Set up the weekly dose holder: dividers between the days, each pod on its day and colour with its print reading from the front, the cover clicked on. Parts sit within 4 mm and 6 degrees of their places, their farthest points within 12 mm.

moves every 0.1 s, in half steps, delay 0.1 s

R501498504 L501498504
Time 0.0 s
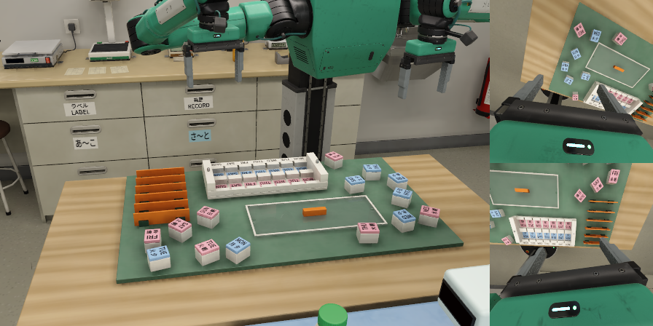C527 R484588523500600501408500462110e434572590 L609594525500600500407500462110e682550584

B500497499
B498490496
R498498501 L498498501 B496480492
B495471488
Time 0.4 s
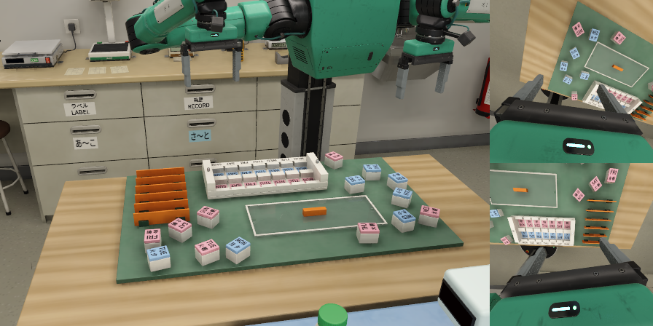C527 R481587523500600501407500463110e432572590 L607594524499600500407499463110e680550583

B494462484
B492454481
B490448479
B489444477
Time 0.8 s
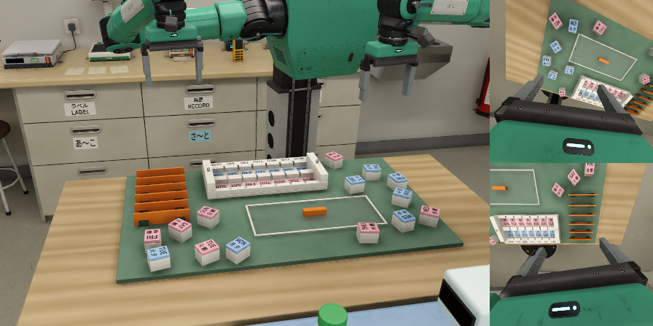C527 R456588524500600501405500467110e413572594 L581594519500600500405500468110e660550575

B489440475
B489439475
B489440475
B489443476
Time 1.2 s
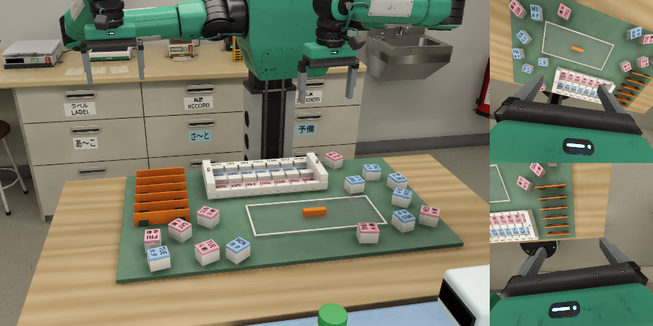C527 R420588529500600501403500474110e383572601 L544594514500600500403500475110e628550564

B490447478
B491451480
B493458483
B494467486
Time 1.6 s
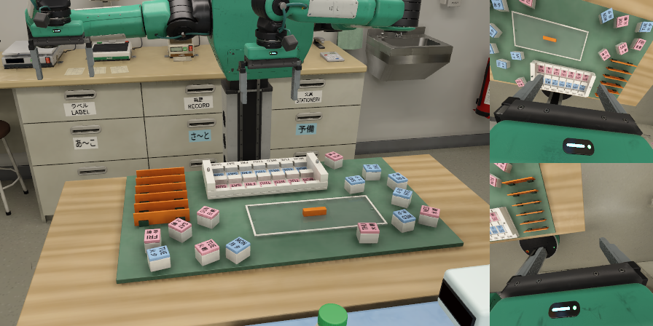C527 R389588535500600500402500481110e356572609 L512594513500600500402500481110e599550556

B496476490
B498485494
hold
hold
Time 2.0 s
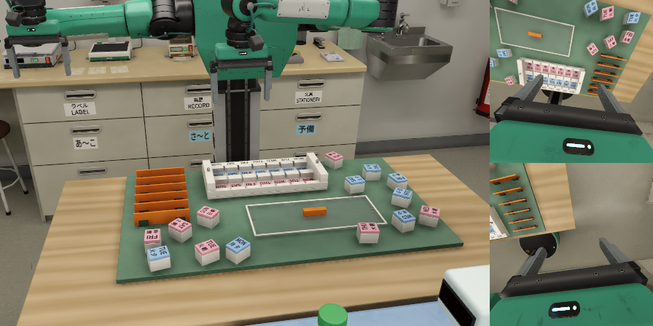C527 R377588538500600501401501483110e343572614 L499594512500600500401500484110e584550553

hold
hold
hold
hold
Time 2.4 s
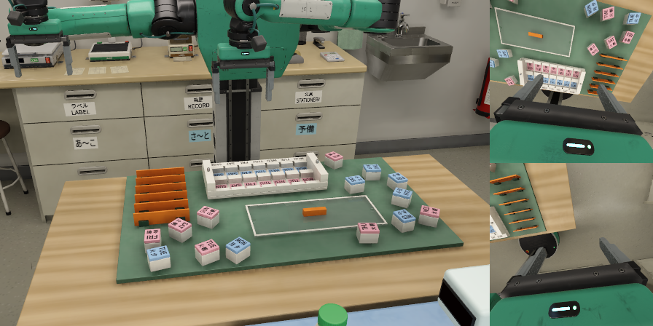C527 R378588538500600501401500483110e343572614 L500594512499600500401499484110e584550553

hold
hold
hold
R503498503
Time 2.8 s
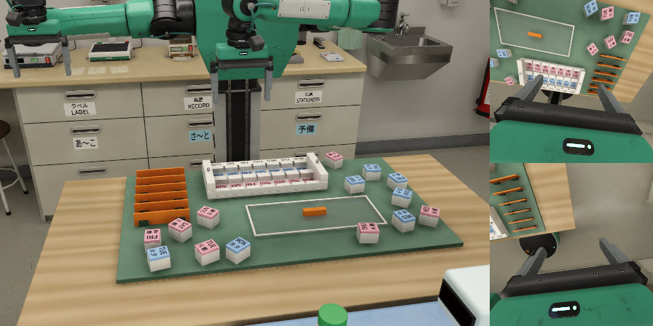C527 R377588538500600501401500483110e343572614 L500594512500600500401500484110e584550553

R500500503
R500504503
R500506503500498497500
R501510502
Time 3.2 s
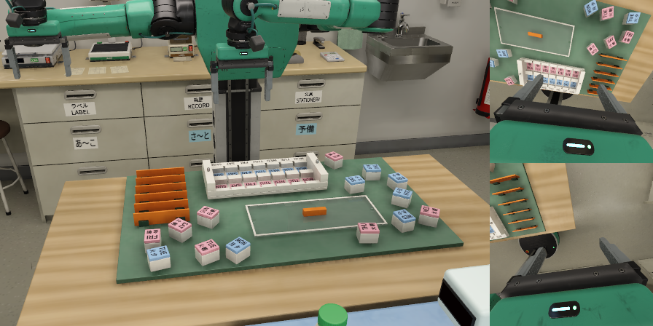C527 R377589538501600501401501483110e343572614 L500594512500600500401500484110e584550553

R500514500500498497500
R502516499502496496500e502514499
R502520499500496494500e502518499
R502524496500494494500e502516499
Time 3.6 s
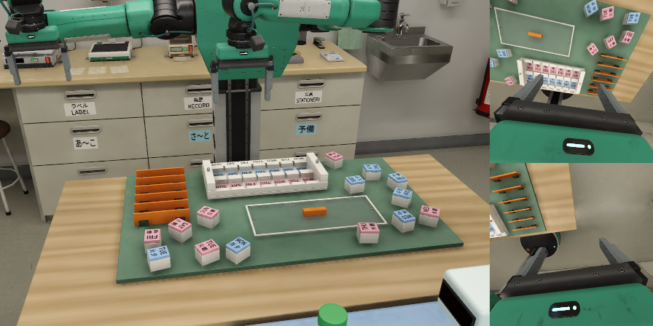C527 R377592537504600501402504480110e343574615 L500594512500600500401500484110e584550553

R503530497500494494500e501518502
R506530495499494493500e503520497
R509534495501492492500e503522497
R512536492501490492500e503522497
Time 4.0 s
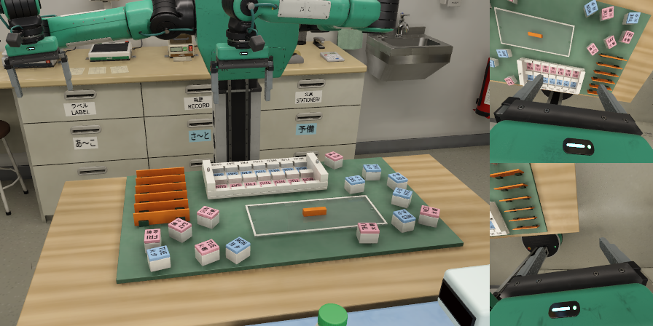C527 R377599535509600502403509476110e343579615 L500594512500600500401500484110e584550553

R515540490499490490500e505524493
R519544489499488490500e506528492
R525546486499486490500e506528489
R531546484498484489500e510532484
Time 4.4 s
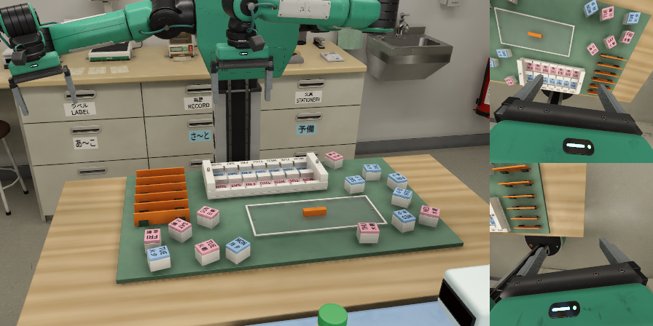C527 R381609533516599503407516468110e344585614 L500594512500600500401500484110e584550553

R535550483498484489500e511534480
R541548480498482489500e513530473
R547548478498480489500e513530473
R554546477496478490500e515528468
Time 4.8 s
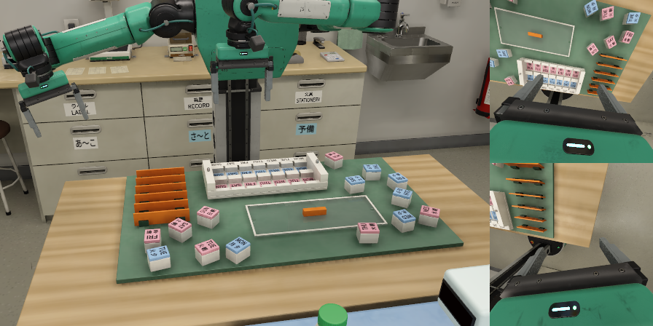C527 R389620528524597505414524456110e347593610 L500594512500600500401500484110e584550553

R560546474496478490500e518530463
R564542473495476491500e521528458
R570540474495474491500e523526453
R573536474495474491500e525524452
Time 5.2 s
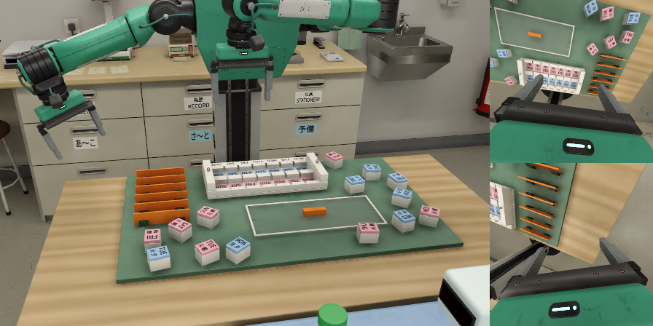C527 R402630522529595508425528441110e350598603 L500594512500600500401500484110e584550553

R576534474493472492500e526520448
R578530474493472495500e527512445
R580526476492470497500e530510443
R577522476492470497500e530504443
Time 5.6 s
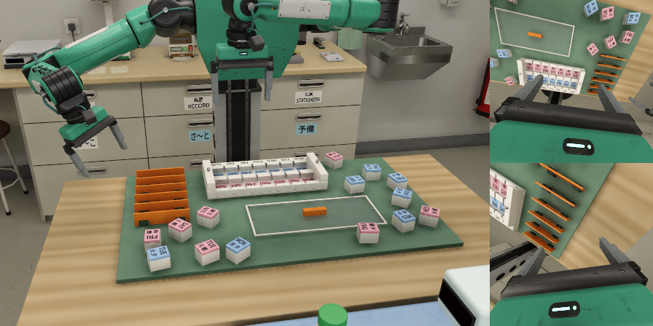C527 R418638515532594511440529425110e356602592 L500594512500600500401500484110e584550553

R575520477492470499500e530498443
R572516480490470501500e531492441
R568514481490470501500e531488444
R565512483490470504500e531484444
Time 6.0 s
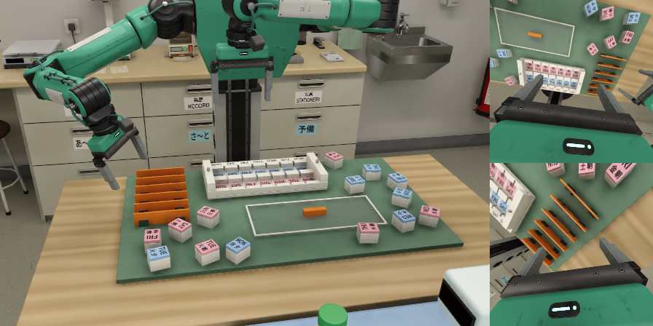C527 R434642510530595512460524412110e362601580 L500594512500600500401500484110e584550553

R558508484491472505500e529478445
R552506484490472506500e529474448
R545504485490474506500e530470450
R539504487491474508500e527468455
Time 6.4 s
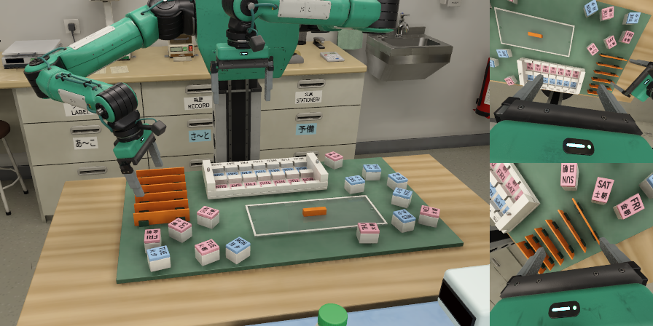C527 R446645506523597511479516404110e368596568 L500594512500600500401500484110e584550553

R534502487491476508500e527468458
R528500486491478511500e525468462
R521500484491480511500e524466466
R517498486492480509500e522468470
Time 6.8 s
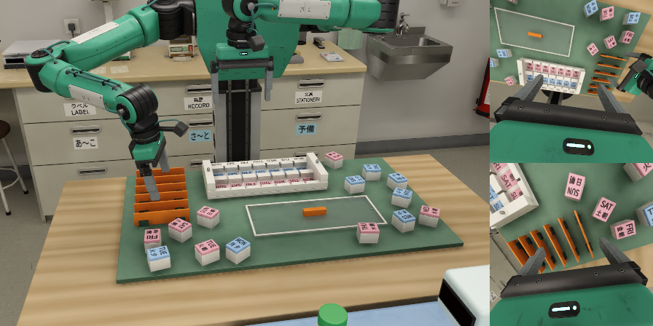C527 R452646503515599508496509400110e373589560 L500594512500600500401500484110e584550553

R511498488492482509500e519466473
R509498489492484509500e519468476
R506496489494488508500e517472480
R502494490494490508500e518476481
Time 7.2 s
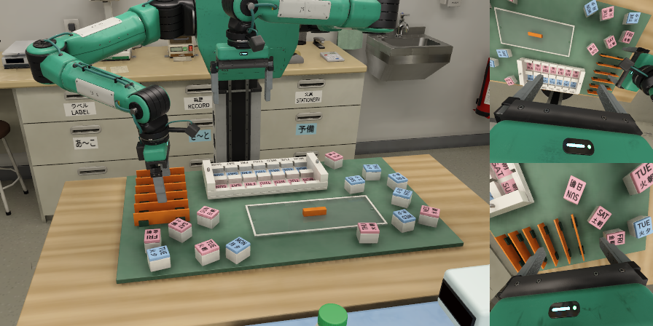C527 R454646499507600504508504400110e376582554 L500594512500600500401500484110e583550553

R501494492494490508500e515480484
R501494492495492507500e512480487
R500496494497494505500
R500496497498494504500e511490491
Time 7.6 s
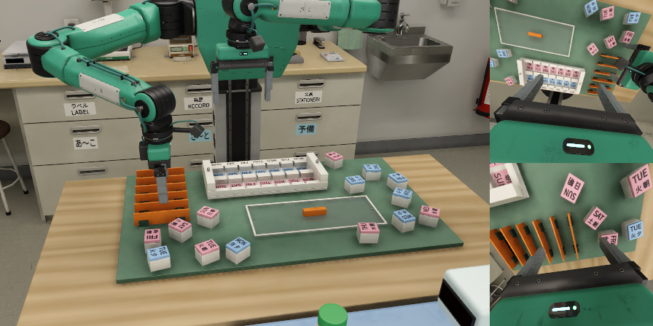C527 R454645497502600501515501401110e379577552 L500594512500600500401500484110e584550553

R500498500
R500496500
hold
hold
hold
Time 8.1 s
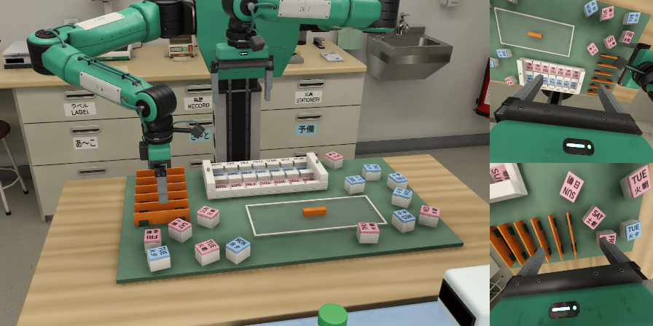C527 R454645496500600501517501401110e379575551 L500594512500600500401500484110e584549553

hold
hold
R502496506
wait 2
R503496503498500501500
hold
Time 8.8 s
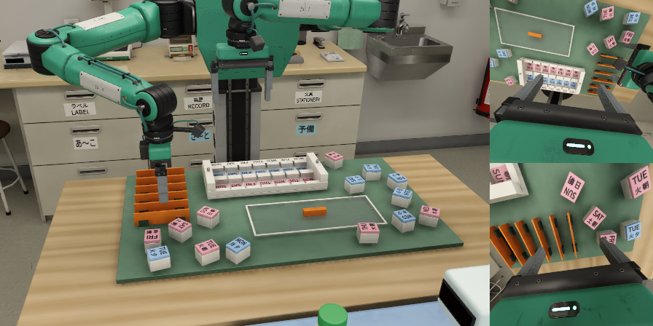C527 R454645497500600501517501401110e379575551 L500594512500600500401500484110e584549553

R501500502500500500460
R504506499500500500460
R506518498498500501460
R506534500498500501460e513512491
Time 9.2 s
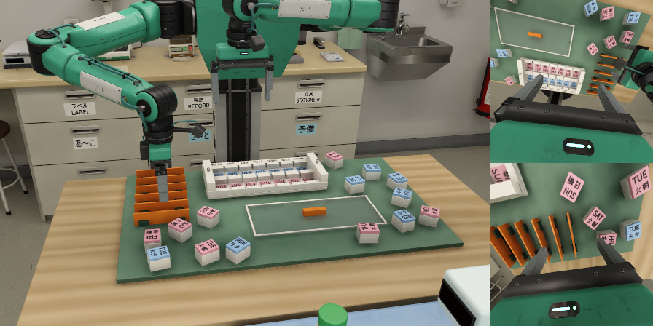C527 R454645496500600500517500401090e380575551 L500594512500600500401500484110e584549553

R504550502500500500460e510516494
R501558502500500500460
R500556503500500500479
R500544503
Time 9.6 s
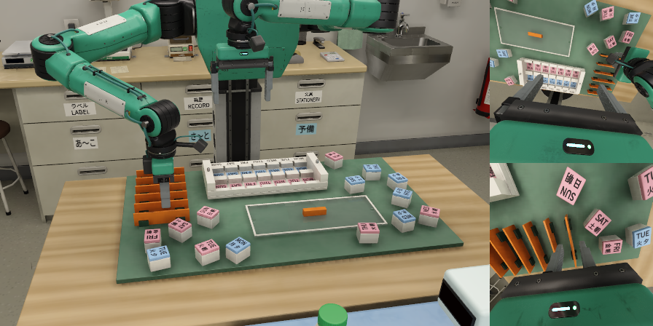C527 R455656496500600500517500401025e382579550 L500594512500600500401500484110e584550553

R500530503
R501516502
R503506503497500500478
hold
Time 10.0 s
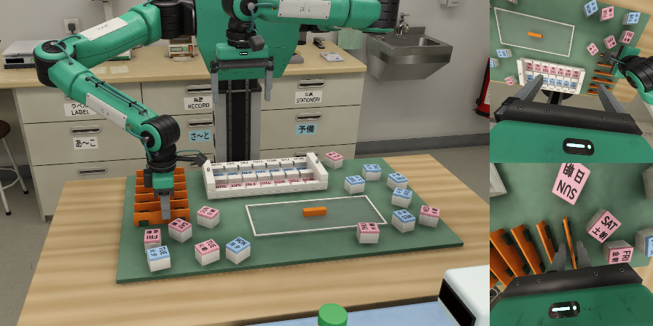C527 R455663496500600500517500401022e382582550 L500594512500600500401500484110e584549553

R501498502500500500500
hold
R503492500 L505504503
R505476503500502500500 L520522504500504500500
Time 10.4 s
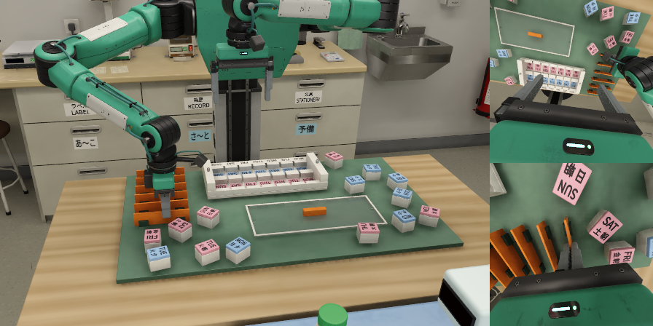C527 R455664496500600500517500401003e382582550 L500594512500600500401500484110e583549553

R519452510497508500500 L542544506500508500500
R544430526497522500500 L574572510500514500500
R569426543500534500500e524476479 L601592513500518500500
R594450556500544500500e542486469 L617598515500522500500
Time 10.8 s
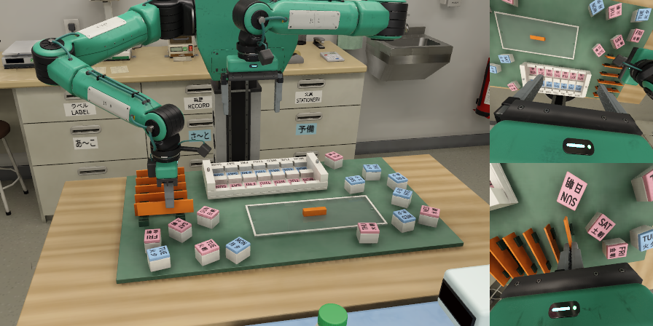C527 R459655498500600499509499400003e383580549 L508604513500600500401500489110e592555554

R608478563500552500500e558502463 L621598514500524500500e598550540
R610494566502556499500e569512461 L621598514500524500500e596548544
R609498564502558499500 L619588516500522500500e590542552
R609500567502558499500 L619562516500522500500
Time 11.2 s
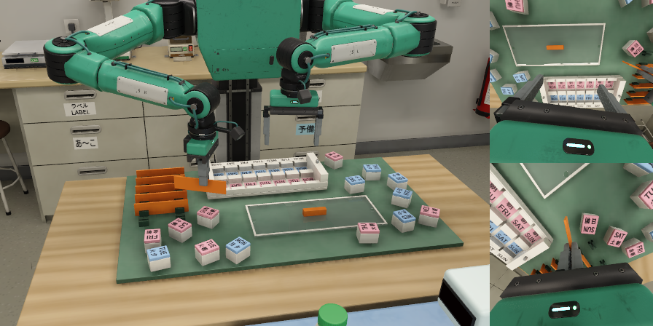C527 R480648511500600499473499404003e393578542 L534626515500600500400500507110e614566563

R609498567500556500500 L621532514500522500500
R610498569499556498500 L619512516500524500500
R610498569499558498500e600520474 L621502514500524500500e569496564
R610498566500558497500e605520480 L620496513502522499500e565490563
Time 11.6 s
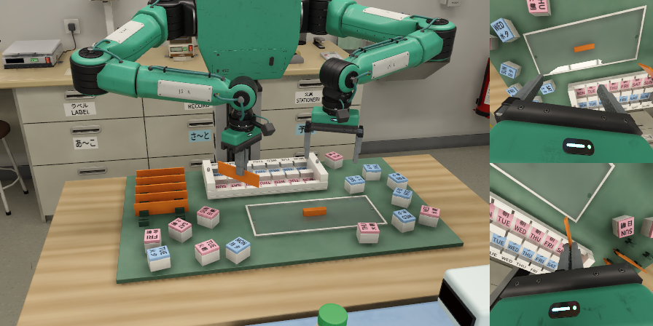C527 R504649525499600499436499423003e412583535 L560635518500600500403500524110e632571576

R607500566502556499500e609522485 L618498514502522499500e555494566
R607502566502556499500 L618506514500524500500e552504566
R603502561499554498500 L611516512500522500500e543504558
R588514556499548498500 L594538511500518500500
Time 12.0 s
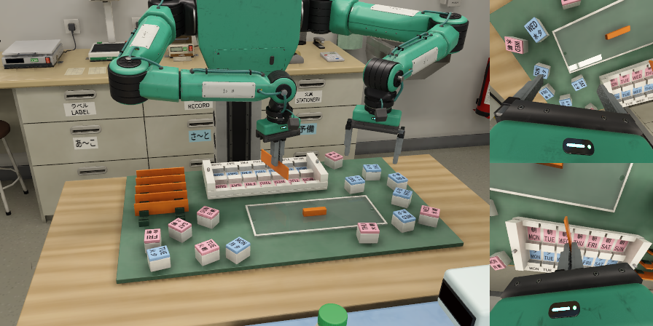C527 R527649539499600500410499457003e435588531 L586636520499600500409500540110e646570591

R566524543499536498500 L569554509499514498500
R535528522499520498500 L536546505499508498500
R511528509502508499500 L513532502
R498514504
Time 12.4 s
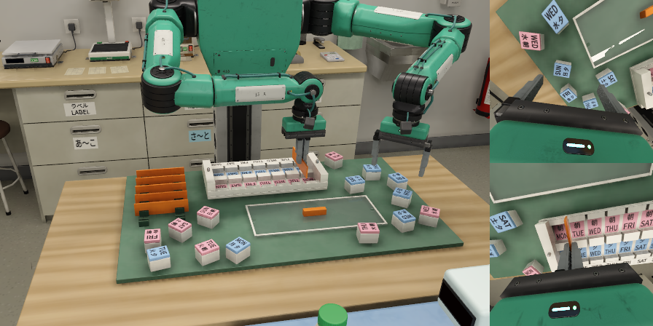C527 R543653548499600499402499482003e451594533 L602646522499600500413500550110e651573600

R497502503 L496502501
L497498503
hold
hold
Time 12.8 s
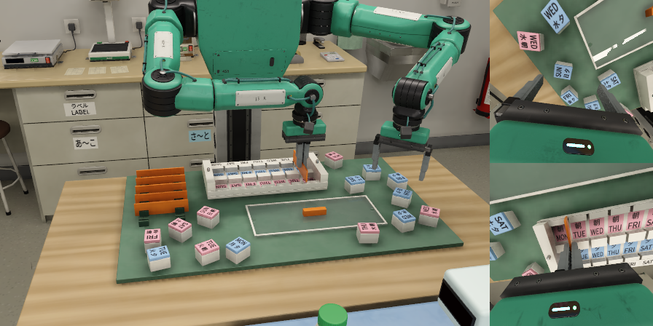C527 R543655548500600500401500483003e451596533 L602647522500600500413500550110e651574600

hold
R494498500 L496496501
R494500500 L494496502
L494496502
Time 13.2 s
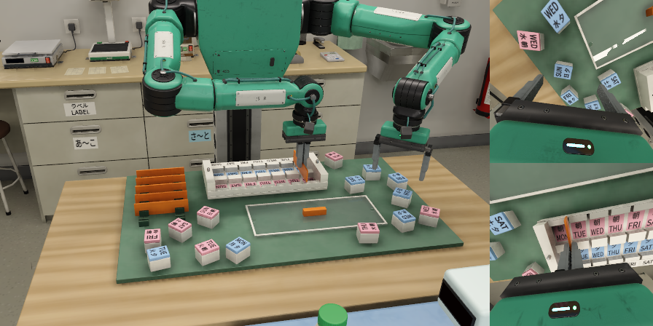C527 R543655548500600500401500483003e451596533 L602648522500600500413500550110e651574600

R496498501
hold
hold
hold
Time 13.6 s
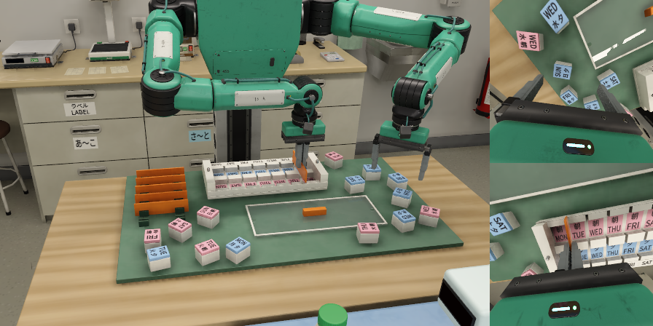C527 R542656548500600500401500483003e450596533 L602647522500600500413500550110e651574600

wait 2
R498500507
R499500511499502498500
R498502510
R498502507
R498508504
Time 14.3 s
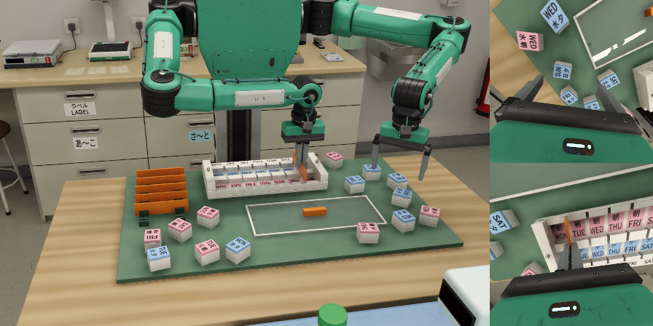C527 R542656549500600499401500484003e451596533 L602647522500600500413500550110e651574600

R498512501
R498514501
R498516501
R498514501
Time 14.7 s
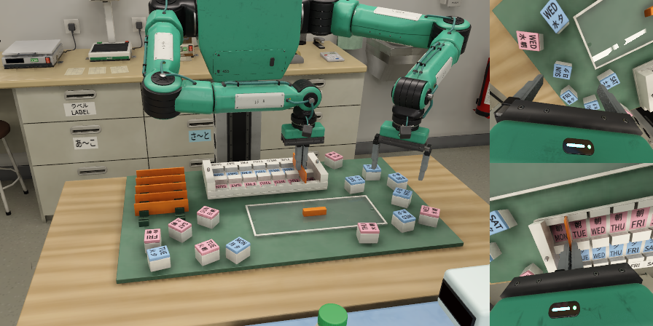C527 R543659549500600500401500484003e451598534 L602647522500600500413500550110e651574600

R498508501
R497504503
hold
hold
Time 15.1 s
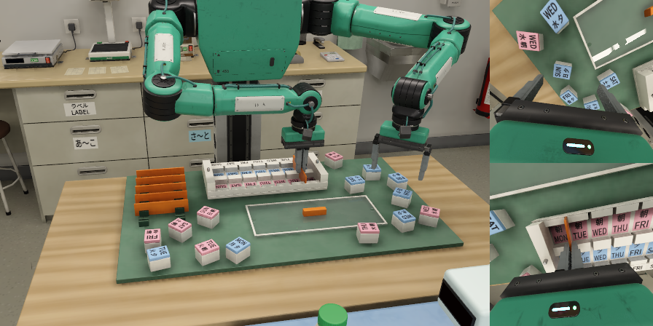C527 R543660549500600501401500484003e451599534 L602647522500600500413500550110e651574600

R498498501500500500500
hold
hold
hold
R497498503500500500519
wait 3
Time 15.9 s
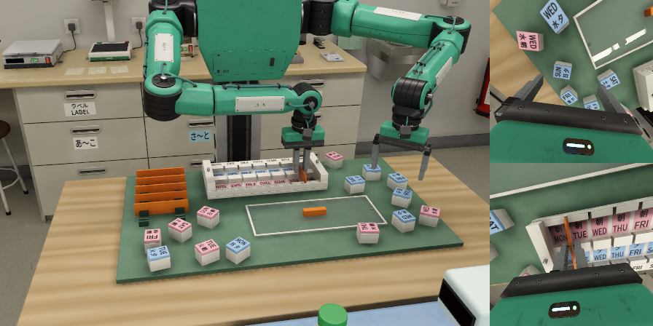C527 R543660549500600501401500483022e451599534 L602647522500600500413500550110e651574600

hold
R497486500499500498500
R497468500497500500500
R483462496498494501500
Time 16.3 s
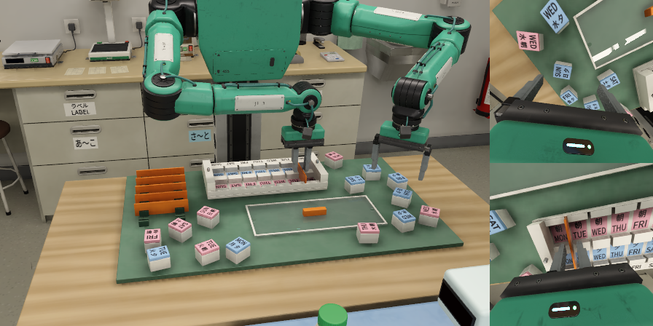C527 R542659549500600500401500483022e451598534 L602647522500600500413500550110e651574600

R467468489500484500500
R437480473500470500500
R405492458500454500500
R387498449500446500500e388472499
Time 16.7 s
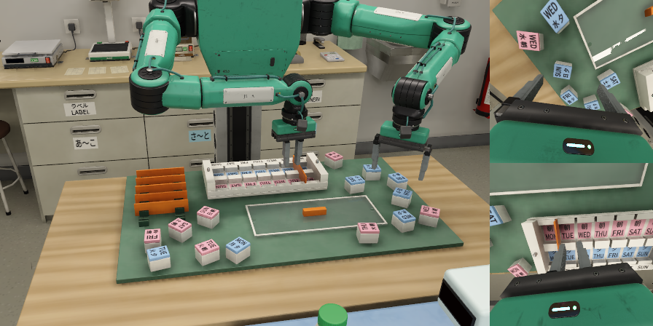C527 R533653545500600499406500467022e443594532 L602647522500600500413500550110e651574600

R380498448500442500500e383468506
R379496449500440500500e386468515
R380498448500440503500
R379498446500440503500
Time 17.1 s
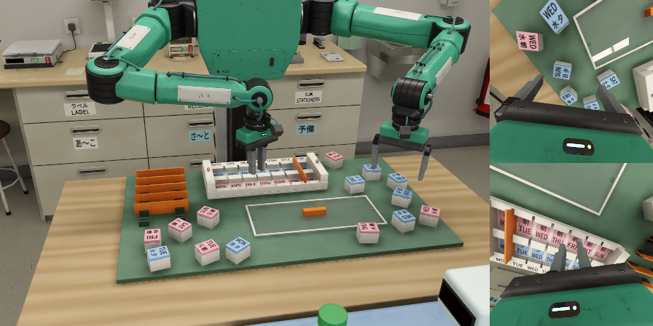C527 R508653533500600500428500430022e418588534 L602647522500600500413500550110e651574600

R380498448500440500500
R379498446500440500500
R379498449498440501500e409472545
R380498448498438501500
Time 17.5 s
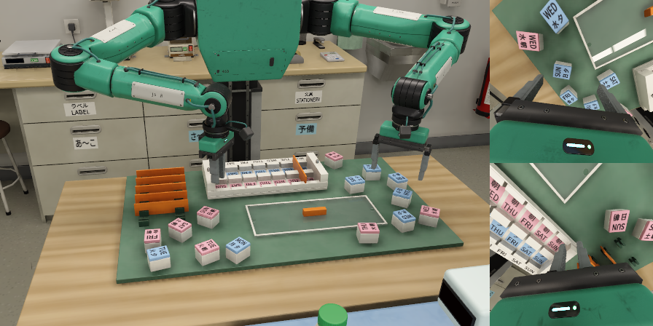C527 R482653521500600500465500406022e395583542 L602647522500600500413500550110e651574600

R380498448500438503500
R393502453501446502500
R411504461500456500500
R442512476498470501500
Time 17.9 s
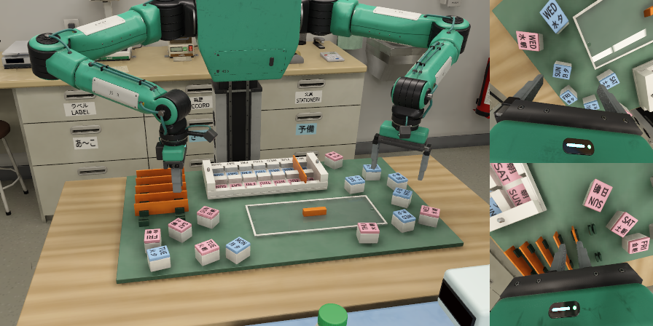C527 R458653510501600500506500400022e378578552 L601647522500600500413500550110e651574600

R474520491498486501500
R493516498
hold
hold
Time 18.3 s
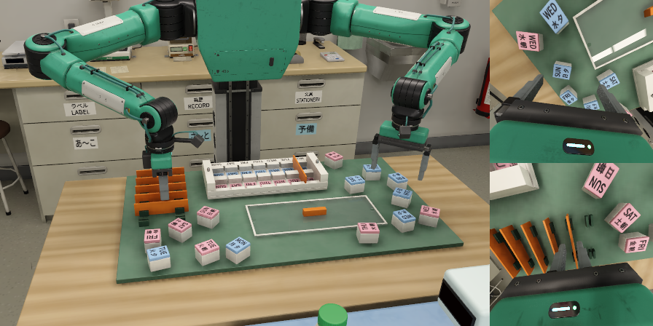C527 R452657508500600500516500401022e374579555 L602647522500600500413500550110e651574600

R500498503500498500500
hold
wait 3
R503498503
hold
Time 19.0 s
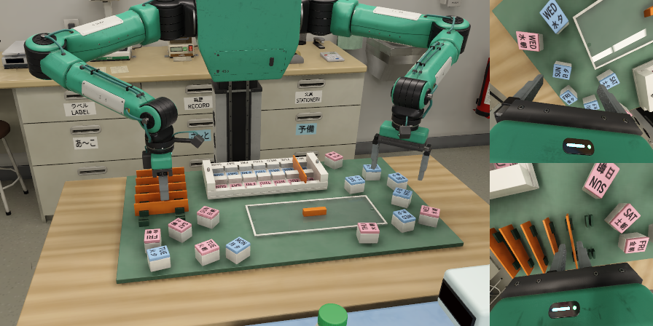C527 R452657508500600500517500401022e374579555 L601647522500600500413500550110e651574600

R503498503
hold
hold
hold
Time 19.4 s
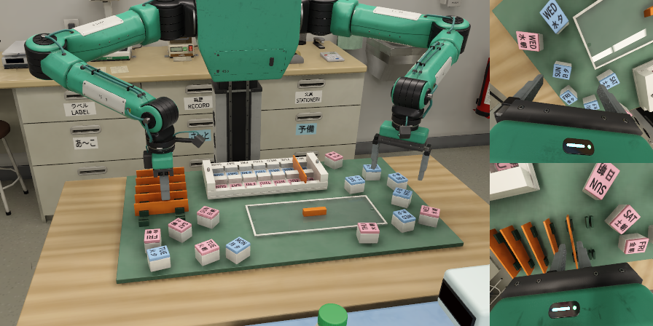C527 R453657508500600500517500401022e375579555 L601647522500600500413500550110e651574600

R500508500
R502518499500502500500e511502491
R501528502
R501530502
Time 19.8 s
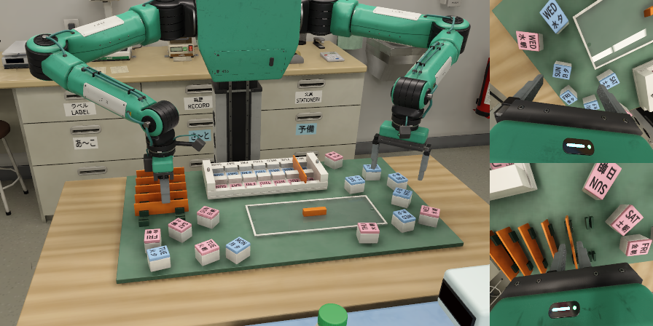C527 R453660508500600500516500401022e375579555 L601647522500600500413500550110e651574600

R498522501
R498510501500500500478
hold
hold
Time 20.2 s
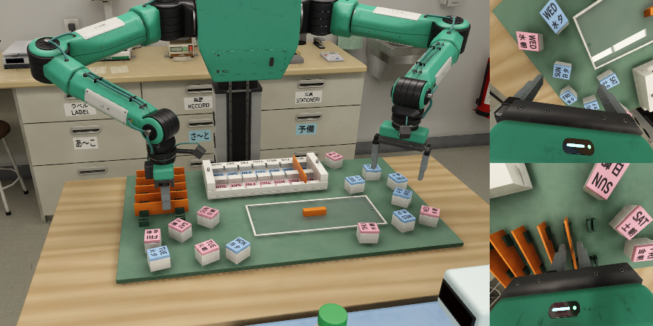C527 R453664508500600500516500401012e376581554 L601647522500600500413500550110e651574600

hold
R503496503
R514480509500508500500
R530458519500518500500
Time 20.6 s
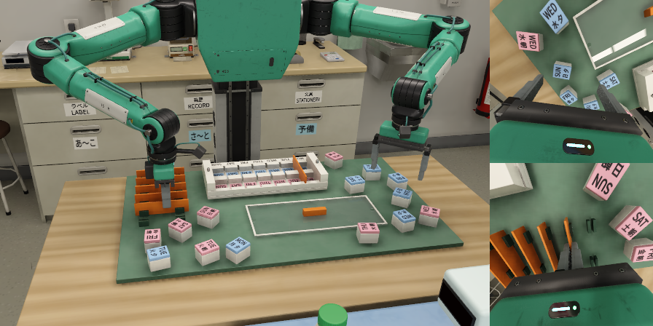C527 R454663508500600500516500401003e376581554 L601647522500600500413500550110e651574600

R559432534500534500500
R583416550501550502500
R600430554500556500500e557486456
R607460553502560499500e567496452
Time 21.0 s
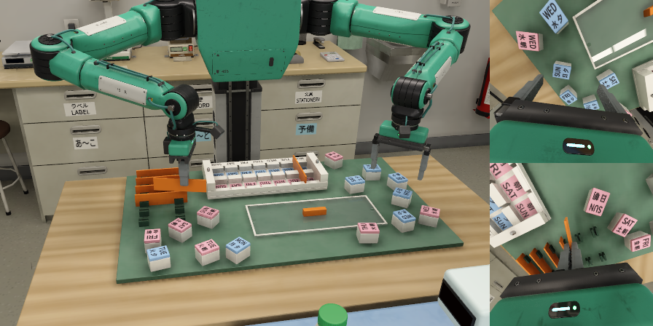C527 R467649515500600499488499401003e380578550 L601647522500600500413500550110e651574600

R607484553502560499500e577506452
R607494556502562499500e587516454
R608498557499562498500e592520457
R607498556499562498500e596522461
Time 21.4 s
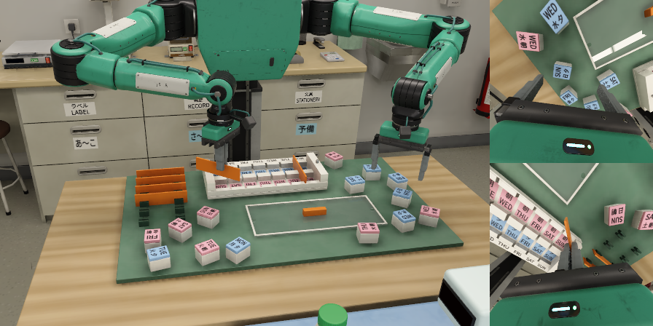C527 R490646526500600500446500416003e396579540 L602647522500600500413500550110e651574600

R607500556500562497500e602524467
R607500556502562499500e605522472
R605500554500560500500
R603504554499560498500
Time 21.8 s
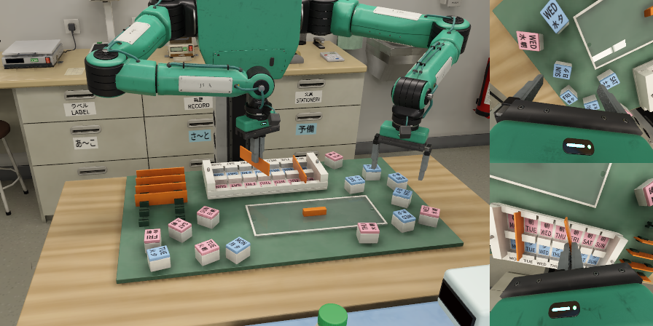C527 R514646538499600500414499449003e418583533 L602647522500600500413500550110e651574600

R587520546500552497500
R566538536500540497500
R537542521499524498500
R515534511499512498500
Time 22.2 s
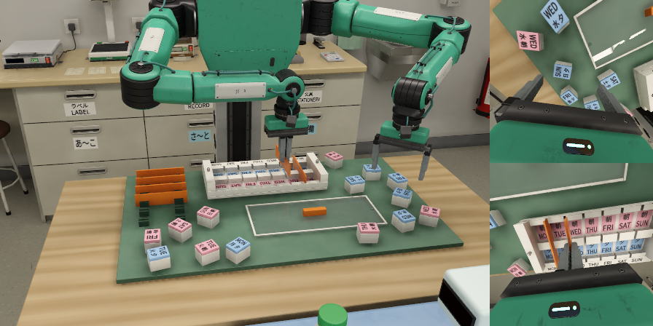C527 R531652547500600500402500481003e438590531 L602647522500600500413500550110e651574600

R501516504
R497504503
hold
R498498501
hold
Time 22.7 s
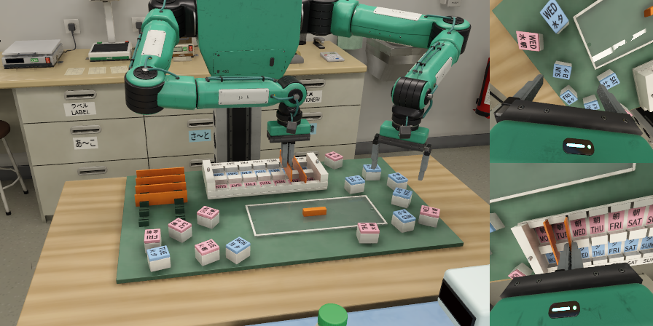C527 R532655547500600499401500484003e441594532 L602647522500600500413500550110e651574600

hold
hold
R496498501
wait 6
R497500500
R497504500
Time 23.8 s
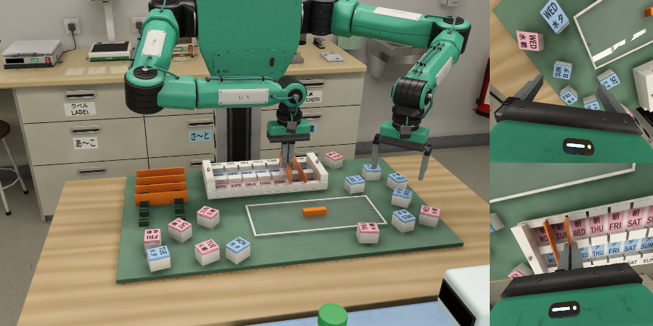C527 R532655547500600499401500484003e441594532 L602647522500600500413500550110e651574600

R497510500501498502500
R498514501
R497516503500500500500e501504502
R497518503e498504501
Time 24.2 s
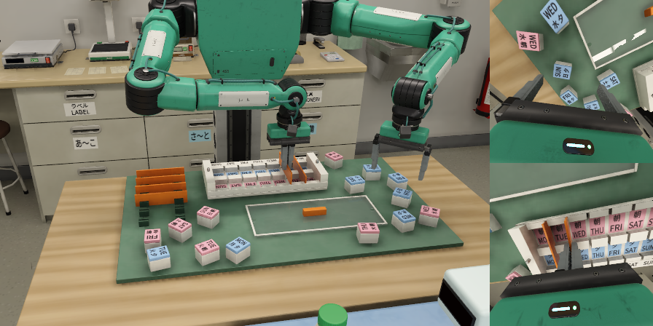C527 R532657547499600500401499483003e441595532 L602647522500600500413500550110e651574600

R498514501
R498510501
hold
hold
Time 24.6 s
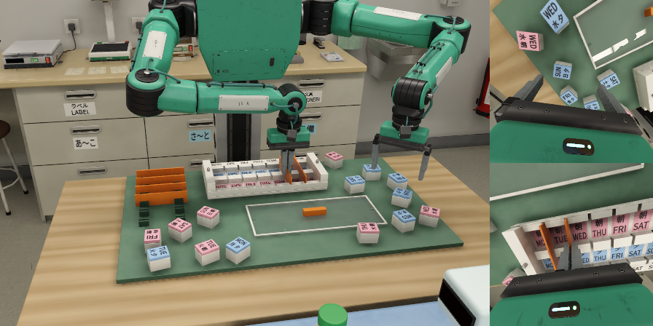C527 R532661547500600500401500483003e441595533 L602647522500600500413500550110e651574600

hold
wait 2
R497500503500500500519
hold
hold
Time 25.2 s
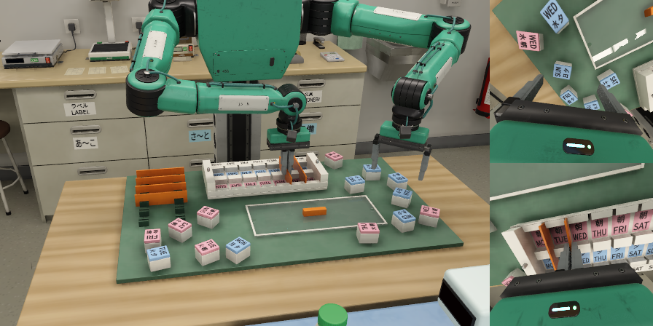C527 R532661547499600500401499483008e441596533 L602647522500600500413500550110e651574600

hold
R498488501
R498470501
R492460499499496498500
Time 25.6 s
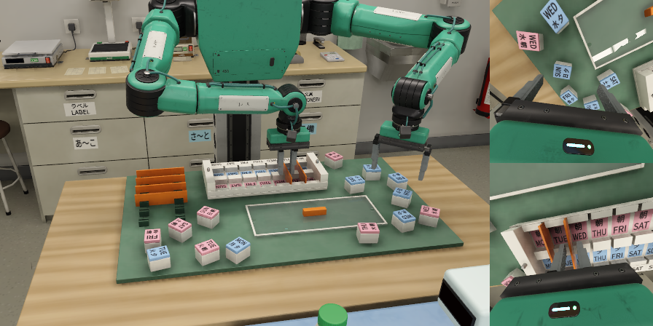C527 R532660547499600500401499483022e441595533 L602647522500600500413500550110e651574600

R478464496499488498500
R453476485500476500500
R425488475500462500500
R404496469500448500500e405476506
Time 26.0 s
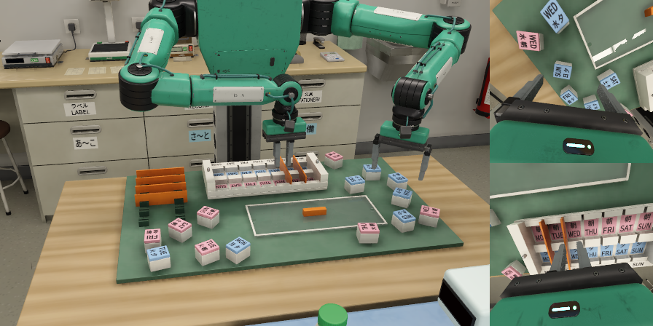C527 R528653545500600500403500474022e435591532 L602647522500600500413500550110e651574600

R393498466500442500500e397472513
R389498464501440502500e395472520
R386498464501438502500e395474528
R386498464500438500500e395474535
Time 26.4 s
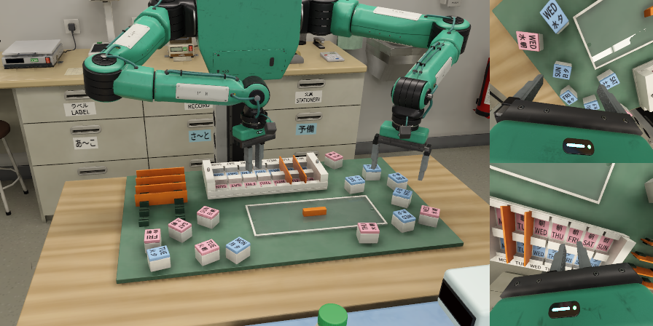C527 R506653538500600500422500438022e413586534 L602647522500600500413500550110e651574600

R386500464498438501500e402476540
R388500462498438501500e406474544
R389498464500438500500
R389498464501438502500
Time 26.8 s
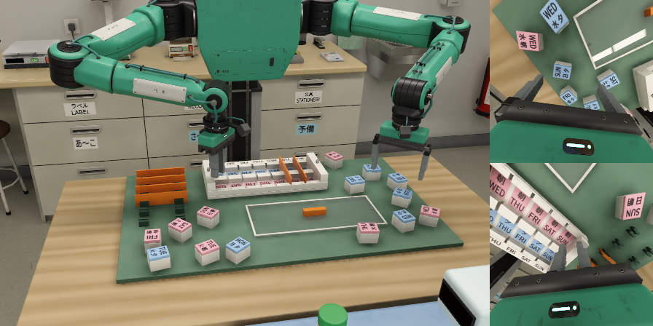C527 R482653529500600500458500409022e391580543 L602647522500600500413500550110e651574600

R388498462500438503500
R400500467498444501500
R418502473500454500500
R443510483500468500500
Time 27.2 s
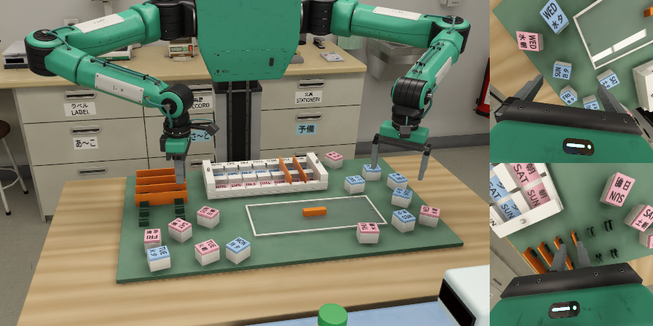C527 R459653521500600500501500400022e374576555 L601647522500600500413500550110e651574600

R471518491498484501500
R490518498498494501500
hold
hold
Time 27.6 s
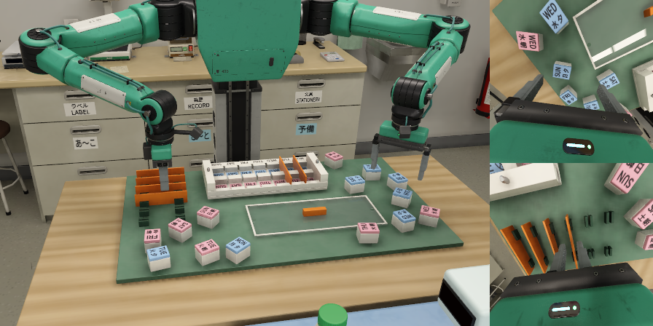C527 R451656519500600500516500401022e370577559 L601647522500600500413500550110e651574600

R500498503
hold
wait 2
R503500503e505492493
Re505492493
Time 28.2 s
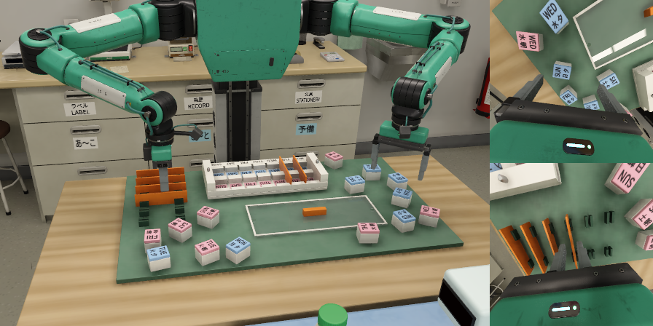C527 R451657519500600500516500401022e370577559 L601647522500600500413500550110e651574600

R501498502
hold
hold
R501508502
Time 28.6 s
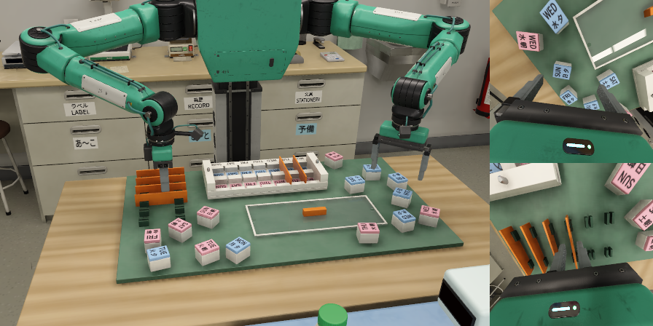C527 R451657519500600500516500401022e370576559 L601647522500600500413500550110e651575600

R501518502
R500528500
R498532501
R500522503
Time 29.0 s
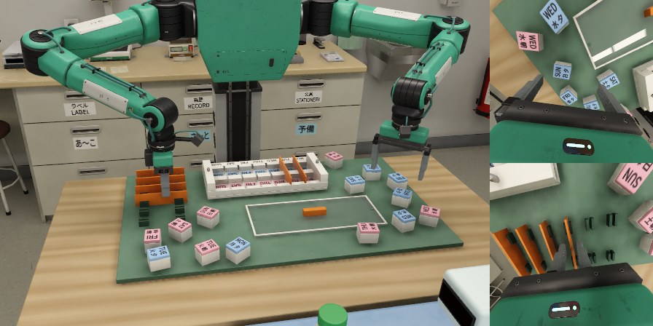C527 R451662518500600500516500401022e371577558 L602647522500600500413500550110e651575600

R500510503500500500478
hold
hold
hold
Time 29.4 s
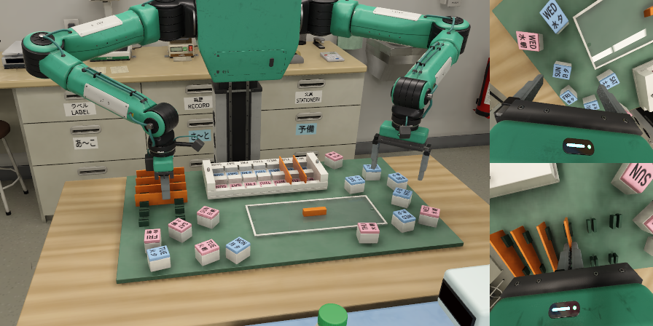C527 R451664519500600500516500401003e372579558 L601647522500600500413500550110e651575600

R501494502
R503478503500502500500
R511458506500508500500
R538432517500524500500
R569416528500544500500
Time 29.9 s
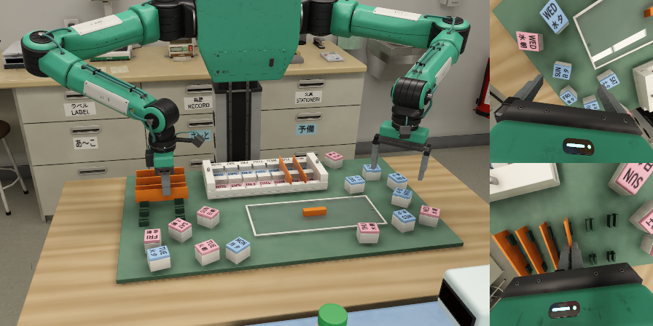C527 R452660519500600500514500401003e371578558 L601647522500600500413500550110e651575600

R597432538500560500500e553486451
R613460545500570500500e578494437
R620484547500576500500
R621496548502578499500
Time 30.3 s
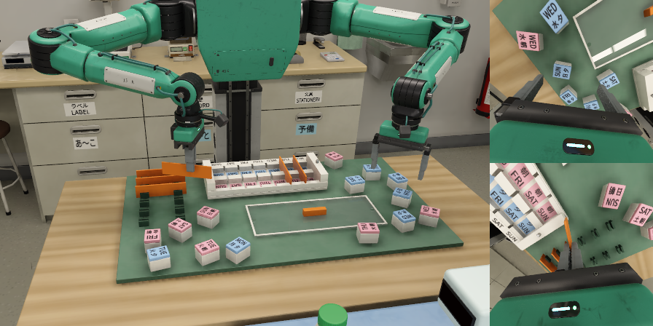C527 R471646526500600500473500404003e382575549 L602647522500600500413500550110e651574600

R621500548500578497500
R619498548499578498500e611524451
R619498548499578498500e619520457
R616504548502576499500e617526467
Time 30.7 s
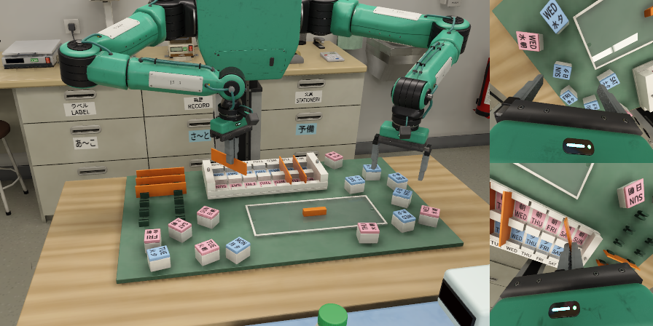C527 R497646536500600500425500434003e405580536 L602647522500600500413500550110e651574600

R602522541500566497500e606532479
R580538531499552498500e584540490
R547540520499534498500e552538499
R518532511500516497500e521526503
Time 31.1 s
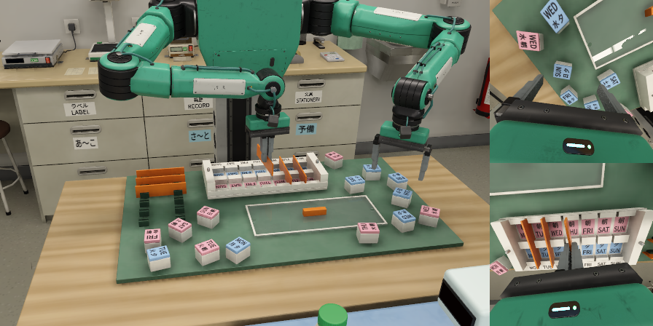C527 R519651544499600500403499476003e428586531 L602647522500600500413500550110e651574600

R501518504
R497506503500500500500
hold
hold
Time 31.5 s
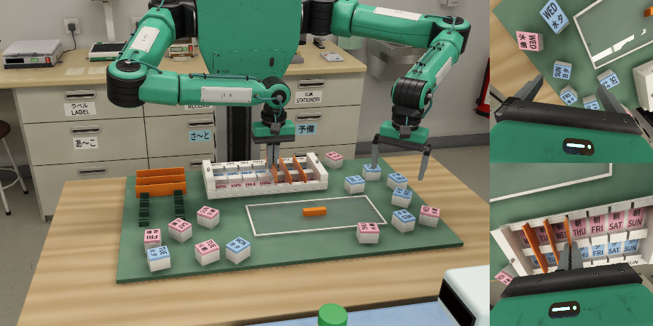C527 R522655546500600500401500483003e430589532 L601647522500600500413500550110e651574600

hold
R497498500
hold
hold
hold
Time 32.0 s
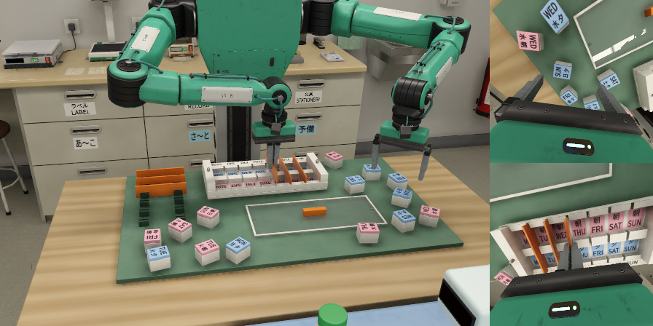C527 R522655546500600500401500483003e431589532 L602647522500600500413500550110e651574600

hold
hold
hold
R496498501
hold
hold
R497498503
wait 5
R498500501
R499504498
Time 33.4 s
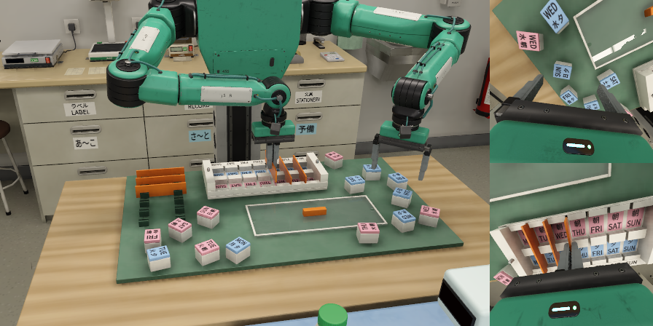C527 R522655546500600500401500483003e430589532 L602647522500600500413500550110e651574600

R499510498
R498514501
R497518503
R497518503
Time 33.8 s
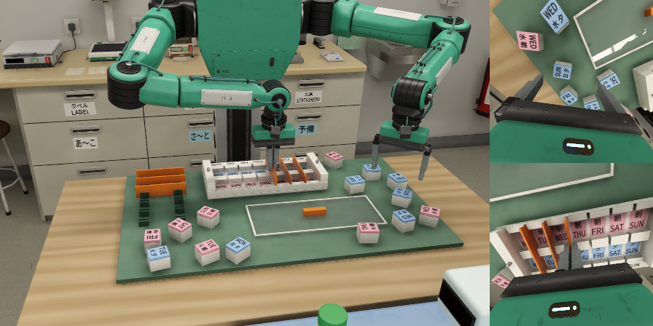C527 R522658545500600500401500483003e430590532 L602647522500600500413500550110e651574600

R498514501
R498508501
R498504501
hold
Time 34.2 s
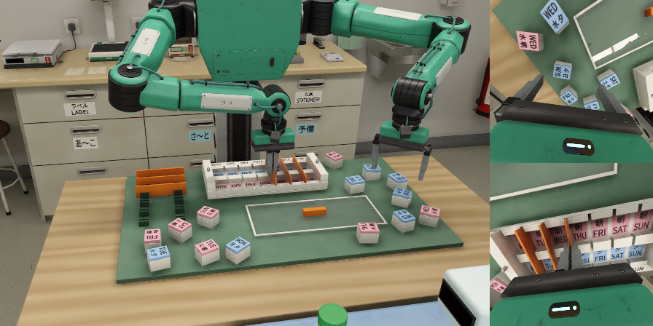C527 R522661545500600500401500483003e431592532 L602647522500600500413500550110e651574600

hold
R497498503500500500519
hold
hold
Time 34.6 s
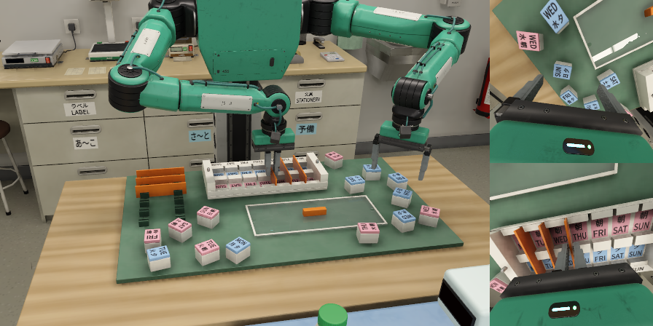C527 R522661545500600500401500483021e431592532 L602647522500600500413500550110e651574600

hold
R498496501
R498480501
R493462501499498498500
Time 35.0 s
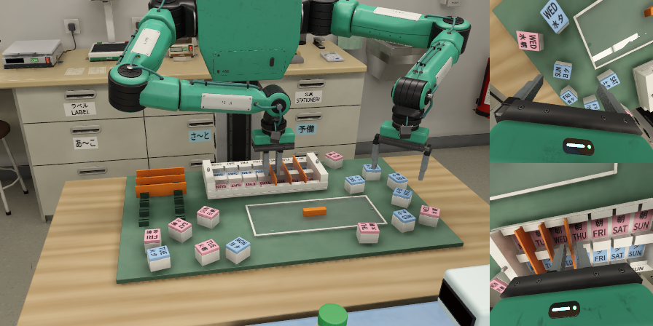C527 R522660545500600500401500483022e431592532 L602647522500600500413500550110e651574600

R476450497499488498500
R454450492500474500500
R426470488500456500500
R402490482500442500500e404470517
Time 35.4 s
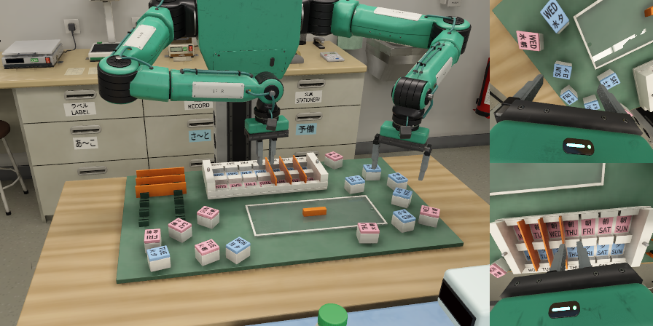C527 R515651544500600500405500470022e425587532 L602647522500600500413500550110e651574600

R391498478500434500500e398468525
R388498478501430502500
R387500479500430503500
R385500478498430501500
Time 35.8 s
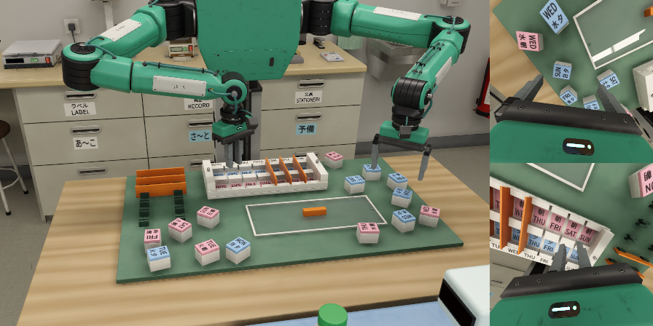C527 R492651539500600500431500428022e403581537 L602647522500600500413500550110e651574600

R385498478500430500500
R385498478501430502500e406472560
R388498478498430501500
R392500480498432501500
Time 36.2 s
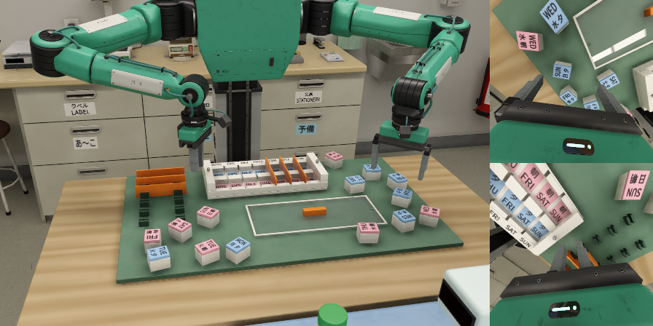C527 R468651534500600500475500403022e381576550 L601647522500600500413500550110e651574600

R409510484501442502500
R429520488501456502500
R458528491498474501500
R480528496498488501500
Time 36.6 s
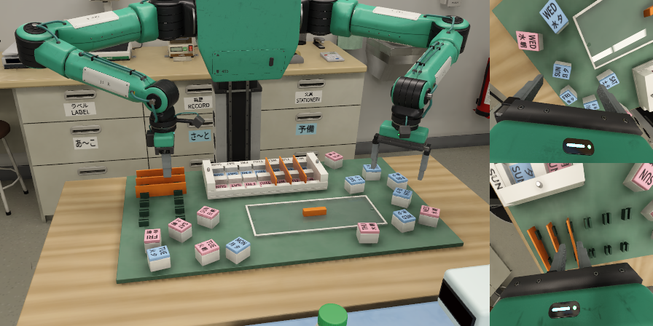C527 R450654530500600500513500401022e367574563 L601647522500600500413500550110e651574600

R496516501
hold
hold
hold
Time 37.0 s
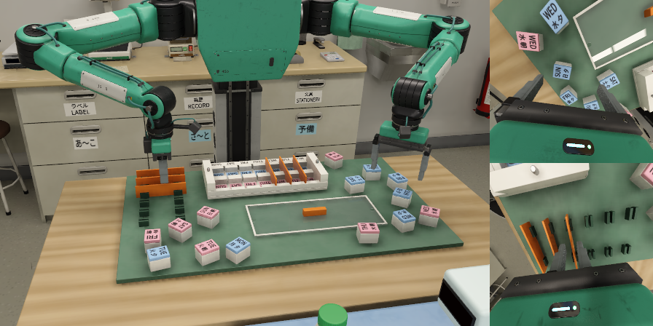C527 R449657530500600500516500401022e366575564 L601647522500600500413500550110e651574600

hold
hold
R501498502
hold
R501498502
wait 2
R501508502
R501520502
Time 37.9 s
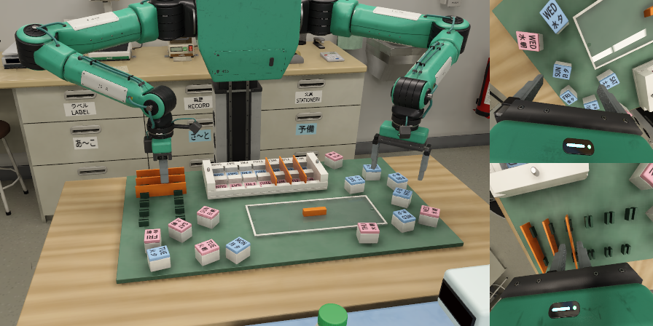C527 R449657530500600500516500401022e366575564 L601647522500600500413500550110e651574600

R500528500
R498530501e511508491
R498522501
R500510503499500498478
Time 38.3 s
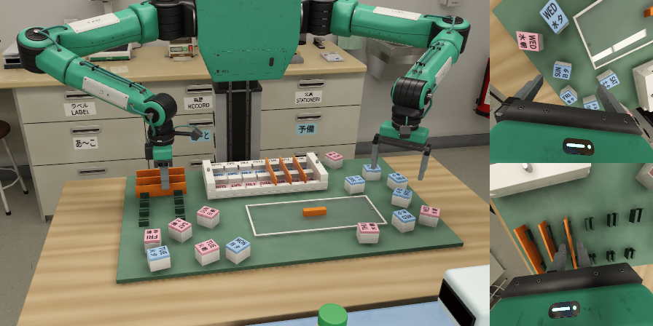C527 R449662530500600500516500401022e367577563 L601647522500600500413500550110e651574600

hold
R500498503500500500500
hold
R501496502
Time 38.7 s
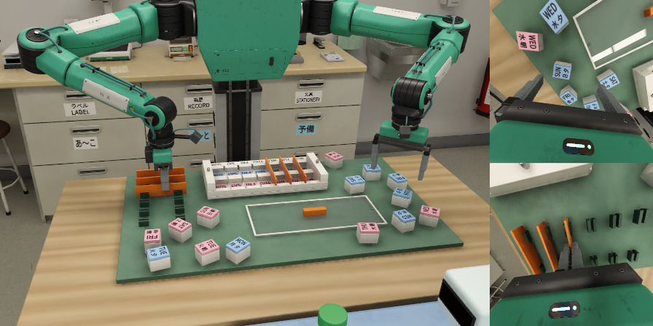C527 R449664530500600500516500401003e367577562 L601647522500600500413500550110e651574600

R505480503500504500500
R517456507500512500500
R540430510500530500500
R565416517500548500500
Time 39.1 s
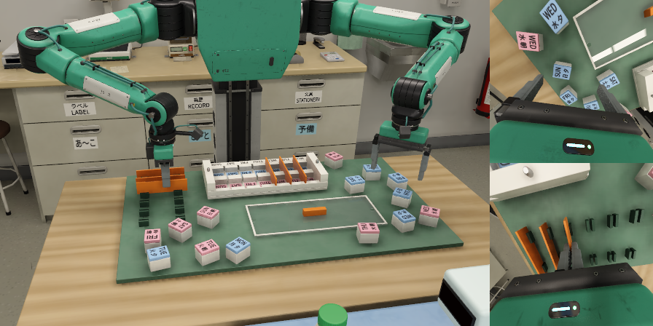C527 R451660530500600500513500401003e368576562 L601647522500600500413500550110e651574600

R588432522500562500500e555484444
R602462523500572500500e576494432
R607484526500576500500
R607494526500578500500
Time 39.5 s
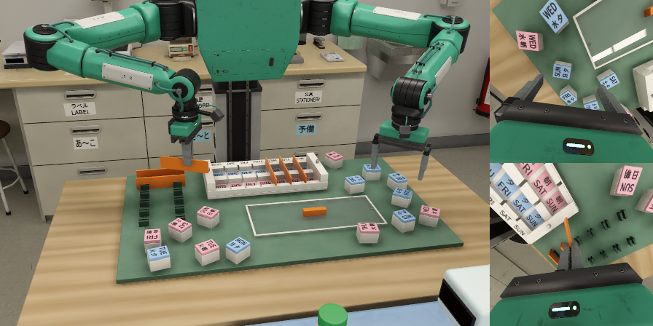C527 R468646534500600500470500405003e378573551 L601647522500600500413500550110e651574600

R605498526500578497500
R606500527500578497500e599518449
R605500526499578498500
R600504524500574500500
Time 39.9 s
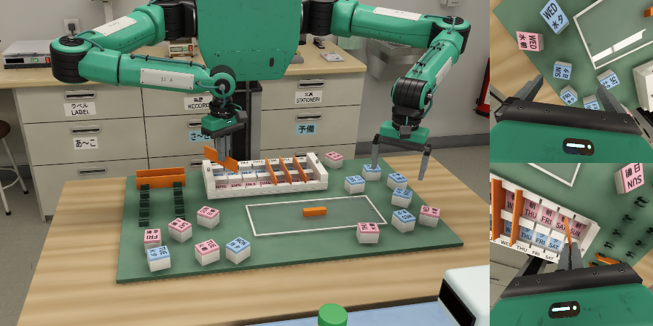C527 R491646539500600500423500437003e399577539 L602647522500600500413500550110e651574600

R584522520502562499500
R563538517499548498500
R535540510499528498500
R514532507499512498500
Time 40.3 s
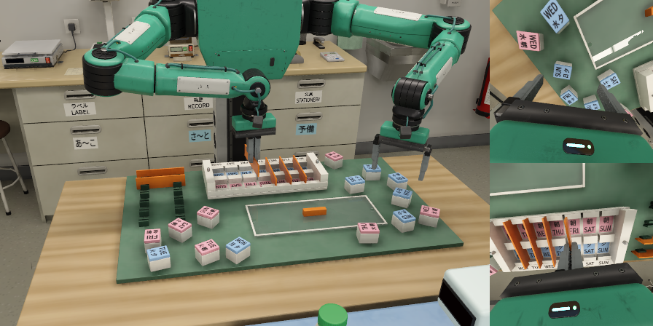C527 R510651543499600500403499478003e418584533 L602647522500600500413500550110e651574600

R500518503
hold
hold
R498498501
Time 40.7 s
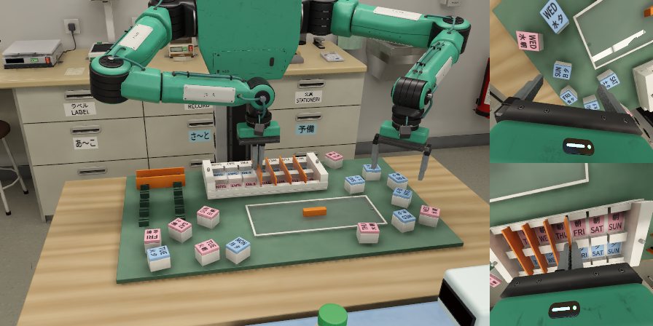C527 R512655544500600500401500483003e420587533 L602647522500600500413500550110e651574600

hold
hold
hold
R496498501
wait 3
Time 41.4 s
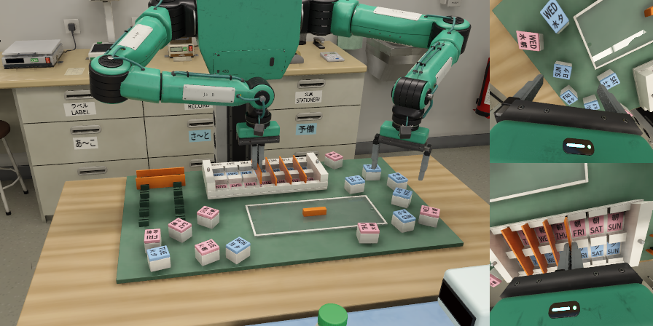C527 R511655544500600500401500483003e420587533 L602647522500600500413500550110e651574600

R498498501500502500500
hold
hold
R498502501
R498504501
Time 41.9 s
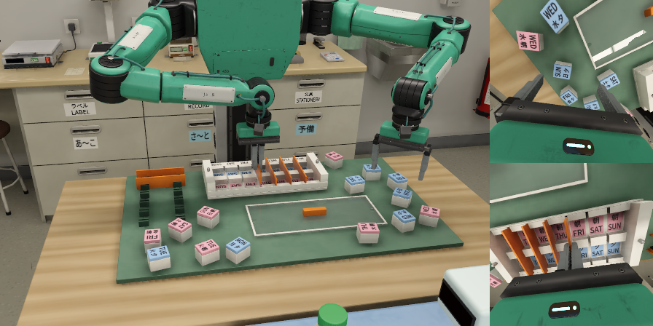C527 R511655544500600500401500484003e420587533 L602647522500600500413500550110e651574600

R497510503
R497514503
R498518501
R500518503
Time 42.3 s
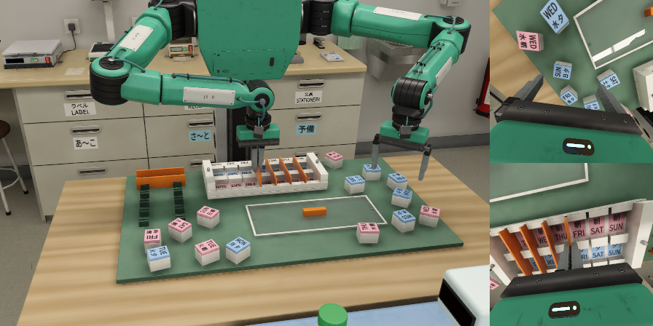C527 R511657544500600500401500484003e420588533 L602647522500600500413500550110e651574600

R497516503e503504500
R497508500
R497502500
hold
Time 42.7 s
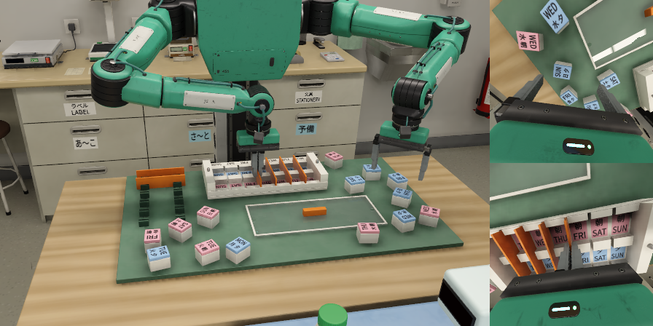C527 R511661544500600500401500484003e420590533 L602647522500600500413500550110e651574600

hold
R497500503500500500519
hold
hold
hold
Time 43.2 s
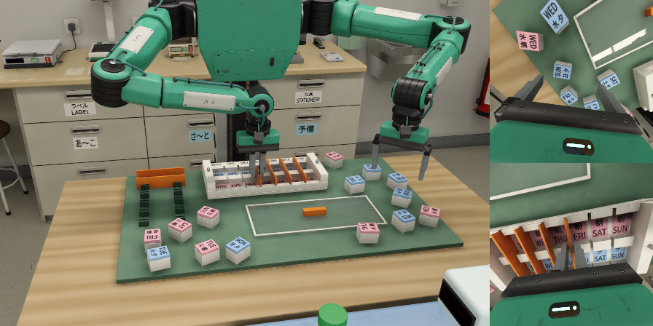C527 R511661544500600500401500484022e420590533 L602647522500600500413500550110e651574600

R498488501
R498468501
R486454502500490500500
R464450502500476500500
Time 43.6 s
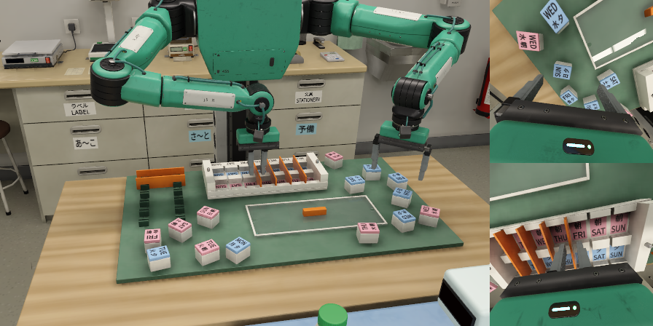C527 R511658544500600500401500484022e420588533 L602647522500600500413500550110e651574600

R436460500500458500500
R407480496500438500500
R390496495500424500500e394470536
R381500497500418500500e390468548
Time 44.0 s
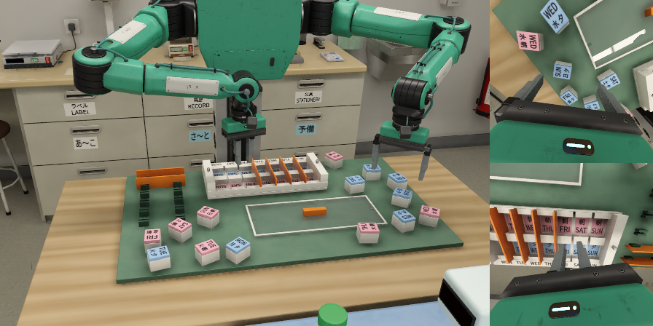C527 R499651543500600500411500455022e407582536 L602647522500600500413500550110e651574600

R381498497500418500500e391472557
R381500497501418502500e395474565
R381500497500416503500
R381498497498416501500
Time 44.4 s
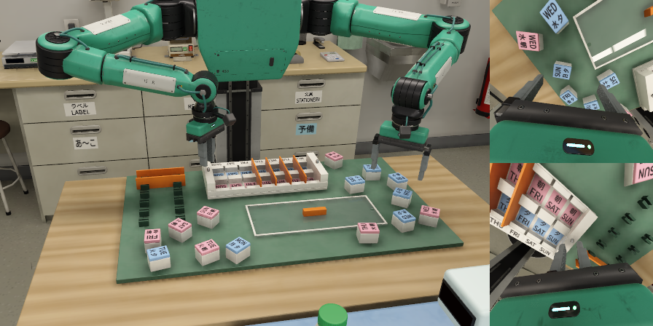C527 R474651542501600500453500412022e382575548 L602647522500600500413500550110e651574600

R394504497500424500500
R411516498501438502500
R441524499500456503500
R470528499498476501500
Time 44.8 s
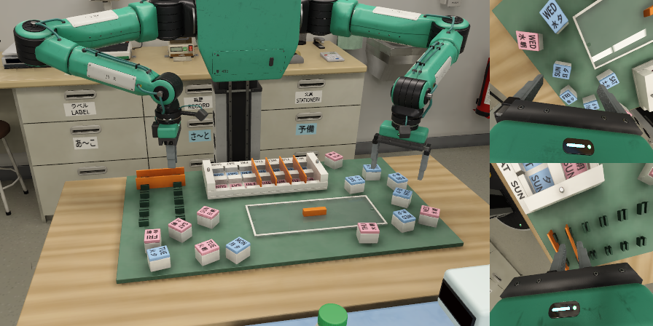C527 R451652541501600500506500400022e364573566 L601647522500600500413500550110e651574600

R489524499498490501500
hold
hold
hold
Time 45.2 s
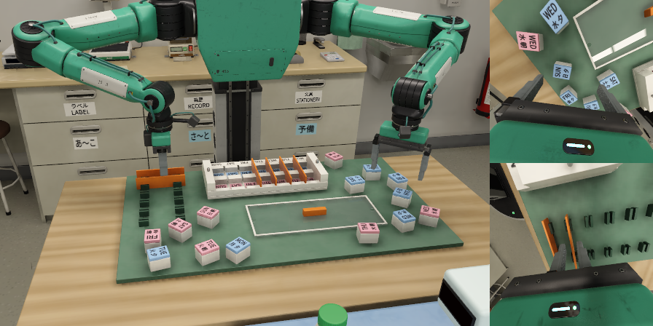C527 R447657541500600500517500401022e362574568 L601647522500600500413500550110e651574600

hold
hold
R503498503
hold
hold
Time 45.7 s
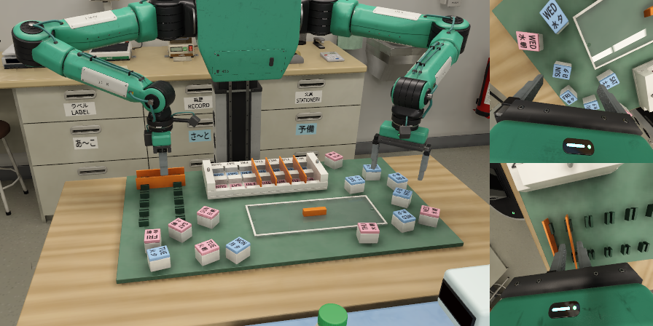C527 R447657541500600500517500401022e362574568 L601647522500600500413500550110e651574600

hold
R501508502
R501518502500502500500
R501528502
R500530503e509506489
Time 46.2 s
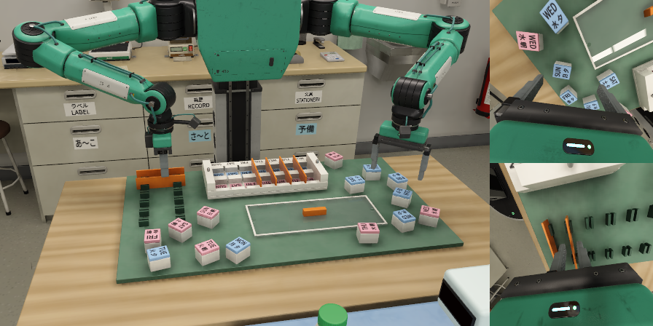C527 R447659541500600500516500401022e363575568 L601647522500600500413500550110e651574600

R500522503
R498508501500500500478
R500502503
hold
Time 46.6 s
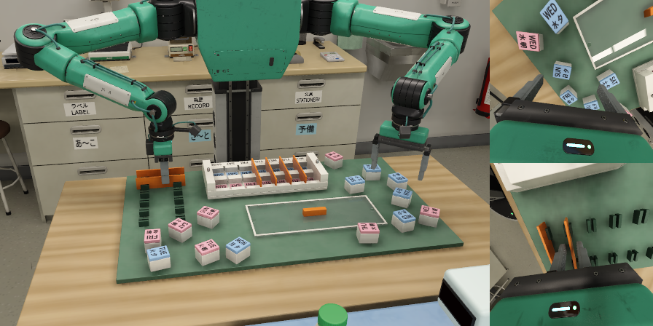C527 R447664541500600500516500401014e364576566 L601647522500600500413500550110e651574600

hold
R500496503
R501480502
R505458503500504500500
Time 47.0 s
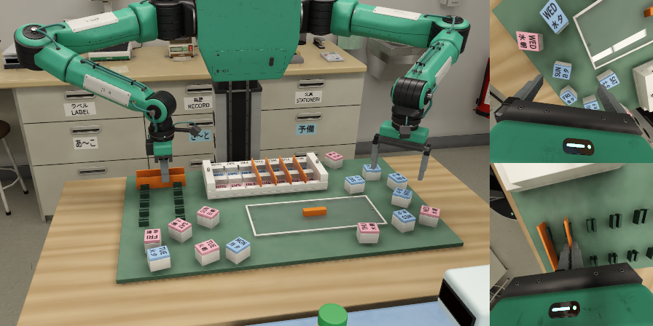C527 R447664541500600500516500401003e364576566 L601647522500600500413500550110e651574600

R525432505500522500500
R551418504499544498500
R582434503500566500500e554484437
R605460502500586500500e581496416
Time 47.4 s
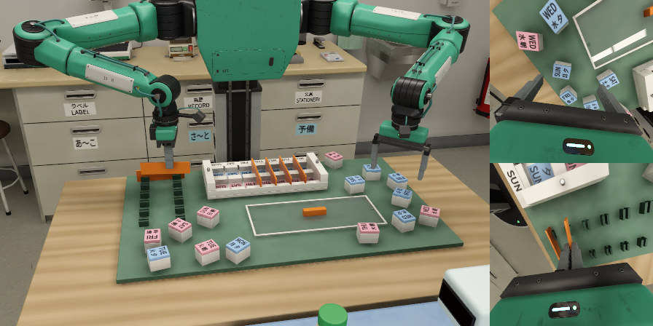C527 R453651541500600500500500400003e365573564 L601647522500600500413500550110e651574600

R619482503500598500500e600512411
R620494504502600499500e606516418
R619500506500600497500
R616504505499598498500
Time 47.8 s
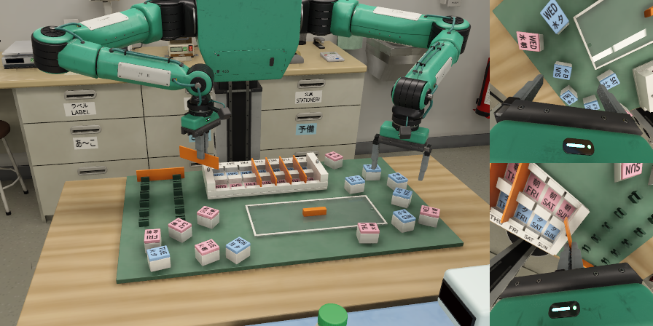C527 R477646541499600500437500422003e385574546 L602647522500600500413500550110e651574600

R600522506499586498500
R579538506500570497500
R547540502500544497500
R517532501499520498500e524516495
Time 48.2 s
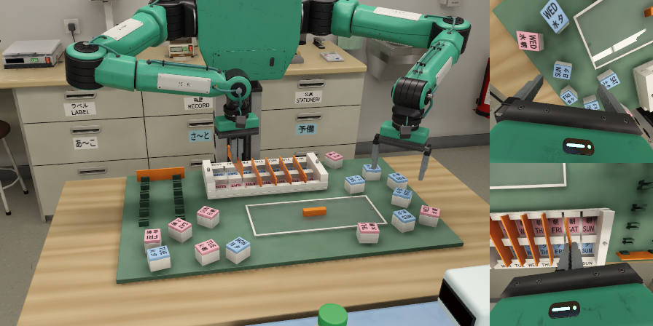C527 R499651542500600500403500475003e407581536 L602647522500600500413500550110e651574600

R501518502e507508499
Re503504500
hold
hold
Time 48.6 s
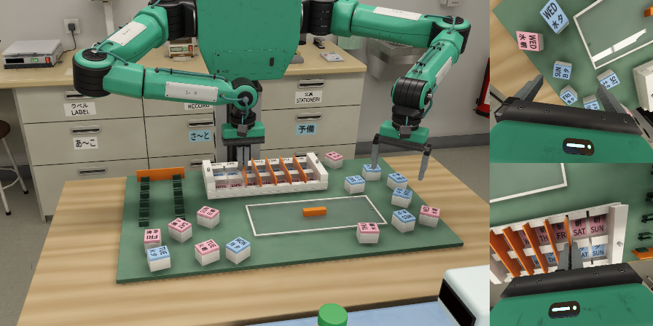C527 R501655542500600500401500484003e410584535 L602647522500600500413500550110e651574600

hold
hold
R496500501
hold
hold
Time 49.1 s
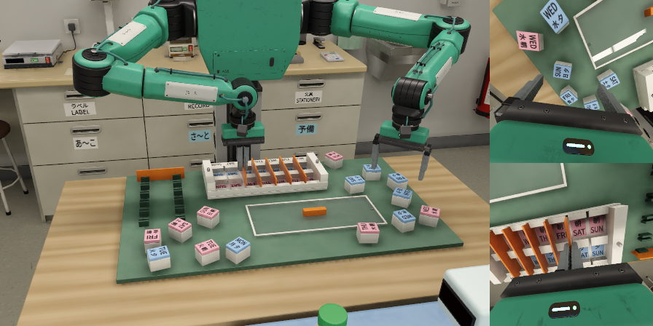C527 R501655542500600500401500484003e410584535 L602647522500600500413500550110e651574600

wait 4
R498500501
R498504501
R498510501
R498514501
R498518501
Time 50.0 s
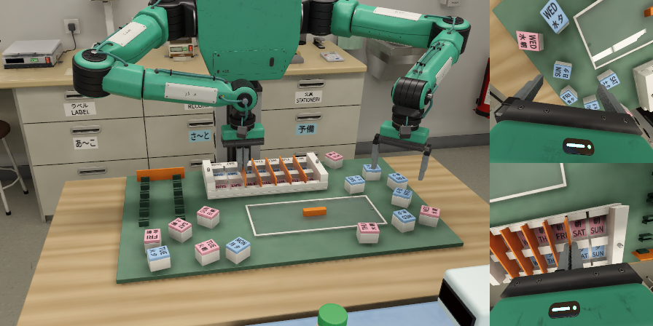C527 R501656542500600500401500484003e409584535 L602647522500600500413500550110e651574600

R498518501
R497514503
R498508501500500500500
R498504501
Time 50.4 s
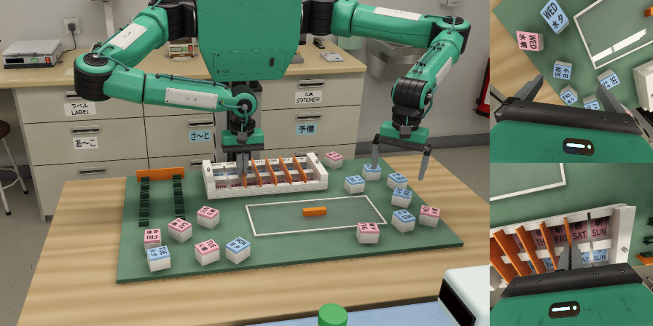C527 R501660542500600500401500483003e410587536 L602647522500600500413500550110e651574600

hold
hold
R498500501500500500519
hold
hold
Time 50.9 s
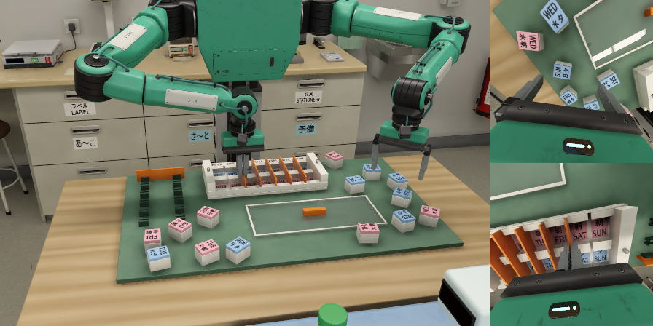C527 R501661542500600501401500483003e410587536 L602647522500600500413500550110e651574600

hold
hold
hold
R497488503
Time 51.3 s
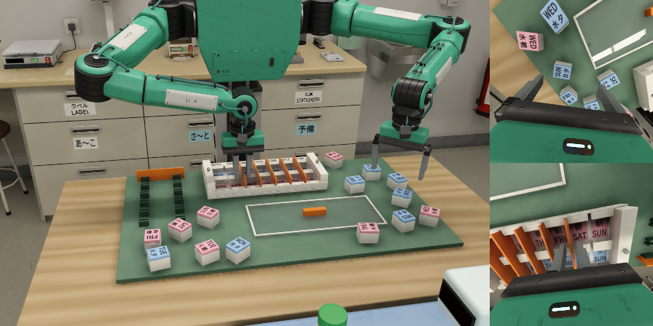C527 R501661542500600501401500483022e410587536 L602647522500600500413500550110e651574600

R497470503
R487454503500492500500
R471450506500478500500
R447460512500458500500e451460514
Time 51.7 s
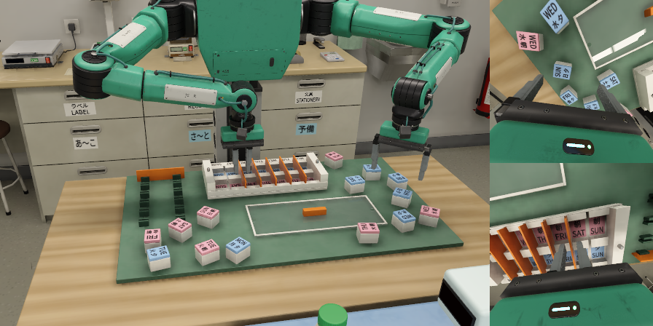C527 R500656542500600500402500481022e408584536 L602647522500600500413500550110e651574600

R422480514500438500500
R404496517500426500500
R394500521500418500500
R394498521500414500500
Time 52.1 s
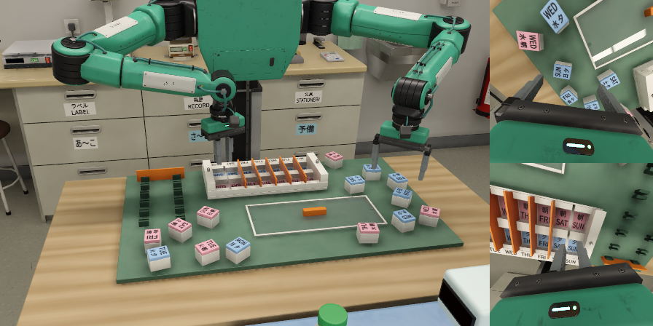C527 R485651545500600500418500443022e394578542 L602647522500600500413500550110e651574600

R394498521498414501500e406476568
R394500521498416501500e408474577
R396500521501416502500
R408506519501424502500
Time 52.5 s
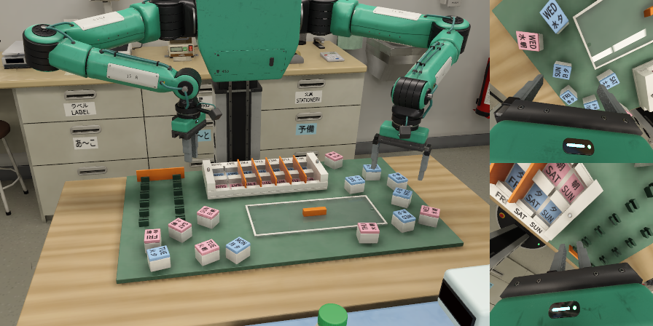C527 R462651549501600500468500405022e372573557 L602647522500600500413500550110e651574600

R425516515498438501500
R450524509498458501500
R474528507501478502500
R491522502501492502500
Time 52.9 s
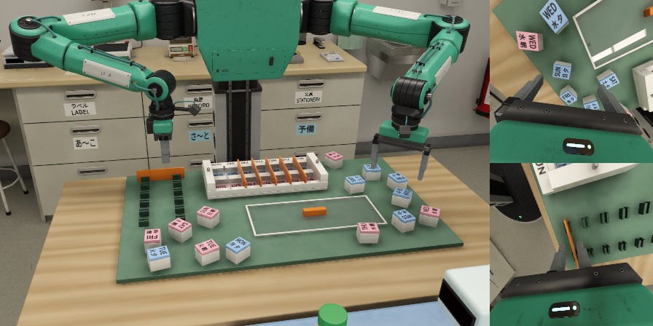C527 R446654552501600500513500401022e359572572 L601647522500600500413500550110e651574600

R498510501
hold
hold
hold
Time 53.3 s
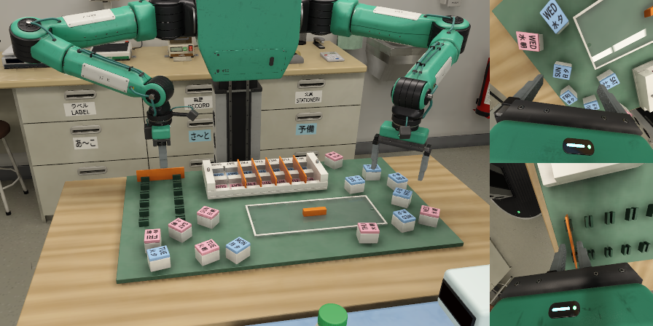C527 R445657552500600501517501401022e359573573 L601647522500600500413500550110e651574600

hold
R501498502
R503498503
hold
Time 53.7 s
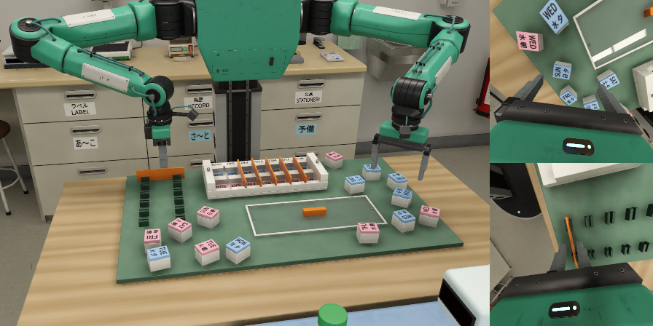C527 R445657552500600501517501401022e359573573 L601647522500600500413500550110e651574600

R501500502
hold
hold
R498508501
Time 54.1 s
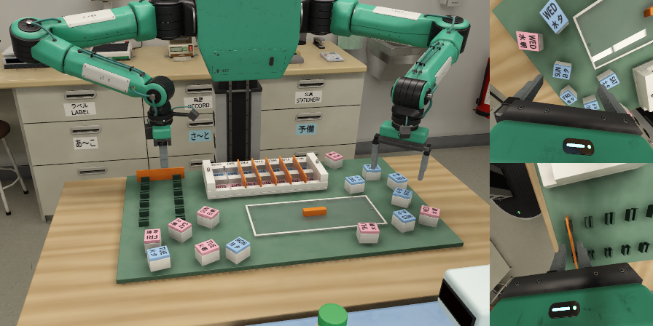C527 R445657552500600501517501401022e359573572 L601647522500600500413500550110e651574600

R498518501
R500528503
R501530502
R501522502
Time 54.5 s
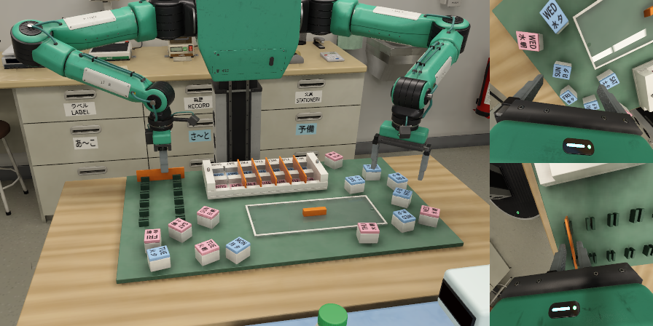C527 R445662552500600501517501401022e360574572 L601647522500600500413500550110e651574600

R500510503499500498478
hold
hold
hold
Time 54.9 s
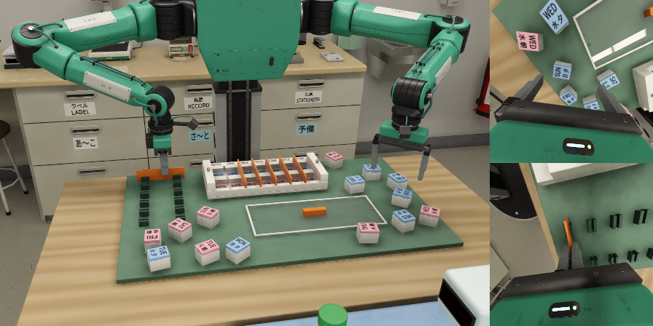C527 R445664552501600500517500401003e360576571 L601647522500600500413500550110e651574600

R501496502 L501498502
R506480500500506500500 L504500499
R516458497500516500500e511484485 L509506495502502499460
R537430491498538501500e522478468 L515524490502502499460
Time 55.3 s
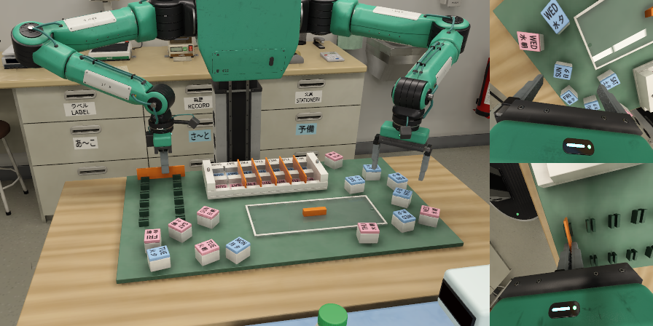C527 R446662552500600501514501401003e360575571 L602647521500600500413500550110e651574600

R562414483497562500500e540476449 L519542489500500500460
R579432482500578500500e559484430 L515544493498500501477
R588460479502586499500e574496423 L509534498
R592482478502590499500 L503518500
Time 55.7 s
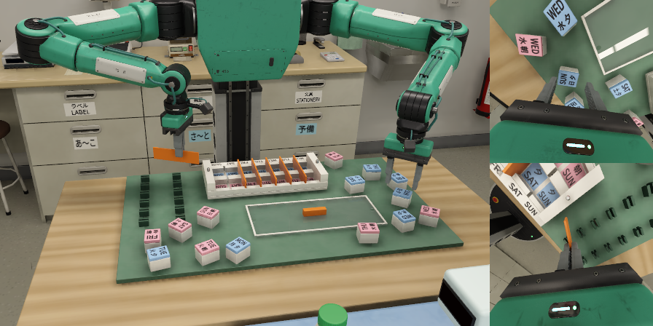C527 R460647548500600500467500406003e368571561 L605656519500600500414500551058e650577598

R594494480500592500500
R591500479499592498500
R588504479499590498500e583520446
R575522483499578498500e574520457
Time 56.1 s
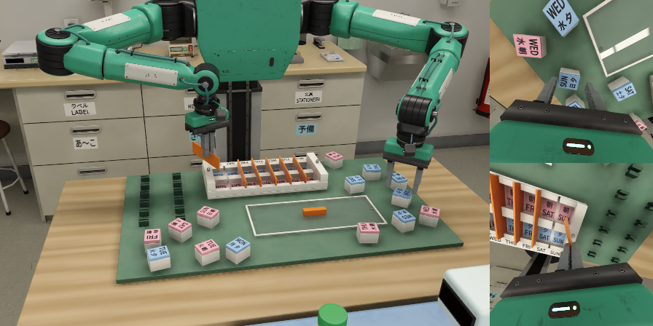C527 R480646543500600500415500447003e386574546 L605657519500600500414500551058e650578598

R558538487499560498500e557530471
R533540495499536498500
R513532499499516498500
R501518502
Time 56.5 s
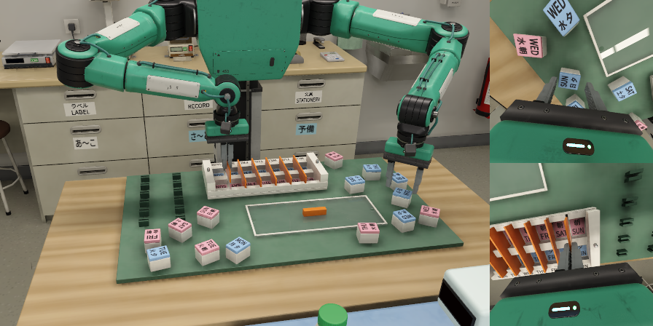C527 R491653540500600500402500482003e399579539 L605657519500600500414500551058e650578598

hold
hold
hold
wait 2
R496498501 L500498503
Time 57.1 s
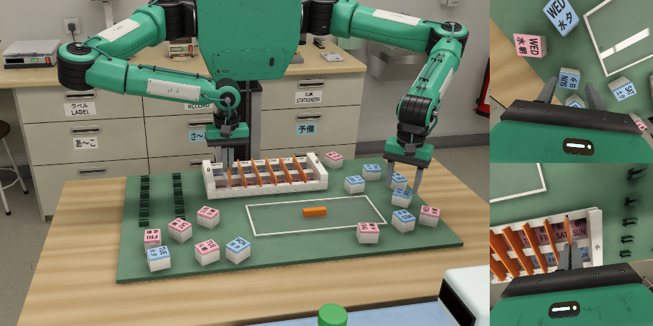C527 R491655540500600500401500483003e400581539 L605657519500600500414500551058e650578598

hold
hold
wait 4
R501502502 L503500503
R501506502 L505502503
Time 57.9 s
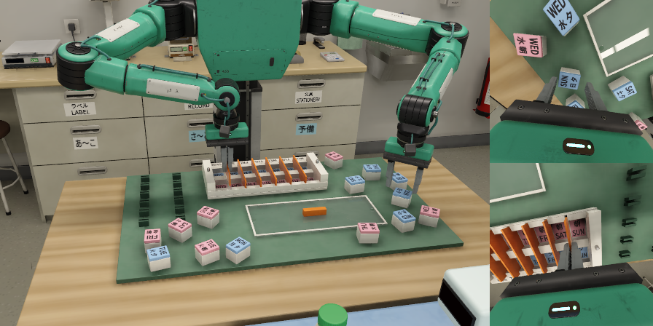C527 R490655540500600500401500483003e399581539 L606657519500600500414500551058e650578598

R500510500 L505506503
R498514501 L503512503
R498518501 L500520503
R498518501 L497522503
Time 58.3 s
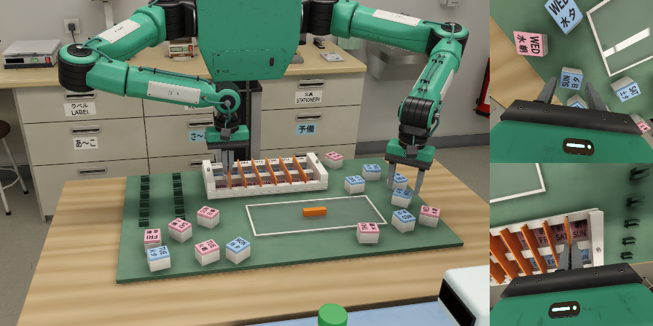C527 R491657540500600500401500483003e400582539 L607659520500600500414500550058e650579599

R498514501 L498516501
R498510501 L498508501
hold
hold
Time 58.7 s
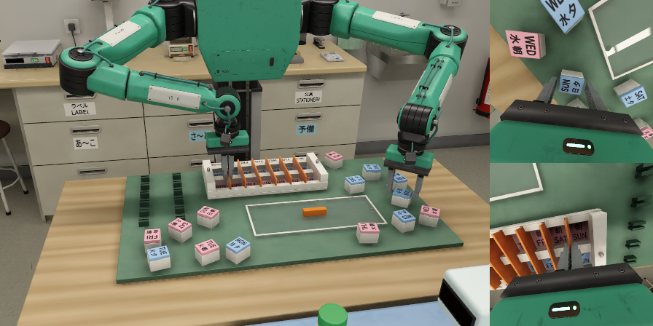C527 R491661540500600500401500483003e400584539 L607663519500600500414500551058e650581598

hold
L500498503500498500477
hold
hold
hold
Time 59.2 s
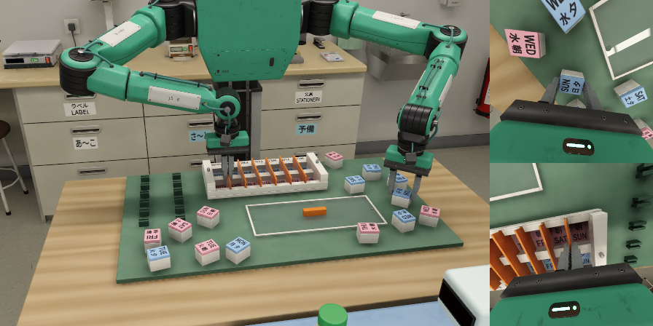C527 R491661540500600500401500483003e400584539 L607663520500600500413500550044e650581599

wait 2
R498498504500500500519
hold
R498500501
hold
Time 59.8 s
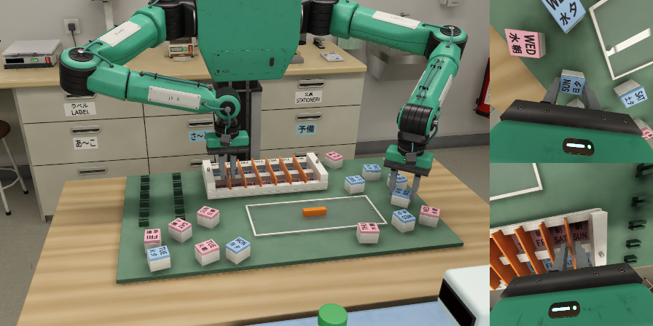C527 R491661540500600500401500483022e400584539 L607663520500600500413500550043e650581599

R498488501 L490486504500502500500
R500468503 L477468507500506500500
R498454501500502500500e497476497 L451444514499510498500
R497450497500504500500e497472497 L421424521502516499500
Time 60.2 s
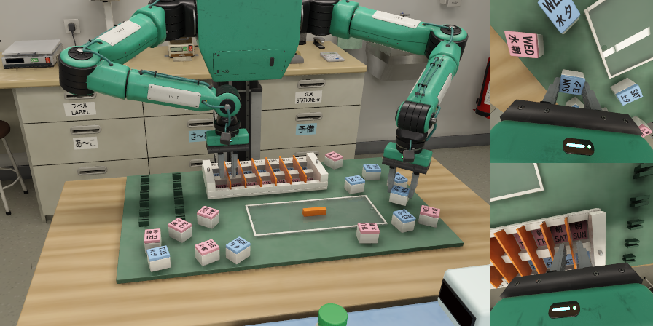C527 R491658540500600500401500483022e400583539 L605661520500600500414500552043e650580598

R500460479500518500540e497478497 L395426525502520499500
R503480455502540499540e507492496 L383452527500522500500
R505496427502564499535e513502494 L382478528500524500500e461494449
R508500403500582500500 L385492529501524502500e457500445
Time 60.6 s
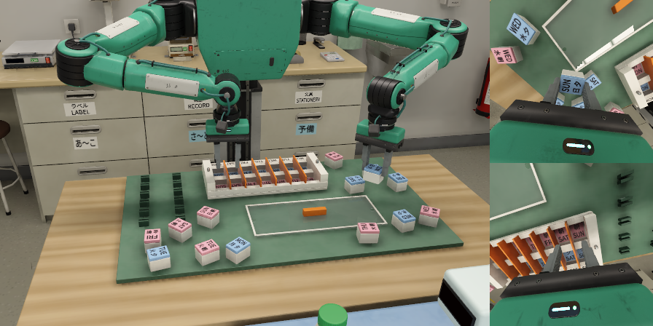C527 R491651535500600500400500498051e400579539 L584647525501600500422501563043e646575593

R509498391500594500500 L383498530501524502500e453502443
R511498390500596500500 L382500531500524500500
R511498390498596501500 L382498531500524500500
R511498390497596500500e545508485 L382498531500524500500
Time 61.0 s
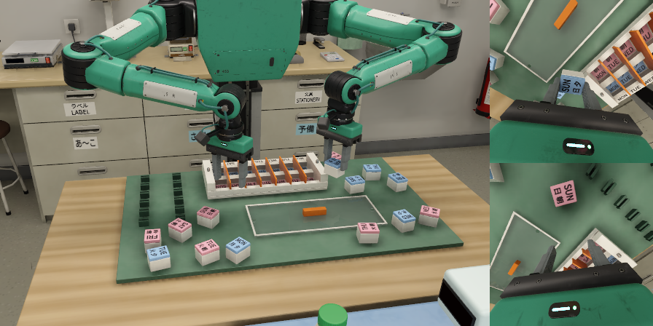C527 R494651512500600501420499560065e405580537 L559646531501600500435501576043e636575581

R511498387497598500500e554502483 L383500530500524500500
R509498389497598500500 L383500530501524502500
R511498390497596500500 L383498530501524502500
R511498390497596500500 L383498530498524501500e406508447
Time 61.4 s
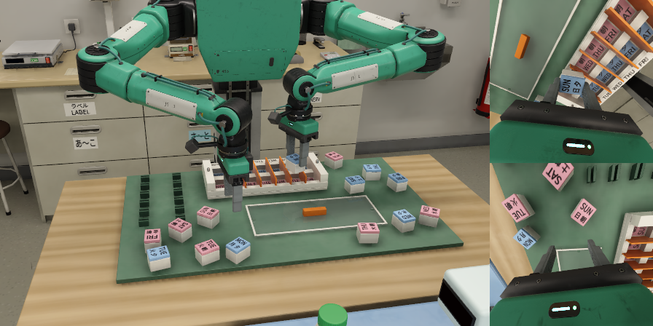C527 R496651488500600501480499598065e415581533 L534647537501600500449500586043e621578568

R510504399498588501500 L385498529498524501500e406504452
R509516416497574500500 L385498529500524500500e395506456
R507526444497550500500 L384498532500524500500e393510463
R502530472497526500500 L384500532500522500500e392512470
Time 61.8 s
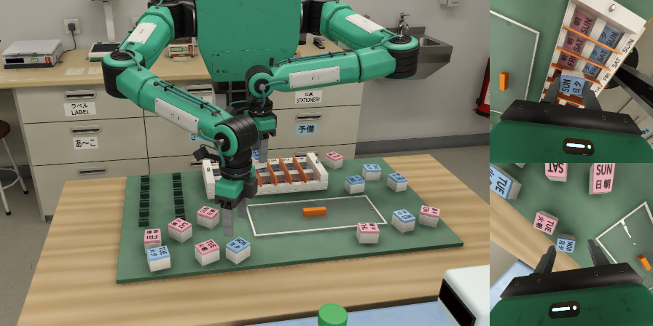C527 R498653466500600501544499590065e431583530 L509647543501600500466500594043e599579557

R501522492497510500500 L393498529500520503500e401506477
R500512500 L412500524500518503500
L441506517498514501500
L471516509
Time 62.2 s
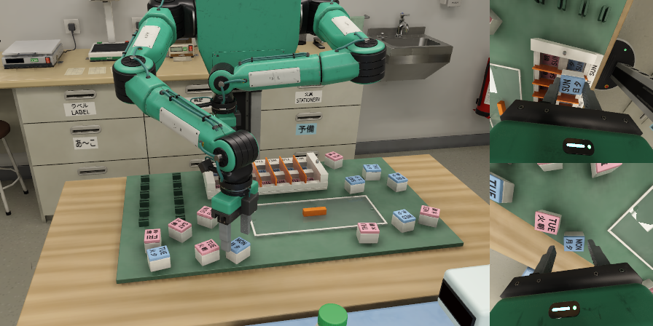C527 R498658462500600500555500584065e436586531 L486647549500600500481500598043e578580552

L491516505
hold
hold
hold
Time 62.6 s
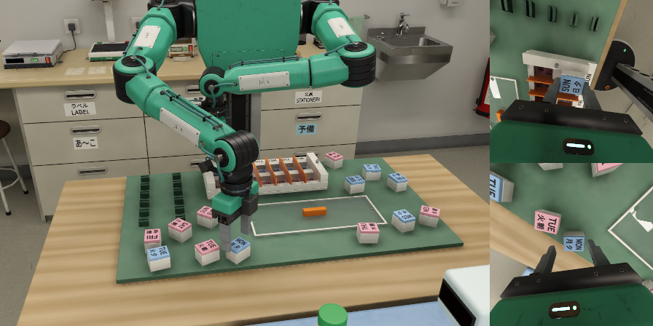C527 R498658462500600500554500584065e436586531 L482650550500600500483500599043e574582551

L501498502
hold
R503496503 L504498502
R504496505
L504498502
hold
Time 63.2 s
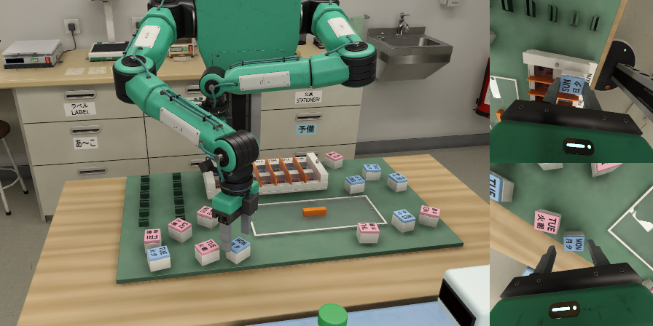C527 R498658462500600500554500584065e436586531 L482650550500600500483500599043e574582551

hold
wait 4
R504506505 L504500502500502500500
R507516508500502500500e518506503 L507502502
R507526508 L508502503500502500500
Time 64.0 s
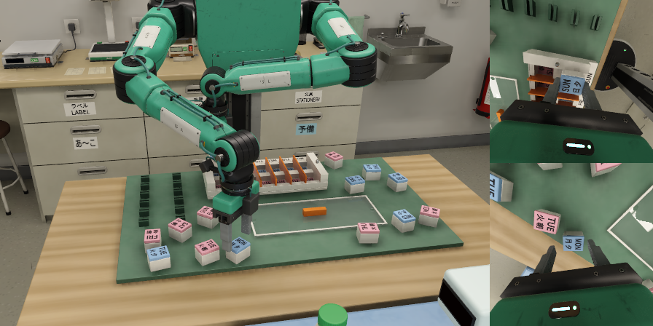C527 R499658462500600500554500584065e436587531 L482650550500600500484500599043e574582551

R503528503 L507504502
R501522502 L504516502
R501508502 L501522502
L501528504
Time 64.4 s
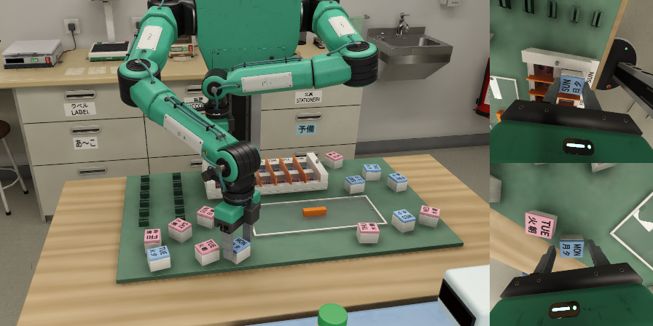C527 R499664463500600500555500583065e438589531 L483652550500600500485500599043e575582552

R501498504 L501530504
L501528502
L501522502
L501516502
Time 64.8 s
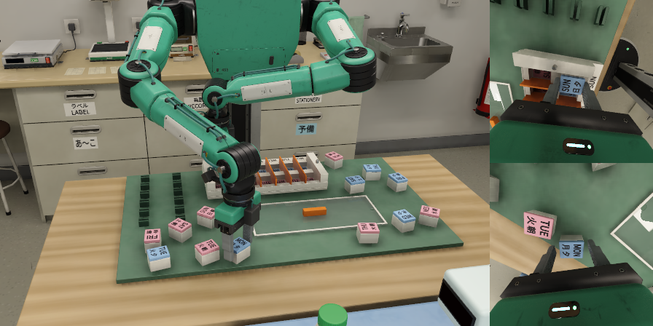C527 R499664463500600500555500584065e438589531 L483658550500600500485500599043e575586552

L501508502
hold
hold
R500498503500500500470
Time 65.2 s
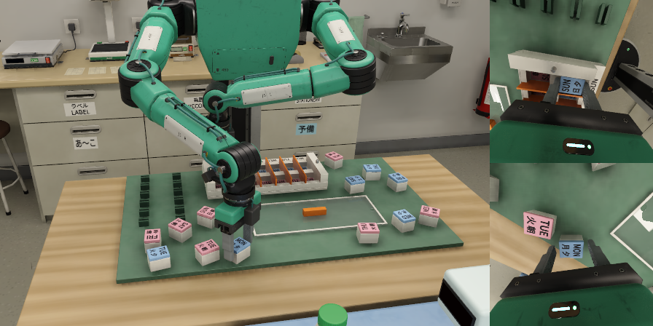C527 R499664463500600500555500584065e438589531 L483660550500600500485500599043e575588553

hold
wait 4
L501498502500500500500
hold
hold
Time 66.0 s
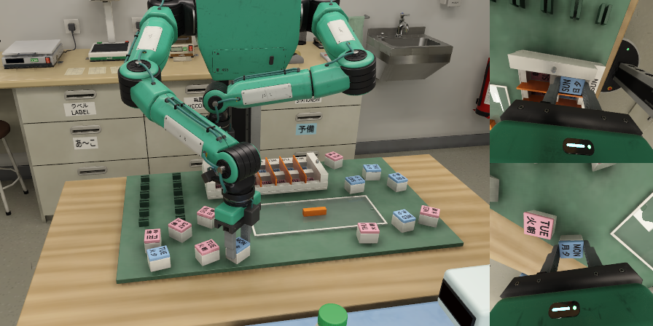C527 R499664463500600500555500584047e438589531 L483660550500600500485500599043e575588553

hold
L500498503500500500513
hold
hold
hold
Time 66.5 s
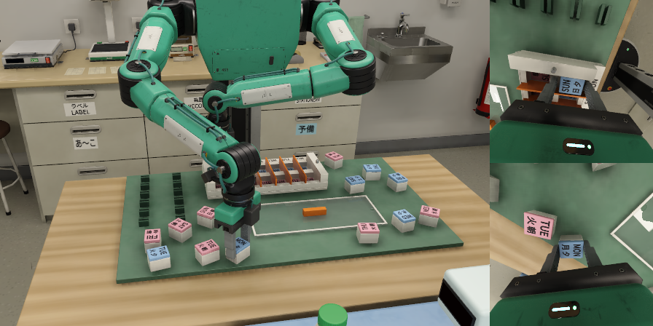C527 R499664463500600500555500584047e438589531 L483660550500600501485500599056e574588553

L503492503
L503476503
L504464502
L506464500500496500500
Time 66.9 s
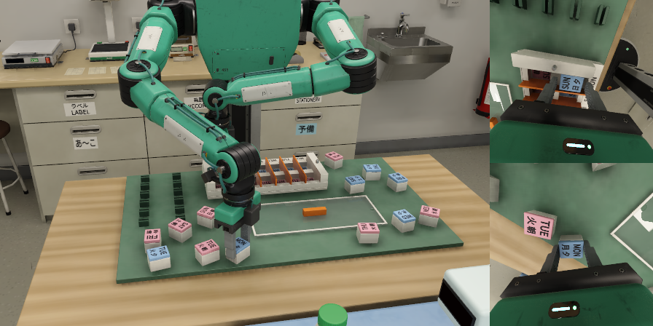C527 R499664463500600500555500584047e438589531 L483657550500600500485500599056e575587552

L516472497500486500507
L539486487499466498500
L567494476499444498500
L590498467500424500500
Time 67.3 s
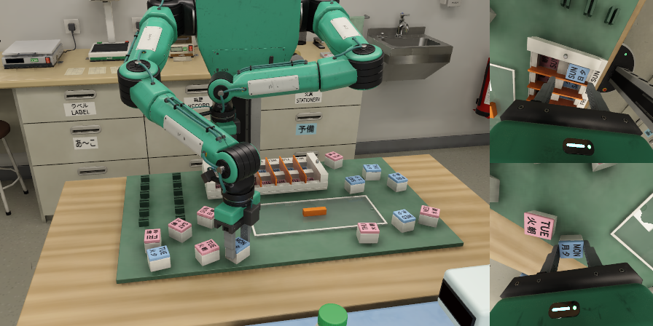C527 R499664463500600500555500584047e438589531 L489653548501600500467500594063e579584553

L603498463498414501500e596502525
L609500461500408500500e594498529
L608498459500406500500e591502535
L608498459499406498500
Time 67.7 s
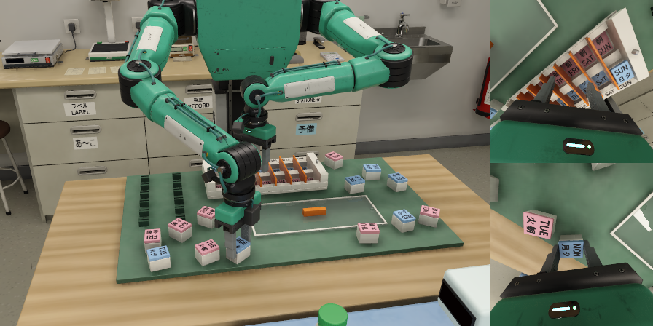C527 R500664463500600500555500584047e438589531 L511653539500600501417500555063e599584558

R501490507500496500500 L609498461499408498500
R506472516500484500500 L606498461499408498500
R515448532500466500500 L606498461499406498500
R523424554500442500500 L608498459499406498500e559498541
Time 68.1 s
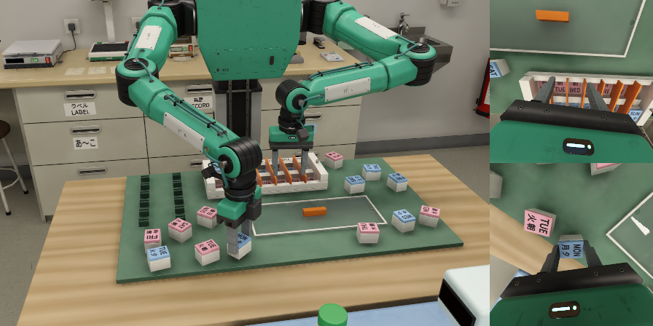C527 R501661465500600500548500588047e437588531 L535652530500600500401500489063e617586567

R532420570500422500500 L608498459500406500500e554498541
R538442581501410502500 L606498461500408500500e548500540
R539470585501406502500 L608500459499408498500e544498539
R541490587501404502500 L608498457499406498500
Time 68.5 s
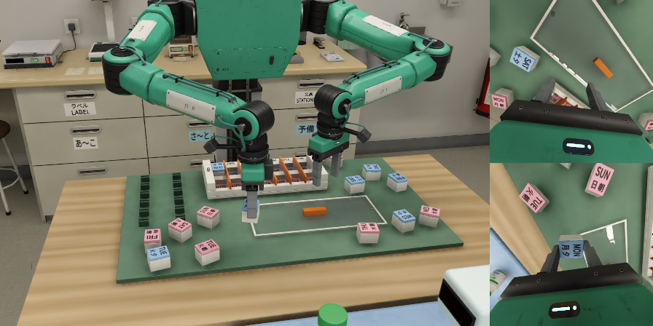C527 R508647480500600500491500600047e430581530 L558653521500600501432500427063e630585576

R539498585503404500500e503500500 L606496458499406498500
R539498588502404499500e509496498 L606498461499406498500
R538498586500406500500e511496498 L605498459499408498500
R539498585500406500500e517502498 L605498459499408498500
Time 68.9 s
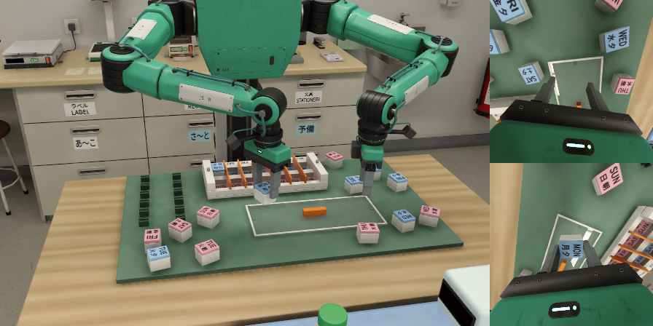C527 R516647498500600500428500569047e429580530 L582652511500600500495500400063e638585584

R541498587503404500500e520502499 L608498459499406498500
R539500585501404502500e524496497 L606498458499406498500
R538500584500404500500e531496497 L599498462499414498500
R539498585500404500500e533502498 L582502469499428498500
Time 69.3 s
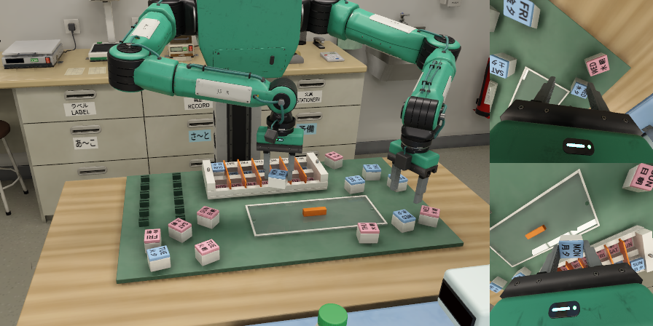C527 R525647516500600500400500504047e433579530 L605653501500600500561501420063e640585587

R537498585500406500500e536500498 L558508479499448498500
R538498586500406500500e541498499 L529518488499470498500
R537498585503404500500e547496499 L509518495499488498500
R538498586501404502500 L500510500
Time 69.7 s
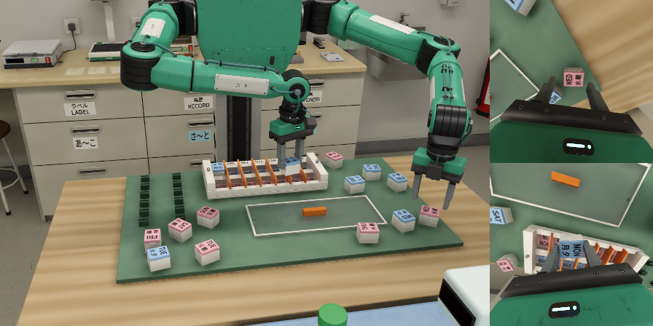C527 R534647534500600500422500438047e440578529 L616656497500600500583500445063e640586587

R537498585500406500500
R537498585500406500500
R535498580502410499500e552496505
R531500566502424499500
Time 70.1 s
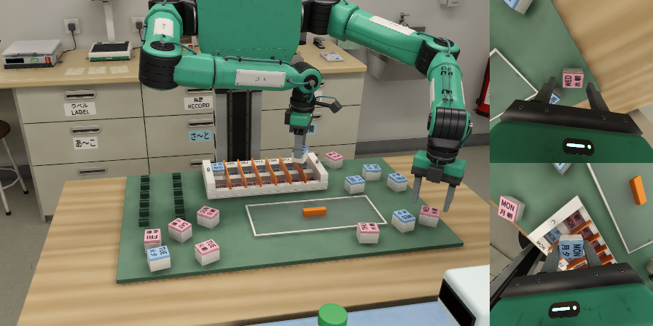C527 R542647552500600500481500402047e451578530 L616657497500600500584500445063e640587587

R521504548500446500500
R509514529500470500500
R502516511500488500500
hold
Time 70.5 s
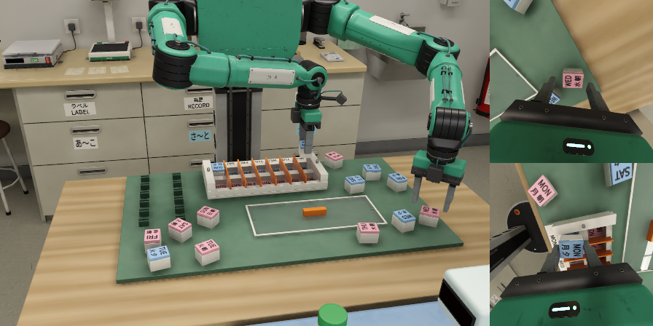C527 R546649561500600500516500401047e459578531 L616657497500600500584500445063e640587587

R498500501
hold
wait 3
R496500501 L494496502
R494500500
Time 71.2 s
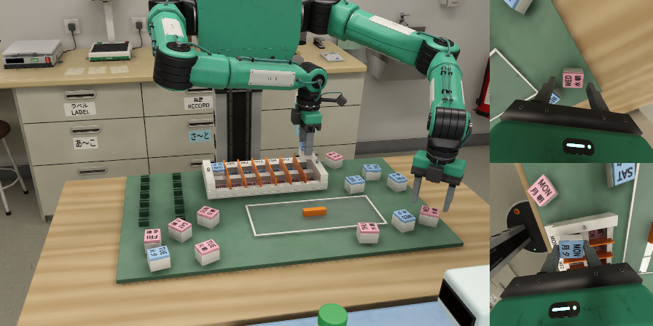C527 R546649561500600500516500401047e460578531 L616657497500600500583500445063e640587587

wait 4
R497498503
hold
hold
hold
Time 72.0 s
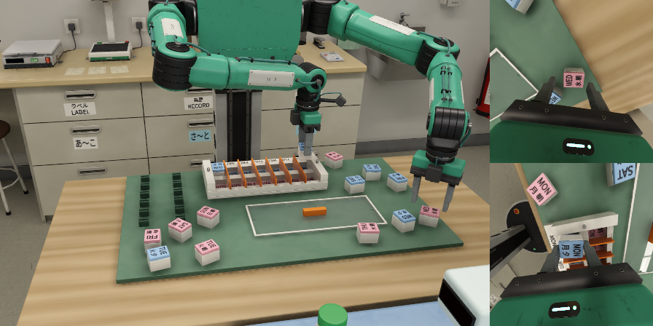C527 R546650561500600500516500401047e459579531 L616657497500600500583500445063e640587587

R497498503499486498500 L500500500
R493500504499476498500 L503504497500502500500
R493502504500478500500 L503508497
R494506502500486500500 L499512498
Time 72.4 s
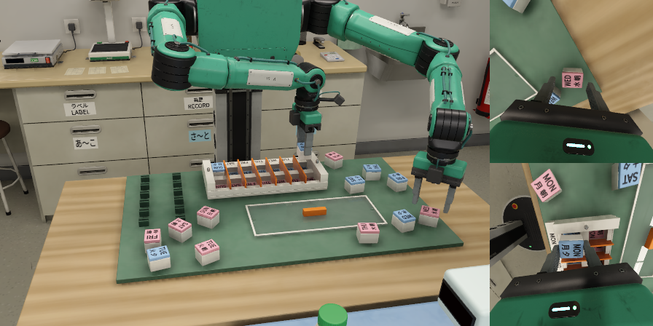C527 R545650561500600500527500404047e459578531 L617658497500600500583500444063e639587586

R497516503500492500500 L497522500
R497524503 L498528501
R498530501 L500520503
R498532501 L498508501
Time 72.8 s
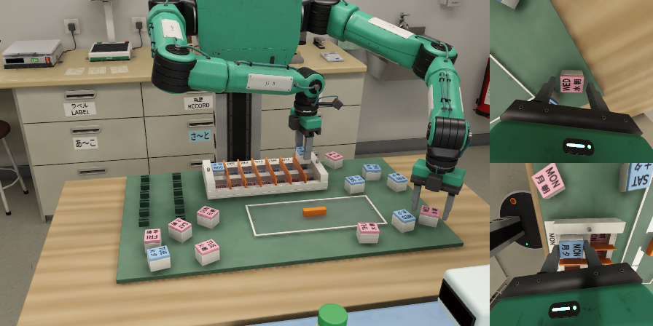C527 R545654561500600500532500405047e459580531 L617663496500600500583500444063e638589586

R497530503
R497524503 L497498503
R497518503e501506502
R498510501
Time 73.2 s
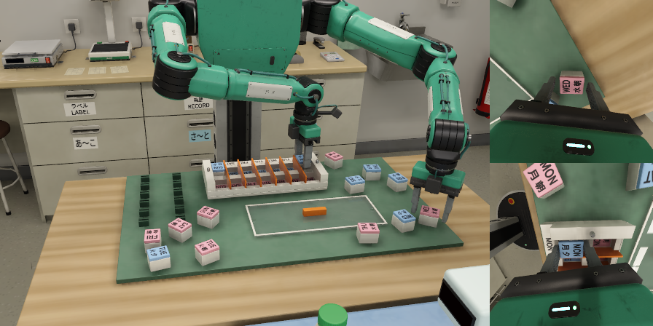C527 R545661561500600500532500405047e459584532 L617664496500600500583500444063e638590586

hold
hold
L498498501500500500472
hold
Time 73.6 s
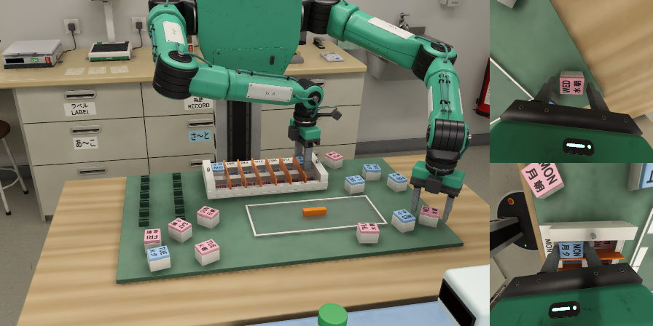C527 R545661561500600500532500405046e460584532 L617664496500600500583500444063e638590586

hold
hold
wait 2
R497500503500500500512
hold
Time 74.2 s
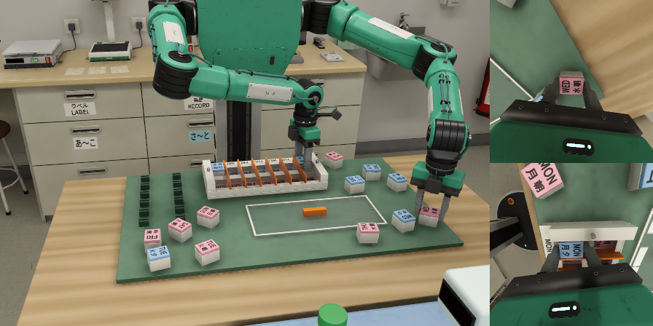C527 R545661561500600500532500405046e460584532 L617664496500600500583500444046e638590586

hold
hold
R498488501 L491486505500508500500
R498470501 L482468510500520500500
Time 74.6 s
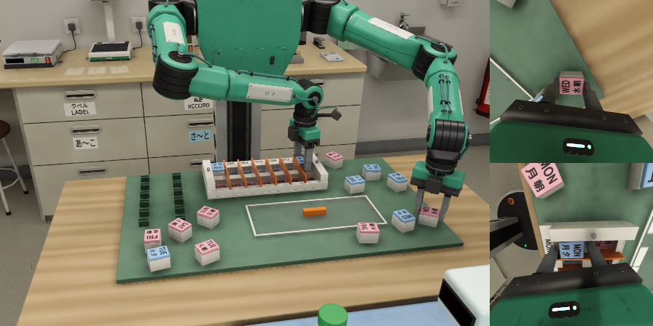C527 R545661561500600500532500405058e459584532 L617664496500600500583500444046e638590586

R497462500 L468442518500540500500
R496466501 L449420526500564500500e513464502
R485478492500498500500 L431422533500582500500e509464498
R469490474500494500500 L424446537500592500500e503478497
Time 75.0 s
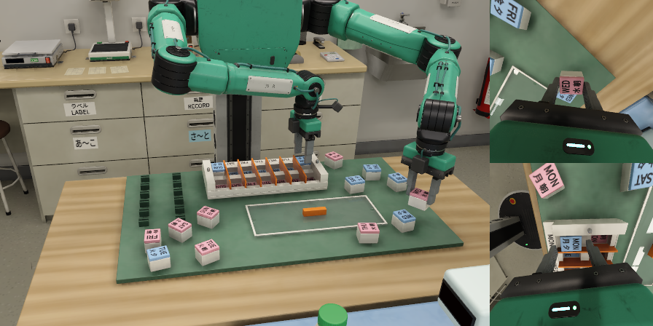C527 R545655561500600500532500405058e459581531 L609651500500600499557499418046e641585587

R447496451500490500500 L419474538503596500500e496490493
R426498430500486500500 L419490538503598500500e493500492
R412500417500482500500 L422496538501596502500e492502491
R406498412500480500500 L422498538501596502500e490500488
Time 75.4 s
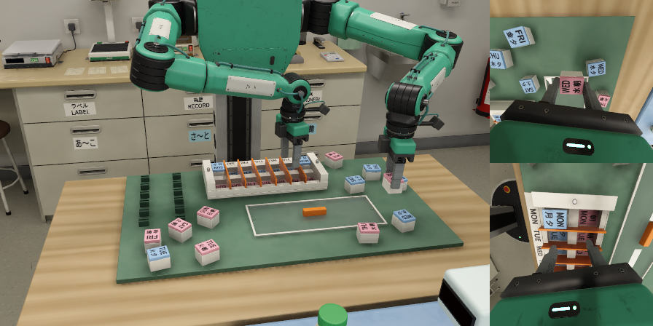C527 R532654549500600500540500408058e446578530 L592646508501600500489500401046e641582587

R406498412500480500500 L422500541501598502500e487502485
R407498414500482500500 L423498540501596502500e484500482
R408498413498482501500 L422498538500596500500e480498477
R407498411497480500500 L422498538500598500500e479498476
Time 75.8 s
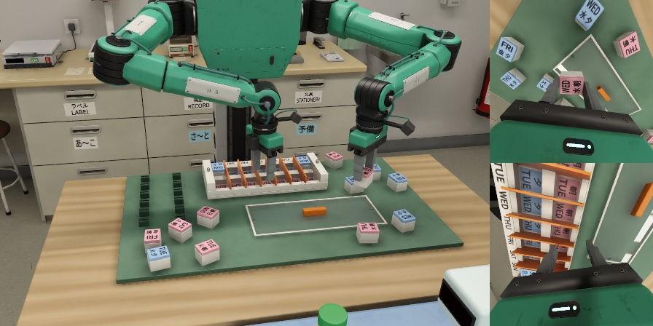C527 R513654530500600501553501415058e425575530 L576646517500600500426500433046e639581585

R406498412500480500500 L422498538501598502500e474502473
R406500412500482500500 L424498537501596502500e474500473
R408498413498482501500 L425498539500596500500
R410498414498480501500 L425498539500596500500
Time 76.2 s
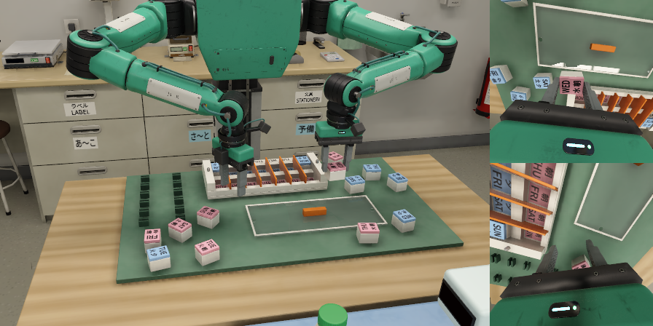C527 R493654510500600500564500423058e408572535 L559646524500600500400500500046e635581580

R408498413500480500500e459494517 L425498539503596500500
R408500413500480500500 L425500539503596500500
R415498420498482501500 L423498540501598502500e454492463
R430500434498486501500 L425498539500596503500
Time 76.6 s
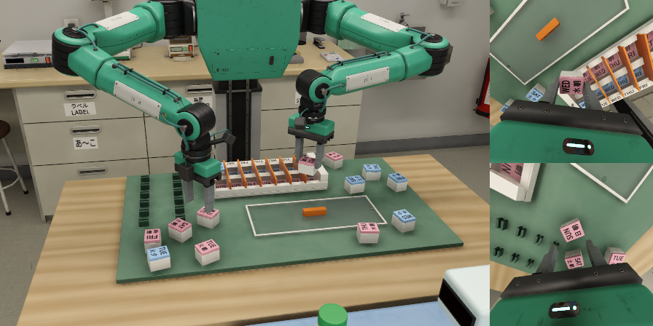C527 R473654491500600501575500434058e398572539 L543646533500600501425500566046e627581573

R451506455497490500500 L432498535500588500500
R475516477 L444502530500574500500
R491516492500498500500 L460506521501552502500
L481516514501526502500
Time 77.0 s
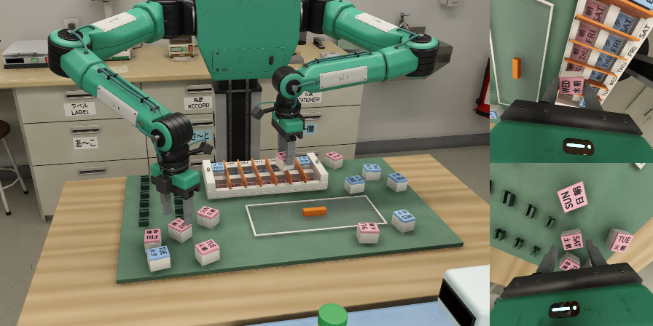C527 R464657482500600500579500439058e395573540 L529646539501600500476500597046e618580566

L495516507498510501500
R504496502498500501500
R503498503 L501500502500500500500
hold
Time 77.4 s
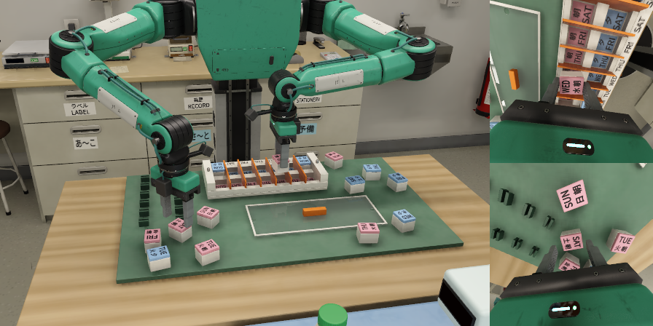C527 R464658482500600500579500439058e396574540 L527649540500600500484500599046e616582565

hold
hold
hold
R505496503 L504498505
hold
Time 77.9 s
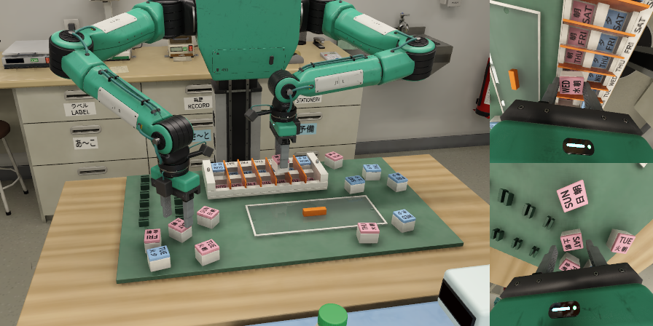C527 R464658482500600500579500439058e396574540 L527649540500600500484500599046e616582565

hold
L501498502
hold
L501498502
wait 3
R501506502500498500500 L501500502500512500500
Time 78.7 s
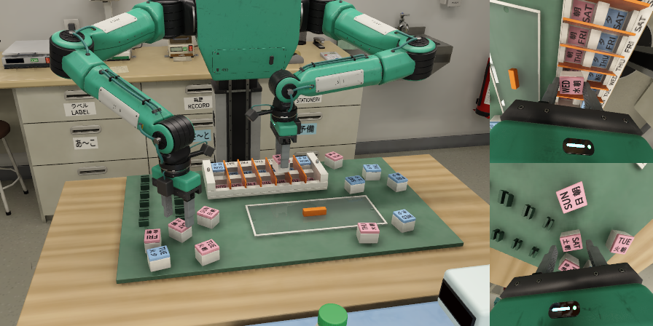C527 R464658482500600500579500439058e396574540 L527649540500600500484500599046e616582565

R500518500 L501502502500522500500
R501526502 L503502503500520500500
R501530502 L503506503500512500500
R500522503 L500514503498506501500e500502500
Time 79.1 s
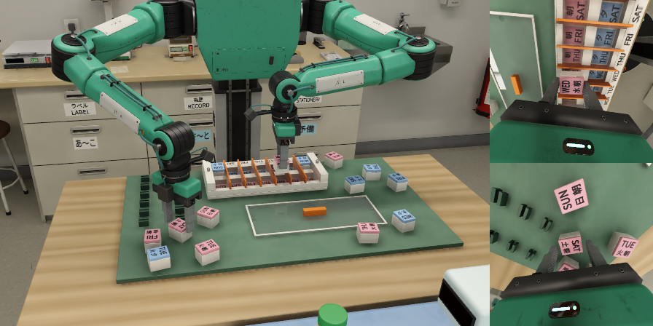C527 R464662482500600500580500439058e397576540 L528650540500600500496500600046e616582565

R500508503 L500524503
R500500503 L501530502
L503534503
L501530502500500500500
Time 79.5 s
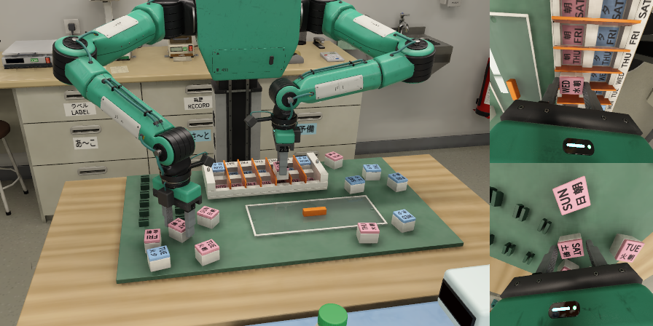C527 R464664482500600500580500439058e398577540 L528655540500600500498500600046e616583566

L500526503
L500516503
L500510503
hold
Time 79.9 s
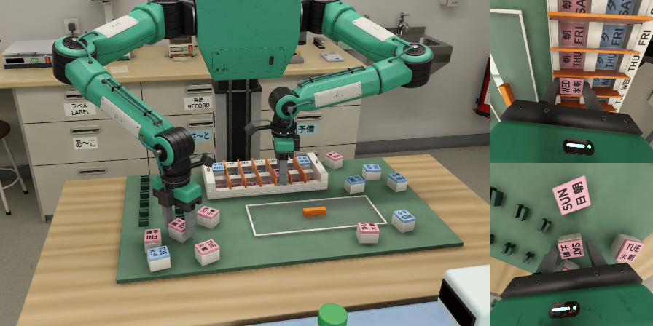C527 R464664482500600500580500439058e398577540 L528660540500600500498500600046e615587566

R501498502500500500477
hold
hold
hold
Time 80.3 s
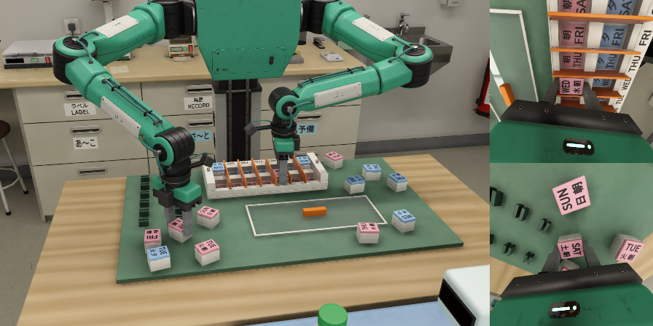C527 R464664482500600500580500439044e398577539 L528660540500600500498500600046e615587566

hold
hold
L501498502500500500500
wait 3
L500498503500500500512
hold
hold
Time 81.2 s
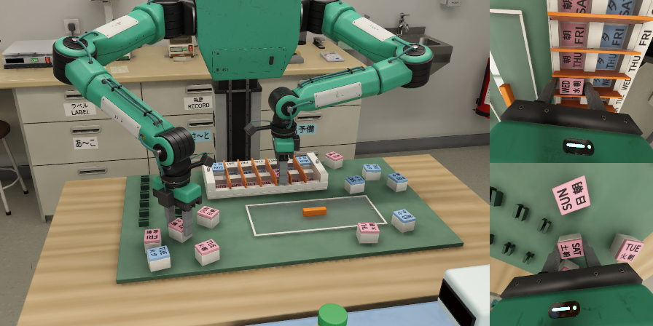C527 R464664482500600500580500439044e398577539 L527660540500600500498500600058e615587566

hold
R502490506 L501492502
R506474513500504500500 L503476503
R516450528500510500500 L501464504
R533424556500522500500 L501462504500502500500
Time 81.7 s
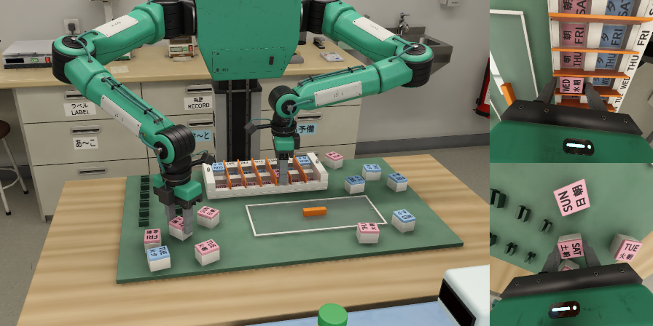C527 R465662483500600500579500438044e397576540 L528658540500600500498500600058e616586566

R550418581500532500500 L510470502500508500500
R558442601500538500500e497470500 L531484499500520500500
R565470608501542502500e510482494 L557494498500538500500
R567488611501542502500e518496490 L584498496501560502500
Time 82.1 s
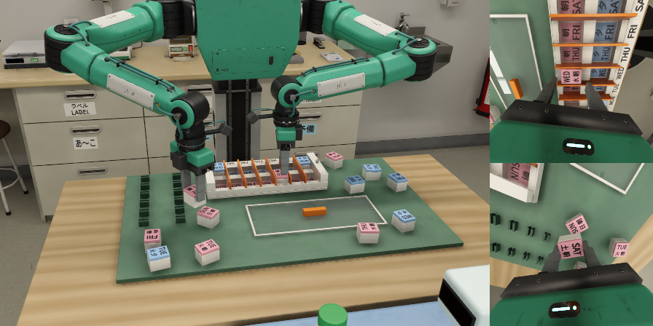C527 R474648498500600499564499423044e394570541 L530652540500600500505500600058e618582567

R567496608502542499500e528506486 L604500495501576502500
R566500610502544499500e534510484 L614500494500584500500
R562498605502542499500e540506482 L614496494500586500500
R549502590500534500500 L615498495500586500500
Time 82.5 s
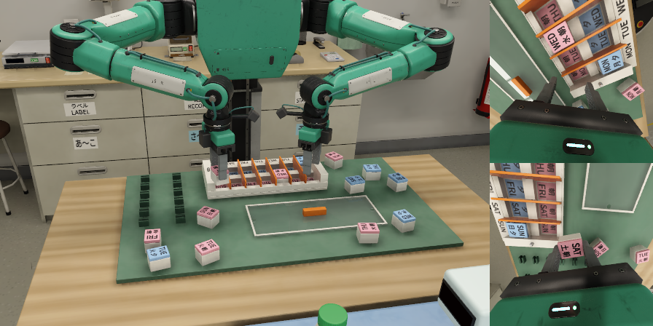C527 R488647521500600500536500407044e399569538 L551652538500600500555500584058e633577578

R535506565500526500500 L607500495500580500500
R521514537502516499500 L588504495500566500500
R509516516 L561510497500548500500
L533520498500528500500e508500512
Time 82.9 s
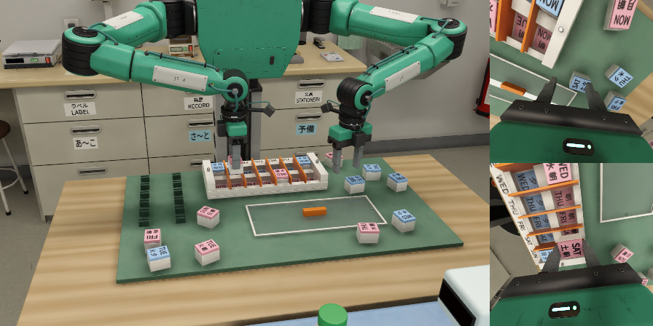C527 R496648536500600500517500401044e405572536 L574653537500600500591500541058e646574591

R497502500500500500500 L513520499502512499500
L501510502
R497500503 L498502504499500498500
hold
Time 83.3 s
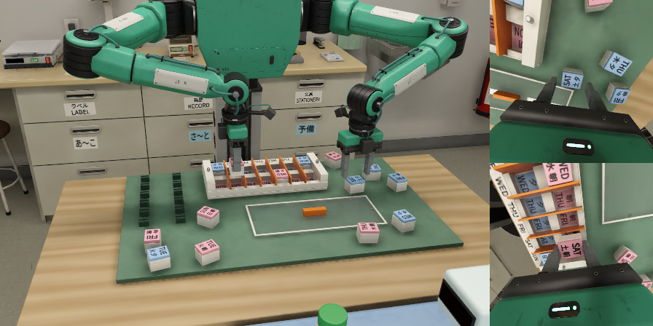C527 R496650536500600500517500401044e406572536 L578657536500600501596500528058e647574593

L498498501
hold
hold
R497500500 L496498501
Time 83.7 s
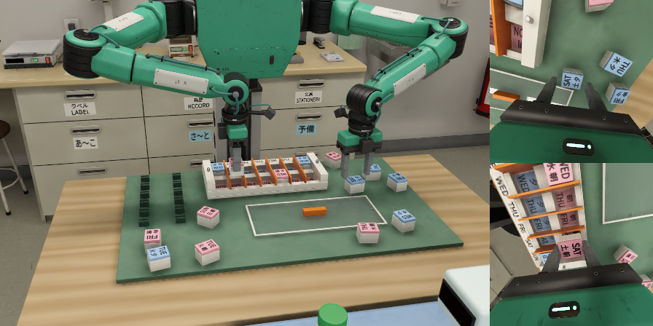C527 R496650536500600500517500401044e406572536 L578657536500600500596500528058e647574593

L496498501
hold
hold
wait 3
R498502501 L503508500
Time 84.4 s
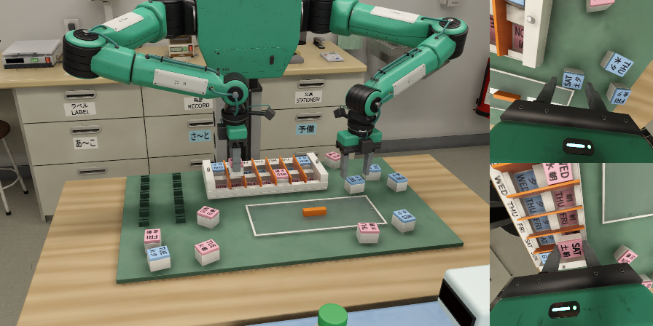C527 R496650536500600500517500401044e405572536 L578657536500600500596500528058e647574593

R500506500 L504518499
R500516500 L503526500
R498524501 L501528502
R498530504 L500522503500502500500
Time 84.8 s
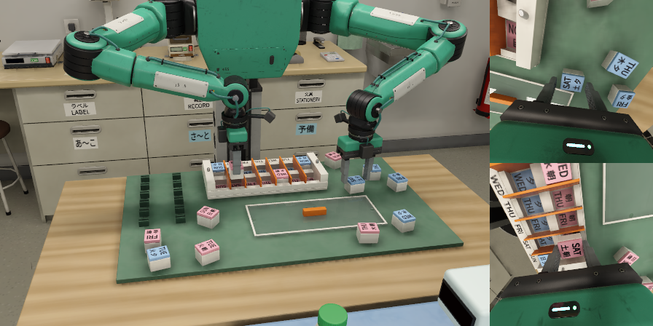C527 R496653535500600500517500401044e406574536 L579661536500600500596500529058e646576593

R500532503 L498510501
R498530501
R498524501
R498516501 L498498501
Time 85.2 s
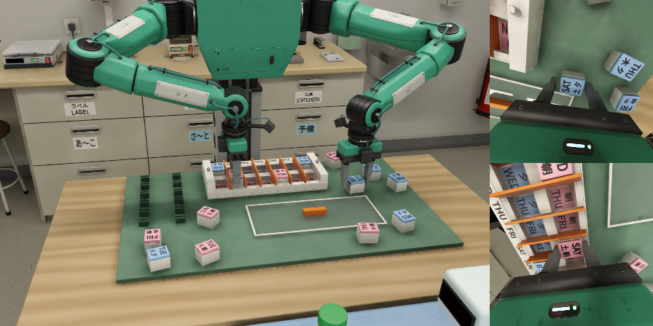C527 R496659535500600500517500401044e406578536 L579664536500600500596500528058e646578593

R500510503
hold
hold
R498500501 L498498501500500500477
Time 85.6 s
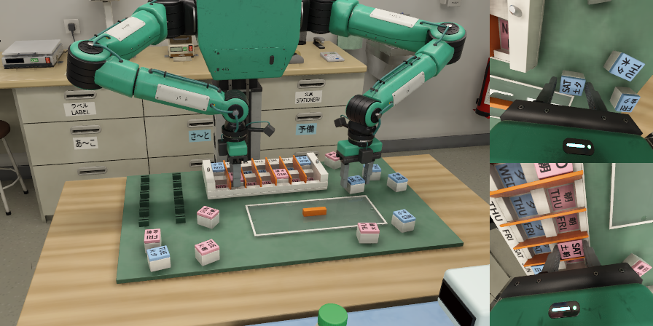C527 R496661536500600500517500401044e407579536 L579664536500600500596500528058e646578593

hold
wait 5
L500498503
hold
L500498503
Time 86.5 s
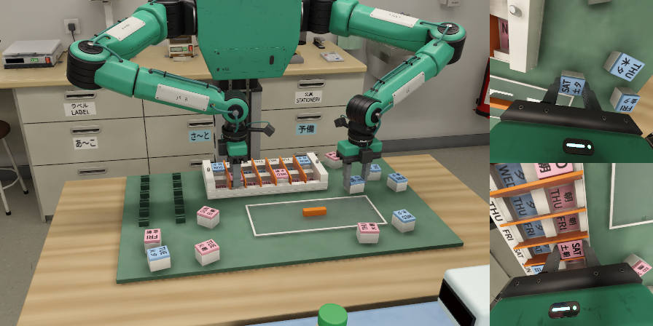C527 R496661536500600500517500401044e407579536 L579664536500600500596500528043e646578593

hold
hold
R498500501498500501519
hold
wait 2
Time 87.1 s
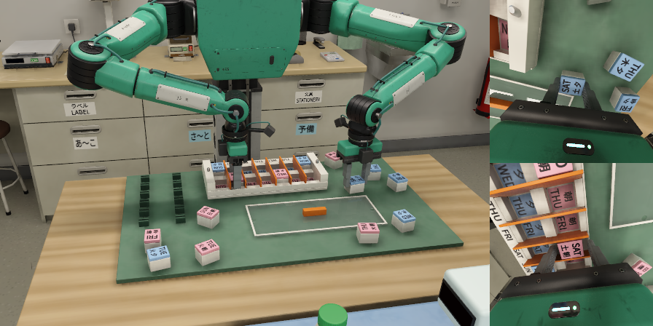C527 R496661535500600500517500401063e407579536 L579664536500600500596500528043e646578593

R500488503 L497488503500498500500
R500470503 L493468504500496500500
R497460500 L474444507500488500500
R495460497502498499500e494472500 L447422512500476500500
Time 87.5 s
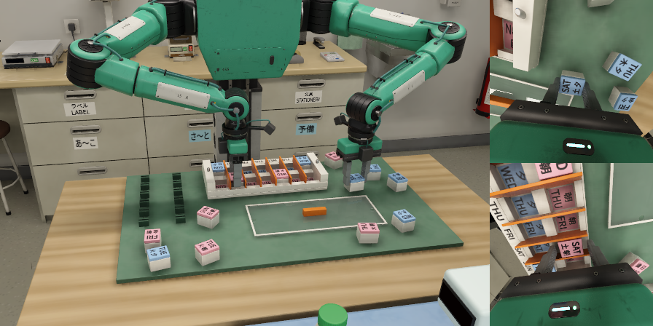C527 R496659535500600500517500401063e407578536 L578661536500600500596500529043e646577593

R486472478502486499500e489476502 L417424517500460500500e472470458
R472488450500470500500 L392448519499448498500
R459496422500454500500 L378476521500442497500
R448498400500442500500 L375490524502442499500
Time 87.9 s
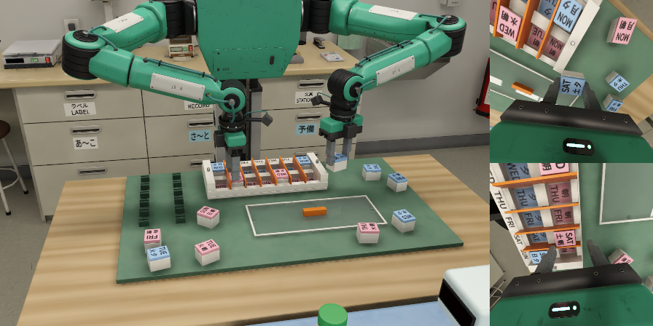C527 R493653530500600500528500404063e404573536 L562647539500600499584500554043e641572585

R441500390500434500500 L375496524500440500500
R440498388498432501500e482488507 L378500524498440501500
R441496390497432500500 L378500524498440501500e407518435
R443496388497430500500 L379500525500438500500
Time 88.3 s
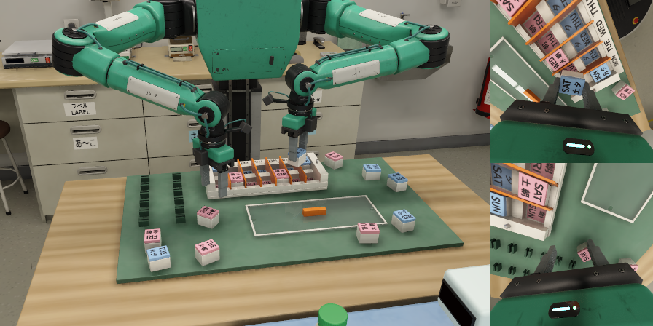C527 R482653507500600501568501426063e398571539 L535646544500600500553500585043e623576569

R441498387500430500500 L378498524500438500500
R441498387498432501500 L378498524498440501500
R441498387498432501500 L388500523497444500500
R444498390498430501500e542514482 L409500521500454500500
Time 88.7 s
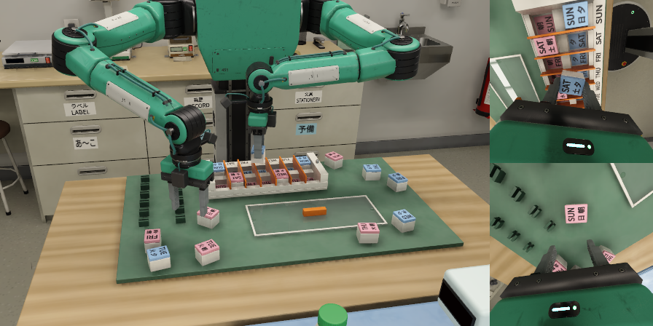C527 R469653482500600501595500469063e399572538 L509646549500600500510500599043e600580558

R449500399498436501500e551516480 L437506515500468500500
R459504413497446500500e552518481 L468514509498482501500
R472512440497460500500 L491516505
R487520469498478501500 L500508503
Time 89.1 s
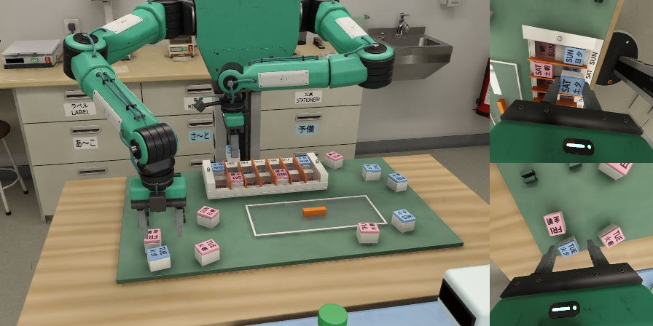C527 R457654459500600501599500514063e407575535 L494648552501600500485500599043e586584554

R498518491498492501500
R501508502 L501498504500500500500
hold
hold
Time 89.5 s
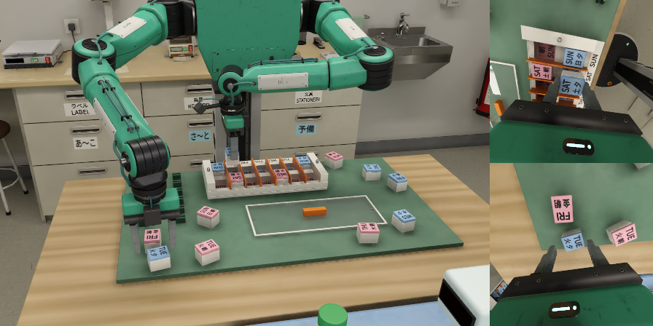C527 R455657455500600500597500524063e411577534 L493649552500600500484500599043e586585554

hold
hold
hold
R505496503 L504498502
hold
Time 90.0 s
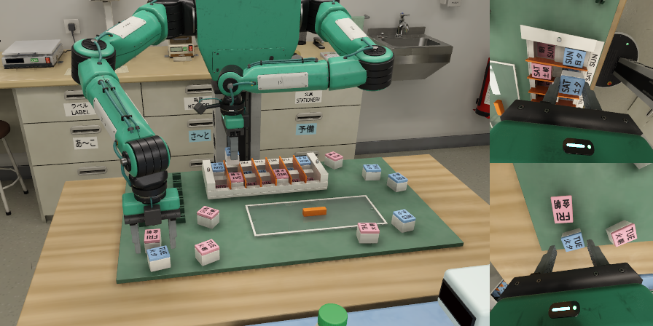C527 R455657455500600500597500524063e411577534 L493649552500600500484500599043e586585554

L504498502
hold
hold
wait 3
R504506505 L501502502500498500500
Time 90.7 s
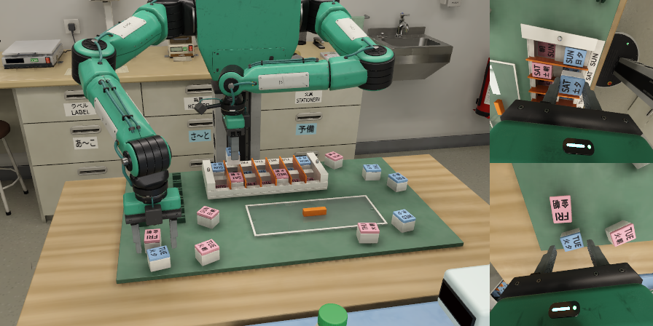C527 R456657455500600500597500524063e411577534 L494649552500600500484500599043e586585554

R507516505 L501508502
R505526503 L501518502
R503530503 L501524502
R501522504 L501530502
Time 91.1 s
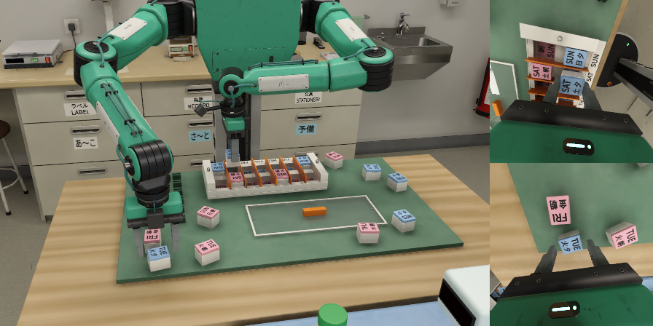C527 R456661455500600500597500524063e412579534 L494651552500600500484500599043e586586554

R500508503 L501532502e500512503
L501530504
R503498503 L501524504
L501516502
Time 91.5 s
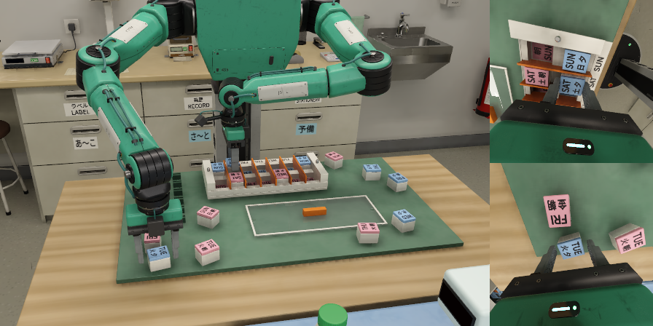C527 R456664455500600500597500524063e413581534 L494658552500600500483500599043e586589555

L501510502
hold
hold
R501498504500500500473
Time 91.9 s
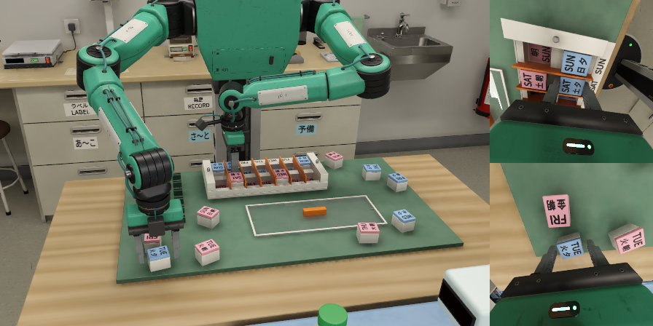C527 R456664455500600500597500524063e413581534 L494660552500600500484500599043e585591555

hold
hold
R501496502
hold
hold
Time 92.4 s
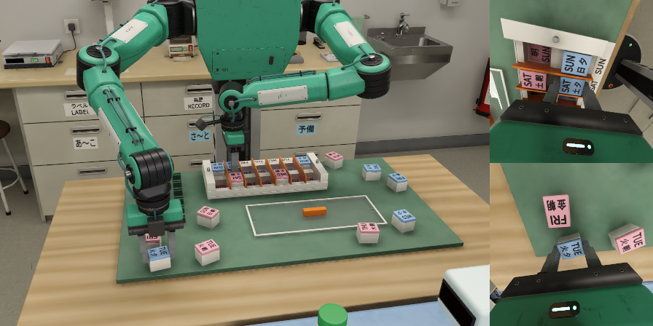C527 R456664455500600500597500524046e413581534 L494660552500600500484500599043e585591555

hold
L503500503500500500515
hold
hold
hold
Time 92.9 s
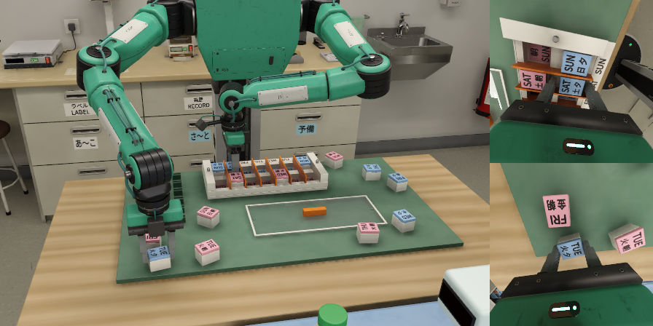C527 R456664455500600500597500524046e413581534 L494661552500600500484500599058e586591555

L501488502
L501472502
R502486506 L501462502
R505468509500502500500 L501466502
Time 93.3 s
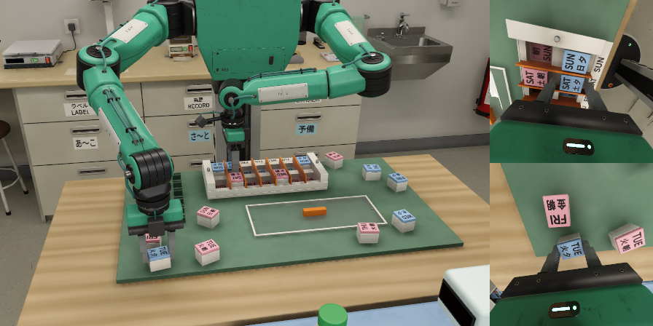C527 R456664455500600500597500524046e413581534 L494657552500600500484500599058e586590555

R517444522500510500500e486466502 L515478495
R535420546500520500500 L535490485500498500500
R554420572500530500500 L560496469500496500500
R570446593501540502500 L585498455500496500500
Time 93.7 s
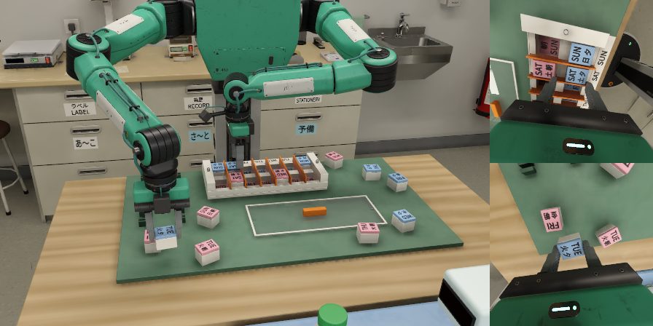C527 R461651462500600499599500514046e408574535 L498654549500600500483500598058e589587555

R578474602503546500500e491482502 L602498446498496501500
R580490605502548499500e502484499 L608498441498496501500
R579498606502546499500 L606500442500494500500
R579500606500546500500 L606500442
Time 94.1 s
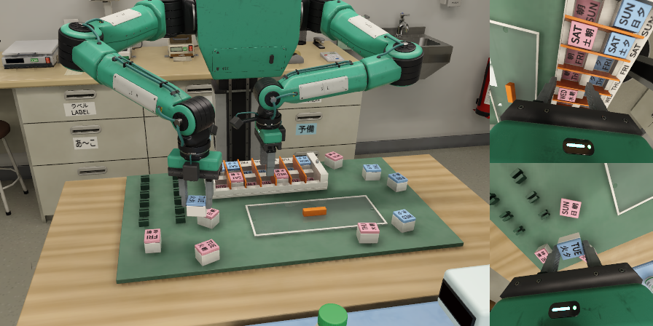C527 R478646483500600500598500480046e404568536 L520653537500600500480500598058e607584561

R579500606500546500500 L606500442500496500500
R579498603502548499500e534498487 L608496441500494500500
R580498605502548499500 L608498441500494500500e549488529
R579498603502546499500 L608498441500496500500
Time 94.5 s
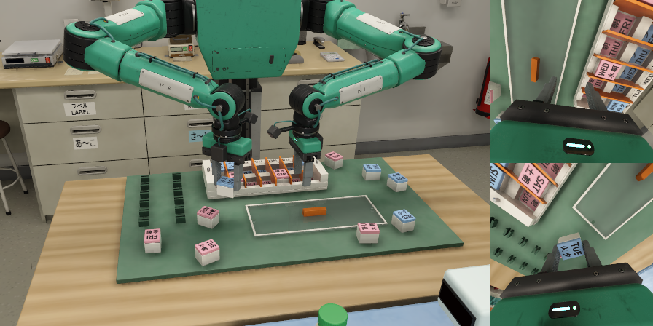C527 R494647505500600500585500448046e408567535 L543654524500600501476499597058e621582569

R578496605500546500500 L606494439499496498500
R576500606500548500500 L606500442499494498500
R576500603502548499500 L605498441
R576500603502546499500 L606498442498496501500e516494512
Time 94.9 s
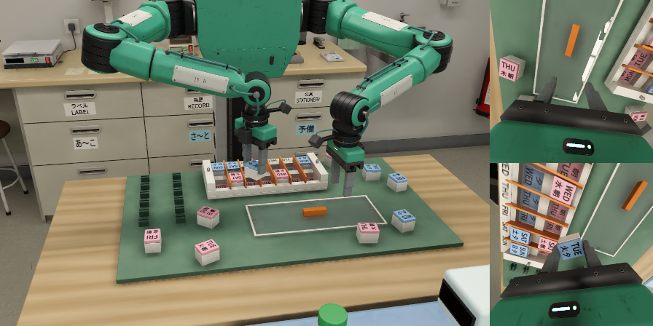C527 R511646527500600499563499422046e419568531 L566654510500600500472500596058e630580575

R576498603502546499500 L605498441500494500500
R576498603500546500500e594510492 L605498441499494498500
R570500596500544500500e590512496 L594498447499496498500
R558500579502538499500e575514501 L578500456499496498500
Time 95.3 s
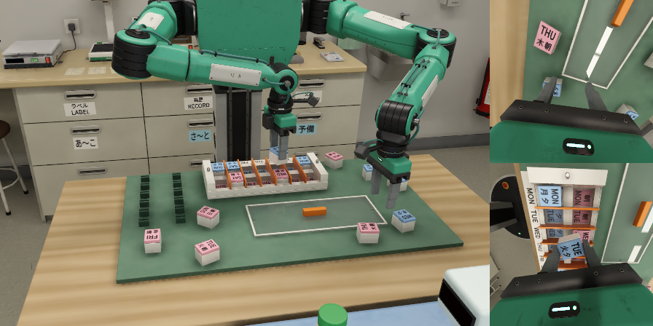C527 R528646549500600499533500406046e437571529 L589654497500600501469499595058e633579578

R539506557502526499500 L552506471
R518514530502514499500 L524514485
R503516513 L507516496
R498508504
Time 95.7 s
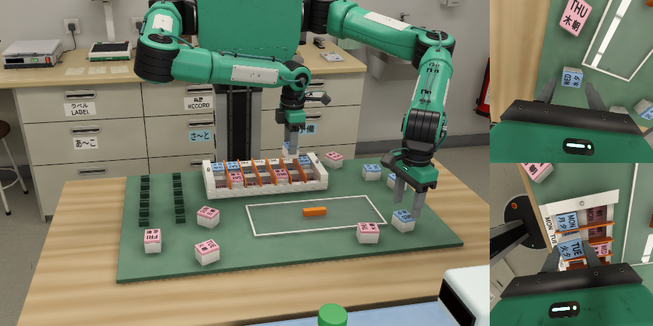C527 R535649559500600500517500401046e449573529 L599656491500600501468499595058e632580577

hold
L498496501
hold
hold
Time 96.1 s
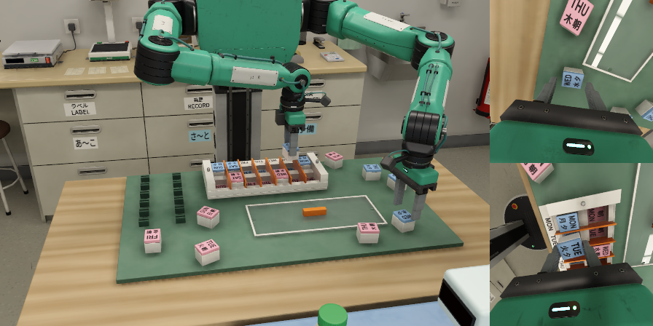C527 R535649560500600500517500401046e450574529 L600657491500600500468500595058e631580577

hold
R494500500 L493496501
R493500501 L491496502
hold
hold
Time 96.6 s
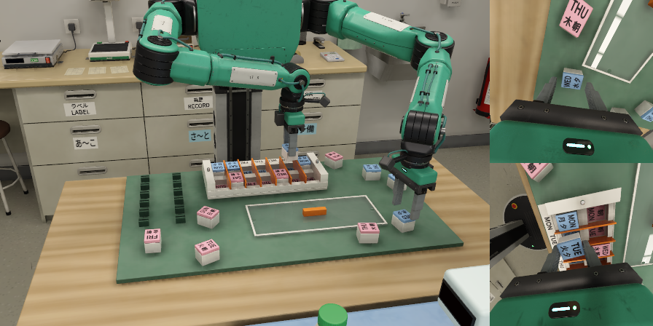C527 R535650559500600500517500401046e449575529 L599657491500600500468500595058e631580576

hold
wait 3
R497500500498508501500 L501506504
R496500501498516501500 L504518507
R497502503500516500500 L502526506
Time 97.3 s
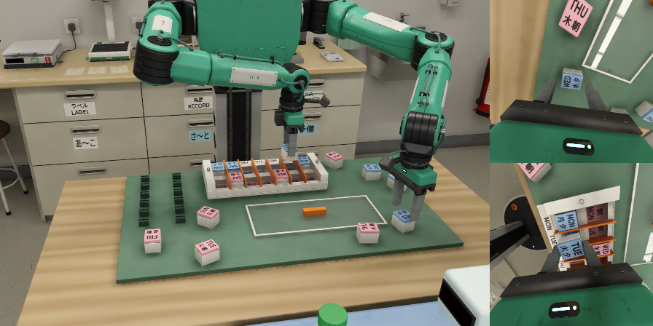C527 R535650559499600500513500401046e449575529 L599658491500600500468500595058e631581577

R498506501499510498500 L500528503
R498514501 L497520503
R497522503500502500500 L497510503
R497530503
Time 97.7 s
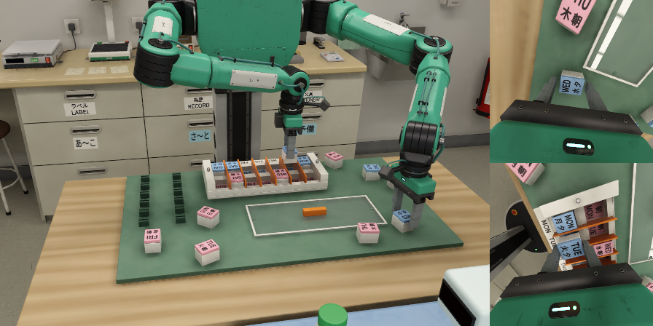C527 R535652559500600499506500400046e449576529 L600663492500600500468500595058e631584577

R498534501
R498530501
R498524501
R497516503
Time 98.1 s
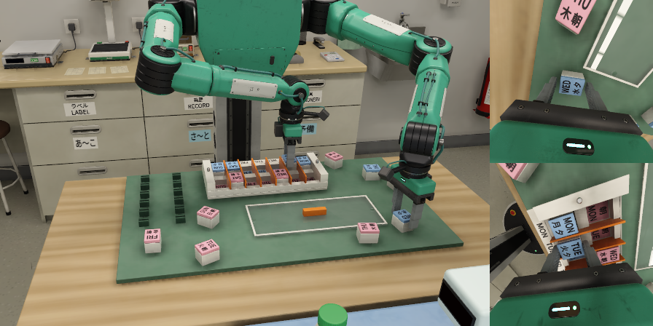C527 R535659559500600500506500400046e450580530 L600664492500600500468500595058e631584577

R498508501
R498504501
hold
L498498501500500500477
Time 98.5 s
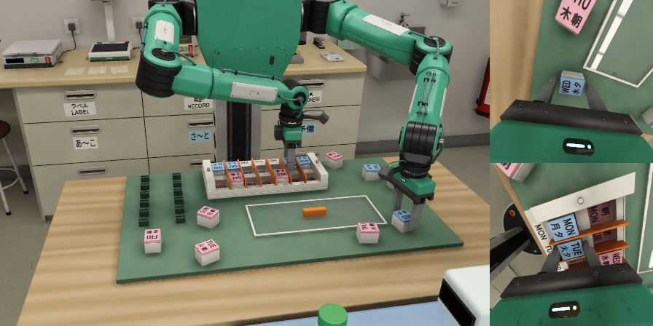C527 R535661559500600500506500400046e450582530 L600664492500600500468500595058e631584577

hold
hold
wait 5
L498498504
hold
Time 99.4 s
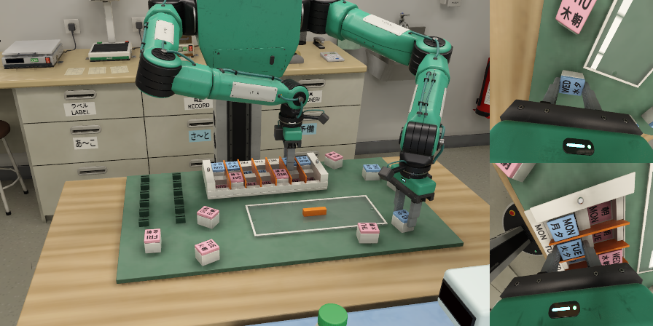C527 R535661559500600500506500400046e450582530 L600664492500600500468500595044e631584577

hold
hold
R496500501500500500513
hold
hold
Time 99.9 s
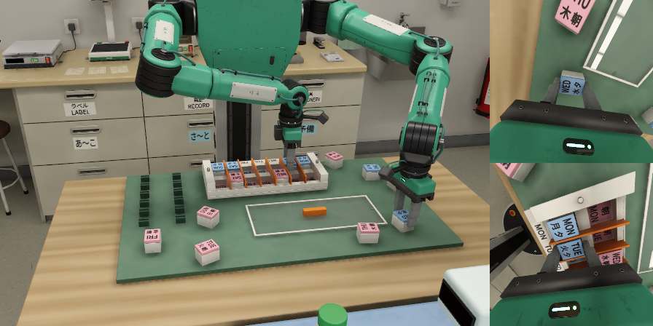C527 R535661559500600500506500400057e450582530 L600664492500600500468500595044e631584577

R498498501
R498488501
R498470501e500480497
R498462501e496474495 L491488508
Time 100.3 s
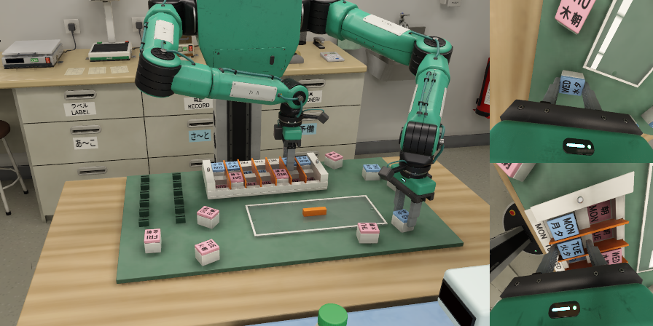C527 R535660559500600500506500400059e450582530 L600664492500600500468500595044e631584577

R498466501e497480497 L477470520
R489478491500512500500e485490497 L455444539500502500500e518470511
R472490471500528500500e463496497 L429418562500504500500e524458516
R451498450499550498500e438502498 L408422577500506500500e520464514
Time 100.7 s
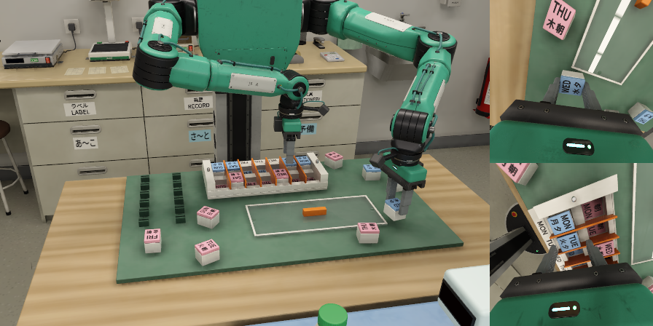C527 R533654557500600500500500400059e448577530 L593656498500600500469500595044e634581579

R431500427499572498500e416506501 L399446585501506502500e509482508
R421498412500586500500e405502506 L396474588503506500500e502492499
R417498405500590500500e406502510 L396490588503508500500
R417498405500592500500e411500514 L397498589501508502500
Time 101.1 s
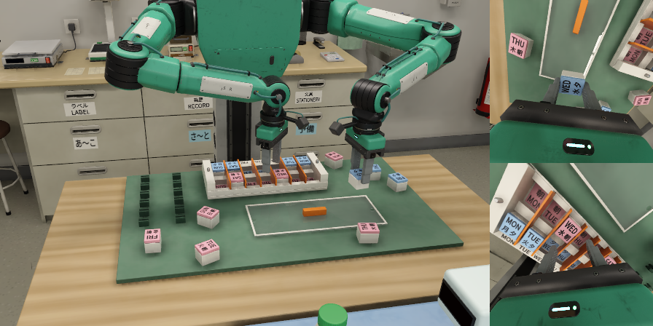C527 R519654541500600500447500415059e432578530 L572646516500600500473500596044e637575581

R417498408500592500500e417500517 L399498588500506500500
R417498408499592498500e426502519 L399500588500506500500
R417498405499592498500e435502519 L396498588501506502500
R416500406500592500500e445502519 L397500589503506500500
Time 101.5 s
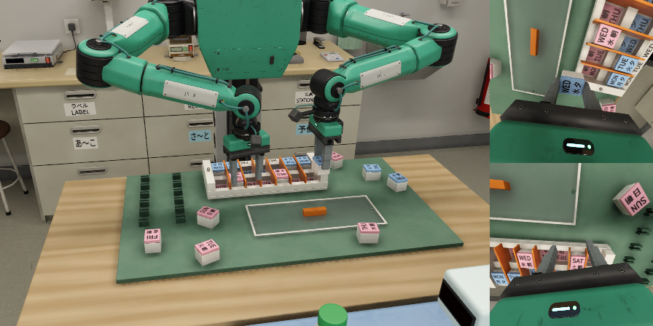C527 R501654520500600500405500468059e413577533 L551646534500600499478501597044e633576578

R416498406500592500500e452500518 L399500588502508499500
R425498414500584500500 L408500580500506500500
R437500427498572501500 L421500571501506502500
R457508453498550501500 L445506550
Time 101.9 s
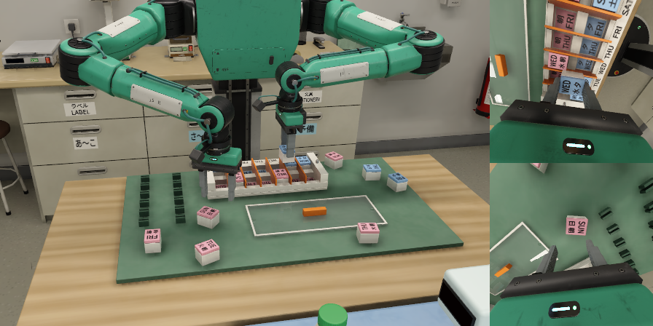C527 R484654500500600501405500532059e402578537 L530646552500600500482500598044e622578569

R479516476498526501500 L473514526
R493516492 L491516511
R502508499500502500500
R503500503
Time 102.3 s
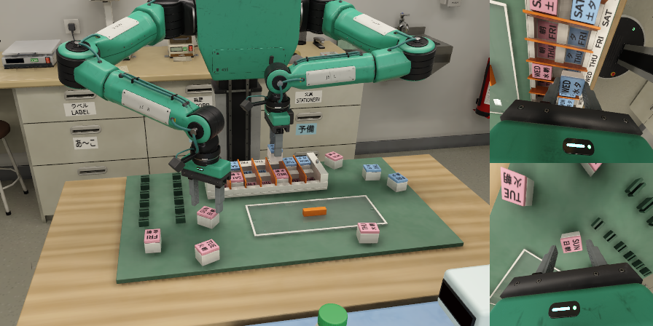C527 R480657495500600500413500549059e400579539 L524649557500600501483499599044e616582565

hold
L500498503
hold
hold
R503498503 L504500502
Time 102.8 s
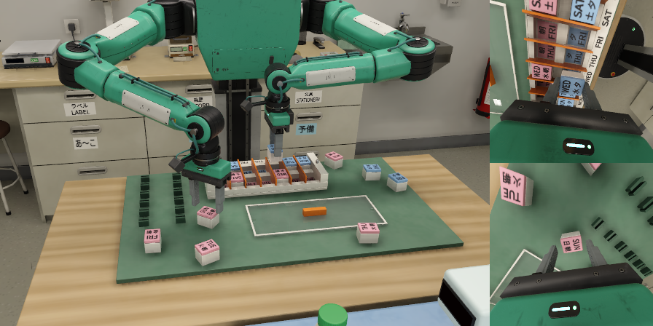C527 R480657495500600500413500549059e400580539 L524649557500600500483499599044e616582565

hold
R503498503
hold
hold
hold
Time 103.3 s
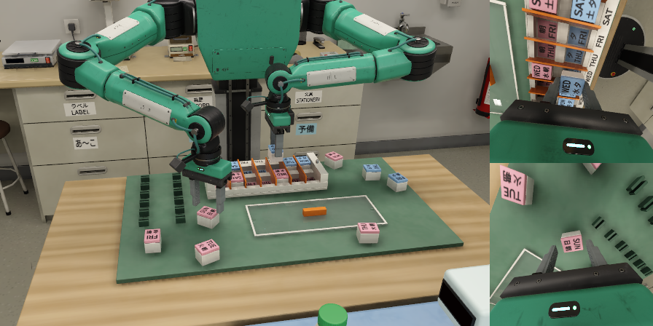C527 R480657495500600500413500549059e401580538 L525649557500600500483499599044e616582566

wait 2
R501506507 L500502503
R501516510497498500500 L500508503
R499524508 L501516502
R500526503 L501524502
R501518502 L501530502
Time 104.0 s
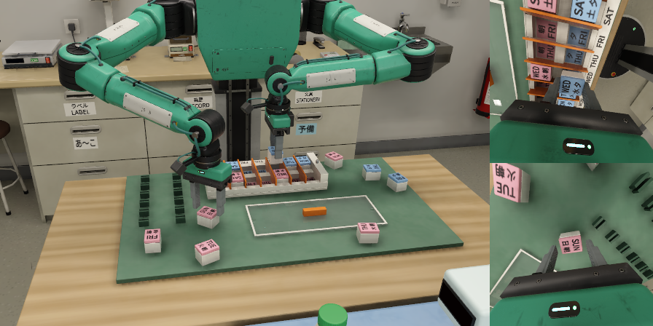C527 R480661497500600499412500548059e400581539 L525651557500600500483500599044e616583566

R501510502 L500534503497500500500
Re507498496 L500530503
L500524503
L500516503
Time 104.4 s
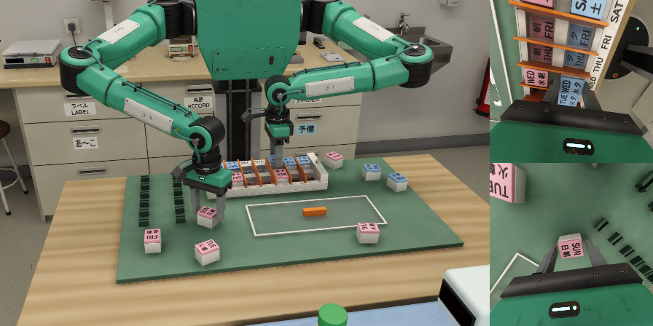C527 R480664496500600499412500548059e401583539 L525658557500600499483501599044e616587566

L501510502
L501504502
R500498503500500500477 L501502502500500500500
hold
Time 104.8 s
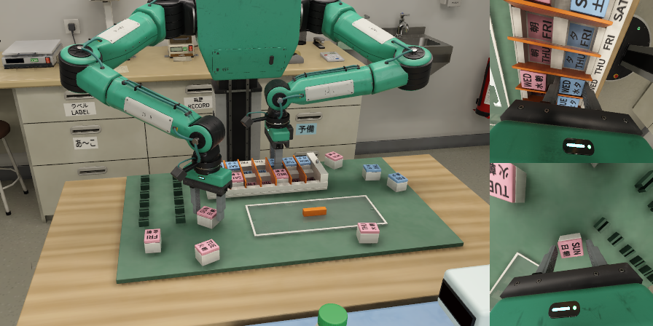C527 R480664496500600499412500548059e401582539 L524660557500600500483500599044e616589567

R501498502
hold
hold
hold
R501498502500500500490 L501498502500500500500
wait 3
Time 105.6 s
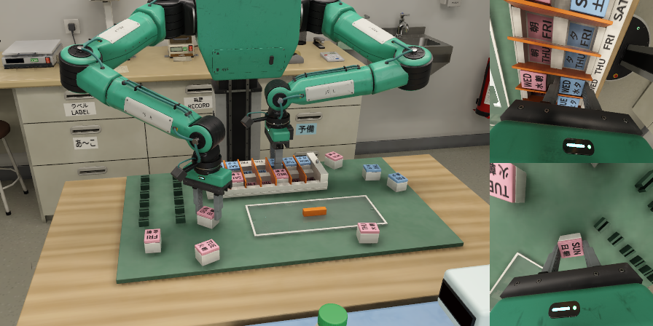C527 R481664496500600500412500548043e401582539 L525660557500600500484500599044e616589567

R500498503 L500498503500500500515
hold
hold
hold
R501492507500494500500 L501492502
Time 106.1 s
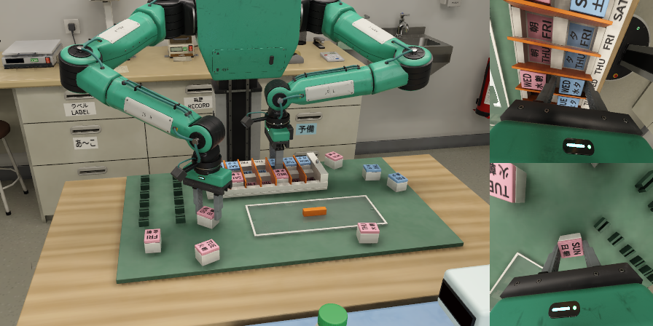C527 R481664496500600500412500548043e401582539 L525660557500600500484500599059e616589567

R502474514500482500500 L501476502
R504450523500464500500 L506460500
R506426537501438502500 L518450500
R508424552501416502500e486458502 L540456497500498500500
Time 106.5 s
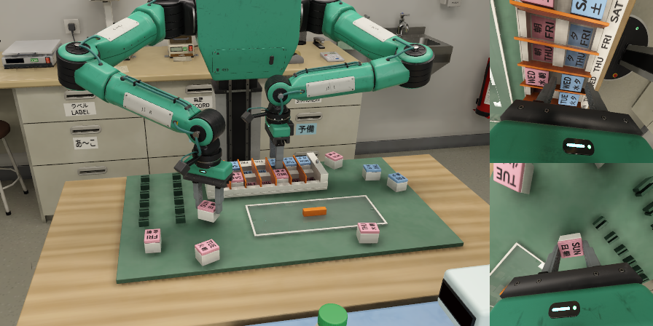C527 R481659499500600499406501535043e399580539 L525656556500600500484500599059e616586567

R510448557500406500500e487470503 L570474489500494500500
R510474560501402502500e490486504 L596492486500494500500
R510492560501400502500e496490501 L611500481500494500500
R509498559501398502500 L615500480500492500500
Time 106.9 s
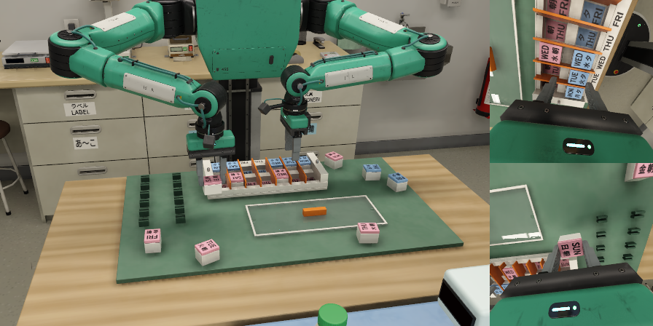C527 R482647510500600500405500469043e396573540 L539650554500600500481500598059e629581574

R509498559500400500500 L615498480500492500500
R507498560500400500500 L615498480500492500500e563480575
R507500560500400500500 L615498480499492498500
R507500557500406500500e503490497 L615498480499492498500
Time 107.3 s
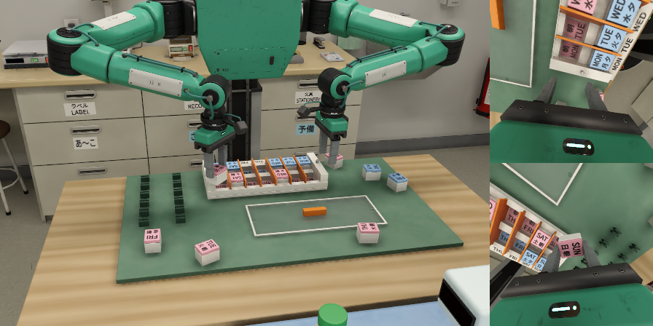C527 R484647523500600500452500412043e395572541 L564650549499600500475500597059e645577591

R506500550500420500500 L614498478500492500500
R505502536500440500500 L614498478500494500500
R501510520500466500500 L612498480500494500500
R499514508500486500500 L606504482499492498500e520488544
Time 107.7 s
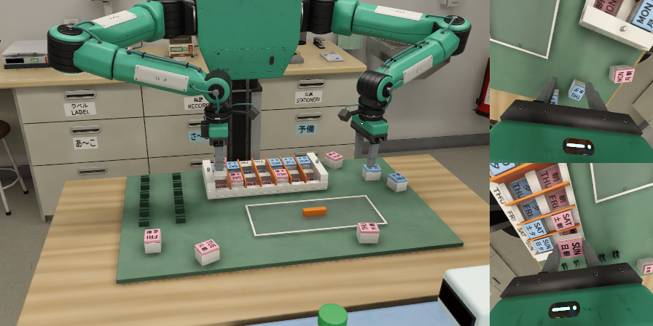C527 R486648533500600500510500400043e395571540 L589650544499600500470500595059e655575607

L588514485499494498500
L563524490500496500500
R498498501500500500500 L534530494
L511526498
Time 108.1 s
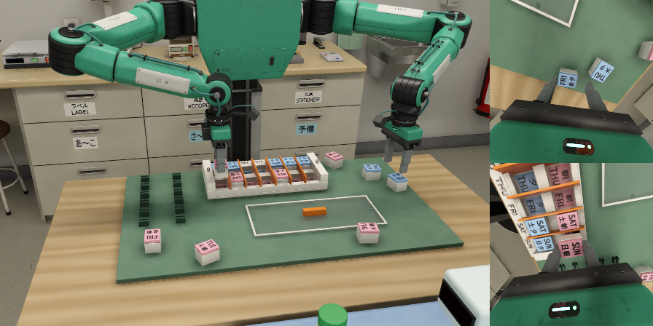C527 R486650534500600500516500401043e395572540 L608653540499600500466500594059e659574616

L501512502
hold
hold
hold
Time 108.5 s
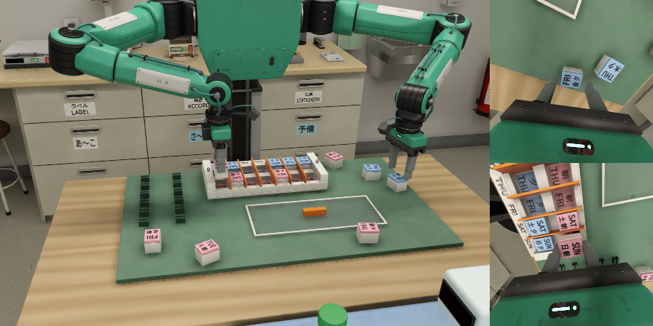C527 R486650534500600500516500401043e395572540 L610657540499600500466500594059e659575616

hold
L497498500
R496498501
L496496501
hold
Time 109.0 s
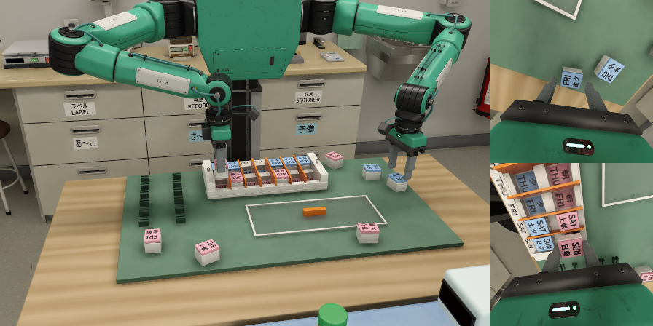C527 R486650534500600500516500401043e395572540 L610657540499600500466500594059e658575616

R498500501
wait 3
L498498501
hold
hold
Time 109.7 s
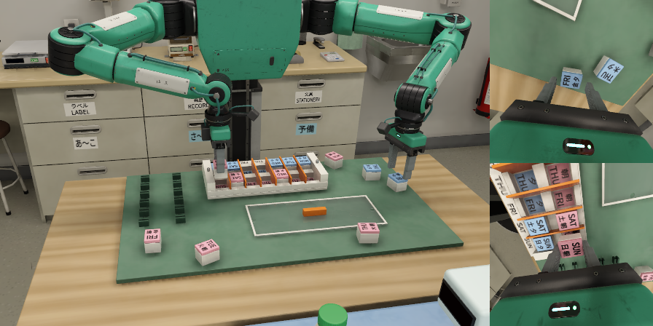C527 R486650534500600500516500401043e395572540 L610657540499600500466500594059e658575616

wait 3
R501502502 L500508503
R501506502 L501518504
R501516502 L501526504
R498524501 L501528502
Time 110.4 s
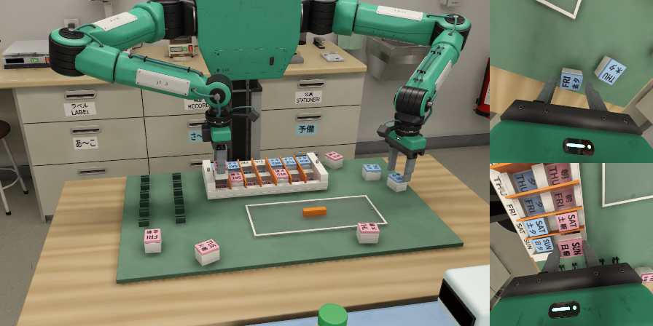C527 R486651534500600500516500401043e396573540 L610659540499600500466500594059e658576615

R498530501 L500520500
R498530501 L498510501
R500528503498500501500
R498524504
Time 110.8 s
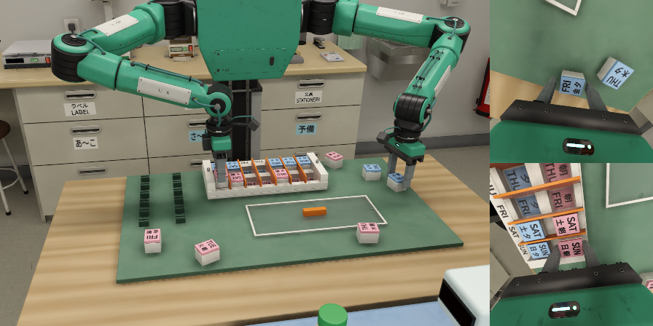C527 R486657534500600500516500401043e396576540 L610664540499600500466500594059e658578615

R498516501
R498510501
hold
hold
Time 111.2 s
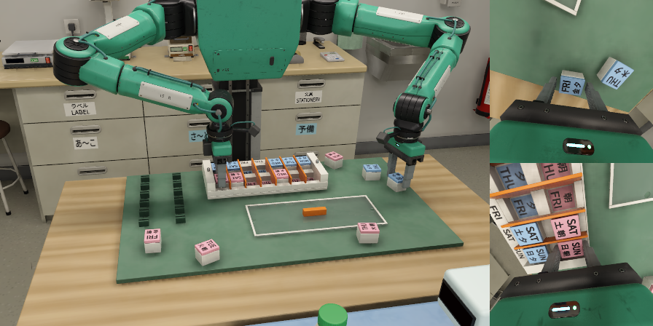C527 R486661534500600500516500401043e397578540 L610663540499600500466500594059e658578615

L498498501499500498477
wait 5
R498498501 L498498501500500500490
hold
hold
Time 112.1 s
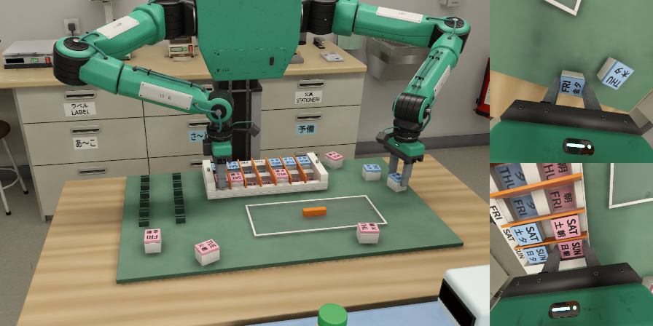C527 R486661534499600500516500401043e397578540 L610664540500600500466500594043e658578615

hold
R498498501500500500515
hold
hold
hold
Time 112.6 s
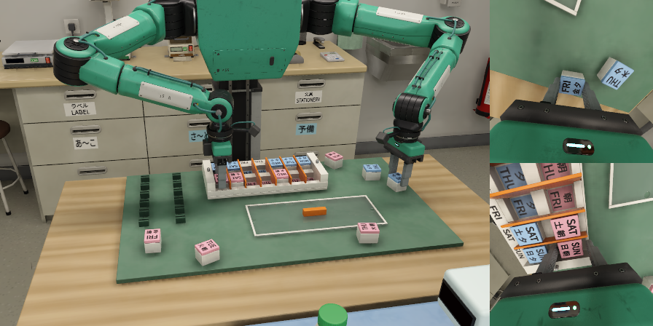C527 R486660534499600500516500401058e397578540 L610664540500600499466500594043e658578615

R500492503 L494490502
R498476504 L487474503
R496460501 L467450505502502499500
R491452492 L431424509502504499500
R485458476 L400418513500506500500
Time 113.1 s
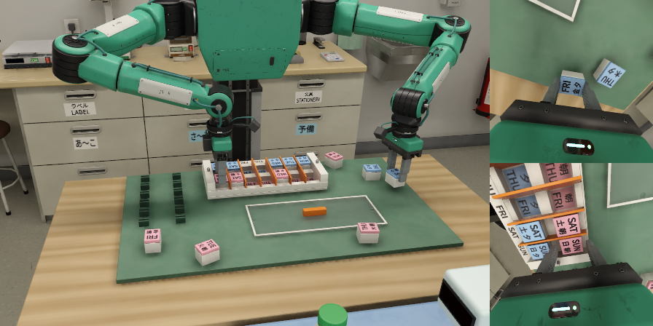C527 R486656534499600500516500401058e397576540 L607658540500600500466500594043e658576614

R469476452 L381442516500506500500e474486440
R456492427500502500500 L374468517500506500500e465492427
R445500410 L371486516501506502500
R439500402499502498500 L371496516501506502500
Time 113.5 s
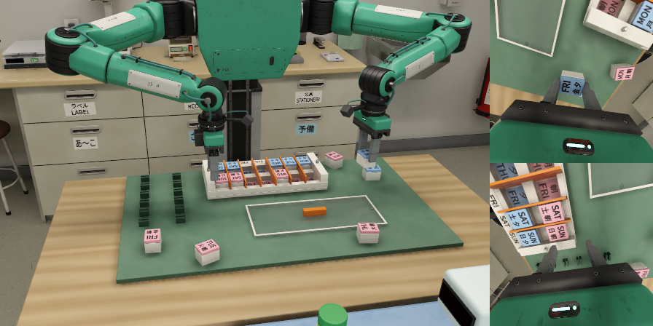C527 R480650524499600500516500401058e392573542 L583646543500600499470501595043e653573603

R439498399499502498500e482492510 L373500518500506500500
R439498399 L373500518500506500500
R439496399 L373498518500508500500e416510409
R440496401498502501500 L373498515500508500500
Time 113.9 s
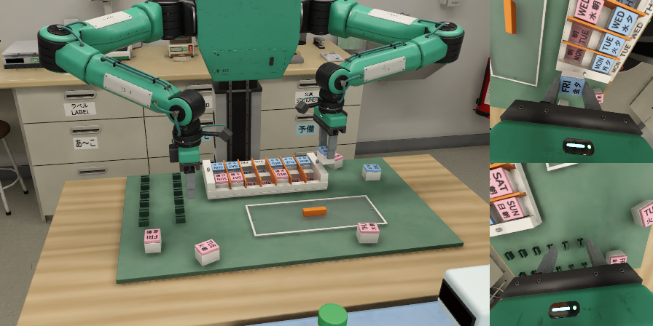C527 R468651502500600500515500401058e388571544 L556645547500600500475500597043e640577584

R440498401 L373498515500506500500
R446504407 L374500517498506501500
R456512422 L374500519498506501500e389514433
R468524445498502501500 L381500519501506502500e392510443
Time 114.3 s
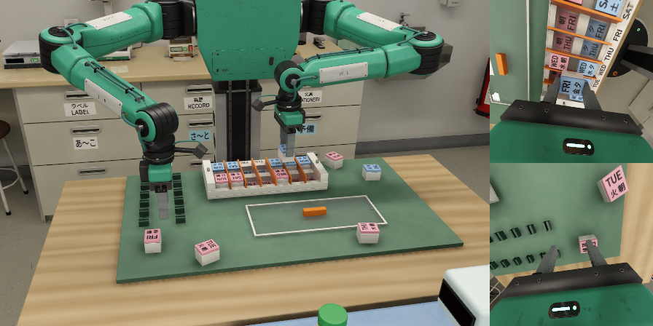C527 R455651480500600500514500401058e390573543 L528645550501600500480500598043e619579567

R484530472 L400500516501506502500
R494524490 L425506512498504501500
R500512500 L460516508
L485518505
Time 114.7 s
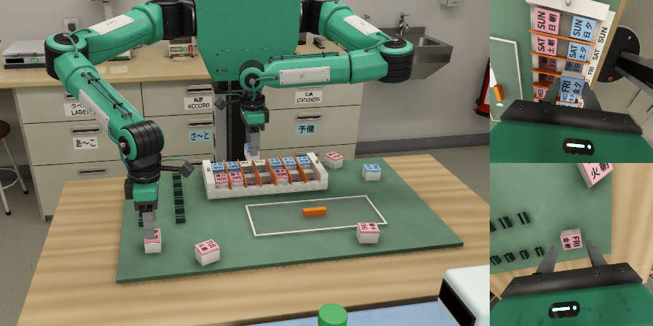C527 R450657472500600500513500401058e393576542 L506646553501600500483500599043e598582557

R505496503 L500510503
hold
hold
hold
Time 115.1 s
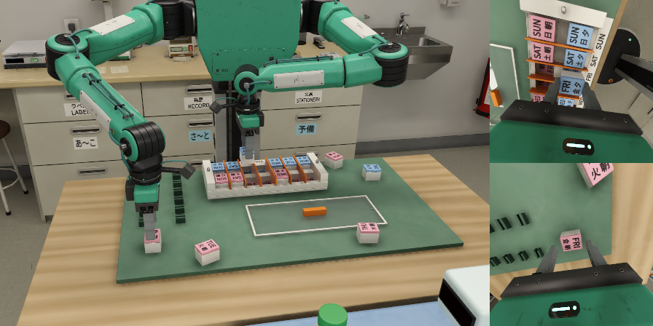C527 R450657472500600500513500401058e393576542 L504649553500600500483500599043e596583556

hold
hold
R503496503 L504500502
R504496505 L505500503
hold
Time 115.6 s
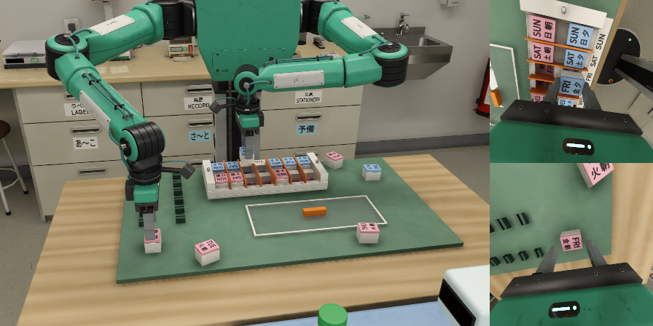C527 R450657472500600500513500401058e393576542 L504649553500600500483500599043e596583556

hold
L501498502
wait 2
R500506500 L501502502
R499516498 L500506503
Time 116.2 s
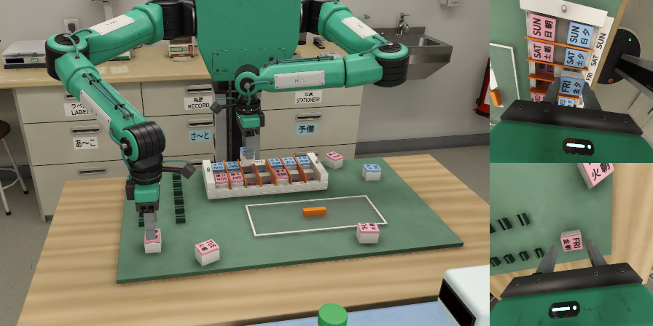C527 R450657472500600500513500401058e393576542 L504649553500600500483500599043e596584556

R500526500e513510494 L500516503
R500528503 L501524502
R500520503 L501530502
R501508502 L501532502
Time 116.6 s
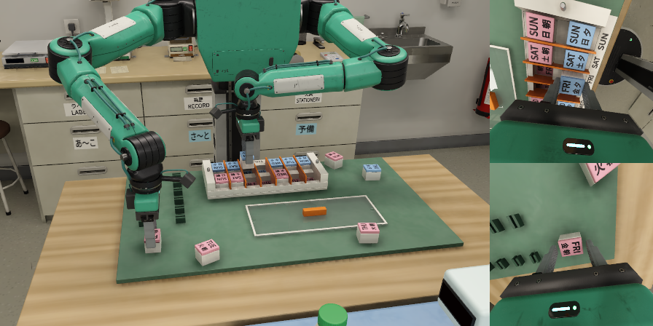C527 R450663471500600500513500401058e394578541 L504653553500600500483500599043e596586557

L503530503
L503524503
L501516502
L501510502
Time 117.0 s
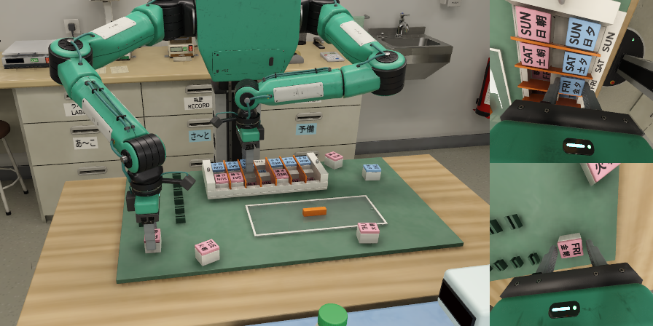C527 R450664471500600500513500401058e395579541 L504660553500600500483500599043e596590557

R500498503
hold
R503498503500502500477
hold
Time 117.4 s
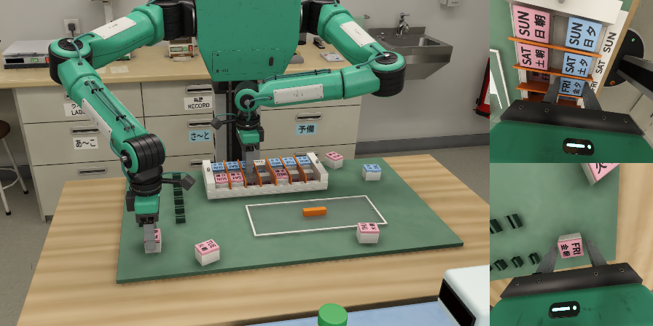C527 R450664471500600500513500401055e395579541 L504660553500600500483500599043e596590558

R501498502500500500500
hold
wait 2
L501500502500500500515
hold
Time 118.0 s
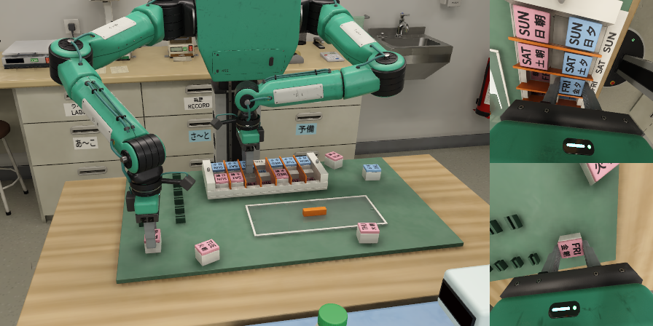C527 R450664471500600500513500401044e395579541 L504660553500600500483500599043e596590558

hold
hold
R505486509 L503488503
R514468519 L503470503
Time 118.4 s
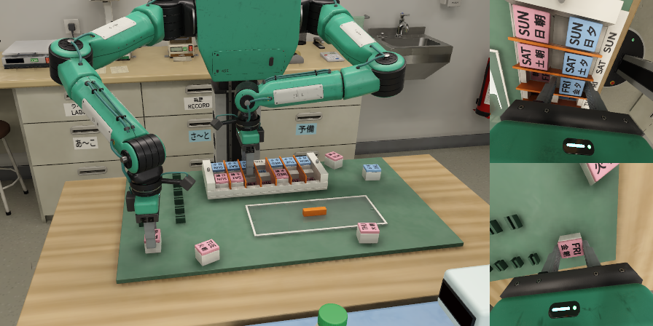C527 R450664471500600500513500401044e395579541 L504661553500600500483500599058e596590558

R534444539 L504460505e505472496
R554420562500498500500 L512462508500498500500
R568422579 L532472512500494500500
R576448588e505478496 L561486521500490500500
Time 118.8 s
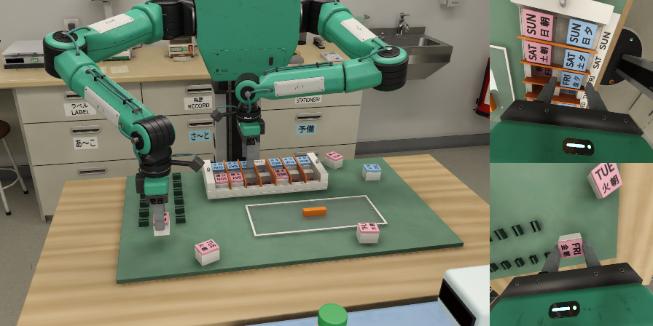C527 R456653479500600499513499401044e392573542 L505654554500600500483500599058e597586557

R581476591502498499500e512484492 L587496527500486500500
R583490592 L604500531500482500500
R580498592 L610500535500480500500
R578498593500498500500 L612498538500480500500
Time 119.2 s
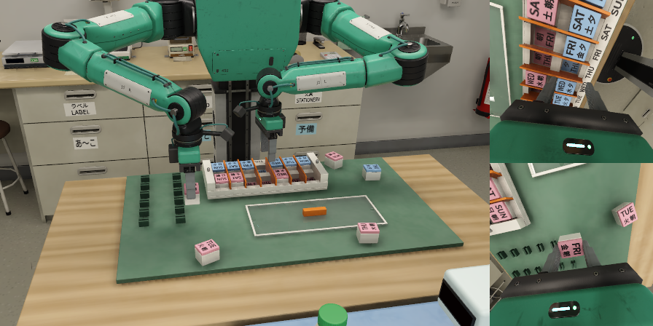C527 R473646498500600499514499401044e393569541 L522652558500600500473500596058e614585564

R578500593 L612498538500480500500
R580500592 L612498538500480500500e600484591
R579500591503498500500 L612500538502480499500e591480596
R577498589 L611500536502480499500e586482605
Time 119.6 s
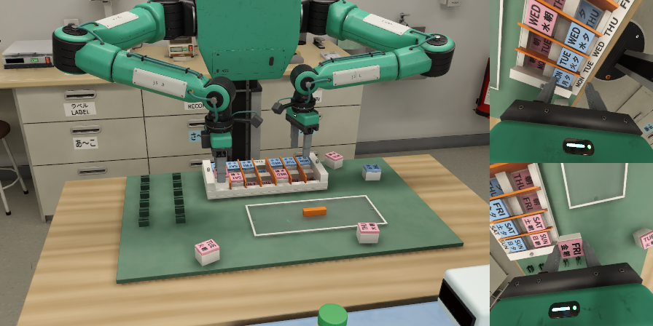C527 R489646517500600499515499401044e401571538 L546652566499600499459500591058e637582582

R569500583500498500500 L598502531500482500500e575484605
R557500569 L582504527500484500500
R536506548 L557512520502488499500
R517516522 L525520510
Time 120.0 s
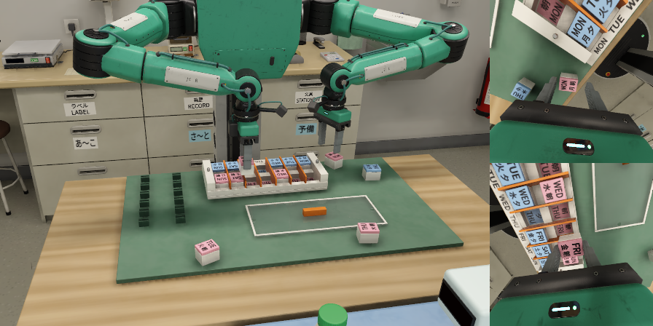C527 R505647534499600499516499401044e413572533 L568653572499600500447500585058e653579604

R504518507 L505520503
hold
L498500501
hold
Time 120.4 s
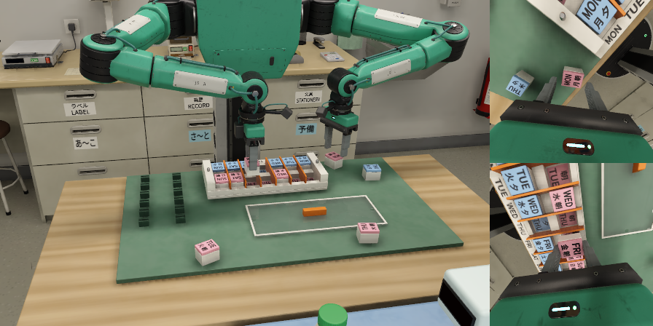C527 R507650537500600500516500401044e416574532 L571657573500600500445499583058e655580608

hold
hold
hold
R496500501 L496500501
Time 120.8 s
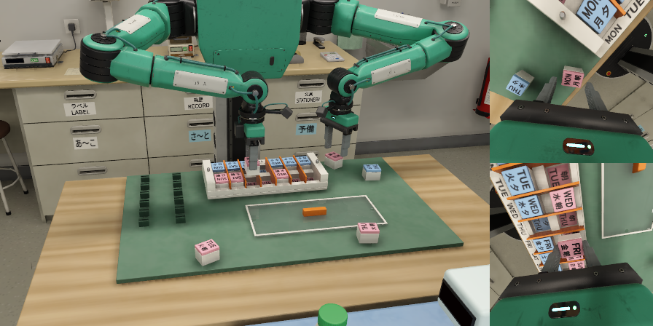C527 R507649537500600500516500401044e416574532 L571657574500600500445500583058e655580608

R496500501
R496500501 L496498501
hold
hold
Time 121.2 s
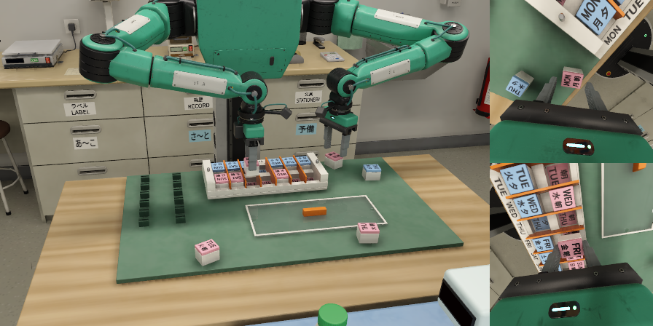C527 R507650537500600500516500401044e416574532 L571657573500600500445500583058e655580608

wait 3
R498502501500498500500 L500508503
R497506503 L500518506
R497516503e500504500 L498526504
R498524501e504506499 L498528501
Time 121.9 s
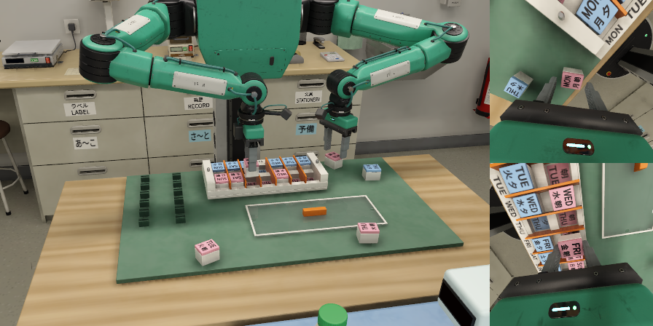C527 R506651537500600500517500401044e416575532 L571659574500600501445500583058e654581608

R500528503 L498520501
R500530503 L498510501
R498528501
R498526501
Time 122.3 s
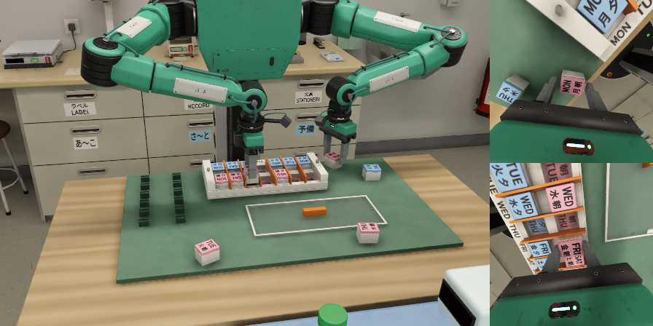C527 R507656537499600500517500401044e417577532 L571663574500600500445500583058e654583608

R498516501
R498508501
R498504501
hold
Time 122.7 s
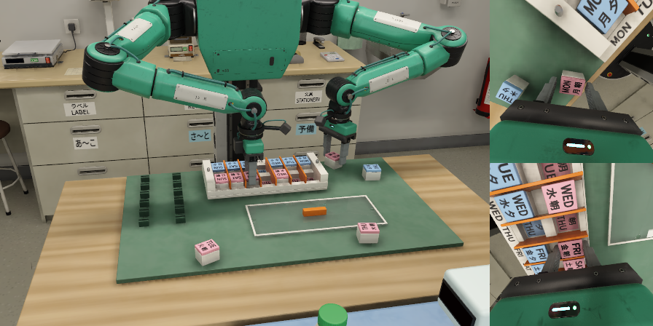C527 R507661537500600500517500401044e417580532 L571663574500600500445500583058e654583607

L498498501499500498477
hold
hold
hold
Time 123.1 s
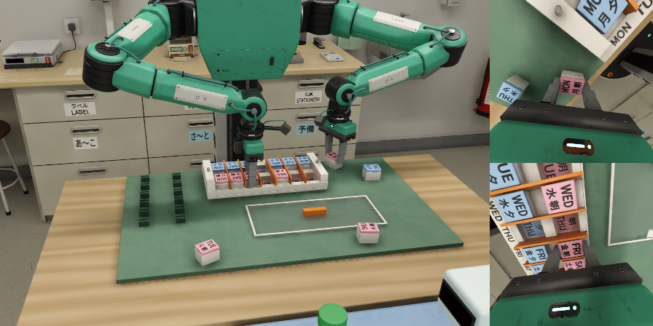C527 R507661537500600500517500401044e417580532 L571663574500600500445500583044e654584607

hold
hold
R498498501
hold
hold
hold
R498498501500500500513
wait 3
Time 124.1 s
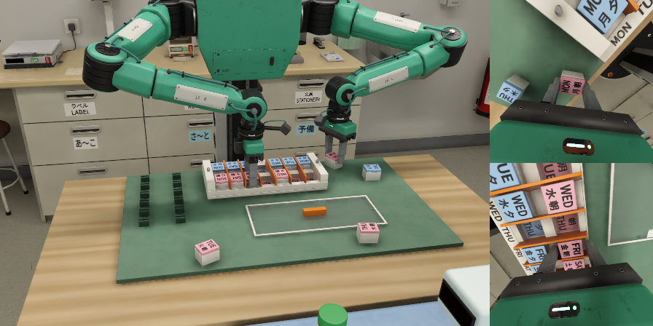C527 R507661537499600500517500401057e417580532 L571663574500600500445500583043e654584607

R497492503 L497492500500502500500
R498476504 L491474492500506500500
R498466504 L479450479500510500500
R498468501 L465426459500516500500
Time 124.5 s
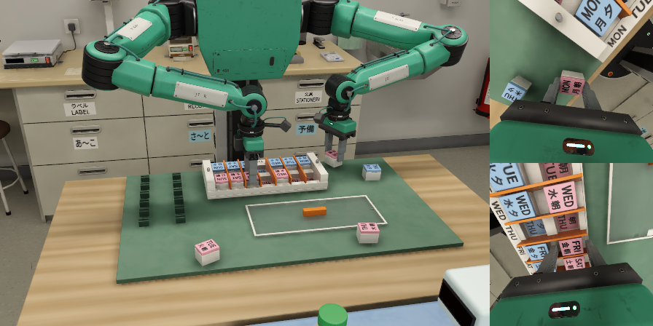C527 R507658537499600500517500401057e417579532 L570660572500600500447500585043e654583607

R494478490502492499507 L455420441500522500500
R488490471502478499500 L446440428500528500500
R480498446500462500500 L439468423500530500500e444482417
R470498417497444500500 L439488423500530500500e439492421
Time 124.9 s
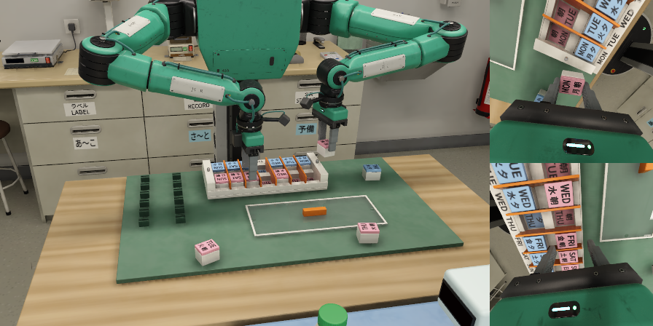C527 R505654533500600501528501404064e415576533 L560646559500600500463500593043e647577594

R463498397499430498500 L445498431498528501500e444498435
R461498388500422500500 L457500445498524501500
R461498388498420501500 L472506461498516501500
R463496387498420501500e506494498 L484516482498508501500
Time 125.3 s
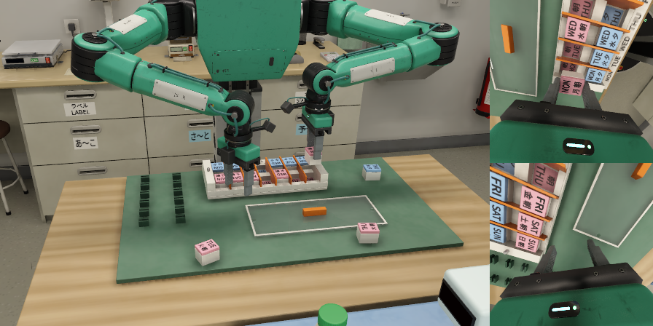C527 R498654510500600500572500431064e411574534 L549646545500600500482500598043e636576580

R463496387500420500500e515500495 L495520497
R464496388499420498500e519504494 L500510500
R463498387497420500500e526508493
R461500385497420500500e539514490
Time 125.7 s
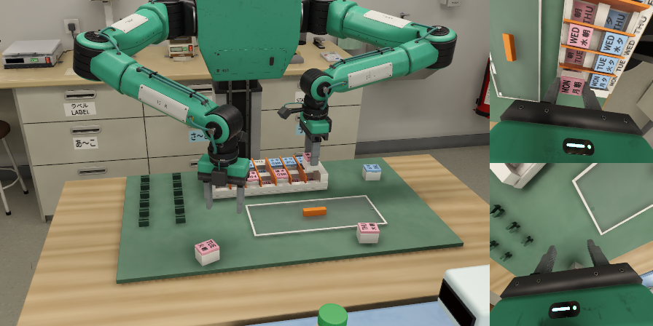C527 R490654485500600501598500483064e412573533 L548649543500600500484500599043e633577578

R465498393498424501500 L500498503
R469500413498436501500
R479506439497452500500
R490514467497474500500
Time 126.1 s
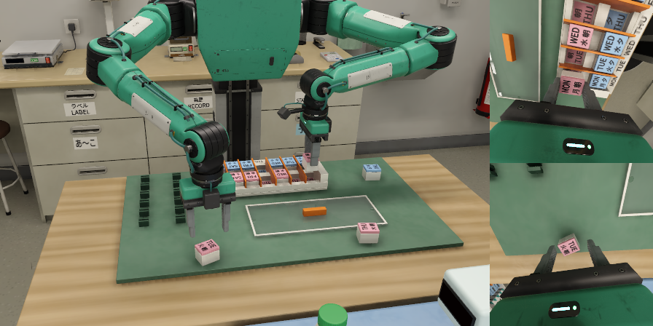C527 R483654464500600501595500533064e420576531 L548649543500600500484500599043e633577578

R495518488498490501500
R499510498
hold
hold
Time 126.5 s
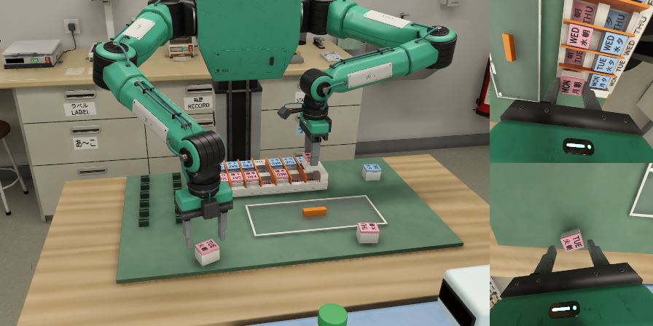C527 R482657460500600500592500540064e424579531 L548649543500600500484500599043e633577578

R500498503
hold
hold
R503496503
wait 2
R500498503
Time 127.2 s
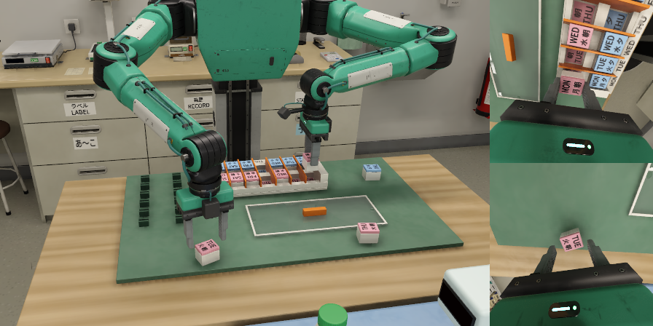C527 R482657461500600500592500540064e424578531 L548649543500600500484500599043e633577578

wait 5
L501502502
L501506502
L500516503
L500524503
L500532503
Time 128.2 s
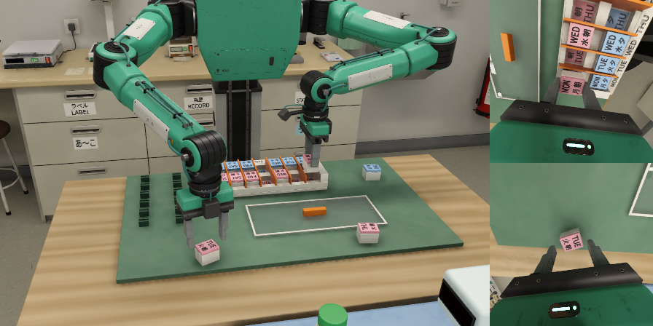C527 R482657461500600500592500540064e424579531 L548651543500600500484500599043e633578578

L500532503
L500530503
L500526503
L498518501
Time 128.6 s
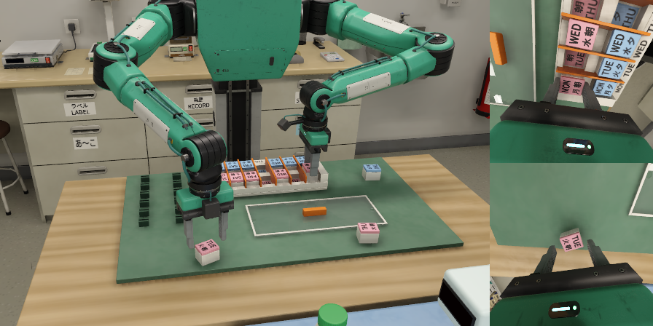C527 R482657461500600500592500540064e424579531 L548658543500600500484500599043e633582578

L498510501
hold
L500502503500500500500
hold
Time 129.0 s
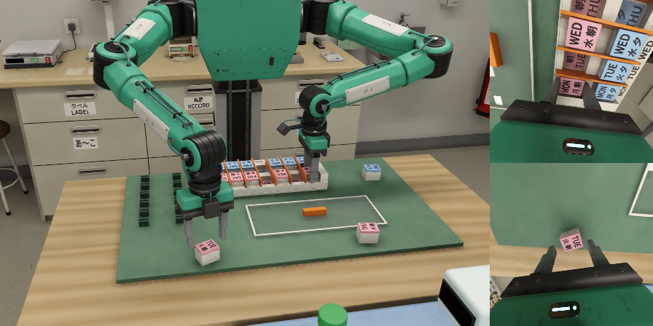C527 R482657461500600500592500540064e424578531 L548660543500600500484500599043e632584578

hold
L500498503
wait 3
L498498501500500500515
hold
hold
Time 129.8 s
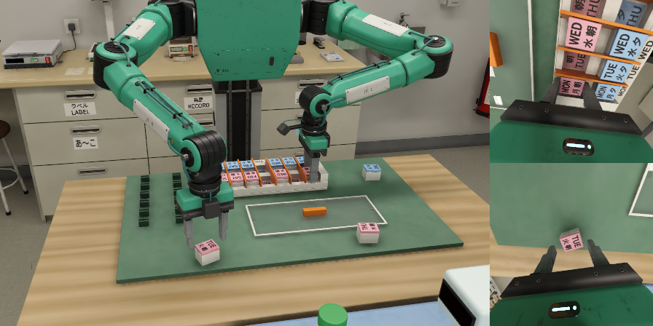C527 R482657461500600500592500540064e424579531 L548660543500600500484500599056e632584578

L501498502
L501492502
L500476503
L501460504500498500500
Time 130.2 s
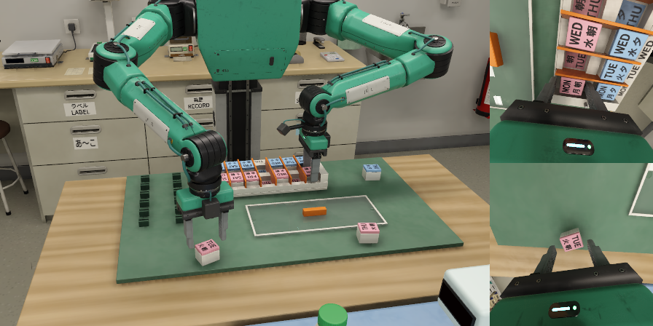C527 R482657461500600500592500540064e424579531 L548660543500600500484500599058e632583578

L508452503500492500500
L522456507500480500500
L544474514500460500500
L567492519500442500500
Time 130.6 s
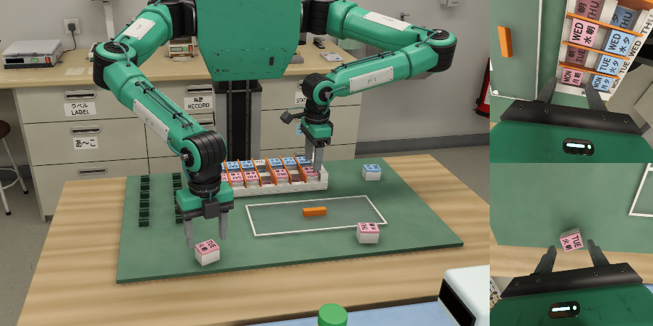C527 R482657461500600500592500540064e424578531 L550651544500600500477500597058e635579580

L585498522500426500500e555496566
L595500524500416500500e560492578
L597500527500412497500
L597498527500412497500
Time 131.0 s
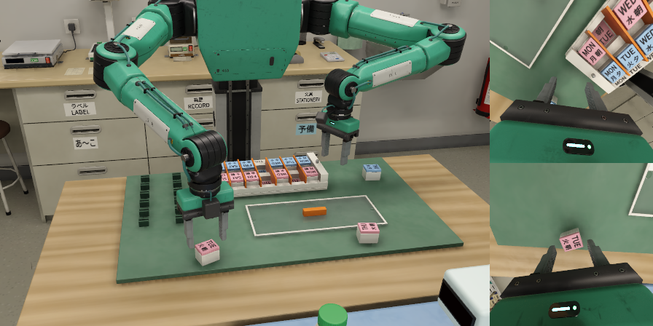C527 R482657461500600500592500540064e424579531 L568650548499600500431500572058e647578594

L596498525500412500500
L588504525500420500500
L574514521500434500500
L551524514502452499500
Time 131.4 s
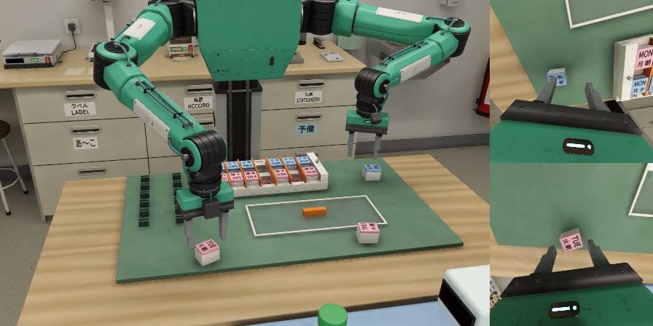C527 R482657461500600500592500540064e424579531 L588651553500600500401500517058e657578613

L527530506502474499500
L508526503499490498500e499502498
L501512502
hold
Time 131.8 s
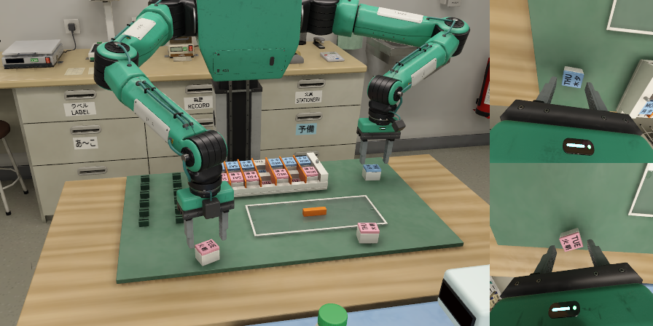C527 R482657461500600500592500540064e424579531 L596657555500600500400500493058e659579619

L498498504500500500500
hold
L498502501
L496510501500502500500
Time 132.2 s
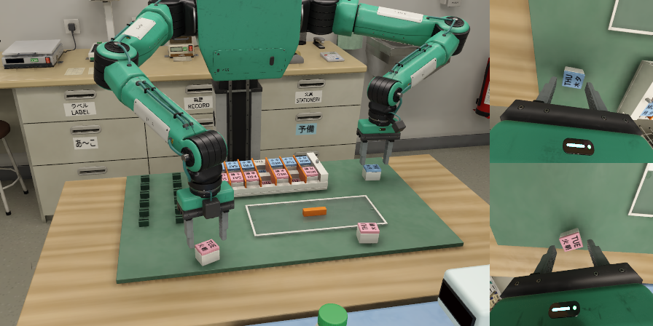C527 R482657461500600500592500540064e424579531 L596657555500600500400500493058e659578620

L493520504500504500500
L494526502
L497526503
L498518501
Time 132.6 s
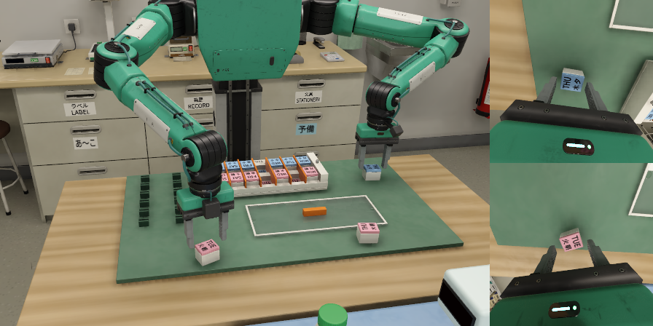C527 R482657461500600500592500540064e424579531 L595661555500600500400500494058e659580618

L498508501500500500477
hold
hold
hold
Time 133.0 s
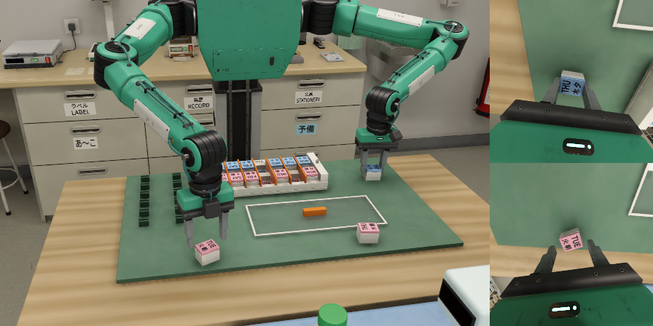C527 R482657461500600500592500540064e424578531 L595664555500600500400500494044e659581618

L491490502500504500500
L477472501500512500500
L452450499499524498500
L418424500499542498500
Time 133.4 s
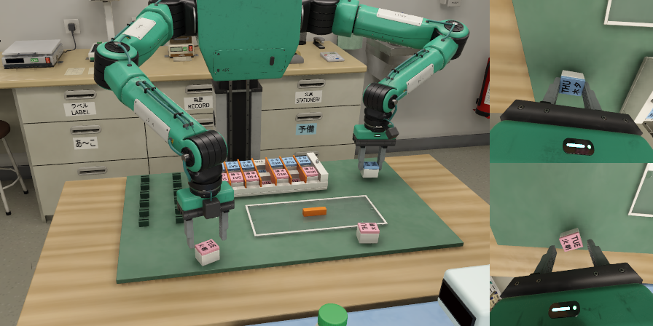C527 R482657461500600500592500540064e424579531 L592660555500600500400500501044e658581617

L392420501502554499500e468480417
L378440503502562499500e452488399
L374468501501566502500e441498395
L372486502501566502500e428506393
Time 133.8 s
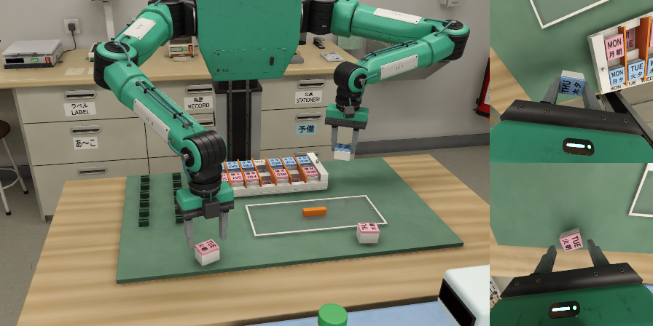C527 R482657461500600500592500540064e424579531 L569646555501600500409501541043e652578601

L375496502500564500500e415506393
L375500502500566500500
L374498501500566500500
L372498502500564503500
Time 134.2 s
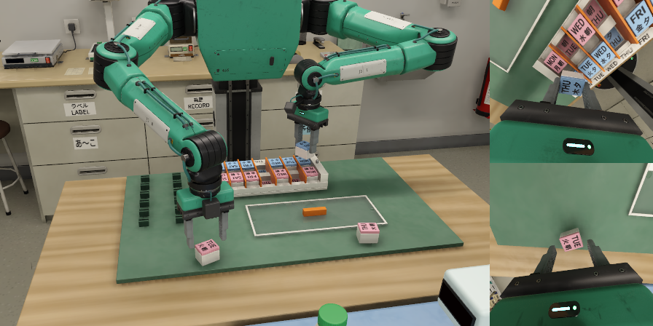C527 R482657461500600500592500540064e424578531 L542646555501600500439500580043e634579579

L382500502500560503500
L401502501500552500500e408500442
L426506503500540500500
L460514503498522501500
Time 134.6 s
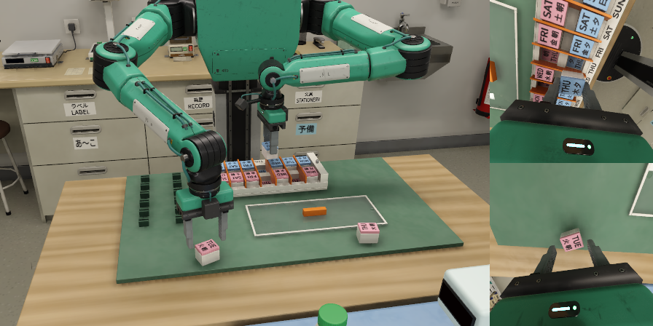C527 R482657460500600500592500540064e424578531 L518646555501600500478500597043e612580563

L486520502500508503500
R503498503500498500500
hold
hold
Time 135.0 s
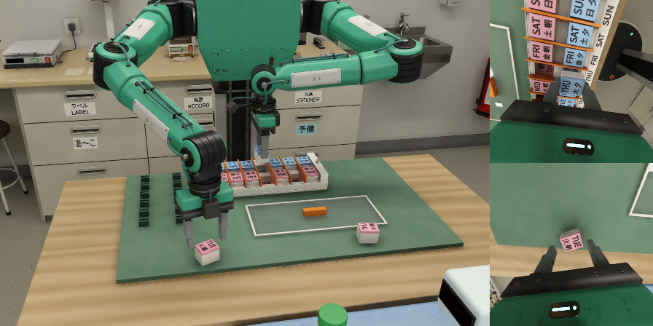C527 R482657461500600500591500541064e424579531 L515649555500600500484500599043e606582560

L500498503
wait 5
R500496503
hold
hold
hold
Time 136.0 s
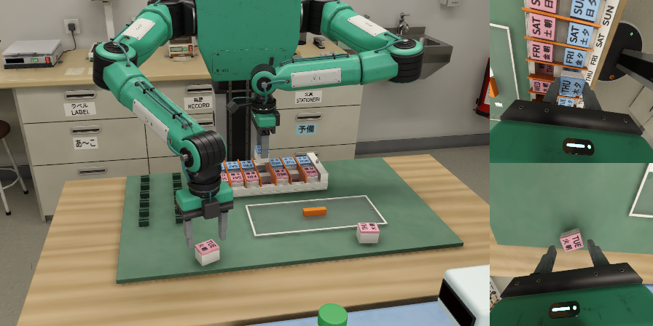C527 R482657461500600500591500541064e424579531 L515649555500600500484500599043e607582560

R503506503500502500500 L500502503
R504518502 L498508501
R503526503 L498516501
R501528504 L500524503
R500520503 L500530503
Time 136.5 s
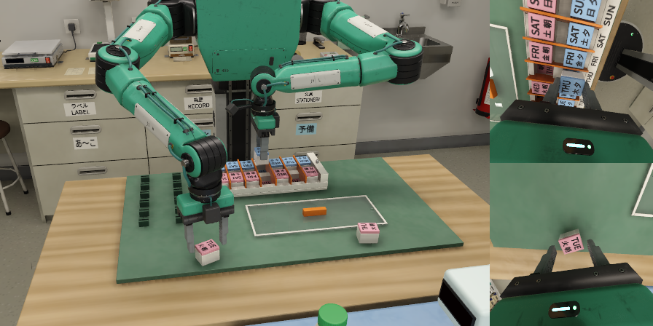C527 R482661460500600500592500540064e425581531 L514651555500600500484500599043e606583560

R501508502 L501532502
L501530502
L501524502
R501498504 L500516503
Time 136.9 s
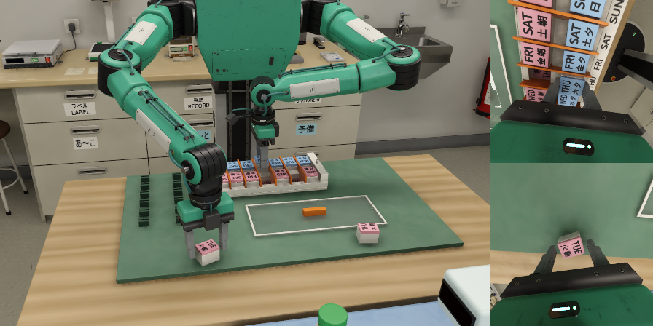C527 R482664460500600500592500540064e426583531 L514658555500600501484499599043e606587561

L500510503
R500498503
hold
R500498503500500500472
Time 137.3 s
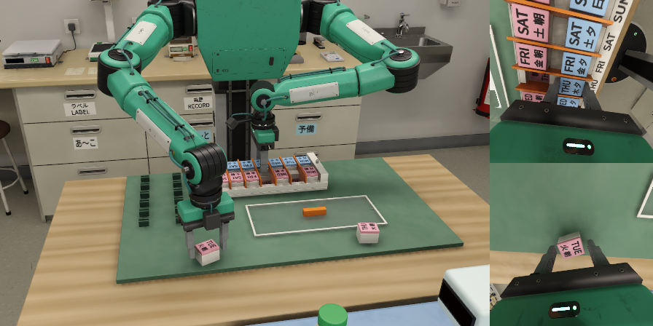C527 R482664460500600500592500540064e426583531 L514661555500600500484500599044e605589561

hold
hold
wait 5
L503500503
hold
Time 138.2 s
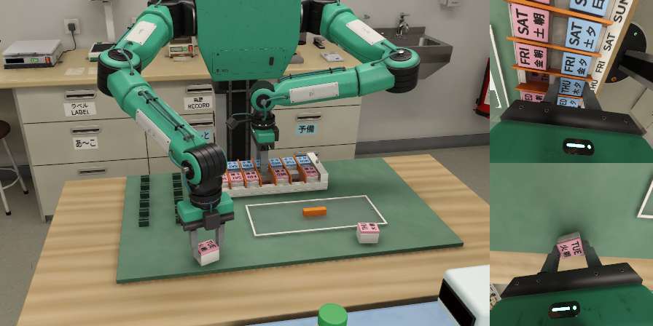C527 R482664461500600500592500540046e426583531 L514661555500600500484500599043e605589561

hold
hold
L500500503499500498515
hold
L500500503500500500500
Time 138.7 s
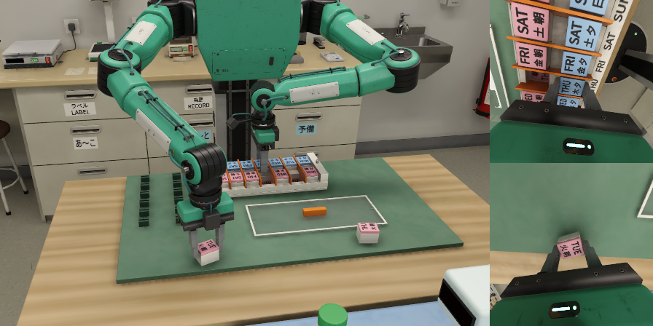C527 R482664461500600500592500540046e426583531 L514661555500600500484500599046e605589561

hold
L501488502
L501470502
L501462502
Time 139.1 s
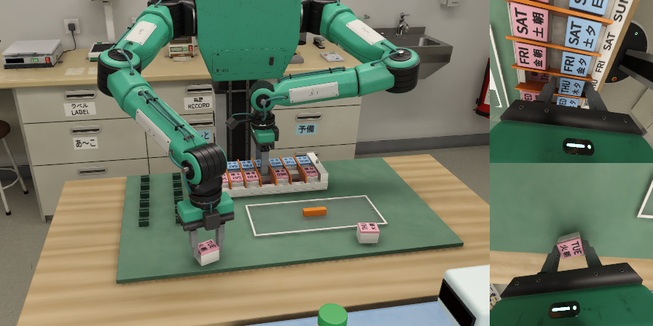C527 R482664460500600500592500540046e426583531 L514660555500600500484500599058e605588561

L501468502
L511478491500508500500
L523490472500520500500e517478504
L542496448500534500500
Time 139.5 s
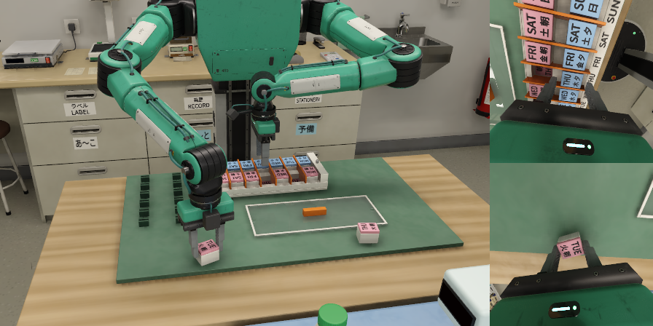C527 R482664461500600500592500540046e426583531 L515654554500600500486500599058e607585561

L561498426501550502500
R506488510500506500500 L571498411501560502500
R517468525500514500500 L578498406500564500500
R532444549500530500500 L578498403500564500500
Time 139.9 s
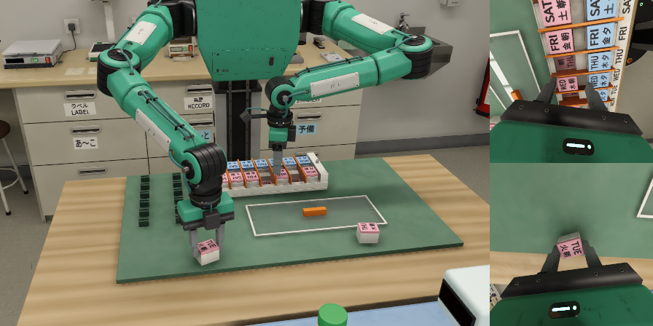C527 R483663461500600500592500539046e426582531 L527654539500600500520500598059e615580564

R551420577500548500500e476450500 L576498405498566501500e520484511
R565422600500560500500e483450499 L578496406498566501500e515484508
R572446610500566500500e496466498 L579496405498566501500e504492502
R573476611502570499500e510488499 L576498405500564500500e499500498
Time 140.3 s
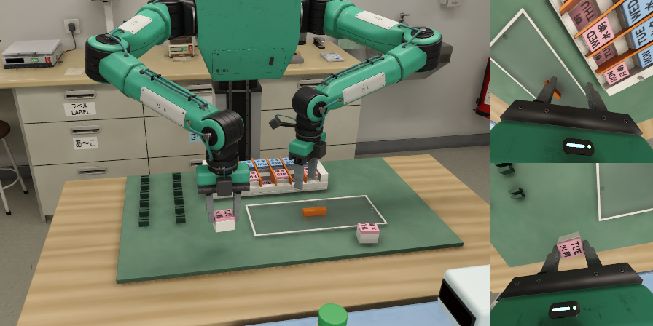C527 R493649476500600499600500507046e420573531 L544653518500600500563500577059e620576567

R574492610503570500500e524496495 L575498403499564498500e489500494
R576500612503570500500e534500494 L575498403497566500500e481504487
R574500613502570499500e542502493 L575498403498566501500e471508482
R574498613502570499500e544506493 L568498414500560500500
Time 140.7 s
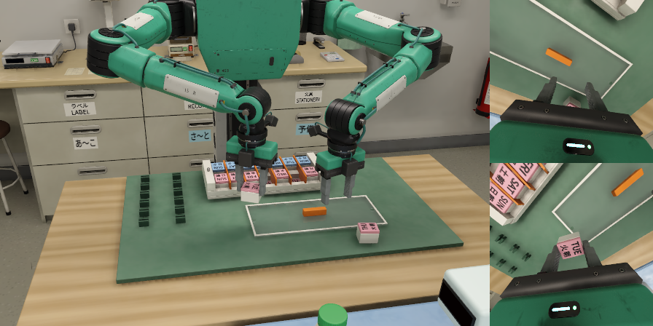C527 R508647499500600500590500457046e423570531 L560653496500600500592500539059e619576566

R573498611500568500500e557506493 L556500430499550498500
R573498611500570500500e566506493 L539506450497536500500
R573498611502570499500e565510496 L519516476497520500500
R568500603502566499500e567510498 L505518493
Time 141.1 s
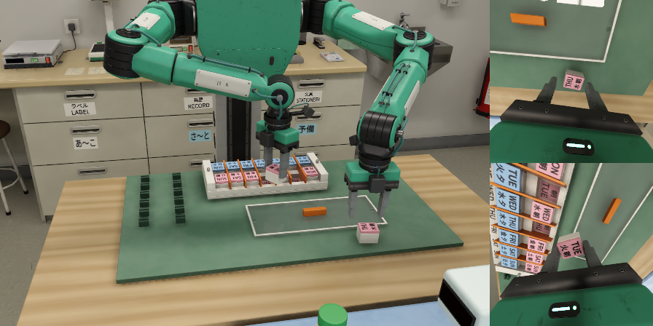C527 R524646523500600499557499418046e434570529 L573654481500600501600500504058e613577563

R558500588502556499500e564510500 L499506498499502498500
R538508562502540499500e547516502
R519512531500522500500e525514502
R505518515500508500500
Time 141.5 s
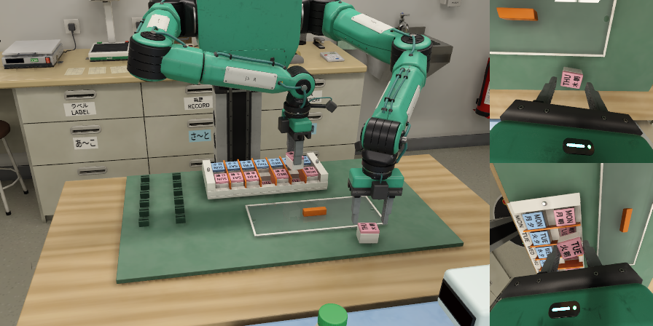C527 R537647541500600500520500402046e447572529 L574656479500600500600500500058e612579562

hold
hold
hold
hold
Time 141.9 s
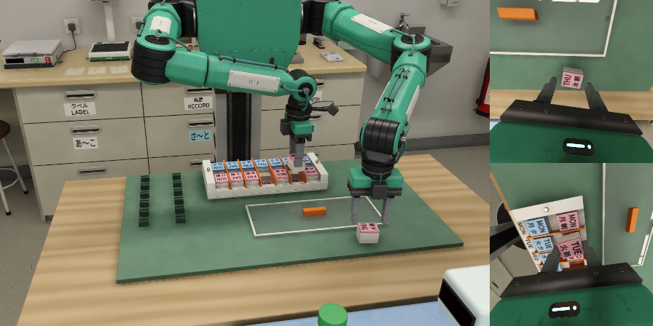C527 R538649543500600500517500401046e448574529 L574657479500600500600500500058e612579562

hold
L497498503
R497498500
L497496503
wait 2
L498498501
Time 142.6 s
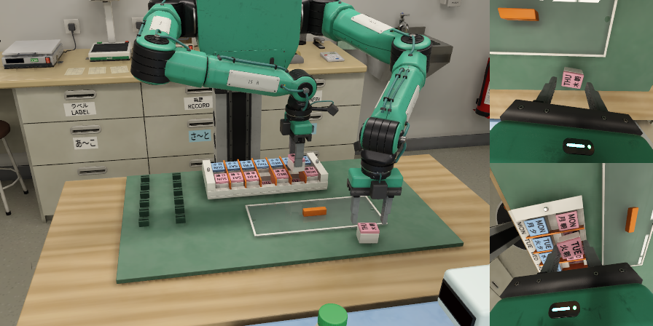C527 R538649543500600500517500401046e448574529 L574656479500600500600500500058e612579562

hold
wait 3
R497500503500510500500 L501508502500502500500
R497502503500518500500 L502518499
R498504501500516500500 L500528500500502500500
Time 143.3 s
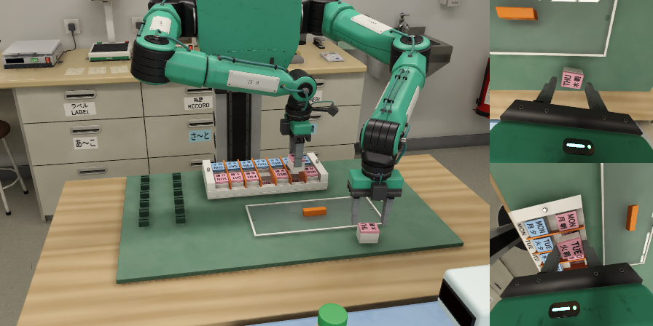C527 R537650543500600500512500401046e448574529 L574658479500600500600500499058e611580562

R498506501500510500500 L498530501
R498514501 L498520501
R498522501500502500500 L498508501
R498530501
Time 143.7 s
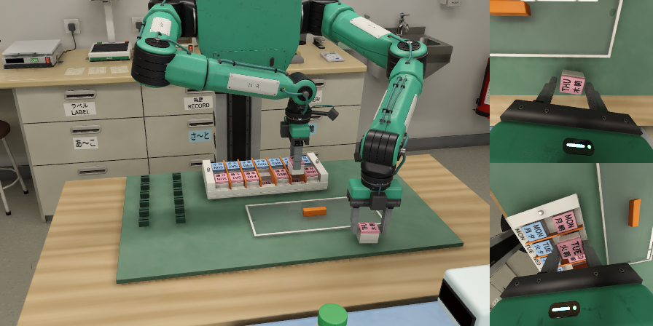C527 R538652542500600500506500400046e448576529 L574663478500600500600500499058e610583562

R498532501 L498500504
R498528504
R498524504
R498516501
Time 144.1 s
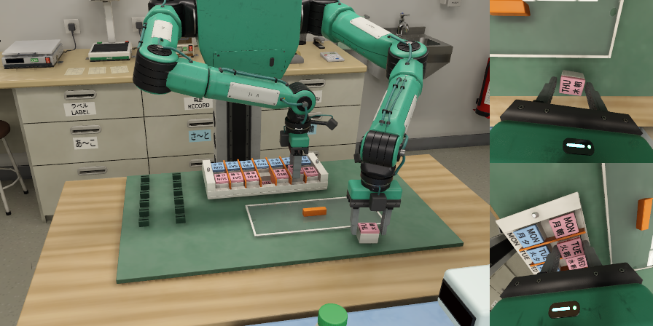C527 R538659543500600500505500400046e448580530 L574664479500600500600500499058e610584562

R498510501
hold
hold
L498498501500500500477
hold
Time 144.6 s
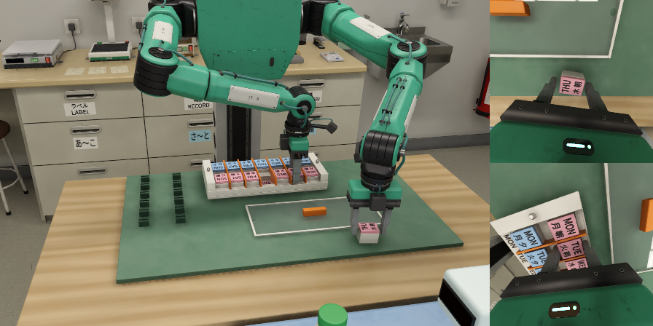C527 R538661543500600500505500400046e449581530 L574664479500600500600500499058e610584562

hold
hold
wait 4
R498500501499500498510
hold
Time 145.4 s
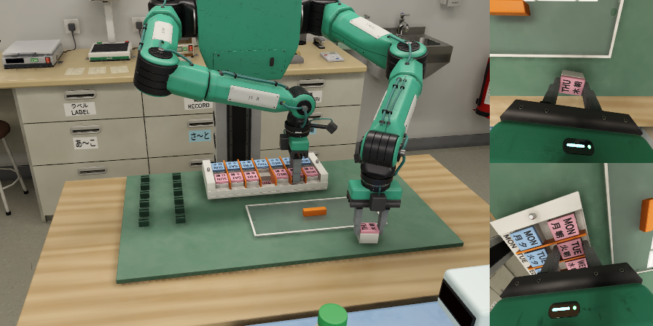C527 R538661543500600500505500400046e449581530 L574664479500600500600500499044e609584562

R498500501500500500500
hold
R498488501
R498468501
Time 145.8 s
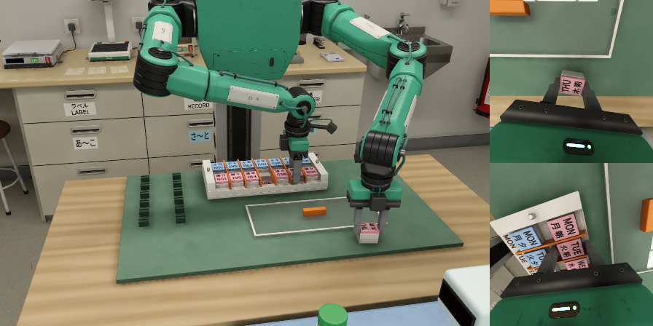C527 R538661543500600500505500400056e449582530 L574664479500600500600500499044e609584562

R494444500e492468497
R488424495e482452494
R470428478500500500540
R446454457500500500540
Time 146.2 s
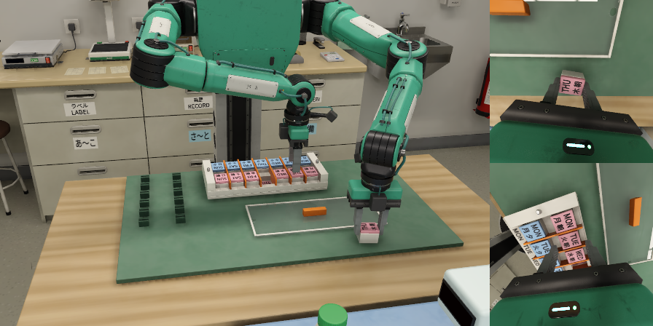C527 R537651542500600500505500400056e446575529 L574664478500600500600500499044e609583562

R422478438500500500540 L492486509500494500500
R407494427500500500521 L479468521500484500500
R403498422e410492512 L459444541499468498500e520464504
R403498422e418492515 L439420567500446500500e528450508
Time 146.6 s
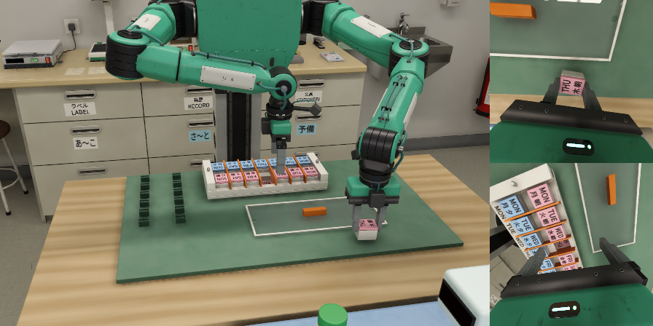C527 R522645529500600500505500400110e430571529 L572661480500600500600500504044e611582563

R402498421e421496516 L422420584500432500500e525454510
R403498422e425500517 L414448593500426500500e514476507
R402498421e434496518 L410474594502422499500e500488500
R404498419 L411492596503420500500e493498495
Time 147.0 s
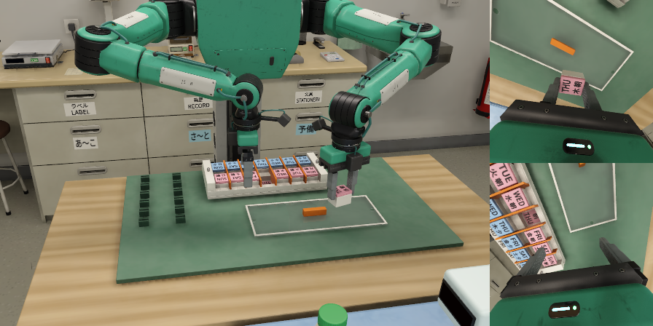C527 R501644512500600500506500400110e412569533 L557647496500600499588500548044e618572565

R404498419 L409498597501420502500e488502492
R405498421 L409500597500422500500e478504487
R413498430 L408498596500422500500e469508482
R428500441 L408498596500422500500e460512479
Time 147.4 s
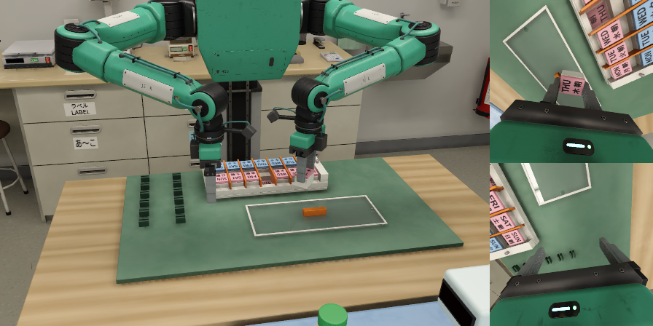C527 R480645494500600500506500400110e400569538 L538646517501600499546500589044e616572564

R449508460 L417502588500426500500e462516480
R474514480 L432502575501438502500e463512482
R493514495 L454506553501456502500
L477516531500476500500
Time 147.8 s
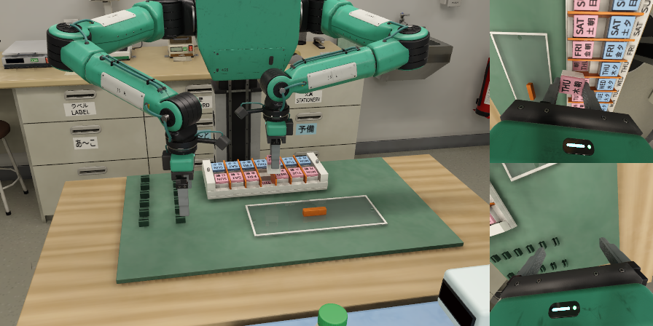C527 R468646484501600500506500400110e396569540 L520646535500600499495501600044e608574560

R501500502 L492516512500490500500
hold
R503498503 L501500502
hold
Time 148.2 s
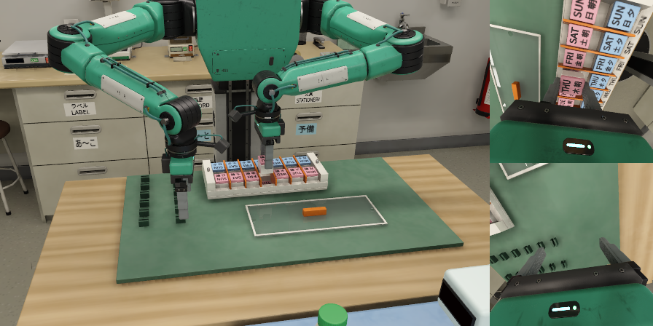C527 R468648484500600500505500400110e396570540 L517649538500600500484500599044e606576559

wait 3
R504496502 L504500502
hold
R503498503 L504498502
hold
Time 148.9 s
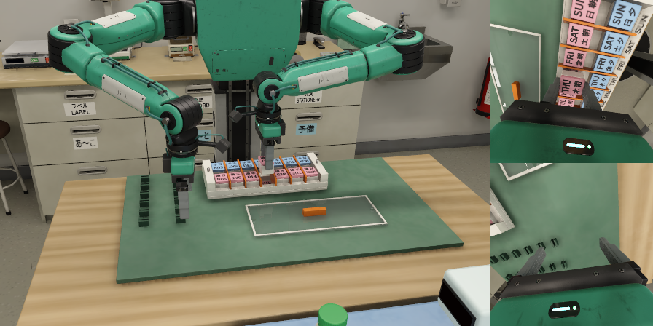C527 R469647484500600500505500400110e396570540 L517649538500600500484500599044e606576559

hold
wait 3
L503502503
L503508503
L503516503
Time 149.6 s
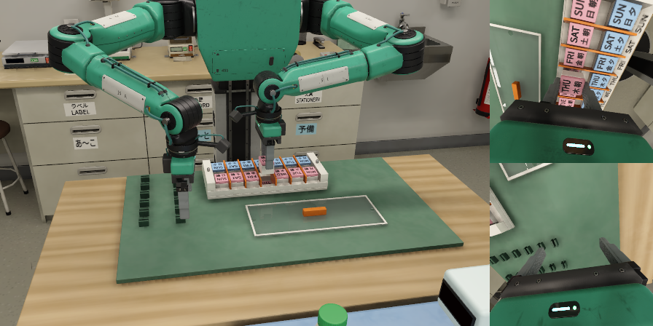C527 R469648484500600500505500400110e396570540 L517649538500600500484500599044e606576559

L500524503
L500530503
L501532502
L501532502
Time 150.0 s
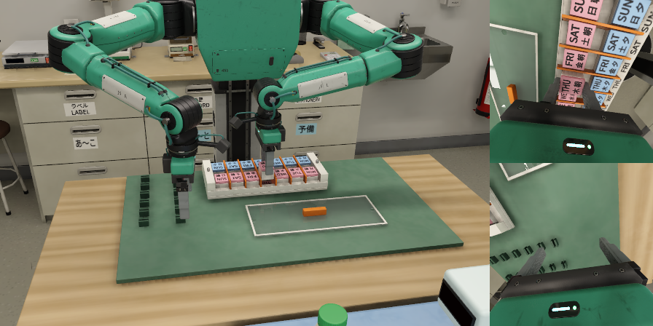C527 R469648484500600500505500400110e396570540 L517654538500600500484500599044e606579559

L503528503
L501516502
L501508502
L500504503
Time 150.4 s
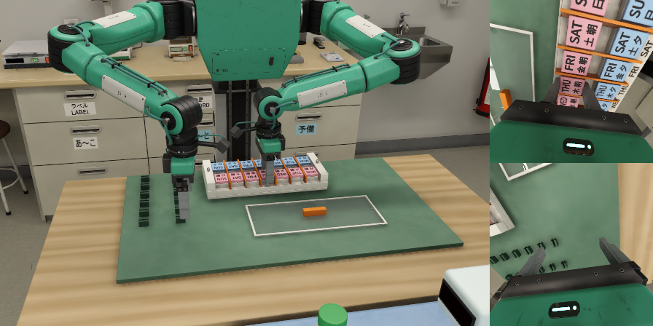C527 R469648484500600500505500400110e396570540 L517660538500600500484500599044e605583560

hold
hold
L501498502
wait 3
L501498502500500500513
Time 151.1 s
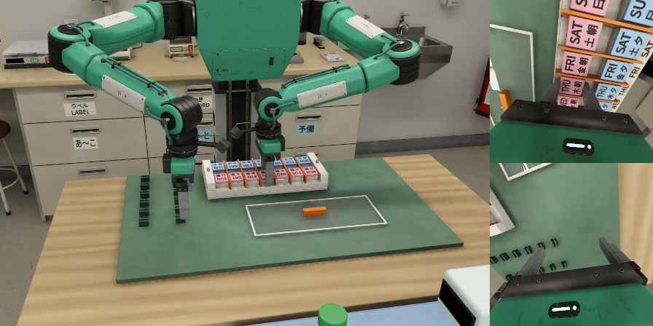C527 R469648484500600500506500400110e396570540 L517660538500600500484500599044e605583560

hold
hold
hold
L500492503
L501478504
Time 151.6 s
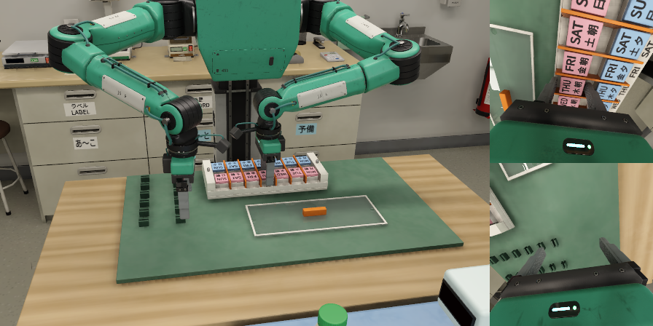C527 R469648484500600500505500400110e396570540 L517660538500600500484500599057e605583560

L501466504
L503468503
L510476494500502500480
L525488473
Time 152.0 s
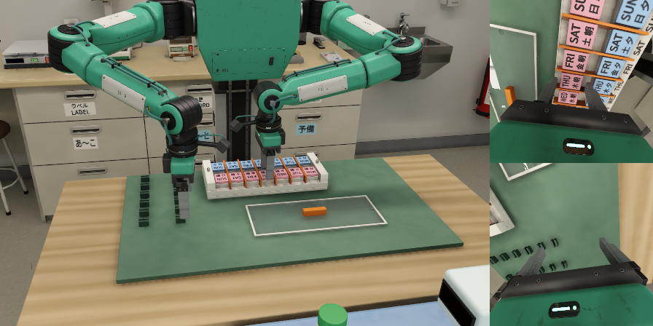C527 R469648484500600500505500400110e396570540 L517655538500600500484500599057e606580560

L545496451
L565498428
L579498411e532488515
L583498404
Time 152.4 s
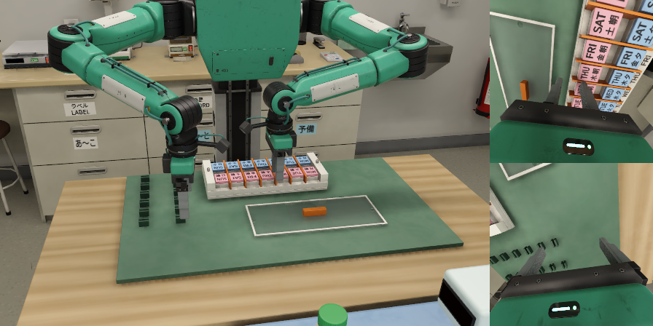C527 R469648484500600500505500400110e396570540 L526654528500600500485500599037e611579562

L582500408
L568510423498498501500
L552518441
L531524468
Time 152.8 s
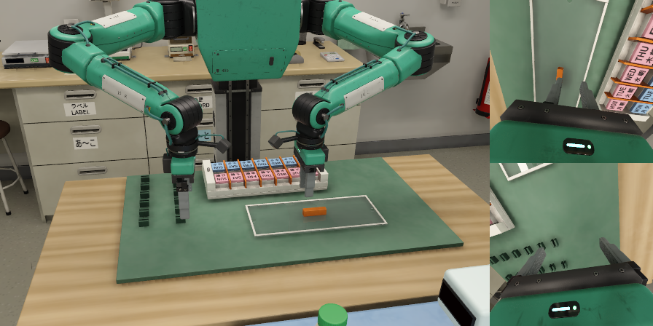C527 R469648484500600500505500400110e396570540 L543655508500600500485500599037e615578564

L512524490
L502514499
hold
hold
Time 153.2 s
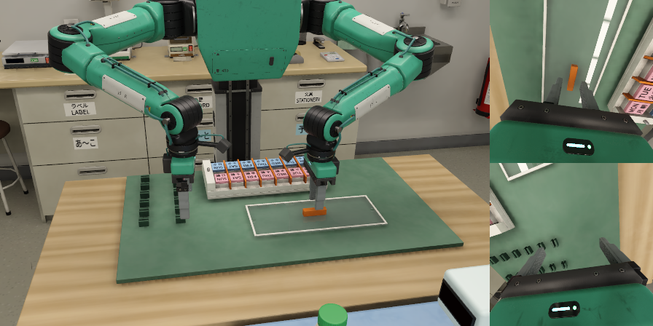C527 R469648484500600500505500400110e396570540 L547660503500600500484500599037e614581564

hold
hold
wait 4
L502508506500502500500
L504518507e496504498
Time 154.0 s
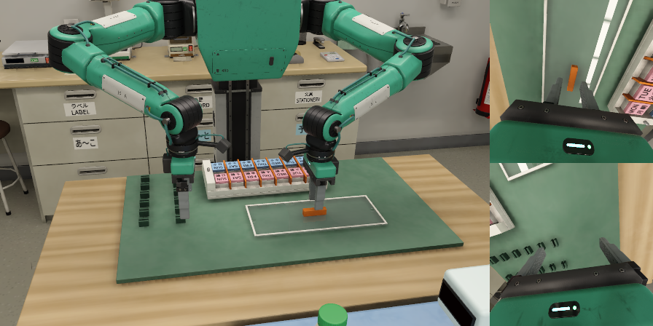C527 R469648484500600500505500400110e396570540 L546660503500600500484500599037e614581564

L504526505
L501528502
L500522503
L500510503
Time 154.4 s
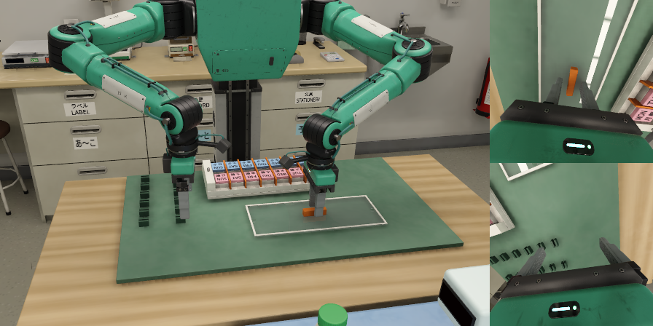C527 R469648484500600500505500400110e396570540 L547666504500600500485500599037e614583564

hold
hold
L501498502500500500471
L501498502
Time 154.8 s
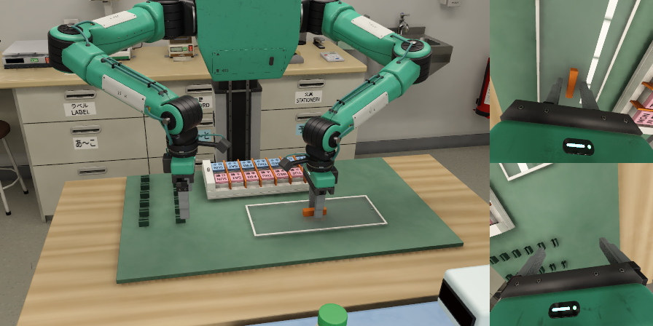C527 R469648484500600500506500400110e396570540 L547666504500600500485500599037e613584564

hold
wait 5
L498496504
hold
hold
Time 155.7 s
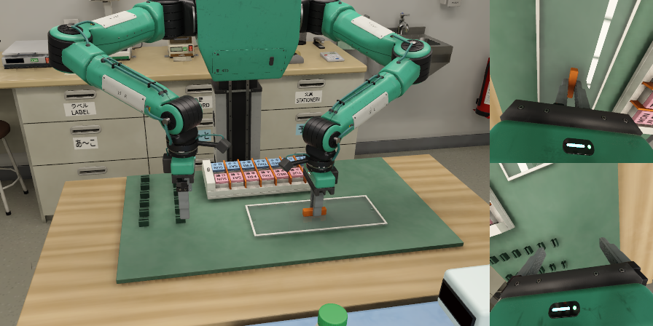C527 R469648484500600500505500400110e396570540 L547666504500600500485500599014e613584564

hold
hold
hold
L501498502
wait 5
L495478510
L486454520
L472426541
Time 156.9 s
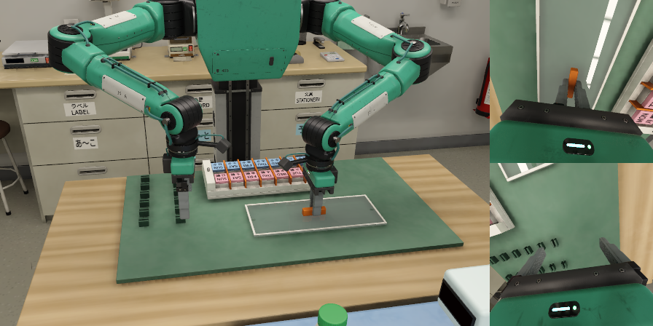C527 R469648484500600500505500400110e396570540 L546665505500600500485500599014e614583564

L457410564e506458498
L446420576e503462497
L442446580e491476492
L442476582e482488489
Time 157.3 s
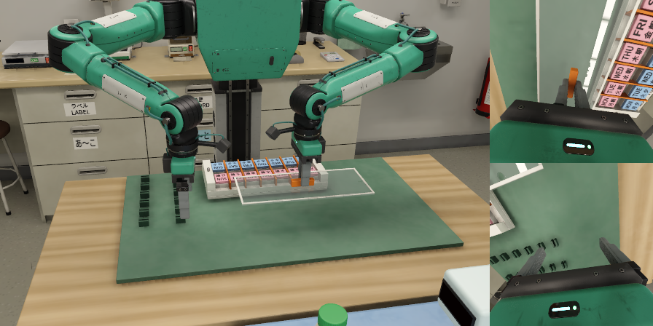C527 R469647484500600500505500400110e396570540 L538649516500600499485501599014e616575564

R501498502 L440490584500498500500
L440498584
L443498581
L448500574
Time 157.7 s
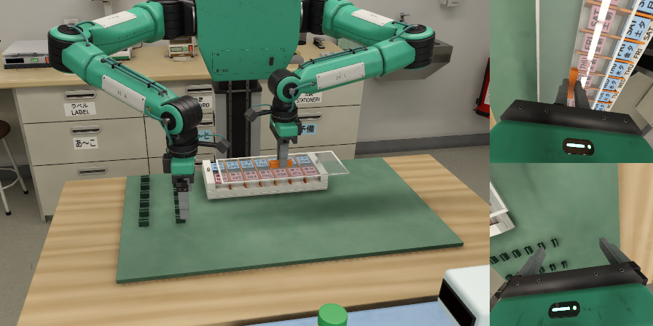C527 R469648484500600500505500400110e396570540 L525646533500600499484501599014e612574562

L456502562
L473510539
L490516519
L498512507
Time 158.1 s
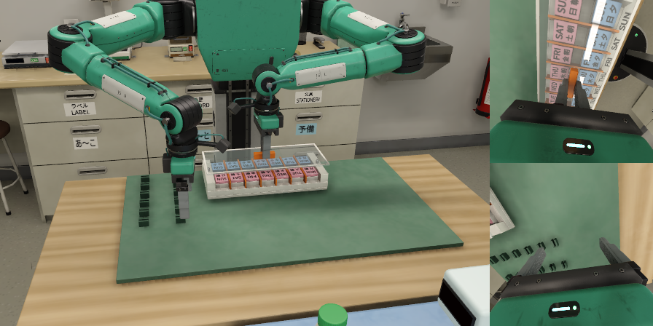C527 R469647484500600500505500400110e396570540 L516647546500600499484501599014e606576559

hold
hold
hold
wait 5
L504498505
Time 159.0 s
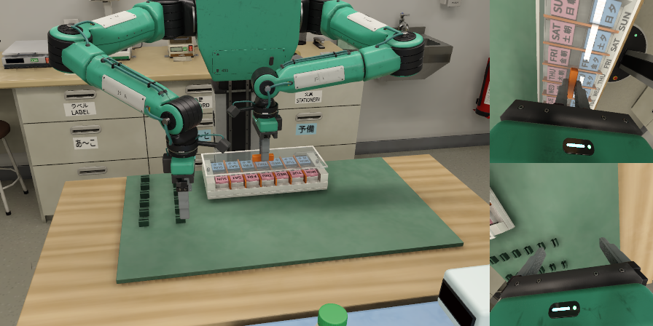C527 R469648484500600500505500400110e396570540 L515649547500600500484500599014e606577559

L505502503
L505506503
L503506503
L500508503
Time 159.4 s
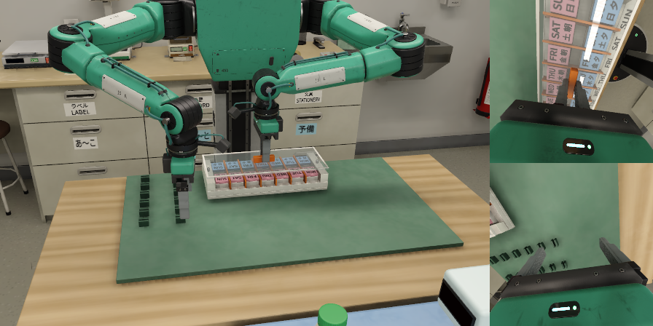C527 R469648484500600500505500400110e396570540 L516650547500600500484500599014e607578560

L500508503
L501508502
L501508502
L503508503
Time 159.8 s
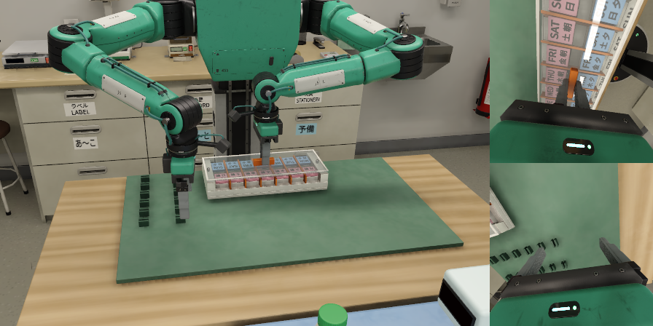C527 R469648484500600500505500400110e396570540 L516652547500600500484500599014e606579560

L501506502500502500500
L501496502500500500500
hold
hold
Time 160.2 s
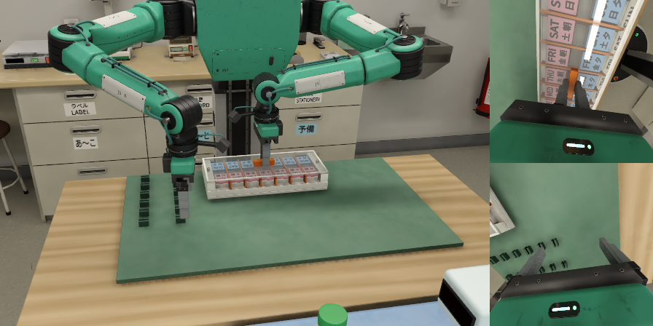C527 R469648484500600500505500400110e396570540 L516653547500600500484500599014e607580560

L500498503
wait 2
L501500502
L501504502
L501510502
L501514502
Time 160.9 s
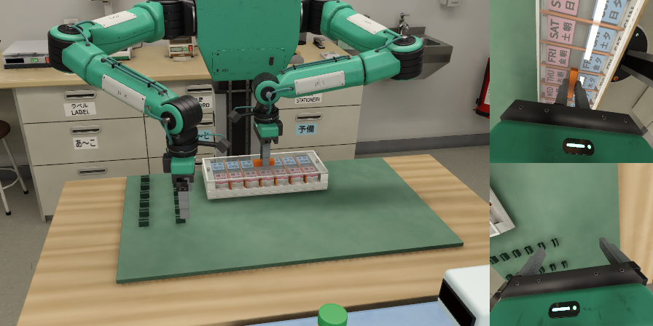C527 R469647484500600500505500400110e396570540 L516653547500600500484500599014e606580560

L501518502
L501524502
L501528502
L503534503
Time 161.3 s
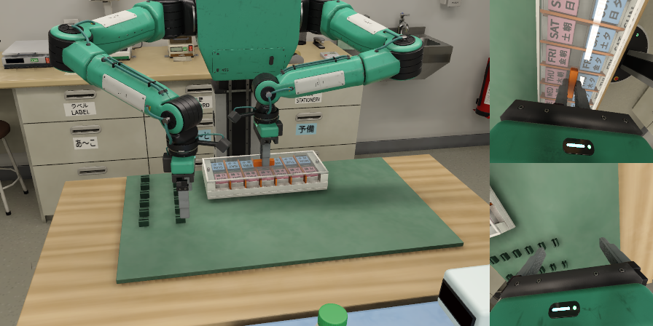C527 R469647485500600500505500400110e396570540 L516653547500600500484500599014e606580560

L501536502
L501540502502502499500
L500496500500500500500
hold
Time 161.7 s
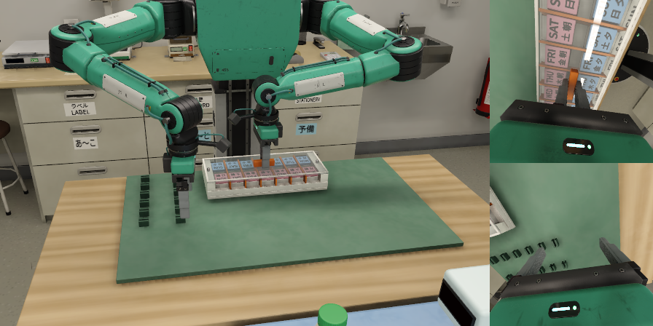C527 R469647485500600500505500400110e397570539 L516654547500600500484500599014e606581560

hold
hold
hold
hold
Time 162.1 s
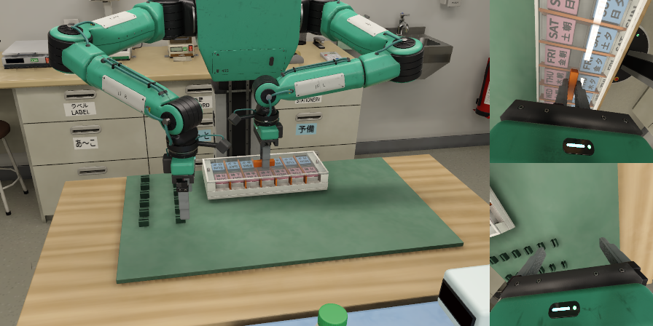C527 R469648484500600500506500400110e396570540 L516654546500600500484500599014e606581560

L500492506502502499500
L500490506
hold
L501488504
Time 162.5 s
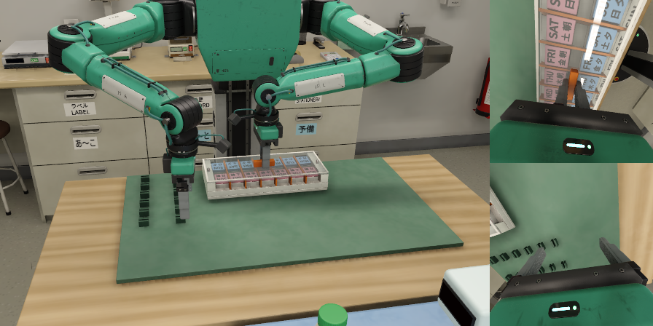C527 R469648484500600500505500400110e396570540 L516654546500600500484500599014e606581560

L501488504
hold
hold
L503496503500500500500
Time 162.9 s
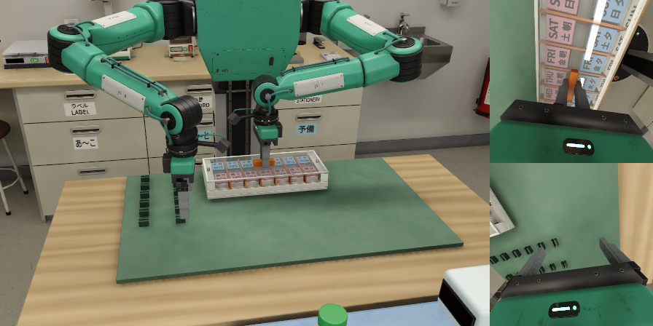C527 R469647484500600500505500400110e396570540 L516654547500600500485500599014e606581560

hold
L501496504
hold
L501498502500500500500
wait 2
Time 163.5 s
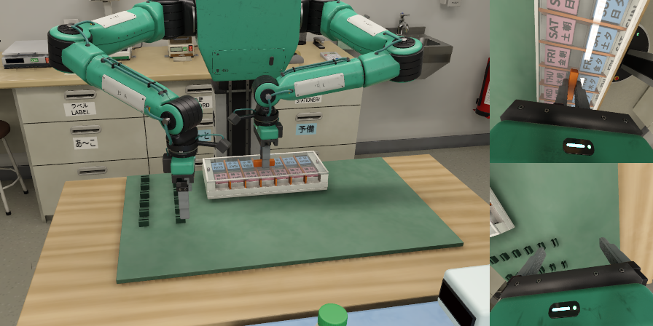C527 R469647484500600500505500400110e396570540 L516654547500600500485500599014e606581560

hold
L501498502500500500526
hold
hold
hold
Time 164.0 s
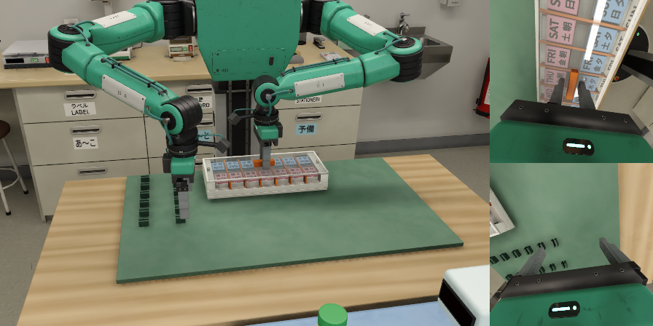C527 R469648484500600500505500400110e396570540 L516654547500600500485500599039e606581560

hold
L501484504
L501462504500500500540
L503434503500500500540
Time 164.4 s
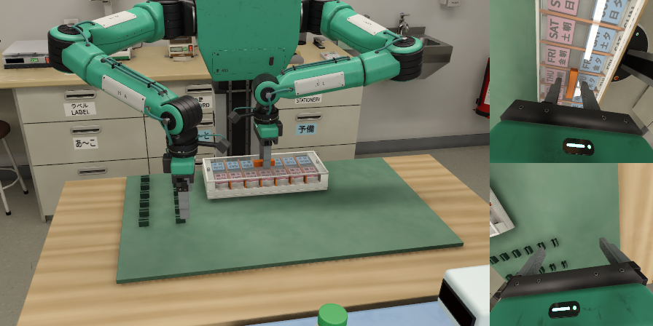C527 R469648484500600500506500400110e396570540 L516652547500600500485500599040e606580560

L504412505500500500540
L513406512500500500540
L528414523501500502522e530450513
L543440534
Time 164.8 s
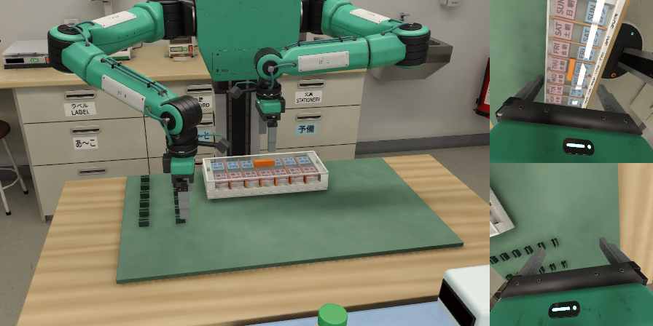C527 R469648484500600500505500400110e396570540 L518634548500600500485500599110e609572560

R503498503 L555468542500500500500
L551490538
L536498527
L519500516
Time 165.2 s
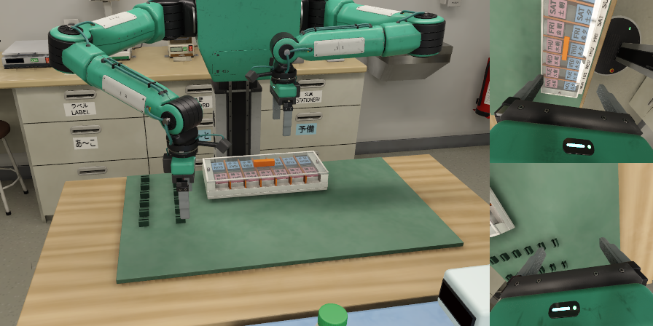C527 R469648485500600500505500400110e396571540 L528628555500600500485500599110e619566566

L507498508
hold
hold
hold
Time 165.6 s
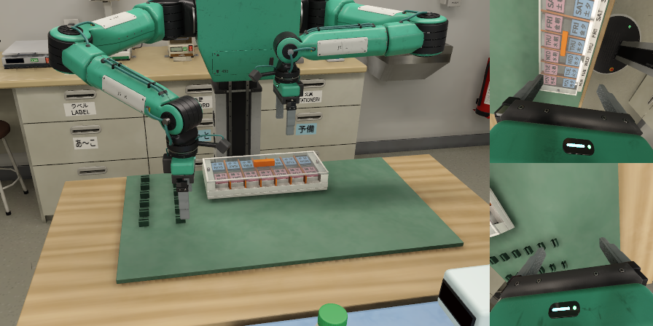C527 R469648484500600500505500400110e396571540 L530628557500600500485500599110e622566568

hold
hold
hold
hold
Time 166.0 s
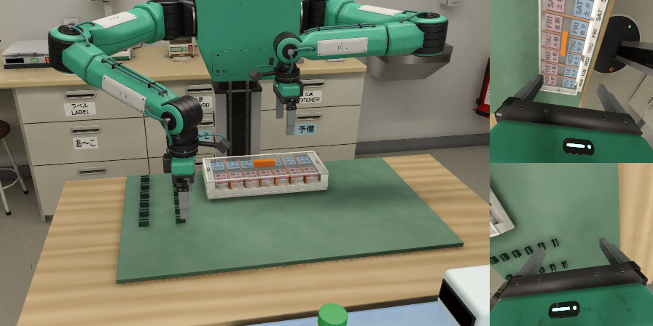C527 R469648484500600500506500400110e396571540 L530628557500600500485500599110e622566568

hold
hold
hold
hold
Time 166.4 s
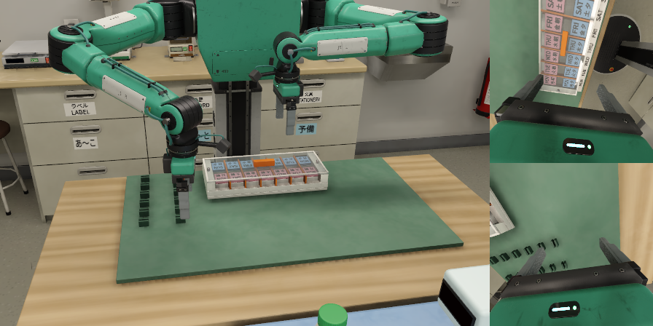C527 R469648484500600500506500400110e396571540 L530628557500600500485500599110e622566568

done
